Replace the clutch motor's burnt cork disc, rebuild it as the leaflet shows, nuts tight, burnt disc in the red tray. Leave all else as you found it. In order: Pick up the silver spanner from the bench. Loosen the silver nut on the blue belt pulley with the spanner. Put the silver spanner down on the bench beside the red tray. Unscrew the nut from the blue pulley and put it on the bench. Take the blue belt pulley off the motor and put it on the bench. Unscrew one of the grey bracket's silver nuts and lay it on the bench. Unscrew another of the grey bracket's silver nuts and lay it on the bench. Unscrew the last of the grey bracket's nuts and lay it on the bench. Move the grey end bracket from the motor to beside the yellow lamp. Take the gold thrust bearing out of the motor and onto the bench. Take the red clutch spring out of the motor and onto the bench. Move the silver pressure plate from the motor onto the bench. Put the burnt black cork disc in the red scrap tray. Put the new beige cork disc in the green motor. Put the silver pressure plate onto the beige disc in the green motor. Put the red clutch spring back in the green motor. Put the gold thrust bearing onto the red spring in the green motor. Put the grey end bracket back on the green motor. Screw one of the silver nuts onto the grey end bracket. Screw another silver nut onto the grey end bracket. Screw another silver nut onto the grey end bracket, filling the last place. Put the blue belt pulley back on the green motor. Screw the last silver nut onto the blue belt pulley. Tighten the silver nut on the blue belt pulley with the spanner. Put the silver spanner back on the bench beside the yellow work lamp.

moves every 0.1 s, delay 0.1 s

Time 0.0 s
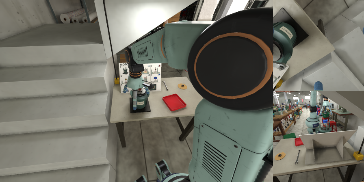C543 R499607352500600501411500454142t500418647i571541647m429541647e534515278

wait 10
B501498500
B505494500
B509489500
B514483500
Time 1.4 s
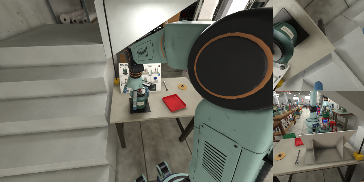C543 R499607352500600501411501454142t500418647i571541647m429541647e534515278

B518477500
B522473500
B525469500
B527467500
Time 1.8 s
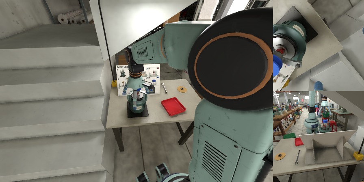C543 R499607352500600501411500454142t500418647i571541647m429541647e533515276

B528465500
B529464500
B529464500
B527466500
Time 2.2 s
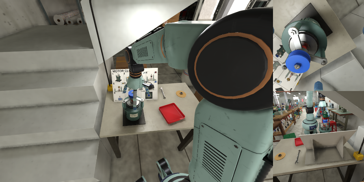C543 R499607352500600501411500454142t500418647i571541647m429541647e533515276

B526468500
B523472500
B519476500
B516480500
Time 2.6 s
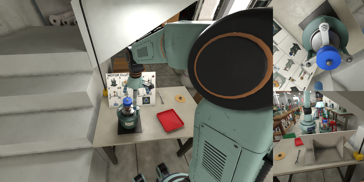C544 R499608352500600501411500454142t500418647i571541647m429541647e533515276

B512485500
B508491500
hold
hold
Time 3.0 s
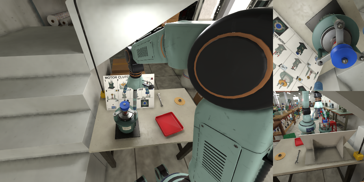C543 R498608352500600500411500454142t500418647i571541647m429541647e534515278

hold
hold
hold
hold
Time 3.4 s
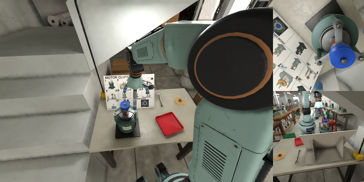C543 R499607352500600501411500454142t500418647i571541647m429541647e534515278

hold
R503502503500501500500t500505500i495497500m505497500
R507505507499503500500t500512500i490494500m510494500
R513509513499506500500t500511500i490494500m510494500
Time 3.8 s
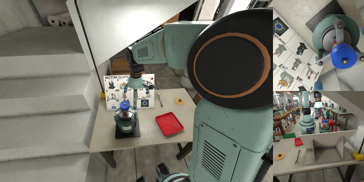C543 R500608353500600501410500456140t500422647i567539647m433539647e534515279

R518512519500510500500t500509499i491495499m509495499
R524516525500516500500t500506500i491495500m509495500
R529520529500523500500t500505500i490495500m510495500
R533523534501530500500t500506500i490494500m510494500
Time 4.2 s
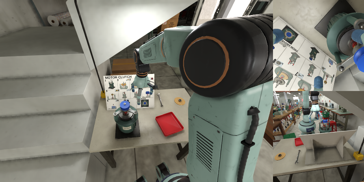C543 R507613361500600499405500469115t500433647i556532647m444532647e534518285

R536524537501535499500t500507500i490494500m510494500
R536524538500538499500t500508500i490494500m510494500
R536525538500539499500t500508500i490494498m510494498
R536525537501538499500t500508500i490494494m510494494
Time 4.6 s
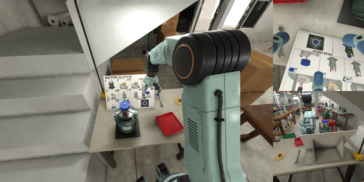C543 R524625378500600499404500528087t500443647i542524647m458524647e535525299

R536524536501536499500t500509500i490494490m510494490
R534523535501532500500t500509500i489494488m511494488
R531522532501526500500t500512494i490494492m510494492
R525518526501518499500t500512490i497498496m503498496
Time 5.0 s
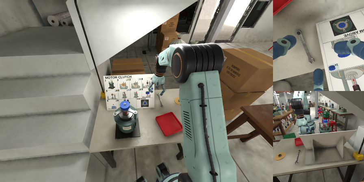C543 R539635394499600499430500572058t500454647i528516635m472516635e540536314

R520514521501513499500t500512488i498499499m502499499
R514509515501508500500t500511491i498499499m502499499
R509506509501504500500t500507498i496498498m504498498
R503502504t500503502i489494494m511494494
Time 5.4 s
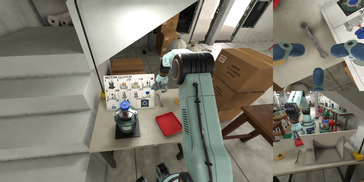C543 R547641402500600500444500583041t500470633i525514633m475514633e544544322

Rt500496502i499500500m501500500
R500500500t500499498
Rt500503497
hold
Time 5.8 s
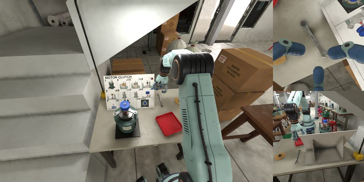C543 R548641403500600500444500583037t500470634i522513632m478513632e545545323

Rt500502499
hold
hold
R504500502
R510500505
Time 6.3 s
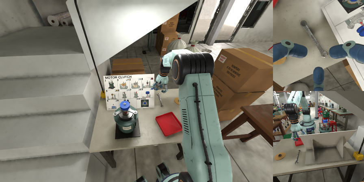C543 R548641403500600500444500583037t500473633i523513632m477513632e545545323

R519502510
R527506515
R532514518
R533524518
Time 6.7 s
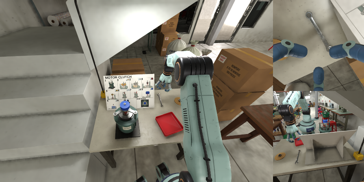C543 R558643408500600500444500583037t500473633i523513632m477513632e549549326

R524537513
R512546507
R501547504
R493541503
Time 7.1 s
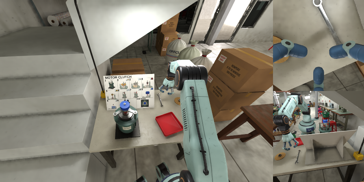C543 R566660413500600499444500583037t500473633i523513632m477513632e554562333

R487532504
R483525505
R487525504500501500500
R493528502
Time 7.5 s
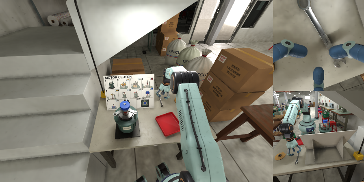C543 R560673415500600500444500583037t500473633i523513632m477513632e552571337

R497523501
R499515500
R500506500
hold
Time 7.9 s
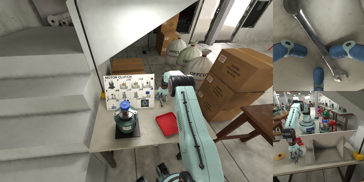C543 R559682415500600499445500583037t500473633i523513632m477513632e552578339

hold
R500500500
R500501500
R500502500
R500502500
R500502500
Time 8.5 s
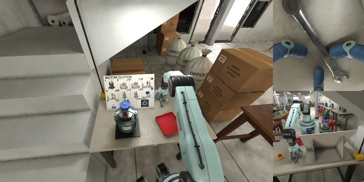C543 R559683415500600500445500583037t500473633i523513632m477513632e552578340

R500502500
R500503500
R500503500
R500502500
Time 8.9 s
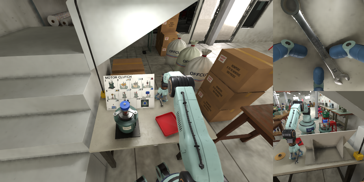C543 R559683415500600500445500583037t500473633i523513632m477513632e552579340

R500502500
R500503500
hold
R500502500
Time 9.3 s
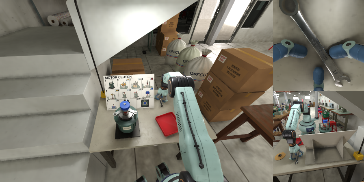C543 R559685415500600500445500583037t500473633i523513632m477513632e552580340

R500502500
R500503500
R500500500
Rm499500501
Ri501500501
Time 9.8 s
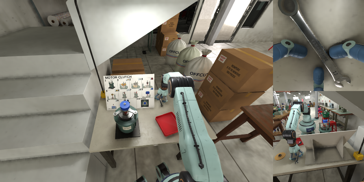C543 R559685415500600500445500583037t500473632i523513632m477513632e552580340

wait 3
Rt500505500i496497500m504498500
hold
Rt500505500i496497500m504498500
Rt500503500i496498500m504498500
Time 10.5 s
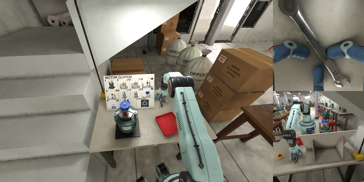C543 R559685415500600500445500583031t500476633i521512633m479512632e552580340

Rt500503500i496498500m504498500
R500501500t500503500i496498500m504497500
R500502500t500503500i496498500m504497500
Rt500504500i496498500m504498500
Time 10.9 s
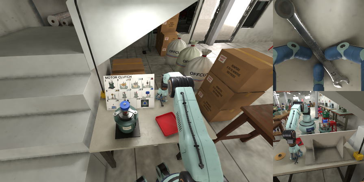C543 R559685415500600500445500583021t500481632i516509632m484509632e552580340

Ri500501500m504498500
R500503500t500504500i501501500m504498500
Rt500504500m504498500
Rt500504500m504498500
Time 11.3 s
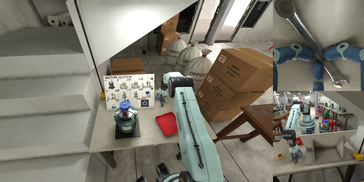C543 R559685416500600500445500583016t500485632i516509632m488507632e552580340

Rt500504500m504498500
Rt500504500m504498500
Rt500504500m504498500
Rt500504500m500501500
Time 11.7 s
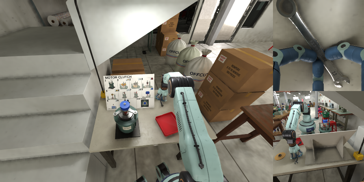C543 R559685416500600500445500583011t500489633i517510633m491504632e552580340

Rt500505500
hold
Rt500505500i500499500
R500503500t500501499i498498499m502499499
Rt500502497i495496497m505497497
R500500500
R499500500
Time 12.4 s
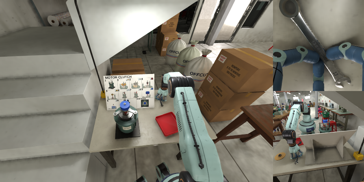C543 R559685415500600500445500583010t500493632i518511633m491505632e552580340

R499500500t500502499
R500497500
R500495500
R500493500
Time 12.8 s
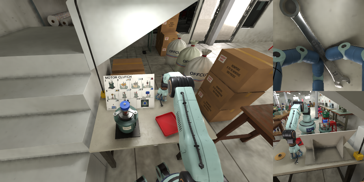C543 R559684415500600500445500583008t500492632i517510632m493503631e552579340

R500494500
R500496500
hold
hold
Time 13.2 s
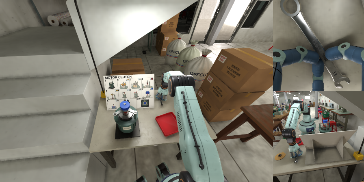C543 R559682415500600500445500583008t500492632i517510632m493503631e552578340

hold
R500494500
R500487500
R501477499500500501500
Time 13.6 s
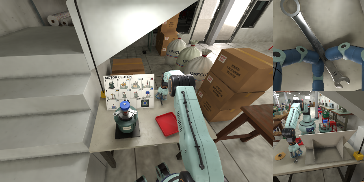C543 R559680415500600500445500583008t500492632i517510632m493503631e552577339

R502467496500500502500
R504455493500501502500
R506447489500501502500
R507443487500501502500
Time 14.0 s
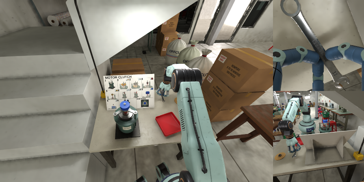C543 R560664413498600500446498584008t500492632i517510632m493503631e552567336

R506441486499502503500
R506442486499502503500
R505442485499502502500
R500443480499502502500
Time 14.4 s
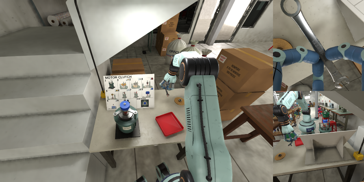C543 R563639407494600501448496585008t500492632i517510632m493503631e553550326

R495447475499503503500
R486453469499503502500
R478460464499503500500
R470469459499503500500
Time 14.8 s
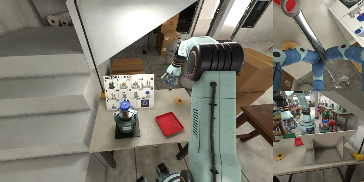C543 R559617395491600501452495587008t500492632i517510632m493503631e551535313

R465477457499503500500
R461486456499503500500
R459493456499503500500
R457497456499503500500
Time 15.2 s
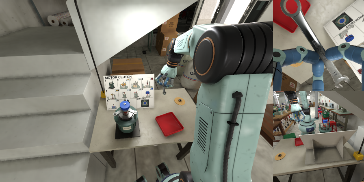C543 R546608378492600501455495589008t500492632i517510632m493503631e544521295

R457499457499502501500
R457500457499502501500
R458501457499502500500
R457501457499502500500
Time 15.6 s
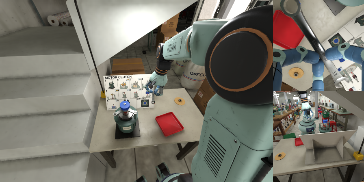C543 R525608357492600502459495591008t500492632i517510632m493503631e540514277

R457500457499502501500
R457500457499502501500
R457500458499502501500
R457500457499502500500
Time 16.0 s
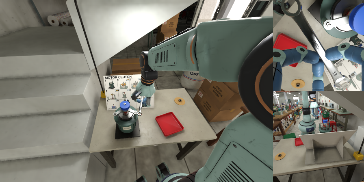C543 R506608338492600502462495592007t500492632i517510632m493503631e541511264

R458500457
R460500461499501501500
R465502466
R475511476499501501500
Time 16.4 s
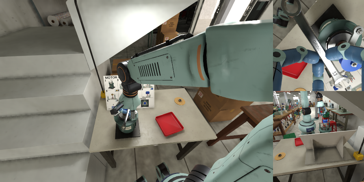C543 R489608321492600502464495593007t500492632i517510632m493503631e545510259

R486520486
R494519494
R498514498
hold
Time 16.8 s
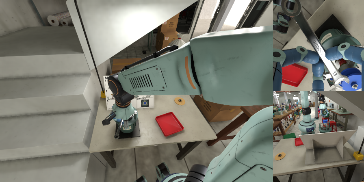C543 R484614315492600501465496594007t500492632i517510632m493503631e544510261

R500502500
hold
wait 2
R499500502500500501500
R499501504
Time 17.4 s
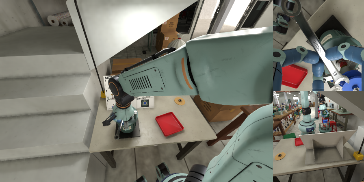C543 R483616315492600501465496594007t500492632i517510632m493503631e543510262

R499501506501499501500
R499501506501499501500
R499501505500499501500
R499501505500499502500
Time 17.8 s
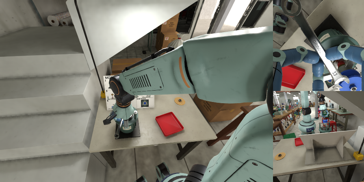C543 R483617317490599502464495593007t500492632i517510632m493503631e542510263

R499501505
R499501505501500501500
R499501506501499501500
R499501506500499501500
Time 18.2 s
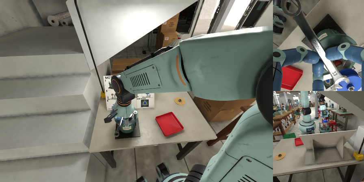C543 R482617319488599502463494593007t500492632i517510632m493503631e541511264

R499501505500499502500
R499501505
R500501504
R500501503
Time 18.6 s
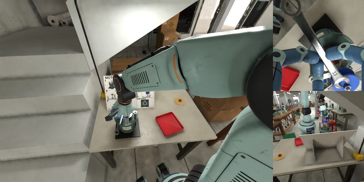C543 R482618322486599502462493592007t500492632i517510632m493503631e540511265

R499501502
R500500502
R500500502
R500500502
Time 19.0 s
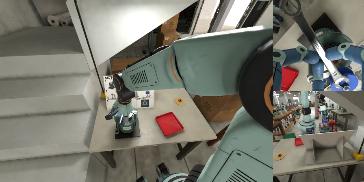C543 R482618323486599502462493592007t500492632i517510632m493503631e540511266

R500500502
R501500503
hold
R500499502
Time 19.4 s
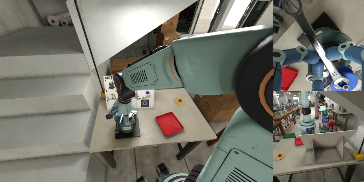C543 R482618324486599502462493592007t500492632i517510632m493503631e539511266

R499499503
R499500503
R500500503
R500500503
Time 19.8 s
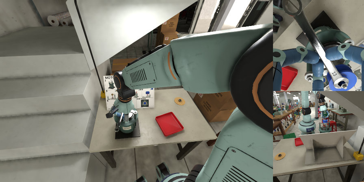C543 R482618325486599502462493592007t500492632i517510632m493503631e539511267

R499500503
R499500503
hold
hold
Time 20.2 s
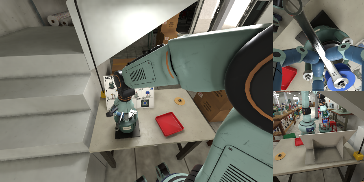C543 R481618326486599502462493592007t500492632i517510632m493503631e538512268

hold
R502500500500497500500
R503500500500495500500
R504499501500495500500
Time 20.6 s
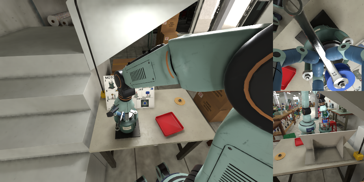C543 R482618327486599502459493591007t500492632i517510632m493503631e538512268

R504499501500494500500
R504500500500494500500
R504500500500495500500i495497497
R505500500500496500500t500502499
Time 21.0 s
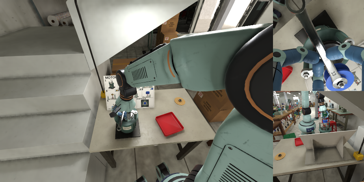C543 R483618327486599501453493588008t500493632i518511633m493504631e539512268

R505500500500496500500
R500500500500501500500
hold
hold
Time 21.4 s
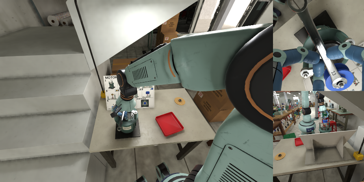C543 R483618327485599500451492587008t500493631i518511633m493504631e538512267

hold
hold
R504500500500496500500
R507500500499493500500
R507500500499495500500
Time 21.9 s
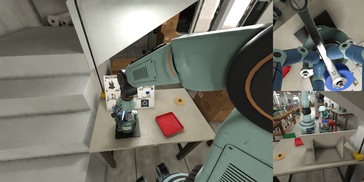C543 R484618327485599500447492585008t500493631i519511634m493504631e539512267

hold
R500500500500501500500
hold
hold
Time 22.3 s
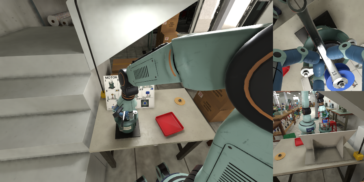C543 R485618327485599499446493584008t500493631i518511633m493504631e539512268

hold
hold
R502500500500499500500
R504500500
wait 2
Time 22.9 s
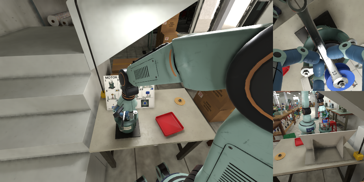C543 R485618327485599499445493583008t500493631i519511634m493504631e539512267

hold
R504500500500497500500
R506500500500493500500
R508500501499491500500
R509500502499490500500i493495496
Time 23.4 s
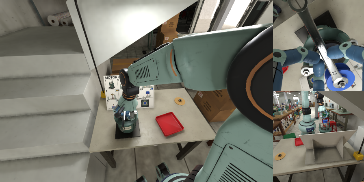C543 R486618327485599499443492582008t500493631i519512634m493504631e539511267

R509500503500488500500
R509499503500487500500
R510499504500486500500
R511500505500484500500
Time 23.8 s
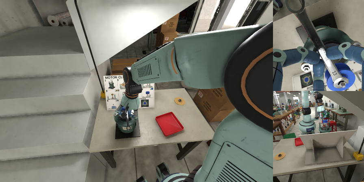C543 R489618328486599496429493570007t500493631i518511634m493504631e539512268

R510500506500484500500
R509500506500484500500
R508500506500485500500
R507500505500487500500
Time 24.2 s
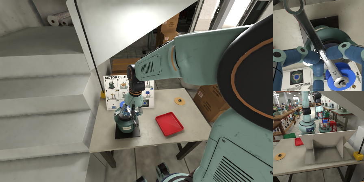C543 R494618330487599493414493550008t500493632i518511634m493504631e538512269

R505500504500489500500
R504500504500492500500
R502500502500496500500
hold
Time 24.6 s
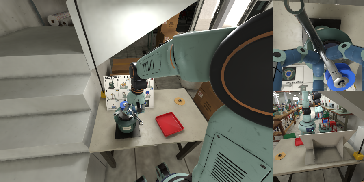C543 R496618332489599490407493535008t500493632i518511634m493504631e537513271

hold
R499500499500502500500
R498500498500504500500
R498499498500505500500
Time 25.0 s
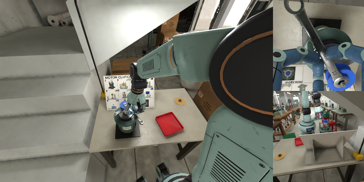C543 R496618332489599490407493535008t500493632i518511633m493504631e537513271

R498499498500504499500
R499500499
hold
hold
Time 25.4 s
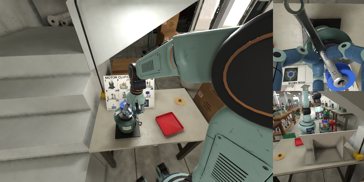C543 R495618332489599491409493540008t500493632i518511633m493504631e538512271

hold
R501500499
R502500498
R503500497
R504499497
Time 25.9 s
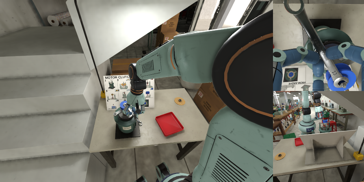C543 R496618331489599491409493540008t500493632i518511633m493504631e538512270

R505499496
R506500495
R506500494
R506498495
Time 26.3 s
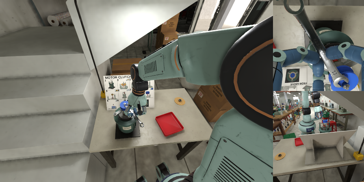C543 R498618329489599491409493540008t500493632i518511633m493504631e539512268

R506496495
R506495495
R505493496
R504491497t500503498
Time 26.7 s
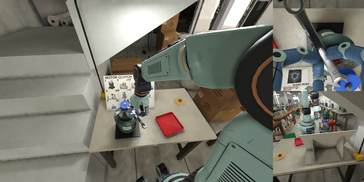C543 R501617327489599491409493540008t500493632i518511633m493504631e540511265

R502493498
hold
R500500500
hold
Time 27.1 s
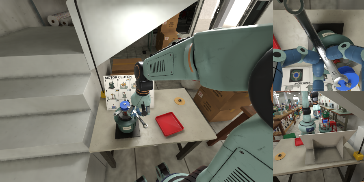C543 R502614326489599491409493540008t500493632i518511633m493504631e542511263

R501500500
R504501503
R508503507500498500500
R516507513501496499500
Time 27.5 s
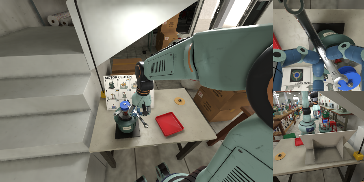C543 R503615327489599491408493540008t500493632i518511633m493504631e541511263

R524512519502495498500
R531517526503491497500
R535522532503486497500
R535527535503482497500
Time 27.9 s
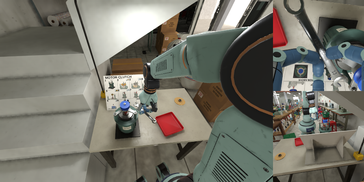C543 R514621337493599493404495528008t500493632i518511633m493504631e539512269

R533532537504478497500
R527537537504475498500
R521542537504472498500
R512546534505471498500
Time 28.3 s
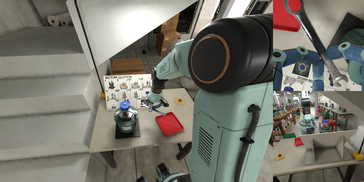C543 R528636353498600495400497494008t500493632i518511633m493504631e538518286

R504549532505471499500
R498551531503475499500
R496551529502479500500
R495552525502483500500
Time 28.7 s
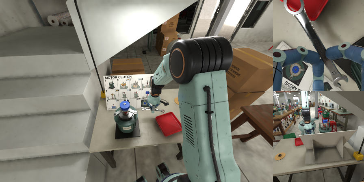C543 R529657367500600498410500456008t500493632i518511633m493504631e536529306

R496549519501487500500
R497543511501491500500
R498534505501495500500
R499522501
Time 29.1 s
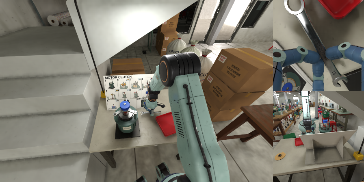C543 R528676374500600499419500441008t500493632i518511633m493504631e534545321

R499515499
hold
R500502500
hold
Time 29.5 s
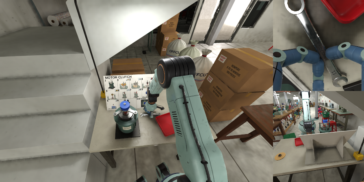C543 R528683374500600500420500440008t500493632i518511633m493504631e533549324

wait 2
R500501500
R500502500
R500502500
R500502500
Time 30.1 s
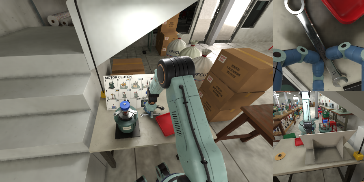C543 R528683374500600500420500440008t500493632i518511633m493504631e533550325

hold
R500502500
R500502500
R500502500
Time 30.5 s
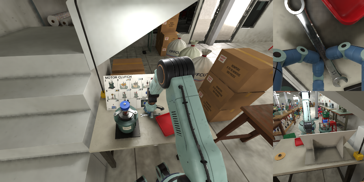C543 R528684374500600500420500440008t500493632i518511633m493504631e533550325

R500502500i495497497
R500503500
R500500500
hold
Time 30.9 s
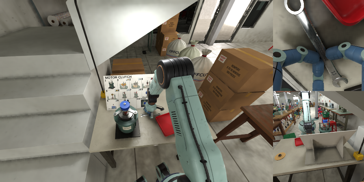C543 R528685374500600500420500440008t500493632i518511633m493504631e533551325

hold
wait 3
Ri496497498
Rt500501499i498499499m501499499
Rt500499500i501500500m499500500
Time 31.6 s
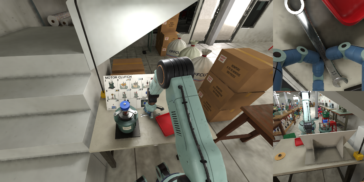C543 R528685374500600500420500440008t500493632i518511633m493504631e533550325

Rt500497500i502501500m498501500
Rt500495500i504503500m496502500
Rt500484502i511506502m488507501
Rt500485501i508505500m487508501
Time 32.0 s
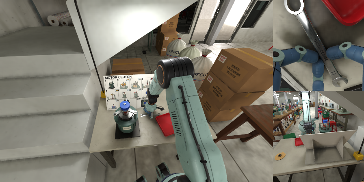C543 R528685374500600500420500440012t500490632i520512633m491505631e533550325

Rt500489500i503501499
Ri497498498
Ri496497499
Ri497498500
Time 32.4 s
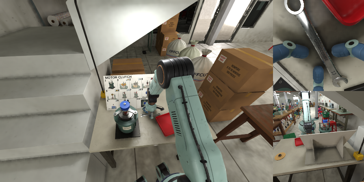C543 R528685374500600500420500440037t500475633i525515633m479512632e533550325

hold
hold
hold
R500495500
R500488500
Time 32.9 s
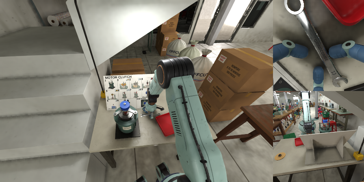C543 R528685374500600500420500440035t500474633i523513633m478512632e533550325

R499479500500503500500
R498473499500508500500
R496467497500518500500
R492462495500527500500
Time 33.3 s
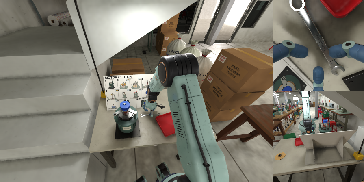C543 R527676374500600500417500445035t500474633i523513633m478512632e533545321

R487461493500536500500
R483460491499544500500i499500500m501500500
R483462490499547500500t500501500
R484464490499549500500
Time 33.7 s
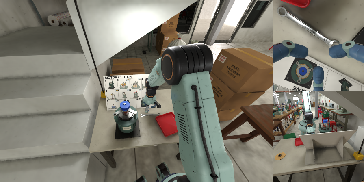C543 R522659371500600500400500495035t500474633i522513633m478512632e532534311

R485466491499550500500
R485467491499550500500i499499500
R484465491500549500500i500499500
R483463490500549500500
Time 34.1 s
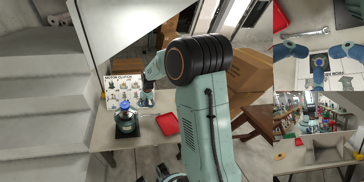C543 R515643367500600500423500564033t500475633i521513632m479512632e532527301

R482462489499549500500
R481463489499549500500i499500500
R481466489499549500500t500501500
R482470489499549500500
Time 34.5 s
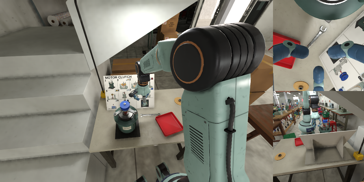C543 R508627362500600500488500599033t500475633i521512632m479512632e532521290

R482473490500549500500
R482476490500550500500
R482480489499550500500m501499500
R482484489499550500500
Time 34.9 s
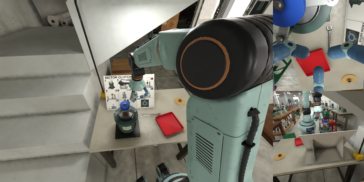C543 R500614357500600501558500581032t500476633i521512632m479512632e532517284

R482489489500548500500
R480493488500546500500
R475498485499540500500t500503499i497498499m503498499
R473502483499534500500t500500499i500499500m500500501
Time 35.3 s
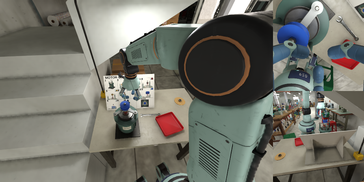C543 R491609352500600500598500522031t500476633i521512632m480512632e532516281

R479510487500526500500t500500501
R487517492500518500500t500499501m499501501
R495518497500509500500
R499514499500503500500
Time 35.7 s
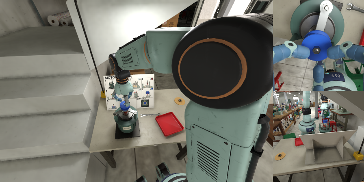C543 R482613346500600500598500482030t500477633i520511632m480511633e529517281

R500507500
hold
hold
hold
R500501500
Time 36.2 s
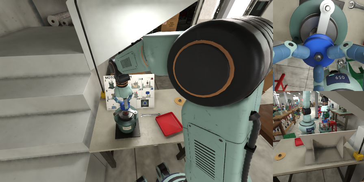C543 R482617346500600500598500479030t500477633i520511632m480512633e528518282

R500502500
R500502500
R500502500
R500502500
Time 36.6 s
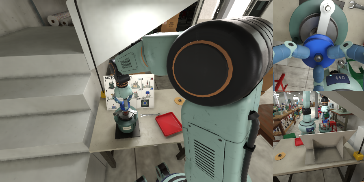C543 R482617346500600500598500479030t500477633i520511632m480512633e528518282

R500502500
R500502500
R500502500
R500500500
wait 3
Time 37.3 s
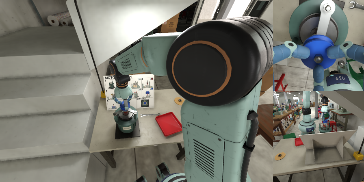C543 R482618346500600500598500479030t500477633i520511632m480512633e528518283

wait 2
Rt500505500i496498500m504497500
R500499500
Rt500505500i496498500m505497500
Rt500504500i496498500m505497500
Rt500503500i496498500m505498500
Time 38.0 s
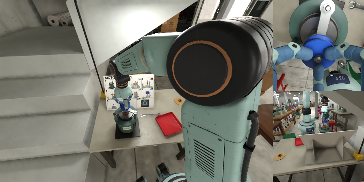C543 R482618346500600500598500479020t500482633i516509632m485509633e528518283

Rt500504500i496498500m505497500
Rt500504500i496498500m505497500
Rt500504500i496498500m500500499
Rt500500499i499500499m502499498
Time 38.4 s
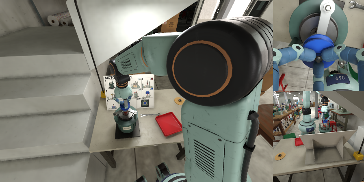C543 R482618346500600500598500479010t500487633i512507632m489506634e528518283

Rt500501498i497498497m505497496
Rt500503497i495497496m508495495
hold
Rt500503498i495497497m507496495
Rt500504498i494497496m508496494
Rt500504497i493497495m509495493
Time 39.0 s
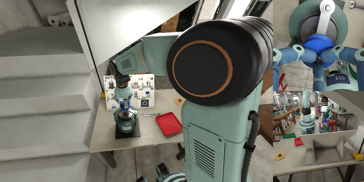C543 R482618346500600500598500479008t500488631i510506631m490506632e528518283

hold
R500500501500488500500
R500500501500465500500t500504498
R500500501500448501500
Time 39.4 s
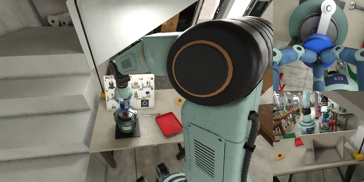C543 R482618346500600500599500486008t500488631i510506631m489506632e528518283

R500500501500443501500
R500500501500442500500
R500500501500442500500
R500501501500442500500
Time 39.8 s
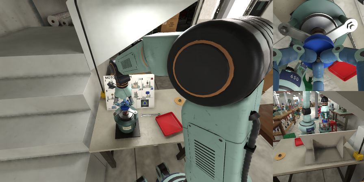C543 R482618346500600500578500562008t500488631i510506631m489505632e528518282

R500501501500442501500
R500501501499442500500
R500501501499442500500
R500501501500443500500
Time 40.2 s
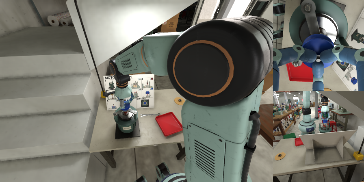C543 R482618346500600500502500600008t500488631i510506631m490505632e528518283

R500501501500443501500
R500501500500441501500
R500501501500442500500
R500501501500442500500
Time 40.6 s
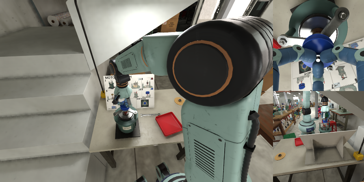C543 R482618346500600500425500567008t500488631i510506631m490505632e528518282

R500501501500443500500
R500501501500444500500
R500501501500443500500
R500501501500443501500
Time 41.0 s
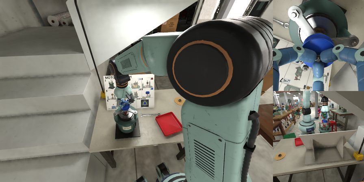C543 R482618346500600500401500486008t500488631i511506631m490505632e528518283

R500501501500442501500
R500501501500442500500
R500501501500442500500
R500501501500443500500
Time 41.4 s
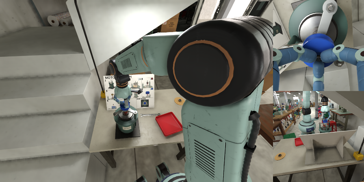C543 R482617346500600500447500415008t500488631i511506631m490506632e528518283

R500501501500443500500
R500501501500455500500t500502499i496498498m505498497
R500501501500477501500t500499500i500499500m501500500
R500502501500493501500t500497500i502501500m498501500
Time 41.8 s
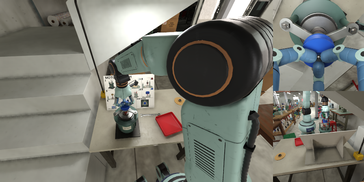C543 R482617346500600500523500403008t500488631i511507631m490506632e528518283

R500502501500498500500t500495500i504502500m496502500
R500501501500512499500
R500500500500536499500
R500500499500552500500m498501500
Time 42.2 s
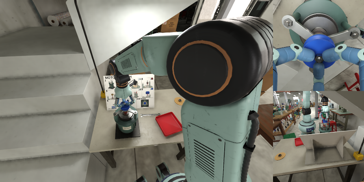C543 R482618346500600500523500403015t500484631i514508631m487508632e528518283

R500500500500557500500t500499501i501500501
R500500500500558500500
R500500500500558500500t500499501
R500500500500558499500
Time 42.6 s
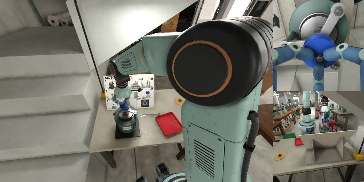C543 R482618346500600500444500417018t500483632i515509632m485509632e528518282

R500500500500557499500
R500500500500558500500
R500500500500558500500
R500500500500557500500
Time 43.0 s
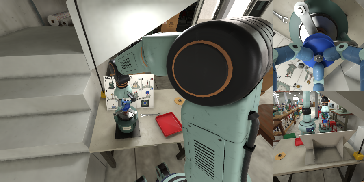C543 R482618346500600500400500491019t500482632i515508632m485509632e528518282

R500500500500558500500
R500500500500558500500
R500500500500557499500
R500500500500557499500
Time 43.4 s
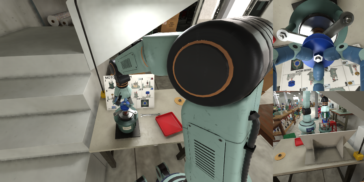C543 R482618346500600500429500570019t500482632i515508632m485509632e528518282

R500500500500558500500
R500500500500559500500
R500500500500558500500
R500500500500557500500
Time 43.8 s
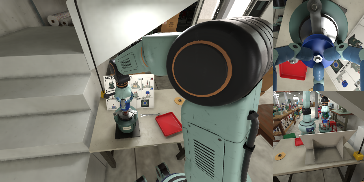C543 R482618346500600500498500600019t500482632i515508632m485509632e528518283

R500500500500557500500
R500500500500557499500
R500500500500558499500
R500500500500558499500
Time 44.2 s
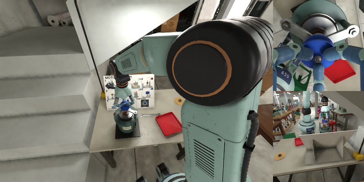C543 R482618346500600500575500566019t500482632i515508632m485509632e528518283

R500500500500557500500
R500500500501544500500t500505500i496498500m504498500
R501500500500519500500
Rt500505500i496498500m504498500
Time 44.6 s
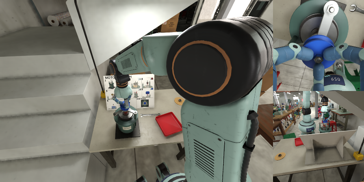C543 R482618346500600500598500482017t500483632i515508632m486508632e528518282

Rt500504500i496498500m504497500
Rt500500499i499499499m502499499
Rt500502497i496498497m505497496
Rt500503497i495497496m506496495
R500500500500487500500i496498497m505497496
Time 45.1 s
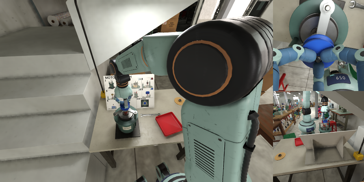C543 R482618346500600499598500479009t500487632i511506632m489507632e528518283

R499500500500464500500
R499500500500448500500
R500500500500443500500t500503498i495497497m506497496
R500501500500442501500t500504498i495496496m507496495
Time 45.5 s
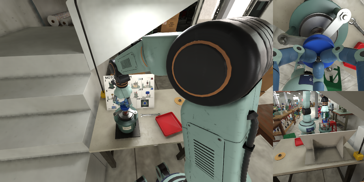C543 R482618346500600500594500535008t500488631i510506631m489506632e528518283

R500501500500443501500t500504497i494496495m508496494
R500500501500443501500i494497496
R500500501500442500500m507496495
R500501501500443500500
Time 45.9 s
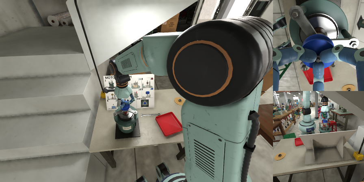C543 R482618346500600500534500594008t500488631i510505631m489506631e528518283

R500501500500443501500
R500501500500443501500
R500501501500443500500
R500501501500443500500
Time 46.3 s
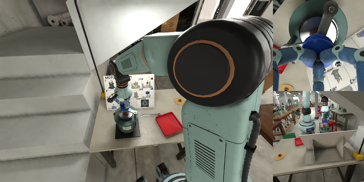C543 R482618346500600500450500587008t500488631i510505631m490506631e528518282

R500501501500442500500
R500501501500443500500
R500501501499442500500
R500501501499443500500
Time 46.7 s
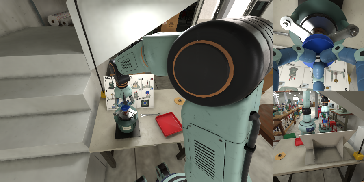C543 R482618346500600500402500518008t500487631i510505631m490506631e528518282

R500501501500444501500
R500501501500443501500
R500501501500442500500
R500501501500442500500
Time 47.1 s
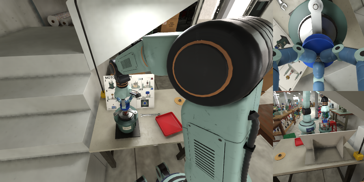C543 R482618346500600500423500437008t500488631i511505631m490506631e528518283

R500501501500443501500
R500501501500443501500
R500501501500442501500
R500501501500456500500t500502499i497498498m503497498
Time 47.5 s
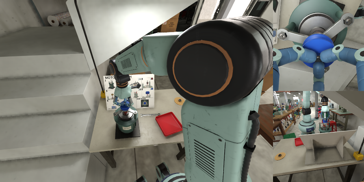C543 R482618346500600500499500400008t500488631i511506631m490506631e528518283

R499501501500478500500t500499500i500499500m501500500
R499501501500493500500t500498500i502501500m498501500
R500501501500498500500t500496500i503502500m497502500
R500501501500512500500
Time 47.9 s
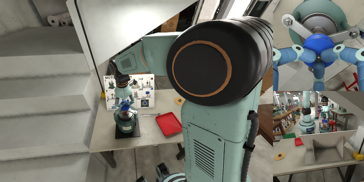C543 R482618346500600500529500404010t500487631i511506631m489507632e528518283

R500501500500536500500
R500500500500552499500i501501500m499500500
R500500500500557499500t500499501i501501501m498500501
R500500500500557500500i502501501
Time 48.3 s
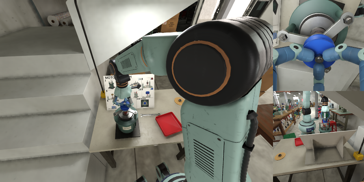C543 R482618346500600500474500403016t500484631i514508631m487508631e528518283

R500500500500558500500t500499501
R500500500500557499500t500499501
R500500500500557499500m499501500
R500500500500558499500
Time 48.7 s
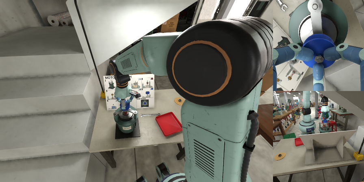C543 R482618346500600500409500458018t500483632i515509632m485508632e528518283

R500500500500559499500
R500500500500558500500
R500500500500557500500
R500500500500558500500
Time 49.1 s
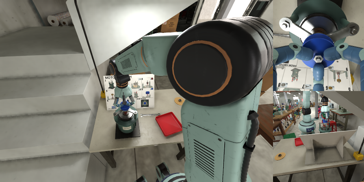C543 R482618346500600500410500543019t500482633i515509632m484509632e528518283

R500500500500558499500
R500500500500558499500
R500500500500558500500
R500500500500557500500
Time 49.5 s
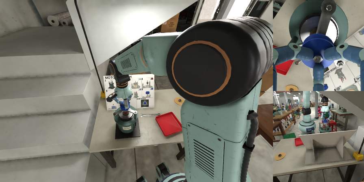C543 R482618346500600500466500594019t500482633i515509632m484509632e528518283

R500500500500558499500
R500500500500557499500
R500500500500558500500
R500500500501558500500
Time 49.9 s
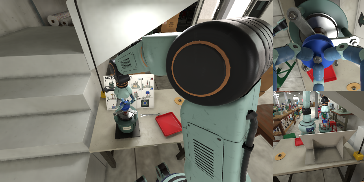C543 R482618346500600500550500587019t500482633i515509632m484509632e528518283

R500500500500558499500
R500500500500557499500
R500500500500557500500
R500500500500544500500t500505500i496498500m504498500
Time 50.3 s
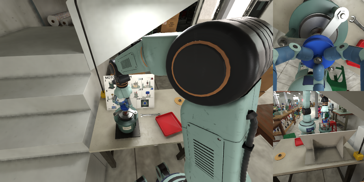C543 R482618346500600500600500507019t500482633i515509632m484509632e528518283

R500500500500520500500
Rt500505500i496498500m504498500
Rt500504500i496498500m504497500
Rt500500499i499499499m502499499
Rt500502497i496498496m504497496
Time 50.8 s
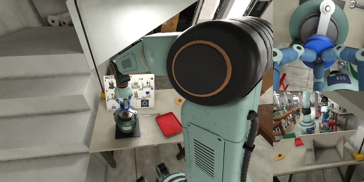C543 R482618346500600500598500478010t500488633i511507633m488507633e528518283

Rt500503497i495497496m506496495
R500500500500487500500
R500499500500464500500t500504498i495497497m506496496
R500499500500448500500m506497496
R500500500500443501500i495497497m507497496
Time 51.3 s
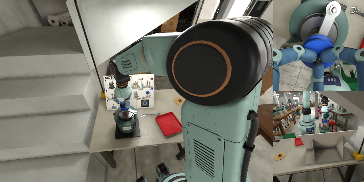C543 R482618346500600500600500503009t500488632i510506631m488506632e528518283

R500500500500442501500t500505497i494496496m508496495
R500500500500442501500t500506497i493496496
R500500500500443500500m508496495
R500500501500443500500
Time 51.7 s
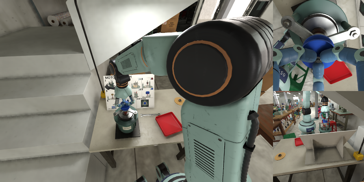C543 R482618346500600500562500578008t500488632i510506631m489506632e528518283

R500500501500442501500t500506496i493496495
R500500501500443501500
R500500501500443500500
R500500501500442500500
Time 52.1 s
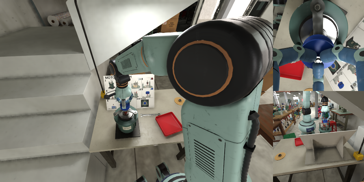C543 R482618346500600500491500600008t500488632i510505632m489506632e528518283

R500500501500443501500
R500500501500443501500
R500500501500443500500
R500500501500443500500
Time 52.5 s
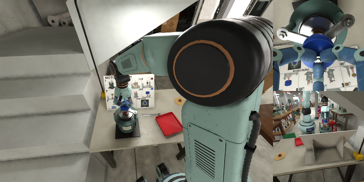C543 R482618346500600500413499549008t500488632i510505632m489506632e528518282

R500500501500443500500
R500500501500443500500
R499500501500443500500
R499500501500443500500
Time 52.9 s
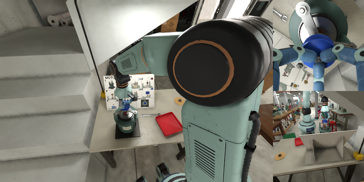C543 R482618346500600500407500464008t500488632i511506632m490506632e528518282

R499500501500443501500
R499500501500443501500
R500500501500442500500
R500500501500443500500
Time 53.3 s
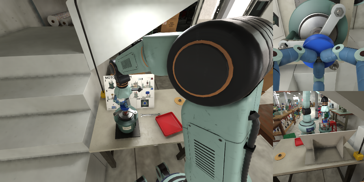C543 R482618346500600500466500406008t500489632i511506632m490507632e528518282

R499500500500455500500t500503499i496498498m504497498
R500500500500478500500t500499500i500499500m501500500
R500501500500493500500t500498500i502501500m498501500
R500501500500498500500t500496499i504502499m497502499
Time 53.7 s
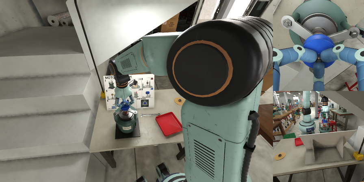C543 R482618346500600500528500404009t500488632i511506632m489507633e528518282

R500500500500512500500m497502499
R500500500500536500500t500497500i502501500
R500500500500552500500t500498501i501501501
R500500500500556500500t500498501m499500501
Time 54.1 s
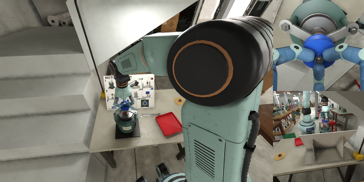C543 R482618346500600500505500400017t500484631i515508631m486509632e528518282

R500500500500557500500
R500500500500558499500
R500500500500558499500
R499500500500558500500i501500500
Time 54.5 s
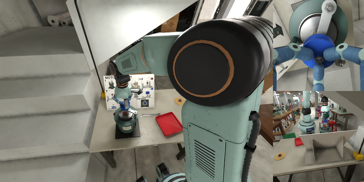C543 R482618346500600500427500431019t500482632i515509632m485509632e528518282

R500500500500557500500
R500500500500558500500
R500500500500557500500
R500500500500558500500
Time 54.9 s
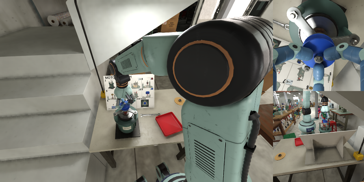C543 R482618346500600500401500512019t500482632i516509632m485509632e528518282

R500500500499558499500
R500500500499558499500
R500500501500558500500
R500500500501558500500
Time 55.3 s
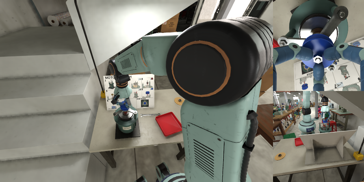C543 R482618346500600499446501584019t500482632i516509632m485509632e528518283

R500500500500557499500
R500500500500557500500
R500500500500558500500
R501500500500558499500
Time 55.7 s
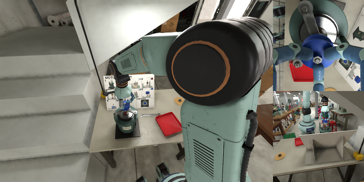C543 R482618346500600500529500596019t500482632i516509632m485509632e528518283

R500500500500558499500
R500500500500558500500
R500500500500557500500
R500500500500558499500
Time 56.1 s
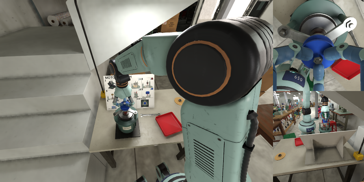C543 R482618346500600500588500548019t500482632i516509632m485509632e528518283

R500500500500545499500t500505500i496498500m504497500
hold
Rt500505500i496498500m504497500
Rt500504500i496498500m501500500
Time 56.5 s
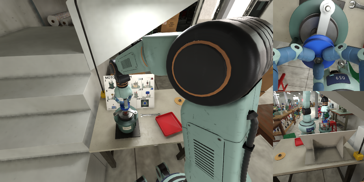C543 R482618346500600499598500479013t500486632i513507632m487507633e528518283

Rt500500499i499500499m502499498
Rt500502498i497498497m505497496
Rt500503497i495497496m507496495
R500500500500487500500
R499500500500464500500t500504498
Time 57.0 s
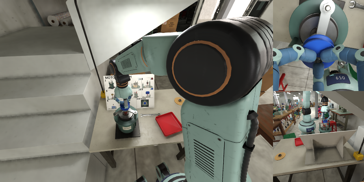C543 R482618346500600500598500482009t500488632i511506631m488506632e528518283

R499500500500449501500m507496496
R500500500500444501500t500504497i494497496m508496495
R500499501500443501500t500505497i493496496m509495495
R500500501500443500500
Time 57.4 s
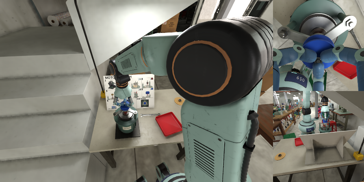C543 R482618346500600500584500554008t500488632i510506631m489506632e528518283

R500500501500442500500m509495494
R500500500500442501500
R500500501500444501500
R500500501500442500500
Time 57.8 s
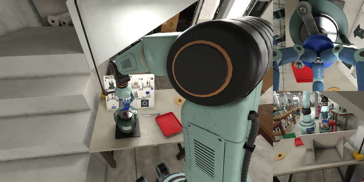C543 R482618346500600500513500599008t500488632i510506631m489506632e528518283

R500500501500443500500
R500500501499443501500
R500500501499443501500
R500500501500442500500
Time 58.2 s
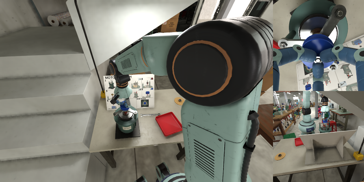C543 R482618346500600500433500574008t500487632i510505632m489505632e528518283

R500500501500442500500
R500500501500443501500
R500500501500443501500
R500500501500443500500t500506496i493496495m507496495
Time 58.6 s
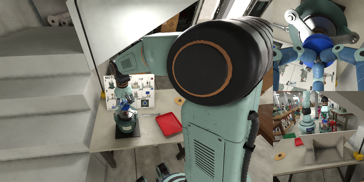C543 R482618346500600500400500497008t500488632i511505632m490506632e528518283

R500500501500443500500
R500500501500443501500
R500500501500443501500
R500500501500443500500
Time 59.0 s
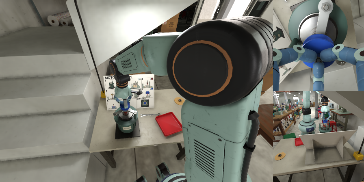C543 R482618346500600500438500421008t500488632i511505632m490506632e528518283

R499500501500443500500
R499500501500443501500
R500500501500456501500t500503498i496498497m503497497
R500500501500477500500t500499500i499500500m500499500
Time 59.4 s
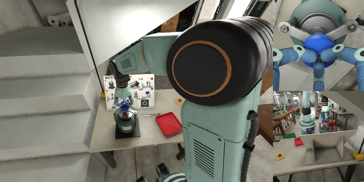C543 R482618346500600500517500401008t500488631i511506632m490506632e528518283

R500501501500492500500t500498500i502501500m499501500
R499501500500497500500t500496500i504501500m497502500
R500500500500512500500t500496500i503501500
R500500500500535500500i502501500
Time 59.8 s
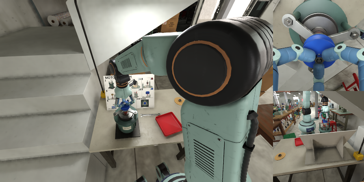C543 R482618346500600500528500404014t500485632i514507632m487508632e528518283

R500500500500550499500
R500500500500554499500t500499501i501501500m499500500
R500500500500555499500
R500500500500555500500
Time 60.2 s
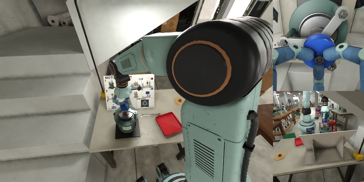C543 R482618346500600500457500410018t500483632i515508632m485509632e528518283

R500500500500556500500
R500500500500556499500
R500500500500555499500
R500500500500556500500
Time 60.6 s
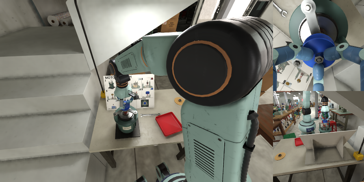C543 R482618346500600500404500473019t500483633i515509632m485508632e528518283

R500500500500556500500
R500500500500555499500
R500500500500555499500
R500500500500556500500
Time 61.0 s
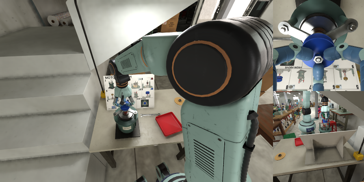C543 R482618346500600500416500554019t500483633i515509632m485508632e528518283

R500500500500555500500
R500500500500555500500
R500500500500556500500
R500500500500555499500
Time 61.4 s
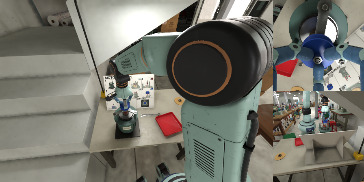C543 R482618346500600500474500596019t500483633i515509632m485508632e528518283

R500500500500555499500
R500500500500555500500
R500500500500542500500t500505500i496498500m504498500
R500500500500519500500
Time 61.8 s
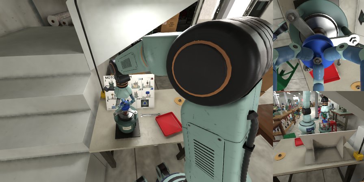C543 R482618346500600500561500580018t500483633i515509632m485508632e528518283

Rt500505500i496498500m504498500
Rt500499500i496498500m500500499
Rt500501499i498499499m503498498
Rt500504497i496498497m506496496
Rt500505497i496498496m507496496
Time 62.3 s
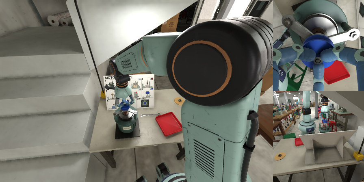C543 R482618346500600500568500574010t500486633i511506632m488507632e528518283

R500500500500487500500
R500500500500465500500
R500500500500450500500i496498497
R500500500500445501500t500505497i495497497m506496496
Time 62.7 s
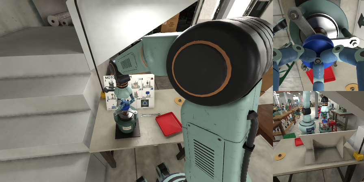C543 R482618346500600500538500592009t500487632i510506631m489506632e528518283

R500500500500445501500i495497496m507496495
R500500501500445500500i494496496m508495495
R500500501500445500500t500506496
R500500501500444501500m507496495
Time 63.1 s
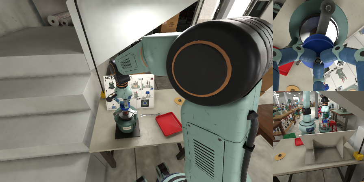C543 R482618346500600500467500595008t500487632i510505631m490506632e528518283

R500500500500445501500i494497496
R500500501500445500500
R500500501500446500500
R500500501500446500500
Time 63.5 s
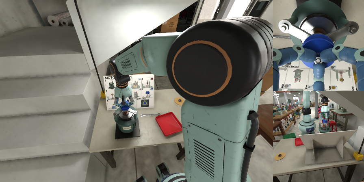C543 R482618346500600500407500538008t500487632i511505631m490506631e528518283

R500500501500445501500
R499500501500445501500
R500500501500445500500m505495496
R500500501500445500500
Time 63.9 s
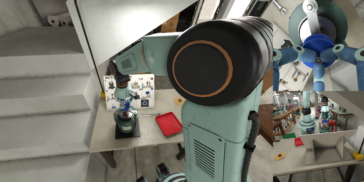C543 R482618346500600500414500448008t500488632i511506631m490507631e528518283

R499500501500445500500
R499500501500445501500
R499500501500445501500
R500500501500444500500
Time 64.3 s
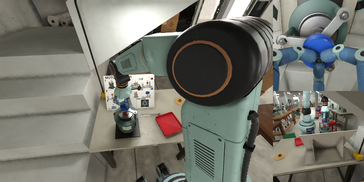C543 R482618346500600500480500402008t500488631i511506631m490506631e528518283

R500500501500457500500
R499500500500479500500
hold
hold
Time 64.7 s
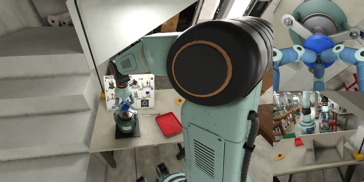C543 R482618346500600500530500405008t500488631i511506631m490507632e528518283

R500495501
R499488501500501500500
R497482502500505500500
R494480504499511500500t500503498i494497496m505495496
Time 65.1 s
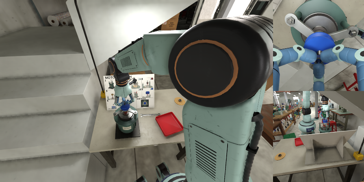C543 R482614346500600500529500404008t500488631i511506631m490507632e528517282

R486485510499520500500i496498497m504496497
R477493516500529500500
R475501517500538499500m504496497
R477506513500544499500i495497497m505495496
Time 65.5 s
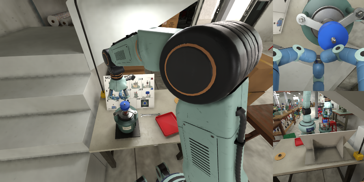C543 R476609350500600500501500400008t500488632i511506631m489506632e526519285

R478512508500548500500t500505497i494497496m506495495
R478517504501549500500m507495495
R476523502501550500500i494497496
R475527499500550500500
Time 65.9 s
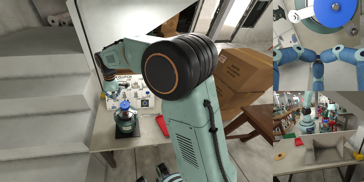C543 R464615355501600500429500430008t500488632i510506631m489506631e519525291

R473533497500550500500
R471539495500551500500
R472542492501550500500
R473543490501549500500
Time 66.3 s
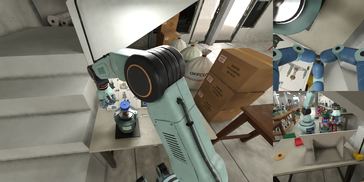C543 R452630353501600500400501498008t500488632i510506631m489506631e510532296

R477541490500544500500
R482538490500538500500
R487532490501529501500
R492529490501521501500
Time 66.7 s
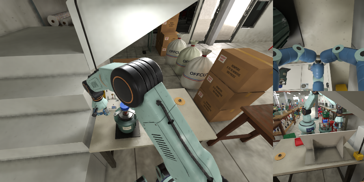C543 R444646349501600499415501552008t500488632i510506631m489506631e500541300

R498532487500511500500
R502537483
R506543480500501501500t500503498i497498498m504497497
R508545482t500504498
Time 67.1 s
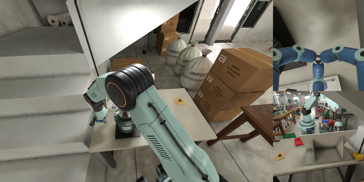C543 R442663342501600500427501568008t500488632i510506631m489506631e496545301

R506541488t500505497i496497497m505496496
R503534495i494497497m507495496
R501523499m507495495
R500514500t500503498i497498498m504497497
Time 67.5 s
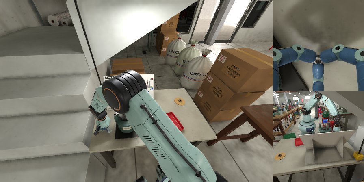C543 R444679338500600500427500568008t500488632i511506631m489506632e492552303

R500507500
hold
hold
hold
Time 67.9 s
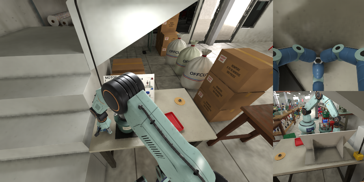C543 R444683338500600500427500568008t500487632i511506631m489506632e490554304

R500500500
R500501500
R500502500
R500502500
R500502500
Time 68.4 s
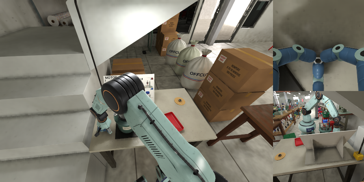C543 R444683338500600500427500568008t500487632i511506631m489506632e490555305

R500502500
R500502500
R500502500
R500502500
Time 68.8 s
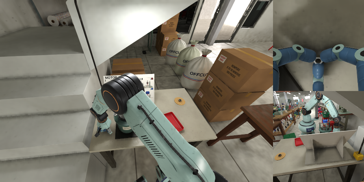C543 R444684338500600500427500568008t500487632i511506631m489506632e490555305

R500502500
R500502500
R500502500
R500502500
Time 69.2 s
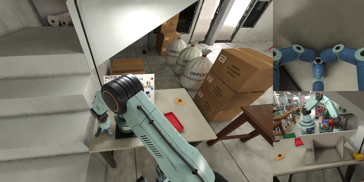C543 R444685338500600500427500568008t500487632i511506631m489506632e490556305

R500502500
R500500500
Rt500504498i496498498m505496497
hold
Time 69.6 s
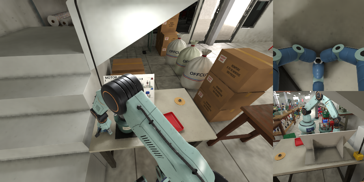C543 R444685338500600500427500568008t500487632i511506631m489506631e490556305

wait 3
Rm504497497
R500499500t500502499i498499499m502499499
Rt500499500i501500500m499500500
Rt500497500i502501500m498501500
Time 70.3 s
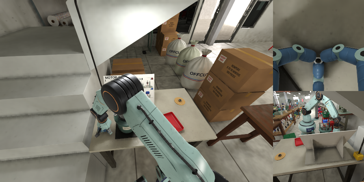C543 R444685338500600500427500568009t500487632i511506632m489506632e490556305

Rt500495500i504502500m496502500
Rt500493500i506504500m494504500
hold
Ri503503501
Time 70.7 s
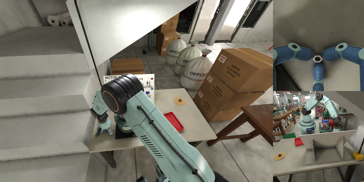C543 R444685338500600500427500568021t500480632i516508632m484509632e490556305

R500499500
R500495500
R500489500i501501500m499500500
R500479500
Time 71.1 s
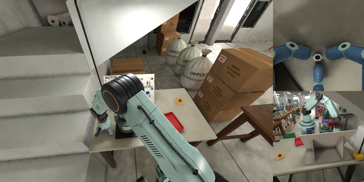C543 R444683338500600500427500568026t500479632i518510632m482511632e490555305

R500469501500501500500t500497500i503502500m497502500
R502458504500504499500
R503450508500507499500t500495500i505502500m495503500
R503445512500510500500
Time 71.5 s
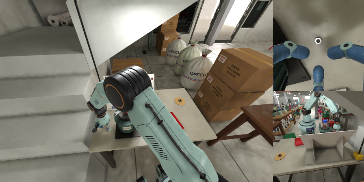C543 R445668339500600500430500571032t500476632i520512632m479512632e494547302

R504444515499511500500t500495500i505502500m495502500
R505443516499512500500i503502500
R507443515500513499500t500495501i504503501m496502501
R511443514500514499500i504502501m497502501
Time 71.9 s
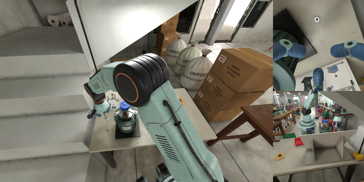C543 R447643345499600500443500582042t500471632i525514632m474514632e503537297

R516445512500515500500t500497502i506503505m495504505
R525449508500517500500t500496504
R535455504500518499500t500496505i505503506m495503506
R544464498499516499500t500495506i503502505m496502505
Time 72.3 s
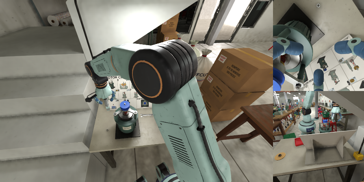C543 R456619350499600500465499594055t500465636i531518637m469518637e513528292

R549473495499514499500t500496504i503502504m497502504
R546480493500510499500t500496505i502502504m497501504
R537488493500507499500i502502504m497501504
R525502496500505499500t500498503i502501503
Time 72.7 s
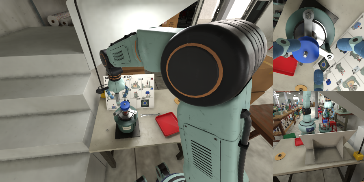C543 R476608348499600500483500599065t500460643i536521643m464521643e526519283

R515516498500504499500t500498502
R507524499
R502526499t500499501
R500521500
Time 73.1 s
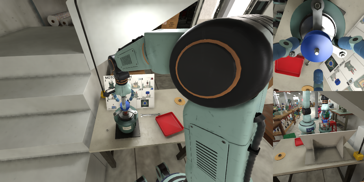C543 R482613347500600500488500599069t500458645i537521645m463521645e529517281

R500514500t500503496i495497493m506497493
R500507500t500509492i490494487m511494488
Rt500511488i491495489
R500500500t500508496i498499501m502499501
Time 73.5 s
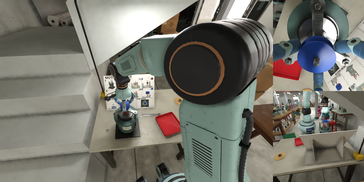C543 R482620346500600500488500599057t500461641i531518639m469518639e527518284

Rt500505501i495497503m505497502
Rt500508501i490493500m511493499
Rt500509499i489493497m512492496
Rt500511495i488493494m512492494
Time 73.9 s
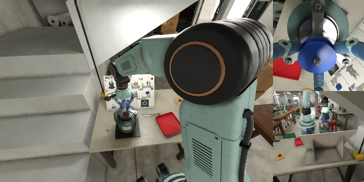C543 R482620346500600500488500599052t500463641i529516639m471517638e527518283

Ri489494494m511493494
hold
R500500500
R500499500
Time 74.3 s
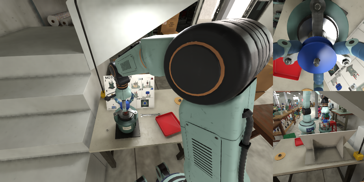C543 R482620347500600500488500599052t500464640i528517638m471517638e527518284

R500495500
R500488500
R500479500
R499472500
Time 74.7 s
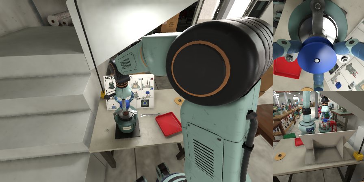C543 R482617346500600500488500599052t500464639i528517637m471517637e528518283

R495474497499498500500
R490481493499497500500
R480493486500496500500
R472506479500494500500
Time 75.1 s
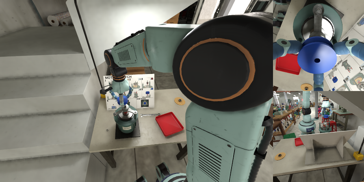C543 R480607345500600500485500599052t500464639i528517637m471517637e529517280

R462513473500491500500t500510497i489493495
R457517470500489500500
R458524470500487501500
R461532472499484501500
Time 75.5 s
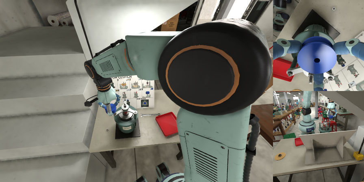C543 R462613332501600500471500596052t500463640i528516637m471516637e524518280

R468543478499482500500
R477551484500482501500
R487556490500484501500
R494558495500486501500
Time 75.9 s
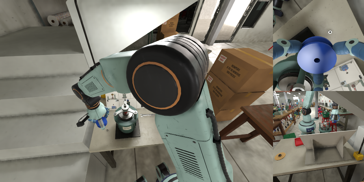C543 R449633323501600500447500585052t500463640i528516637m471516637e513523283

R498560499500487501500
R500560500500488501500
R501558500500490501500
R502553500500492501500
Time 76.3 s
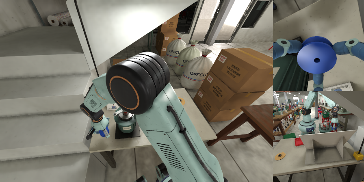C543 R448656322501600500433500574052t500463640i528516637m471516637e501533290

R502545500500494500500
R501534501
R500523500
R500514500
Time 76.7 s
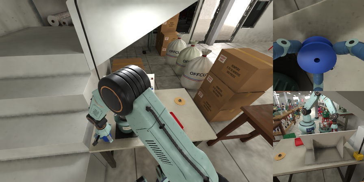C543 R448676323501600500427501568052t500463640i528516637m471516637e493544297

R501506500
hold
hold
hold
R500500500
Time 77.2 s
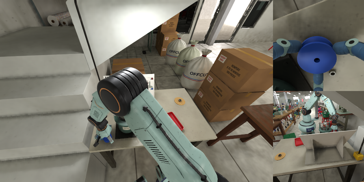C543 R448680323500600500427500568052t500463640i528516637m471516637e492546298

R500501500
hold
R500501500t500510497i489492494m510492495
R500502500
R500502500
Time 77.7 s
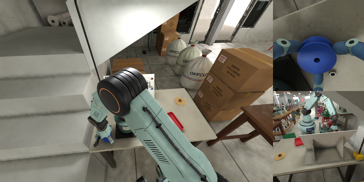C543 R448680323500600500427500568052t500463640i528516637m471516637e491547298

R500502500
R500502500
hold
R500501500i491493496m511495496
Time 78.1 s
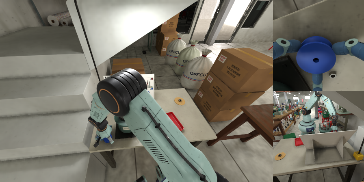C543 R448681323500600500427500568052t500462640i528516636m471515637e491547298

R500502499
R500502499
R500502500
R500503500
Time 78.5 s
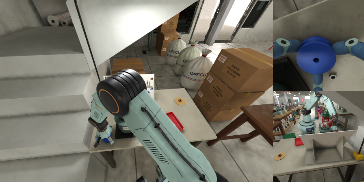C543 R448682323500600500427500568052t500462640i528515637m471515637e491548298

R500499500
hold
hold
hold
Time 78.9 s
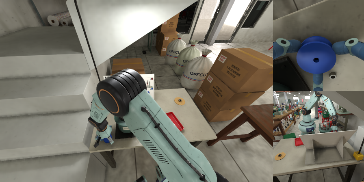C543 R448682323500600500427500568052t500462640i528515637m471515637e491548298

R500500500
hold
Rt500508497i493495497m507495497
Rt500502499i498498499m502499499
Rt500498502i501500502m499501502
R500499500t500496504i502501505m497502505
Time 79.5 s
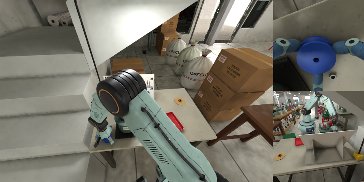C543 R448682323500600500427500568053t500461640i529516637m471516637e491548298

Rt500495505i504503507m496502507
Rt500496505i506504508m494504507
Rt500499502i505504504m496503504
hold
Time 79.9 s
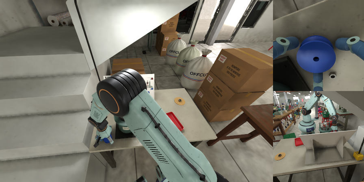C543 R448682323500600500427500568065t500457646i535519645m465520645e491548298

Rt500484501i500501500m501500500
R500499500t500496500i492496495m509495495
R500494500t500506499i486492493m514492493
R501484497500502500500i487492491m513493491
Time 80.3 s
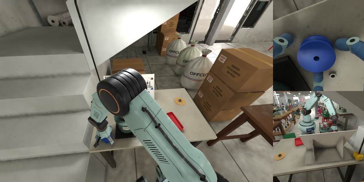C543 R448681323500600500427500568069t500448647i533519644m467519644e491547298

R504475493500505500500i489494487m511494487
R508474485500510500500i494497489
R513480475500515500500t500502497i511506503m489506503
R514480472500519500500t500507491i512507505m488507505
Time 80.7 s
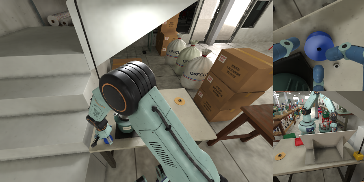C543 R450672319500600500433500574039t500459646i518510630m482510630e495540294

R511472476500524500500t500506490
R508460483499527499500t500506490i501501497m498501497
R506448489499528499500
R503441494500528499500t500502498i499499500m501500500
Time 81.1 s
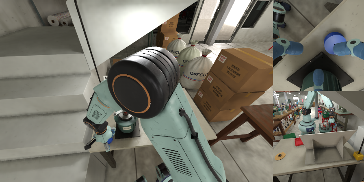C543 R455657308500600500467500594049t500467634i528516634m472516634e504529286

R501440497500527499500t500504499i496498500m504498500
R501440503499530500500t500503500
R503440511499536500500t500503500i497498499m503498499
R508444521499542499500i497498499m504498499
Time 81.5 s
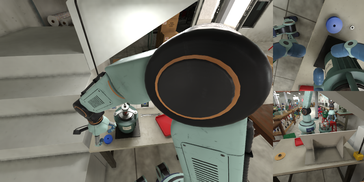C543 R457630308499600500512500599042t500471633i525515633m475515633e519518277

R512451532500546499500
R516464542499545499500t500503499m501499499
R520476551498541498500t500505498i496498498m503498498
R523486556498536498500t500505500i496498500m504497500
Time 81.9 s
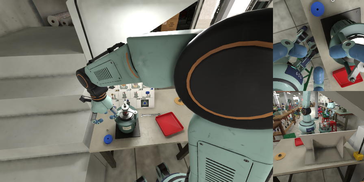C543 R463611323499600499571501570036t500473632i522513632m478513632e527515275

R523495557498531498500i496498501
R523499557498526498500t500503501
R523501556498522498500t500500499i499499499m501499499
R521503550498518498500t500503498i495497497m505497497
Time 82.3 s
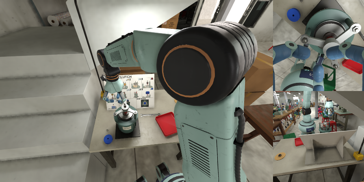C543 R473608348500600494595502532027t500478633i518511633m481510632e524519284

R517507541498514498500t500500499i498499499m502499500
R511515528499509498500t500502499i496497498m504498498
R505526513500505499500t500500502i502501502m498502502
R501532504
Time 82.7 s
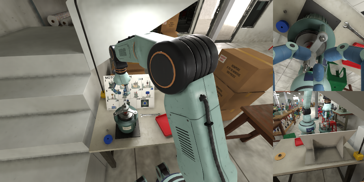C543 R479612362501600491599500515022t500479631i515509631m484509631e522526296

R500531500500501500500
R500526499
R500519499
R500510500t500506500i495497500m504497500
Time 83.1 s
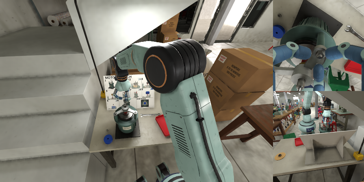C543 R480625363501600490599500512025t500479633i517510633m482511633e520530300

R500504500
Rt500505500m504497500
Rt500504500m504497500
Rt500504500i499500500m501500500
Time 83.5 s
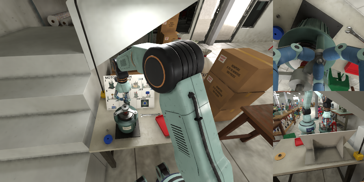C543 R480627363501600491599500512015t500485633i514508633m486508633e520530301

Rt500504499i499500499m500500499
Rt500500498i496498497m504498497
Rt500501497i492496495m507496496
Rt500503497i489494493m510494494
hold
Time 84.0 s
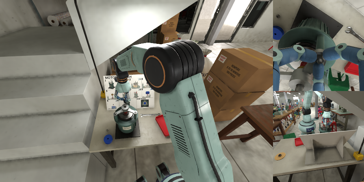C543 R480627363501600491599500512012t500488631i514508633m487507632e520530301

hold
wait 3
R499500500500476502500
R500500500500452505500m509496494
R500500501500444506500
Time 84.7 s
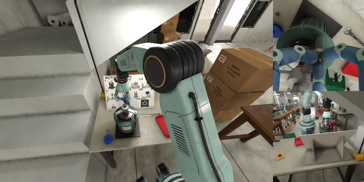C543 R480627363501600491596501527011t500489630i513508633m487506632e520530301

R500500501499442505500i491492493
R499500501499443505500t500505497i495496496m510497494
R499500501499443506500m509497495
R500501501500442506500
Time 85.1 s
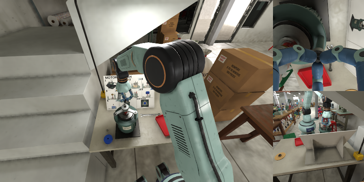C543 R480627363502600491553507585008t500488631i509506631m488505632e520530301

R500501502500443505500
R499501502499442505500
R499501502499442506500
R500501502499442506500
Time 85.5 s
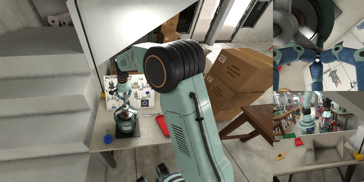C543 R480627363501600491468509595008t500488631i509505631m488505632e520530301

R499501502500442505500i495498497
R499501502500443505500
R499501502499442506500
R499502502499442506500
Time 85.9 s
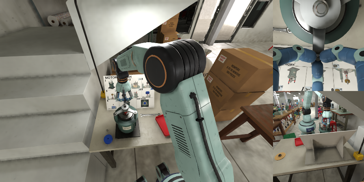C543 R480627363501600492404504526008t500488631i510505631m489505631e520530300

R499502502499443505500t500507495i493498496m506497496
R499502502500443505500
R498502502500442506500
R498502502499442506500
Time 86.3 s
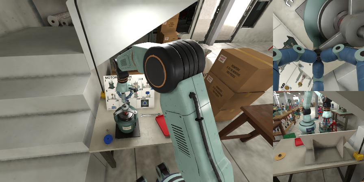C543 R480627363501600491417496444008t500488631i511506632m490505631e520530300

R498502502499443505500
R498502501500443505500
R499502501500446506500t500504497i494496497m504496497
R499502501500466504500t500501499i498499499m501499499
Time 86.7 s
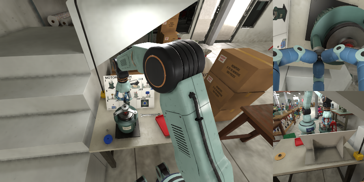C543 R480627363501600491491491401008t500489630i511507632m490506632e520530301

R499502501500486501500t500499500i501500500m499500500
R499502501500495500500t500496500i503501500m497502500
R499502501500502500500i504501501
R499501501500523498500t500497500i503501501m497502500
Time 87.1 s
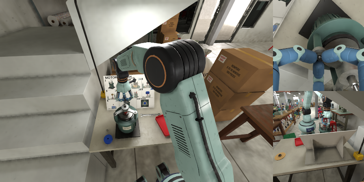C543 R480627363501600491523491403010t500488630i512508631m489506632e520530300

R500500500500546496500
R500500500501556495500
R500500500501558494500
R500500500500558494500
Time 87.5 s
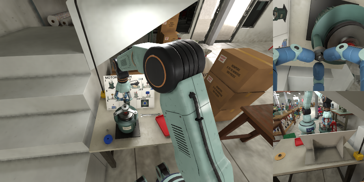C543 R480627364501600491467492406016t500485630i515509632m486508632e520530300

R500500500500558495500t500499501
R500500500501557495500t500498501m499500500
R500500500501557494500t500498502m499500501
R500500500500558494500
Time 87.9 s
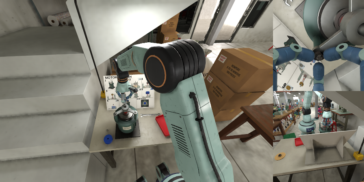C543 R480627363501600491406498465017t500484631i515509632m486508632e520530300

R500500500500557495500t500499501i501500501m499501501
R500500500501558495500
R500500500501558494500
R500500500500557495500
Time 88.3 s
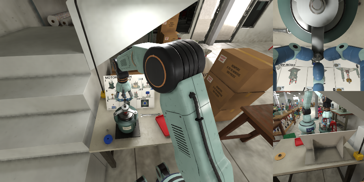C543 R480627363501600492413505549019t500482632i515509633m485509633e520530300

R500500500500557495500
R500500500501557495500
R500500500501558494500
R500500500500557494500
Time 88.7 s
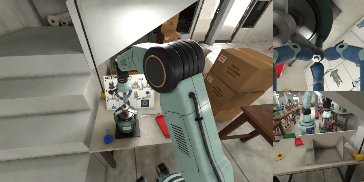C543 R480627363501600491472509596019t500482632i516509633m485509633e520530300

R500500500500557495500
R500500500501557495500
R500500500501558494500
R500500500501557494500
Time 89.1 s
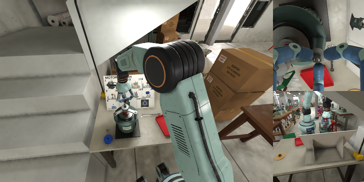C543 R480627363501600491565506576019t500482632i516509633m485509633e520530301

R500500500501557495500
R500500500501557495500
R500500500501554495500t500505500i495498500m504497500
R500500500500532497500
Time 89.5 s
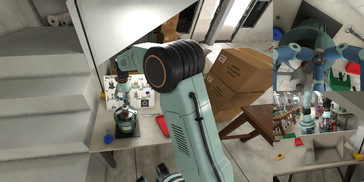C543 R480627364501600491600499499019t500482632i516509633m485509633e520530301

Ri495497500m505497500
Rt500502500i498499499m501499499
Rt500500499i497498497m503498497
Rt500502498i494497495m506496495
Rt500505496i492495493m510495493
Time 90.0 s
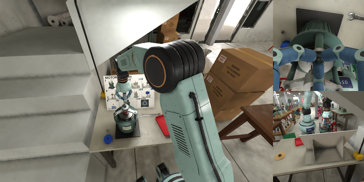C543 R480627364501600491596497472010t500488632i511506633m487507633e520530301

Rt500503498i494497496m507496495
R499500500500489501500t500501499i495497497m506497496
R499500500500466503500i494497496m507496495
R499501500500449505500t500502499i493497495
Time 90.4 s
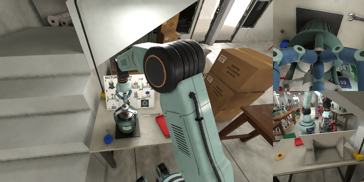C543 R480627363501600491597497478008t500489630i510506631m488507632e520530300

R499501500499443505500i493496495m508496495
R499501501499442505500
R499501501499442506500t500503498
R499501501499442506500i493497495
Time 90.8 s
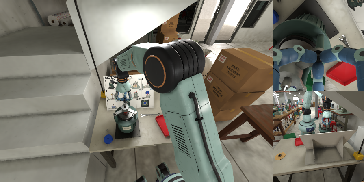C543 R480627363502600491584504555008t500489631i510505631m488506632e520530301

R499501501499442506500
R499501501500443506500
R500501501500443506500m509497495
R500501501499443505500
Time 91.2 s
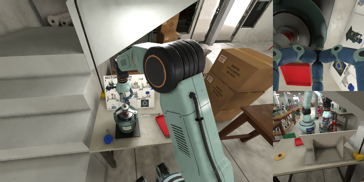C543 R480627363501600491512508599008t500488631i509505631m488505632e520530300

R499502501499442505500
R499502501499442506500
R500502502499442506500
R500502502500443505500
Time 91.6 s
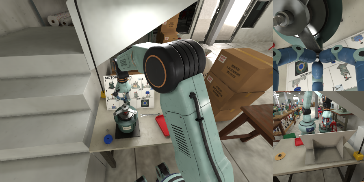C543 R480627363501600491432507573008t500487631i509504631m488505631e520530300

R499502502500443505500
R499502502499443505500
R499502502499443506500m506498496
R499502502499442506500
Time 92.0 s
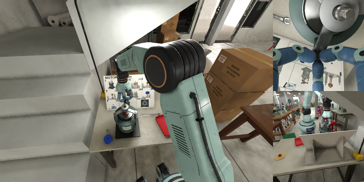C543 R480627363501600491400501496008t500487631i511505631m489505631e520530300

R499502502500442505500
R498502502500442505500
R498502501499442506500
R498502501499442506500
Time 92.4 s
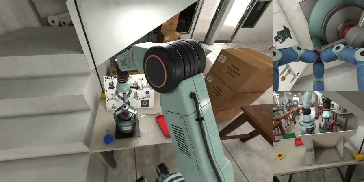C543 R480627363501600492439494421008t500488630i511506632m490506631e520530300

R498502501499443505500
R498502501500454504500t500502499i495497497m503498498
R498502501500475503500t500499500i499499500m500499500
Rt500497500i502500500m498501500
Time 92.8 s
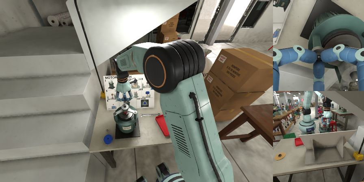C543 R480627363502600491515491402008t500489630i511506631m490506631e520530300

R499502501500497500500t500496500i503501500m496502500
R499502501500509499500m497502500
R499501501500533497500
R500501500501551495500
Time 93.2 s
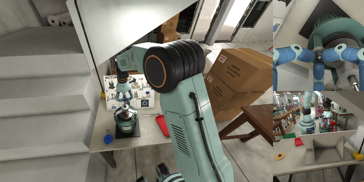C543 R480627363501600491517491402014t500485630i514507631m487508631e520530300

R500501500501556495500
R500500500501558495500i500501501
R500500500500557495500
R500500500500557495500
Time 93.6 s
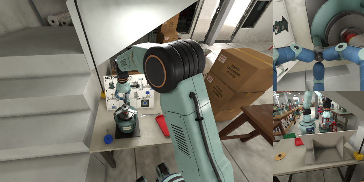C543 R480627364501600492440494420015t500485630i515507632m487508631e520530300

R500500500500557494500t500499501m499500500
R500500500500557494500t500498502i500501500m498501501
R500500500501558494500i501501500
R500500500501558494500
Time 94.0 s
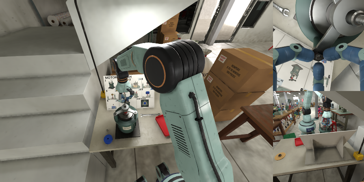C543 R480627363501600491401500483016t500484631i515508632m486508631e520530301

R500500500501557495500
R500500500501557495500
R500500500500558495500
R500500500500558495500
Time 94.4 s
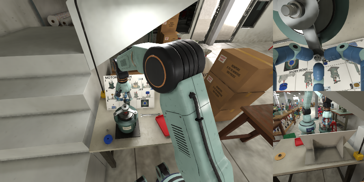C543 R480627363501600492432507573019t500483632i516509632m485509632e520530300

R500500500501557495500
R500500500501558494500
R500500500500558494500
R500500500501558495500
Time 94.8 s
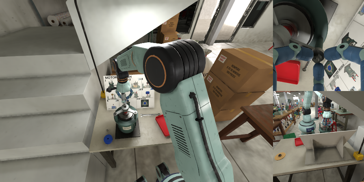C543 R480627363501600491513508599019t500483632i516509632m485509632e520530300

R500500500501558495500
R500500499501557495500
R500500500500558494500
R500500500500557494500
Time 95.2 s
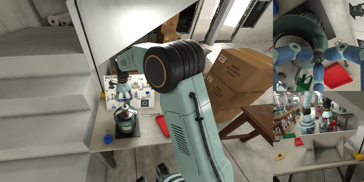C543 R480627363501600491585504553019t500483632i516509632m485509632e520530300

R500500500501558494500
R500500500501547496500t500505500i496498500m504498500
R500500500500522498500
Ri496498500m504497500
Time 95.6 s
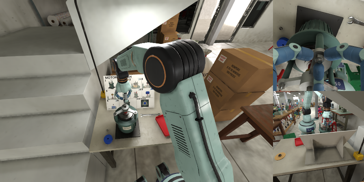C543 R480627363501600491597497476017t500484632i515509632m486509632e520530300

Rt500504500i496497500m499500500
Rt500499500i499499499m501499499
Rt500501499i497498497m504497497
Rt500502497i495497495m507496495
R499500500500489501500t500502499i497498498m505497497
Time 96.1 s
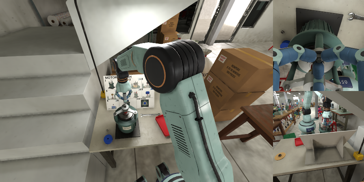C543 R480627363501600491596496472010t500488632i511507632m487507632e520530301

R499500500500466503500t500501499i497498498m505497497
R499500500500449505500t500502499i496497497m506497497
R499500500499444506500i495497496m507497496
R500500500499442506500t500503498i494496495m508496495
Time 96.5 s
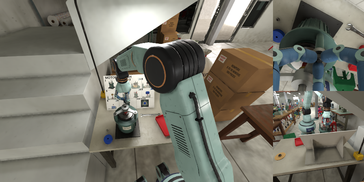C543 R480627363501600491599500514009t500489631i511506631m488506632e520530300

R500501501499441506500i493496495m509496495
R499501501500442505500
R499501501500442505500t500504498
R499501501499443506500
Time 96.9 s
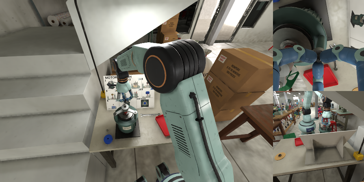C543 R480627363501600491552507585008t500488631i510505631m488506632e520530300

R499501501499443506500i494498496
R499501501499442505500
R499501501499442505500
R499502501499442505500
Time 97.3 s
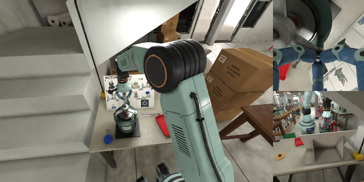C543 R480627363501600491469509595008t500488632i510505631m488505632e520530300

R499502501499443506500
R499502501499442506500
R499502501500442505500
R499502501500443505500
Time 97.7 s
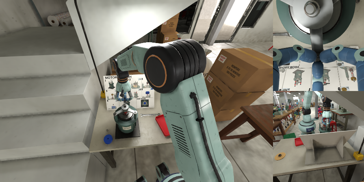C543 R480627363501600491407504537008t500488632i510505631m489505632e520530300

R498502501499443505500
R498502502499442505500
R498502501499442506500
R498502501499443506500
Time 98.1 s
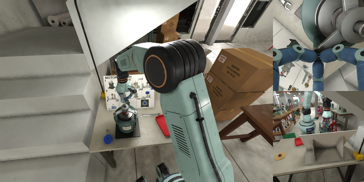C543 R480627363501600491411497454008t500488631i511506631m490506631e520530300

R499502501499443505500t500505497i493497496m506497496
R499502501500441505500
R499502501500443506500
R499502500499452505500t500502499i496498498m503498498
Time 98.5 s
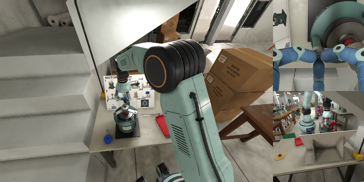C543 R480627363501600491477492403008t500488631i511506631m490506632e520530300

R499502500499475502500t500500499i500499500m500499500
R499503501500491501500t500498500i502501500m498501500
R499503501500497500500t500495500i504502500m496502500
R499502500500509499500m497502500
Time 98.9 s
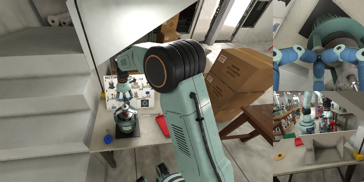C543 R480627363501600491522491403009t500488631i512507631m490506632e520530300

R499501500500532497500
R500500500501550495500
R500500500501557495500
R500500500501558495500
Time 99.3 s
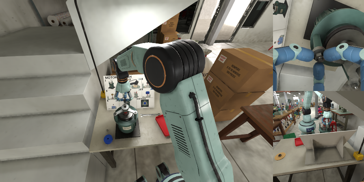C543 R480627363501600491480492402017t500484631i515508631m487508632e520530300

R500500500500558494500m499500500
R500500500500557494500t500499501i500500501m498500500
R500500500501557495500
R500500500501557495500t500499501i500500501m499501501
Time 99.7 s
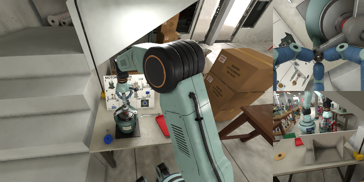C543 R480627363501600491412497453017t500483631i515509631m486508632e520530300

R500500500500558495500
R500500500500558495500
R500500500500557494500
R500500500501558494500
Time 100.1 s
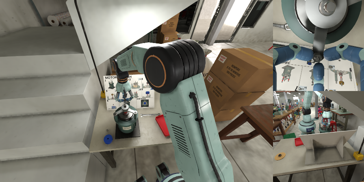C543 R480627363501600491407504537019t500482632i515509632m485509633e520530300

R500500500501558495500
R500500500501558495500
R500500500500558495500
R500500500500557495500
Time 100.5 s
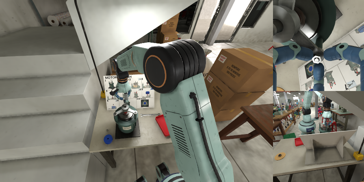C543 R480627363501600492470508595019t500482632i515509632m485509633e520530300

R500500500501558494500
R500500500501557494500
R500500500501558495500
R500500500500558495500
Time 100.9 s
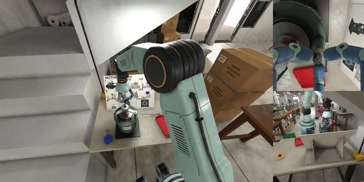C543 R480627363501600491554506584019t500482632i515509632m485509633e520530300

R500500500500558495500
R500500500501558494500
R500500500501558494500
R500500500501545496500t500505501i496498501m504497500
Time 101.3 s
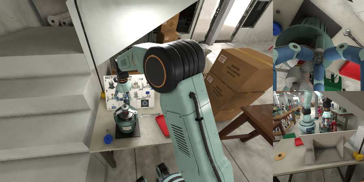C543 R480627363501600491597501523019t500482632i515509632m485509633e520530300

R500500500500522498500
Rt500505500i496498500m504497500
Rt500500499i499499499m501499499
R500500500500499500500t500501498i497498497m504498497
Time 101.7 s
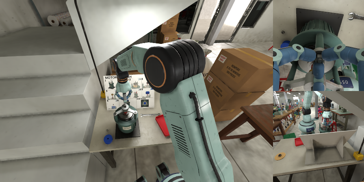C543 R480627363501600491596496471012t500487633i512507633m487508633e520530300

Rt500503497i493496495m507496494
Rt500505496i491495493m509495493
R499500501500497500500i492496494
R500500501500478502500
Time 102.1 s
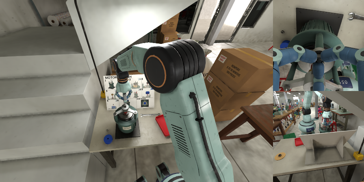C543 R480627363501600491596496472009t500489631i511506632m488507632e520530300

R500499501500456504500t500503499
R500499501500445505500i493496495m508496495
R500499501499443506500
R500500501499442506500t500504498
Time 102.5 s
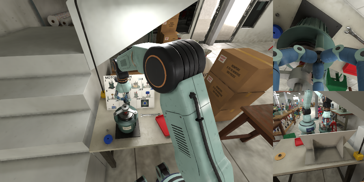C543 R480627363501600492597501525008t500489631i510506631m488506632e520530300

R500500501499442505500
R500500501500443505500t500504497i494497496
R500500502499443506500
R500500502499442506500
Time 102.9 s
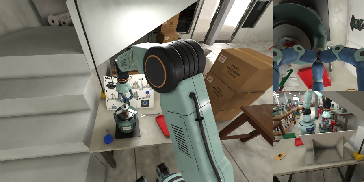C543 R480627363501600491543507590008t500488631i510505631m488506631e520530300

R499500502499442506500
R499500501500443505500
R500500501500443505500
R499500501499442505500
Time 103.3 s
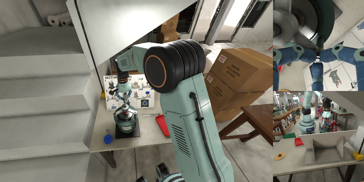C543 R480627363501600491459508591008t500488631i510505631m489505631e520530300

R499500502499442506500
R499500502499442506500
R499501501499442505500t500506496m507498496
R499501501500442505500
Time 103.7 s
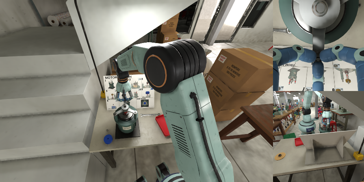C543 R480627363501600491404503528008t500487631i511505631m489505631e520530300

R499501501499442506500
R499501501499441506500
R499501501500442505500
R499501501500443505500
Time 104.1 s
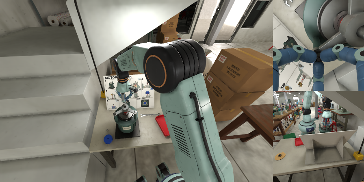C543 R480627363501600491417496444008t500488631i511505632m490506631e520530300

R499501501499442505500
R499501501499442505500i493496495m505497497
R499501501499445505500t500504498i494496496m504497497
R499501501499463504500t500501500i498498499m502499499
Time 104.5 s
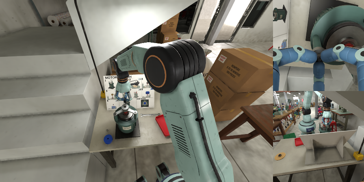C543 R480627363501600491478492403008t500489630i511506632m490507631e520530300

R499501501500484502500t500499500i501500500m499500500
Rt500496500i502501500m498501500
R500501500500501500500t500496500i503501500m497501500
R500501500500520498500
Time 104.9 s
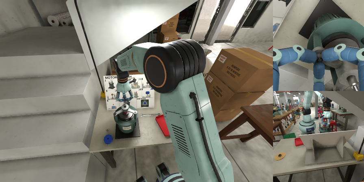C543 R480627363501600491522491403011t500487631i513507632m488508632e520530300

R500500500500543496500
R500500500500555495500t500499501m499501500
R500500500501557494500t500498501i500501500m499501500
R500500500501558494500i500501500
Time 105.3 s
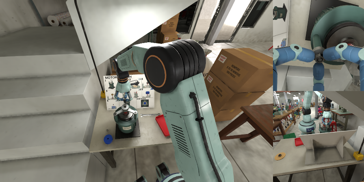C543 R480627363501600491469492405016t500485631i515508632m486508632e520530300

R500500500501558495500
R500500500500557495500
R500500500500557495500t500499501m499500500
R500500500500557494500
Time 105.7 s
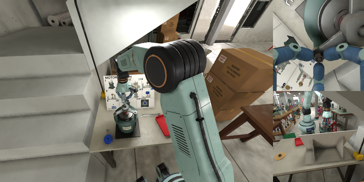C543 R480627363501600492411497454018t500483632i515509632m485509632e520530300

R500500500500557494500
R500500500501556495500
R500500500501558495500
R500500500501558494500
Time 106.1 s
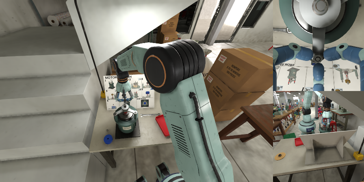C543 R480627363501600491412505547019t500482632i515509632m485509632e520530300

R500500500500557494500
R500500500500558495500
R500500500501559495500
R500500500501558495500
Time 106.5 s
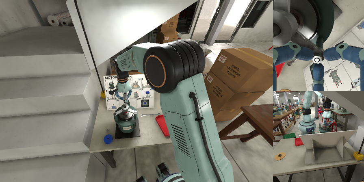C543 R480627363501600491470509595019t500482632i515509632m485509632e520530300

R500500500501557495500
R500500500500557494500
R500500500500557494500
R500500500501557495500
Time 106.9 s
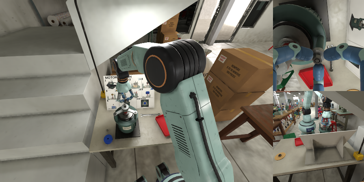C543 R480627363501600491554507584019t500482632i515509632m485509632e520530300

R500500500501558495500
R500500500501558494500
R500500500501555494500t500505500i496498500m503498500
R500500500500535497500
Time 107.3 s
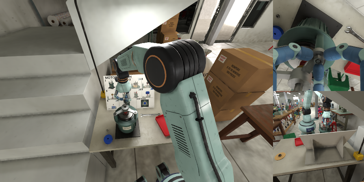C543 R480627363501600491600499502019t500482632i515509632m485509632e520530300

R500500500500511499500t500505500i496498500m504498500
Rt500504500i496498500m500500501
R499500500500499500500t500500499i498499498m502499498
Rt500501497i496497496m505497496
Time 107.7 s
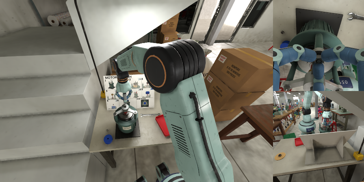C543 R480627363501600491596496471011t500488633i511507633m487508633e520530300

R500500500t500502497i495497495m506496495
R500500500500497500500t500502499i496498497m505497497
R500499500500478502500i496497497
R500499500500456504500
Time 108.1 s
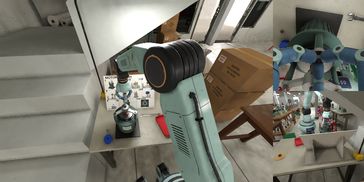C543 R480627363501600491597497478009t500488631i510506631m488507631e520530300

R500500500499445506500t500502499m506498497
R500500500499443506500t500503498i495497497m507497496
R500500501499443505500t500504497i494497496
R500500501500444505500
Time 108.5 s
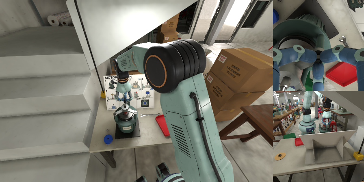C543 R480627363501600491588503547009t500488631i510506631m488506631e520530300

R500500501499443506500m507497496
R500500501499443506500
R500500501499442505500
R500500501500443505500
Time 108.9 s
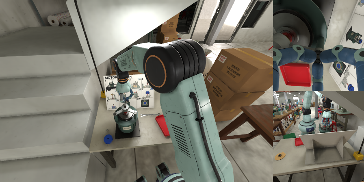C543 R480627363501600491511509599008t500487631i510505631m488505631e520530300

R500500501499443506500
R500500501499443506500
R500500502500443505500
R500500501501443505500
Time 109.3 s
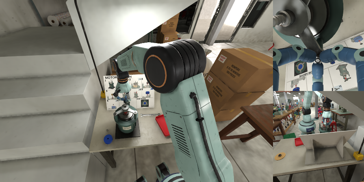C543 R480627363501600491439508579008t500487631i510505631m489505631e520530300

R500500501501443505500
R500500501501443505500t500506496i494497496m505499497
R500500501502443504500
R499500501502443504500
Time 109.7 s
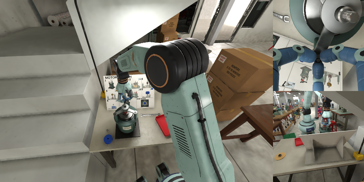C543 R480627363501600494400500493008t500488631i511505631m489506631e520529299

R499500501502442503500
R499500501502442503500
R499500501502443502500
R499500501502443502500
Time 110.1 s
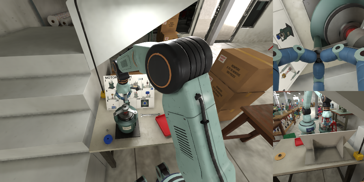C543 R480627363500600497441498419008t500488631i511505632m490507631e521528298

R499500500502443501500
R499500500502445501500t500504498i492496495
R500500500501464501500
hold
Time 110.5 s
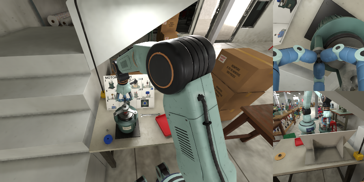C543 R480627363500600500511500401008t500489630i511505632m490507631e521527297

R499500500500498500500
Rt500502499i495498497m502498499
Rt500503498i494498496m502497498
R500495500m503496498
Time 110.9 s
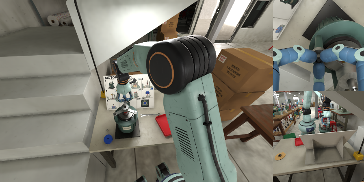C543 R480627363500600500523500403008t500488631i511506632m489507631e521527297

R500489500t500504497i492496495m505496497
R499480500i493496495
R499473500t500502498i496498497m503499498
R500471501500503500500
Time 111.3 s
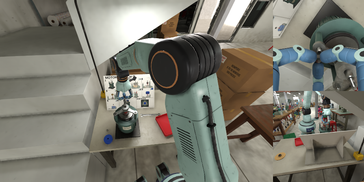C543 R480621363500600500523500403008t500488631i510506631m488506632e522526295

R499473501500508500500i497498498
R496483503500518499500m504498498
R492494504499529499500
R487505506499539500500
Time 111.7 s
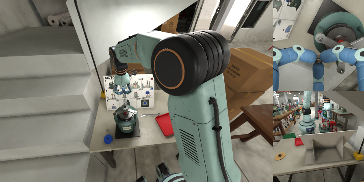C543 R479611364500600500503500400009t500488631i510506631m488507632e523524293

R483513508500545500500t500504498i495497497m505497497
R483516508500549499500i494497496m506497496
R484516508500552499500i494496496
R485515508501551500500m506497496
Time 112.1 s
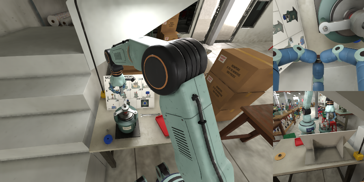C543 R473616367500600499446500416008t500488631i510506631m488506632e519528298

R485515507501552500500t500504497
R485514507500551500500
R485514507500551500500
R485515507500551500500
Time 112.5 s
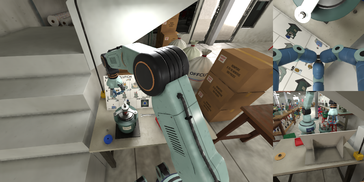C543 R465623370500600500401500488008t500488631i510505631m488507631e514534302

R484516507500551500500
R483517507500552500500
R483519506501552500500
R485520505501550500500
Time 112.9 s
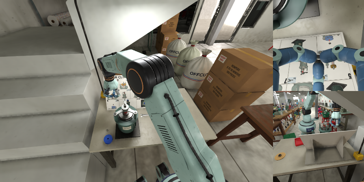C543 R458630373500600499421501562008t500488631i510505631m488507631e509541307

R486520504500547500500
R486520504500541500500
R487520503500532500500
R487524500500520500500
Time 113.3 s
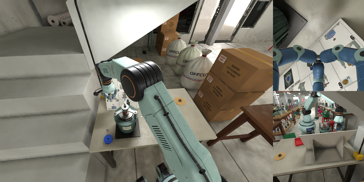C543 R452639375500600499475501597008t500488631i510505631m488507631e504548311

R486531498501508500500
R486541493501502500500t500503498i495498497m505497497
R487550488t500502499i497499498m503498498
R490554486t500503499i496498498m504497497
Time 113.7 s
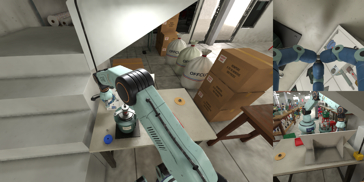C543 R446654373501600500488500599008t500488631i510506631m488506631e499556313

R492555487t500504498i495497497m505497496
R495546492i494496496m506496495
R498537496t500504497
R500525499m506497496
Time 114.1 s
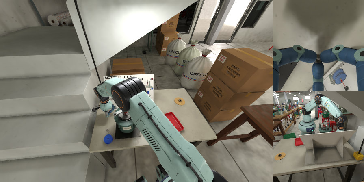C543 R443676369501600500488500599008t500488631i510506631m488506631e493566315

R500516500t500502499i497498498m503499499
R500508500
Rm503498498
Rt500503498
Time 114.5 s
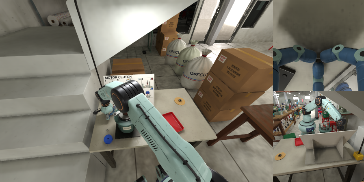C543 R443683368500600500488500599009t500488631i510506631m488506632e492571317

hold
hold
R500500500
R500501500
R500502500
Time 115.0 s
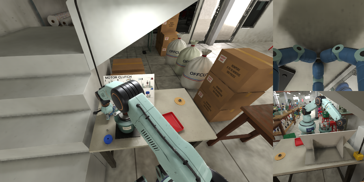C543 R443683369500600500488500599009t500488631i510506631m488506632e492571317

R500502500
R500502500
R500502500
R500502500
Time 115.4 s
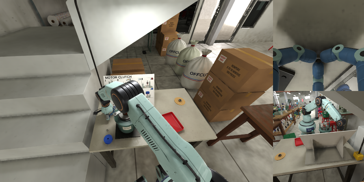C543 R443684369500600500488500599009t500488631i510506631m488506632e492571317

R500502500
R500502500
R500502500
R500503500
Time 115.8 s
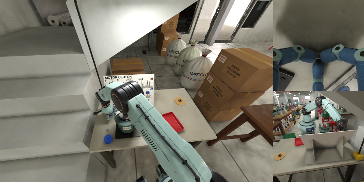C543 R443684369500600500488500599009t500488631i510506631m488506632e491572317

hold
R501502500
R501502500
R500500500
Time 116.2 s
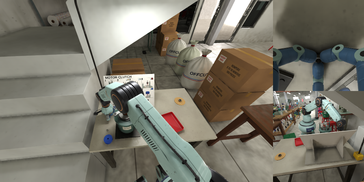C543 R443685369500600500488500599008t500488631i511506631m488506631e491572317

Ri495498497m504498497
hold
hold
hold
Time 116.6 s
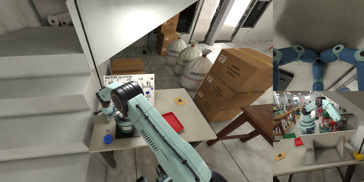C543 R443685369500600500488500599008t500488631i510506631m488506631e491572317

hold
Rm504498498
Rt500502499i498499499m502499499
R500499500t500499500i501500500m499500500
Rt500497500i502501500m498501500
Rt500495500i504502500m496502500
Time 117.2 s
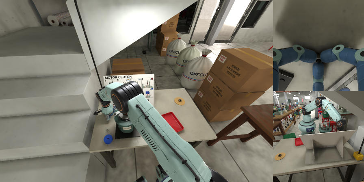C543 R443685369500600500488500599010t500488631i511506631m488507632e491572317

Rt500493501i506504500m494504500
Rm496503501
Ri504502501
R500499500i502501501
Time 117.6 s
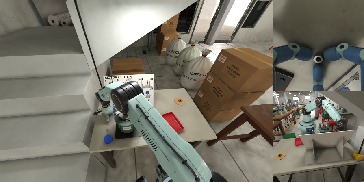C543 R443685369500600500488500599022t500481632i516509631m483510632e491572317

R500494500
R500488499500501500500
R500478499500502500500
R501468500500505500500
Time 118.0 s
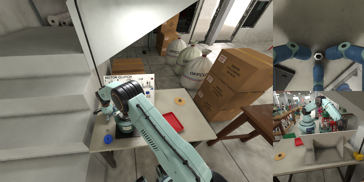C543 R443682368500600500488500599025t500479632i518510632m482510632e492570316

R503457497500511500500
R505450494499517500500
R507444492499524500500
R509441490500529499500
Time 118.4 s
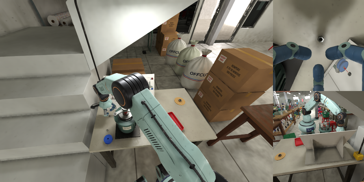C543 R444668367500600500500500600025t500479632i518510632m482510632e496558312

R510440488500531499500
R511441487500532499500
R514443483500535498500
R517446479501538498500
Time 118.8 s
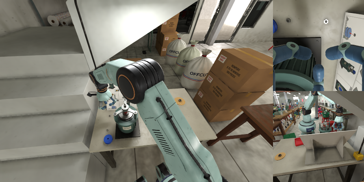C543 R448639362500600501548499588025t500479632i518510632m482510632e504541304

R521451472502541498500
R525459466502540498500
R526468464502534497500
R526478465502526497500
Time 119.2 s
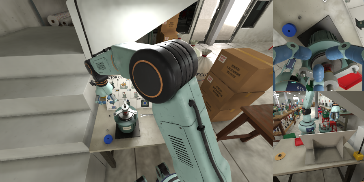C543 R458617350502600503589496545025t500479632i518510632m482510632e515526291

R522488470502519498500
R517497476501513498500
R509512486500508498500
R503526495500505499500
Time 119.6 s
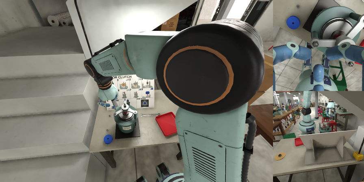C543 R467611337506600505598493516025t500479632i518510632m482510632e524518280

R501532499
R501529500
R500522500
R500514500t500505500i496498500m504498500
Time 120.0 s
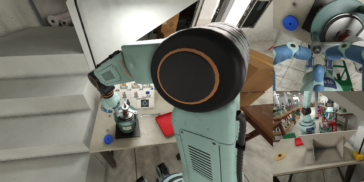C543 R468622336507600505599492512025t500479632i518510632m482510632e521520282

R500508499
R500502500t500505500i496498500m504498500
Rt500504500i496498500m504497500
Rt500503500i496498500m504497500
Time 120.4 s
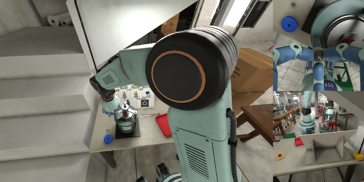C543 R468627336507600505599492512016t500484632i514508632m486509632e520520283

Rt500504500i496497500m504498500
Rt500499500i500499500m501500500
Rt500501498i498498497m503499497
Rt500502498i497498497m503498497
Rt500504499i496498498m504498498
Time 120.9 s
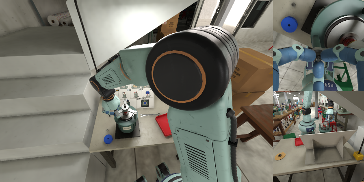C543 R468627336507600505599493512008t500487632i511506631m490506631e520520283

Rt500503499i497499499m503498499
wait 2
R500501500498477499500
R499502500497453498500
R499502500496445497500i497498498
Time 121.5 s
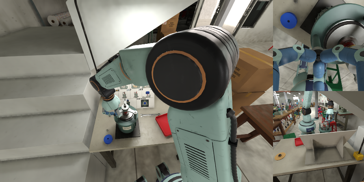C543 R468627336507600505596492525008t500487632i510506632m490506632e520520283

R500502500496444497500m503497498
R500502500496444498500t500503498i496497497
R500502500496444498500t500504498m504496497
R500502500495444497500i495496497m505496497
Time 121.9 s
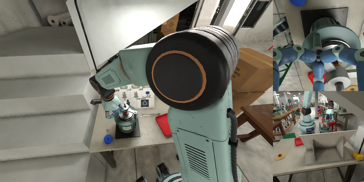C543 R468627336507600506546492588008t500488632i510506631m490506632e520520283

R500502499495444497500t500505497i494496496m506496496
R500502499496445497500
R500502500496444498500t500506496i493495495m507495495
R500502500496445498500
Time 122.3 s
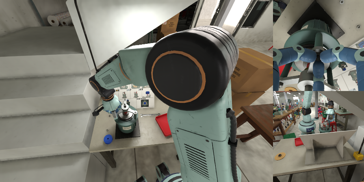C543 R468627336507600505455498589008t500488632i510506631m490506632e520520283

R500502500496445497500
R500502500496444497500
R501502500496444497500
R501502500496445497500
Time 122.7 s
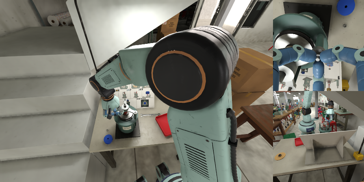C543 R468627336507600505407504536008t500487632i510505631m490506631e520520283

R501502500496444497500
R501502500496445497500
R501502500496444497500
R501502500496444497500
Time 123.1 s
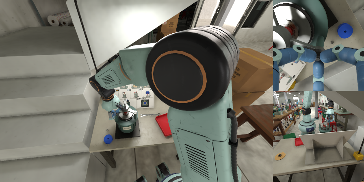C543 R468627336507600506416509446007t500488632i510505631m490506631e520520283

R501502501496444497500
R501503501495445497500
R500503501496445497500
R500503501496444497500
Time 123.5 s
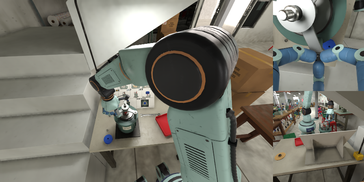C543 R468627336507600505484506401008t500488632i510506631m490506631e520521284

R500502501496448498500t500504497i494496496m505496497
R500503501497466499500t500501499i498499499m502499499
R500503501499486499500t500499500i501500500m499500500
Rt500496500i503501500m497502500
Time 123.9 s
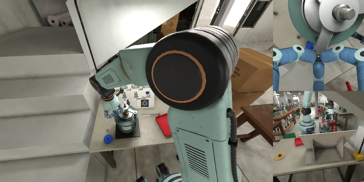C543 R468627336507600505542502409008t500488631i511506631m490506631e520520283

R500502500500503500500t500495500i504502500m496502500
R500501500502523501500
R500500500504545502500t500498501
R500500500504556503500i501501501m499501501
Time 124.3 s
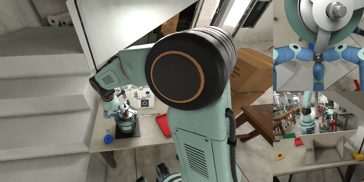C543 R468627336507600505532503405016t500483631i514507631m487508631e520521283

R500500500504558503500i501501501m499501501
R500500500504558502500m499501501
R500500500504557502500m499500501
R500500500504557503500m499500501
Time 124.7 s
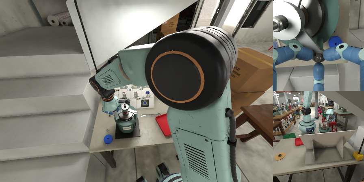C543 R468627336507600505440509420018t500482632i515508632m485509632e520521283

R500500500504558503500
R500500500504558502500
R500500500504557502500
R500500500504557503500
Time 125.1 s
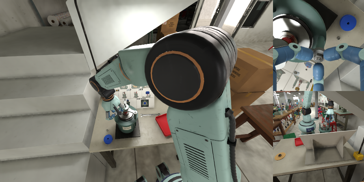C543 R468627336507600505401508485019t500482632i515508632m485509633e520521284

R500500500504557503500
R500500500504558502500
R500500500504557502500
R500500500505558503500
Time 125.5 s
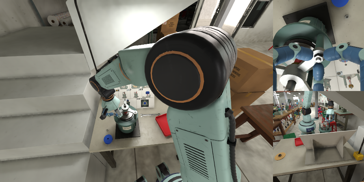C543 R468627336507600505433501574019t500482632i515509632m485509633e520521284

R500500500505557503500
R500500500504557503500
R500500500504558503500
R500500500504557502500
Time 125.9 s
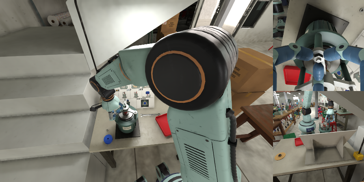C543 R468627336507600505503495600019t500482632i515509632m485509633e520521283

R500500500504558502500
R500500500504557503500
R500500500504558503500
R500500500504558502500
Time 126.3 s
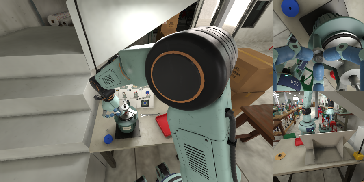C543 R468627336507600505585492553019t500482632i515509632m485509633e520521283

R500500500504553502500t500505500i496498500m504498500
R500500500503532501500
Rt500505500m504497500
Rt500504500i496498500m504497500
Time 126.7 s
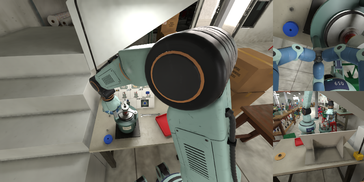C543 R468627336507600505600493495011t500487632i512507632m488507633e520521283

Rt500501499i498499499m503498498
Rt500503497i495497496m506497495
Rt500505495i492495493m508496493
R500501500500496500500
R500500500498476499500t500506497i492495495m508496495
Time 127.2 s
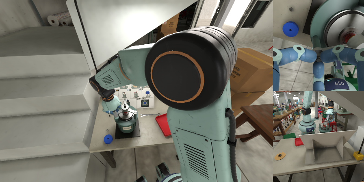C543 R468627336507600505600493496008t500488632i510506631m490506632e520521283

R500500500496454498500
R500500500496445498500
R500501500496443498500m508495495
R500501500496443497500
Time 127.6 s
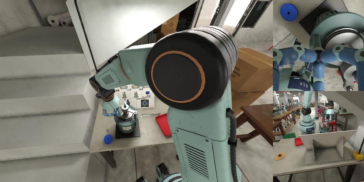C543 R468627336507600505580491559008t500488632i510506631m490506632e520521283

R500501500496443497500
R500501500495442497500
R500501500495443497500
R500501500495443498500
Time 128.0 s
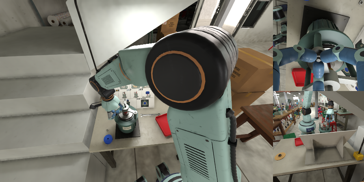C543 R468627336507600505507494600007t500488632i510506631m490506632e520521283

R500501500496443498500
R500502500496443497500
R500502500496443497500
R500502500495442497500
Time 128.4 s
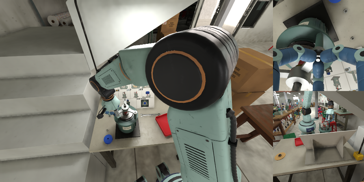C543 R468627336507600505428501570007t500488632i510506631m490506632e520520283

R500502500496444497500
R500502500496443497500
R501502500496443497500
R501502500496443497500
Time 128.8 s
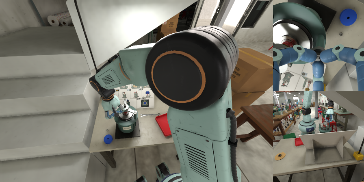C543 R468627336507600505400507501007t500488632i510506632m490505632e520520283

R500502500496444497500
R500502500496444497500
R501502500496443497500t500506495m507496495
R501502500495443497500
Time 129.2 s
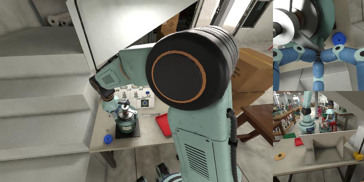C543 R468627336507600506443508418007t500488632i511506632m490506632e520520283

R500502500495443497500
R500502500496442497500
R500502500497446498500t500505497i494496496m506497497
R500502500498467499500t500502499i498499499m502499499
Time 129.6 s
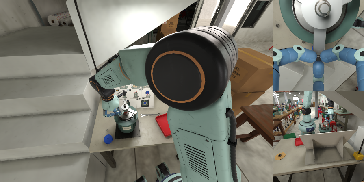C543 R468627336507600505525503403007t500488632i511506632m490506632e520521283

R500502500499487499500t500499500i501500500m499500500
R500502500499496499500t500496500i503502500m497502500
R500502500500502500500t500495500i504502500m496502500
R500501500502524501500
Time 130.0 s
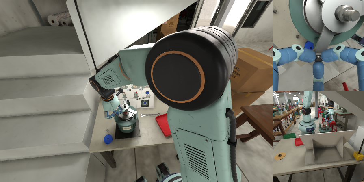C543 R468627336507600505546501411010t500487631i512507632m489506631e520521283

R500500500504546502500m498501500
R500500500504556502500t500499501m498501501
R500500500504558503500i501501501
R500500501504557503500
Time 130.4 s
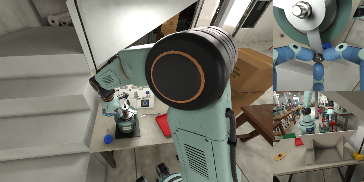C543 R468627336507600505480506402018t500483632i515508632m485508632e520521283

R500500500504558502500
R500500500504557502500
R500500500504557503500
R500500500504558503500
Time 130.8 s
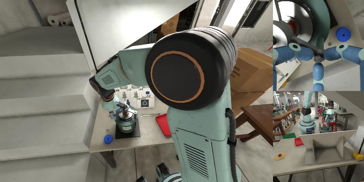C543 R468627336507600505412509453019t500482633i515509633m485508632e520521283

R500500500504558502500
R500500500504557502500
R500500500504557503500
R500500500504557503500
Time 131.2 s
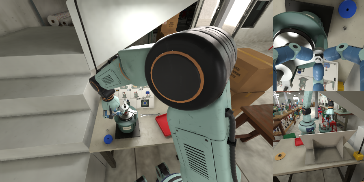C543 R468627336507600505404506528019t500482633i515509633m485508632e520521283

R500500500504557502500
R500500500504558502500
R500500500504557503500
R500500500505558503500
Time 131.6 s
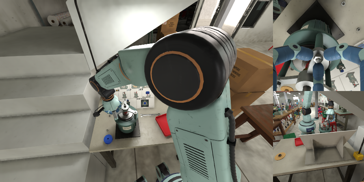C543 R468627336507600505470498595019t500482633i515509633m485508632e520521284

R500500500505558502500
R500500500504557502500
R500500500504558503500
R500500500504558503500
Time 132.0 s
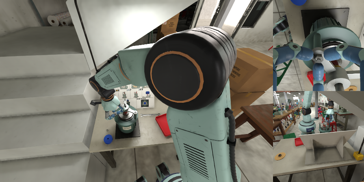C543 R468627336507600505554492584019t500482633i515509633m485508632e520521284

R500500500504557503500
R500500500505557502500
R500500500504553502500t500505500i496497500m504498500
R500500500502532502500
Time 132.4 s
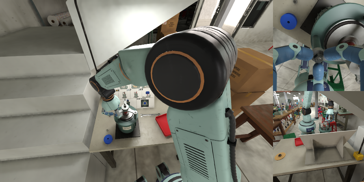C543 R468627336507600505599492513019t500483633i515509633m485508632e520521283

Rt500505500i495497500m504498500
Rt500502500i498499500
Rt500501498i497499497m503498497
Rt500504496i493497494m506497495
Rt500505496i491495493m508495494
R500500500500496499500
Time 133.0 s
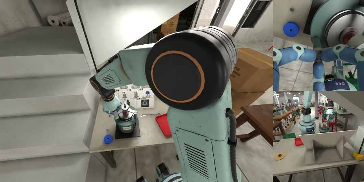C543 R468627336507600505600494495009t500487632i511506632m489506632e520521283

R500500500499476498500i493496495m507496495
R500500500497454498500
R500500500496445498500
R500500500496443498500
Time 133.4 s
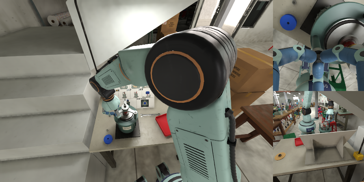C543 R468628336507600505595491530008t500488631i510506631m489506631e520521283

R500500500496443497500
R500500500495444497500
R500500500495444497500
R500500500496442498500
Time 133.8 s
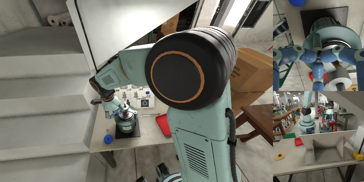C543 R468628336507600505539492592008t500488631i510506631m489506631e520521284

R500500500496442498500
R500500500496443497500
R500500500496443497500
R500500500495444497500i494496496
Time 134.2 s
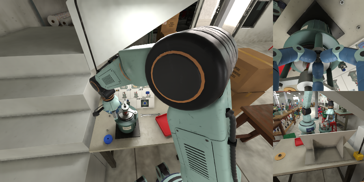C543 R468627336507600506454498589008t500488632i510506631m489505631e520521283

R500500500495442497500
R500500500496443498500
R500500500496444498500
R500500500496443497500
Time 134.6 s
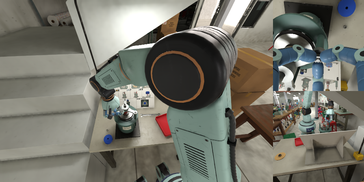C543 R468627336507600505403505523008t500488632i510506631m489505631e520521283

R500500500496443497500
R500500500496442497500
R500500500496443497500
R500500500496444498500
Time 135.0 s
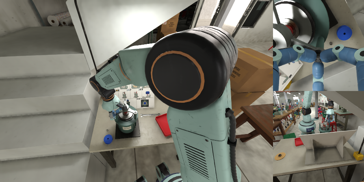C543 R468627336507600505420509440008t500488632i511506632m489506631e520521283

R500500500496443498500
R500500500496443497500
R500500500496444497500
R500501500496447498500t500504497i495497497m505498497
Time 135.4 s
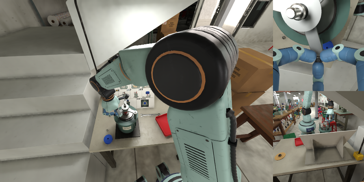C543 R468627336507600505494506400008t500488632i511505632m489506631e520521283

R500501500498466499500t500501499i498499499m502499499
R500500500499487499500t500499500i501500500m499500500
Rt500497500i503501500m497501500
R499501500500502500500t500496500i503502500m497502500
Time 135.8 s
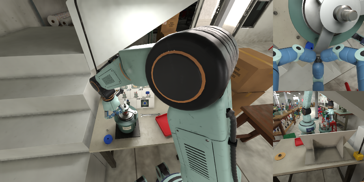C543 R468627336507600505545501411010t500487632i512506632m489506631e520521283

R500501500502523501500t500497500
R500500500504546502500i501501500
R500499500504556503500i501501500
R500500500504557503500m499501501
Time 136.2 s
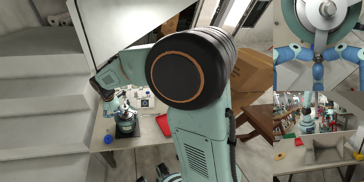C543 R468628336507600505512504401016t500483632i514507632m486507631e520521283

R500500500504557502500t500499501
R500500500504557502500i501501501m499501501
R500500500504558502500
R500500500504558503500
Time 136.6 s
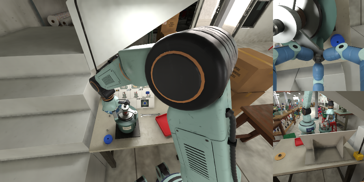C543 R468627336507600505432509427018t500482632i515508632m485508632e520521283

R500500500504557503500
R500500500504558502500
R500500501504558502500
R500500501504557503500
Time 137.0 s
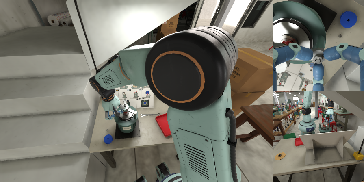C543 R468627336507600505400507507019t500482633i516509633m485508632e520521283

R500500500504556503500
R500500499504557502500
R500500500504558502500
R500500500505558503500
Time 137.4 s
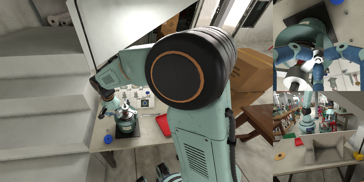C543 R468627336507600505441500580019t500482633i516509633m485509632e520521284

R500500500505557503500
R500500500504558503500
R500500500504558503500
R500500500504557502500
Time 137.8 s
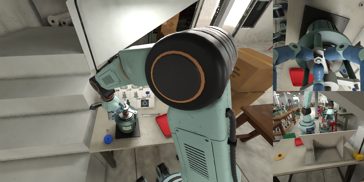C543 R468627336507600505524493597019t500482633i516509633m485509632e520521284

R500500500504557502500
R500500500504558503500
R500500500504557503500
R500500500504553502500t500505500i495498500m504498500
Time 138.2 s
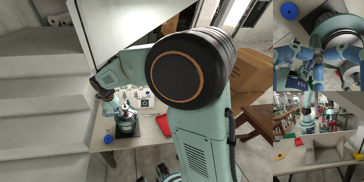C543 R468627336507600505590492543019t500482633i516509633m485509632e520521284

R500500500503532501500
Rt500505500i495497500m504498500
Rt500504500i496497499m504498500
Rt500501498i497498497m503498498
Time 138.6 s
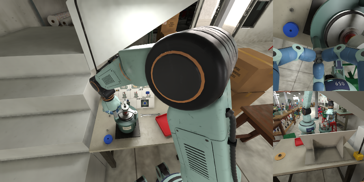C543 R468627336507600505600493494011t500487633i512507633m488507633e520521283

Rt500503496i494496494m506497495
Rt500505496i491495493m508495493
R500500500499496500500
R500499500498476499500m507496495
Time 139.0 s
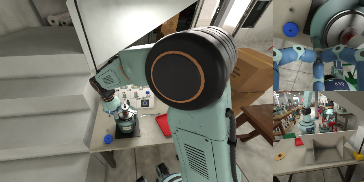C543 R468628336507600505600493496008t500488631i510506632m489506631e520521283

R500499500497454498500i493496495
R500499500496445497500
R500499500496444497500
R500500500496443498500
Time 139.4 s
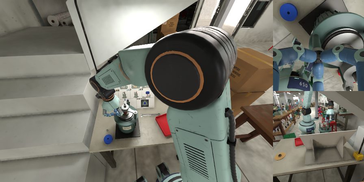C543 R468628336507600505581491559008t500488632i510506632m489506632e520521284

R500499500496442498500
R500499500496443497500
R500500500495443497500
R500500500495443497500
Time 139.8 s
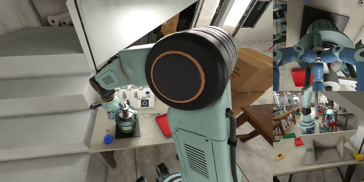C543 R468628336507600505506494600008t500488632i510506632m489506632e520521283

R500499500496443498500
R500499500496443498500
R500500500496443497500
R500500500496444497500
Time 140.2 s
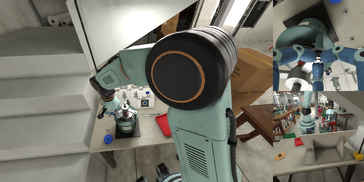C543 R468628336507600505428501569008t500488632i510506631m489505632e520521283

R500500500496444497500
R500500500496443497500
R500500500495443498500t500505496i494495496
R500499500495443498500
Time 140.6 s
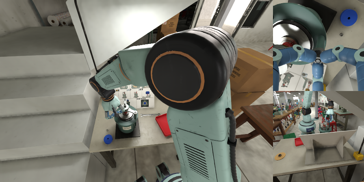C543 R468628336507600505401508490008t500488632i510506631m489505631e520521283

R500500500496443497500
R500500500497444497500
R500500500496443498500
R500500500496442498500
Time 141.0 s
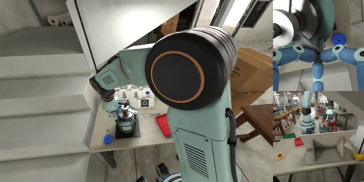C543 R468628336507600505443508418008t500487632i510506632m489505631e520521283

R500500501496444497500
R500499500496444497500
R500500500496446498500t500504498i495497497m506498497
R500500500498465499500t500501499i498499499m502499499
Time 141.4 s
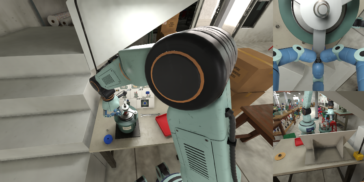C543 R468627336507600505515504401008t500488631i511506632m489505631e520521284

R500500500499487499500t500499500i501500500m499500500
R500500500500497500500t500497500i503501500m497501500
R500500500500503500500t500496500i503502500m497502500
R500500500502523501500t500497500
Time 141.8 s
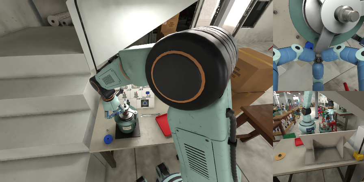C543 R468627336507600505545502411013t500485632i513507632m487506631e520521283

R499500500503545502500i502501500
R500500500504556502500i501501500m499501501
R500500500504558502500i501501500m499501501
R500500500504557503500t500499501m499501501
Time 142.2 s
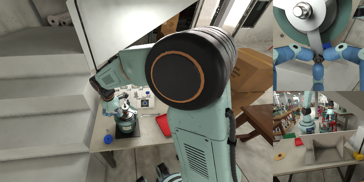C543 R468627336507600505480506402017t500483632i515508632m486508632e520521283

R500500500504558503500
R500500500504558502500
R500500500504558502500
R500500500504557502500
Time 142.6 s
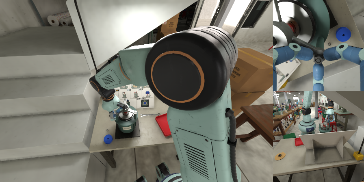C543 R468627336507600505412509453019t500482633i515509632m485508632e520521283

R500500500504558503500
R500500500504557503500
R500500500504558502500
R500500500504557502500
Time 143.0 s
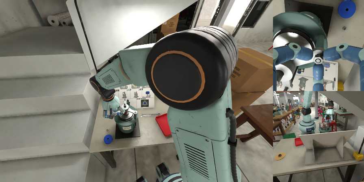C543 R468627336507600505408504538019t500482633i515509632m485508632e520521283

R500500500505557502500
R500500500504557503500
R500500500504557503500
R500500501504557502500
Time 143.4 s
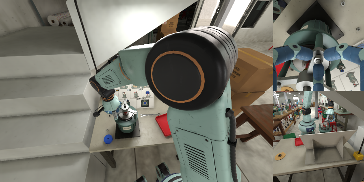C543 R468627336507600505470497595019t500482633i515509632m485508632e520521283

R500500500504557502500
R500500500505558503500
R500500500505558503500
R500500500504557503500
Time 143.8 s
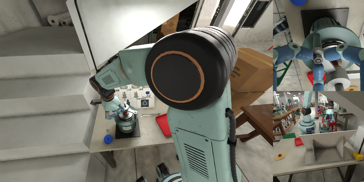C543 R468627336507600505554492584019t500482633i515509632m485508632e520521283

R500500500504557502500
R500500500504558502500
R500500500504553502500t500505500i496498500m504498500
R500500500503532502500
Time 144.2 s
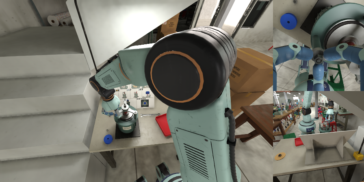C543 R468627336507600505599492512019t500482633i515509632m485508632e520521284

R500500500501509501500t500505500i496497500m504498500
Rt500502500i498499500
Rt500501499i498499498m503499498
Rt500503497i495497496m505497496
Ri494497495m506497495
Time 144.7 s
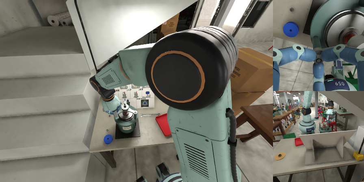C543 R468627336507600505600493495010t500487633i511507632m488507633e520521283

R500500500500496500500t500504497i494496496m506496496
R500500500498476499500
R500499500497454498500t500504498
R500499500496444497500i494496496m507497496
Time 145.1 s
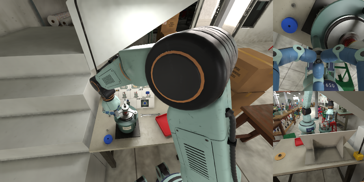C543 R468628336507600505598492520008t500488632i511506632m489506632e520521283

R500500499496442497500t500505497i493496496m508496495
R500500500496443497500t500506496i492496495m509496494
R500500500496442498500
R500500500495443498500
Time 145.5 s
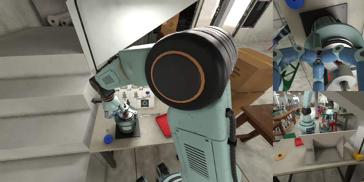C543 R468628336507600506547492588008t500488632i510506632m489506632e520521283

R500499500495444497500t500505497i493495495
R500500500496443497500
R500500500496443498500
R500499500496443498500
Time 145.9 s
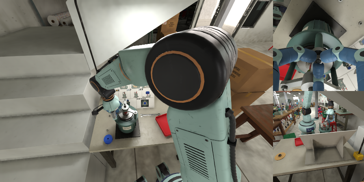C543 R468628336507600505474497596008t500488632i510506631m489506632e520521283

R500500500496443497500
R500500500496442497500
R500500500495442498500
R501500500495443499500
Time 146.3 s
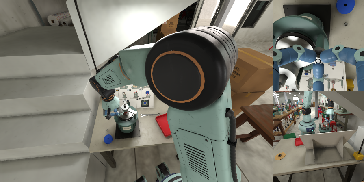C543 R468627336507600505405505532008t500488632i510506631m489506632e520521283

R501500500496443500500
R500500500496443500500
R500500500496444500500
R501500500496443501500
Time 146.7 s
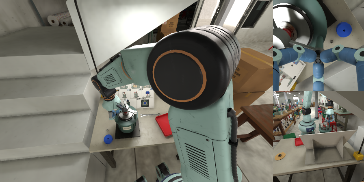C543 R468628336504600503414505449008t500488632i510506631m490506631e520520284

R501500500497442501500
R500500500498443501500
R500500500498443501500
R500500501498442502500
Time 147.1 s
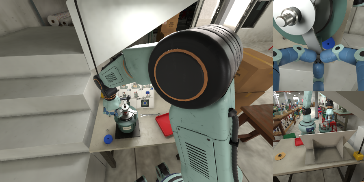C543 R468627336502600501484501401008t500488632i510505631m490506631e521520284

R500500501499446502500
R500500500500466501500t500506496i493497496m507495495
hold
hold
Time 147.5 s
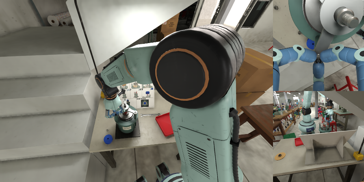C543 R468627336500600500545500411008t500488632i510506631m490506631e522520284

hold
R500494500
R500488500
R500479500
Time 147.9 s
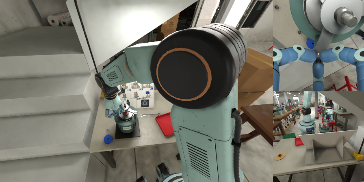C543 R468627336500600500545500411008t500488632i510506632m489506631e522520283

R500472500
R501469500499502500500
R504470499499504499500
R515482497500509499500
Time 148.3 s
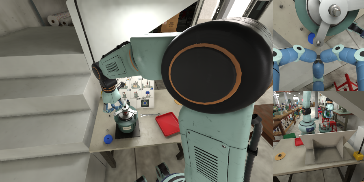C543 R469614336500600500543500410008t500488632i510506632m489506631e525518280

R528495495500515500500
R540504493500522500500
R548510491500528499500
R553513490500535499500
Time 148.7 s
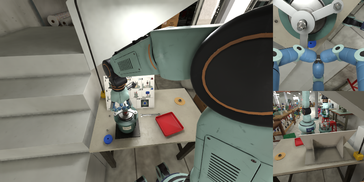C543 R482612333500600500517500402008t500488632i510506632m489506631e532514274

R557515490500542499500
R554518493500547499500
R548522498500550499500
R540527503500551499500
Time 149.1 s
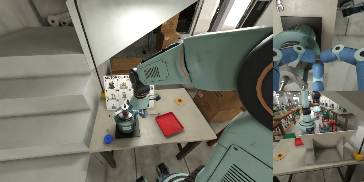C543 R503618330499600500462500408008t500488632i510506632m489506631e540511265

R534532508500551499500
R526537513500551499500
R520542517500551499500
R513546522500549499500
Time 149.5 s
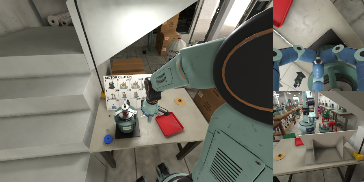C543 R520635334499600500405499470008t500488632i510506632m489506631e539512271

R509552527500548499500
R505553530500544499500
R503554529501540499500
R502552525501533499500
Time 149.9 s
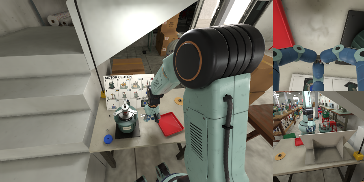C543 R523657346500600499408500539008t500488632i510506632m489506631e534522294

R502548520501525499500
R501542512501517500500
R500535505501509500500
R500524501501503500500
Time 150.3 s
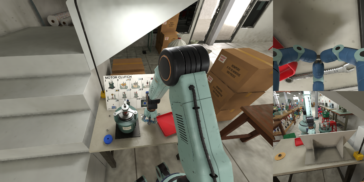C543 R524677353500600499426501567008t500488632i510506632m489506631e531536312

R499515500501501500500
R499507500
hold
hold
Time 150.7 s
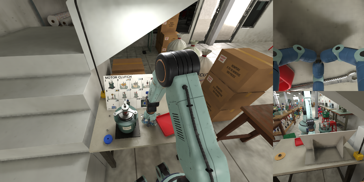C543 R524683353500600500427500569008t500488632i510506632m489506631e530541317

hold
R500501500
R500502500
R500502500
R500502500
R500502500
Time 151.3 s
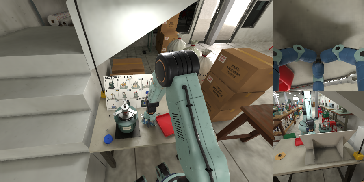C543 R524683353500600500427500568008t500488632i510506632m489506631e530542317

R500503500
hold
R500502500
R500502500
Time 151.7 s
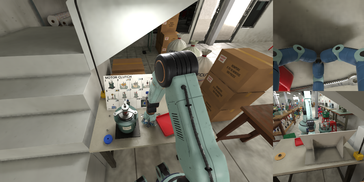C543 R524684353500600500427500568008t500488632i510506632m489506631e529542318

R500502500
R500502500
R500502500
R500502500
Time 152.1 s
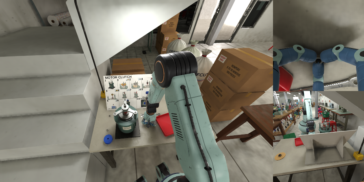C543 R524685353500600500427500568008t500488632i510506632m489506631e529543319

R500500500
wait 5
Ri494496496
Rt500503498i497498498m503498498
R500499500t500499500i500500501m500500501
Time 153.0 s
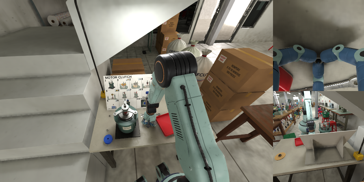C543 R524685353500600500427500568008t500488632i510506632m489506631e529543319

Rt500497500i502501500m498501500
Rt500496500i503502500m497502500
Rt500493500i507504499m494504499
Ri506504500m494504500
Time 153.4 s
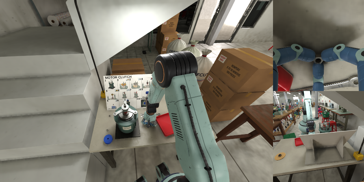C543 R524685353500600500427500568013t500485632i512507632m487507632e529543319

hold
R500499500m498501501
R500495500
R500488500
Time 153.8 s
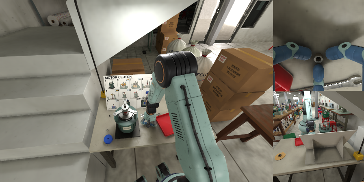C543 R524685353500600500427500568026t500479632i518511632m482511632e529543318

R500479499500502500500
R501471498500504500500
R504471493500510500500
R506474488500516500500
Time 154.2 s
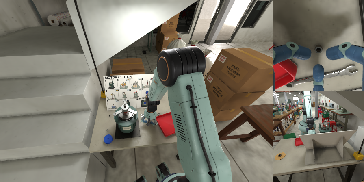C543 R524676353500600500429500571026t500479632i518511632m482511633e531537313

R506475487499522500500
R505473490499528500500
R503462494500532500500
R502451496500533500500
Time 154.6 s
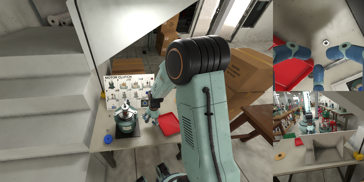C543 R527664348500600500456500590026t500479632i518511632m482511633e533528303

R501444497499531500500
R500440499499531500500
R498440500499534500500
R495441500499539500500
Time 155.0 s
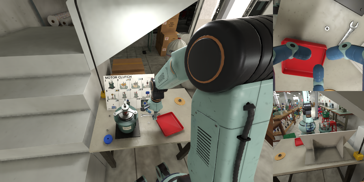C543 R527641346500600501503500600026t500479632i518511632m482511633e537517285

R490443498499544500500
R483449497499548502500
R475462495500548503500
R468473493499545503500
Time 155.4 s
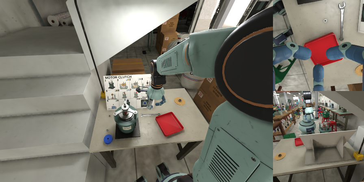C543 R524619346499600501555500583026t500479632i518511632m482511633e540512270

R462486491499538503500
R458496490499531503500
R462504491499523503500
R469510492500517504500
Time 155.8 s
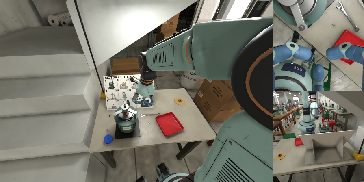C543 R507609341495600503595504530026t500479632i518511632m482511633e540511266

R481520495500511503500
R493528498500505501500
R499532500500502501500
R500529500
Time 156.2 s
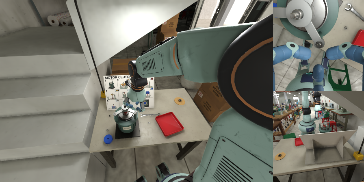C543 R498617339493600503599507513026t500479632i518511632m482511633e538512270

R501522499500500500500
R501514499t500505501i496498501m504498500
R500507500
Rt500505500i496497500m504497500
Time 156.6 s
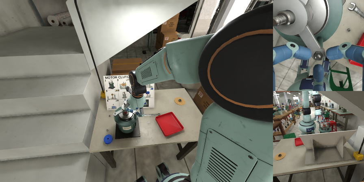C543 R498627339492600503599507512024t500480632i518511632m482510633e536514274

Rt500504500i495497500m504497500
Rt500504500i495497500m504497500
Rt500504500i495497500m505498500
Rt500500499i499499499m502500499
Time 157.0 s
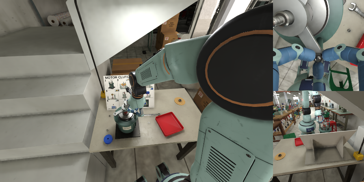C543 R498627339492600503599507512012t500486633i512507633m487507633e535514275

Rt500502497i496498496m504498496
Rt500505496i493496494m507496494
Rt500504497i494497495m506496495
Rt500502499i497498498m503498498
Rm504497498
Rt500503498i496498497m505497497
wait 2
R500501500502476500500t500504498i495497497m505496496
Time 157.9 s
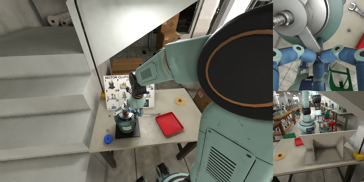C543 R498627339492600503599507512008t500488631i510506631m489506632e535514275

R501501499504452499500i494497496m506496495
R501501499504443498500
R501501499504443498500
R501501499504443498500
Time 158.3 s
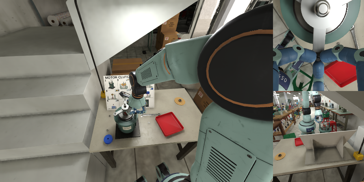C543 R498627339492600503577504564008t500488631i510506632m490506631e536514274

R501501499505442498500
R501501499504442499500
R501501499504443499500
R501501500505443498500t500504498i493496495m506495496
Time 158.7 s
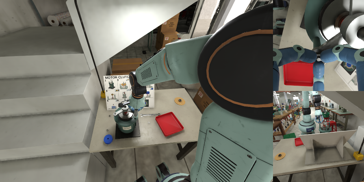C543 R498627339492600503491496600008t500488631i510506632m490506631e536514274

R501501500505442498500
R501501500504443498500
R501501500504442498500
R501501500504443498500
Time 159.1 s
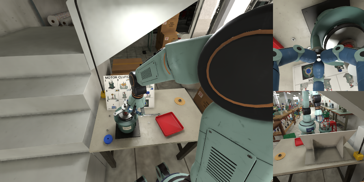C543 R498627339492600503419492557007t500488631i510506632m490506632e536514274

R501502500505442499500
R501502500505442499500
R501502500505442498500i493495495m506494494
R501502500504442498500
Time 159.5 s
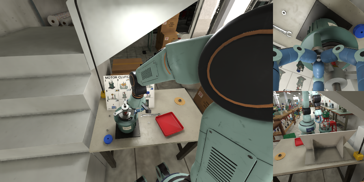C543 R498627339492600504403493475007t500488631i510506632m490506632e536514274

R501502500504442498500
R501502500505443498500
R501502500505443498500
R501502500505443499500
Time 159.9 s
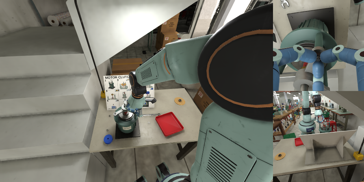C543 R498627339492600503457500410008t500488631i510506631m489506632e536514275

R501502500504446499500t500503498i495496497m505496496
R501502500503465499500t500501499i498499499m502499499
R501502500501487499500t500499500i501501500m499501500
R501502500500496500500t500497500i503502500m497502500
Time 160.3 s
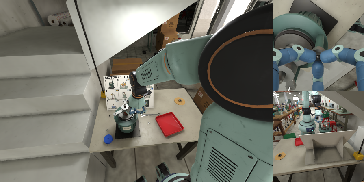C543 R498627339492600504518505402008t500487631i510506631m489505632e536514274

R500502500500502500500t500496500i504503500m497503500
R500501500498523500500
R500500500496546501500
R500500500496556502500t500499501i502500501m499501501
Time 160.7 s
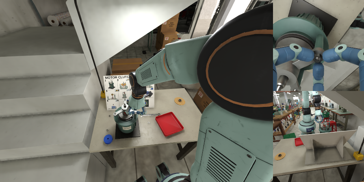C543 R498627339492600503496503400016t500484631i513509631m486508631e536514275

R500500500496557502500t500499501i502500501m499501501
R500500500495558502500t500499501
R500500500495558501500
R500500500495558501500
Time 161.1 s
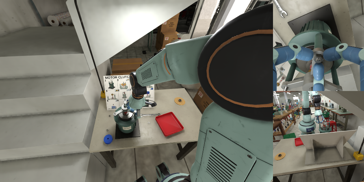C543 R498627339492600503421496439018t500483632i515508632m485509632e536514274

R500500500495557502500
R500500500496557502500
R500500500496557501500
R500500500495558502500
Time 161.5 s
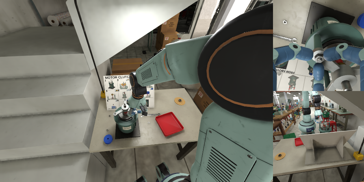C543 R498627339492600504403491521018t500482632i515509632m485509632e536514274

R500500501495558502500
R500500500495557501500
R500500500495557501500
R500500500496557502500
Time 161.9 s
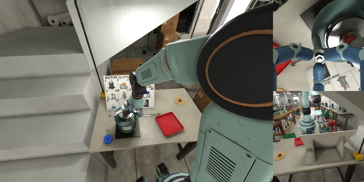C543 R498627339492600503455494589018t500482632i515509632m485509632e535514275

R500500500496558502500
R500500500496557502500
R500500500495557502500
R500500500495557502500
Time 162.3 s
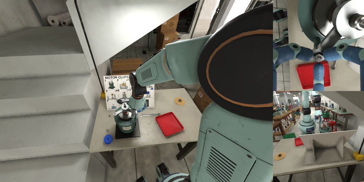C543 R498627339492600503539500592018t500482632i515509632m485509632e536514275

R500500500495558501500
R500500500496558501500
R500500500496557501500
R500500500496557502500
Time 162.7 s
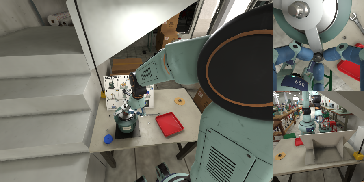C543 R498627339492600503596506528018t500482632i515509632m485509632e536514275

R500500500496553502500t500505500i496498501m504497500
R500500500497533501500
R500500500499510500500t500505500i496498500m504497500
Rt500500499i499500500m501500500
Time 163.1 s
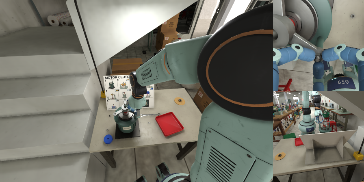C543 R498627339492600503594509468011t500486633i512507633m488507633e536514275

Rt500502498i497498497m503498497
Rt500504496i494496495m506496495
R500500500t500506496i492495494m508495494
R500500500500496500500t500505497i495497496m506497496
R500500500502476499500t500504498i495497497m505497497
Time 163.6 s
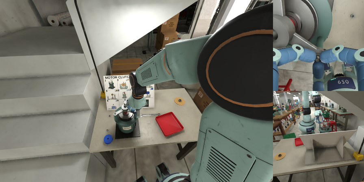C543 R498627339492600503595509469008t500487631i510506631m490506631e536514275

R500500500504454499500t500503499i496498498m503498498
R500500500504445499500i496498497m504497497
R500500500504444498500t500504498i495497496m505497496
R500500499505443498500i494497496m506496496
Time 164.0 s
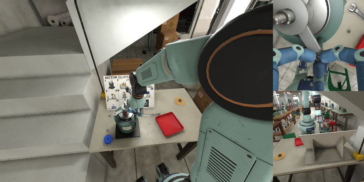C543 R498627339492600503597507525008t500487632i510506631m490506631e536514275

R500501499505442499500t500505497i494496495
R500501499504443499500
R501501499504443498500i493496495
R501501499505443498500
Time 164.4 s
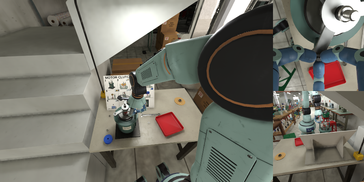C543 R498627339492600504553501585008t500488631i510506631m490506631e536514274

R501501499505442498500
R501501499504443498500
R501501499504443498500
R501501500504443499500
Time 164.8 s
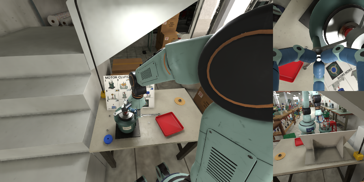C543 R498627339492600504470494595008t500488631i510507631m490506632e536514274

R501501500504443499500
R501501500505443498500
R501501500505443498500
R501501500505443498500
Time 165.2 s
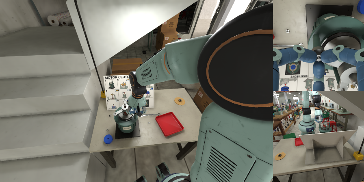C543 R498627339492600503404491528008t500488631i510507631m490506632e536514274

R501501500504443498500
R501502500504442498500t500503498m506495494
R501502500505443499500
R501501500505443499500
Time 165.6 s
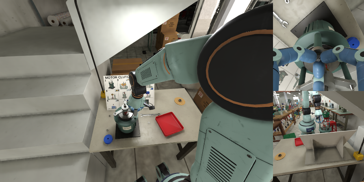C543 R498627339492600503411495454008t500488631i510507631m490506632e536514275

R501501500505443498500
R501501500504444498500
R501501500504447498500t500503499i496496497m505497497
R501501501503467499500t500501499i498499499m502499499
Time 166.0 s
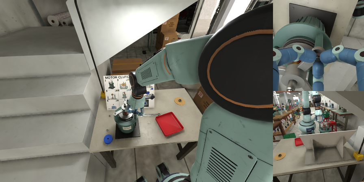C543 R498627339492600503488502401008t500487631i509506631m489506631e536514274

R500501500501486500500t500499500i501501500m499501500
Rt500497500i503502500m497502500
R500501501500503500500t500497500
R500501500499523501500
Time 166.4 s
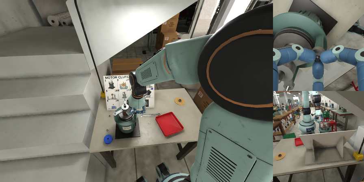C543 R498627339492600503520504402010t500486631i510507631m488506631e536514274

R500500500497545501500t500498500i502501501m498501501
R500500500495556502500t500498501i503501501m498501501
R500500500495557502500i503501501
R500500500495558501500i502501501m499501501
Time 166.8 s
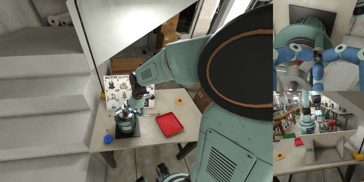C543 R498627339492600503464500407016t500483632i513508631m486508632e536514275

R500500500496557501500
R500500500496557502500
R500500500495558502500
R500500500495557502500
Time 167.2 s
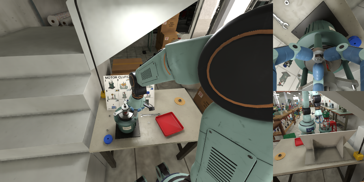C543 R498627339492600504405494468019t500482632i515509632m485509633e536514274

R500500501495557501500
R500500500495557501500
R500500500496557502500
R500500500496558502500
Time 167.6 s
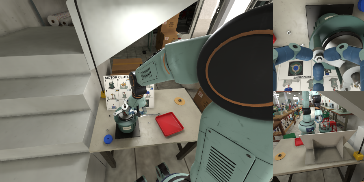C543 R498627339492600503415492552019t500482632i515509632m485509633e535514275

R500500500495558502500
R500500500495557502500
R500500500495558501500
R500500500495557501500
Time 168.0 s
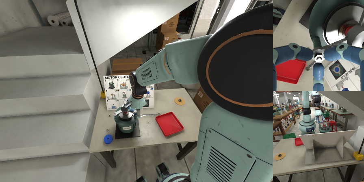C543 R498627339492600503486496599019t500482632i515509632m485509633e536514274

R500500500496557502500
R500500500496558502500
R500500500496558501500
R500500500495557501500
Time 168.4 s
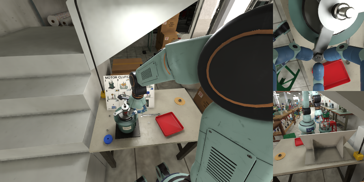C543 R498627339492600503567503574019t500482632i515509632m485509633e536514274

R500500500495558502500
R500500500496557502500
R500500500496553501500t500505500i496498500m504498500
R500500500498532501500
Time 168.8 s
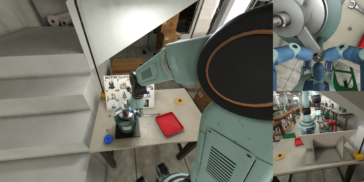C543 R498627339492600503600508496019t500482632i515509632m485509633e536514275

Rt500505500i496498500m504498500
R500500500500500500500t500499500i496497500m504498500
Rt500501499i499499499m502499498
Rt500504497i496497497m505497496
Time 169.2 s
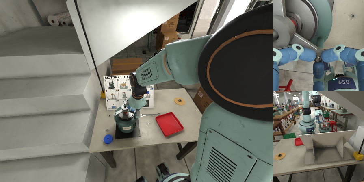C543 R498627339492600504594509468010t500486633i511507632m489507633e536514274

Rt500507496i493496494m508495494
R500500500500496500500
R500500500502476499500t500506497i493496495
R500500500504455498500
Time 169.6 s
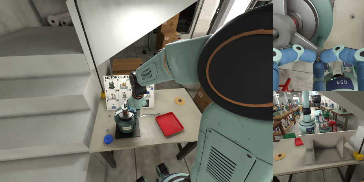C543 R498627339492600503597509476008t500487632i510506631m490506632e536514275

R500500500504445498500
R500500500504443499500
R501500500504443499500
R501500500505443498500
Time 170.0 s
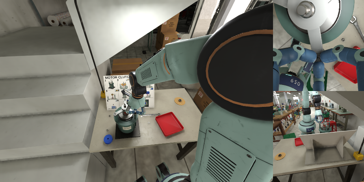C543 R498627339492600503584505555008t500488632i510506632m490506632e536514275

R500501500505443498500
R500501500504443499500
R501501500504443499500
R501501500505443498500
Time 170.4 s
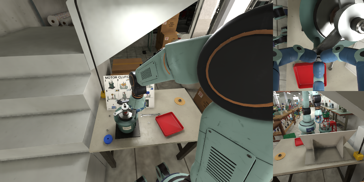C543 R498627339492600503523499597008t500488632i510506632m490506632e536514275

R501501499505443498500
R501501500504443498500
R501501500504443498500
R501501500504444499500i492495494m507494494
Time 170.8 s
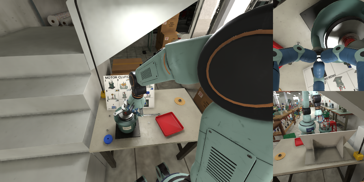C543 R498627339492600503432492573008t500488632i510507632m490506632e536514275

R501501500504443499500
R501501500505443498500
R501501500505443498500
R501501500505444498500
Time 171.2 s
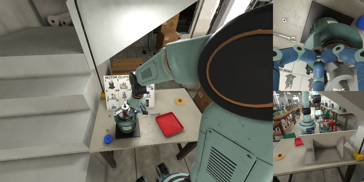C543 R498627339492600503400492496008t500488632i510507631m490506632e536514275

R501501500505443498500
R501501500504443499500
R501502500504444499500
R501502500505443498500
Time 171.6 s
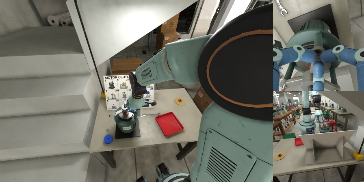C543 R498627339492600503439497421008t500488632i510507631m490506632e536514274

R501502500505443498500
R501502500504447499500t500504498i495496497m506496496
R501502500502467499500t500501499i498499499m502499499
R500502500501487499500t500499500i501501500m499501500
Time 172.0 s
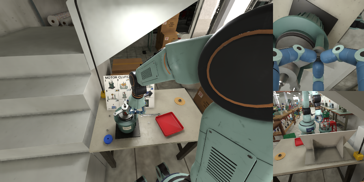C543 R498627339492600503508504400008t500488632i510506631m489506632e536514274

R500502500501496500500t500497500i503502500m497502500
R501501500500503500500t500496500i504502500m497502500
R501501500498524501500
R500500500496546502500
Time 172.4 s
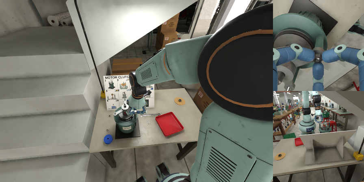C543 R498627339492600503513504401015t500484632i513508631m486507632e536514274

R500500500496556502500t500499500i501500501m499501500
R499500500495558501500i501500501m499501500
R499500500495557501500
R500500501495558501500
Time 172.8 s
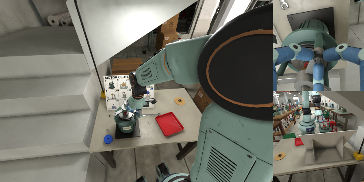C543 R498627339492600503445498417017t500483632i514508632m485508632e536514275

R500500500496557502500i501500501
R500500500496557502500t500499501
R500500500495557502500
R500500500495557502500i501501500
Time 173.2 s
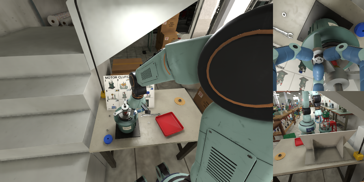C543 R498627339492600504401492490018t500483632i515508632m485509632e536514274

R500500500495557501500
R500500500495557501500
R500500500496557502500
R500500500496558502500
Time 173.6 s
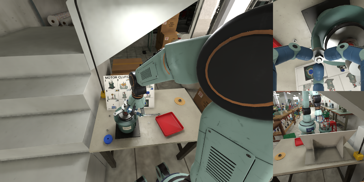C543 R498627339492600503428492569019t500482633i516509632m485509632e535514275

R500500500495558502500
R500500500495558502500
R500500500495558501500
R500500500495557501500
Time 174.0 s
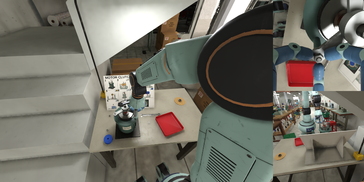C543 R498627339492600503518498598019t500482633i516509632m485509632e536514275

R500500500496558502500
R500500500496558502500
R500500500496557501500
R500500500495558501500
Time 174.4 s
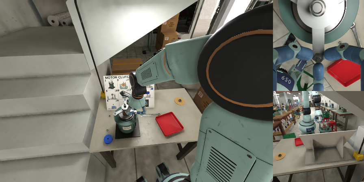C543 R498627339492600503587505549019t500482633i516509632m485509632e536514275

R500500500495558502500
R500500500496553502500t500505500i496497500m504498500
R500500500498532501500
Rt500505499i496498500
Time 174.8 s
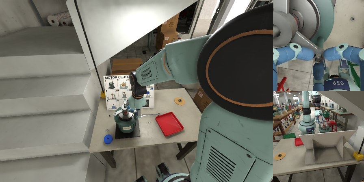C543 R498627339492600503595509471015t500485633i514508633m487508632e536514275

R500500500500500500500t500500499i496498500m504498500
Rt500501499i498499499m502499499
Rt500504497i495497496m505497496
Rt500507496i493496494m507495494
R500500500500496499500
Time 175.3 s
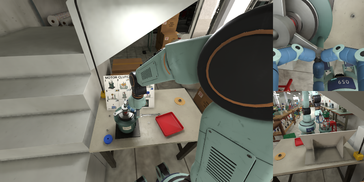C543 R498627339492600503595509469010t500486632i511506632m489506632e536514275

R500500500502476499500t500506497i493496495m508496495
R500499500504454499500
R501499500504445499500
R501500500504443498500i493495495
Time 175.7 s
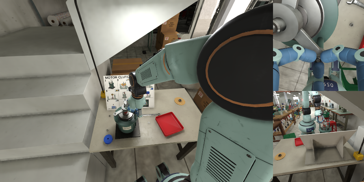C543 R498627339492600503600508504008t500488632i510506632m490506631e536514275

R500500500505443498500
R500500500505443499500
R501500500504444499500
R501500500504442498500
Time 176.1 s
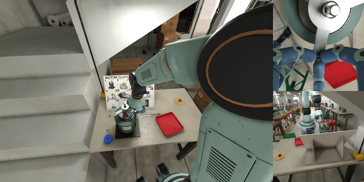C543 R498627339492600504562502578008t500488632i511506632m490506631e536514275

R500500500504443498500
R500500499505443499500
R501500499505443499500
R501500500505442498500m506494495
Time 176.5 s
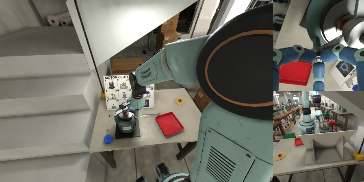C543 R498627339492600503481495598008t500488632i511506632m490506632e536514274

R500500500504443498500
R501500499504444498500
R501500500505443498500
R501500500505443499500
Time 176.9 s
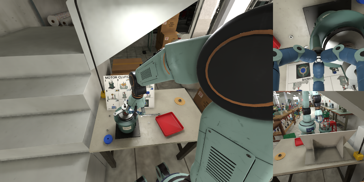C543 R498627339492600503412492548008t500488632i511507632m490506632e536514275

R501500500504443499500
R501500500504444498500i493494494m508495494
R501500500505443498500
R501500500505442499500
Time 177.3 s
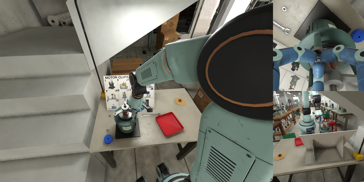C543 R498627339492600503407494465008t500488632i510507632m489506632e536514275

R501500500505442499500
R501501500505443498500
R501500500505444498500
R501500500504446498500t500503498i495496496m507496495
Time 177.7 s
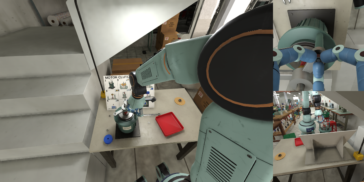C543 R498627339492600503457500410008t500488632i510506631m489506632e536514275

R501500500502466499500t500501499i498499499m502499498
R501500500501487500500t500499500i501501500m499501500
R501500500501496500500t500497500i503502500m498502500
R500501500500502500500t500496500i504502500m497502500
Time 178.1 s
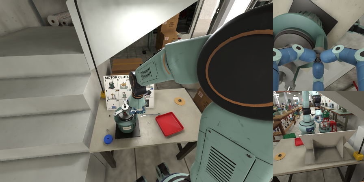C543 R498627339492600503518504402009t500487632i510506631m488506632e536514275

R500501500498523501500
R500500500496546502500
R500499500496556502500m499501500
R500500500495557501500i501500501
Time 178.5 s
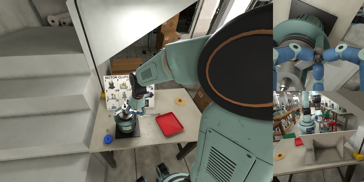C543 R498627339492600503485502401017t500483632i514508631m485508632e536514274

R500500500495558501500t500499500
R500500500495558501500i501500501
R500500500496558502500
R500500500496558502500
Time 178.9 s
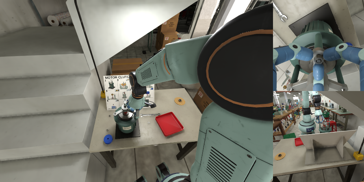C543 R498627339492600503421496439018t500482632i515508632m485509632e536514274

R500500500495557502500
R499500500495558502500
R500500500495557501500
R500500500495557501500
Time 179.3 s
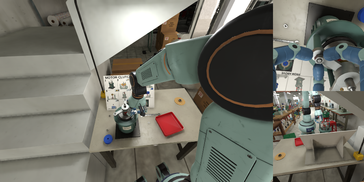C543 R498627339492600503406491533019t500482632i515508632m485509632e536514274

R500500500496557502500
R500500500496558502500
R500500500495558502500
R500500500495557502500
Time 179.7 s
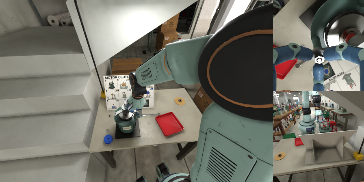C543 R498627339492600504465494593019t500482632i515508632m485509632e536514274

R500500500495557501500
R500500500495558501500
R500500500496558502500
R500500500496557502500
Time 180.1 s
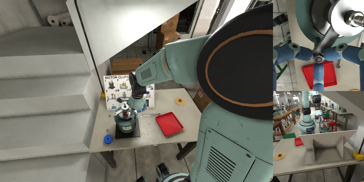C543 R498627339492600503550501587019t500482632i515508632m485509632e535514275

R500500500496557501500
R500500500495557501500
R500500500495558502500
R500500500496553502500t500505500i496498500m504498500
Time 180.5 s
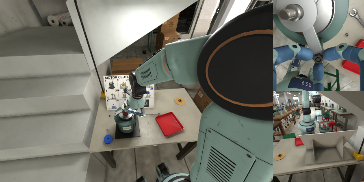C543 R498627339492600503598507518019t500482632i515508632m485509632e535514275

R500500500498532501500
Ri496498500m504498500
Rt500499500i496498500m504497500
Rt500501499i498499498m502499498
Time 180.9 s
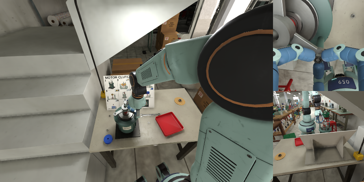C543 R498627339492600503594509468011t500486632i512507633m488507632e536514275

Rt500504497i495497495m505497495
Rt500506497i494496495m506497495
R500500500500496500500t500504498i496497497m504498497
R500499500502476499500
R500499500504454498500
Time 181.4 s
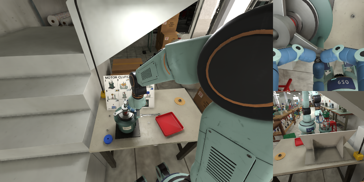C543 R498627339492600503595509471009t500487632i510506632m490506631e536514275

R500500500505444498500i495497497m504497497
R500500500504442499500t500504498i494496496m505497497
R500499500504442499500t500505497i493496495m506496496
R500500500505443498500
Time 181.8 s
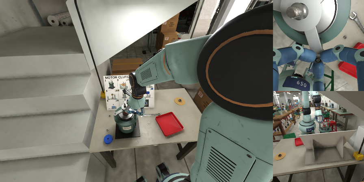C543 R498627339492600503589506546009t500487632i510506632m490506631e535514275

R500500499505443498500i493495495
R500499499504443499500
R501500499504443499500i493495494
R501500499505442498500
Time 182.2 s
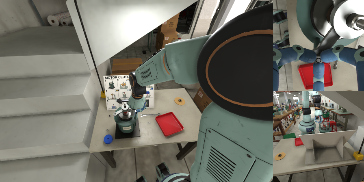C543 R498627339492600503523499597008t500487631i510506632m490506631e536514275

R501500499505442498500
R501500499504443498500
R501500500504443498500
R501500500504443498500
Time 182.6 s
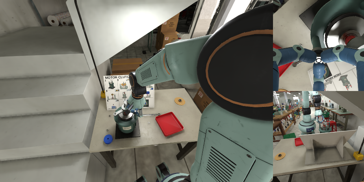C543 R498627339492600503440493580008t500488631i510507632m490506631e536514275

R501499499503444497500
R501500500503443497500
R500500500502443497500
R500500500502443497500
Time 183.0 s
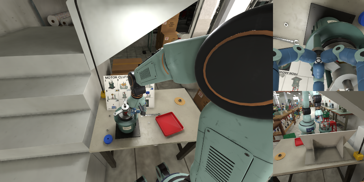C543 R498627339494600502400494505008t500488631i510507632m489506632e535514275

R500500500502442498500
R500500500501442498500i494494495m507496495
R500500500500443497500
R500500500500443498500
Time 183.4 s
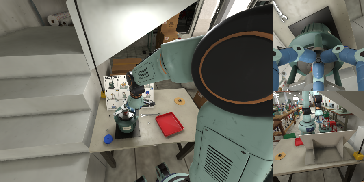C543 R498627339497600501432499427008t500488631i510506631m489506632e534514276

R500500500500442499500
R501500500500447499500
R500500500500467500500
R500500500500488500500
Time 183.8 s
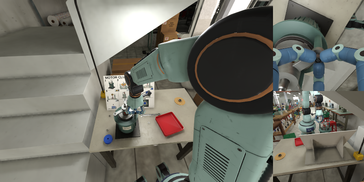C543 R498627339500600500500500400008t500487631i511505631m490506631e533515277

hold
hold
R500494500
R500488500
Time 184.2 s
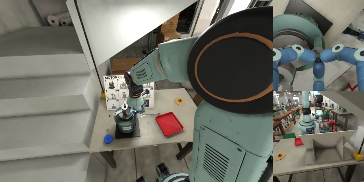C543 R498627339500600500520500402008t500487631i511505631m490506631e533515277

R500479501
R500472500t500504498i493497495
R500470500500503500500
R503473500500507500500
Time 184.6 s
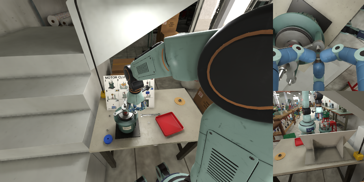C543 R498619339500600500519500402008t500487631i511505631m490506631e536513273

R510485501500514500500
R519499501499523500500
R526510501499532500500
R529517500500539499500
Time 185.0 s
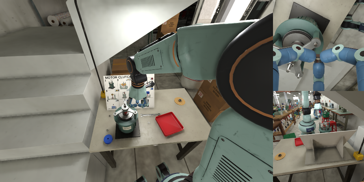C543 R502612339500600500498500400008t500487632i510505631m490506631e538512269

R526521500500545499500
R522523500500550499500
R518526500500551499500
R515528500500551499500
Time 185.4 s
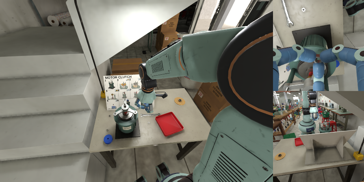C543 R514621339500600500436499423008t500487632i510505631m490506631e539512270

R512531500500551499500
R511535500500551499500
R509539500500550499500
R507542499500551499500
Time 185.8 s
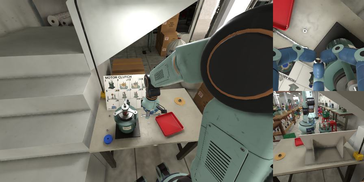C543 R519635339500600499401500489008t500487632i510505631m490506631e537514277

R506542499501552499500
R505539500501551499500
R505540500501550500500
R504543500501548500500
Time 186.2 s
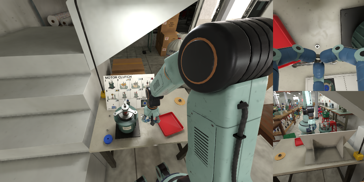C543 R522653339501600499422501563008t500487632i510505631m490506631e534520290

R504543499500542500500
R503540499500535500500t500505497i494497497m505495496
R502535500501524500500
R501530500501514500500
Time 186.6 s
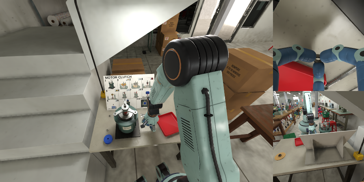C543 R524672339500600499475501597008t500487632i510505631m490506631e531530305

R501522500500506500500
R500514500500502500500t500504497i495497496m505497496
R500507500t500503498i496498498m503498498
hold
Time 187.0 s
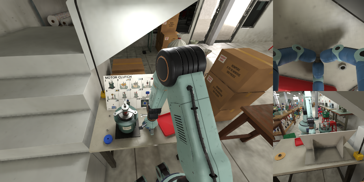C543 R524682339500600499489501599008t500487632i510506631m490505631e529537313

hold
R500500500m504497497
R500501500
R500502500
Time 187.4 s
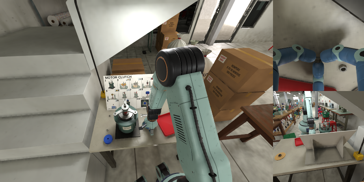C543 R524683339500600500488500599009t500487632i510506632m489506631e529537313

R500502500
R500502500
R500502500
R500502500
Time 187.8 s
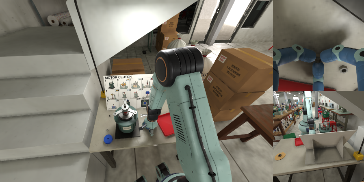C543 R524683339500600500488500599009t500487632i510506632m489506631e529538314

R500502500
R500502500
R500502500
R500502500
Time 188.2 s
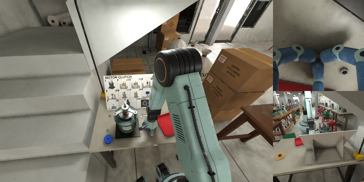C543 R524684339500600500488500599009t500487632i510506632m489506631e528539314

R500502500i496497497m504498497
R500502500
R500502500
R500502500
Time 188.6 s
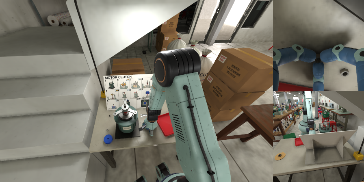C543 R524685339500600500488500599009t500487632i510506632m489506631e528539315

R500502500
R500500500
Ri496497497m504497497
hold
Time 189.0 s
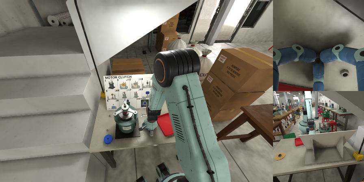C543 R524686339500600500488500599008t500487631i510505631m490506631e528540315

hold
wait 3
Rt500502499i498499499m502499499
R500499500t500499500i501500500m499500500
Rt500497500i502501500m498501500
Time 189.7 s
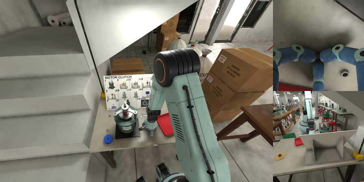C543 R524686339500600500488500599009t500487632i511505631m489506631e528540315

Rt500496500i504502500m496502500
Rt500494500i506504500m494504500
Rm495503501
Rt500497501i504503501
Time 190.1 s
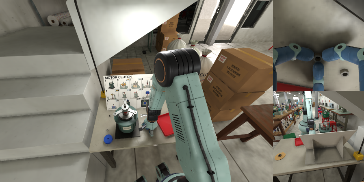C543 R524685339500600500488500599018t500482632i515508632m486508631e528539315

R500497500m498501501
R500492500
R500484499
R501474499
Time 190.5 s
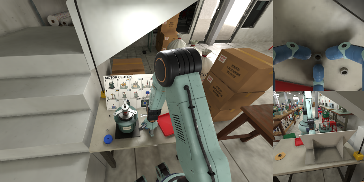C543 R524684339500600500488500599025t500479633i518510632m482510632e528538314

R504470492t500499500i501501500m498501500
R510473480
R513476473t500497500i502501500m498501500
R513476472i502501500
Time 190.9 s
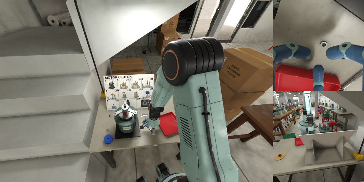C543 R525673337500600500488500599027t500479633i519511633m481511632e532528303

R511467477t500497500i503502500m498501500
R508454484i502501500m498501500
R505445490t500498500i502501500m498502500
R502441496m498501500
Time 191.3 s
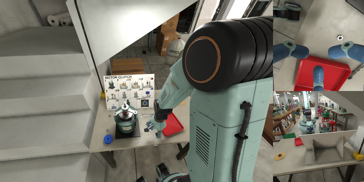C543 R531660326500600500488500599032t500475633i521512633m479512632e537517284

R498439500t500498500i502501500m498501500
R495440503t500498500m498501500
R487442507t500497500i503502500m497502500
R477446512
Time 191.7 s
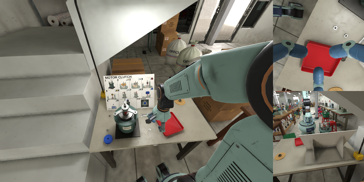C543 R531630324500600501488499599038t500473633i523513633m477513633e542510260

R465456518t500497500i503502500m497502500
R456468523
R448481526t500497501i503501501m497501501
R444491527i502501501m498501501
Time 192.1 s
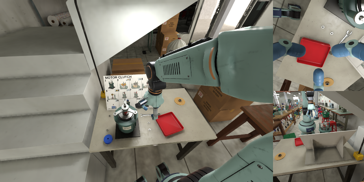C543 R517611331501600500489500599045t500470633i526515633m473515633e543510257

R444498526t500497502i502501502m498501502
R445500526
R451504523t500498502i502501502m498501502
R461509519
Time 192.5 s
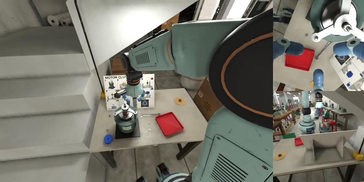C543 R494608341501600500489501599050t500467635i529516634m471517634e536513273

R475517512
R489527505
R497532501
R500531500
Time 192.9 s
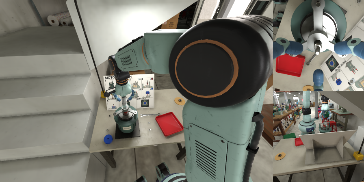C543 R482616347501600499489501599053t500466636i530517636m470517636e528518282

R500525500
R500519500
R500511500t500513497i490494497m511494497
hold
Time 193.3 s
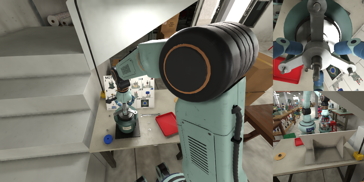C543 R482626347500600500489500599053t500466636i530517636m470517636e526520286

Rt500504498i491495497
Rt500495499i497498498m502499498
Rt500501497i490494494m509495494
Rt500509495i484491490m515491490
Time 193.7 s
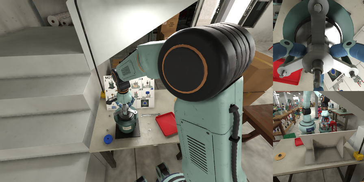C543 R482628347500600500489500599040t500469635i524514634m477513634e525520286

Rt500515493i482490488m517490489
Ri483490489
hold
Rt500513494m516490490
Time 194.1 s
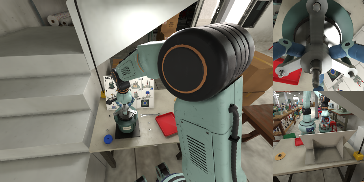C543 R482628347500600500488500599037t500469634i522513633m479512632e525520286

hold
Ri484489489m515489490
hold
R500497500
R500492500
R500484500500500500500
R500475500
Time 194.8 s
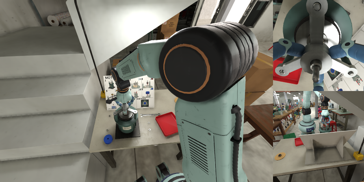C543 R482626347500600500488500599037t500469634i522512633m479512632e526520286

R499468500
R499467500i485488489m515489490
R505471501
R514476503
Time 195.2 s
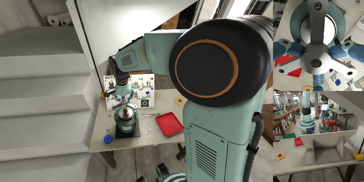C543 R482613347500600500488500599037t500469634i522512633m479511632e529517282

R527484506
R540493510
R550501513
R555507516
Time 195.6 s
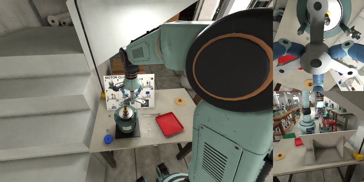C543 R496607350500600500488500599037t500469634i522512633m479511632e533515278

R553514519t500514493i485487489m514489490
R549522523
R546530526
R542535528
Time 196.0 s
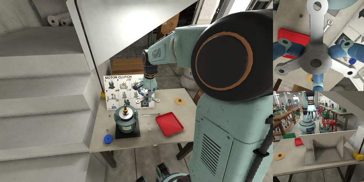C543 R516613358500600500488500599037t500469634i522512633m479511632e537516281

R537538528
R535541529
R533542529
R532543529i486487489m513489491
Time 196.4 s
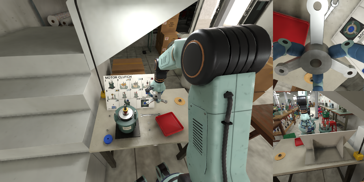C543 R535632372500600499488501599037t500469634i522512633m479511632e539522296

R531543530
R531544530
R530544530501500500500
R530544529
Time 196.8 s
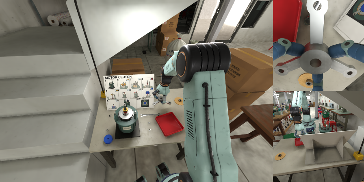C543 R549651384500600499488501599037t500469634i522511632m479510632e543535313

R529545527
R525546525
R518544518
R509539509
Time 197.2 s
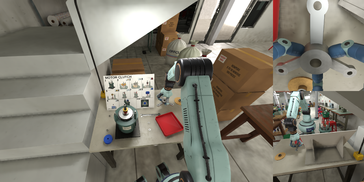C543 R560667395500600499488501599037t500469634i522511632m479510632e550551327

R503530503
R500519500
R499510500i487486489m512490492
R499504500
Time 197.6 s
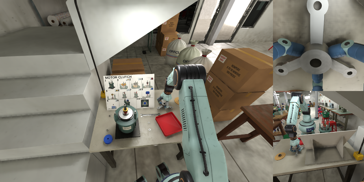C543 R562681397500600499488501599037t500469634i523511632m479510632e552561333

hold
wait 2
R500500500
R500501500
R500502500
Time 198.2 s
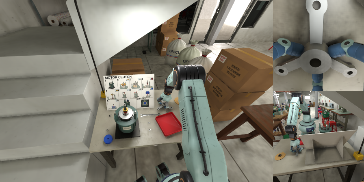C543 R562682397500600500488500599037t500468634i523511632m479510632e552561333

R500502500m510490492
R500502500
hold
R500501500
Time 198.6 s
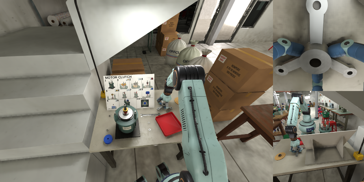C543 R562683397500600500488500599037t500468634i523511632m479510632e552562333

R500502500
R500502500
R500502500
hold
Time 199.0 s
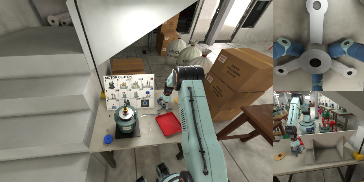C543 R562684397500600500488500599037t500468634i523510632m479510632e552563334

R500499500i487486490m510490493
hold
R500500500
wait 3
R500499500t500513494i487490492m509492495
Rt500506498i494494497m504496498
Rt500500501i501500500m499500500
Rt500497503i502501500m498501500
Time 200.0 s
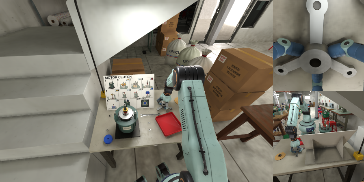C543 R562684397500600500488500599038t500468634i523511633m479510632e552563334

Rt500496506i504502500m496502500
Rt500493506i508505503m491506503
Rt500497503i507505503
Rt500497501i504504503m495505503
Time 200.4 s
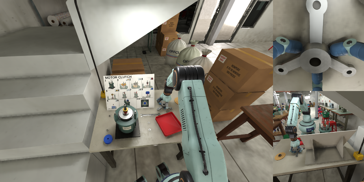C543 R562683397500600500488500599047t500464639i527513634m474512633e552562334

R500501499t500497500i500502501
R500496499t500498498
R500489500t500499497
R502477500t500503497
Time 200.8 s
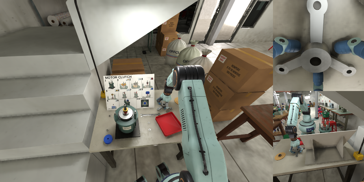C543 R562683397500600499488501599056t500461639i531517636m469517636e552562333

R505469498t500504498i499500500m501500500
R511469496i499500499
R515473495t500501500
R513467496
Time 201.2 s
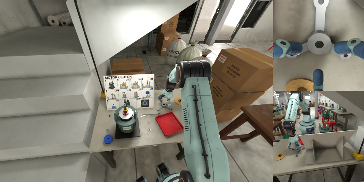C543 R565671396500600500488500599053t500465636i530517636m470517636e553554329

R508457497t500501500
R504448499m500500499
R503441500t500501499
R500440499
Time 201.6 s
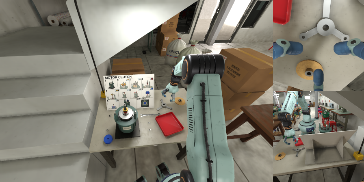C543 R569653395500600500488500599052t500466636i529517635m470517636e553545322

R496439498
R487442494t500502500i496498499m504498499
R478446489t500501499i499499499m501499499
R466455482t500502499i498499499m503498499
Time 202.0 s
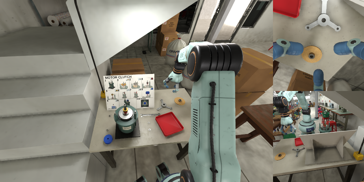C543 R567626393500600500488500599051t500467635i529517635m471517635e551534313

R458467476t500500499i501500499m500500499
R451477473t500501500i499499499m502499499
R447486471t500504499i495497498m505497498
R446494471t500500499i501501499m499501499
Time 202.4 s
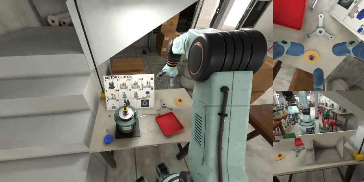C543 R549610384501600500488500599047t500468634i528516634m473515634e544524300

R446498470i501501499
R446500470m497502500
R446500470
R446500471
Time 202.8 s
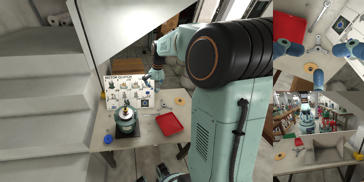C543 R525609370501600500488500599047t500468633i527516633m473516633e537519289

R446501470i499499500m501500500
R446501470t500501500i500499500
R446501470i501500500
R451501473i500501500
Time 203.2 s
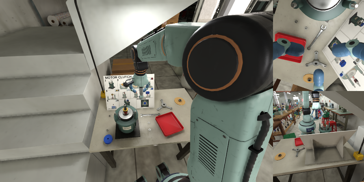C543 R505609359501600500489500599047t500468633i527515633m473516633e533516282

R456504477t500499500i499500500m501499500
R470514484t500500499i499500500m500499500
R484525491
R493532497t500501500
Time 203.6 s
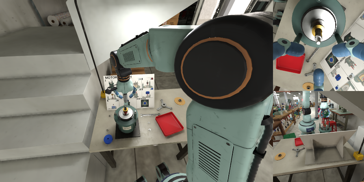C543 R485610348500600500488500599046t500468633i527516633m474516633e530517281

R498534499
R500533500
R501529500
R501522500
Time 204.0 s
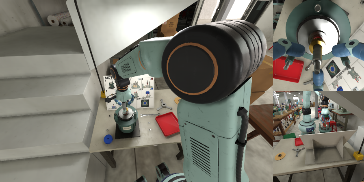C543 R482625346500600500488500599045t500469633i526515633m473515633e526519285

R500515500t500504500i495497500m505497500
R500507500t500510500i490494500m511494500
Rt500512500i490494500m511494500
R500500500t500502499i498499499m502499499
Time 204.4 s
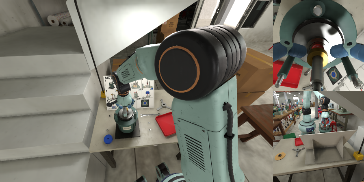C543 R482632346500600500488500599036t500474633i522513633m478513633e524521288

Rt500502498i497498497m503498497
Rt500505496i493496494m507496494
Rt500506497
Rt500507497i493495496m508496496
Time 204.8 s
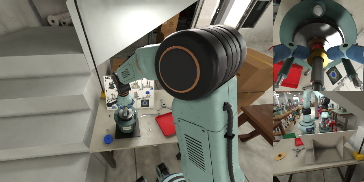C543 R482632346500600500488500599028t500477632i519511631m481511632e524521288

hold
hold
R500494500i493496497m507495496
R500487500
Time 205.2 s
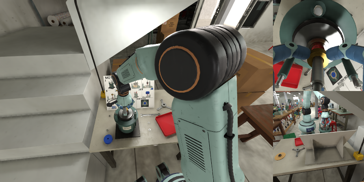C543 R482632346500600500488500599027t500478632i519511631m482511632e524521288

R500478500
R500471501
R500467501
R499467501500499499500
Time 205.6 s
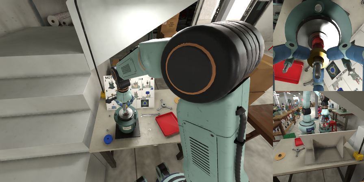C543 R482623346500600500488500599027t500478632i518511632m482510632e527519284

R495470500500494499500
R491475500499487500500
R484487501499476500500
R476500501500466500500
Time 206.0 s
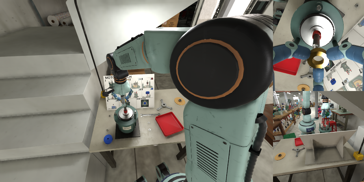C543 R480610346500600500479500598027t500478632i518511632m482510632e529517281

R465511501500458500500
R457518502500453501500
R455522502500453501500
R456524501500454501500
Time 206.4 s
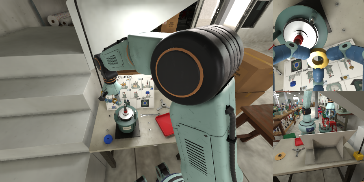C543 R466613347500600500427500568027t500478632i518511632m482510632e521522287

R463524501500461501500
R470526501500468501500
R475530501500480501500
R477536501500490501500
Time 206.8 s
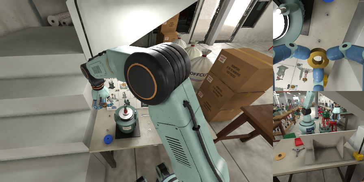C543 R451623347501600500402501520027t500478632i518511632m482510632e509530293

R479545501
R482555500t500507496i494494496m506496497
R486560500
R490561500
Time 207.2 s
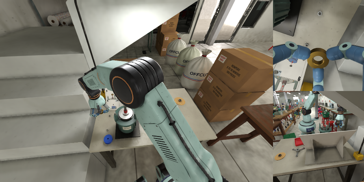C543 R440644348500600499400500506027t500478632i518511632m482510632e499541299

R493560500
R494558500
R496548500
R499538500
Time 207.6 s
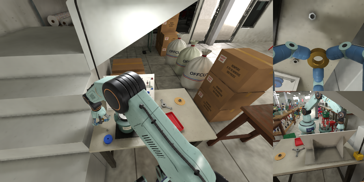C543 R436670348500600499400500506027t500478632i519511632m482510632e490555305

R501525500501500500500
R501515500
R500507500
hold
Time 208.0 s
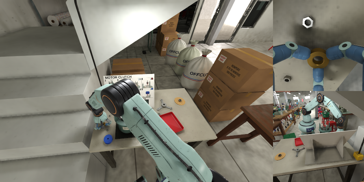C543 R435683348500600500400500505027t500478632i519511632m482510632e487563308

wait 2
R500500500
R500501500
R500502500
R500502500
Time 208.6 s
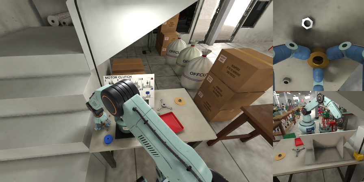C543 R436684348500600500400500506027t500478632i519511632m482510632e487563308

R500502500
R500502500
R500502500
R500502500
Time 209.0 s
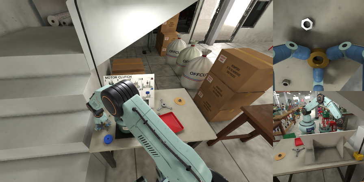C543 R436685348500600500400500506027t500478632i519511632m482510632e487564308

R500502500
R500502500
R500500500
hold
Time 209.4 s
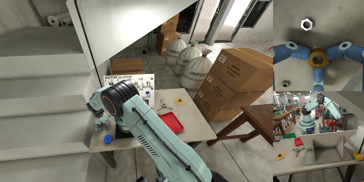C543 R435685348500600500400500506027t500478632i519511632m482510632e486564308

Ri493496496
hold
hold
hold
Rt500505498i496497498m504497498
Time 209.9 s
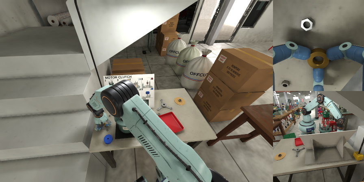C543 R436685348500600500400500506027t500478632i518511632m482510632e486564308

R500499500t500501500i499499500m501499500
Rt500498500i501501500m499501500
Rt500496500i503502500m497502500
Rt500493501i506503500m494503500
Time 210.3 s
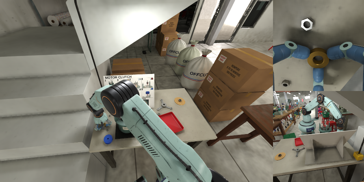C543 R436685348500600500400500506030t500476632i519512632m480511632e487564308

Rt500493500i507503500m493504500
hold
hold
R500495500
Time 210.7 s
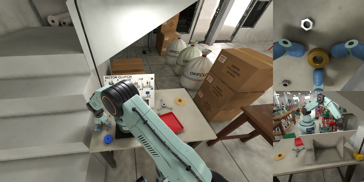C543 R436685348500600500400500506045t500469632i526515632m474515632e487564308

R500487500
R500477500500502500500
R500468499500504500500t500499501
R501457498500507500500t500502500i497498499m504498499
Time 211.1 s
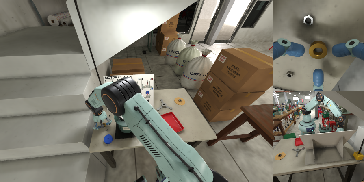C543 R436679348500600500400500507046t500469632i527515632m473515632e488560307

R502447497500511500500t500499500i499500500m501500500
R502442495499516500500t500502499i497498499m503499499
R502440494499519499500t500501500i500500501m500500501
R503440494500521499500i498499499m502498499
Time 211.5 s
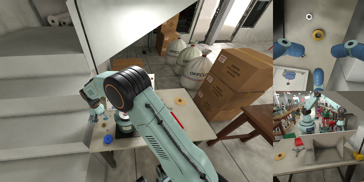C543 R436654346499600500404500527042t500469632i525514632m475515632e494547301

R504439494500523499500t500501501i501500501m499500501
R508439494499526500500t500501500
R514441495499528500500t500501500i500500501m500501501
R525446498500532499500t500501500
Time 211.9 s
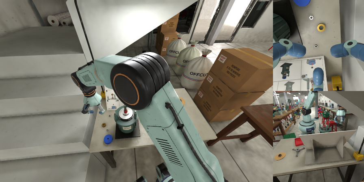C543 R440627343499600500420499560042t500471633i525514633m475514633e503535294

R535454500500534499500t500501500m501499500
R546468502499533499500t500501500
R556482505499531499500i499499499
R558493506500525499500t500501500i499500500
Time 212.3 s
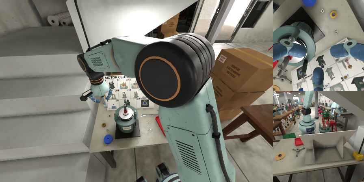C543 R454610343500600500453500588040t500472633i525514633m476514633e516524287

R555499506500518499500
R545504505500513499500
R534510504500510499500i499499500m501500500
R518521503500506499500
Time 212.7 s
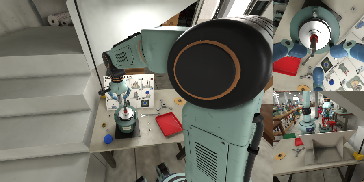C543 R479610346499600500484500599039t500472633i524514633m476513633e528517281

R508531501
R501535500500501500500
R500535500
R500533500
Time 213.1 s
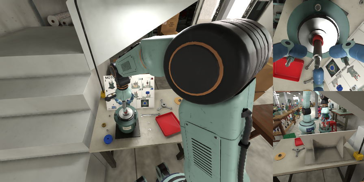C543 R482623346500600500489500599037t500473633i523513633m477513633e527519284

R501529500
R501522500i501501500
R500514500t500506500i495497500m505497500
R500507499t500512500i490494500m510494500
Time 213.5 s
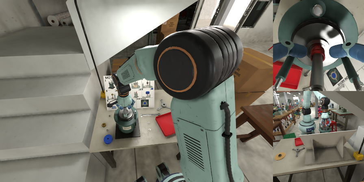C543 R482635346500600500488500599037t500473633i523513633m477513633e524522289

R500502499t500512500i490494500m511494500
Rt500501499i499500499m501499499
Rt500499498i497499497m502499497
Rt500502496i494496494m506497494
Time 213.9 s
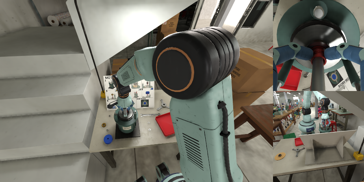C543 R482636346500600500488500599022t500481633i517510633m484509633e523522289

Rt500504497i492495495m508495495
Rm507496496
Rt500505498i492496497m507496497
hold
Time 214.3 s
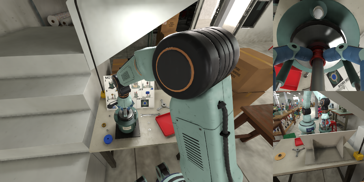C543 R482636346500600500488500599018t500481631i515508631m485508631e523522289

Ri493496496
R500499500m508497495
R500495500
R500489500
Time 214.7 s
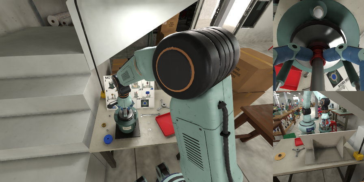C543 R482635346500600500488500599018t500482631i514508632m485508631e524522289

R500480500
R500473500
R499469501
R500468500
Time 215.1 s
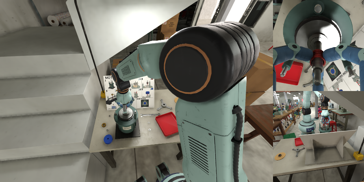C543 R482627346499600500488500599018t500482631i514508632m485508631e526520286

R500468500
R501469500
R505472498
R512479495
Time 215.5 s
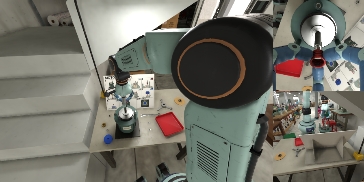C543 R482612346499600500488500599018t500482631i514508632m485508631e529517281

R523493490
R533506486
R541517482
R546524479
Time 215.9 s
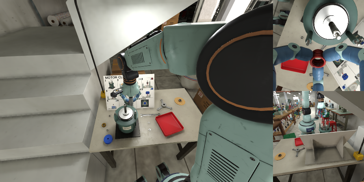C543 R494611341499600500488500599018t500482631i514508632m485508631e535514274

R547530478
R544534480
R538541483
R531547486
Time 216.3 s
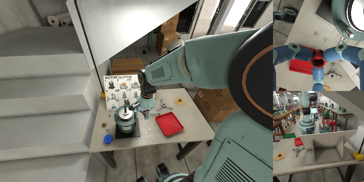C543 R514625333499600500488500599018t500482631i514508632m485508631e540511267

R523552489
R518556492500500499500
R513557494
R510558495
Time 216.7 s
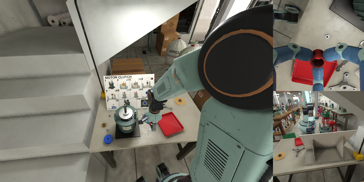C543 R523645329500600499488500599018t500482631i514508632m485508631e537514277

R508556496
R506553497
R504543498
R502534499
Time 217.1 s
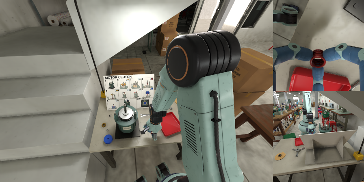C543 R526672327500600499488501599018t500482631i514508632m485508631e532525299

R500523500
R500514500
R500506500
hold
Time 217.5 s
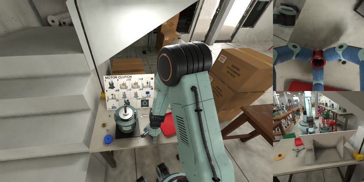C543 R527682327500600499488501599018t500482631i514508632m485508631e529533309

hold
hold
R500500500500500499500
hold
R499501500500500500500
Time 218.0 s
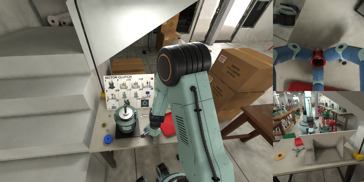C543 R527682327500600500488500599018t500482631i514508632m485508631e529534309

R500502500
R500503500
hold
R500502500
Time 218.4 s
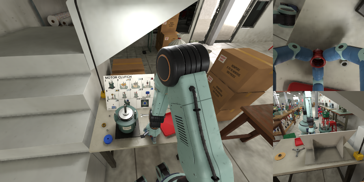C543 R527683327500600500488500599018t500482631i514508632m485508631e529535310

R500502500
R500502500
R500502500
R500502500
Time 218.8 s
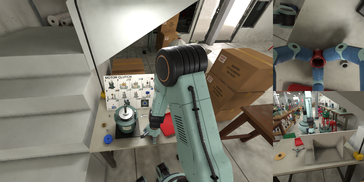C543 R527683327500600500488500599018t500482631i514508632m485508631e528535311

R500503500
hold
R500502500
R500500500
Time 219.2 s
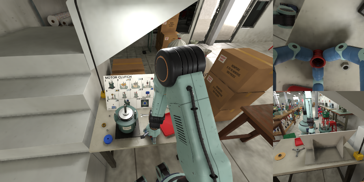C543 R527684327500600500488500599018t500482631i514508631m485508631e528536312

hold
hold
Ri493495495m508497496
hold
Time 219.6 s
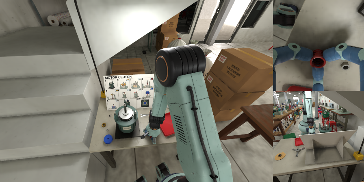C543 R527684327500600500488500599018t500482631i514508631m485508631e528536312

hold
Rt500502499i496497497m504498498
R500499500t500501500i499500500m501500500
Rt500498500i502501500m498501500
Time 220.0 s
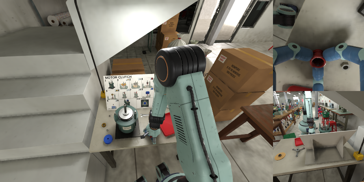C543 R527684327500600500488500599018t500482631i515508631m485508631e528536312

Rt500496500i503502500m497502500
Rt500492500i507504500m493504500
Ri507504500m493504500
Rt500496501i505503501
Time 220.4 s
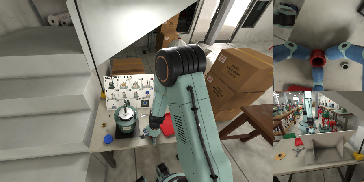C543 R527684327500600500488500599030t500475632i520511632m480511632e528536311

Rm498502501
R500499500
R500495500
R500489500
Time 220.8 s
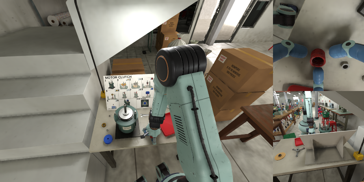C543 R527684327500600500488500599037t500473633i523513632m477513633e528536311

R500479500
R499469499
R499458496
R498450494
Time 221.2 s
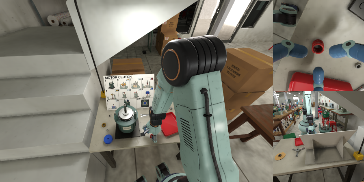C543 R526673326500600500488500599037t500473633i523513632m477513633e530529303

R497445491
R496444490
R494443491
R492444493
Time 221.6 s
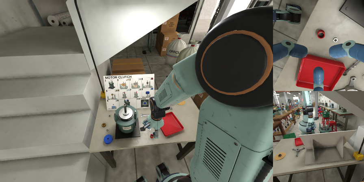C543 R525648323500600501488499599037t500473633i523513633m477513633e537515278

R485445497
R477447503499500501500
R468454510
R461461517
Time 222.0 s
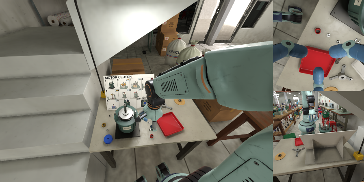C543 R518624322500600501489499599037t500473633i523513633m477513633e543510258

R456469523
R453476528
R454482532
R455487533
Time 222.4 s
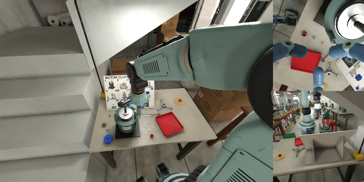C543 R499611332500600500489500599037t500473633i523513633m477513633e541511264

R462493530
R471497525
R481499518
R489499511
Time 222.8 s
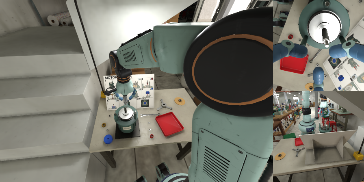C543 R484608344500600499489501599037t500473633i523513633m477513633e532515277

R495500504
hold
hold
hold
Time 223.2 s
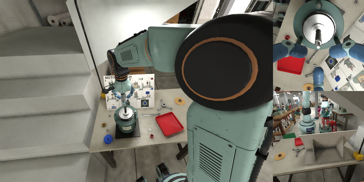C543 R482608346500600500489500599037t500473633i523513633m477513633e530516280

Ri501501500
Rt500494506i506504506m494503506
Rt500479513i520512514m480512514
Rt500464514i532519514m468519514
Rt500457508i536521508m464521508
Rt500469501m475514501
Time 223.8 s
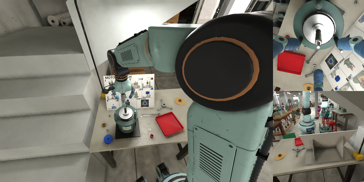C543 R482608346500600500489500599067t500459643i536521643m464521644e530516279

Rt500481498i516509498m484509498
hold
Rt500497499
hold
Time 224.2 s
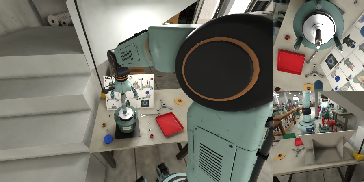C543 R482608346500600500489500599142t500418647i569540647m431540647e530516279

R500502501t500510500i492495500m508496500
R500506501t500513500i490494500m510494500
R500514501t500511499i491495499m509495499
R500524501t500507499i491495499m508495499
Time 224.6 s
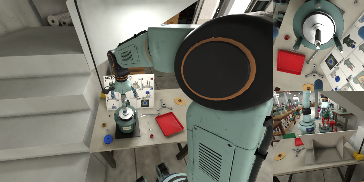C543 R482609346500600500489500599129t500427647i563536647m437537647e530516280

R500530500t500505500i490495500m509495500
R501533500t500505500i489494500m510494500
R501533500t500506500i489494500m510494500
R500531500t500507500i490494500m510494500
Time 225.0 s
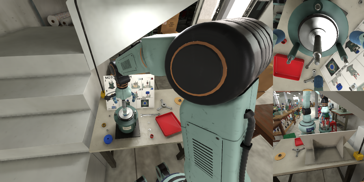C543 R482619346500600500488500599110t500435647i553531647m446531647e527519284

R500527500t500508500i490494500m510494500
R500519499t500508500i490494500m510494500
R500511499t500509500i490494500m510494500
R500505500t500509500i491495500m510494500
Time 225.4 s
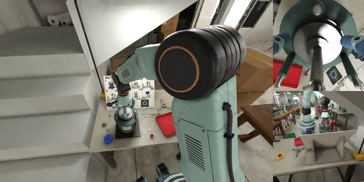C543 R482633346500600500488500599081t500445646i539523647m460523647e524521288

Rt500511500i496497500m505497500
Rt500512500i497498500m504498500
Rt500504500
Rt500502500
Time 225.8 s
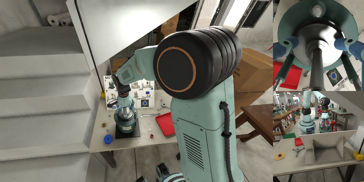C543 R482634346500600500488500599060t500458647i532518647m468518647e524522289

R500501500t500502499i498499499m503499499
R500502500t500507499i493496498m508496498
R500502500t500502500i499500500m501500500
R500502500t500503500i496498499m504497499
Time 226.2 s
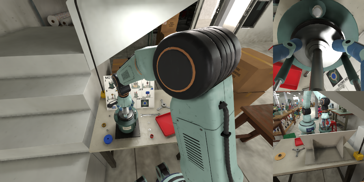C543 R482635346500600500488500599049t500464646i527516645m473516646e524522289

R500502500t500501501i503502501m496502501
R500502500
R500502500
R500503500
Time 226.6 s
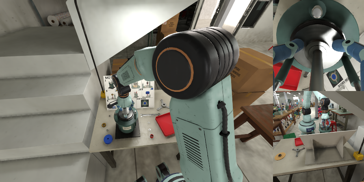C543 R482636346500600500488500599051t500465647i528517646m472517646e523522289

R500503500
R500500500
hold
R500500500i501500500
hold
Rm499500500
hold
Rt500506500i496498500m504498500
hold
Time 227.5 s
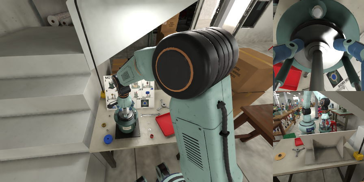C543 R482636346500600500488500599053t500465647i530517646m470517646e523522289

Rt500506500i496498500m504498500
Rt500501500i496498500m504497500
Ri496498500m504497500
Ri496498500m504497500
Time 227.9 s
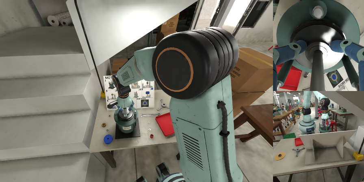C543 R482636346500600500488500599042t500470647i525515646m475515646e523522289

Rt500504499i498499499m503499499
Rt500515494i485491493m515492493
Rt500524489i474485485m526485485
R500498500t500528487i468482480m531481480
R500493500i470482481
R500488500t500520490i475485484m525485484
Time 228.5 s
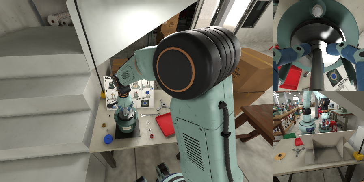C543 R482635346499600500488500599028t500478644i519512644m481512644e524522289

R500476500t500521489i474484483m526484482
R500468500
R500465500
R500466500
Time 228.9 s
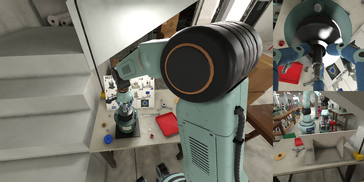C543 R482624346500600500488500599028t500477645i518512645m481511645e526519285

R499466500
R501466501
R505468501
R513474503
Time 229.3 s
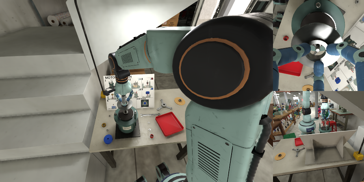C543 R483609346500600500488500599028t500477645i518512645m481511645e530517280

R527486507
R541499510
R550512511
R555519511
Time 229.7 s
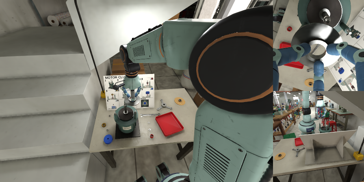C543 R497606350499600500488500599028t500477645i519512645m481512645e534515277

R555524512
R555527512
R553528511
R553529511
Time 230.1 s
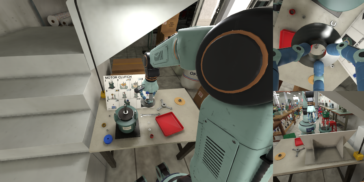C543 R521617355499600500488500599029t500477645i519513645m481512645e537515279

R553530511
R553531512
R553531512
R553531511
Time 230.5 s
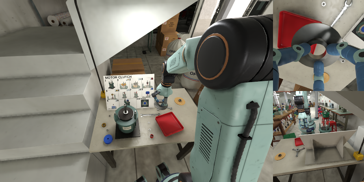C543 R544630360499600499488500599029t500477645i519513645m481512645e541518287

R553531511
R553532511
R552532512
R552533512
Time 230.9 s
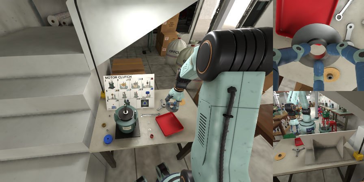C543 R567644365499600499488501599029t500477645i519513645m481512645e548524300

R551535511
R548537510
R542540509
R532542507
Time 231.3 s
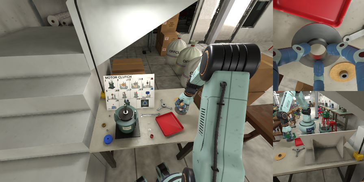C543 R586657369499600499488501599029t500477645i519513645m481512645e560535312

R517539504
R506533502
R501522501
R500512500
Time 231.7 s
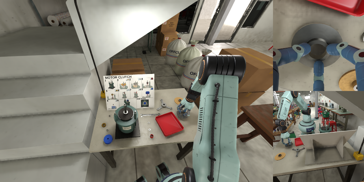C543 R595675371500600499488501599029t500477645i519513645m481512645e568546321

R500505499
hold
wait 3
R500500500
R500501500
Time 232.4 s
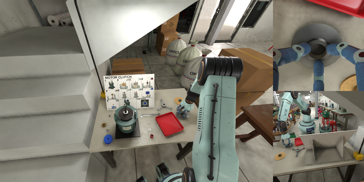C543 R595677371500600500488500599029t500477645i519513645m481512645e568548323

R500502500
R500502500
R499501500
R499501500
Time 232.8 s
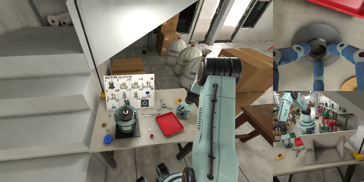C543 R595678371500600500488500599029t500477645i519513645m481512645e568549323

R500502500
hold
R500501500
R500502500
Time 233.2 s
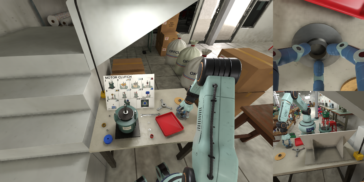C543 R595679371500600500488500599029t500477645i519513645m481512645e568549323

R500499500
hold
hold
hold
hold
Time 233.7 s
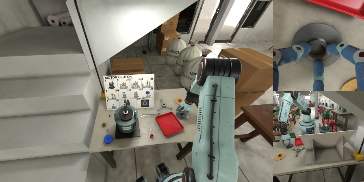C543 R595679371500600500488500599029t500477645i519513645m481511645e569549323

hold
Ri474483482
Rt500516492i480486487m521487487
Rt500503498i495495496m506496496
Rt500491501i509503501m492504501
Rt500488502i512505502m488507502
Rt500488502i513507502m487508502
Rt500495501i506504501m494504501
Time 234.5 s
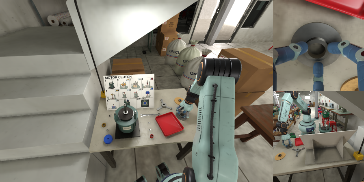C543 R595679371500600500488500599035t500473645i522513645m478512645e568549323

R500498500i502501500
R500494500
R499486500
R497475499
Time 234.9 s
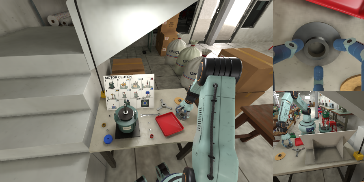C543 R595678371500600500488500599054t500465647i531518646m469518646e568548323

R491468498t500502500i498499500m501499500
R476465495t500505499i494497499m506496499
R462467492t500501500i499500500m501499500
R453470490
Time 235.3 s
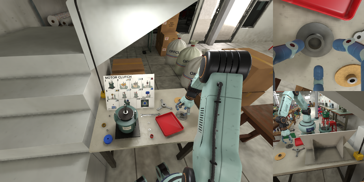C543 R590665370500600500488500599050t500467646i529516646m471517646e563539316

R449472489t500499501i501501501m499501501
R447472488
R447472488t500501500i499499500
R447472489
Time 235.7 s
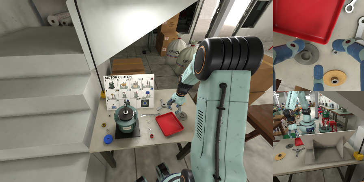C543 R568652365501600500488500599050t500467647i529517647m471517647e551528306

R447472489m501499500
R447472489t500501500
R447472489m501499500
R447472489t500501500
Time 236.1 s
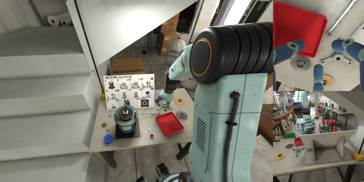C543 R545639360501600500488500599048t500468647i528516647m472516647e541521293

R447473489t500501500i499499500m501500500
R447473489
R446472489t500502499i498499499m502499499
R446471489t500501500i499500500m501499500
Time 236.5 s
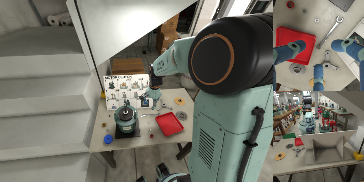C543 R522627355501600500488500599046t500469647i527516646m473516647e537517284

R447472489t500501500i499499500m502499500
R448473490t500505499i494497498m506496498
R449474491t500501500i499500500m501499500
R455478492m499501500
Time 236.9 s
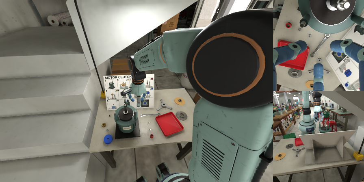C543 R499615350501600500488500599041t500471646i525514646m476514646e534515279

R465487493i502501501
R477503495
R488519498
R495529499
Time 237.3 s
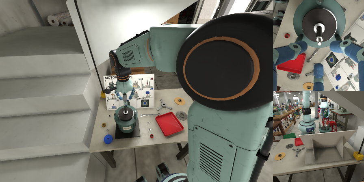C543 R484608347500600500489500599042t500471646i525515646m475515646e530516280

R499534500
R500535500
R501534500
R501532500
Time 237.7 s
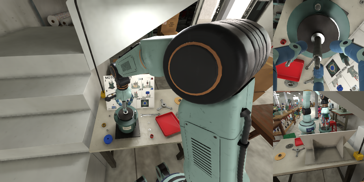C543 R482623346500600500489500599042t500471646i525515646m475515646e527519285

R500527500
R500519500
R500512500t500505500i496498500m503498500
R501506499
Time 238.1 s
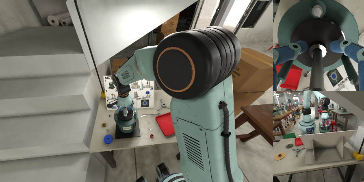C543 R482635346500600500488500599042t500471646i525515646m475515646e523522289

Rt500505500m503498500
Rt500505500i496498500m503498500
Rt500505500i497498500m503498500
Rt500505500i497498500m503498500
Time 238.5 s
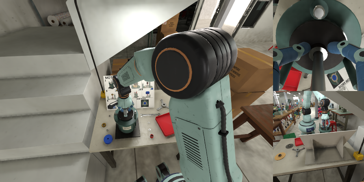C543 R482637346500600500488500599032t500477647i521512646m478513646e523522290

Rt500499500i496498501m503498501
Ri501500500m503498500
R500500501t500499499m504498500
Rt500502499i498498499m502499499
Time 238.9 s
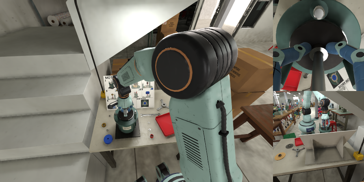C543 R482637346500600500488500599028t500477647i519511647m481511647e523522290

Rt500508497i490494496m508496496
R499499500t500509497i489494496m508495496
R499494500t500509496i489494495m509495495
R500486500t500510496i488492494m511494494
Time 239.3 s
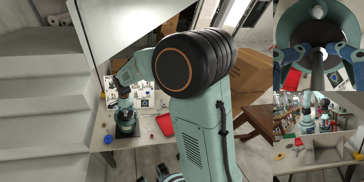C543 R482636346500600500488500599025t500479646i518511646m483509646e523522290

R500477500t500512495i486491493m514493493
R500471500t500511496i487491494m513494494
R499467501i486491493m513493494
R499467500t500513495i485490492m515492493
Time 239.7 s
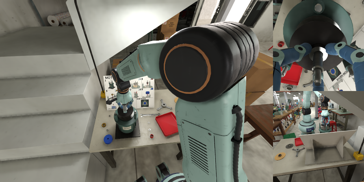C543 R482626346500600500488500599024t500479646i518511646m483509646e526520286

R499467500t500515493i483489490m516491491
R500467501t500516493i482488490m518491491
R501467501
R506471501i483487490
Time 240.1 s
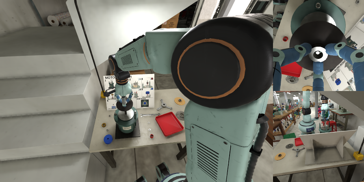C543 R482611346499600500488500599024t500479646i517511646m484509646e529517281

R519480501
R532492501
R542506501
R547518501
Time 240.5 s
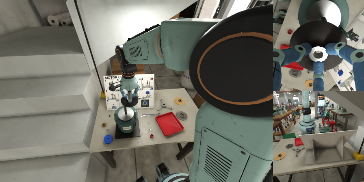C543 R492605347499600500488500599023t500479647i517511646m484509646e534515276

R550527501
R549532501
R550536501m516490491
R548537500
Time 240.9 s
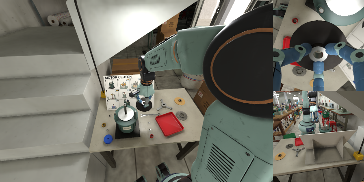C543 R514617347499600500488500599023t500479647i517511646m484509646e537513274

R548538500
R547538501
R547538501i483486490
R547538501
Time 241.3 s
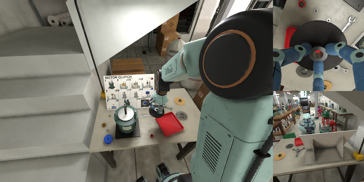C543 R533632348499600499488500599023t500479647i517511646m484509646e539515280

R547538501
R544536501
R538531501
R529524501
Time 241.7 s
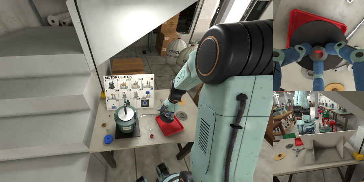C543 R555650348499600499488501599023t500479647i518510646m484509646e544520292

R519516500
R511509500
hold
hold
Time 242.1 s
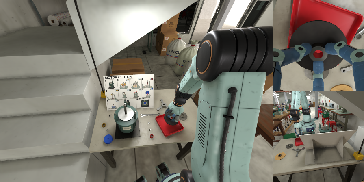C543 R562656348499600499488500599023t500479647i518510646m484509646e548524299

hold
hold
R500506501i482486489m515490492
R500513502
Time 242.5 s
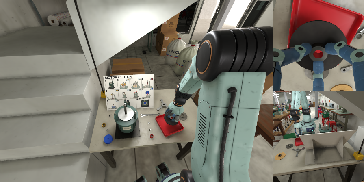C543 R563656349500600500488500599023t500479647i518510646m484509646e548524299

R500523505
R500532506
R500535504
R500531502
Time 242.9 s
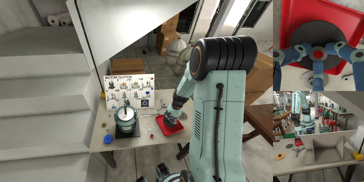C543 R563668351500600499488501599024t500479647i518510646m484509646e549529307

R500522500
R500514499
R500507499
hold
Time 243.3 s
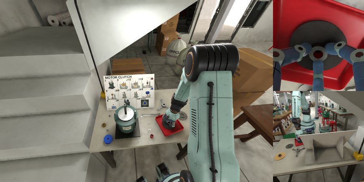C543 R562677351500600499488501599024t500479647i518510646m484509646e550536315

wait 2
R500500500
R500501500
R500502500t500516492i483485488
R500502500
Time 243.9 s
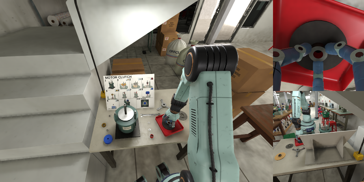C543 R563678351500600500488500599024t500479647i518510646m484509646e550537315

R500502500
R500502500
R500502500
R500502500
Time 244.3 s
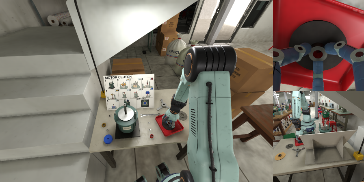C543 R563679351500600500488500599024t500478647i518509646m484508646e551537316

R500502500
R500502500
R500500500
hold
R500500500
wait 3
Rt500512495i488490493m510493495
R500499500t500503499i496497499m503498499
Rt500499500i501501500m499501500
Rt500497500i503501500m497502500
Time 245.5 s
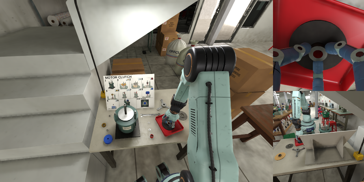C543 R563679351500600500488500599025t500478647i519510647m483509646e551538316

Rt500495500i504502500m495503500
Rt500493500i506504500m492505500
Rt500496500i504503500m494504500
hold
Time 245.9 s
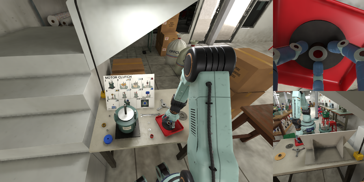C543 R563679351500600500488500599038t500471647i524513647m477512646e551538316

R500497500
R500493500
R500485500
R500477500
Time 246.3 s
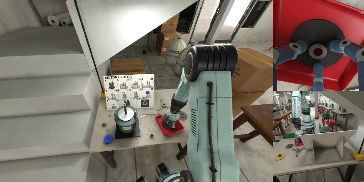C543 R563677351500600500488500599041t500471647i525514647m475514646e550537315

R500471501
R501469502
R505470508i500501500
R511473519
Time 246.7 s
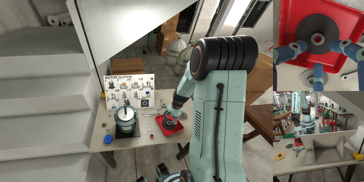C543 R563666351500600500488500599042t500471647i525514647m475514646e549529307

R518480531i501501500m499501500
R524487541
R528490547
R529491549
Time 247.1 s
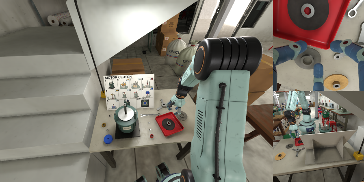C543 R572655366500600499488501599043t500471647i526515647m474515646e552530308

R530491549t500499500
R531490550
R529491549
R528491547
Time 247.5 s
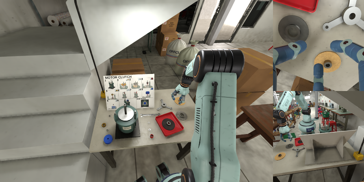C543 R585651388500600499488501599044t500470647i526515647m474515646e559540318

R525492543t500499500i501500500m499501500
R521493535
R516495526
R510497517
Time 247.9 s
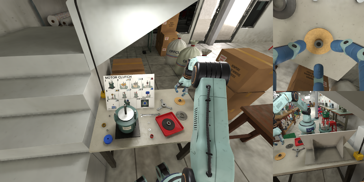C543 R594648403500600499488501599045t500469647i526515647m473516646e567555327

R505498509
hold
hold
hold
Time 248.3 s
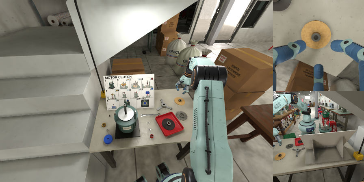C543 R597647408500600499488501599046t500469647i527515647m473516646e569560330

R502505501
R504512502
R507523503
R511533503
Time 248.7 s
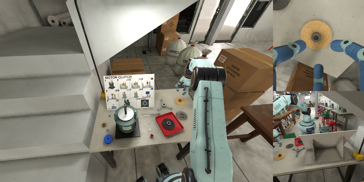C543 R598650409500600499488501599046t500469647i527515647m473516646e570562331

R514543504
R514547504
R510543502
R504534501501500500500
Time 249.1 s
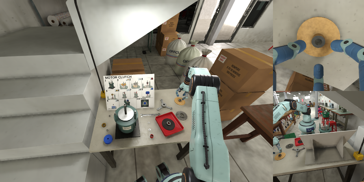C543 R604669410500600499488501599046t500469647i527515647m473516646e574574335

R501524500
R500514500
R500507500
hold
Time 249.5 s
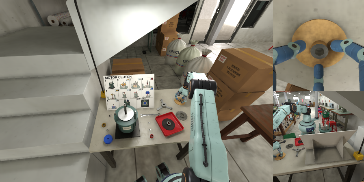C543 R604678410500600500488500599046t500469647i527515647m473516646e575581336

hold
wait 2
R500501500
R500502500
R500502500
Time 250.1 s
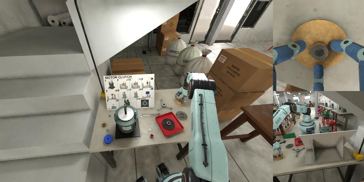C543 R604679410500600500488500599046t500469647i527515647m473516646e575581336

R500502500
R500502500
R500502500
R500502500
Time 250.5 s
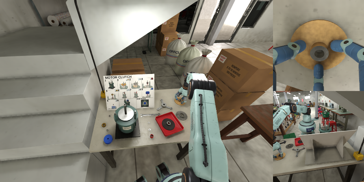C543 R604680410500600500488500599046t500469647i527515647m473516646e575582337

R500502500
R500500500
Ri500501500
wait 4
Rt500503500i498499500m501499500
Rt500505500i496497500m504498500
R500499500t500505500
Rt500505500i496497500m504498500
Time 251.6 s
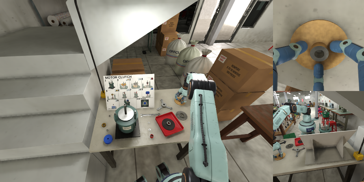C543 R604680410500600500488500599040t500472647i524514647m475515646e575582337

Rt500505500i496498500m504498500
Rt500505500i496498500m504498500
Rt500505500i496498500m504497500
Rt500503500i499500500m504497500
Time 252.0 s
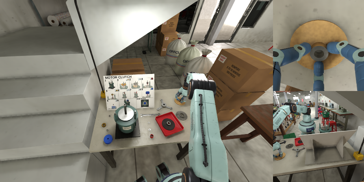C543 R604680410500600500488500599030t500478647i521512647m480512646e575582337

Rt500500499m504497500
Rm504498500
Rt500502499i499498499m501500500
Rt500508497i491494496m507496496
Rt500514495i484490492m514492492
hold
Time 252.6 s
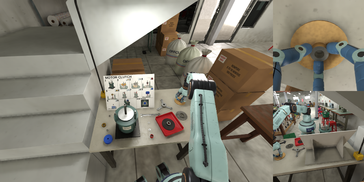C543 R604680410500600500488500599025t500480646i520512646m484509646e575582337

R500496500t500511496i486492494m512493494
R500490500
R499480500
R497469499
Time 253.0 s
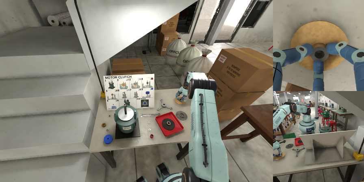C543 R604677410500600500488500599024t500481646i519512647m484509646e575580336

R487463492t500512495i485491493m514492493
R473461485t500513494i483490491m516491491
R461463480t500515493i481489490m518490490
R455465477
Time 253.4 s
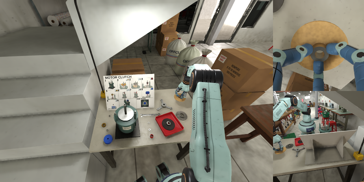C543 R596661406500600501488499599023t500481646i518512646m484509646e570566332

R453466475
R452466475i482488490
R452466475
R453468475
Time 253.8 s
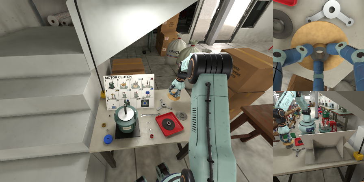C543 R578648397500600501488499599023t500481646i518512646m484509646e558545322

R452467475
R451467475
R452468475
R452469475
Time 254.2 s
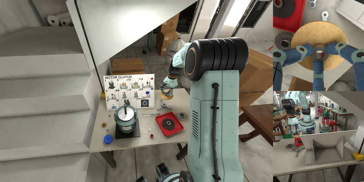C543 R558634386500600501488499599023t500481646i518512646m484509646e547531309

R451470474
R450472474
R449474474
R448476474
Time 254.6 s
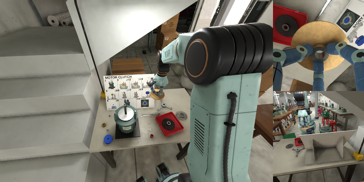C543 R534619373500600501489499599023t500481646i518512646m484509646e540522295

R448478473
R447481472
R446483472
R445484472499500500500
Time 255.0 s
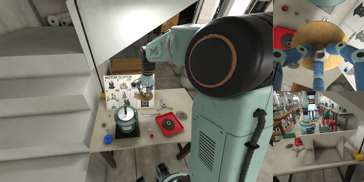C543 R511610361500600501489499599023t500481646i518512646m484509646e535517284

R447486473
R450487475
R459494479t500515492i481489489m518491490
R469502484
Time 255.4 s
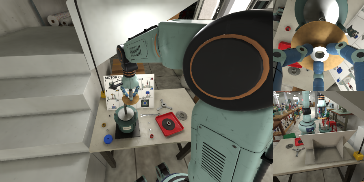C543 R489604349501600501489499599023t500481646i518512646m484509646e533515279

R481509491
R492512496
R498509499
R500503500
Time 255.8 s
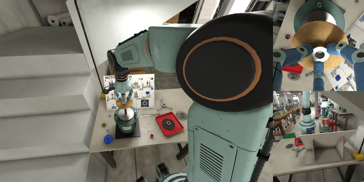C543 R483608346501600500489500599023t500482646i518512646m484510646e530516279

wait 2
R500500500
R500502500
R500504500
R500505500
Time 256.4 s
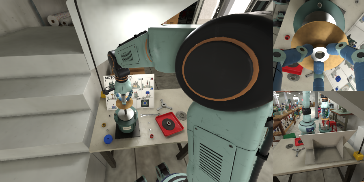C543 R483609346500600500489500599023t500482646i518512646m484510646e530516280

R500505500
R500504500
R500504500
R500505500
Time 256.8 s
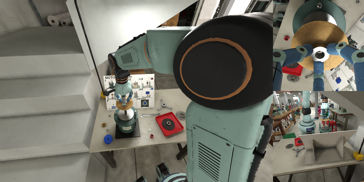C543 R482611346500600500489500599023t500482646i518512646m484510646e530517280

R500504500
R500504500
R500504500
R500503500
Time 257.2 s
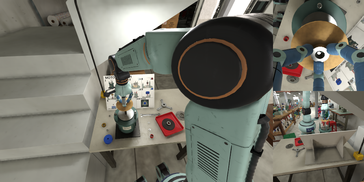C543 R482613346500600500489500599023t500482646i518512646m484510646e529517281

R501502500
R501502500
R500502500
hold
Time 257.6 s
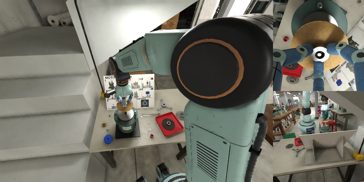C543 R483615346500600500489500599023t500482646i518512646m484510646e529517281

R500502500
R500502500
R500502500
R500504500
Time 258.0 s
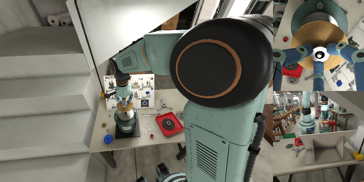C543 R483615346500600500489500599023t500482646i518512646m484510646e529517281

R500505500
R500505500
R500505500
R500505500
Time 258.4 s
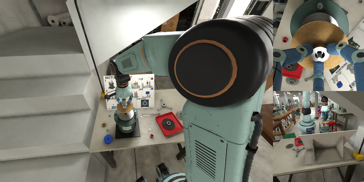C543 R483617346500600500489500599023t500482646i518512646m484510646e528518282

R500505500
R500505500
R500505500
R500505500
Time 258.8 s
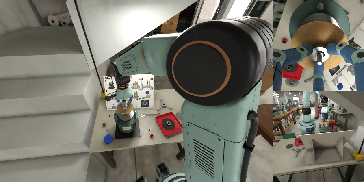C543 R483620346500600500489500599023t500482646i518512646m484510646e528518283

R500505500
R500505500
R500505500
R500505500
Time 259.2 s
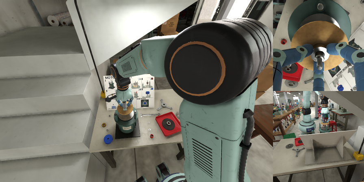C543 R483622346500600500489500599023t500482646i518512646m484510646e527518284

R500505500
R500505500
R500505500
R500505500
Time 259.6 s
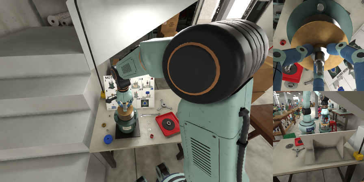C543 R483624346500600500489500599023t500482646i518512646m484510646e527519284

R500505500
R500505500
R500505500
R500505500
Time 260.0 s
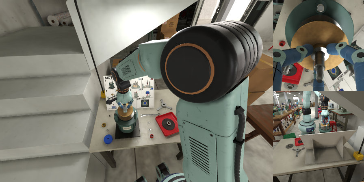C543 R483627346500600500489500599023t500482646i518512646m484510646e526519285

R500505500
R500505500
R500505500
R500505500
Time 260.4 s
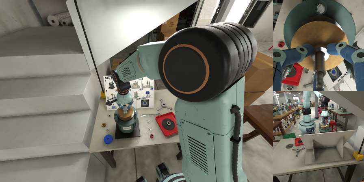C543 R483629346500600500488500599023t500482646i518512646m484510646e525520286

R500505500
R500505500
R500505500
R500505500
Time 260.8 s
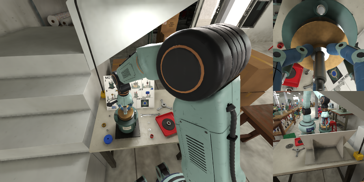C543 R482632346500600500488500599023t500482646i518512646m484510646e525521287

R500505500
R500505500
R500505500
R500505500
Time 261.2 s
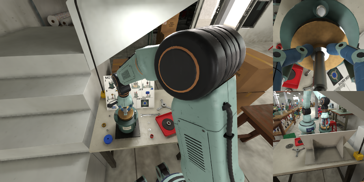C543 R482634346500600500488500599023t500482646i518512646m484510646e524521288

R500505500
R500503500
R500502500
R500502500
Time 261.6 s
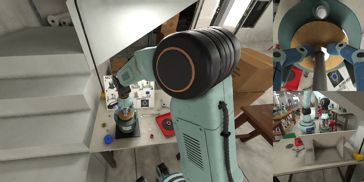C543 R482636346500600500488500599023t500482646i518512646m484510646e524522289

R500502500
R500501500
R500501500
R500502500
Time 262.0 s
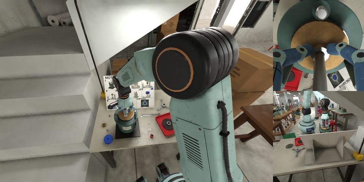C543 R482637346500600500488500599023t500482646i518512646m484510646e523522289

R500503500
R500500500
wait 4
R500500500t500513494i484489491m516491491
R500499500t500506498i492495497m507496497
Rt500499500i501500500m499500500
Rt500498500i502501500m498501500
Rt500496500i503502500m497502500
Rt500490500i508504500m491505500
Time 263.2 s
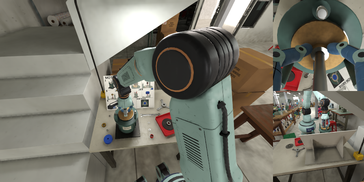C543 R482637346500600500488500599027t500480646i520513647m482510646e523522289

Rt500490500
R500499500i504501500
R500495500
R500488500
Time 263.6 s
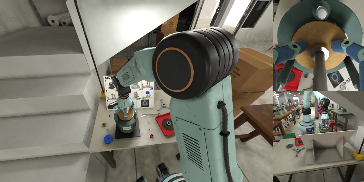C543 R482636346500600500488500599045t500470646i527517647m474515646e523522289

R500479500
R500471500
R500467500
R500467500
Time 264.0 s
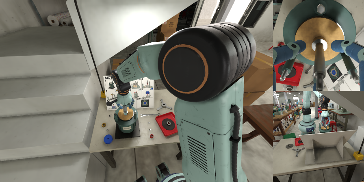C543 R482628346500600500489500599046t500469646i527516647m473515646e526520285

R499467500
R500468501
R506473502
R513482503i501500500
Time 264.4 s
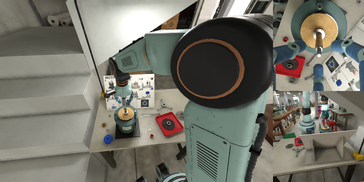C543 R483613346500600500489500599046t500469646i527516647m473515646e529517281

R524498505
R536512507t500499500m499501500
R547521510
R553525511
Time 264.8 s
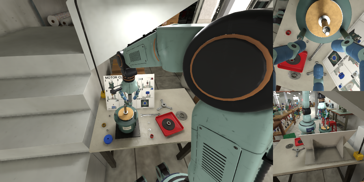C543 R493611348500600500489500599046t500469646i528516647m473515646e533515278

R556526512
R556526511t500499500i501501500m499500500
R556526511
R556526512
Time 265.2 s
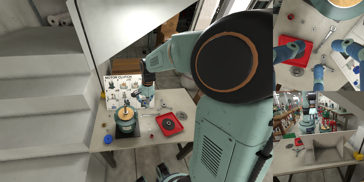C543 R517622353499600500488500599048t500468646i528516647m472516646e536516281

R556526512m499501500
R556526511t500499500i501500500
R556526511
R556525512
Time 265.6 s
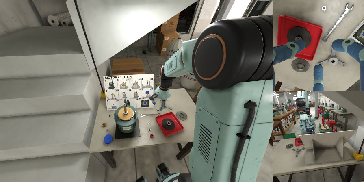C543 R542634358499600499488501599050t500467646i529517647m471517647e541519289

R556526513
R556527512t500499500i501501500m499500500
R555526512
R554525511501500500500
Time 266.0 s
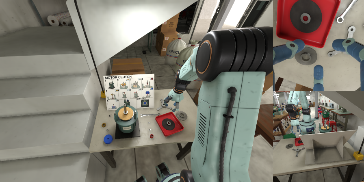C543 R566645363500600499488501599051t500466646i529517647m471517647e549525301

R547522510
R538518508m500501500
R526512506
R515507504
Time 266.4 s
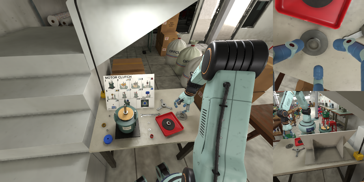C543 R586654367499600500488500599053t500465646i530518647m470517647e560533310

R506503502
R502501501
hold
hold
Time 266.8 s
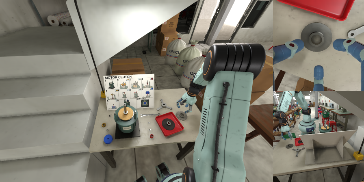C543 R591656369499600500488500599053t500465646i530518647m470518647e562535312

R501504500
R503509501
R505516503
R507523504
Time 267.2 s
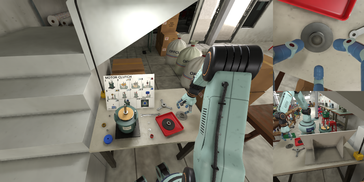C543 R592659369499600500488500599053t500465646i530518647m470518647e563536313

R509530504
R509533504
R506530503
R502524501
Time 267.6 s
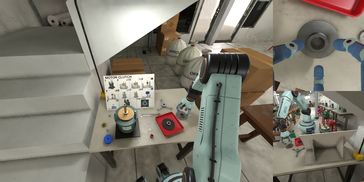C543 R595670371499600500488500599053t500465646i530518647m470518647e567544319

R500516500
R500511500
hold
R500501500
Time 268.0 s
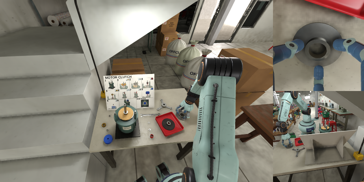C543 R595679371499600500488500599053t500465646i530518647m470518647e569549323

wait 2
R500500500
R500501500
R500502500
R500503500
hold
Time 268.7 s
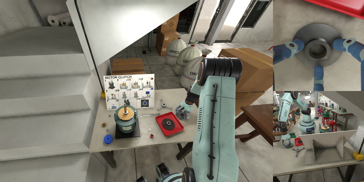C543 R595679371499600500488500599053t500465646i530518647m470518647e569549323

R500502500
R500502500
R500503500
hold
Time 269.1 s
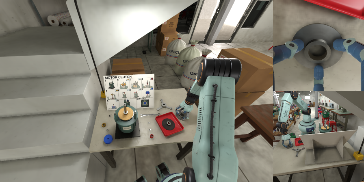C543 R595680371499600500488500599053t500465646i530518647m470518647e569550324

R500500500m499500500
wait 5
R500500499t500504500i496497500m504498500
hold
Rt500504500i496497500m504498500
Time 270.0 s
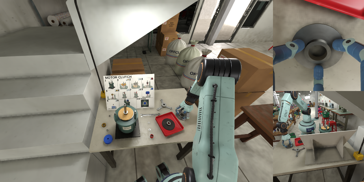C543 R595680371499600500488500599049t500468646i528516647m471517646e569550324

Rt500504500i495498500m504498500
Rt500504500i495498500m504498500
Rt500499500i498499500m504498500
Ri500500499m504498500
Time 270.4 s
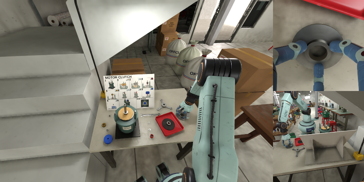C543 R595680371499600500488500599041t500470647i525514647m476514646e569550324

Rt500507498i491495497m507496498
Rt500519493i478487489m519489490
Rt500527488i468482481m529483481
Rt500527487i468481479m530482480
R500500500t500525488i472482482m525484484
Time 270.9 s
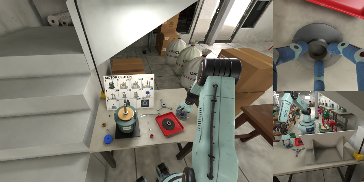C543 R596679371500600500488500599028t500477644i518512645m482511644e569550324

R500497500t500521490i473483482m525484484
R499489499m525484483
R499476500
R495466499
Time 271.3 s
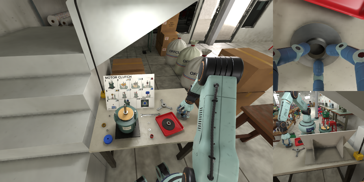C543 R595676371499600500488500599028t500476645i517513645m481510645e568548322

R483460497
R470458494
R460460492
R455462490
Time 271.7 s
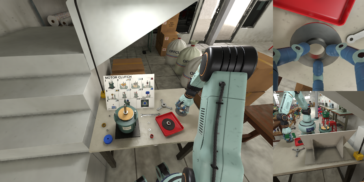C543 R586659369500600501488499599028t500476645i517513645m481510645e562537314

R452463490
R452463490
R451463490
R452464489
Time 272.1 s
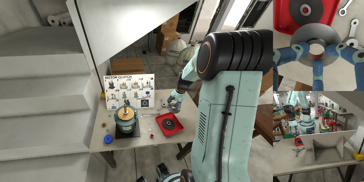C543 R565643364500600501488499599028t500476645i517513645m481510645e550525301

R451463490
R451464490499500500500
R451466490
R450468490
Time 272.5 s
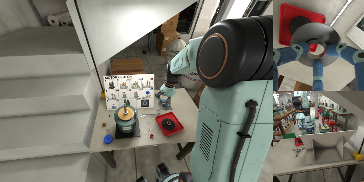C543 R544627360501600500489500599028t500475645i516513645m481510645e542518288

R448469489
R447471489
R445473490
R444476489
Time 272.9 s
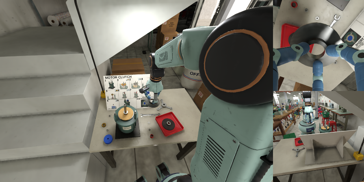C543 R521614355501600500489500599028t500475645i516513645m481510645e538515278

R443479488
R444482489
R446485490
R450489490
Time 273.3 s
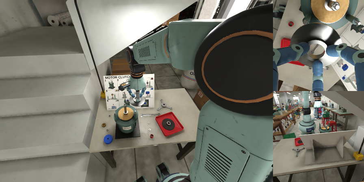C543 R497605349501600501489500599029t500475645i516513645m481510645e535514276

R461497492
R474508495
R488521498
R497530500
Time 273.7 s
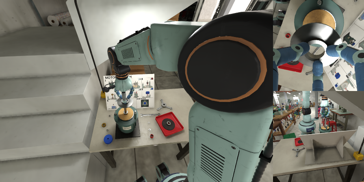C543 R483605346501600500489500599029t500475645i516513645m481510645e531516279

R500534500
R500533500
R500531499
R500527499
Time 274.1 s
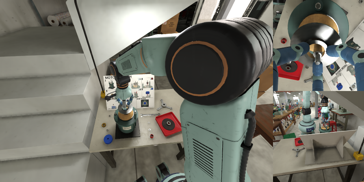C543 R482621346500600500489500599029t500475645i516513645m480509645e528518283

R501519500
R501511500
hold
hold
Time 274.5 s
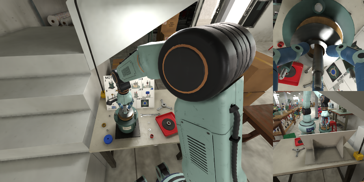C543 R482629346500600500489500599029t500475645i516513645m480509645e525520286

R499499500
hold
hold
hold
R500501501
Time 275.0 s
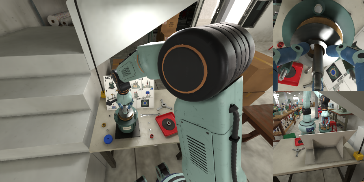C543 R482629346500600500489500599029t500475645i516513645m480509645e525520286

R500503502
R499503501
R499501500
R500501500
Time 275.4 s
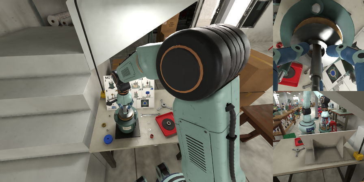C543 R482631347500600500489500599029t500475645i516513645m480509645e525521287

R501501500
R500501500
R500501500
R500502500
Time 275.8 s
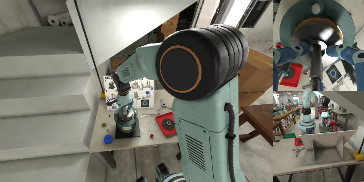C543 R482631347500600500489500599029t500475645i516514645m480509645e525521288

hold
R500502500
R500503500
R500503500
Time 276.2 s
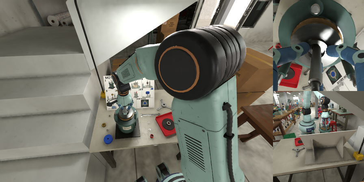C543 R482632347500600500489500599029t500475645i516514645m480509645e524521288

R500502499
R500502499
R501502500
R501502500
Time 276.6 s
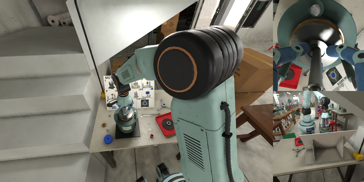C543 R482634347500600500489500599029t500475645i516514645m480509645e524522288

hold
R500501499
R500502499
R500502500
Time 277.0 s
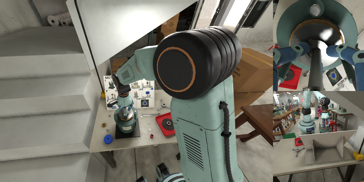C543 R482634347500600500489500599029t500475645i516514645m481510645e524522289

R500499500
hold
hold
hold
hold
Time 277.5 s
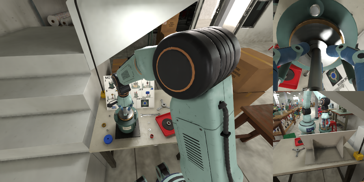C543 R482634347500600500489500599028t500475645i516514645m481509645e524522289

Ri476482482
Rt500514494i485487490m518492490
Rt500500499i502497498m501501498
Rt500491501i513504501m490507501
Rt500489501i515505502m488508502
Rm489507503
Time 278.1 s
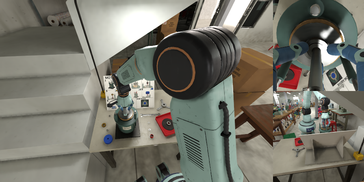C543 R482634347500600500489500599039t500471646i522514645m477513645e524522289

Ri505502501m495503501
R500498500t500500501
R500494500
R500487500
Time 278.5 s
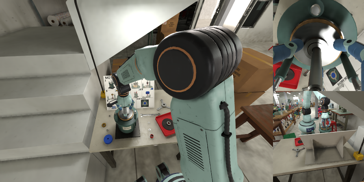C543 R482633347500600500489500599054t500465647i530518647m469517646e524522289

R500479500
R500472500
R500467500
R500466500
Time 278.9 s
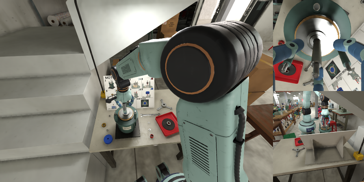C543 R482623347500600500489500599054t500465647i530518647m469517646e526519285

R500469500
R499477500
R499485500
R500492500
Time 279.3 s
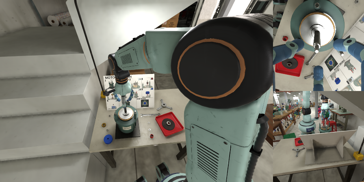C543 R482611347500600500489500599054t500465647i530518647m469517646e529517281

hold
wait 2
Rt500497501i502501501m498501501
Rt500486503i512506503m489507503
Rt500474503i526515503m474515503
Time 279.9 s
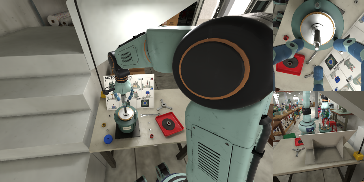C543 R482610347500600500489500599055t500465647i531518647m469518647e529517280

Rt500463500i534519500m466520500
Rt500469497i529517497m471517497
Ri517510496
Rt500490497
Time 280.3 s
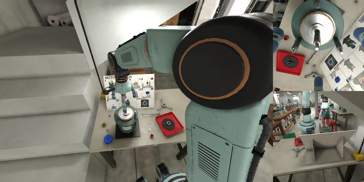C543 R482610347500600500489500599122t500432650i560534650m440535650e529517280

Rm498501499
hold
Rt500501500
R502500498t500514500i490494500m510494500
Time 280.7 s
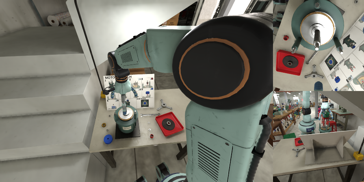C543 R482610347500600500489500599142t500417646i571541647m429541647e529517280

R505501494
R511504486t500511499i491495499m509495499
R518507477t500506500i491495499m508495499
R525510468t500505500i490494500m509495500
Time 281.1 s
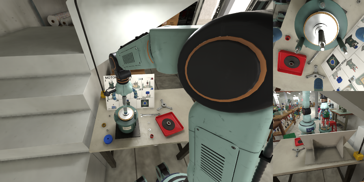C543 R484611343500600500489500599123t500431646i561535647m439535647e531515278

R531514461t500505500i489494500m510494500
R536519459t500505500i489494500m510494500
R539525460t500507500i490494500m510494500
R539533466t500508500i490494500m510494500
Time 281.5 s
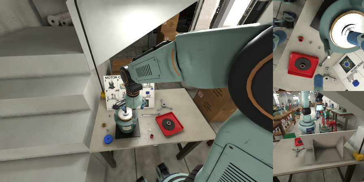C543 R498617328499600501489499599100t500438647i548528647m451528647e540511265

R537541476t500509500i490494496m510494497
R533546488t500509500i490494492m510494493
R531551498t500509500i488493487m511494488
R526552507t500511496i490494490m511494489
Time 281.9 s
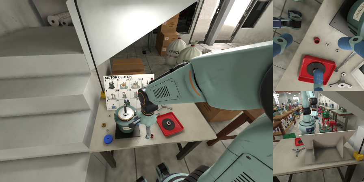C543 R514635317499600500489500599073t500448647i535520643m464521643e542510263

R521553515t500512492i492496494m509495493
R517549519t500512489i497499498m503498497
R513541518t500513490i498499499m503498499
R509530514t500509495m501500500
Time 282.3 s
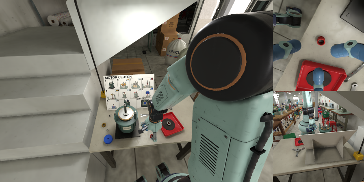C543 R524658322499600499488501599046t500464639i524514633m475514633e534518285

R506519509t500503502i493496497m507496497
R503510505t500493504i499499500m501500500
Rt500498499
Rt500502496
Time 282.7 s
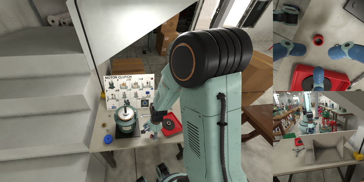C543 R527667326500600499488500599036t500469637i521512631m479512631e533524296

R500500500t500505496
hold
R500502500t500502499
R500506500t500501500
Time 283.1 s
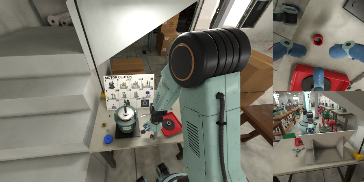C543 R527668327500600500488500599038t500472633i523513632m477514632e533524296

R500514500
R500524501
R500528501
R500526500
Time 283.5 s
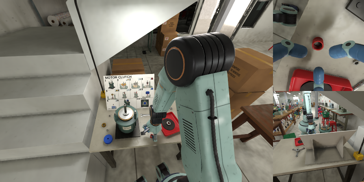C543 R527674327500600500488500599037t500473633i523513632m477514632e531528303

R500521499
R500515500
R500509500
hold
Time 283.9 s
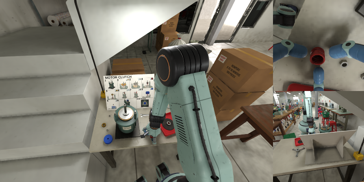C543 R527683327500600500488500599037t500473633i523513632m477514632e529535311

hold
hold
Rt500512500i490494500m510494500
hold
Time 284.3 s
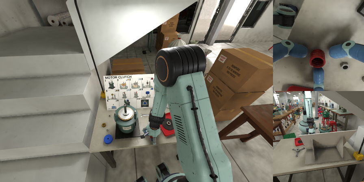C543 R526684327500600500488500599037t500473633i523513632m477514632e528536312

Rt500511500i490495500m510494500
Rt500498499i499499499m501499499
Rt500500497i496498496m504498496
Rt500503495i493496493m507496493
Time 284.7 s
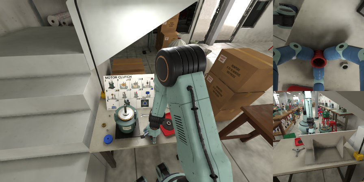C543 R526684327499600500488500599019t500482633i515509634m484509634e528536312

hold
Rt500503498i494497496m506497496
hold
hold
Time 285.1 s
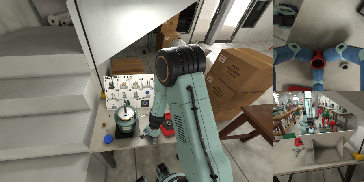C543 R526684327500600500488500599018t500482631i514508631m485508631e528536312

R500495500
R500488500
R500479500
R500471500
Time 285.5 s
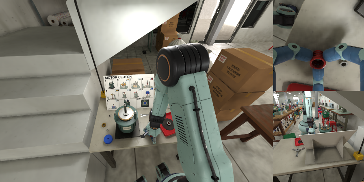C543 R526683327499600500488500599018t500482631i514508631m485508631e529534309

R499464500
R498458500
R495450502
R492444504
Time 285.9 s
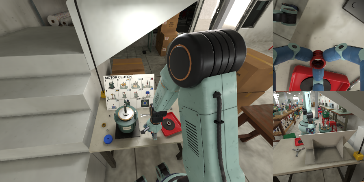C543 R526666327500600500488500599018t500482631i514508631m485508631e533523295

R489440505
R487440506
R481443509
R474446512
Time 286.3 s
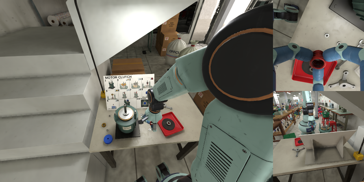C543 R522640329500600501489499599018t500482631i514508631m485508631e538513273

R466451515i495496497
R460458518
R454465521
R450470522m506497497
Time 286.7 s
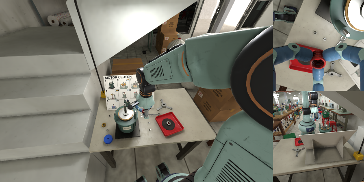C543 R508618335500600501489499599018t500482631i515507631m485508631e540511267

R451476521
R457483519
R466496515500499501500
R476508510
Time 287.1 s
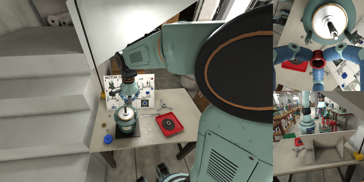C543 R489607343501600500489500599018t500482631i515507631m485508631e533514276

R487513505
R496512502
R500507500
hold
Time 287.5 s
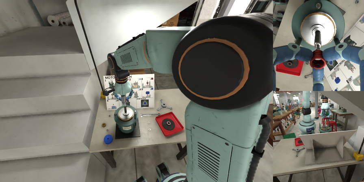C543 R482611346500600500488500599018t500482631i515507631m485508631e529517281

hold
R500500500
R500501500i493498496m506497496
R500503500
R500504500
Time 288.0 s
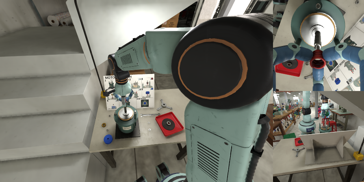C543 R482612346500600500488500599018t500482631i515507631m485508631e529517281

R500505500
R500505500
R500505500
R500505500
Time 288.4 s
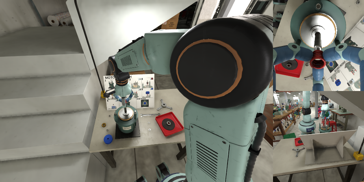C543 R482614346500600500488500599018t500482631i515508631m485508631e529517281

R500505500
R500505500
R500505500
R500505500
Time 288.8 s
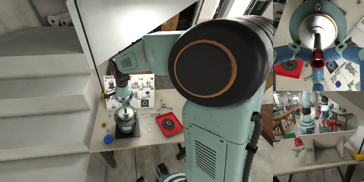C543 R482616346500600500488500599018t500482631i515508631m485508631e528518282

R500504500
R500502500
R500502500
hold
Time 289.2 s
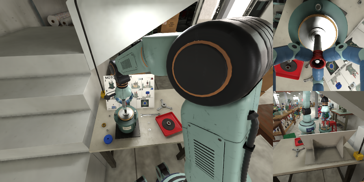C543 R482618346500600500488500599018t500482631i515508631m485508631e528518283

R500502500
R500502500
R500502500
R500502500
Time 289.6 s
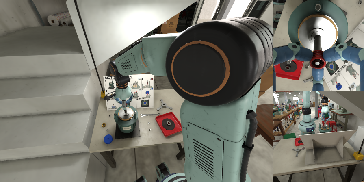C543 R482619346500600500488500599018t500482631i515508631m485508631e528518283

R500503500
R500505500
R500505500
R501505500
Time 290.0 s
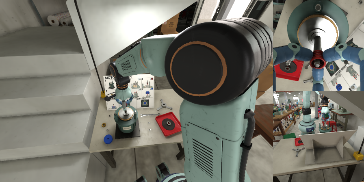C543 R482621346500600500488500599018t500482631i515508631m485508631e527518283

R501506500
R500506500
R500505500
R500505500
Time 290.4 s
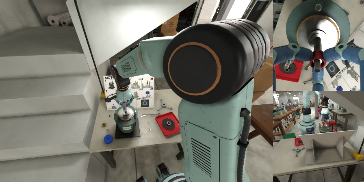C543 R482623346500600500488500599018t500482631i515508631m485508631e527519284

R500505500
R500506500
R500505500
R500505500
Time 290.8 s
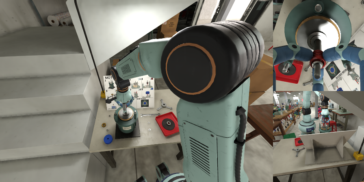C543 R482626346500600500488500599018t500482631i515508631m485508631e526519285

R500505500
R500506500
R500506500
R500505500
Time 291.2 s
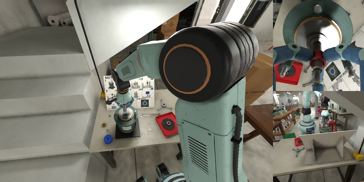C543 R482628346500600500488500599018t500482631i515508631m485508631e526520286

R500505500
R500505500
R500505500
R500505500
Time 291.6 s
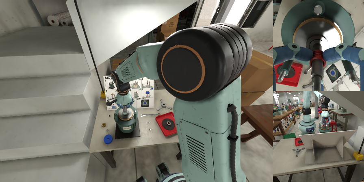C543 R482630346500600500488500599018t500482631i515508631m485508631e525521287

R500506500
R500505500
R500505500
R500505500
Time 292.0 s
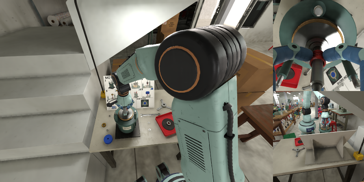C543 R482633346500600500488500599018t500482631i515508631m485508631e524521288

R500506500
R500506500
R500504500
R500502500
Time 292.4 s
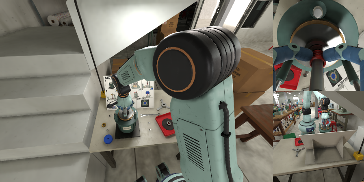C543 R482635346500600500488500599018t500482631i515508631m485508631e524522289

R500502500
R500502500
R500502500
hold
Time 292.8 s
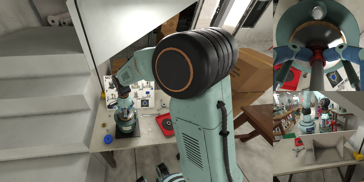C543 R482636346500600500488500599018t500482631i515508631m485508631e523522289

R500502500
R500502500
R500502500
R500502499
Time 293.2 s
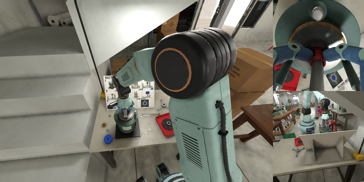C543 R482637346500600500488500599018t500482631i515508631m485508631e523522290

R500503499
R500504500
R500500500
hold
hold
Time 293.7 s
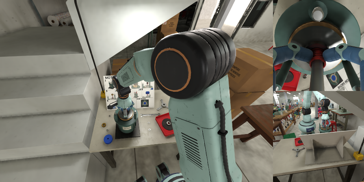C543 R482637346500600500488500599018t500482630i514508630m485508630e523522290

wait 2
R500500500i495497497m505498497
R500499500t500501500i498499499m502499499
Rt500499500i501500500m499500500
Rt500497500i502502500m498501500
Rt500495500i504502500m496502500
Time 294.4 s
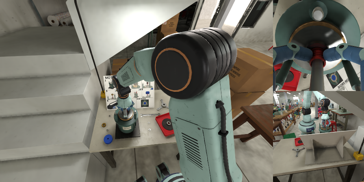C543 R482637346500600500488500599020t500481631i516508631m484508631e523522290

Rt500492501i507505501m493505501
Rt500495501
Rt500497501
Ri502501501
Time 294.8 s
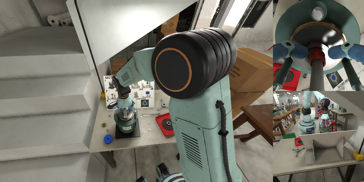C543 R482637346500600500488500599035t500474632i522513632m478512632e523522290

R500495500
R500489500m500501501
R500480500
R500473500
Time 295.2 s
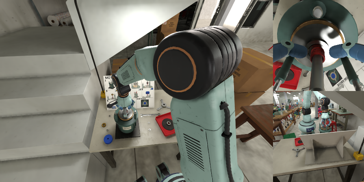C543 R482634346500600500488500599037t500473632i523513632m477513632e524522289

R499469500
R499468500
R500468500
R500470500500498500500i501501500
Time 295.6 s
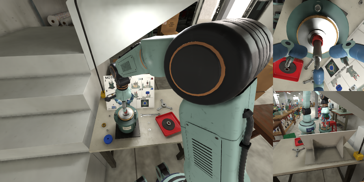C543 R482620346500600501488499599038t500473632i523513632m477514633e527518283

R499475501500493500500
R498482500499487499500t500499500i501501500m499500499
R490493501499480499500m499500500
R481504501500474500500t500498500i501500500m498501500
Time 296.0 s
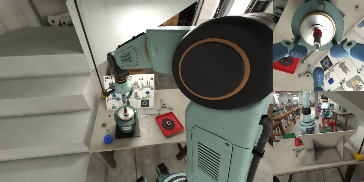C543 R481610346500600500474500597039t500472632i524514633m476514632e529517280

R468511501500468500500
R458515501500465500500i501501500
R454516502500465500500
R456516502500466501500t500499501i501501500m499500500
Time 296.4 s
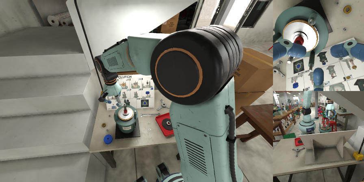C543 R466615347501600500431500573042t500471632i525514633m475515633e522521286

R462517501500464501500
R468518501500462501500t500498500i502501500m499501500
R472520501500466501500t500499500m499501500
R476523501500473501500i501500500
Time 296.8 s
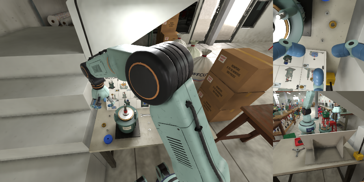C543 R450622347501600500403501526044t500469633i526516633m474515633e511528292

R479527501500484501500
R480533501500493501500
R481543500
R484553500
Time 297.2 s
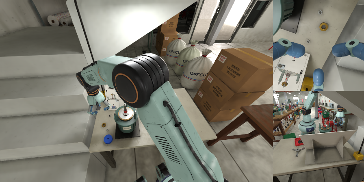C543 R440636348500600500400500505045t500469633i527515633m473515633e502536297

R489557501
R494555501
R498548500
R500537500
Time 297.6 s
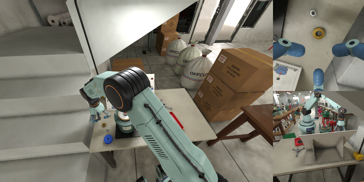C543 R436657348500600499400500505046t500469633i527515633m473515633e494548302

R501526500
R500515500
R500507500
hold
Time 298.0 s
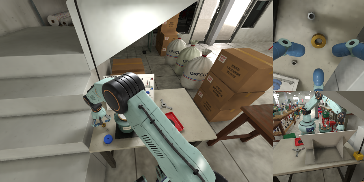C543 R436670348500600500400500505046t500469633i527515633m473515633e491555305

hold
hold
R500504500
R500509500
R500517500
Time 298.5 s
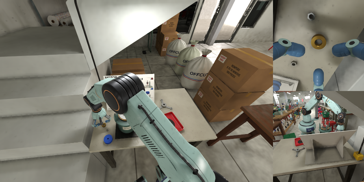C543 R436671348500600500400500505046t500469633i527515633m473515633e490555305

R499523500
R499525500
R500524500
R500517500
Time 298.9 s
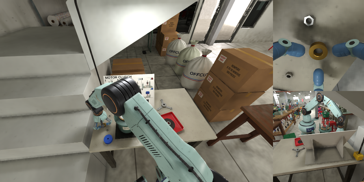C543 R436681348500600500400500505046t500469633i527515633m473515633e488561307

R500511500
R500505500
hold
Rt500504500i495497500m505497500
Rt500510500i490494500m510494500
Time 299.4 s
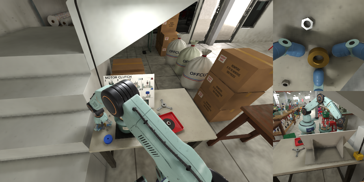C543 R435685348500600500400500505045t500469633i527515633m474515632e487564308

Rt500512500i490494500m510494500
Rt500502499i498499499m501499499
Rt500502498i496498497m503498497
Rt500504496i493496494m506496494
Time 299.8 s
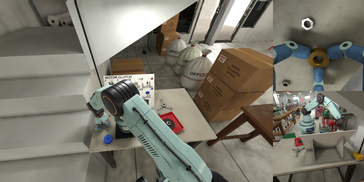C543 R436685348500600500400500505029t500478633i520511633m481511633e487564308

Rm507496496
R500499500t500506498i493495497m507496497
R500494500
R500488500m507497497
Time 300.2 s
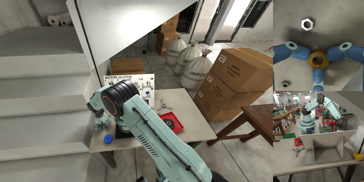C543 R436685348500600500400500505027t500478631i518511631m481510631e487564308

R500478500i493495496
R500470500500501500500
R500463500500504500500
R501459500500507499500
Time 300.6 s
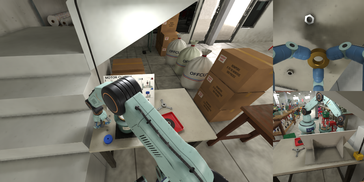C543 R436676348499600500400499506026t500478632i518511632m482510631e489558306

R504450500500513499500
R508444499500519500500
R511439499500525500500
R513439500500528499500
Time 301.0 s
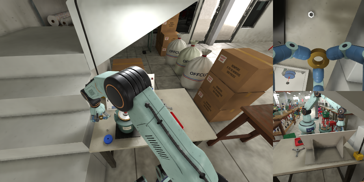C543 R438655347499600501403499525026t500478632i518511632m482510631e496546301

R518440500499532499500
R526444499499535500500
R535451499500535500500
R542457499500534499500
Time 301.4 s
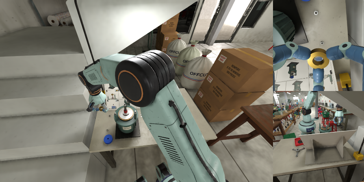C543 R446629347499600501425499567026t500479632i518511632m482511631e507532294

R547465498499529499500
R551471498499525499500
R549477498499522499500
R544483499500520499500
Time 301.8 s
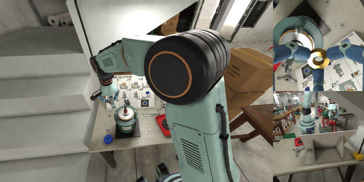C543 R466613346499600500462499592026t500479632i518511632m482511631e522521286

R533496499500516499500
R523508499500512499500
R512513500500507499500
R504512500500503500500
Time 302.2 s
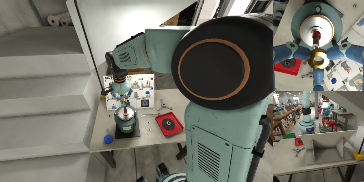C543 R481610346500600501486499599026t500479632i518511632m482511631e529517280

R501508500
R500503500
hold
hold
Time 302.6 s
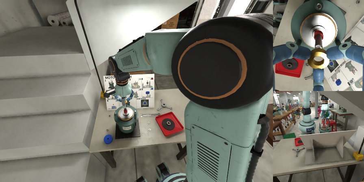C543 R482614346500600501488499599026t500479632i518511632m482511631e529517281

hold
R500502500
R500504500
R500504500
R500504500
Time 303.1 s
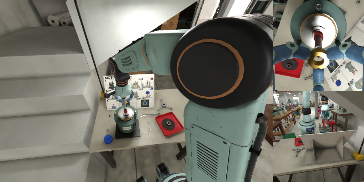C543 R482615346500600501488499599026t500479632i518511632m482511631e529517281

R500505500
R500505500
R500505501
R500504501
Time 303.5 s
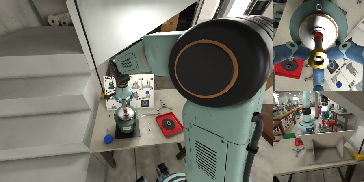C543 R482617346500600501488499599026t500479632i518511632m482511631e528517282

R500504500
R500504500
R500503500
R500502500
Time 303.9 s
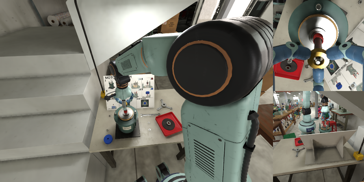C543 R482619346500600501488499599026t500479632i518511632m482511631e528518283

R500502500
R500502500
R500502500
R500502500
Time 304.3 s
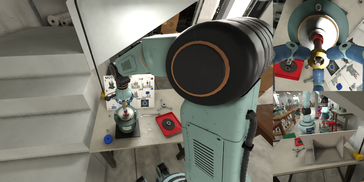C543 R482620346500600501488499599026t500479632i518511632m482511631e528518283

R500502500
R500502500
R500503500
R500505500
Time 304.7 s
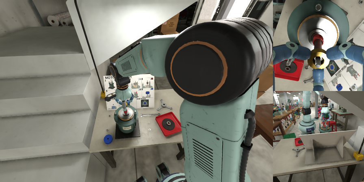C543 R482621346500600501488499599026t500479632i518511632m482511631e527518283

R500506500
R500506500
R500505500
R500505500
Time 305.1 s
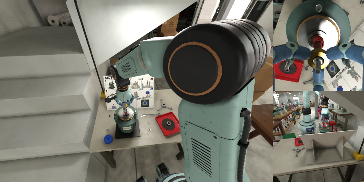C543 R482623346500600500488499599026t500479632i518511632m482511631e527519284

R500505500
R500505500
R500505500
R500505500
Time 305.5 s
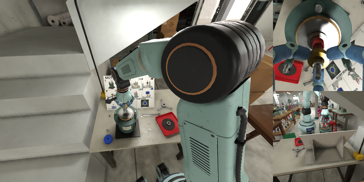C543 R482625346500600501488499599026t500479632i518511632m482511631e526519285

R500505500
R500505500
R500505500
R500505500
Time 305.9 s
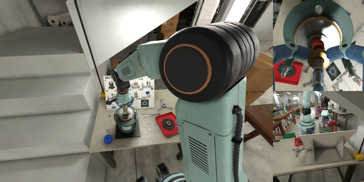C543 R482628346500600501488499599026t500479632i518511632m482511631e526520286

R500506500
R500506500
R500505500
R500504500
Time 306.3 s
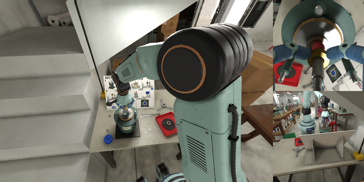C543 R482630346500600500488499599026t500479632i518511632m482511631e525520287

R500503500
R500503500
hold
R500502500
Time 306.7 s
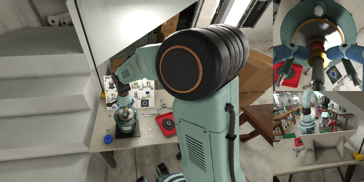C543 R482632346500600500488500599026t500479632i518511632m482511631e525521287

R500502500
R500502500
R500502500
R500502500
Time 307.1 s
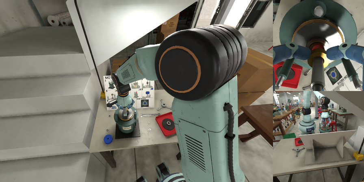C543 R482633346500600501488499599026t500479632i518511632m482511631e524521288

R500502500
R500503500
R500504500
R500500500
hold
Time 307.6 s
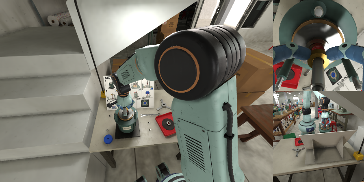C543 R482633346500600501488499599026t500479631i518511631m482510631e524521288

hold
hold
hold
R500500500t500503499i495497498m505497498
R500499500t500501500i499499500m501499500
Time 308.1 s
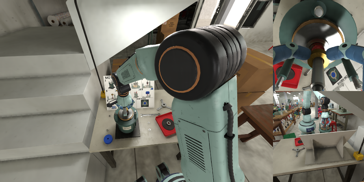C543 R482633346500600501488499599026t500479632i518511631m482510631e524521288

Rt500498500i501501500m499501500
Rt500496500i503502500m497502500
Rt500493501i506503500m495503500
Rt500492500i507504500m493504500
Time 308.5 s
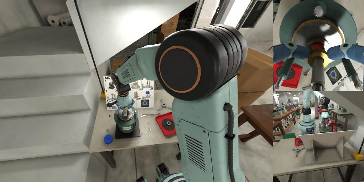C543 R482633346500600501488499599030t500476632i520512632m480511632e524521288

Rt500495500
Rm497502501
R500496500
R500491500
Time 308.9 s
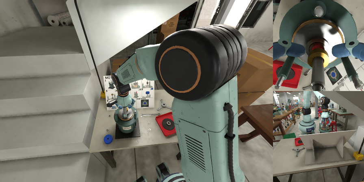C543 R482633346500600501488499599045t500469632i527515632m473515632e524521288

R500483500
R500475500i500500501
R499470500
R499468500
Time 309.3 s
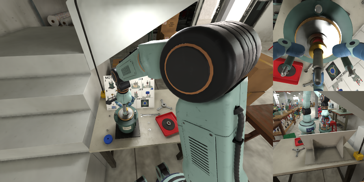C543 R482625346500600501488499599046t500469632i527516632m473515633e526519285

R502471502
R505474503
R514486508
R524500514t500499500i501500500m499501500
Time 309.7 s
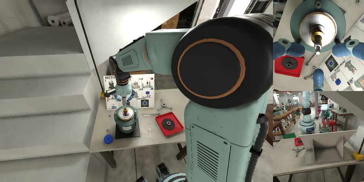C543 R483613347500600501488499599046t500469632i527516633m473515633e530517281

R534512519
R541518523t500499501i501501501m499501501
R545522525t500499501
R547526526t500499502i501501501m499500501
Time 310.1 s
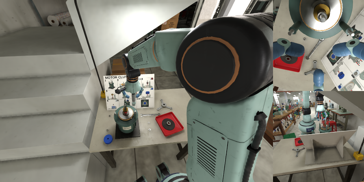C543 R497616355499600500488500599048t500468633i528516633m472516633e532517283

R546529525t500499501
R545531525t500499501m499500501
R544533525
R543534524t500499501i501500501
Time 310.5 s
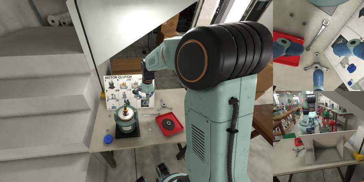C543 R517628366499600500488500599050t500467634i528517634m471516634e534521293

R543535524
R543536523i501501501m499501501
R541536523
R540536523
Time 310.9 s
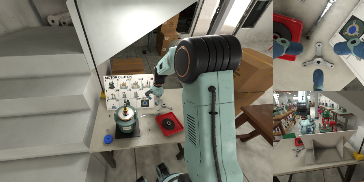C543 R536643376499600500488500599052t500466635i529517635m471517635e539529306

R535531520
R530526517i501500501m500500501
R520518511
R512512507t500499501
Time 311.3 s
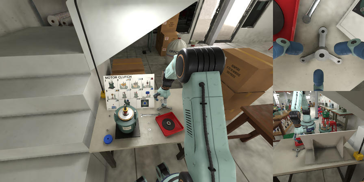C543 R552657385500600500488500599053t500466635i530518635m470517636e545539318

R506506504
hold
R500500500
hold
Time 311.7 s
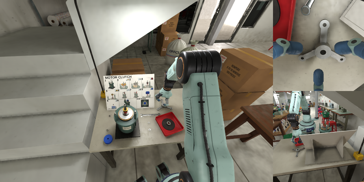C543 R555660387500600500488500599053t500465636i530518636m470517636e547542320

hold
R503500499
R508500496
R517500492
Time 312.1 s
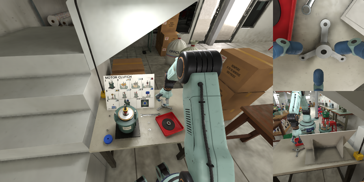C543 R556660387500600500488500599054t500465636i530518636m470517636e547542320

R525502488
R528505488
R525509489
R515514497
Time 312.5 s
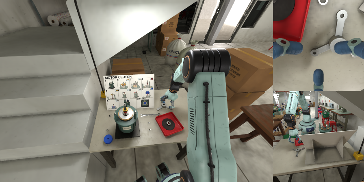C543 R567662382500600501488499599054t500465636i530518636m470517636e551541319

R502517507
R491516521
R484512533
R484515532
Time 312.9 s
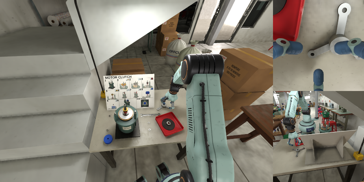C543 R567668386500600500488500599054t500465636i530518636m470517636e553546323

R488522524
R494526513
R498526504
R499522500
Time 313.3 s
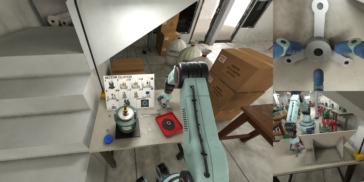C543 R562678396500600500488500599054t500465636i530518636m470517636e551557331

R500515500
R500508500
R500503500
hold
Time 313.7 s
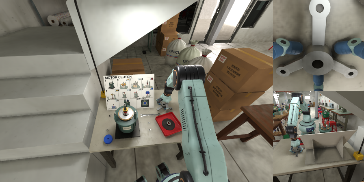C543 R562684396500600500488500599054t500465636i530518636m470517636e552562333

Rt500501499i498499497m502499497
Rt500513496i489494496m510494496
Rt500512497m510494497
Ri491495499m508495499
Rt500496500i495497497m505497497
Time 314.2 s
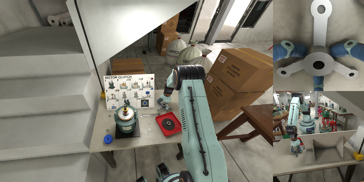C543 R562684396500600500488500599040t500473634i524514633m476514634e552562333

Rt500502497i488493492m512493492
Rt500509494i483490487m518490487
Rt500513494i483491489
Rt500512495i484492491m517492490
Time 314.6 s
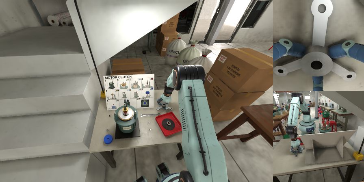C543 R562684396500600500488500599038t500470634i522512631m477512632e552562333

Ri485492491
hold
Ri485491491
R500495500
R500490500
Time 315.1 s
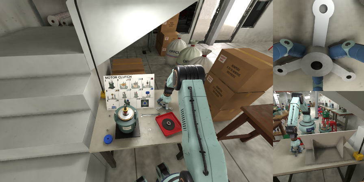C543 R562684396500600500488500599037t500471634i522512631m477512632e552562333

R500481500
R500472500
R497464497
R493458493
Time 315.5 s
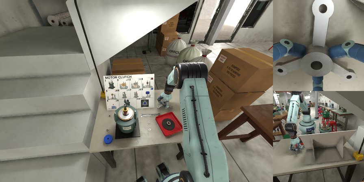C543 R562676396500600501488499599037t500471634i522512631m477512632e551557331

R484456486
R474455476
R468454471
R467455469
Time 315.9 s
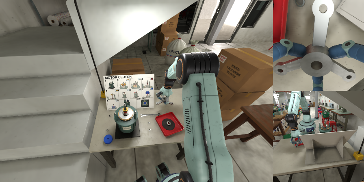C543 R555657390500600501488499599037t500471634i522512631m477512632e547542320

R467456469t500512494i486490492m516491490
R467457470
R466456470
R466457470
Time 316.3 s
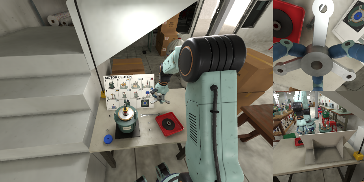C543 R543640378500600501488499599037t500471634i523512632m477512632e541527303

R464458470
R462459470
R458463471
R454466473
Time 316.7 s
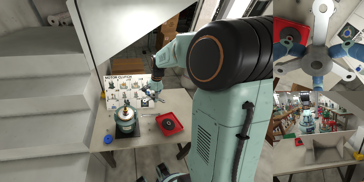C543 R525620363500600501488499599037t500471634i523512632m477512632e537517286

R450472475
R445480478
R443489483
R444496487
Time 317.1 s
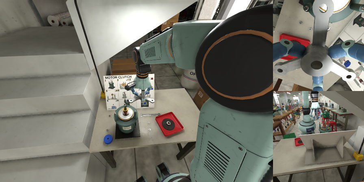C543 R504607352501600501488499599037t500471634i523512632m477512632e536514277

R453504490
R464511493t500512493m515491491
R478514496499500501500
R491513498
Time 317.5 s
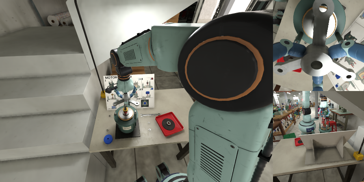C543 R485608347501600501488499599037t500471634i523512632m477511632e530516280

R499509499
hold
R500500500
hold
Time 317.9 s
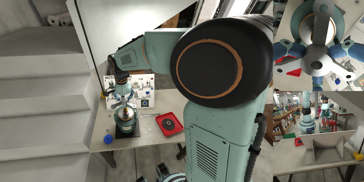C543 R482612347500600500488500599037t500471633i523512632m477511632e529517281

Rt500511495i483492489m517492489
R500501500
R500503500
R500504500
R501504500
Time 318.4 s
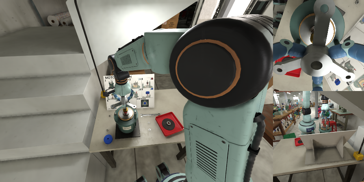C543 R482613347500600500488500599037t500471634i522512632m477511632e529517281

R501504500
R500504500
R500504501
R500504501
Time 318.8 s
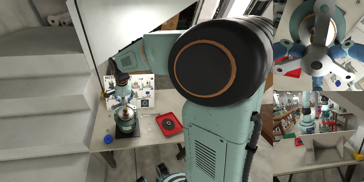C543 R482615347500600500488500599037t500471634i522512632m477511632e528518282

R500504500
R500504500
R501503500
R501502500
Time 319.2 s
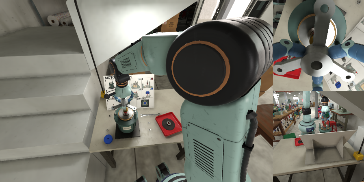C543 R482617347500600500488500599037t500471634i522512632m477511632e528518283

R500502500
R500502500
R500502500
hold
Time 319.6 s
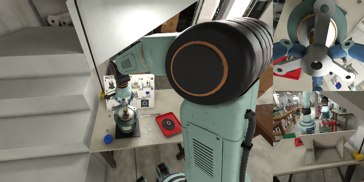C543 R482619347500600500488500599037t500471634i522512632m477511632e528518283

R500501499
R500502499
R500502500
hold
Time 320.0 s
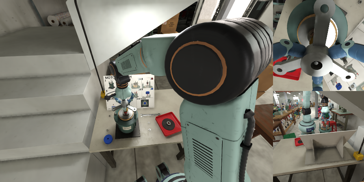C543 R482619347500600500488500599037t500471634i522512632m477511632e527518283

R500501500
R500502500
R500503500
R500503501
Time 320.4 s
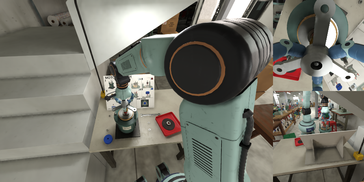C543 R482620347500600500488500599037t500471634i522512631m477511632e527518284

R500502501
R499502500
hold
hold
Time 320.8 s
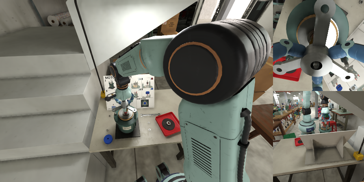C543 R482621347500600500488500599037t500471634i522512631m477511632e527519284

R500500501500493500500
R500500501500487500500
R499500501500491500500
hold
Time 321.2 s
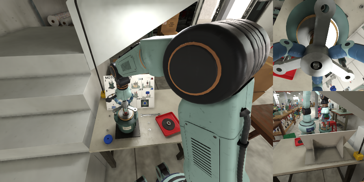C543 R482621347500600500479500598037t500471634i522512631m477511632e527519284

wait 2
R500501501
R500503501
R500504501
hold
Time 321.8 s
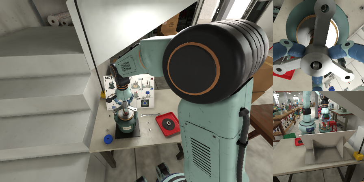C543 R482622347500600500476500597037t500471634i522512631m477511632e527519284

R500502500
R500502500
R500502501
R500502501
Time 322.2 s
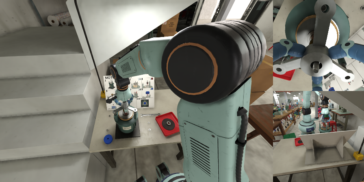C543 R482623347500600500476500597037t500471634i522512631m477511632e526519285

hold
R500502500
R500503500
R500504501
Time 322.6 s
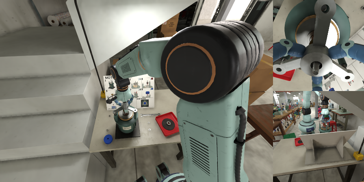C543 R482624347500600500476500597037t500471634i522512631m477511632e526519285

R500504501
R500505500
R500505500
R500504500
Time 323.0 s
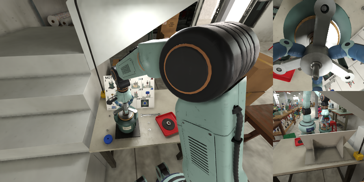C543 R482626347500600500476500597037t500471634i522512631m477511632e526520286

R500503500
R500502501
R500502501
hold
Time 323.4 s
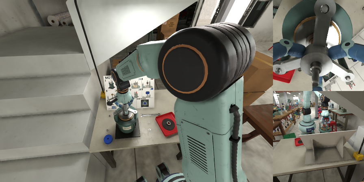C543 R482628347500600500476500597037t500471634i522512631m477511632e525520286

R500502500
R500502500
R500502500
R500502500
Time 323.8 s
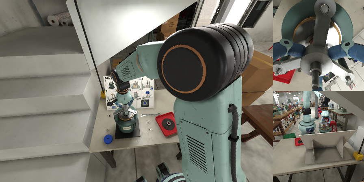C543 R482629347500600500476500597037t500471634i522512631m477511632e525520287

hold
R500502501
R500503501500500500500
R500500500
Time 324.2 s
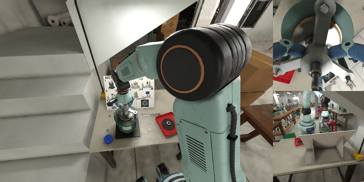C543 R482629347500600500476500597037t500470633i522512631m477511631e525521287

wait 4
Rt500508496i488494493m513494493
R500499500t500502499i496498498m504498498
Rt500499500i501500500m499501500
Rt500497500i503502500m497502500
Rt500495501i505503501m495503501
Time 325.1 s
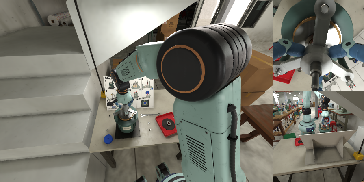C543 R482629347500600500476500597039t500469634i523512632m476511632e525520287

Rt500495503i507505505m493505505
Rt500498501i505504504m495504504
Rm498503503
R500498500t500502499
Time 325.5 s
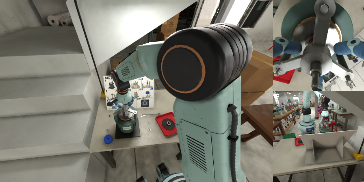C543 R482629347500600500476500597053t500464636i530517635m470516636e525520287

R500493500
R500485500
R500476500t500499502
R500470500t500500501m501500499
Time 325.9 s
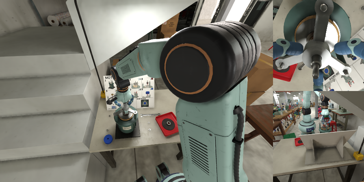C543 R482625347500600500476500597053t500466635i530517636m469517636e526520285

R501467499
R505470496t500503497i499499499m501500499
R514480487500502500500t500504498i495497498m504498499
R525492478500503500500t500500499i498499497m502499497
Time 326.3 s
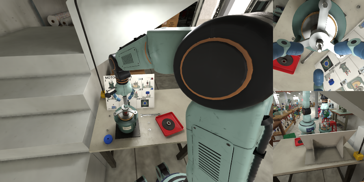C543 R484611345500600500477500597051t500468634i529517635m471517635e530517280

R538503472499504500500t500502499i496498498m503498498
R547512471499505500500m502498498
R551520475500505500500t500503499i495497500m505497500
R549528481500505499500t500509500i495497500m505497500
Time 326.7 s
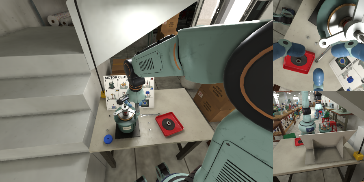C543 R501614334499600500483500599043t500470633i525515633m474515633e539512268

R544538489499504499500t500509500i495497500m505498500
R537547497499503499500t500506500i496497500m505497500
R528555503t500500498i497498498m504498498
R519557507t500504497i492495495m509495495
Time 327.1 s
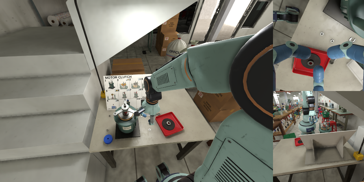C543 R519632330499600499488501599028t500478633i520511633m480511633e540511266

R513559510501500499500t500499499i498499499m502499499
R509556512t500504498i493496497m506496497
R506547511t500499502i503502503m497502503
R503537510
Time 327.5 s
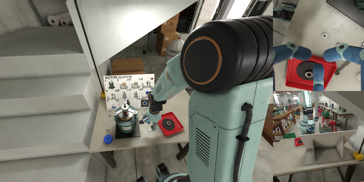C543 R525656334500600499489501599018t500480630i514508630m486508630e535518287

R501525507
R501515504
hold
hold
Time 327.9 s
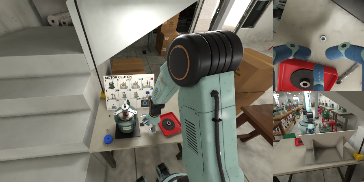C543 R526666337500600500488500599025t500479633i518510633m482510633e533525299

R499500500
hold
hold
R503501495500501500500
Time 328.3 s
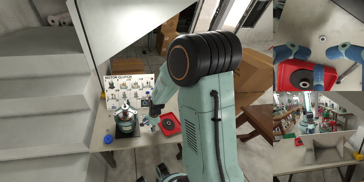C543 R525666337500600500488500599025t500479633i518510633m482510633e532525299

R505503491t500501500i499500500m500499500
R505513491500503500500
R503522495500506500500i499499499m501499499
R498522507500506500500t500501500i499499500m501500500
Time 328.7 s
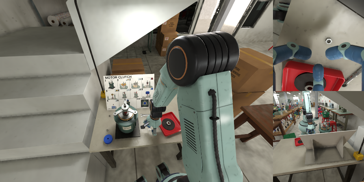C543 R527670334500600500492500600024t500480633i517510633m482510633e532526301

R492519517500505500500
R492519515500504500500
R496519508
R499517503
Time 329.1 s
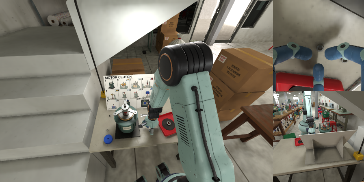C543 R525679339500600499499501600023t500481633i517510633m483510633e530534309

R500513501
R500507500
hold
hold
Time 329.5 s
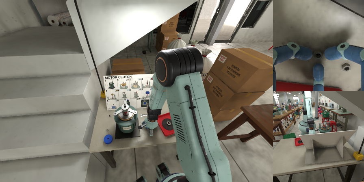C543 R524684339500600500499500600023t500481633i517510633m483510633e529538314

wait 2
R500501500
R500502500
R500502500
R500502500
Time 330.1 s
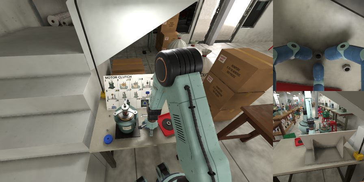C543 R524684339500600500499500600023t500481633i517510633m483510633e529538314

R500502500
R500502500
R500502500
R500502500
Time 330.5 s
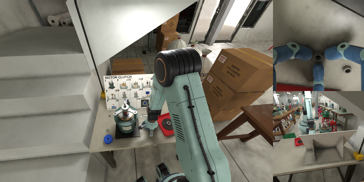C543 R524685339500600500499500600023t500481633i517510633m483510633e529539315

R500502500
R500500500
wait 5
Rt500505500i496498500m504497500
hold
Rt500504500i495498500m504497500
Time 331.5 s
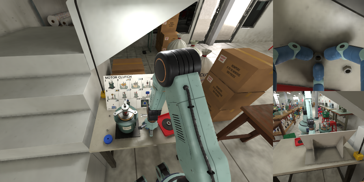C543 R524685339500600500499500600018t500483633i515509633m485509633e528539315

Rt500504500i495497500m505498500
Rt500504500m504498500
Rt500500499i498499499m502499499
Rt500506495i491494492m509495492
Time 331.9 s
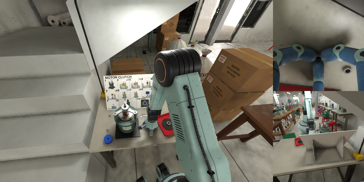C543 R524685339500600500499500600009t500487633i511507633m489506633e528539315

R500501500t500511490i484491485m516491485
Rt500513490i482490484m518490484
Rt500513490i482490483m518490483
R500501500i482489483
hold
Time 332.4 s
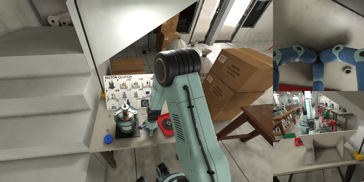C543 R524685339500600500499500600007t500488631i510506631m490506631e528539315

Rt500513490
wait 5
R500496500
R500490500
R500480500
R500473500500499499500
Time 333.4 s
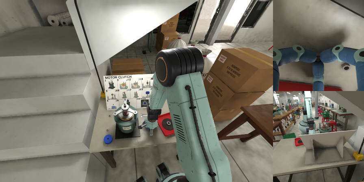C543 R524683339500600500499500600007t500488631i510506631m490506631e529538313

R499470500500495499500
R498470500500489500500
R496469500500478500500
R494467500499469500500
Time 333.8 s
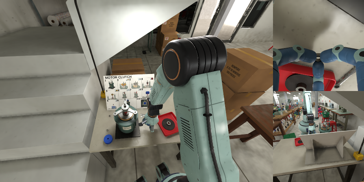C543 R524669339500600501486500599007t500488631i510506631m490506631e531529304

R491465500499461500500
R489465500500454500500
R488467500500451500500
R488469500499451500500
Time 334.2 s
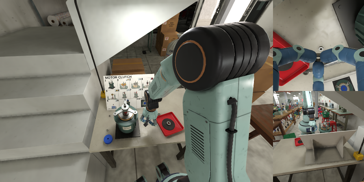C543 R520654339500600501431500572007t500488631i510506631m490506631e533521291

R488468501499451500500
R488467500499451500500
R486465500499450501500
R486465500499450501500
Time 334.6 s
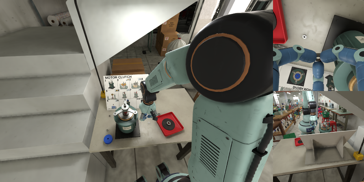C543 R515639339500600500400500505007t500488631i510506631m490506631e535516281

R487468500500451500500
R487470500500451500500
R487472500500450500500
R487476501500451500500
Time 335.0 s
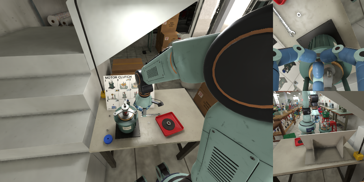C543 R509624339500600501423501436007t500488631i510506631m490506631e537513273

R486478501499452500500
R486480500499453500500
R485482500500459501500
R483484500500466501500
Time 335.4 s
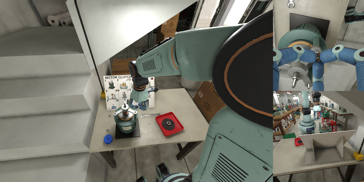C543 R503615339501600500484501401007t500488631i510506631m490506631e538512270

R487497500500475500500
R493512500499483500500
R498522500499491500500
R500525500
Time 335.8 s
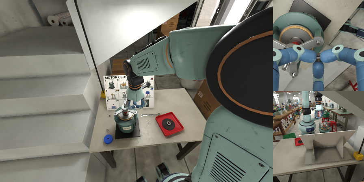C543 R498616339501600500519500402007t500488631i510506631m490506631e537513272

R500520500
R500514500
R501507499
hold
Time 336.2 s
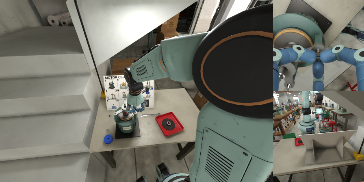C543 R498623339501600500520499402007t500488631i510506631m490506631e534514276

R500500500
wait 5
R500501501
R500502501
R500502500
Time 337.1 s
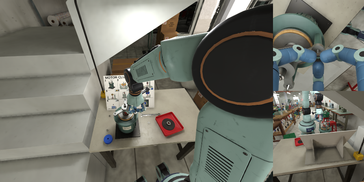C543 R498624339500600500519500402007t500488631i510506631m490506631e534514276

R500502500
R500502500
hold
R500501500
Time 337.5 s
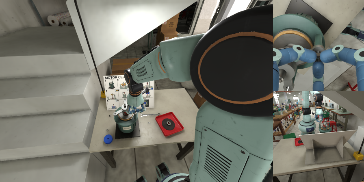C543 R498625339500600500519500402007t500488631i510506631m490506631e534514276

R500502500
hold
R500503500
hold
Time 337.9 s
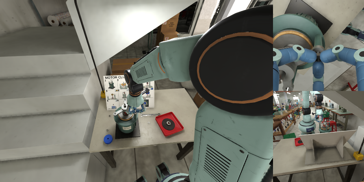C543 R498626339500600500519500402007t500488631i510506631m490506631e534515277

R500502500
hold
R501501500
R501501501
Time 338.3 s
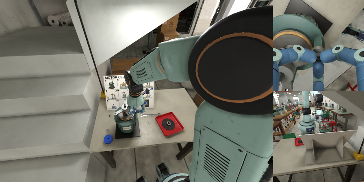C543 R498626339500600500519500402007t500488631i510506632m489506631e534515277

hold
hold
R500501501501524500500t500511493i485491487m516491487
R500502501501548500500t500509494i487492489m514492489
R500502501500556500500t500507495i488493491m512493491
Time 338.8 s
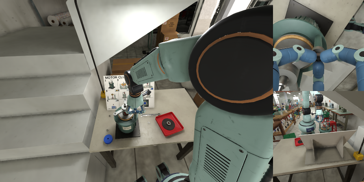C543 R498626339500600501495501400007t500488631i510506632m489506631e534515277

R500502501500558500500i490494492m511494492
R500502501500558500500t500506496m510494493
R500502501500558500500t500505496i491495493m509495493
R501502501500558501500m509495494
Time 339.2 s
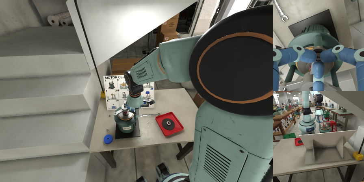C543 R498626339500600501421500439008t500488631i510506632m490506631e534515277

R501502501500558502500t500505497i492495494m508495494
R501502501499559502500
R501502501499559503500t500504497
R501502500499558503500
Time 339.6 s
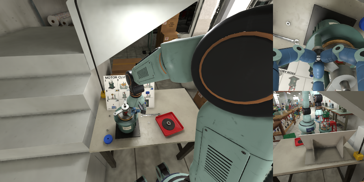C543 R498627339497600501402497521008t500488631i510506631m490506631e534514276

R501502500498557503500i492496495m507495495
R501502500498557503500t500504498
R501502500498557503500
R501502500497558503500
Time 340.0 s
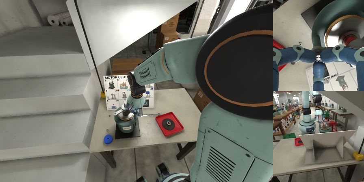C543 R498627339494600503453494588008t500488631i510506631m490506631e535514275

R501502500496557504500
R501502500496558503500
R500502500496557502500
R500502500495557502500
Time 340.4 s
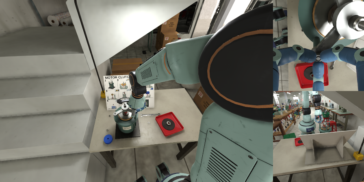C543 R498627339492600504537499593008t500487631i510506631m490505631e536514274

R500502500495558502500
R500502500495558502500
R500502500496557502500
R500502500496558502500
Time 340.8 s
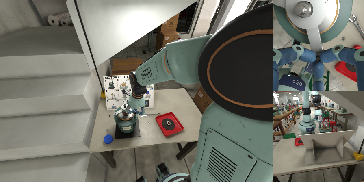C543 R498627339492600504590506543008t500487631i510505631m490505631e536514274

R500502500496554502500t500504498i494497497m505497497
R500502500497535501500t500501499i498499499m502499499
R500502501498513500500t500499500i501500500m499500500
R500502501499504500500t500497500i503502500m497502500
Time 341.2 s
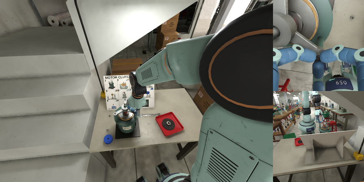C543 R498627339492600504595509470008t500487631i510505631m489505631e536513274

R500502500500498500500t500496500i504502500m497502500
R500501500502477499500
R500500500504455499500i502501500
R500500500504445499500t500499501i502501501m499501501
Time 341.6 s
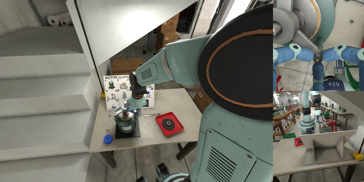C543 R498627339492600504598508484015t500483631i513507631m487507631e536514274

R500500500505443498500i501501501m498501501
R500500500505443498500i501501501
R500500500505442498500
R500500500504443498500m499501500
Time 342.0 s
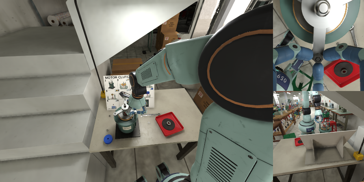C543 R498627339492600504570503571018t500482632i515508632m485508632e536514274

R500500500504442498500m500501500
R500500500505443498500
R500500500505442498500
R500500500504443498500
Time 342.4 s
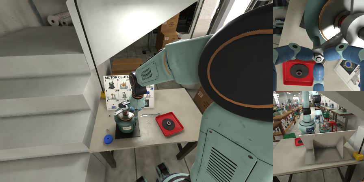C543 R498627339492600504490495599019t500482632i515508632m485509632e536514274

R500500500504443498500
R500500500505442498500
R500500500505443498500
R500500500504443498500
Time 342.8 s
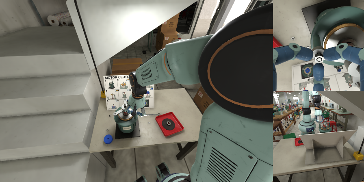C543 R498627339492600504417491556019t500482632i515508632m485509632e536514274

R500500500504442498500
R500500500505443498500
R500500500505443498500
R500500500504443498500
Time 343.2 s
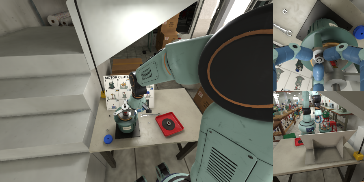C543 R498627339492600504404493472019t500482632i515508632m485509632e536514274

R500500500504443498500
R500500500505442498500
R500500500505442499500
R500500500505443499500
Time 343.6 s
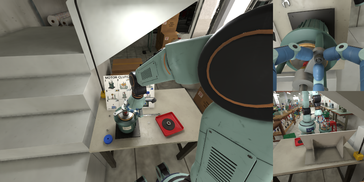C543 R498627339492600504460500408019t500482632i515508632m485509632e536514274

R500500500505447498500t500505500i496498500m504498500
R500500500503468499500
Rt500505500i496498500m504497500
Rt500504500i496498500m504497500
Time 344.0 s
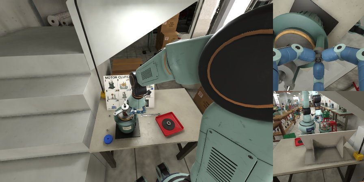C543 R498627339491600504520506402012t500486632i512507632m487508633e536514274

Rt500500499i499499499m502499499
Rt500502498i497498497m504497496
Rt500503497i495497496m506496495
R500500500499504500500
R500500500498524500500m505497496
R500500500496546501500i496498497
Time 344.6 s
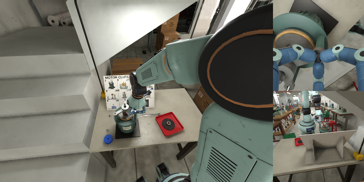C543 R498627339492600504517505402009t500487632i510505631m489507632e536514274

R500500500496556502500i495498497m505497496
R501500501496557502500t500504497i494498496m506496496
R501500501495557502500m507495495
R500500501495557502500t500504497i493497495
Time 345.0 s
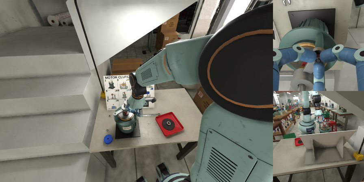C543 R498627339492600504444499417008t500488631i510506631m489507632e536514274

R500500501495557502500t500504498i493496495
R500500500495557502500
R501500501495557502500
R501500501495557502500
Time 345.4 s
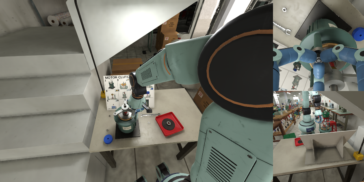C543 R498627339492600504401492489008t500488631i511506632m489507631e536514275

R501500501495557502500
R501500501495556502500
R501500501495556502500
R501500500495558502500
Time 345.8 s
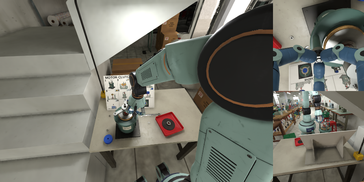C543 R498627339492600504421491560008t500488631i511505632m490507631e536514275

R501500500495558502500
R501500501495556502500
R501500501495556502500i491497494m505495496
R501500500496557502500
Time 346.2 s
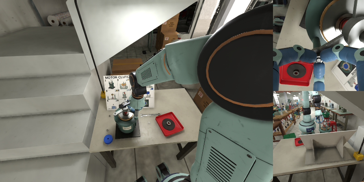C543 R498627339492600503505497600008t500488632i511505632m490506631e536514275

R501500500496557502500
R501500500495557502500
R501500500495558502500
R501500500495558502500
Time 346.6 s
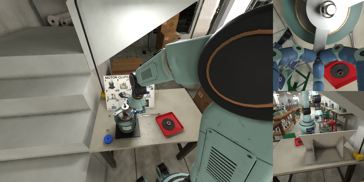C543 R498627339492600504579504561008t500487632i511505631m490506631e536514275

R501500500495557502500
R501500500495553501500t500504497i494498496m504497497
R500500500497534501500t500501499i498499499m502499499
R500500500499513500500t500499500i501500500m500501500
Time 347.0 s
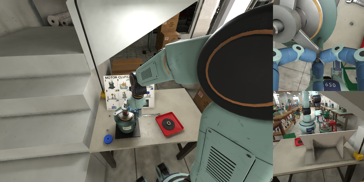C543 R498627339492600503598509480008t500487632i510505631m489505632e536514275

R500500500500504500500t500497500i503502500m498502500
R500500500501498500500t500497500i503502500m497502500
R500500500502477500500
R500500500504454499500i502501500
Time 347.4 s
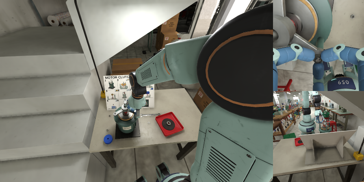C543 R498627339492600504595509470014t500484632i512506631m487507632e536514274

R500500500505444498500t500499500i502502500
R500500500504443498500i502502501
R500500500504443498500m499501501
R500500500505443498500
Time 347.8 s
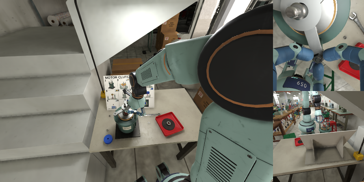C543 R498627339492600504589506546017t500483632i515508632m486508632e536514275

R500500500505442498500
R500500500505443498500
R500500500504443498500t500499501
R500500500504442498500
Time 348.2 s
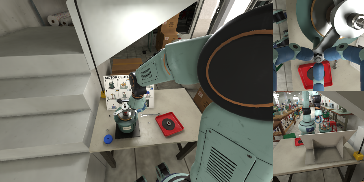C543 R498627339492600504523498597019t500483632i515509632m485509633e536514274

R500500500505443498500
R500500500505443498500
R500500500504442498500
R500500500504442498500
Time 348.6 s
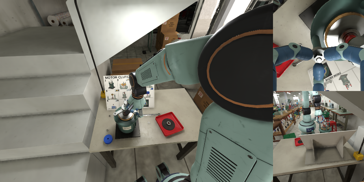C543 R498627339492600504440492580019t500482633i515509632m485509633e536514274

R500500500505444498500
R500500500505442498500
R500500500504443498500
R500500500504442498500
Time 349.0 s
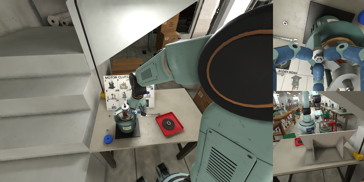C543 R498627339492600504400492505019t500482633i515509632m485509633e536514275

R500500500505443498500
R500500500505443498500
R500500500505442498500
R500500500505442498500
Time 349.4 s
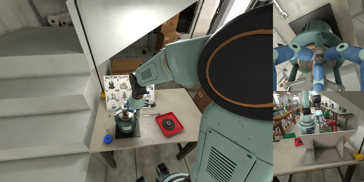C543 R498627339492600504432497427019t500482633i515509632m485509633e536514275

R500500500504442498500
R500500500504447498500t500505500i496498500m504497500
R500500500503467499500
R500500500501490500500t500505500i496498500m505497500
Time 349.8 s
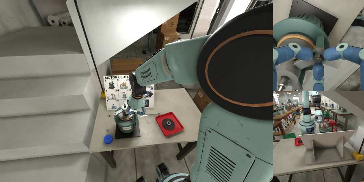C543 R498627339492600504511504401018t500483633i515509632m485508633e535514275

Rt500504500i496498500m501500500
Rt500501499i498499499m503499498
Rt500502497i496498496m506497495
Rt500503496i495497495m507496494
R501500500500504500500i496497496m506496495
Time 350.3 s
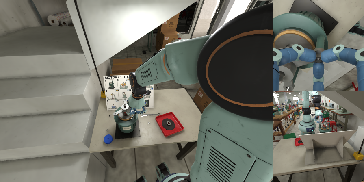C543 R498628339492600504520505402009t500487632i511506632m489507632e536514275

R501499500498524501500t500503498i496498497m506496496
R500498500496546502500
R500498500495555502500t500504498i495498497m507496496
R501499500495557502500i494497496m508495494
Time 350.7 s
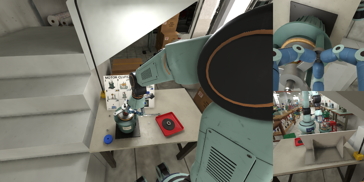C543 R498627339492600504473501404009t500488632i511506631m489506632e536514275

R501499500496557502500t500505497
R501499500496557502500i493496495
R500499500495557502500
R500499500495556502500
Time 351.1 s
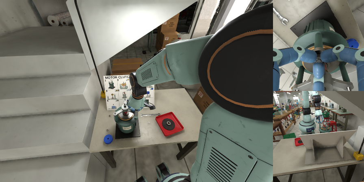C543 R498628339492600504409494458008t500488631i511506632m489507632e536514274

R501499500495556502500
R501499500495558502500
R500499500495557502500
R500499500495556502500
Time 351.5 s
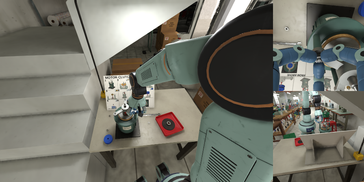C543 R498628339492600504410491542008t500488631i511506632m490507632e536514274

R501499500495557502500
R501499500495557502500
R501499500495557502500
R501499500495558502500
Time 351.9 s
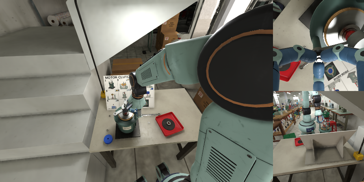C543 R498627339492600504473494596008t500488632i511506632m490506632e536514274

R500499500496557502500t500504497i492497494m506494495
R500499500496556502500
R501500500495558502500
R501500500495557502500
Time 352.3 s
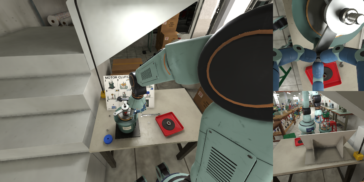C543 R498627339492600504556501583008t500487632i510506631m489505632e536514274

R501500499495557502500
R500500499495557502500i494498496m507496495
R500500500495557502500
R500500500496554501500t500504497i495498497m505497496
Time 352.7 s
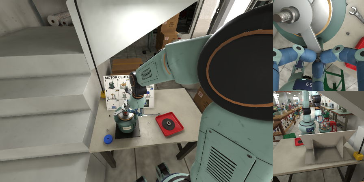C543 R498627339492600503599508510008t500487632i510506630m489505632e536514274

R500500500498533501500t500501499i498499499m502499498
R500500500499514501500t500499500i501500500m499500500
R500500500499504500500t500496500i503501500m498501500
R500500500500497499500t500496500i504502500m497502500
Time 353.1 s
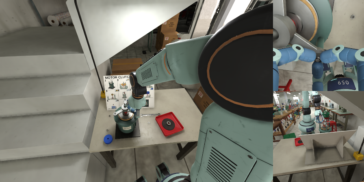C543 R498627339492600504594509469010t500486632i510506630m488505632e536514274

R500501500502476499500
R500500500504455499500i502501501
R500500500505445499500i501501501m499502500
R500500500505443498500i501501501
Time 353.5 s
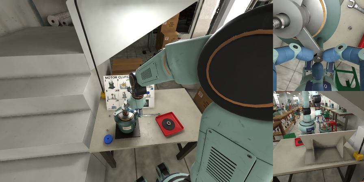C543 R498627339492600504600508503016t500483632i514508631m485507632e536514274

R500500500504443498500i501501501
R500500500504443498500i501501501
R500500500505442498500
R500500500505442498500t500499501
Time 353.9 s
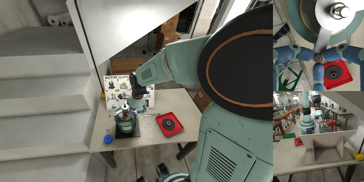C543 R498627339492600504553501585018t500483632i515509632m485509632e536514274

R500500500505442498500
R500500500504442498500
R500500500504443498500
R500500500505443498500
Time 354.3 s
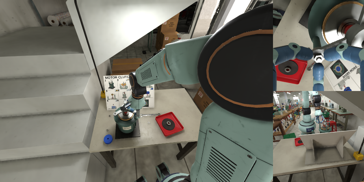C543 R498627339492600504469494595019t500482633i515509632m485509632e536514274

R500500500505442498500
R500500500504443498500
R500500500504443498500
R500500500505443498500
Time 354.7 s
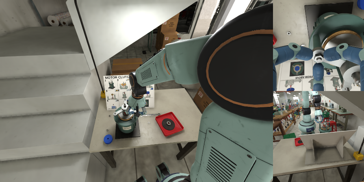C543 R498627339492600504407491536019t500482633i515509632m485509632e536514275

R500500500505443498500
R500500500505442498500
R500500500504442498500
R500500500504442498500
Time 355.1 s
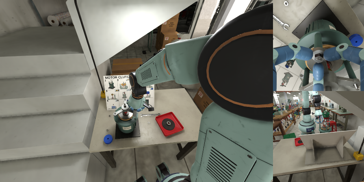C543 R498627339492600504413495452019t500482633i515509632m485509632e536514274

R500500500505442498500
R500500500505443499500
R500500500505443498500
R500500500505447498500t500505500i497498501m504498501
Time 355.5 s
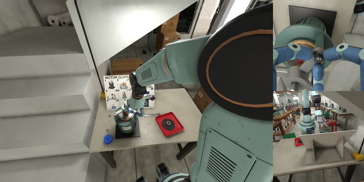C543 R498627339492600504481502402019t500482633i515509632m485509632e536514275

R500500500503468499500
Rt500505500i496497500m504498500
R501500500500500500500t500505500i496497500m504498500
Rt500501498i498499498m503498497
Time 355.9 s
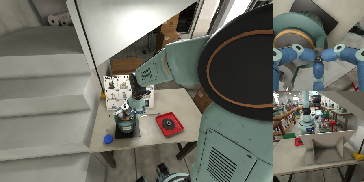C543 R498627339492600504520506402011t500487633i512507633m488507633e536514274

Rt500502497i496498496m506497495
Rt500503496i495497495m507496494
R500500500499504500500t500504497i495497496m507496495
R500500500498524501500t500505497i494497496m507496495
R500499500496545502500t500504498i495498497m506496496
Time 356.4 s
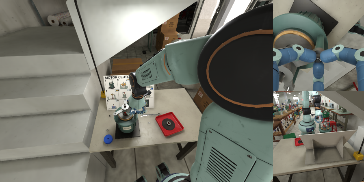C543 R498628339492600504517505402008t500487632i510506631m489506632e536514275

R500499500495556502500t500503498i496498497
R500500500495557502500t500504498i495497497
R500500500496557502500t500504497i494497496m507496495
R501500500495557501500i493497495
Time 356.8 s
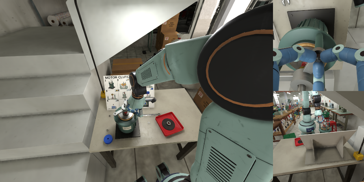C543 R498627339492600504444498417008t500488632i511506631m489506632e536514275

R501500500495557502500m508495495
R500500500495557502500
R500500500495557502500i493496495
R501500500495557502500m507495495
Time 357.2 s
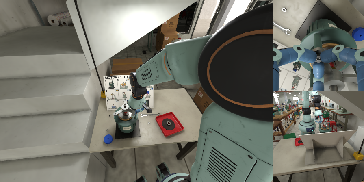C543 R498627339492600504401492489008t500488631i510506631m490506632e536514274

R501500500495557502500
R501500500495556501500
R501501500495557501500
R501501500496557502500
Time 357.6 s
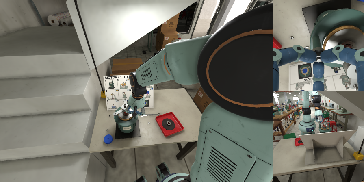C543 R498627339492600504428492568008t500488631i510506631m490506632e536514275

R501501500496556502500
R501501500495557502500
R501501500495557502500
R501501500495557502500
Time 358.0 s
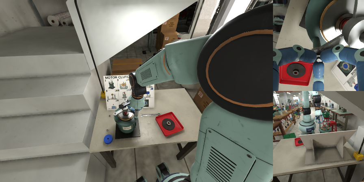C543 R498627339492600504494496600008t500488631i511506631m490506632e536514275

R500501500496557502500
R500501500496557502500
R500501500495557502500
R500501500495556502500
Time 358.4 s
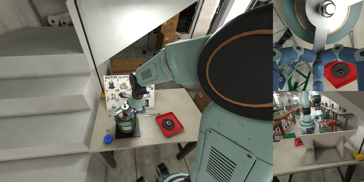C543 R498628339492600504580504560008t500487631i510505631m490505632e535514275

R500501500496556502500
R500501500496553502500t500504498i495498497m505497496
R500501500497534501500t500501499i498499499m502499499
R500501500499513500500t500499500i501500500m499501500
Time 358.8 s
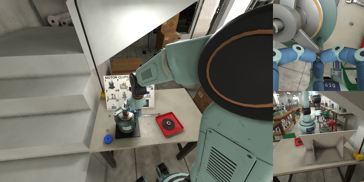C543 R498628339492600504598509481008t500487631i510505631m489505632e536514275

R500501500500503500500t500497500i503502500m497502500
R500501500500498500500t500496500i503502500m497502500
R500500500501477499500
R500500500504454499500t500499500i502501500m498501500
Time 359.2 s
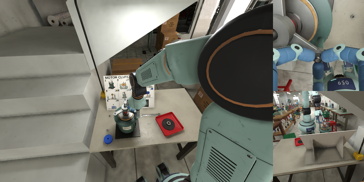C543 R498628339492600504595509470013t500484631i512507631m487507632e536514275

R500500500505443498500i501501500
R500500500505442498500t500499500i501501501m499501500
R500500500504443498500t500499501m499501501
R500500500504443498500i501501502
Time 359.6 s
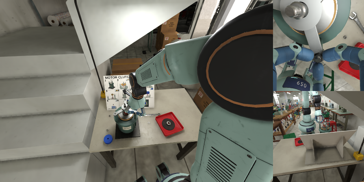C543 R498628339492600504593506536016t500483631i514508631m485508632e536514275

R500500500505443498500i501501501
R500500500505442499500
R500500500504443498500
R500500501504442498500
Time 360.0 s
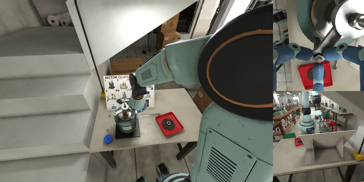C543 R498628339492600504523498597019t500482632i515509632m485508633e536514274

R500500501505442498500
R500500500505443498500
R500500499504442498500
R500500500504443498500
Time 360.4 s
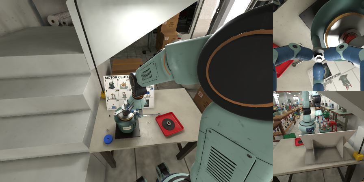C543 R498628339492600504440492579019t500482632i515509632m485508633e536514275

R500500500505443498500
R500500500505443498500
R500500500505442498500
R500500500504443498500
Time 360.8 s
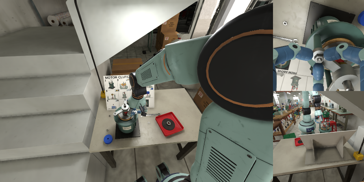C543 R498628339492600504402492515019t500482632i515509632m485508633e536514275

R500500500504443498500
R500500500505442498500
R500500500505442498500
R500500500505442498500
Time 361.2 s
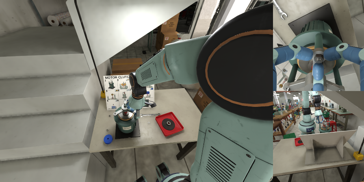C543 R498628339492600504432497426019t500482632i515509632m485508633e535514275

R500500500504443499500
R500500500504446499500t500505500i496497500m504498500
R500500500503468499500
Rt500505500i496498500m505498500
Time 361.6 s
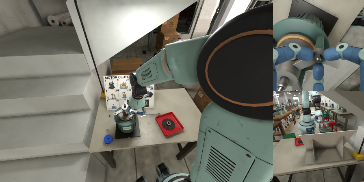C543 R498628339492600503511504401017t500483632i514508633m485508633e535514275

Rt500502500i500500499m501500500
Rt500501498i496498496m503498497
Rt500504497i492496494m506496495
Ri492495495
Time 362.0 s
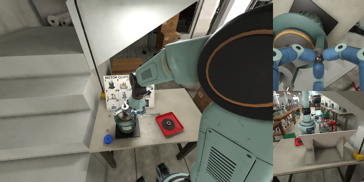C543 R498628339492600504519505402012t500487632i514508633m488507632e536514275

R500500500500504500500i491495495m507497496
R500499500498523501500t500504497i491495494
R500498500496544502500
R500499500496554502500i490496493m507496495
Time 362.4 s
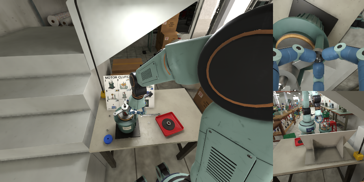C543 R498628339492600504495503400011t500487632i514506633m489507632e536514274

R500499500496555501500t500505497i490496493m508495494
R500500500495556502500m509494493
R500501501495555502500t500506497i492495495m510494492
R500501501495556502500
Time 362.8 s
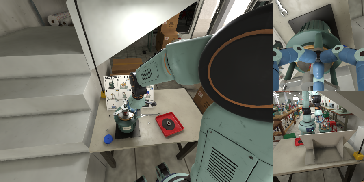C543 R498627339492600504423496437008t500488631i510506631m489507632e536514274

R500501501495556502500i492495494m510493492
R500501501495555502500
R500501501495555502500t500505497
R501501501495556502500
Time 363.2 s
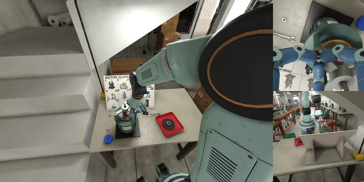C543 R498627339492600504402491516008t500489631i510506631m489507632e536514274

R501501501496555501500
R501501501495556501500
R501501500495555502500
R501501500496555502500
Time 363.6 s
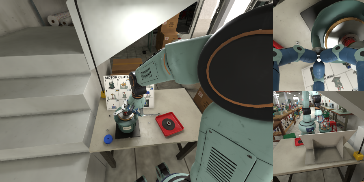C543 R498627339492600503447493584008t500488631i511505631m490507632e536514275

R501501500496556502500
R501501500495556502500
R501501500495556502500
R501501500496555502500
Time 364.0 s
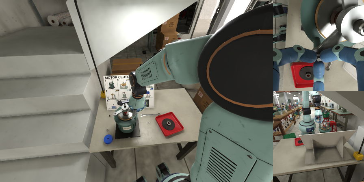C543 R498627339492600504529499596008t500488631i511505631m490506631e536514274

R501501500496555502500
R501501500495555502500
R501501500495553502500t500506496i491495493m508494494
R500501500496544501500
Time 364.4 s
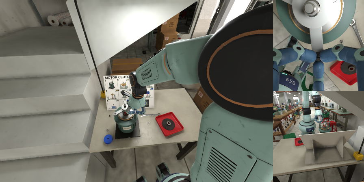C543 R498627339492600504585505552008t500488632i511505631m490506631e536514274

R500500500497535501500
R500500500498531501500
R500501500498527501500t500505497i492496495m506495495
R500501500499517501500t500504497i494497496m504496496
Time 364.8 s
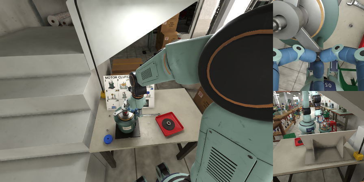C543 R498627339492600504599509491008t500487632i511505631m490506631e536514274

Rm505495496
Rt500506496i492496495m506494495
Ri491496494m507494494
Rt500505496i493497495m506495495
R500500500t500502499i498499499m502498499
Rt500499500i501500500m499501500
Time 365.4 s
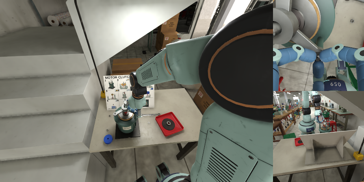C543 R498627339491600504598509481008t500487632i511504631m490506632e536514274

Rt500496500i503502500m497502500
Ri504502500m496502500
Rt500497500i503503500m496502500
Ri502503501m497502500
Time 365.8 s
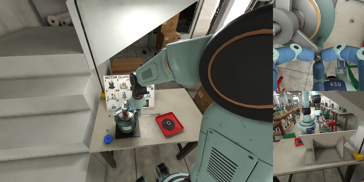C543 R498627339491600504598509482015t500484632i514506631m487507632e536514274

R500498500t500499501m498501501
R500494500m499501501
R500489500500500499500i501501501
R500480500499500498500
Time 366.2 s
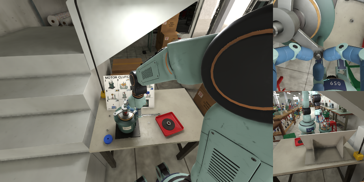C543 R498626339491600504598509482018t500482633i515508632m485509632e536513273

R500473501498500496500
R500470501498497495500
R503472502497494494500m499500500
R514479504498488496500t500499500
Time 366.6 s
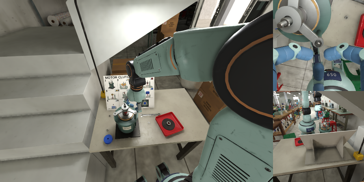C543 R499614339497600502599503484019t500482633i516509632m485509632e538512270

R526489507499481499500
R535496509500473500500
R539500511500466500500i501501500m499501500
R535507510500459500500
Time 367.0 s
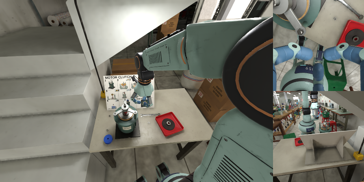C543 R511609342499600500598501517020t500481633i516509632m484509632e539512268

R530514508501453500500t500499500
R524521506501451499500
R519527505501450499500
R513535504500450500500
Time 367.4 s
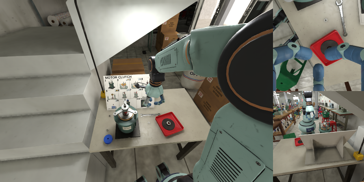C543 R523617346500600500564500577022t500481633i517510632m483510632e539512270

R510543502500450500500i501501500
R507550502501453500500
R504554501501456500500
R501557501501458500500
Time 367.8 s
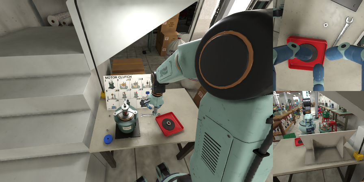C543 R527634347499600500504500600023t500480633i517510632m483510632e538515281

R498557502501462500500t500499500m499501500
R497552505501465500500
R497543507501470500500
R496533509501477500500
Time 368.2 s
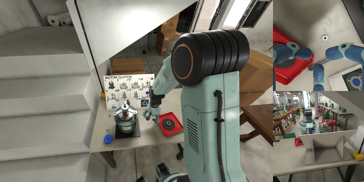C543 R526660349500600500443500582025t500480633i518510632m482510632e534525298

R495526510501483500500
R495516510500491500500
R495509508
R497504505
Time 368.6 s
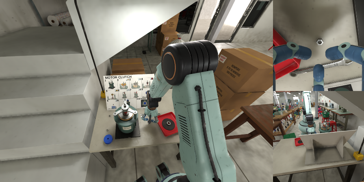C543 R524670353500600500427500568025t500479633i517510632m482511632e532532309

hold
hold
hold
R500505500m500499500
R500512500t500501500
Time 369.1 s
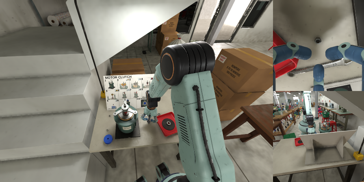C543 R524671354500600500427500568025t500479633i518510632m482511632e531534310

R500521500t500503498i497498498m503498498
R501527500t500501500i500499500m501500500
R501523500t500503498i496498498m504498498
R500515500t500505497i493496496m507496496
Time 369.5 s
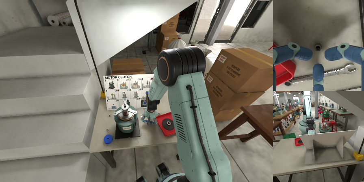C543 R524679354500600500427500568021t500481632i516509632m484509632e530539315

R500507499501500500500t500499501i500500501m500500501
hold
R500500500t500497502
Ri502501501m498501501
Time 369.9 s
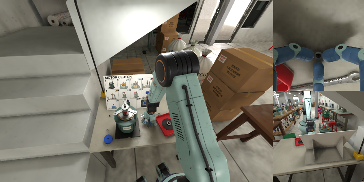C543 R524684354500600501427499569018t500482632i514508631m486508632e530542318

hold
R500501500
R500502500
R500502500
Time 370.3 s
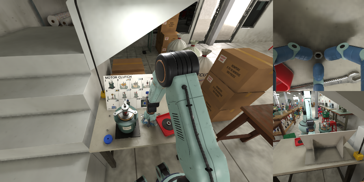C543 R524684354500600501427499569021t500481632i516509632m484509632e530542318

R500502500
R500502500
R500502500
R500502500
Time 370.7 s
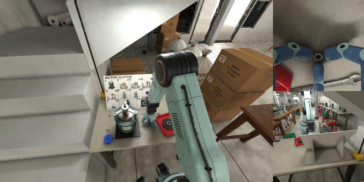C543 R524685354500600500427500569021t500481632i516509632m484509632e530543318

R500502500
R500502500
R500502500
R500500500
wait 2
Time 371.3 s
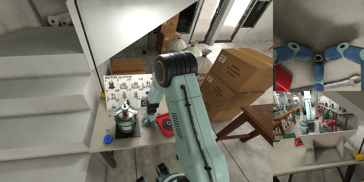C543 R524685354500600501427499569021t500481632i516509632m484509632e529543319

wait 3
Rt500505500i496498500m504498500
hold
R500501500t500505500i496498500m504498500
Rt500504500i496498500m504498500
R500502500t500501500i498499500m502499500
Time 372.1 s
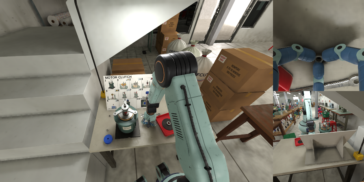C543 R524685354500600501427499569012t500487632i512507632m488507632e529543319

Rt500504497i493496495m507496495
R500501500t500510492i486492488m514492488
Rt500514489i481489482m519489482
Rt500513490i482489484m518490484
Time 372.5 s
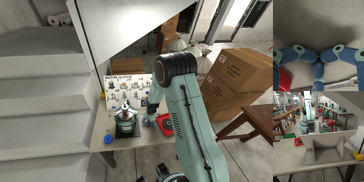C543 R524686354500600500427499569008t500488631i511506631m490506631e529543319

R500501500
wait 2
R500495500
R500488500
R500479500499500500500
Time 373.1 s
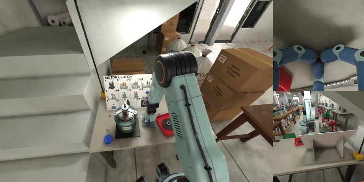C543 R524685354500600501427499569008t500488631i511506631m490506631e530543318

R500471500499499500500
R500465499500495500500
R499462495500490500500
R498456487499482500500
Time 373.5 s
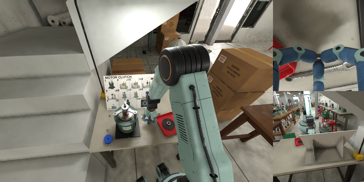C543 R524673353500600500425500566008t500488631i511506631m490506631e531535311

R497452479499474500500
R497449472500465500500
R496448469500459500500
R492448470499453500500
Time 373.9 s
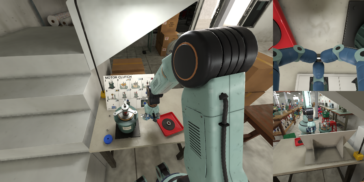C543 R523652345500600501406500534008t500488631i511506631m490506631e534521292

R488452474499450500500
R482457479499447500500
R477462484499447500500
R469468490499448500500
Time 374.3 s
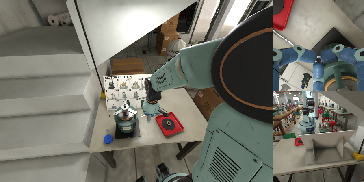C543 R518631333500600501408500461008t500488631i511506631m490506631e539512270

R462472495499447500500
R454477501499448500500
R447481505499450501500
R443484509499454501500
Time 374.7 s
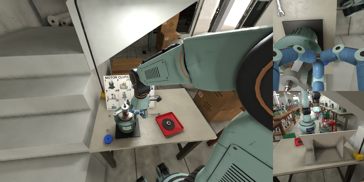C543 R505619331501600501455501411008t500488631i511506631m490506631e540511266

R443487510499460501500
R448489510499467501500
R455492509500475501500
R468503506500482501500
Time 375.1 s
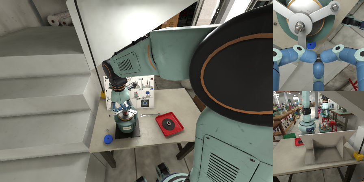C543 R480612334501600500519500402008t500488631i510506631m490506631e531515275

R480515503500487501500
R491524502500493501500
R498527501500498501500
R500523500
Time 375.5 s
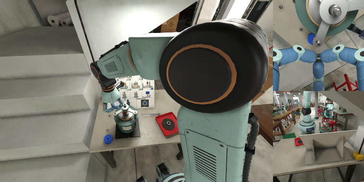C543 R468616336501600500544499410008t500488631i510506631m490506631e524518281

R500515500
R500507500
hold
hold
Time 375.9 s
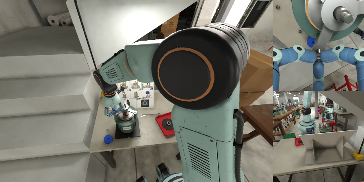C543 R468624336500600500544500410008t500488631i510506631m490506631e522520283

hold
R501500499
R501501499
R501502499
R500503499
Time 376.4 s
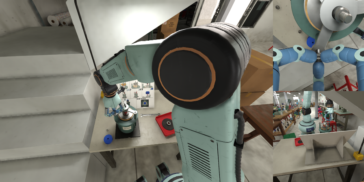C543 R468624336500600500544500410008t500488631i510506631m490506631e522519283

R500502500
R500502500
R500502500
R500502500
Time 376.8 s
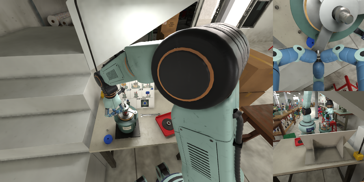C543 R468625336500600500544500410008t500488631i510506631m490506631e522520283

hold
R500501500
R500502500
R500502500
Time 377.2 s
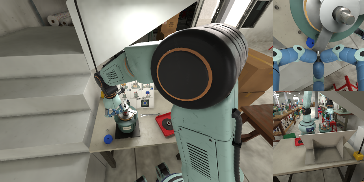C543 R468626336500600500544500410008t500488631i510506631m490506631e522520283

R500502500
hold
R500501500
R500501500
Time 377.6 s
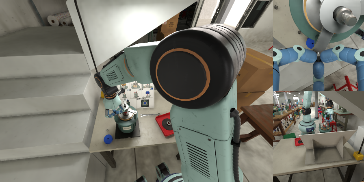C543 R468626336500600500544500410008t500488631i510506631m490506631e522520284

R500501500
R500501500
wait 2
R501501500500524500500t500511492i485491487m515491487
R501501500500548500500t500509493i487493489m513492489
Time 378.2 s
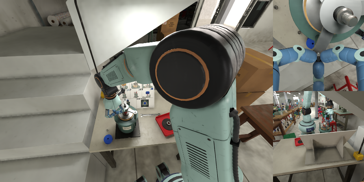C543 R468627336500600500544500410008t500488631i510506631m490506631e522520284

R501501500500556500500t500507494i489494491m511493491
R500501500500557500500t500506495i490494492m510494492
R500501500500558499500t500506496i491495493m509495493
R501501500500558499500t500505496i492496494m509495494
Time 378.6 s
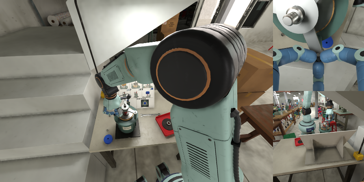C543 R468627336500600500468500405008t500488631i510506631m489506631e522520284

R501501500501557499500m508496494
R501501500502557499500t500505497i493496495m508496495
R500501500502557498500
R500501500502557498500m507496495
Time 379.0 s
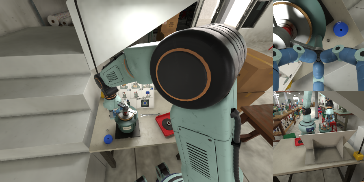C543 R468627336501600501407501463008t500488631i510506631m489506631e522520283

R500501500503558499500t500504498
R500501500503557500500
R501501500504557500500
R501501500504557500500
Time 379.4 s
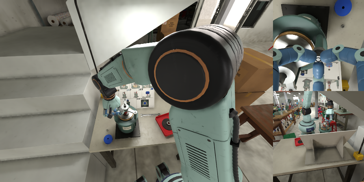C543 R468627336504600503412502547008t500488631i510506631m489506631e521520283

R500501500504558500500
R500501500504558500500
R500501500504557501500
R501501500505556502500
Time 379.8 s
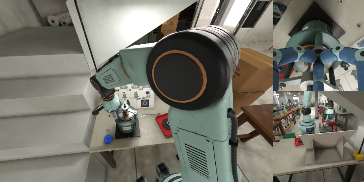C543 R468627336507600505479497598008t500488631i511506631m490506631e520520283

R501501500505557502500
R500501500504557503500
R500501500504558503500
R500501500504556502500
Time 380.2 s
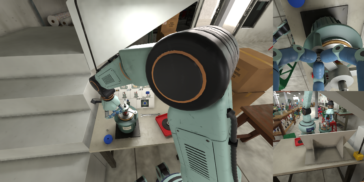C543 R468627336507600505561492579008t500488631i511506631m490506631e520520283

R500501500504557502500
R500501500504553502500t500503498i495497496m505497497
R500501500503535502500t500501499i498499499m502499499
R500501500501513501500t500499500i501501500m499501500
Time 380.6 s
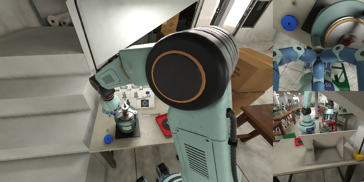C543 R468627336507600505600493506008t500488631i511506631m490506631e520521283

Rt500497500i503502500m497502500
R500501500500497499500t500497500i503502500
R500501500499477499500
R500500500497454498500t500498501m498501501
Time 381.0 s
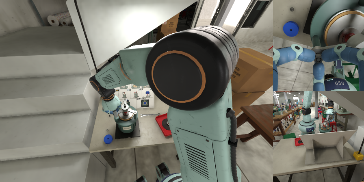C543 R468627336507600505600493496013t500485631i513507631m488508631e520521283

R500499500496444498500t500498501i501501501
R500500500496443498500i501501501m498501501
R500500500496442497500
R500500500496443497500m499500501
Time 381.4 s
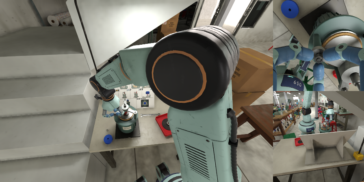C543 R468627336507600505581492558017t500483632i514508632m486508631e520520283

R500500500496443498500m499500501
R500500500496443498500
R500500500496443497500
R500500500496442497500
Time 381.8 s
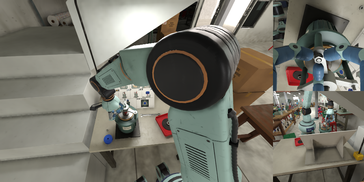C543 R468627336506600506496495600019t500483632i515509632m485509632e520520283

R500500500495442497500
R500500500496443497500
R500500500496443497500
R500500500496443497500
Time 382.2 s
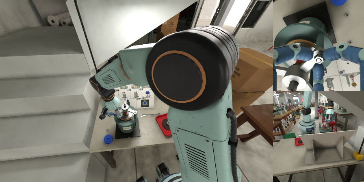C543 R468627336507600505421502561019t500483632i515509632m485509632e520520283

R500500500496442498500
R500500500495442498500
R500500500496442497500
R500500500496443497500
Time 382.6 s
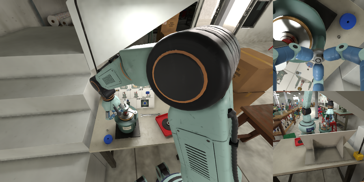C543 R468627336506600505403507478019t500483632i515509632m485509632e520520283

R500500500496442497500
R500500500496443498500
R500500500496443498500
R500500500496442497500
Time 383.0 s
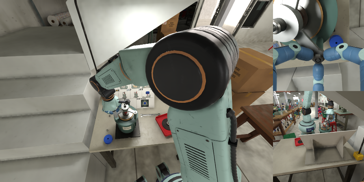C543 R468627336507600505454507412019t500483632i515509632m485509632e520520283

R500500500496442497500
R500500500496446498500t500505500i496498500m504498500
R500500500498467499500
Ri496498500m504498500
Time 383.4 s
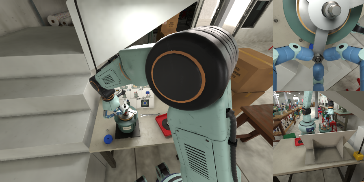C543 R468627336507600505537502407017t500484632i514508632m485508633e520520283

R500500500500500500500t500499500i496498500m504498500
Rt500501499i498499498m502499498
Rt500504497i495497496m505497496
Rt500506496i494496494m506496494
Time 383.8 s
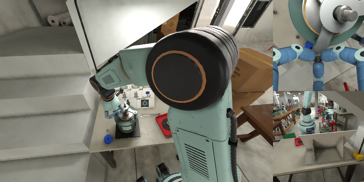C543 R468627336507600505545501411010t500486632i511506632m489506632e520520283

R500500500500504500500t500505497i494496495
R500499500502524501500t500504498i495497497m505497497
R500499500504546502500
R500499500504555503500
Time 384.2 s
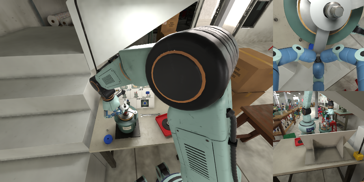C543 R468627336507600505521504402009t500487632i511506631m489506632e520520283

R500500500504556503500t500505497i494496496m506496496
R500500500504557502500t500506497i493496495m507495495
R500500500504557502500i492496495
R500500500504557503500
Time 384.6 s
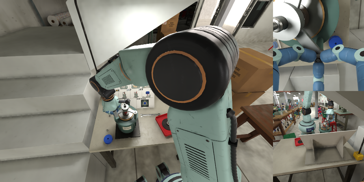C543 R468627336507600505439509421008t500488632i510506631m490506632e520520283

R500499500504556503500
R500499500504556503500
R500500500504557502500
R500500500504557503500
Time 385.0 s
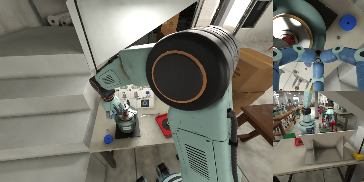C543 R468627336507600506400507495008t500488632i510506631m489506632e520520283

R500500500504557503500
R501500500504557503500
R500500500504558503500
R500500500504557503500
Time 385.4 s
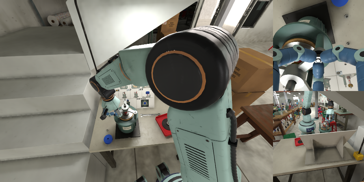C543 R468627336507600506431501573008t500488632i510506631m489506632e520520283

R501500500504558503500
R501500500504557502500
R500500500504556502500
R500500500504557503500
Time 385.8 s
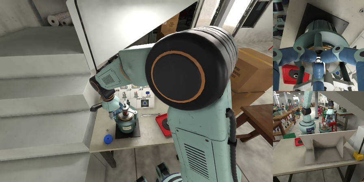C543 R468627336507600505511494599008t500488632i510506632m489506632e520521283

R500500500504557503500
R500500499504557503500
R500500499504557502500
R500500500504557502500
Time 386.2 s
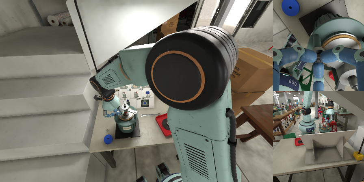C543 R468627336507600505583492555008t500488632i510506632m489506632e520521283

R500500500504553502500t500504497i495496496m506496495
R500500499503534502500t500501499i498499499m502499499
R500500500501513501500t500499500i501501500m499501500
R500500500500503500500t500497500i502502500m497501500
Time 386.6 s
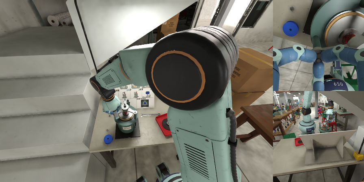C543 R468627336506600505600494496009t500487632i511507632m489507632e520521283

R500500500500498499500t500496500i503502500m496502500
R500500500499477499500
R500500500497454498500i502501500
R500500500496444497500
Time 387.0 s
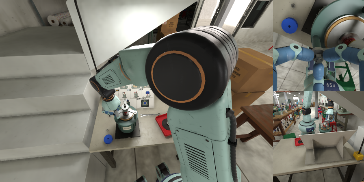C543 R468627336507600505598492519017t500483632i514508632m485508632e520521283

R500500500496443497500t500499501i501500500
R500500500496443498500i501500500
R500500500496443498500
R500500500496443497500
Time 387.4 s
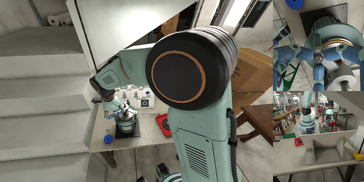C543 R468627336507600506548492587018t500482633i515509632m485509632e520520283

R500500500495443497500
R500500500495443497500
R500500500496443498500
R500500500496442498500
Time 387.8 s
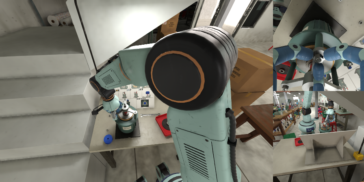C543 R468627336507600505464498593019t500482633i515509632m485509632e520521283

R500500500496442497500
R500500500496442497500
R500500500496442497500
R500500500496442497500
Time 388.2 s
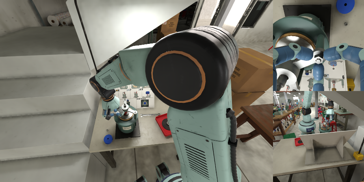C543 R468627336507600505406505533019t500482633i515509632m485509632e520520283

R500500500496442497500
R500500500495443498500
R500500500495442497500
R500500500496443497500
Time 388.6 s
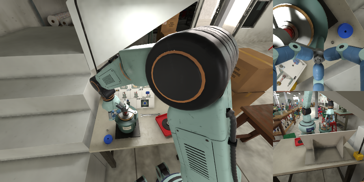C543 R468627336507600505410508457019t500482633i515509632m485509632e520521283

R500500500496443498500
R500500500496443498500
R500500500496443498500
R500500500496442497500
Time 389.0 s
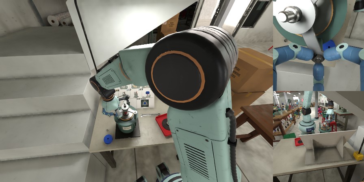C543 R468627336507600505485506401019t500482633i515509632m485509632e520521283

R500500500497446498500t500505500i496498500m504498500
R500500500498468499500
Rt500505500i496498500m504498500
Rt500500499i496498500m504498500
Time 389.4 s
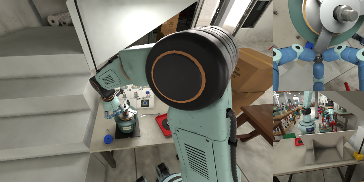C543 R468627336507600505545502411012t500486633i512507632m488507633e520521283

Rt500502498i498498498m503498498
Rt500504496i495497495m505496495
Rt500507495i492496493m508495493
R500500500500504500500t500506496m507496494
R500498500502524501500i493496496m507496495
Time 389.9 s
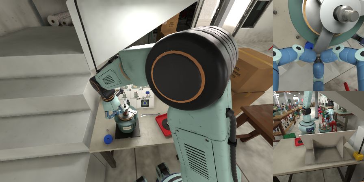C543 R468628336507600505544502410008t500487631i510506631m490506631e520521283

R499498501504546502500t500505497
R499498501504555503500i494496496
R500498500504557503500i493496495
R500499500504557502500
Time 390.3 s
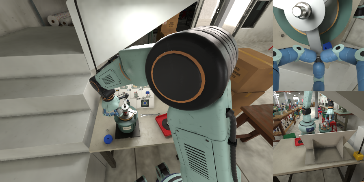C543 R468627336507600505478507403008t500488632i511506632m490506631e520521283

R500499500504557502500
R500499500504557503500
R500499500504556503500
R500499500504556503500
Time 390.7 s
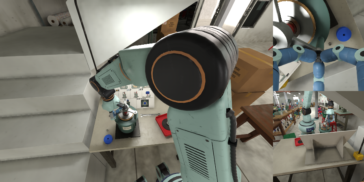C543 R468627336507600505412509454008t500488632i511506632m490506632e520521283

R500499500504557503500
R500499500504557503500
R500499500504557502500
R500499500504557502500
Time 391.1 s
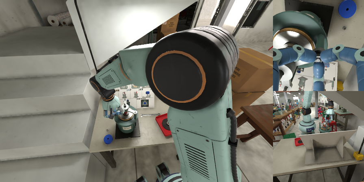C543 R468627336507600506407504537008t500488632i511506632m490506632e520520283

R500499500504558503500
R500499500504558503500
R500499500504557503500
R499500500504557503500
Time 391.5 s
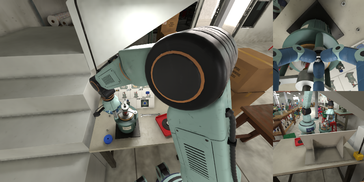C543 R468627336507600505468498595008t500488632i511506632m490506631e520521283

R499499500504558503500
R500499500504557502500
R500499500505557502500
R500500500505557502500
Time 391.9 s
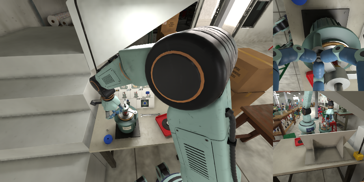C543 R468627336507600505552492585008t500487632i510506632m490506631e520521284

R500500500504557503500
R499500500504557503500
R499500500504553502500t500503498i495497496m505496496
R500500500503534501500t500501500i498499499m502499499
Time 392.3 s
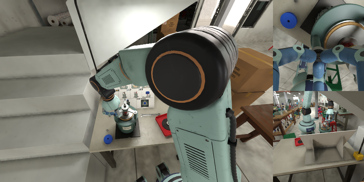C543 R468627336507600505599492515008t500488632i510506631m490506631e520521283

R500500500501512501500t500499500i501501500m499500500
R500501500500503500500t500497500i503502500m497502500
R500501500500498500500t500496499i504502500
R499500500498477499500
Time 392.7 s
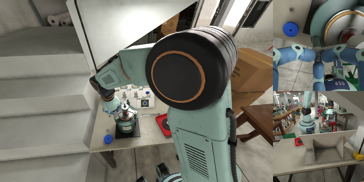C543 R468627336507600505600493495012t500485632i512507631m488507632e520521283

R500500500497454498500t500498500m498501500
R500500500496445498500t500499501i501501501m498501501
R500500500496442497500i501501501
R500500500496442497500
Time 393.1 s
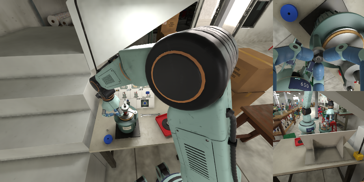C543 R468627336507600505581492558018t500483632i514509632m486508632e520521283

R500500500496442497500
R500500500496443498500
R500500500495443498500
R501500500495443497500
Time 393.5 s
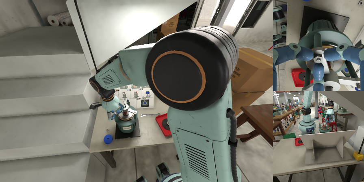C543 R468627336507600505506494600018t500482632i515509632m485509632e520520283

R500500501496443497500
R500500500496442498500
R500500500496443498500
R500500500496443497500
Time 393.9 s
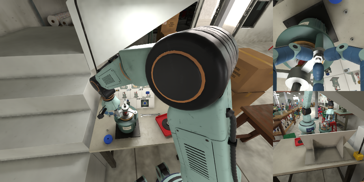C543 R468627336507600505428501569018t500482632i515509632m485509632e520521283

R500500500496443497500
R500500500496443497500
R500500500496443498500
R500500500496442498500
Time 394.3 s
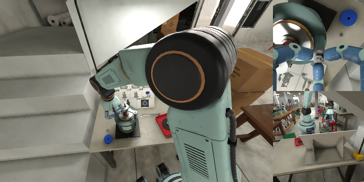C543 R468627336507600505400507501018t500482632i515509632m485509632e520521283

R500500500496442497500
R500500500496443497500
R500500500496442497500
R500500500496443498500
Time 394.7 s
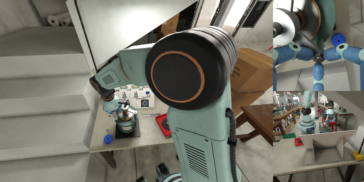C543 R468627336507600505445508417018t500482632i515509632m485509632e520521283

R500500500496443498500
R500500500496442497500
R500500500496447497500t500505500i496497500m504498500
R500500500498468499500
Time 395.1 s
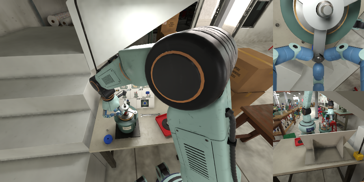C543 R468627336507600505528503404018t500483632i515509632m485509632e520521283

R500500500t500505500i496497500m504498500
Rt500499500i499500500m501500500
Rt500501498i497498497m503498497
Rt500504497i494497495m506496495
Rt500506496i492495494m508495494
R500500500500504500500
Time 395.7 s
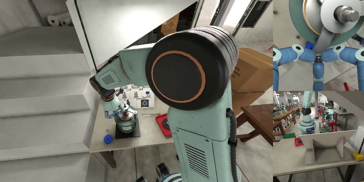C543 R468627336507600505545502411009t500487631i511506631m489506632e520520283

R500500500502524501500m508496495
R500500500503546502500
R500500500504555502500
R500500500504557502500
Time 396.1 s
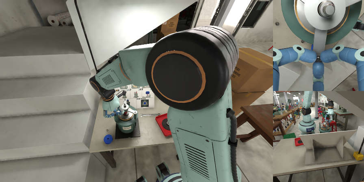C543 R468627336507600505510504401008t500488631i511506631m489506632e520521283

R500500500504558503500
R500500501504558503500
R500500501504557502500
R500500500504557502500
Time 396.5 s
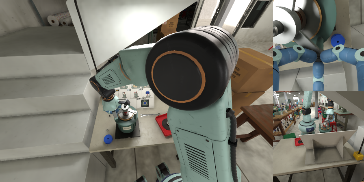C543 R468627336507600505431508428008t500488631i511506631m489506632e520521283

R500500500504556503500
R500501500504557503500
R500501501504557502500
R500501501504557502500
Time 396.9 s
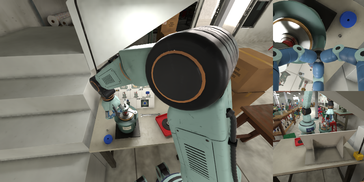C543 R468627336507600505400506506008t500488631i511506631m489506632e520521283

R500501500504558503500
R500501500504557503500
R500501500504557502500
R500501500504556502500
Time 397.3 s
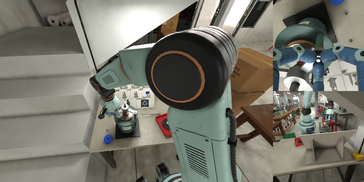C543 R468627336507600505440500580008t500488631i511506631m490506632e520521283

R500501501505557503500
R500501501505557503500
R500501500504556502500
R500501500504557502500
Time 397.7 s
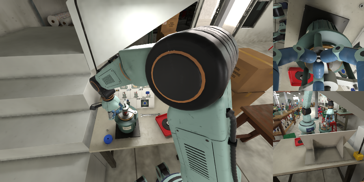C543 R468627336507600505511494599008t500488631i511506631m490506632e520521283

R500501500504558503500
R500501501504557503500
R500501501504557502500
R500501501504553502500t500504499i494497497m506497496
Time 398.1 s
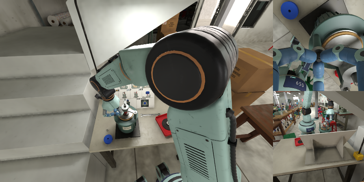C543 R468627336507600505588492546008t500488631i511506631m490506631e520521284

R500501500503534502500t500501500i498499499m502499499
R500501500501513501500t500499500i501501500m499501500
R500501501500503500500t500496500i503502500m497502500
R500501501500497499500i504502500
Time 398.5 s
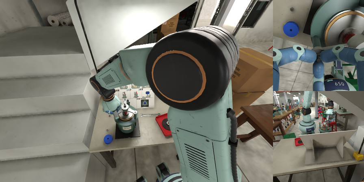C543 R468627336506600505600494495008t500488631i511506632m490506632e520520283

R500501500499477499500t500497500
R500501499497454498500m499501500
R500500500496445497500m498501500
R499500500496443497500t500499501i501501501m498501501
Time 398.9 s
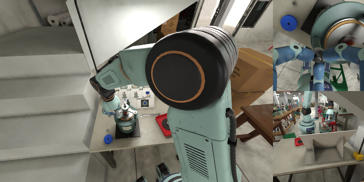C543 R468628336507600505595492529016t500484631i514508632m487508632e520521283

R500500500496442498500
R500500500495442498500t500499501
R500500500496442497500
R500500500496443497500
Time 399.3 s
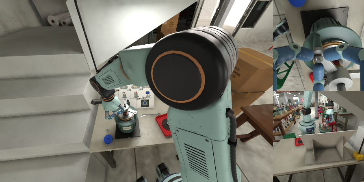C543 R468628336507600505548492587018t500483632i515508632m485509632e520521284

R500500500496443497500
R500500501496442498500
R500500500495442498500
R500500500496443497500
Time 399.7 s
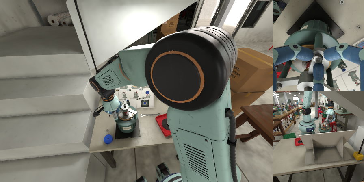C543 R468628336507600506454498589019t500483632i515509633m485509632e520521283

R500500500496443497500
R500500500496442497500
R500500500496442497500
R500500500496442497500
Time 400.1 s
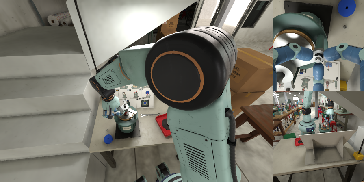C543 R468628336507600505403506522019t500483632i515509633m485509632e520521284

R500500500496443497500
R500500500496443498500
R500500500496443498500
R500500500496442497500
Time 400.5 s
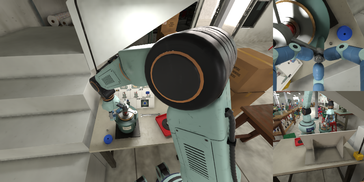C543 R468628336507600505415509448019t500483632i515509633m485509632e520521284

R500500500496443497500
R500500500496442497500
R500500500496443497500
R500500500496447498500t500505500i496498500m502499500
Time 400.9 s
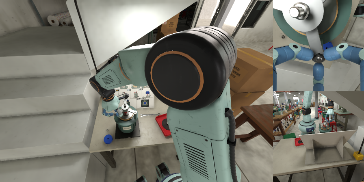C543 R468628336507600505497506400019t500483632i515509633m485509633e520521284

R500500500498468499500m501500500
Rt500505500i496498500
R500500500500500500500t500502500m501500500
R500500500t500500499i497498498m503498498
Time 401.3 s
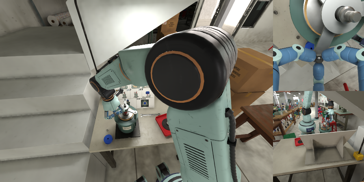C543 R468628336507600506546502411013t500487632i512507633m485509633e520521283

Rt500502498i495497496m506496497
Rt500501498i496498497m505497497
R500500500500504500500t500503498i495497496m506496496
R500500500502524501500t500504497i493497495m508495494
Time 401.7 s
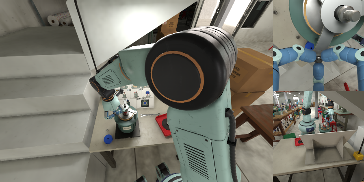C543 R468628336507600505544502410012t500487632i511506632m486508633e520521284

R500500500503544502500
R500500500504554502500
R500500501504556502500t500506496i492497495m508491492
R500500501504556503500t500507495i492497495m508487491
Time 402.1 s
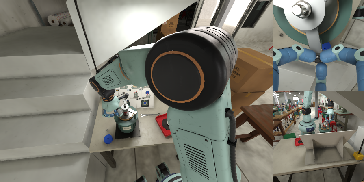C543 R468628336507600505481506402012t500487632i510505631m489513633e520521284

R499500501504556503500t500508495m507484491
R499500502504556502500m505482491
R500499502504555502500t500508495i494498496m502481492
R500499502504556503500t500510494i493497496m504488494
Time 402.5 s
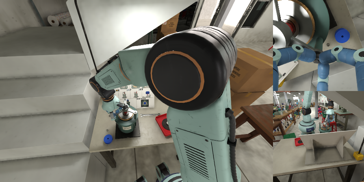C543 R468628336507600505414509450007t500487632i508505630m494511630e520521284

R500500502504556503500i494496496m505491495
R500500502504556502500
R500500502504556502500
R501500501504556503500
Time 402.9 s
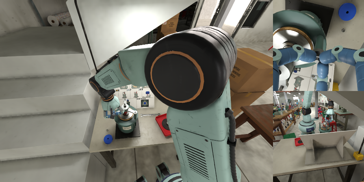C543 R468628336507600505402506521007t500487632i509506631m494511630e520521284

R501500501504556503500
R501500501504556502500
R501500501504555502500
R501500500504556503500i494495496m504489493
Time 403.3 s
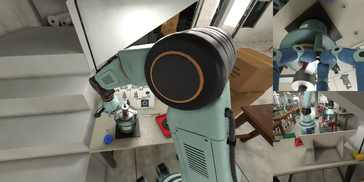C543 R468627336507600505450499587007t500488632i509506631m494511631e520521284

R501500500504556503500
R501500500504555502500
R501500499504555502500t500508495i495494496
R501501499504555502500
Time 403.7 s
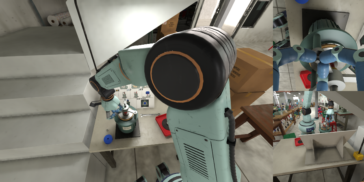C543 R468627336507600505542492590007t500488632i509506631m495512631e520521284

R501501499504553502500
R500500499503544502500
R500500498503535502500
R500500498503530501500
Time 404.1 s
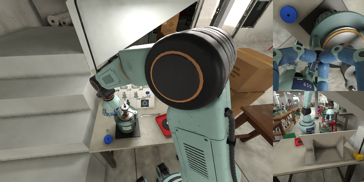C543 R468627336507600505589492545008t500488632i509505631m495512631e520521284

R500500498502528501500
R499501499501517501500
R499501499500506500500m504488492
hold
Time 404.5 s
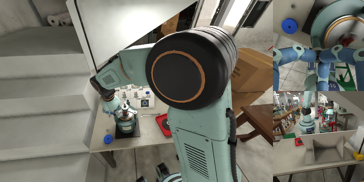C543 R468628336506600505599493508008t500487632i509505632m495512630e520521283

hold
R499500499t500506496i496496497m505493494
Rt500502499i499499499m501497498
R499499499t500499500i501500500m499501500
Rt500496500i503502500m497501500
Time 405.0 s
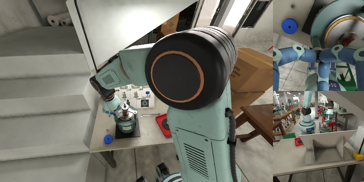C543 R468627336507600505599493507008t500487632i510505632m496512630e520521284

R499500499t500495500i504502500m495502500
hold
Ri503502500m496500501
R500497500m495498502
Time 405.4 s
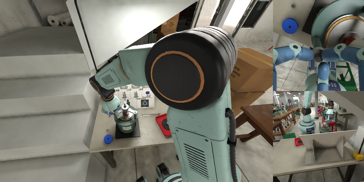C543 R468627336507600505599493507016t500483632i513507632m491514630e520521283

R501491500t500500501i502502501m495496502
R500483500499500501500i501501501
R500474500498500503500m497498501
R500470501497497504500
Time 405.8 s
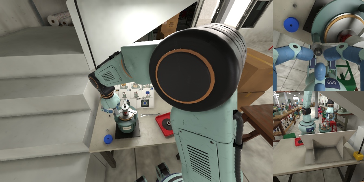C543 R468622336506600504600494507019t500482633i515509632m486510632e521520282

R499472502496493504500m499499500
R496484506497487503500t500499500i501501500m499500500
R491501512499478502500m499500500
R486515517499468501500t500498500i501501500m498500500
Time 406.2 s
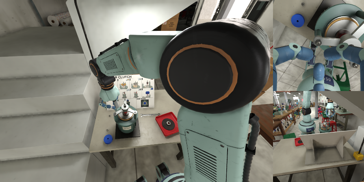C543 R466612338500600500597500523020t500482633i516509633m485510632e525518280

R483524521500459500500
R482527522500454500500i501500500
R482527522500450501500
R483527521500449501500t500499500i501501500m499501500
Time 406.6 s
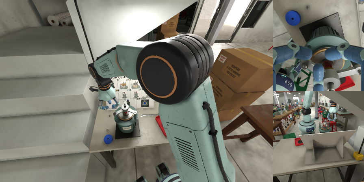C543 R459623346501600499564500576022t500480633i517510633m483509632e516525289

R485528519501451501500
R486528517501457501500t500499500i501501500
R487527516500467501500
R488529516500479501500
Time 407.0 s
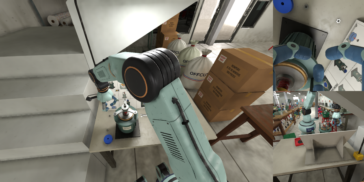C543 R452635355500600500501500600025t500480633i518510633m482510632e508534298

R488535517501490501500
R487542518
R486550519
R487551518
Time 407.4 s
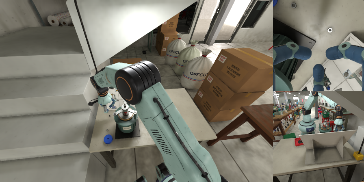C543 R447651362500600500487500599025t500479633i518511633m482510632e501546306

R491546515
R494534511
R496522507
R498512503
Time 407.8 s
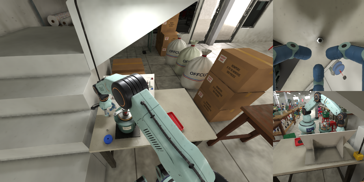C543 R443669368500600500488500599025t500479633i518511633m482510632e495561314

R500504501500500500500
hold
R500500500
hold
R500503500i499499500
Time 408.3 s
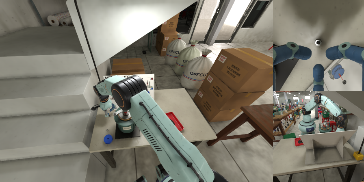C543 R443671369500600500488500599025t500479633i518511633m482510632e494564315

R500509500
R500517501t500502499i498499499m502499499
R501525501t500505498i495497497m505497497
R501525501t500502499i498499499m502499499
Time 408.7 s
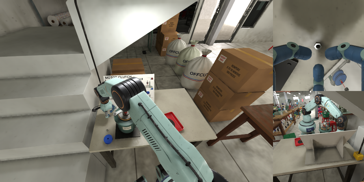C543 R443675369500600500488500599024t500480633i517510633m483510632e493566315

R500519500t500503499i495497498m505497498
R500511500t500498501i502501502m498501502
R500504500
hold
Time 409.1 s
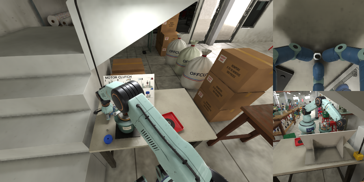C543 R443684369500600500488500599017t500482632i514508632m486508631e492572317

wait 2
R500501500
R500502500
R500502500
R500502500
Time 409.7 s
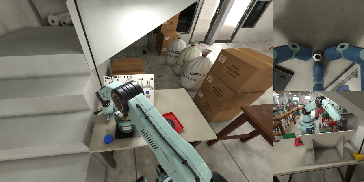C543 R443684369500600500488500599021t500481632i516509633m484510632e492572317

R500502500
R500502500
R500502500
R500500500
hold
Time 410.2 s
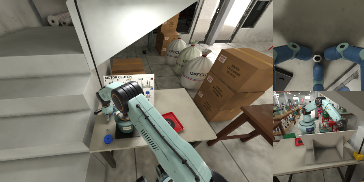C543 R443685369500600500488500599021t500481632i516509633m484509632e492573317

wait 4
Rt500501500i499500500m501500500
Rt500505500i496498500m504498500
hold
Rt500504500i496497500m504497500
Rt500504500i496497500m504497500
Rt500504500m504498500
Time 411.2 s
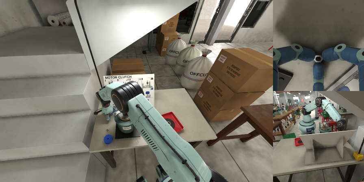C543 R443685369500600500488500599013t500486632i512507633m487507633e492572317

Rt500502498i496498497m504498497
R500501500t500507494i488493490m512493490
R500502500t500512490i482490483m518490483
Rm517490485
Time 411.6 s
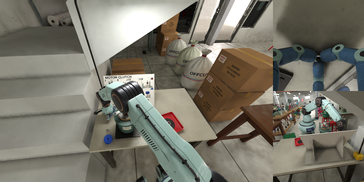C543 R443685369500600500488500599008t500488631i510506632m490506632e492572317

Rt500513490i482490483m518490483
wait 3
R500502500
hold
hold
R500495500
R500488500
R500479500
R500470500500499500500
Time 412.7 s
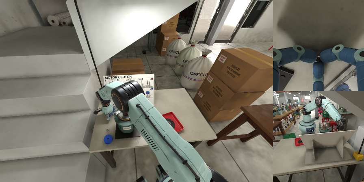C543 R443683369500600500488500599007t500488631i510506632m490506631e492571317

R500466500500492500500
R501465500500483500500
R505461499500472500500
R508459499500462500500
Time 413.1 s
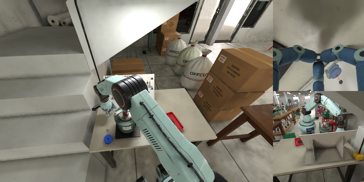C543 R443669369500600500475500597007t500488631i510506632m490506632e495562314

R510459499500454500500
R511462498500450500500
R512466498500449500500
R513468498499447499500
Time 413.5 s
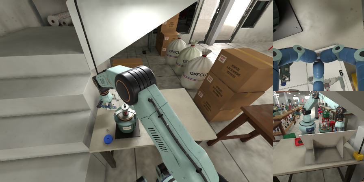C543 R447653368499600501427499569007t500488631i510506632m490506631e500550310

R515470498499447499500
R518472497500447500500
R520471497500447500500
R523470496500447500500
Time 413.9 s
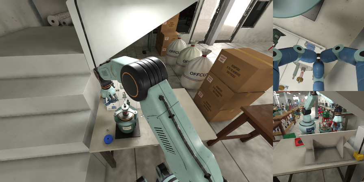C543 R454638367500600500401500487007t500488631i510506632m490506631e506541306

R526470496500447500500
R528469496500447500500
R529469495500448499500
R529470495500451499500
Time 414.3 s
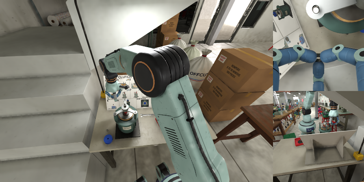C543 R465624366499600501441500419007t500488631i510506632m490506632e515532300

R527472495499456500500
R524478496499464500500
R518492498500472499500
R511507498500479499500
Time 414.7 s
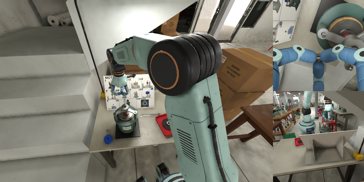C543 R476613364499600500497500400007t500488631i510506632m490506632e522525293

R505520499500488499500
R501527500
R500523500500500500500
R500515500
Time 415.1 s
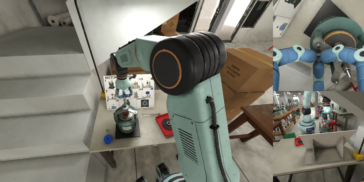C543 R480620363501600500523500403007t500488631i510506632m490506632e522525294

R500507500
hold
hold
hold
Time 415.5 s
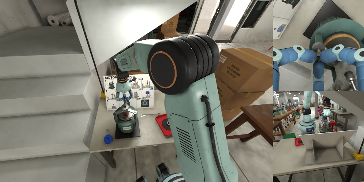C543 R480624363500600500522500403007t500488631i510506632m490506632e522526295

hold
R501501500
R501502501
R500502501
R500502500
R500502499
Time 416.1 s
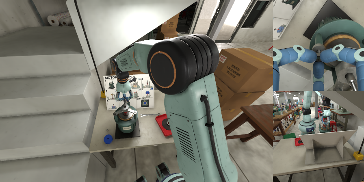C543 R480624363500600500522500403007t500488631i510506632m490506632e522526296

R500502500
R500502500
R500502500
R500502500
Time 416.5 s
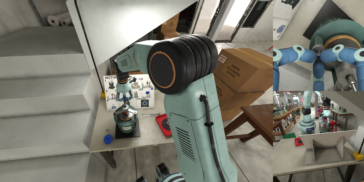C543 R480625363500600500522500403007t500488631i510506632m490506631e522526296

hold
R500502500
R500502500
hold
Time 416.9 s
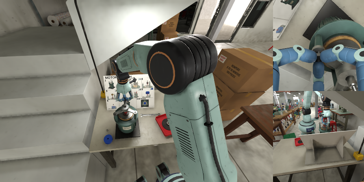C543 R480626363500600500522500403007t500488631i510506632m490506632e522526296

R499501500
R500502500
hold
hold
R500502501500524500500t500510493i484491487m515491487
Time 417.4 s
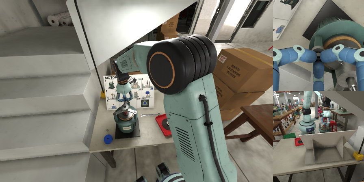C543 R480626363500600500522500403007t500488631i510506632m490506631e521527296

R500502501500548500500t500508494i487492489m513492489
R500502501499556500500t500507495i488493491m511493491
R500502501499557500500t500506496i489494492m510494492
R500502501500558500500i490495493m509495493
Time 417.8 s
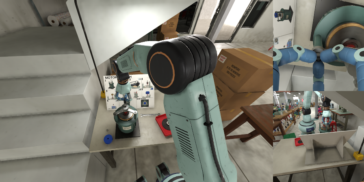C543 R480626363500600500467500406007t500488631i510506632m490506631e521527297

R500502501500558499500t500505496i491495493
R500502501499558499500t500505497m508495494
R500502501498559499500i491495494
R500502501497558498500t500504497i492496494
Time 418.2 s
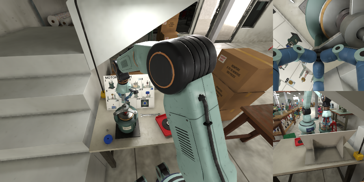C543 R480627363500600500407500464008t500488631i511506632m490506631e521527297

R500502501497557498500m507496495
R500502501498558497500
R500502501498558497500
R500502501498557497500i492496495
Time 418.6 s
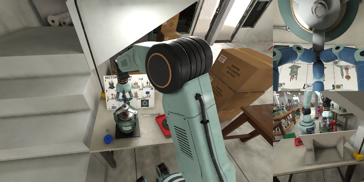C543 R480627363500600496408502539008t500487631i511505631m490506631e521528298

R500502501498558496500
R500502500497558495500
R500502500498557495500
R500502500499557495500
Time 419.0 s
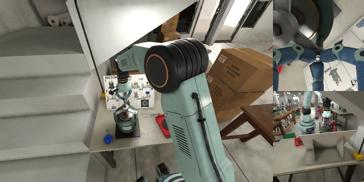C543 R480627363501600492481508598008t500487631i510505631m490505631e520529300

R500502500500558495500
R500502500500557495500
R499502500500558494500
R499502500500557494500
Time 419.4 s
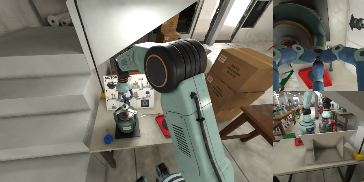C543 R480627363501600491562506578008t500487631i510505631m490505631e520529300

R499502500500557495500
R499502500500558495500
R499502500500553495500t500503498i495497497m506497496
R499502501500534496500t500501500i498499499m502499499
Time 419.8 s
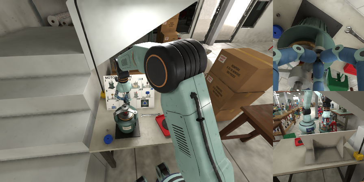C543 R480627363500600491600500503008t500488631i510506631m489506631e520530300

R499502501500514498500t500499500i501500500m499500500
R499502500500504499500t500496500i503501500m497501500
R499502500500498500500i503501500
R500501500500477502500i502501500
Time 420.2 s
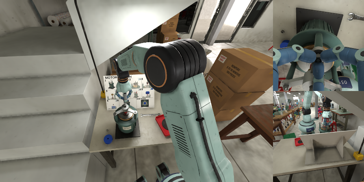C543 R480627363501600491596497472011t500486630i511506631m488507632e520530300

R500500500500455505500
R500500500499445506500
R500500500499442505500
R500500500500442505500m500501500
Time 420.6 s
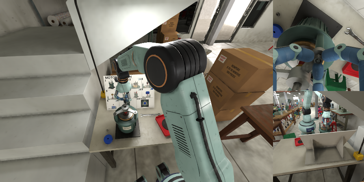C543 R480627363500600491596502527015t500484630i513507631m486507632e520530300

R500500500500443506500i501501500
R500500500499443506500t500499501m499501500
R500500500499443505500t500499502i502501501m499501501
R500500500500443505500i502501501m499501501
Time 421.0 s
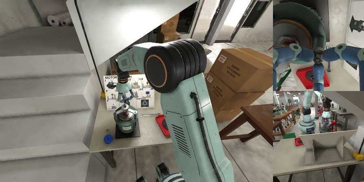C543 R480627363501600491540508591016t500484631i514508631m486508632e520530300

R500500500500443506500t500499501
R500500500499443506500
R500500500499442505500
R500500500500442505500
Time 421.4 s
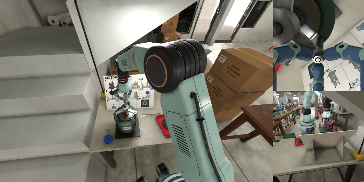C543 R480627363500600491456508589019t500482632i515508632m485509632e520530300

R500500500500443506500
R500500500499443506500
R500500500499442505500
R500500500500443505500
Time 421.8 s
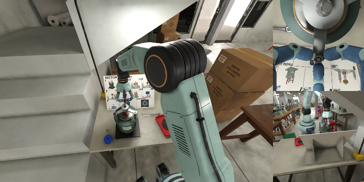C543 R480627363500600491403502523019t500482632i515508632m485509633e520530300

R500500500500443506500
R500500500500442506500
R500500500500443505500
R500500500500443505500
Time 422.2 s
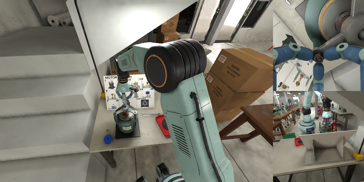C543 R480627363500600491420495440019t500482632i515508632m485509633e520530300

R500500500499443506500
R500500500499442506500
R500500500500448505500t500505500i496498500m504497500
R500500500500469503500
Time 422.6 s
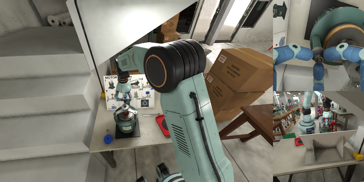C543 R480627363500600490495491401019t500482632i515508632m485509633e520530300

Rt500505500i496498500m504497500
Rt500504500i496498500m502499500
Rt500500499i498499499m503499498
Rt500502497i495497496m506497495
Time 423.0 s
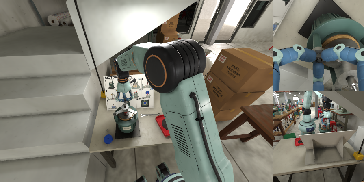C543 R480627363501600491522491403010t500487632i512507633m488507633e520530300

Ri494497495m507496495
R500500500501504500500
R500499501501524498500t500502499i495498497
R500498501500545495500
R500499501500556494500
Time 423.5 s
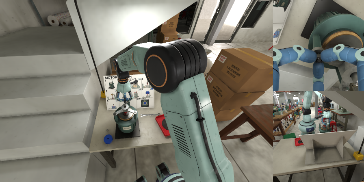C543 R480627363500600491498491400009t500488631i511506632m489506632e520529300

R500499501500558494500t500503498i493497495m507496495
R500499500500557495500t500504498m507495495
R500499501500557495500i492496494m507495494
R500499501500557494500
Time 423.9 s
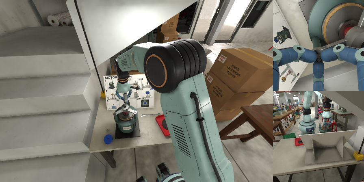C543 R480627363500600491423495437008t500488631i512506632m490506632e520530300

R500500501501557494500
R500500500501557494500t500504497m507496495
R500499500500557495500
R500499501500556495500
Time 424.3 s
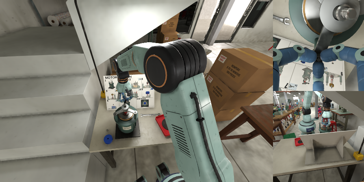C543 R481627363501600491400502508008t500488632i512506631m490506631e520530300

R500500501500556495500m506496496
R499500501500556495500
R500500501500557494500
R500500501500557494500
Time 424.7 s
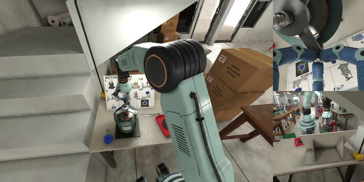C543 R480627363500600491451508587008t500487632i511505631m489505632e520530300

R500500501501556494500
R500500501501557494500
R500500500500558495500
R500500501500557495500t500506496i493498496
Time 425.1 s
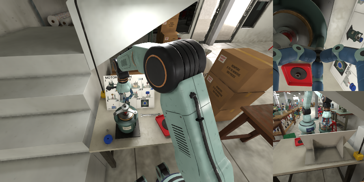C543 R480627363501600491534508594008t500487632i511505631m489505632e520530300

R500500501500557494500
R500500501501557494500
R500500501501557494500
R500500500500557494500i494497496m509497494
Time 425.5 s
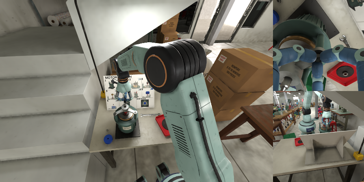C543 R480627363501600491594502535008t500488631i510506631m488505632e520530300

R500500501500553495500t500504498i496497498m507498496
R500500501500534497500t500501499i498499499m502499499
R500500501500513499500t500498500i501500500m499500500
R500500501500503499500t500496500i503501500m497501500
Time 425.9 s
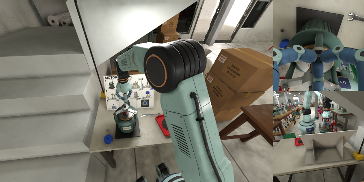C543 R480627363500600491596497473009t500488631i511506631m488506633e520530300

R500500500500497500500t500496500i503502499m497501499
R500500500500477502500
R500500500500455505500i501501500
R500500500500444506500i501501501m499501500
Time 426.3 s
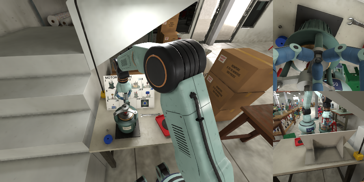C543 R480627363501600491600499495016t500483631i513508631m485507632e520530300

R500500500500442506500t500499501i502501502m500502501
R500500500499443505500m500502500
R500500500499443505500
R500500500500442506500
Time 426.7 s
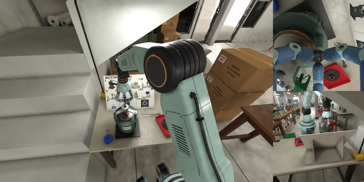C543 R480627363501600491568506573019t500483632i515509632m485509633e520530300

R500500500500442506500
R500500500500442505500
R500500500499443505500
R500500500499442506500
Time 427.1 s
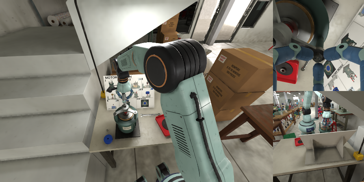C543 R480627363501600491487509599019t500483632i515509632m484509632e520530300

R500500500500443506500
R500500500500443505500
R500500500500442505500
R500500500499443505500
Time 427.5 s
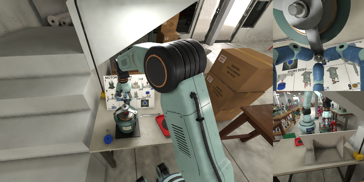C543 R480627363501600491416505553019t500483632i515509632m484509632e520530300

R500500500499442506500
R500500500500443506500
R500500500500442506500
R500500500500442505500
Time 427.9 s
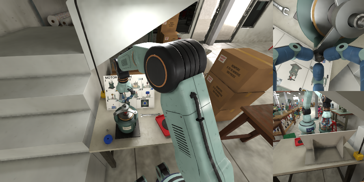C543 R480627363500600491405498470019t500483632i515509632m484509632e520530300

R500500500500442505500
R500500500500442506500
R500500500500443506500
R500500500500443505500
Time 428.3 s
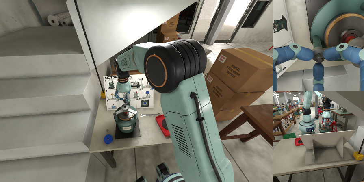C543 R480627363500600491463492408019t500483632i515509632m484509632e520530300

R500500500500447505500t500505500i496498500m504498500
R500500500500467503500
R500500500500490501500t500505500i496498500m504498500
Rt500504500i496498500m502499500
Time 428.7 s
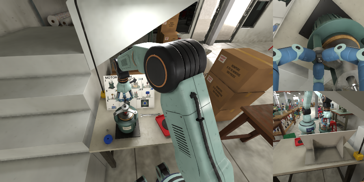C543 R480627363501600491523491403012t500487632i512507633m487508633e520530300

Rt500500499i498499498m502499498
Rt500502497i495497495m506497495
Rt500504496i492495493m509495493
R500500500500504499500m508495495
R500500500500524497500i493496495
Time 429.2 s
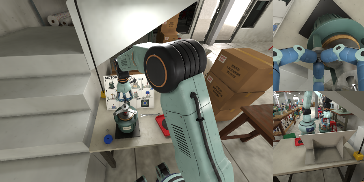C543 R480627363501600491522491403008t500489631i511506631m489506631e520530300

R500500500500546496500
R500500501500556495500t500503498i494497496m506497496
R500500501500556494500t500504498i493497496
R500500501500556494500m506496496
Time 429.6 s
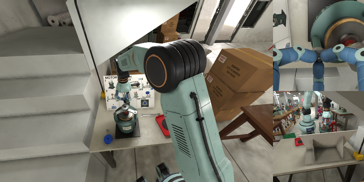C543 R480627363501600491456492411008t500489631i511506631m489506631e520530300

R500500500501557495500i492496495
R499500500501557495500t500504497
R499501501500557494500
R500501501500556494500
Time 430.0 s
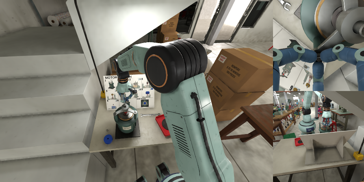C543 R480627363500600491403498476008t500488632i511506631m489506631e520529300

R500501501500557495500m506497496
R500501501500557495500
R500501501500557494500
R500501501500557494500
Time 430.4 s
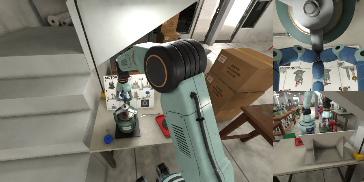C543 R480627363501600491419506558008t500488632i511505631m489506631e520530300

R500501501500557495500
R500501501500556495500
R500501501500557494500i493498496
R500501501500558494500
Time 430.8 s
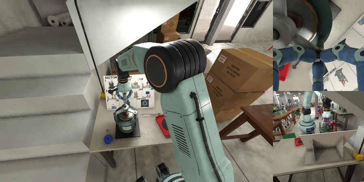C543 R480627363500600491492509599008t500488632i511505631m489505631e520530300

R500501501501557494500
R500501501501556494500
R500501501500556495500
R500501501500556495500
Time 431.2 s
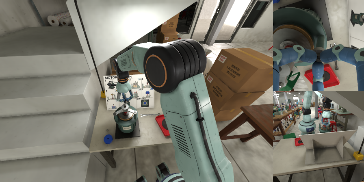C543 R480627363501600491571506570008t500488631i510505631m489505631e520530300

R500501501500556494500
R500501501500557494500
R500501501501554495500t500504498i496498498m505498497
R500501500501534497500t500501499i499499499m502499499
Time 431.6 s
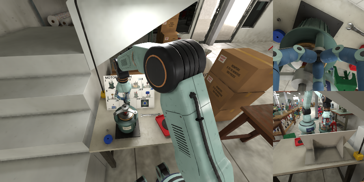C543 R480627363500600491600499493008t500488631i510506631m489506632e520530301

R500501500500513498500t500498500i501500500m499500500
R500501501499504499500t500496500i503501500m497501500
R500501501500498500500t500496500i503502500m497502500
R500501500500476503500
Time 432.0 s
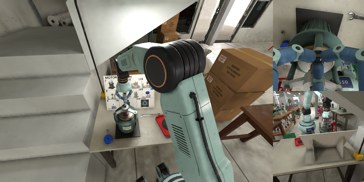C543 R480627363501600491596497471012t500486631i512506631m487507631e520530300

R500500499500454505500m498501500
R500500500500444505500i501501500m499500500
R500500500500442505500t500499501i501501501m499500501
R500500500499443505500t500498502i502501501m500501501
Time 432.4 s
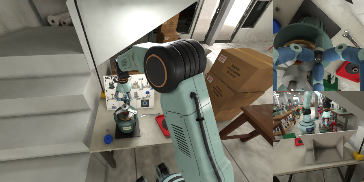C543 R480627363501600491593502538016t500484631i514508631m485508632e520530300

R500500500499442506500m500501501
R500500500499442506500
R500500500500443506500
R500500500500442506500
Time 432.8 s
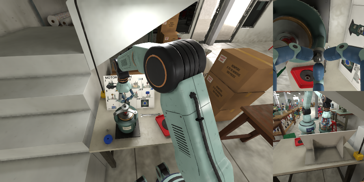C543 R480627363501600491531508595019t500482633i515509632m485509633e520530300

R500500500500442505500
R500500500500442505500
R500500500499442505500
R500500500499442506500
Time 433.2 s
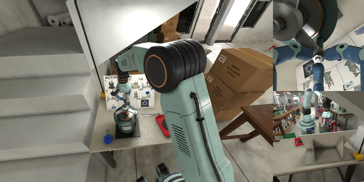C543 R480627363501600491446508584019t500482633i515509632m485509633e520530300

R500500500499443506500
R500500500500443505500
R500500500500442505500
R500500500500443506500
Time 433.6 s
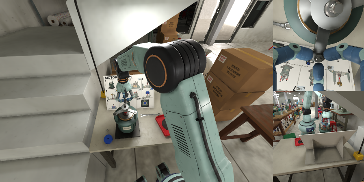C543 R480627363501600491401502513019t500482633i515509632m485509633e520530300

R500500500500442506500
R500500500500443505500
R500500500500443505500
R500500500499442505500
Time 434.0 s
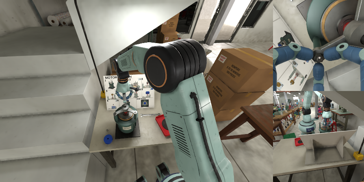C543 R480627363501600491427495432019t500482633i515509632m485509633e520530300

R500500500499443505500
R500501500500443506500
R500500500500447506500t500505500i496498501m504497500
R500500500500467503500
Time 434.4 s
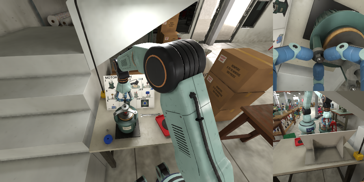C543 R480628363501600491504491400019t500482633i515509632m485509633e520530300

R500500500500490501500t500503500i496498500m505497500
Rt500501499i499500499m501500499
Rt500503497i497498497m503498497
Rt500506496i494497496m506496495
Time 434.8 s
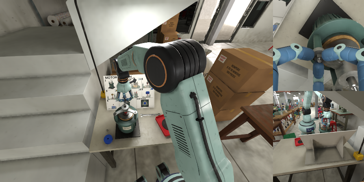C543 R480627363500600491523491403013t500484634i512507632m488507633e520530300

Rt500508495i492495494m509495494
Rt500508495
R500500500500513498500i493496495
R500499500500536496500m507495495
R500499500500551495500
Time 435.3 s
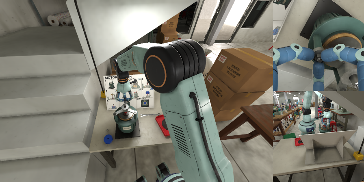C543 R480627363501600491507491401012t500484633i512506632m489507632e520530300

R501499500500556495500t500508494
R500500500500557495500t500506496i492496494m507496495
R500500501500557494500t500503498i492496495
R500500501500557494500m508497495
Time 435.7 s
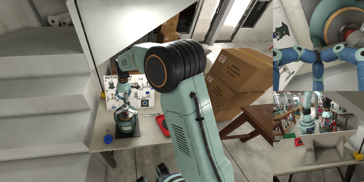C543 R480627363500600491430494429008t500489631i511506631m489505631e520530300

R500500501501557494500
R500500501501556495500
R500501500500556495500
R500501501500557495500
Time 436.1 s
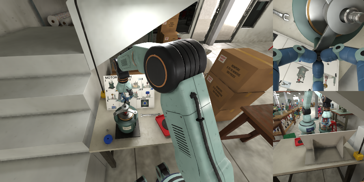C543 R480627363500600491400501507008t500488631i512505632m490505631e520530300

R500501501500558494500
R500501501500557494500
R499501501500556494500
R499501500501557495500
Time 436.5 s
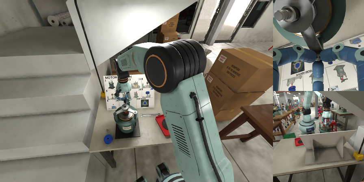C543 R481627363501600491441508580008t500488631i512505631m490505631e520530300

R500501500501558495500
R500501501500557495500
R499501501500557494500
R499501501500557494500
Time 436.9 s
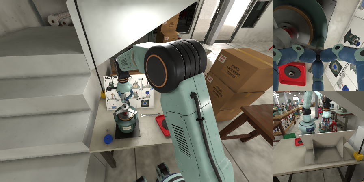C543 R481627363500600491524509597008t500487631i511505631m490505631e520530300

R499501501500557495500
R500501501501557495500
R500501501501556494500i493498496m508497494
R499501501500557494500
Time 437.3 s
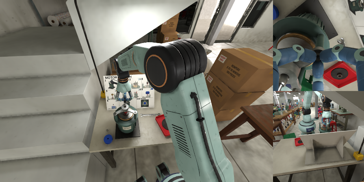C543 R480627363500600491590504544008t500487631i511505631m489505632e520530300

R499502501500556494500
R500501501500544496500t500502499i497499498m504498497
R500501501500522498500t500499500i500499500m500499500
R500501501500507499500t500497500i502501500m498501500
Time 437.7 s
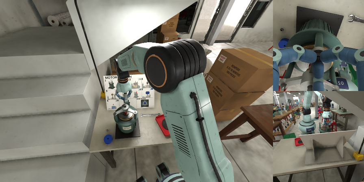C543 R480627363500600491597498477008t500488631i510506631m489506632e520530300

Rt500495500i504502500m497501500
R500501500500488501500t500497500
R500501500500464503500m498501500
R500500500500448505500i501500500
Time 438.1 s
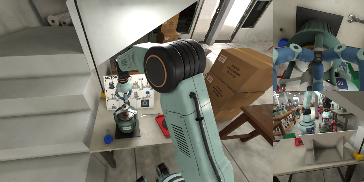C543 R481627363501600491599498485015t500484631i513507631m486507632e520530300

R500500500500443506500
R500500500499442506500i501500500m499501500
R500500500499443505500t500499502i501501501m499501501
R500500500500442506500m499501501
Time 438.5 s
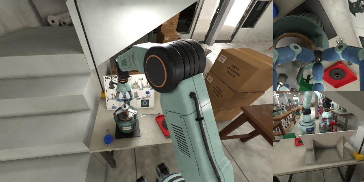C543 R480627363501600491576505565016t500484631i514507631m485508632e520530300

R500500500500442506500t500499501i501501501
R500500500500443505500
R500500500499443505500t500499500
R500500500499443506500
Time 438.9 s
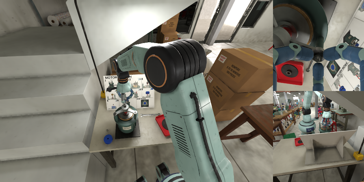C543 R480627363501600491497509600018t500483632i515508632m485508632e520530300

R500500500499443506500i500501500
R500500500500442505500
R500500500500442505500
R500500500500442506500
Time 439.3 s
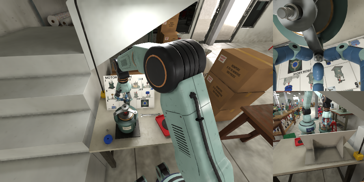C543 R480627363501600491422506562019t500482632i515509632m485508632e520530300

R500500500499443506500
R500500500499442505500
R500500500500442505500
R500500500500443506500
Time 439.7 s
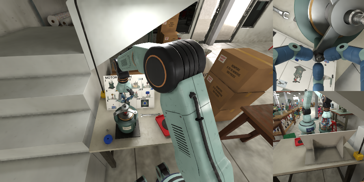C543 R481627363501600491402499480019t500482632i515509632m485508632e520530300

R500500500500443506500
R500500500500442506500
R500500500500442505500
R500500500500443505500
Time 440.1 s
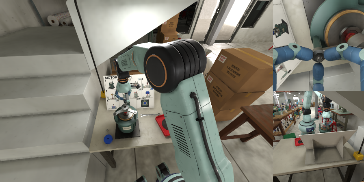C543 R480627363500600491453492412019t500482632i515509632m485508632e520530300

R500500500500442506500
R500500500500456504500t500505500i496498500m504498500
R500500500500480502500
Ri496497500m505498500
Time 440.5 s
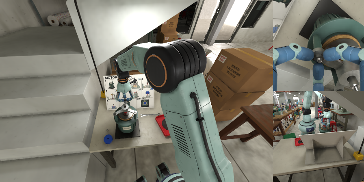C543 R481627363501600491519491402017t500483632i514509632m485508633e520530300

R500500500500501500500t500504500i496497500m502499500
Rt500500499i499499499m502499499
Rt500501498i496498496m505497496
Rt500503497i493496494m508496494
R500500500500513499500t500505497i492495494m509495493
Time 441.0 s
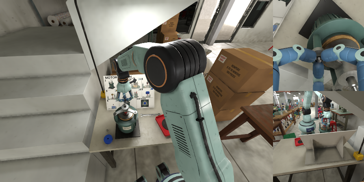C543 R480627363501600491522491403010t500488631i511507632m488507633e520530300

R500500500500535496500t500505497i491495494m510495493
R500500500500550495500i490495493
R500500500500555495500m510495493
R500501500500555495500t500506496
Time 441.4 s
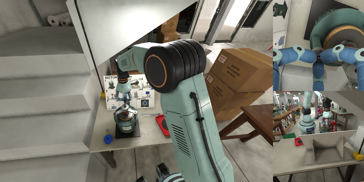C543 R480627363501600491488491401008t500488631i511506631m489506632e520530300

R500501501500555494500
R500500501500555494500
R500501500500556495500
R500501500500556495500
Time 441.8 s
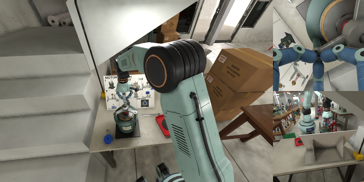C543 R481627363501600491412496452008t500488631i511506632m490506631e520530300

R500501501500555494500
R500501501500555494500
R500501501500556494500
R500501501500555495500
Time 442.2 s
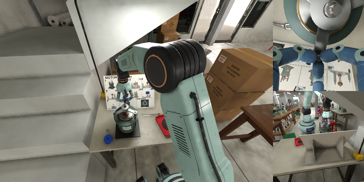C543 R481627363501600491406504534008t500488631i511506631m490506631e520530300

R500501501501555495500
R500501500501555494500
R500501500500556494500
R500501501500556495500
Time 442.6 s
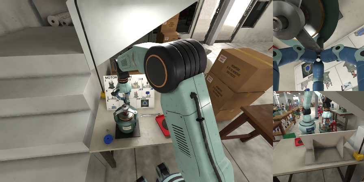C543 R480627363501600492462508592008t500488631i511506631m490505631e520530300

R500501501500556495500
R500501501500555495500t500507495m509496494
R500501501500556495500
R500501501501555494500
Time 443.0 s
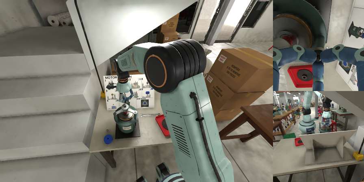C543 R480627363500600491545508589008t500488631i511505631m490505632e520530300

R500501501500555494500
R500501501500550495500
R500500501500539496500
R500500501501532497500
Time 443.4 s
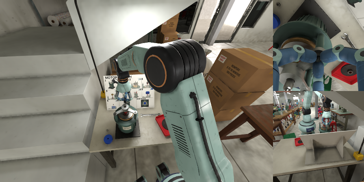C543 R480627363501600491596502529008t500488631i510506631m489506632e520530301

R500501501501530497500
R500501501500523498500
hold
R500500501500502499500
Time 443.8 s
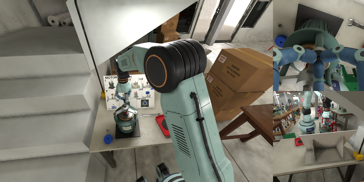C543 R480627363500600491599498486008t500488631i510506631m489506632e520530300

hold
hold
Rt500503498i495497497m505497497
Rt500499500i499500500m501500500
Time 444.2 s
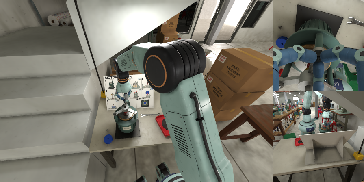C543 R480627363501600491599498484008t500488631i510506631m489506632e520530300

Rt500498500i502501500m498501500
R500500500t500496500i504502500m496502500
R500500500
Rm497502500
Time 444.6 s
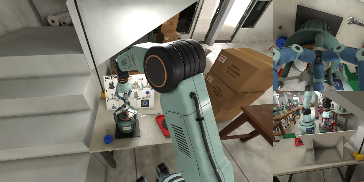C543 R480627363501600491599498484013t500485631i513507631m487507632e520530300

R500499500t500498501i502501501
R500495500i501501501
R500488500i501501501
R500479500502500501500t500499501
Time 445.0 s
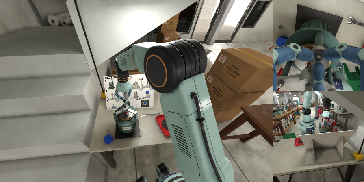C543 R481626363501600491599498484018t500483632i515508632m485509632e520529300

R500472500504500501500t500498501i502501501m499501501
R499470499506497501500i502501500
R496473501506493501500t500496500i504502500m496502500
R487480506503485500500i503502500
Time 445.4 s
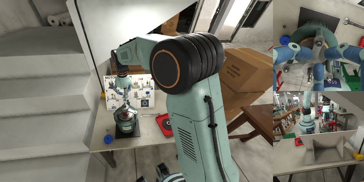C543 R480614363499600498599500488021t500481633i516509633m484509633e523525295

R479490511501477500500t500495500i504503500m495502500
R477499509500468500500t500496500i503502500m496502500
R480504503500462501500t500495500i504503500m496503500
R481511497500457501500t500496500i504502500m496502500
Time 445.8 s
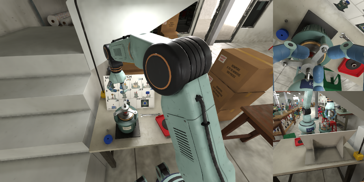C543 R472610366500600499596500528032t500476633i521512633m479512633e520527296

R480517491500453501500t500496500i504502500m496502500
R478523486500451501500t500496500i504502500m496502500
R477528481501450501500t500496500i504502500m496502500
R476533476501451501500t500495502i504503502m496503502
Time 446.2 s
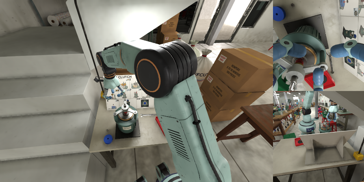C543 R462619362500600499554501584043t500470632i525515633m474514633e515530298

R476537472500451501500t500496504i506504506m494504506
R478536471500451500500t500495505i505503505
R481535472500451500500i505502506m496503506
R485533472500455501500t500495506i504502505m497502505
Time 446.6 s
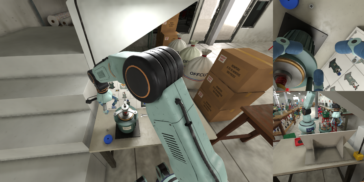C543 R452634350500600500482500598057t500465637i532519638m468519638e509532296

R488532472499459501500t500496505m497501504
R491529474500468501500t500496506i503502505m496502505
R494528475500476501500t500497503
R497530473500487500500m499501502
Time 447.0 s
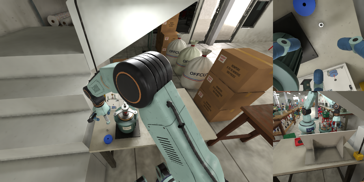C543 R447648338500600500433500574068t500459644i537521644m463521644e504535295

R500532471t500498501
R503530471
R506526474
R506519482
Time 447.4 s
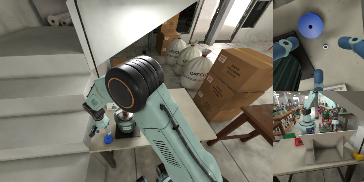C543 R447661326500600500427500569070t500457646i537522646m463522646e500537294

R504511489
R502505495
hold
hold
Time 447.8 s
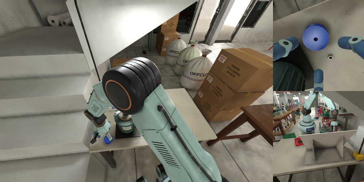C543 R449666322500600500427500569070t500457646i537521646m463522646e498537293

R501504500
R501510499
R502518498
R503525498
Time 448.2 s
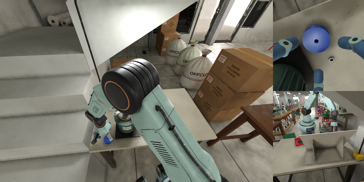C543 R449669322500600500428500569070t500457646i537521646m463522646e497538294

R502526499
R501524499
R500518500
R500512500
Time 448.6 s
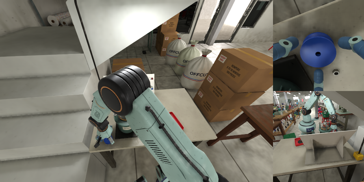C543 R450680321500600500427500569070t500457646i537521646m463522646e493544297

R500506500
hold
Rt500507493i490494487m511494487
Rt500511489
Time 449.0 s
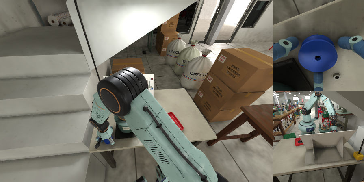C543 R450682321499600500427499569069t500457645i537521645m463521645e492546298

Rt500510492i499500500m501499500
Rt500506500i499500505m500500505
Rt500503504i492496503m508495503
Rt500504503i487492497m513492497
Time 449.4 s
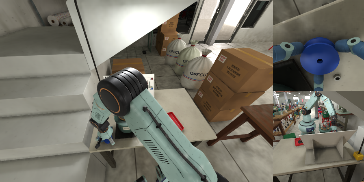C543 R450682321500600500427500569054t500467639i531518641m469518641e491547298

Rt500505500
Rt500508494i488494492m512494492
Rt500508494
Rm512495493
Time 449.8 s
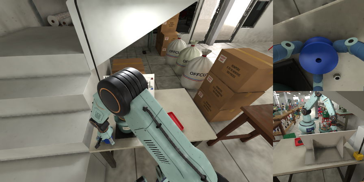C543 R450682321500600500427500569051t500467640i530516640m471516640e492546298

Ri489495495
R500496500m511495496
R500491500
R500483500
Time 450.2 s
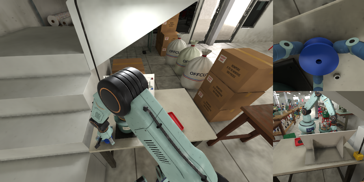C543 R450681321500600500427500569051t500467638i530516639m471516639e492546298

R500474500t500507498
R499463502500502500500
R497454506500504500500
R494448511500506500500
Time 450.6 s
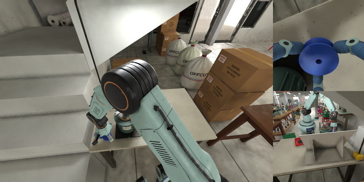C543 R450668322499600500429500570051t500467639i530516639m471516639e497539294

R491443516499509500500
R492442519499511500500
R494441521500513499500
R500443523500514499500
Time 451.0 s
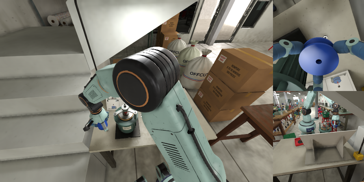C543 R447643329499600500440500580051t500467639i530516639m471516639e505530290

R508446526500515500500
R518449530500516500500
R528456531500516499500
R537462531500515499500
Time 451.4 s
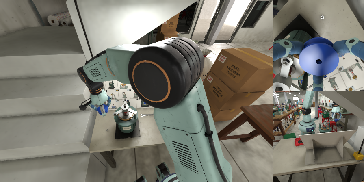C543 R452619341499600500460500592051t500467639i530516639m471516639e513525288

R543467528500513500500
R545473518500512500500
R544483503500511499500
R538494492500509499500i489493496m512495495
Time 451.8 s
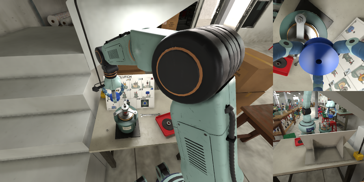C543 R471606350499600500479500598051t500467639i530516639m470516639e523521286

R530505487500507499500
R520512489500504499500
R508514495
R502511499
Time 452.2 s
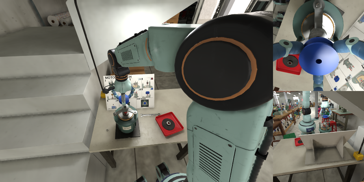C543 R482609346499600500488500599051t500467639i530516639m471516638e530516280

hold
R500501500500501500500
hold
hold
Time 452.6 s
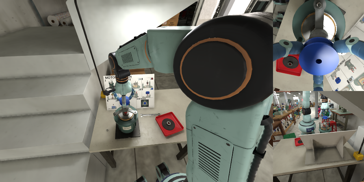C543 R482611346499600500489500599051t500467639i530516639m471516638e530517280

R500500500i488495496m511494496
R500502499
R500504499
R500504500
R500504500
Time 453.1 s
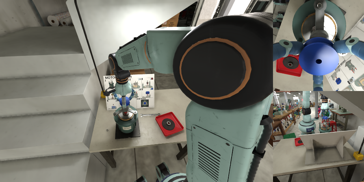C543 R483612346500600500489500599051t500467639i530516639m471516638e530517280

R500504500
R500504500
R500504500
R500504500
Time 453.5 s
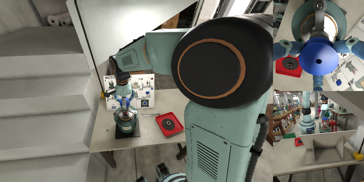C543 R482614346500600500488500599051t500467639i530516639m471516638e529517281

R500505499
R500504499
R500503500
R500502500
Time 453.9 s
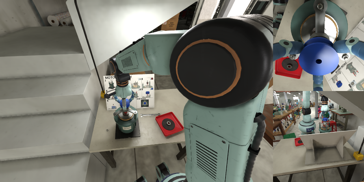C543 R482616346499600500488500599051t500467639i530516639m471516638e529517281

R500502500
hold
R500501500
R500502500
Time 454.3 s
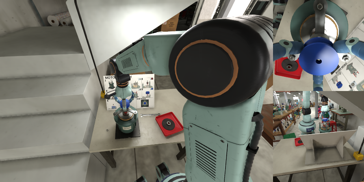C543 R482617346500600500488500599051t500467639i530516639m471516638e529517282

R500502500
R500502500
R500503500
R500504500
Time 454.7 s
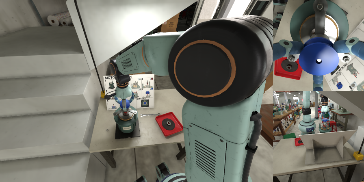C543 R482618346500600500488500599051t500467639i530516639m471516638e528518282

R500504500
R500503500
R500502500
R500502500
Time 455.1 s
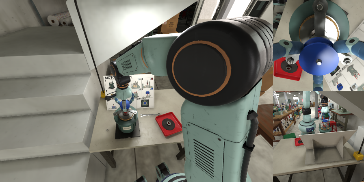C543 R482620346500600500488500599051t500467639i530516639m471516638e528518283

R500502500
R500502500
hold
R500501500
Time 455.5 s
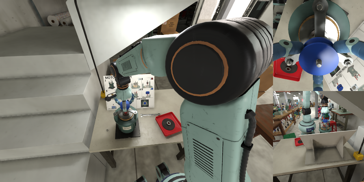C543 R482621346500600500488500599051t500467639i530516639m471516638e528518283

R500502500
R500502500
R500502499
R500502499
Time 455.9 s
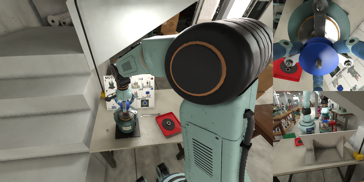C543 R482621346499600500488500599051t500467639i530516639m471516638e527518283

R500503500
R500500500
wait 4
R500500500t500504499i494497498m506497498
R500499500t500501500i499500500m501500500
Rt500498503i502501503m498501503
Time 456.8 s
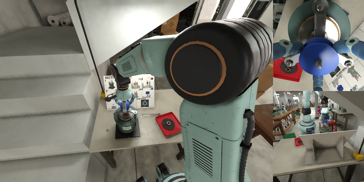C543 R482621346499600500488500599051t500467639i530516639m471516638e527518283

Rt500496505i503502506m497502506
Rt500493507i505503508m495503508
Rt500494504i504503504m496503504
Rt500496502m497502501
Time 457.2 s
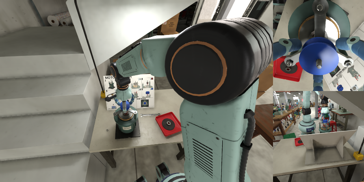C543 R482621346499600500488500599064t500460646i536520646m465519646e528518283

R500499500t500501496i498500496m501500496
R500495500t500501496i498499496
R500489500t500502496i497499494m503499494
R500480500t500503496i499500498m501500498
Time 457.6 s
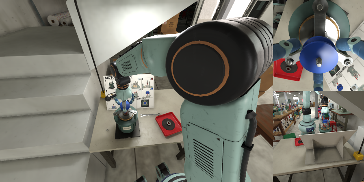C543 R482620346499600500488500599063t500460643i534519643m466519643e528518283

R500473500t500504499i496498499m504498499
R499472500500498499500t500501499i497498495m504498495
R498476500500495499500t500503495i497498494m503498494
R493490499500490500500i498499494m502499494
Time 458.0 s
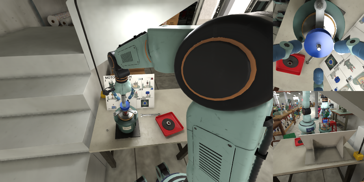C543 R482608346500600500486500599054t500463640i530517638m470517638e530516280

R485503497500485500500t500508494i497498496m503499496
R474514495500482500500t500507497i496498498m504498498
R464518493500482500500t500508498i496498499m504498499
R461520492500482500500t500505499i495497500m505497500
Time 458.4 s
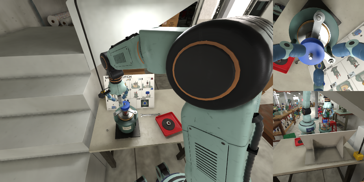C543 R474611344500600500464500593043t500471634i526515633m474515633e527517281

R461521492500481501500t500505499i495497499
R465522493500479501500t500505500i495497500m504497500
R469526493500477501500i496497500m505497500
R473530494500483501500t500501499i497498498m503498498
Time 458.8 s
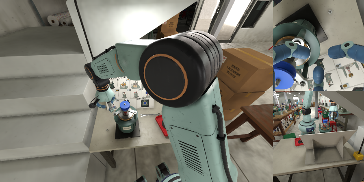C543 R459619341501600500441500581032t500477633i521512633m478513633e518523286

R478535496500491501500t500500499i498499500m502499500
R481544496500495500500t500501499i496498498m504498498
R483551496t500498500i500500501m500500501
R487556497t500502499i496498498m504498498
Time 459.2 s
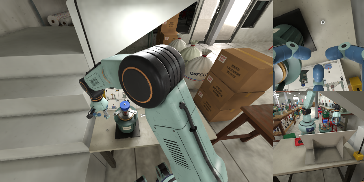C543 R447638338501600500427501568024t500479632i517510632m483510632e508530291

R492554499t500500501i501501501m499500501
R497547499
R499539499m498501501
R500526500
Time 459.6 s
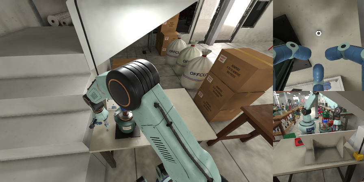C543 R444660338501600500427501568024t500479633i517510632m482510632e498541298

R500516500
hold
R500502500
hold
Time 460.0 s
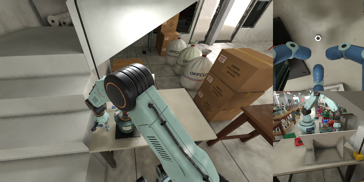C543 R444666338500600500427500568025t500479633i518511633m482510633e496545300

hold
R501504500
R501510500t500501500i500499500
R500520500t500503498i497498498m503498498
R500527501t500501500i500499500m501500500
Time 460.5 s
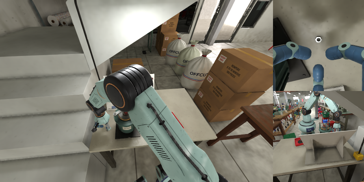C543 R444669338500600500427500568025t500479633i518510632m482510632e495546301

R500529501t500503499i497498499m503498499
R500526500t500505498i494497497m506497497
R500520500t500507496i490495494m509495494
R500513500t500498502i502501502m498501502
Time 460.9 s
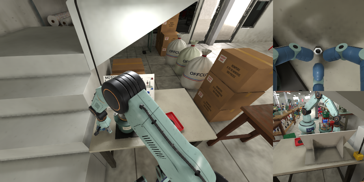C543 R444680338500600500427500568017t500483631i515508631m485508631e491553304

R500506500t500496503
hold
Ri503502501
Rt500499500
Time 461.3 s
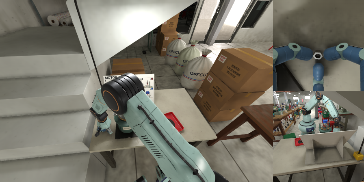C543 R444684338500600500427500568021t500482633i516509633m484509633e490555305

hold
R500501500
R500502500
R500502500
R500502500
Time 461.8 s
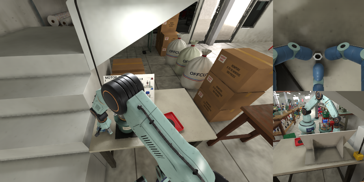C543 R444684338500600500427500568022t500481633i517510633m484509633e490555305

R500502500
R500503500
hold
R501502500
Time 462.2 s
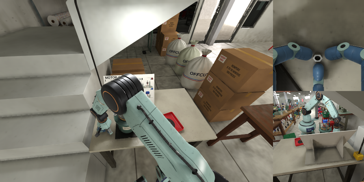C543 R444685338500600500427500568022t500481633i517510632m484509633e490556305

R500500500
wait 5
Rt500505500i496498500m504498500
hold
Rt500505500i496498500m505498500
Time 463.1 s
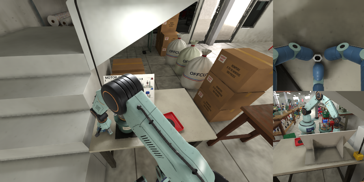C543 R444685338500600500427500568018t500484633i515509632m485508633e490556305

Rt500504500i496498500m504497500
Rt500504500i496497500m504498500
Rt500502498i496498497m504498497
R501501500t500507493i489493490m511493490
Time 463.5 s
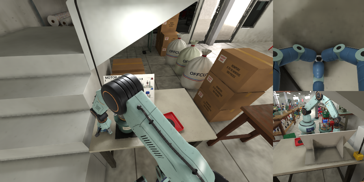C543 R444685338500600500427500568009t500488633i512507633m489506633e490556305

Rt500512490i483490484m517490484
Rt500512491
Rt500513490i482490484m518490484
R500501500
hold
Ri482489484
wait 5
R500495500
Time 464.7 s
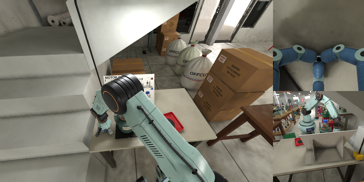C543 R444685338500600500427500568008t500488631i511506631m490506631e490556305

R500489500
R499479500
R499471500
R498466501500495500500
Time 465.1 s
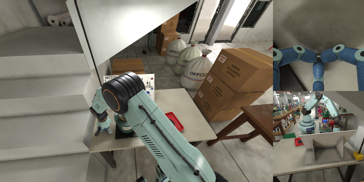C543 R444680338500600500427500568007t500488631i511506631m490506631e491553304

R495463504499489500500
R488462511499482500500
R483462516500475501500
R486466516500468500500
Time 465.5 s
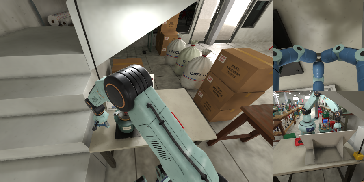C543 R443666339500600500420500560007t500488631i511506631m490506631e495546301

R493469515500462500500
R504466515500455500500
R515461515500451501500
R526457515500451501500
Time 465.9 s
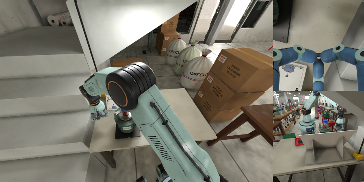C543 R438651346500600500401500512007t500488631i511506631m490506631e498543300

R534455513500452500500
R539454512500456500500
R541455510500459500500
R542457508500459499500
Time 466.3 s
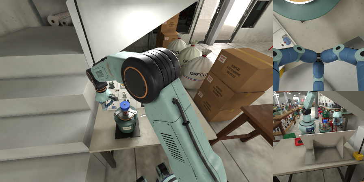C543 R453629353499600500423499436007t500488631i511506631m490506631e510532296

R542460505500457499500
R538467500500457500500
R533474495500459500500
R525485488500465499500
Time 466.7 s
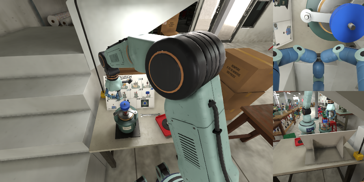C543 R471612355499600500476500403007t500488631i511506631m490506631e522523289

R519494483500471499500
R515505482500478500500
R512512483500484500500
R507514490500491500500
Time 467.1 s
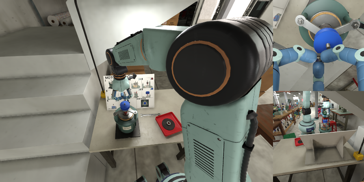C543 R480609349499600500521500402007t500488631i511506631m490506631e528518282

R502513496
R500508500
R500503500500500499500
hold
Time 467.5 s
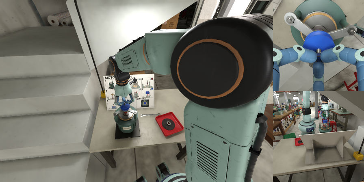C543 R482614346499600500529500404007t500488631i511506631m490506631e529517281

hold
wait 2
R500501500
R499501500
R499502500
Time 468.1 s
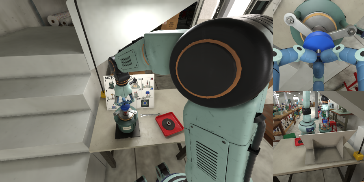C543 R482615346500600500529500404007t500488631i511506631m490506631e529517281

hold
R500502500
hold
R500501500
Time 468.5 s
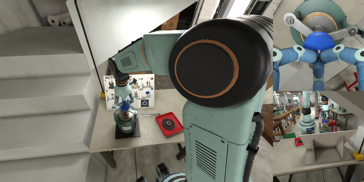C543 R482615346500600500529500404007t500488631i511506631m490506631e528517282

R500502500
hold
R500502500
R500502500
R500502500
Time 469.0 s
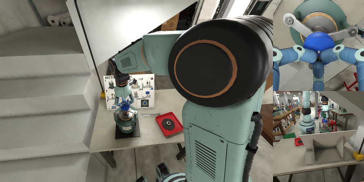C543 R482616346500600500529500404007t500488631i511506631m490506631e528518282

R500502500
hold
R500501500
hold
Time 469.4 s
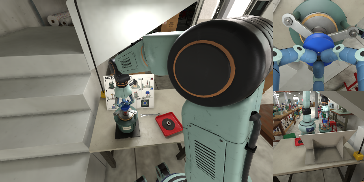C543 R482617346500600500529500404007t500488631i511506631m490506631e528518282

R499501500
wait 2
R500502501500524500500t500510492i485491487m515491487
R500502501500548500500t500509494i487493490m513492490
R500502500499557500500t500507495i489493491m511493491
R500502500499557500500i490494492m510494492
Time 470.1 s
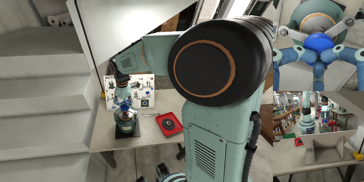C543 R482617346500600500483500401007t500488631i511506631m490506631e528518282

R500502500500557499500t500506496i491495493m509495493
R499502500500558499500i491495494
R499502500499557499500t500505497i492496494m508495494
R500502500499558500500
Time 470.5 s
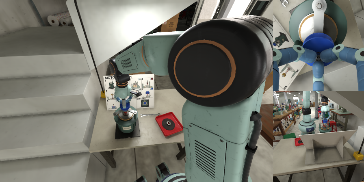C543 R482617346499600500414500448008t500488631i511506631m490505631e528518282

R500502500500559499500i492496495m508496495
R500502500500559499500m507496495
R499502500499558499500
R499502500499557500500
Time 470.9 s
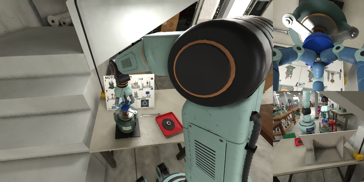C543 R482617346500600500403500522008t500488631i511506631m490505631e528518282

R499502500500558500500i493497495
R499502500500558499500
R499502500500559499500
R499502500500558500500
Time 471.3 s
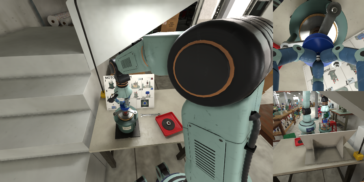C543 R482617346500600500464500593008t500488631i511506631m490505631e528518282

R499502500500557500500
R499502500499558499500
R499502500499557499500
R499502500500558500500
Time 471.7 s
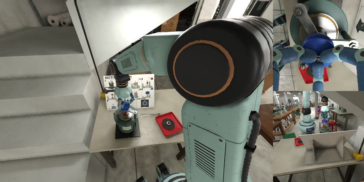C543 R482617346500600499547501588008t500488631i510506631m489506631e528518282

R499502500500558500500
R499502501500559499500
R499502501500558499500
R499502501500554500500t500503498i495497497m506497496
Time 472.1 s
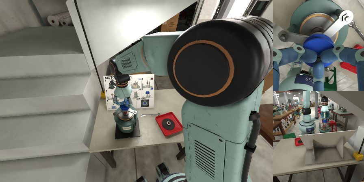C543 R482617346500600500598500520008t500488631i510506631m489506631e528518282

R499502501500534500500t500501499i498499499m502499499
R499502500500514500500t500499500i501500500m499500500
Rt500496500i503501500m497501500
R500502501500498500500i503502500m497501500
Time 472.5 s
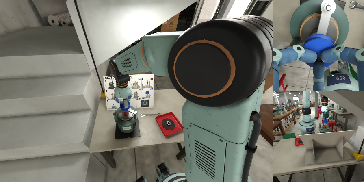C543 R482617346499600500598501479009t500488631i511507631m489507631e528518282

R500501501500477500500t500497500i502501500
R500500500500454500500m499501500
R500500500500444500500
R500500500501442501500
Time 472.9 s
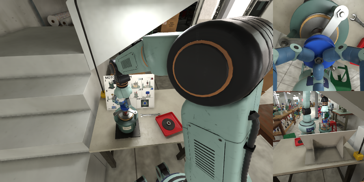C543 R482618346500600500597501523015t500484631i514508631m486508631e528518282

R500500500500442501500
R500500500500442500500
R500500501500442501500t500499501i501500501m499500501
R500500500500443501500i501501501m499501501
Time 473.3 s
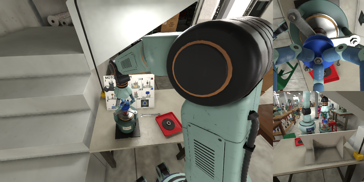C543 R482618346500600500544500590016t500484631i514508631m486508631e528518282

R500500500501442501500t500499501
R500500500501442501500t500499501
R500500500500443500500i501500501
R500500500500443500500m499500500
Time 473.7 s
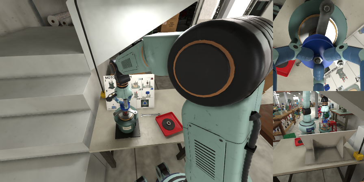C543 R482618346499600500459500591018t500483632i515509632m485509632e528518282

R500500500500442500500
R500500500500442501500
R500500500500443501500
R500500500501443500500
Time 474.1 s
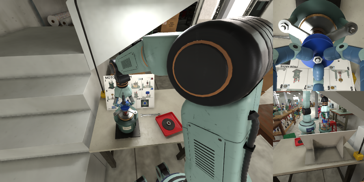C543 R482618346499600499407500537019t500483632i515509633m485509632e528518283

R500500500501442500500
R500500500500442501500
R500500500500442501500
R500500500501442500500
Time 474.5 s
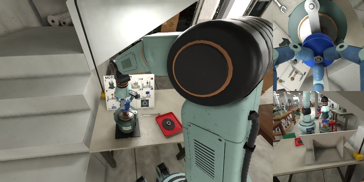C543 R482618346499600499418499443019t500483633i515509633m484509632e528518282

R500500500501443500500
R500500500500443501500
R500500500500442501500
R500500500500446500500t500505500i495498500m504498500
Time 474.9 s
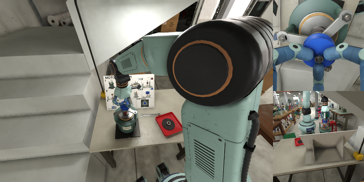C543 R482618346499600499490499400019t500483633i515509633m484509632e528518282

R500500500500468500500
Rt500505500i495497500m504498500
Rt500504500i500500499m504498500
Rt500500499i497498498m502499499
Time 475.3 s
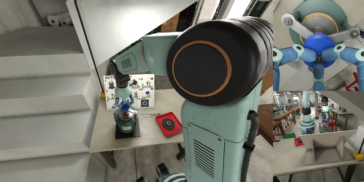C543 R482618346500600499529500404010t500488633i512507633m488507633e528518283

Rt500502498i494496496m504498497
Rt500503497i492495495m505497496
R500500500500504500500i493496495
R500499500500524500500
R500498500500546500500i494497496
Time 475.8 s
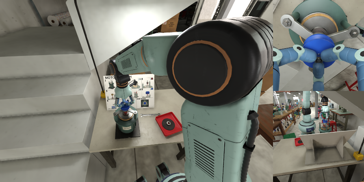C543 R482618346500600499522499402009t500488632i511506632m489506632e528518283

R500498500500555499500
R500499500500556499500t500504497i493496495m506497496
R500499500500557499500t500505496i492496494m506496495
R500499500500558500500m507496495
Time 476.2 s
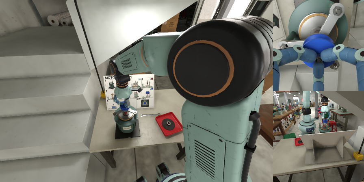C543 R482618346500600500444500417008t500488632i511506632m490506632e528518282

R500499500500557500500
R500498500499557499500m506496495
R500499500499557499500
R500499500500558500500
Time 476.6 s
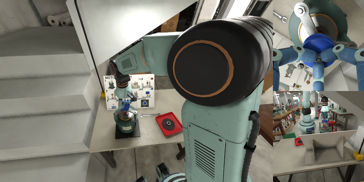C543 R482618346500600499401500490008t500488632i511506632m490506631e528518282

R500498500500557500500
R500499500499558500500
R499499500499558499500
R499499500500558499500
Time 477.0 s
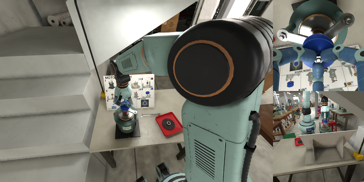C543 R482618346499600499428500570008t500488632i511506632m489505631e528518282

R500499500500557499500
R500498500500558500500
R500499500500557500500
R500499500500557499500
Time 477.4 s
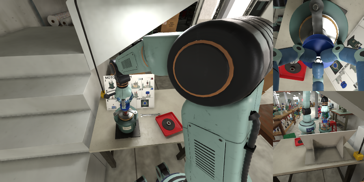C543 R482618346499600500507500600008t500488632i510506632m489505631e528518282

R499499500499556499500
R499499500500558500500
R500499500500558500500
R500499500500557499500
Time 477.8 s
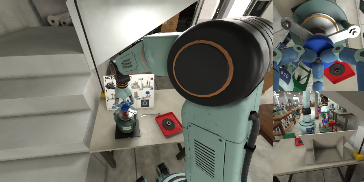C543 R482618346499600500580501560008t500488632i510506632m489506631e528518282

R500499500500557499500i493495495
R500499500500553500500t500504497i495496496m506497496
R500499500500534500500t500501499i498499499m502499499
R500499500500513500500t500499500i501501500m499500500
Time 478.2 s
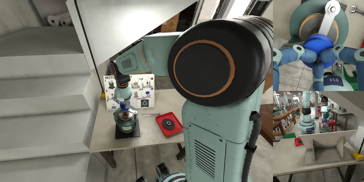C543 R482618346499600500599501484008t500488632i511506632m489506632e528518282

R500499500500504500500t500497500i502502500m497501500
R500499500500498500500t500496500i503502500m497502500
R500500500500476500500
R500500500500454500500i502501500
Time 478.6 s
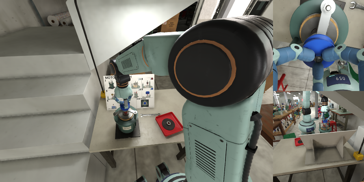C543 R482617346499600500599501484015t500484632i513508632m486507632e528518282

R500500500500445500500t500499500m499501500
R500500500500442500500t500499501
R500500500500442501500i501500500
R500500500500442501500
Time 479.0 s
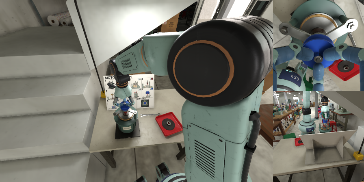C543 R482617346500600500578500562018t500483632i515509632m485508632e528518282

R500500500500442501500
R500500500500443500500
R500500500501443500500
R500501500501442501500
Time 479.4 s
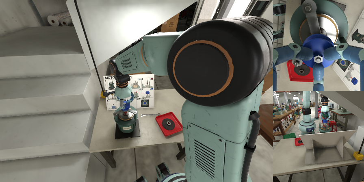C543 R482617346500600500502500600019t500482633i515509633m485509632e528518282

R500500500500442501500
R500500500500442500500
R500500500500443500500
R500500500500442501500
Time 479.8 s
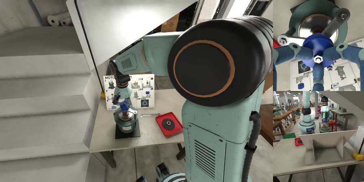C543 R482618346500600500424500565019t500482633i515509633m485509632e528518282

R500500501500442501500
R500500500501442500500
R500500500501443500500
R500500500500442501500
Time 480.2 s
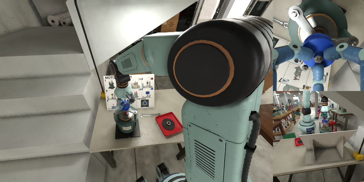C543 R482618346499600500401500483019t500482633i515509633m485509632e528518282

R500500500500443501500
R500500500501443500500
R500500500501442500500
R500500500500441500500
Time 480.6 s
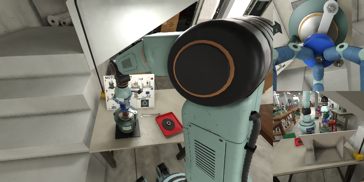C543 R482618346499600500449500414019t500482633i515509633m485509632e528518282

R500500500500443501500
R500500500500447501500t500505500i496498500m504498501
R500500500500467500500
Rt500505500i496498500m504498500
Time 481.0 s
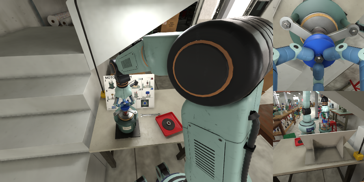C543 R482618346499600499521500402017t500483633i515508633m485508632e528518282

Rt500502500
Rt500501499i497498498m503498498
Rt500503497i495497496m505497496
Ri494497495m506496495
R500500500500504500500t500504498i493496496m507496496
R500499500500524500500
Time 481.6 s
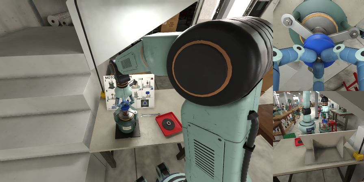C543 R482618346500600499529499404009t500488632i511506632m489506632e528518283

R500499500500546500500t500504498i494497497m506497497
R500500500500556500500i493497496
R500500500500557499500t500505497i492496495m507496495
R500500500500556499500t500506496i491496494m508495494
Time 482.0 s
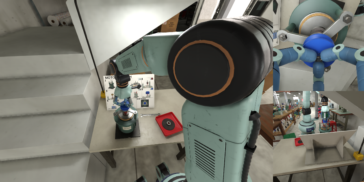C543 R482618346499600500472499404008t500488632i511506632m490506632e528518282

R500500500499557499500
R500500500499557500500
R500500500500558500500
R500500500500558499500
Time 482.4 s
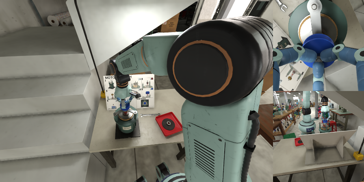C543 R482618346499600499409499458008t500488632i511506632m490506632e528518282

R500500500499558499500
R500500500499557500500
R500500500500557500500
R499500500500557499500
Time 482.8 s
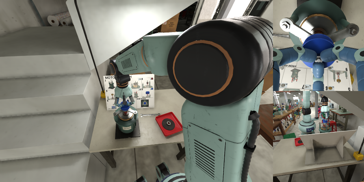C543 R482618346499600499410500543008t500488632i511506632m490506632e528518282

R499500500500558499500
R500500500500557500500
R500500500500556500500
R500500500499557499500
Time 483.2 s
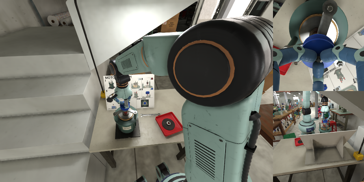C543 R482618346499600500475500597008t500488632i511506632m490506632e528518282

R500500501499557499500
R500500501500557500500
R500500500500557500500
R500500500500557500500
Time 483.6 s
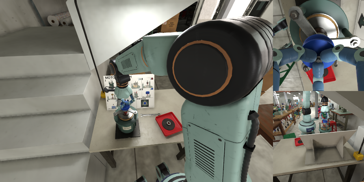C543 R482618346500600500557501582008t500488632i510506632m489505632e528518282

R500500501500558499500
R500500500500557499500
R500500500500553500500t500505497i494496496m506497496
R500500501500534500500t500501499i498499499m502499499
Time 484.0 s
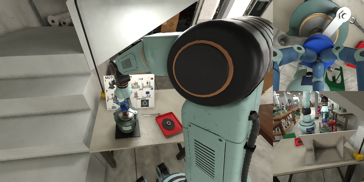C543 R482618346500600500599500510008t500488632i511506632m489506632e528518282

R500500500499513500500t500499500i501500500m499500500
R500500500499504500500t500497500i503502500m498501500
R500500501500498500500t500495500i504502500m496502500
R500500500501477500500
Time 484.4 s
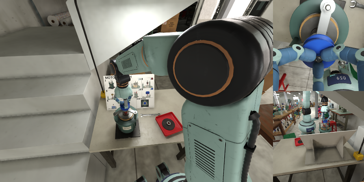C543 R482618346499600499598501478011t500486632i512506632m488506633e528518282

R500500500501454500500t500498500i502501500
R500500500500444500500i501501500m499501500
R500500500500442500500
R500500500500443501500
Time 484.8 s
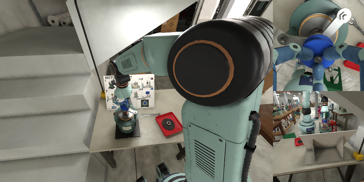C543 R482618346500600500594500534018t500483632i515508632m485508633e528518282

R500500500500441501500t500499500
R500500500500442501500
R500500500500442500500
R500500500500442500500
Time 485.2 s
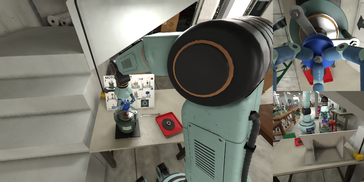C543 R482618346499600500534501594019t500482632i515509632m485509633e528518282

R500500500500442501500
R500500500500442501500
R500500500501443501500
R500500500501442501500
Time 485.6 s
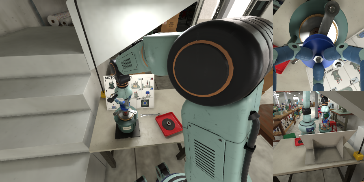C543 R482618346499600500449500586019t500482632i515509632m485509633e528518282

R500500500500442500500
R500500500500442500500
R500500500500442500500
R500500500501443500500
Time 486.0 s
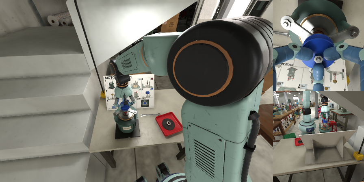C543 R482618346499600500401499516019t500482632i515509632m485509633e528518282

R500500500501442501500
R500500500500442501500
R500500500500442500500
R500500500500443500500
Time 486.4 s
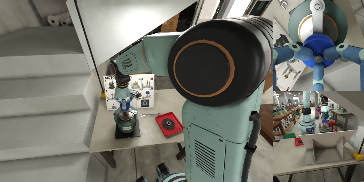C543 R482618346499600500424499435019t500482632i515509632m485509633e528518282

R500500500500442501500
R500500500501443501500
R500500500501446501500t500505500i496498500m505498500
R500500500500467500500
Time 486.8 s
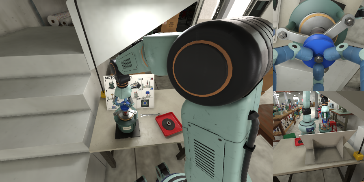C543 R482618346499600500501500400019t500482632i515509632m485509633e528518282

Rt500505500i496498500m505498500
Rt500504500i496498500m504498500
Rt500499500i499499499m502499499
Rt500501498i496498497m504497496
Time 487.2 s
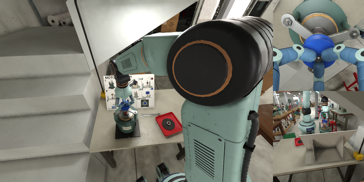C543 R482618346500600499530500404010t500487633i512507633m489507633e528518283

Rt500504497i493496495m507495494
R500500500500504500500t500505497i493496495m508495494
R500500501500524500500
R500500501500546500500t500502498i495498496m505497496
R500500500500556500500t500503498
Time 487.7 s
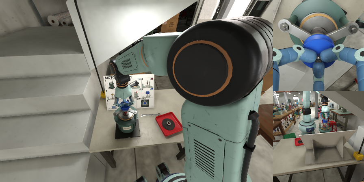C543 R482618346499600500505500400008t500488631i511506632m490506632e528518283

R500500500500557499500i494497496m506496496
R500500500499557499500t500504498i493496495m507495495
R500500500499557500500t500504497i492496495
R500499501500557500500
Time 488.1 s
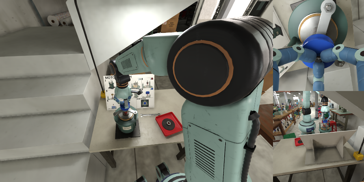C543 R482618346499600500427499432008t500487631i511506632m490506632e528518282

R500499501500557499500
R500500500499557499500
R500500500499558500500
R500500500500557500500
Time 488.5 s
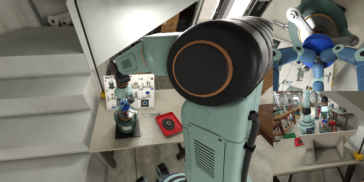C543 R482618346499600500401500512008t500487631i511506632m490506632e528518282

R500500500500557499500
R500499500499558499500
R500499500499557500500
R500500500500557500500
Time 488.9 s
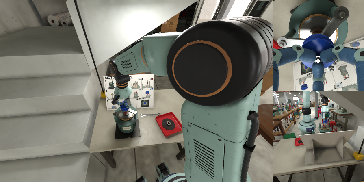C543 R482618346500600499445500584008t500487631i510506632m489505632e528518282

R500500500500557499500
R500500500500556499500
R500500500500557500500
R500499500500558500500
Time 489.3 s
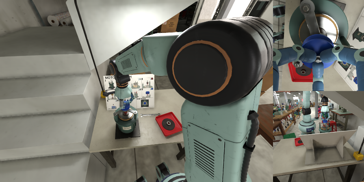C543 R482618346500600500527500596008t500487631i510506632m489505632e528518283

R500499500500558499500
R500500500500557499500
R500500500500557500500
R500499500500558500500
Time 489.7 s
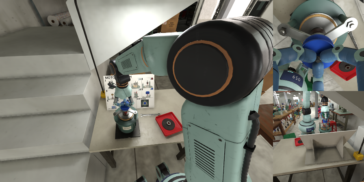C543 R482618346500600500591500541008t500487631i510506632m489505632e528518282

R499499500499554500500t500504498i495497496m506498496
R499500500500533500500t500501500i498499499m502499499
R500500500500513499500t500499500i501500500m499500500
Rt500496500i503501500m497501500
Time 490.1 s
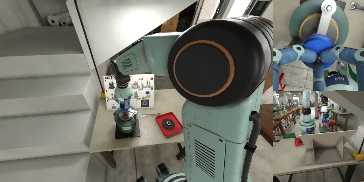C543 R482618346499600500598501481008t500488631i510506632m489506632e528518282

R500500501500498500500t500496500i503502500
R500500500500478501500
R500500500500456501500t500499500i501501500m499501500
R500500500500446500500i501501500m498501500
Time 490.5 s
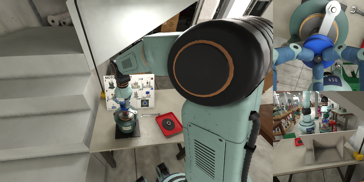C543 R482618346499600500600501501016t500483631i514508632m486507633e528518282

R500500500501444500500t500499501i501501500m498501500
R500500500501445501500m499501500
R500500500500445501500i501501500
R500500500500444500500
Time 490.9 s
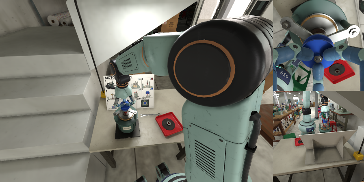C543 R482618346499600500566500575018t500483632i515509632m485508633e528518282

R500500500500445500500
R500500500500445501500
R500500500500444501500
R500500500500444500500
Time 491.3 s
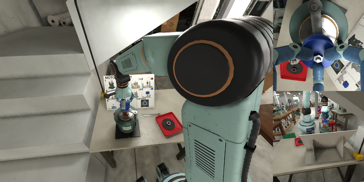C543 R482618346499600500488500599019t500482632i515509632m485508633e528518282

R500500500500444500500
R500500500500444501500
R500500500501444501500
R500500500501445501500
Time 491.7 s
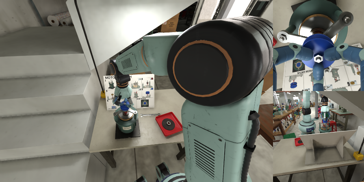C543 R482618346499600499417500556019t500482632i515509632m485508633e528518282

R500500500500445500500
R500500500500445500500
R500500500500444500500
R500500500501444501500
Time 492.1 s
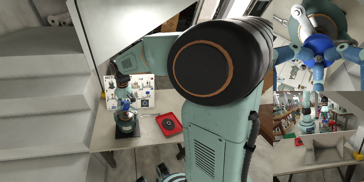C543 R482618346499600499403499477019t500482632i515509632m485508633e528518282

R500500500501449501500t500505500i496497500m504498500
R500500500500469500500
Rt500505500m504498500
R500500500500500500500t500504500i496498500m504498500
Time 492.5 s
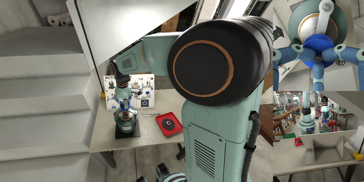C543 R482618346499600500432499426011t500487632i512507632m488507633e528518282

R500500500t500501499i497499498m503498498
Rt500503497i494497495m506496495
Rt500505495i492495493m508495492
R500500500500504500500t500506496i492495494m509495493
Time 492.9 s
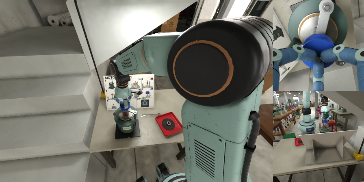C543 R482618346499600500432499427008t500488632i511506632m489506632e528518282

R500500500500522500500t500506495i491495493m509495493
R500500500500541500500i491494493
R500500500500550499500t500506496
R500500500499551499500m510495493
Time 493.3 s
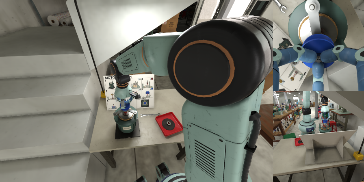C543 R482618346499600500412499453008t500488631i510506631m489505631e528518282

R500500500499552500500
R500500500500553500500
R500500500500552499500
R500500500499551499500
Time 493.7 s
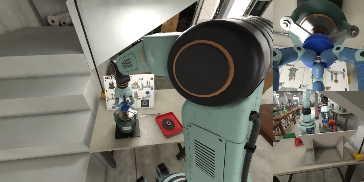C543 R482618346499600500407499538008t500488631i510506631m489505631e528518282

R500500500500552500500
R500500500500552500500
R500500500500552500500
R500500500499552499500
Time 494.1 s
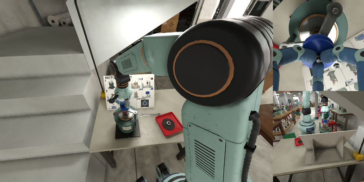C543 R482618346499600500461500592008t500488631i510506631m489505632e528518282

R500499500499551499500
R500499500500551500500
R500500500500551500500
R500500500500551499500
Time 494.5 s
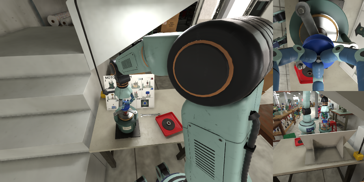C543 R482618346499600500537501593008t500488631i510506631m489505632e528518282

R500500500500552499500
R500500500500550500500
R500499500500542500500
R500499500500534500500
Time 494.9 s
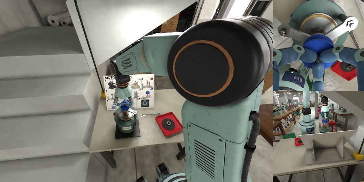C543 R482618346499600500591501542008t500488631i510506631m489505632e528518282

R500500500500530500500
R500500500500528499500i492493493m510496493
R500500501500517499500
R500500501
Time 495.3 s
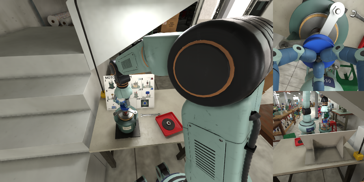C543 R482618346500600500600500500008t500487632i511505632m490506632e528518282

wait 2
R500499501t500504498i495497497m505497497
Rt500500501i499500500m501500500
Rt500498500i502501500m498501500
Rt500495500i504502500m496502500
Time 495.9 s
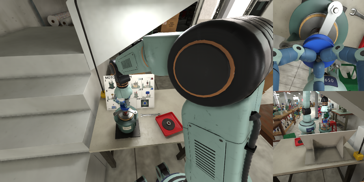C543 R482618346500600500600500498009t500487632i511505632m490507632e528518282

hold
hold
R500495500i501501500m498501500
R500489500t500499500i501502500m498501500
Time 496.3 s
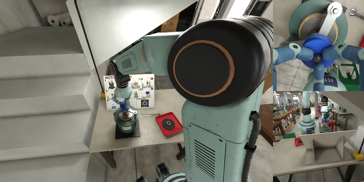C543 R482617346500600500600500498017t500483632i515507632m486509632e528518282

R503484501500494500500
R507482502499486500500t500498500i501502500m498501500
R517486506500478501500i501501500
R526493509500470501500i502501500m498501500
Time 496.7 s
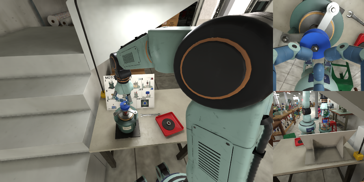C543 R485610347499600500599501512021t500481632i516509632m484510632e530517280

R528499510500463500500i501501500
R525501509500458500500t500499500i502501500
R521504508501454500500i501501500m499500500
R519507507501451500500t500498500m499500500
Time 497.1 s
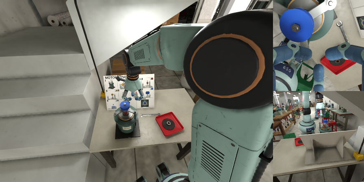C543 R496610351499600500576501565024t500480632i518510632m483510632e533516279

R518511506500451500500
R519514506500450500500i501501500m499501500
R519516507501450500500t500499500m499501500
R519517507501451500500t500498500i502501500m498501500
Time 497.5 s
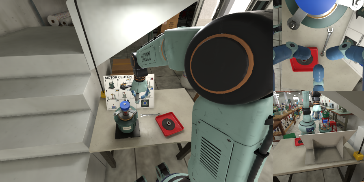C543 R504615354499600500512501599027t500478632i518511632m482511632e534516281

R520520507501451500500
R521523507500451500500
R522526507500451500500
R523529507501451500500t500499500i501501500m499501500
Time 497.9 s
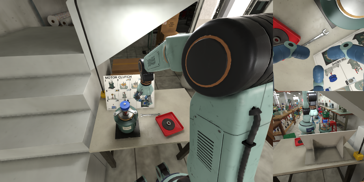C543 R513625357499600499441500581030t500477632i520512632m480511632e535517285

R524532508501451500500
R526536509501451500500t500498500i502501500m498501500
R525536509501451500500
R523533508501452500500
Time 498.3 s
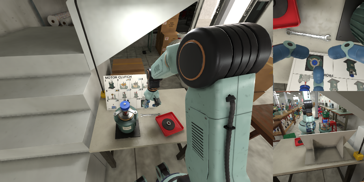C543 R524640361499600500402499519033t500475632i521513632m479512633e535521293

R520531507501457500500t500499501i501500501
R519529506501463500500t500499501i501501501m499501500
R518526506501470500500t500499500
R515521505500478500500
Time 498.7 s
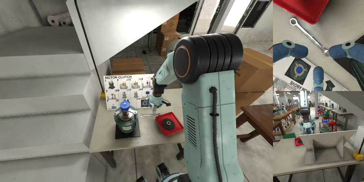C543 R532652364499600500406499465036t500474633i522513633m478513633e537527303

R510515503500486500500
R506510502501493500500
R503505501
hold
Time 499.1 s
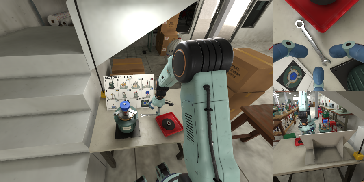C543 R537659365499600500418499443037t500473632i523514633m477513633e539531308

hold
R498503502
R495507505
R490514510
R485521514500501500500
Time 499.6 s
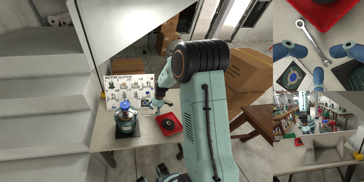C543 R536661366499600500418499443037t500473632i523514633m477513633e538532310

R483530516500502500500
R482535516500503500500
R488534511
R494530505501501500500
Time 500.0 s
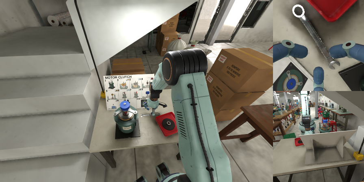C543 R529673373499600499416499446037t500473632i523514633m477513633e534542319

R498521501
R500513500
R500506500
hold
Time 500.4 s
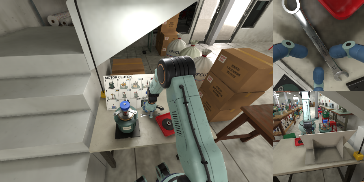C543 R527683374499600500416499446037t500473632i523514633m477513633e533549325

hold
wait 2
R501501500
R500502500
R500502500
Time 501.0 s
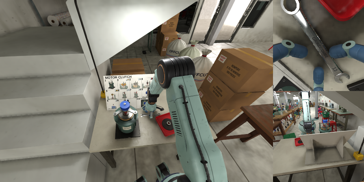C543 R528684374499600500416499446037t500473632i523514633m477513633e533550325

R500502500
R500502500
R500502500
R500503500
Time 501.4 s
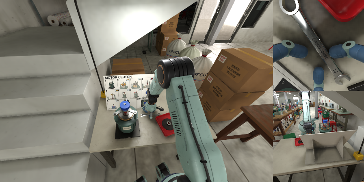C543 R527684374499600500416499446037t500473632i523514633m477513633e533550325

hold
R500502500
R500500500i501500500
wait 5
Rt500505500i496497500m504497500
hold
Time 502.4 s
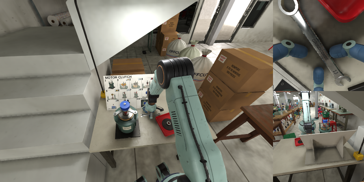C543 R527685374499600500416499446037t500474632i523513633m477513632e533551325

Rt500504500i495497500m504497500
Rt500503500i495498500m504498500
Ri495498500m504498500
Rt500503500i495497500m504498500
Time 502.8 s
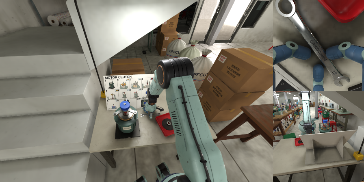C543 R527685374499600500416499446025t500479632i518510633m482510633e533551325

Rt500503500i495497500m504498500
Rt500504500i495497500m504498500
Rt500504500i500500499m505498500
R500502500t500504500m505498500
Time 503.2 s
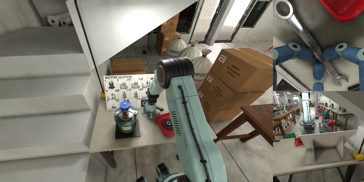C543 R527685374499600500416499446017t500482633i514508634m486508633e533551325

Rt500505500m505498500
Rt500504500m505498500
Rt500505500m505498500
R500502499t500505499i499499499m501500499
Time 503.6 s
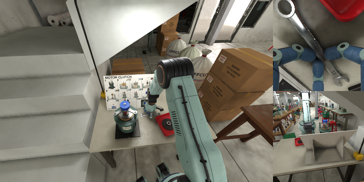C543 R527685375499600500416499446013t500487633i517510633m490505633e533551326

R500503499t500505499
Rt500505499i499499499
Rt500505500i499500500
Rt500505500i500499500
Rt500500499i499499499m501500499
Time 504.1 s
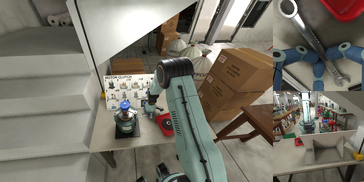C543 R527685375499600500416499446010t500492633i518511633m490505632e533551326

Rt500501498i496496498m504498498
Rt500502497i494496497m504497497
Rt500503498
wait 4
R500500500
R500500500500500499500
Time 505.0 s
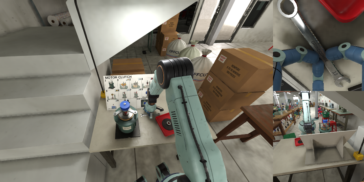C543 R527685374499600500416499446008t500492632i517511632m492504631e533551326

R500498500
R500496500
R500494500
R500493500
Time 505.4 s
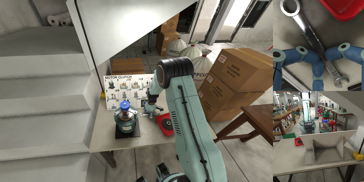C543 R527684374500600500416500446008t500492632i517511632m492503631e533550325

R500495500
hold
R500499500
hold
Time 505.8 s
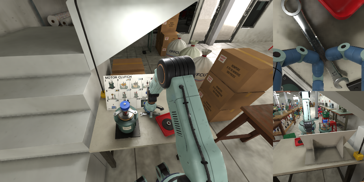C543 R527682374500600500416500446008t500492632i516511633m492503631e533549324

R500499500
R500495500
R500489500
R499479499499499500500
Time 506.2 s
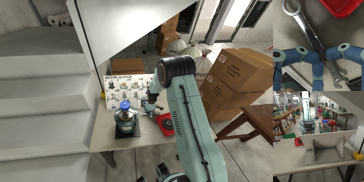C543 R527681374500600500416500446008t500492632i516511633m492503631e533548324

R498468499498497500500
R496457498497495500500
R494449497497494500500
R491445496497492500500
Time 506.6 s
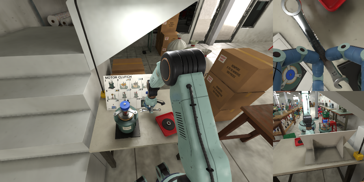C543 R526665374500600497419499442008t500492632i516511633m492503631e533541317

R489444495497491500500
R485444492497490499500
R481446489497490499500
R476447487497490500500
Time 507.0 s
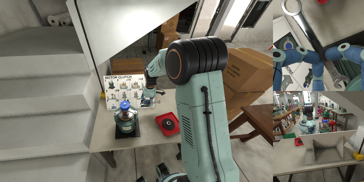C543 R522644371502600495426498433008t500492632i516511633m492503631e533530306

R473449486497490500500
R474455485498491500500
R475461486499493500500
R479469488499495500500t500503498i494496496m504498497
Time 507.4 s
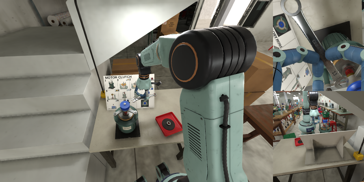C543 R510620364503600492437496422007t500493631i516511633m492504631e532522294

R484480491499496500500
R489496494t500504497i493495495m506498496
R494509497500498500500
R497514499
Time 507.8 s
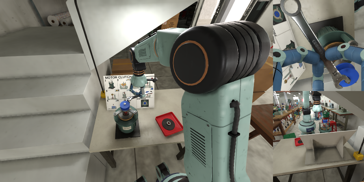C543 R504614360504600492441496419007t500493631i516511633m493503631e531520290

R499512499
R500506499
R501502500
hold
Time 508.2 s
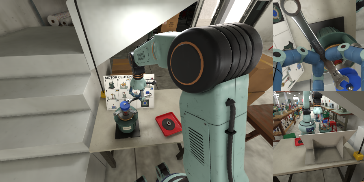C543 R503618360504600492442496419006t500493631i516510633m493503630e530521291

Rt500504498m505498497
hold
R499500500499500500500
R498500500498500499500
R498500500497499498500
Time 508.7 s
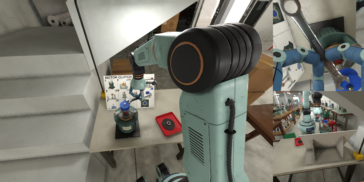C543 R503618360504600492442496419006t500493631i516511633m493504630e530521291

R498501499496499498500
R498501499496499499500
R498500500496499499500
R498501499496499498500
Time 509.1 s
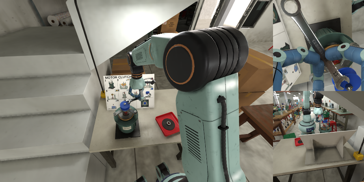C543 R503618359507599487443493418006t500494631i516511633m493504630e529523294

R498501499496499498500
R498501499497499499500
R498501499
R498501498
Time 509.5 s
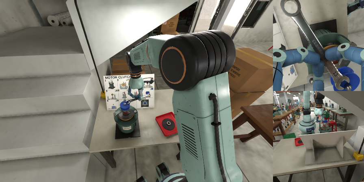C543 R502618359509598482444490418006t500494631i516511633m493504630e528525296

R498500498
R498500499
R498500499
R498500499
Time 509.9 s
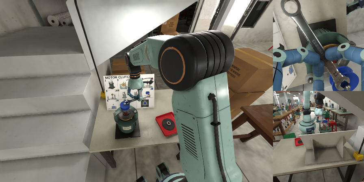C543 R501619358509598481444490418006t500494631i516511633m493504630e527525296

R498499499
R497499499
R497500498
R500500500
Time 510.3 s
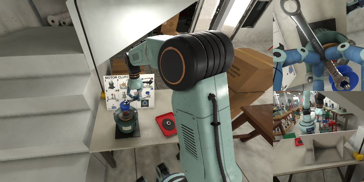C543 R500619358509598481444490418006t500494631i517509633m494504630e527525296

hold
hold
hold
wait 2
R500500501500499500500
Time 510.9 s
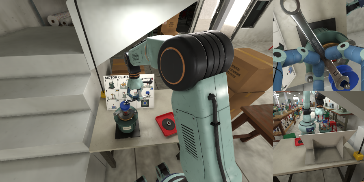C543 R500619358509598481444489418006t500494631i517509633m494504630e527525296

R499500501500497500500
R498500502500496500500
R497500502500496500500
R497500502500496500500
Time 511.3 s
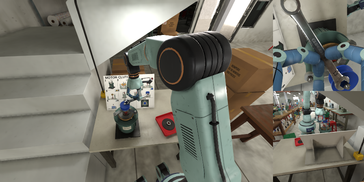C543 R500619359510598482448489416006t500494631i517509633m494504630e527525297

R497500502500495500500
R497500501500496500500
R497500499500498500500
R496500498
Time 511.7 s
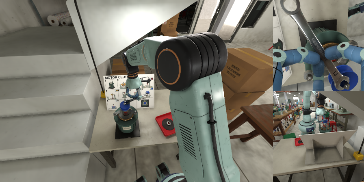C543 R499619360511598482453489413006t500494631i517509633m494504630e526526297

R500500500
hold
hold
hold
hold
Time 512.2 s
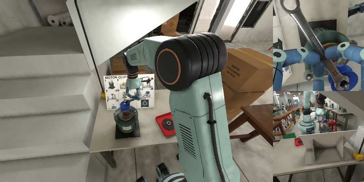C543 R499619360511598482453489413006t500494631i517509633m494504630e526526297

hold
R500499501
R501499502t500503499i493497496m504498498
R503500503t500502499m503498498
R504500504
R505500505i494497496
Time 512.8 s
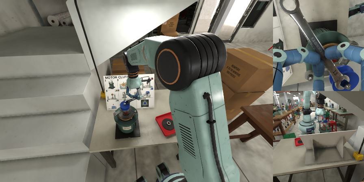C543 R499619361511598482453489413006t500494631i517509633m494504631e526526298

R505500505m503498498
R505500506
R505499506
R505496506
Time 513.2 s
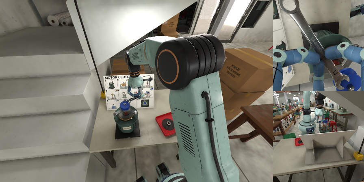C543 R502619363511598482453489413006t500494631i517509633m493504631e526527299

R506494505
R505492505
R504491504
R502494502
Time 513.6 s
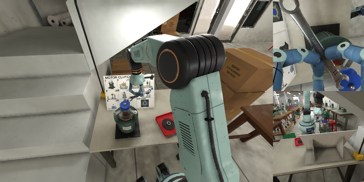C543 R504616365511598482453489412006t500494631i517509633m493504631e527527300

hold
hold
hold
R502503501500502500500
R505507502500505500500
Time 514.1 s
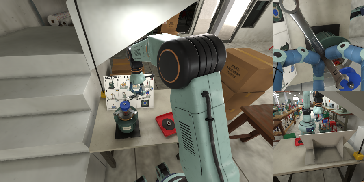C543 R504615366511598482452489413006t500494631i517509633m493504631e527527300

R510514504502507501500
R516522505504509502500
R523531507505511502500
R527539509506513502500
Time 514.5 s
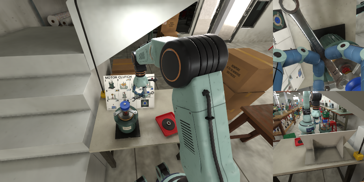C543 R509623368507599484443491419006t500494631i517509633m493504631e529527301

R530544510506515502500
R529545509506515501500
R527546508506515501500
R521545506506513501500
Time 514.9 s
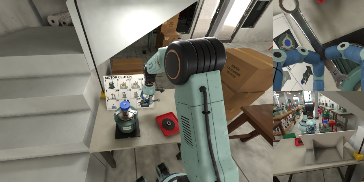C543 R522643372502600492426496432006t500494631i517509633m493504631e533530306

R515546504506508500500
R509547502506503500500
R505549501
R502549500
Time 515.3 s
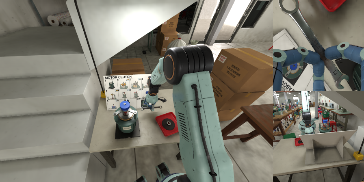C543 R528663374500600499420500440006t500494631i517509633m493504631e534537314

R500541500
R499531499
R500521499
R500513500
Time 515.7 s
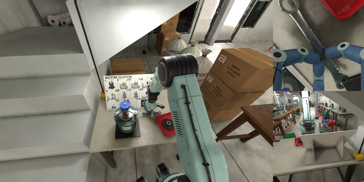C543 R528680374500600499420500440006t500494631i517509633m493504631e533547323

R500506500
hold
hold
hold
hold
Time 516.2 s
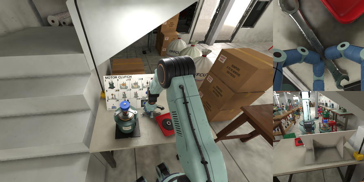C543 R528683374500600500420500440006t500494631i517509633m493504631e533549324

R500501500
R500502500
R500502500
R500502500
R500502500m502498498
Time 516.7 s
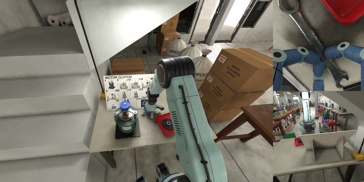C543 R528683374500600500420500440006t500494631i517509633m493504631e533549325

R500502500
R500500500
Rt500502499
hold
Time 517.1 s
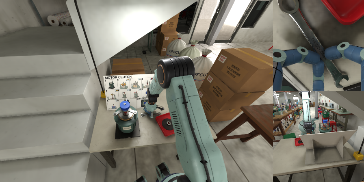C543 R528684374500600500420500440006t500494631i517509633m493504631e533550325

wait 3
Rt500501500i495498497m502499499
Rt500494501i498500498m496502501
Rt500485502i503502499m488507502
Rt500483503i505503500m485509502
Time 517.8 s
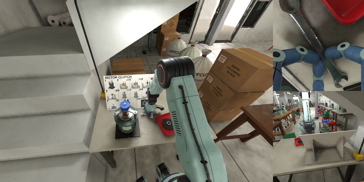C543 R528684374500600500420500440010t500490632i517510633m491505631e533550325

Rt500486502i506503501m488508501
Rt500493500
Rt500498499m498501500
hold
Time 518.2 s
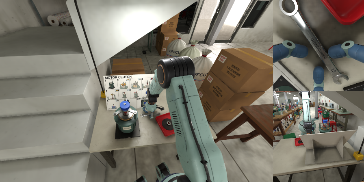C543 R528684374500600500420500440036t500474633i523513633m478513633e533550325

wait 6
R502499500500499500500t500499500i501501500m499501500
R504499499500498500500
hold
R501500500
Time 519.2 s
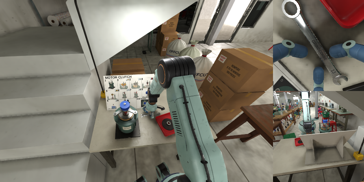C543 R529683374500600500421500439037t500473633i523513633m477514633e533549325

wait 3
R500501500
R500502500
R500502500
R500502500
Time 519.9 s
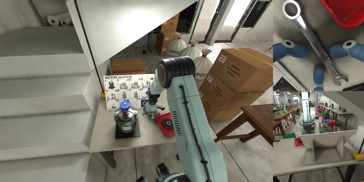C543 R529684374500600500421500439038t500473633i524514633m477514633e533550325

R500502500
R500502500
R500502500
R500502500
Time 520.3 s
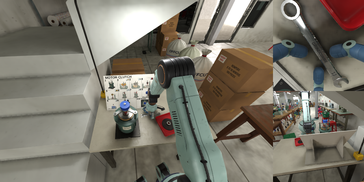C543 R529685374500600500421500439038t500473633i524514633m477514633e533550325

R500502500
R500500500
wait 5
Rt500503500i498499500m502499500
Rt500505500i495497500m504497500
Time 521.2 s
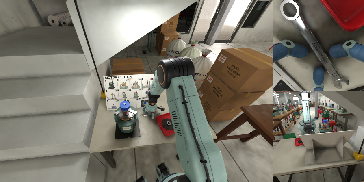C543 R529685374500600500421500439038t500473633i524514633m477514633e533551325

Rt500505500
Rt500504500i495497500m504497500
Rt500503500i495497500m504498500
Rt500503500i495497500m504498500
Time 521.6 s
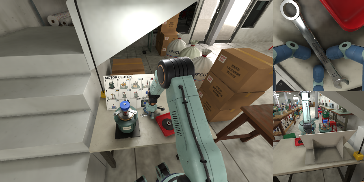C543 R529685374500600500421500439026t500479633i518510633m481511633e533551325

Rt500503500i495497500m504498500
Rt500504500i495497500m504498500
Rt500504500i500500499m504498500
R500501500t500504500m505498500
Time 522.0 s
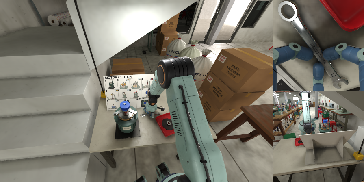C543 R529685374500600500421500439018t500483633i514508634m485508633e533550325

R500502500t500505500i500500499m505498500
Rt500505499m505498499
R500502499t500505499m505498499
Rt500505499m505498499
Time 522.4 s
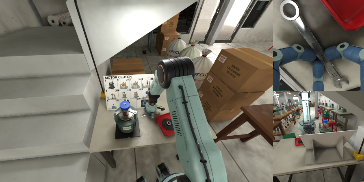C543 R529685374500600500421500439013t500488633i516509633m489506633e533551325

Rt500505500m505498500
R500503500t500505500i499499500m505498500
Rt500505499i499499499m505498499
R500503499t500501498i497498498m502500498
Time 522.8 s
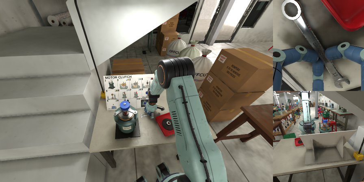C543 R529685374500600500421500439008t500492633i518510633m492503633e533551326

R500502499t500503497i494496497m504498496
Ri493496496m505498496
R500502499
Ri494496497
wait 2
R500500500
R500500499
R500499499
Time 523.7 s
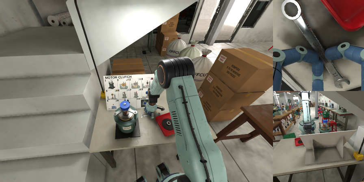C543 R529685374500600500421500439007t500492632i517510632m493503632e533551325

R500496500
R500493500
R500493500
R500495500
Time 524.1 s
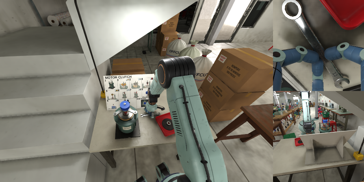C543 R529683374500600500421500439007t500492632i516509633m493503632e533549325

hold
hold
hold
R500495500
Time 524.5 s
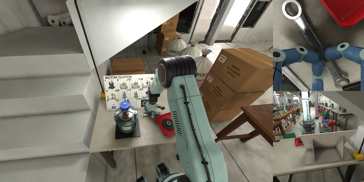C543 R529682374500600500421500439007t500492632i516509633m493503632e534548324

R500488500
R499478500499499500500
R498468500498498500500
R495458498498497500500
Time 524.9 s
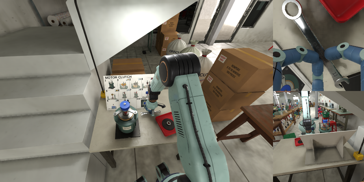C543 R529675374500600499422500438007t500492632i516509633m493503632e534545321

R493449497498495500500
R491444495497494500500
R489444494497494499500
R485445493497493499500
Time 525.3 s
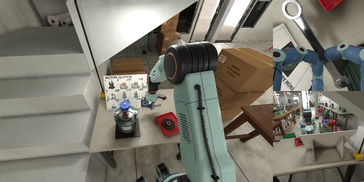C543 R526652372501600496426498432007t500492632i516509633m493503632e534534311

R481446491497492500500
R477448488497492500500
R473451486497493499500
R473456486498494499500
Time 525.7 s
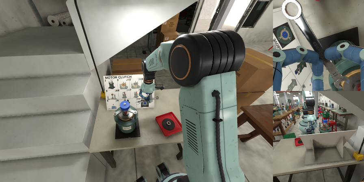C543 R517629367503600493434497425007t500492632i516509633m493503632e533525299

R474460486499495500500
R478469488499497501500
R483479491499497500500
R489496495
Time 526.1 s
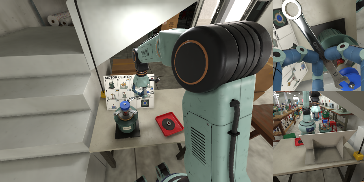C543 R507613361503600493439496421007t500492632i516509633m493503632e532520290

R494509497500499500500
R497514498500499501500
R499512499
R500507500
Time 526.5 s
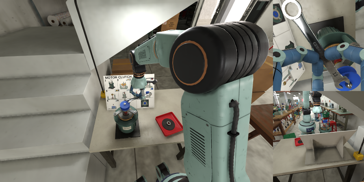C543 R504616360504600492441496419007t500492632i516509633m493503632e531520290

hold
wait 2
R499500500
R498501499499499499500
R496501498499498499500
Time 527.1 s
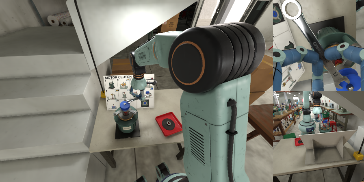C543 R504618360504600492441496419007t500492632i516509633m493503632e531521290

R495501498499498500500
R496501498499499500500
R498501498
R498501498
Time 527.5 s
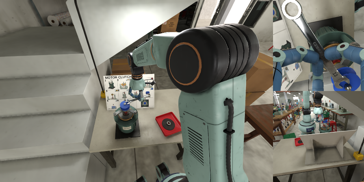C543 R502618359505599491443495418007t500492632i516509633m493503632e530521291

R498500498
R498500498
R498500499
R498500499
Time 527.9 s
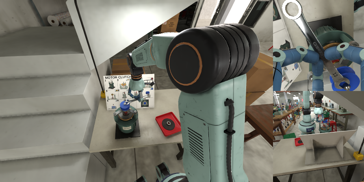C543 R501618358505599491443495418007t500492632i516509633m493503632e530521291

R498500499
R498500499
R498500499
R498500499
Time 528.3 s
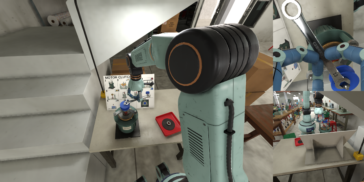C543 R500619358504599491443495418007t500492632i516509633m493503632e529521291

R498500498
R498500498
R497499498
R497499498
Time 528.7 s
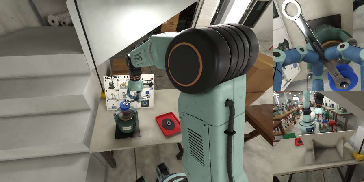C543 R499619357504599491443495418007t500492632i516509633m493503632e529521290

R498500498
R498500498
R499500499
hold
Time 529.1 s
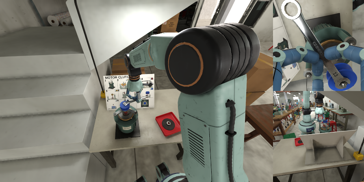C543 R499618356505599491443495418006t500492632i517509633m493502632e529521290

hold
R500500498500502500500
R501500497500505500500
R501500496500507500500
R502500495500508500500
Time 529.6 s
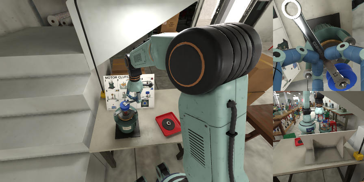C543 R499619356504599490440495420006t500492632i517509633m493502632e529521289

R502500494500508500500
R502500494500508500500
R502500495500507500500
R501500496500506500500
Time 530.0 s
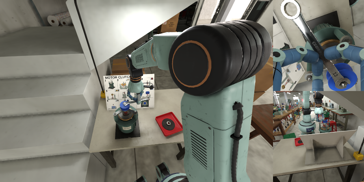C543 R500619354503599490431495428007t500492632i517509633m493502632e530520288

hold
R500500498
hold
hold
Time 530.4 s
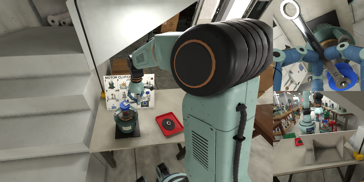C543 R500619353502599490428495431007t500492632i517509633m493502632e531519287

R500500497500503500500
R501501496500506500500
R501500495500506500500
R501500495500506499500
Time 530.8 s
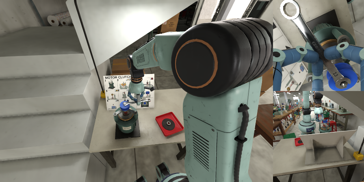C543 R500619352502599490425495434007t500492632i517508633m493502632e531519286

R501500495500506499500
R501500495499506500500
R501500495499506500500
R501501495500505500500
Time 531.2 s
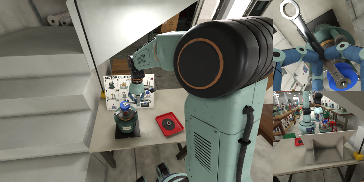C543 R501619351501599490419495441007t500492632i517508633m493502632e532518285

R501501496500503500500
R500500497
R500500498500501500500
hold
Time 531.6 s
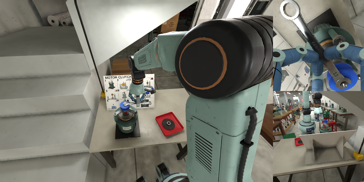C543 R501619350501599489417495445007t500492632i517508633m493502632e532518285

hold
R500500497500502500500
R501500495500505500500
R501500494500506500500
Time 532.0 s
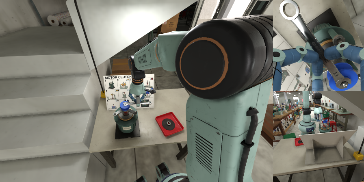C543 R501619349500599490416495446007t500492632i517508633m493502632e532518284

R501500494500506500500
hold
R500500497
hold
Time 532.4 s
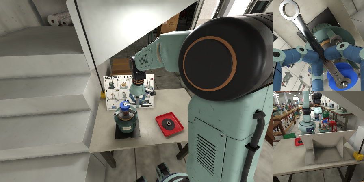C543 R501619348499599490412495453007t500492632i517508633m493502632e533517283

hold
R500500497500502499500
hold
R500500497499502500500
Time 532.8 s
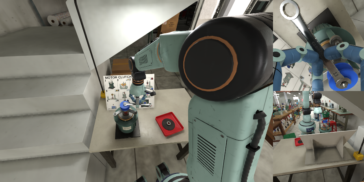C543 R501619348500599490411495454007t500492632i517508633m493502632e533517283

hold
hold
R500500497500501500500
R500500496500502500500
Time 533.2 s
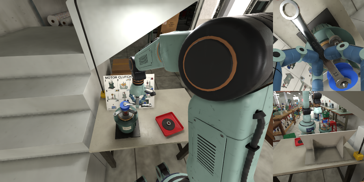C543 R501619347499599489411495455007t500492632i517508633m493502632e533517283

hold
R500500498500501500500
hold
hold
R500500497500501500500
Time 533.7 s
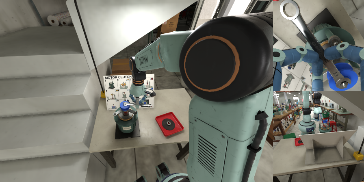C543 R502619347499599489410495457007t500492632i517508633m493502632e533517283

R500500497500502500500
R500500497500502500500
hold
hold
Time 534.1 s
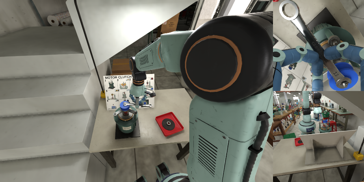C543 R502619347499599490409495459007t500492632i517508633m493502632e533517282

R500500498500498500500
R500500500500496500500
R500500501500495500500
R500500502500495500500
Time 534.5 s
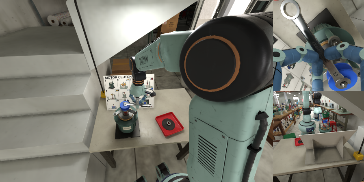C543 R502619347499599489410494456007t500492632i517509633m493502632e533517283

R500500503500495500500
R500500504500495500500
hold
hold
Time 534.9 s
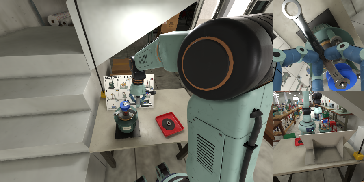C543 R502619349500599489414494449007t500492632i517509633m493502632e533517284

hold
hold
R502500501
R504500501
R505500501
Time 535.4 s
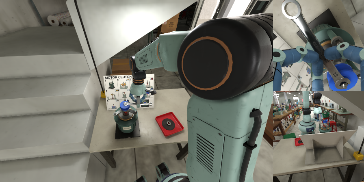C543 R502619349500599489414494449007t500492632i517509633m493502632e533517284

R506500502
R507500502
R508499502
R508498502
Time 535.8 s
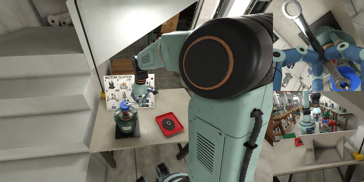C543 R505619349500599489414494449007t500492632i517509633m493502632e533517284

R507497502
R507495502
R507492503
R506491502
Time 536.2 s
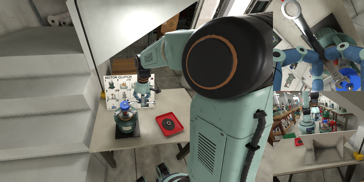C543 R508617350500599489414494449007t500492632i517509633m493502632e534517283

R503494501
hold
hold
hold
R504500503
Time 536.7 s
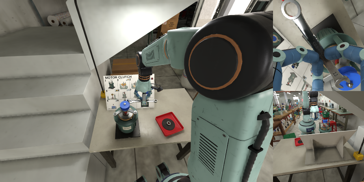C543 R509615351500599489414494449007t500492632i517509633m493502632e535517283

R510500507500502500500
R518500515501505500500
R527499522503507500500
R536499529503510499500
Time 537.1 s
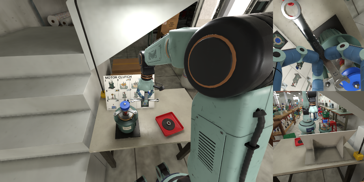C543 R514615354499599490412495452007t500492632i517509633m493502632e535517284

R543500534503514499500
R545502537503518499500
R546504539503521499500
R546508540503524498500
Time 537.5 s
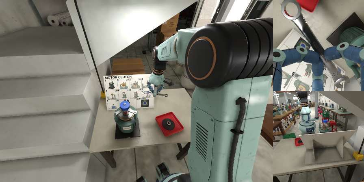C543 R531615369498600494404497471006t500492632i517509633m493502632e539520292

R544514541503526498500
R540522541503530498500
R535530541503532498500
R526538538502532498500
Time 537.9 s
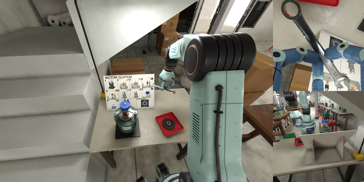C543 R551621387499600498401499510006t500492632i517509633m493503632e545529306

R519545535501533499500
R512551532501531499500
R506555529501527499500
R502556526501523499500
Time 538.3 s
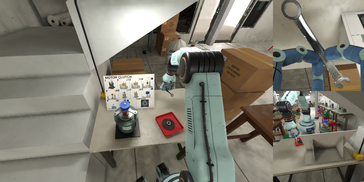C543 R560640402500600499417500555006t500492632i517509633m493503632e550545323

R501557525501520500500
R500556522501517500500
R500553518501514500500
R499545511501509500500
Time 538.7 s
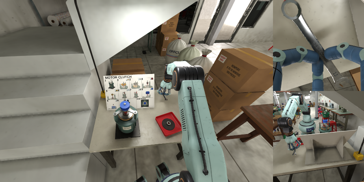C543 R561665413500600499437501578006t500492632i516509633m493503632e552565335

R499536505501505500500
R499525501
R499516500
R499507500
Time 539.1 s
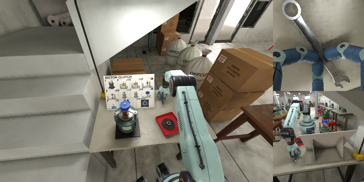C543 R561680416500600499445501583006t500492632i516509633m493503632e553578340

hold
hold
hold
R500501500
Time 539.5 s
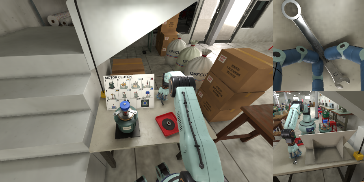C543 R561683416500600500445500583006t500492632i516509633m493503632e553579340

R500502500
R500502500
R500502500
hold
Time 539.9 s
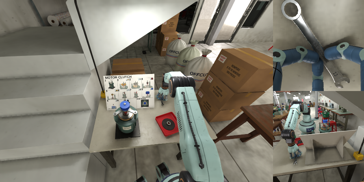C543 R561683416500600500445500583006t500492632i516509633m493503632e553580340

R499501500
R499502500
R500502500
R500502500
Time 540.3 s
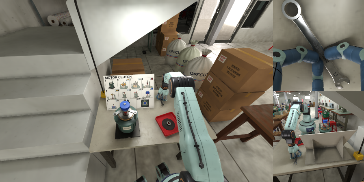C543 R561684416500600500445500583006t500492632i516509633m493503632e553580340

R500502500i494497497
R500500500
hold
hold
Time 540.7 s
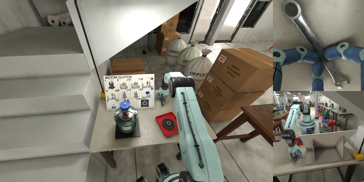C543 R561684416500600500445500583006t500492632i516509633m493503632e553580340

R500500500
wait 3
Rt500498499i497499498m500502499
Rt500489501i502502499m491507500
Rt500484501i506504500m485510501
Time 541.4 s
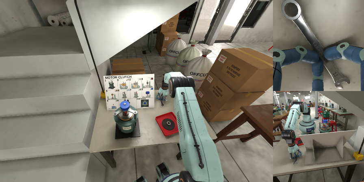C543 R561684416500600500445500583008t500491632i516509633m492503632e553580340

Rt500485501i507504500m485509501
hold
Ri502501500m496502500
hold
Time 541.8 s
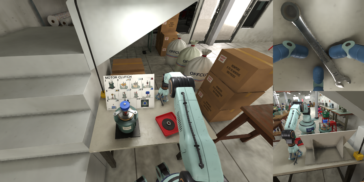C543 R561684416500600500445500583036t500474633i523513632m477513633e553580340

hold
Rt500501500
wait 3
R500494500
R500487500
R501476499
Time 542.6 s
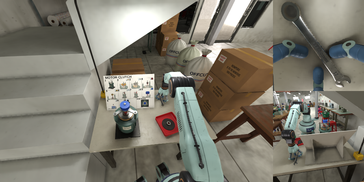C543 R561684416500600500445500583036t500474633i523513632m477513633e553579340

R502467496
R507457487
R511452475
R510453466
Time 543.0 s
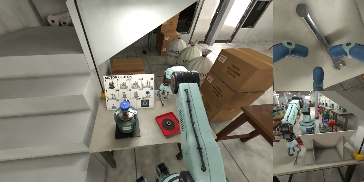C543 R562672414500600500445500583036t500474633i523513632m477513633e553568336

R504458461
R494471463
R486483467
R485492477
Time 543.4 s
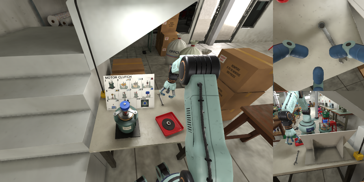C543 R564652398500600501445499583036t500474633i523513632m477513633e551546324

R489497487
R494500494
hold
hold
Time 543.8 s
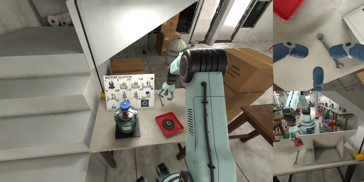C543 R559650391500600500445500583036t500474633i523513632m477513633e549540319

hold
hold
hold
hold
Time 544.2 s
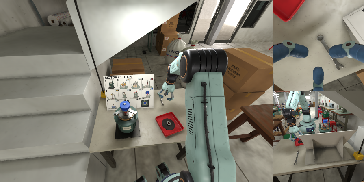C543 R559650391500600500445500583036t500474633i523513632m477513633e549540319

hold
hold
hold
hold
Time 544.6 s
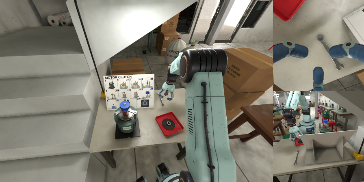C543 R559650391500600500445500583036t500474633i523513632m477513633e549540319

done
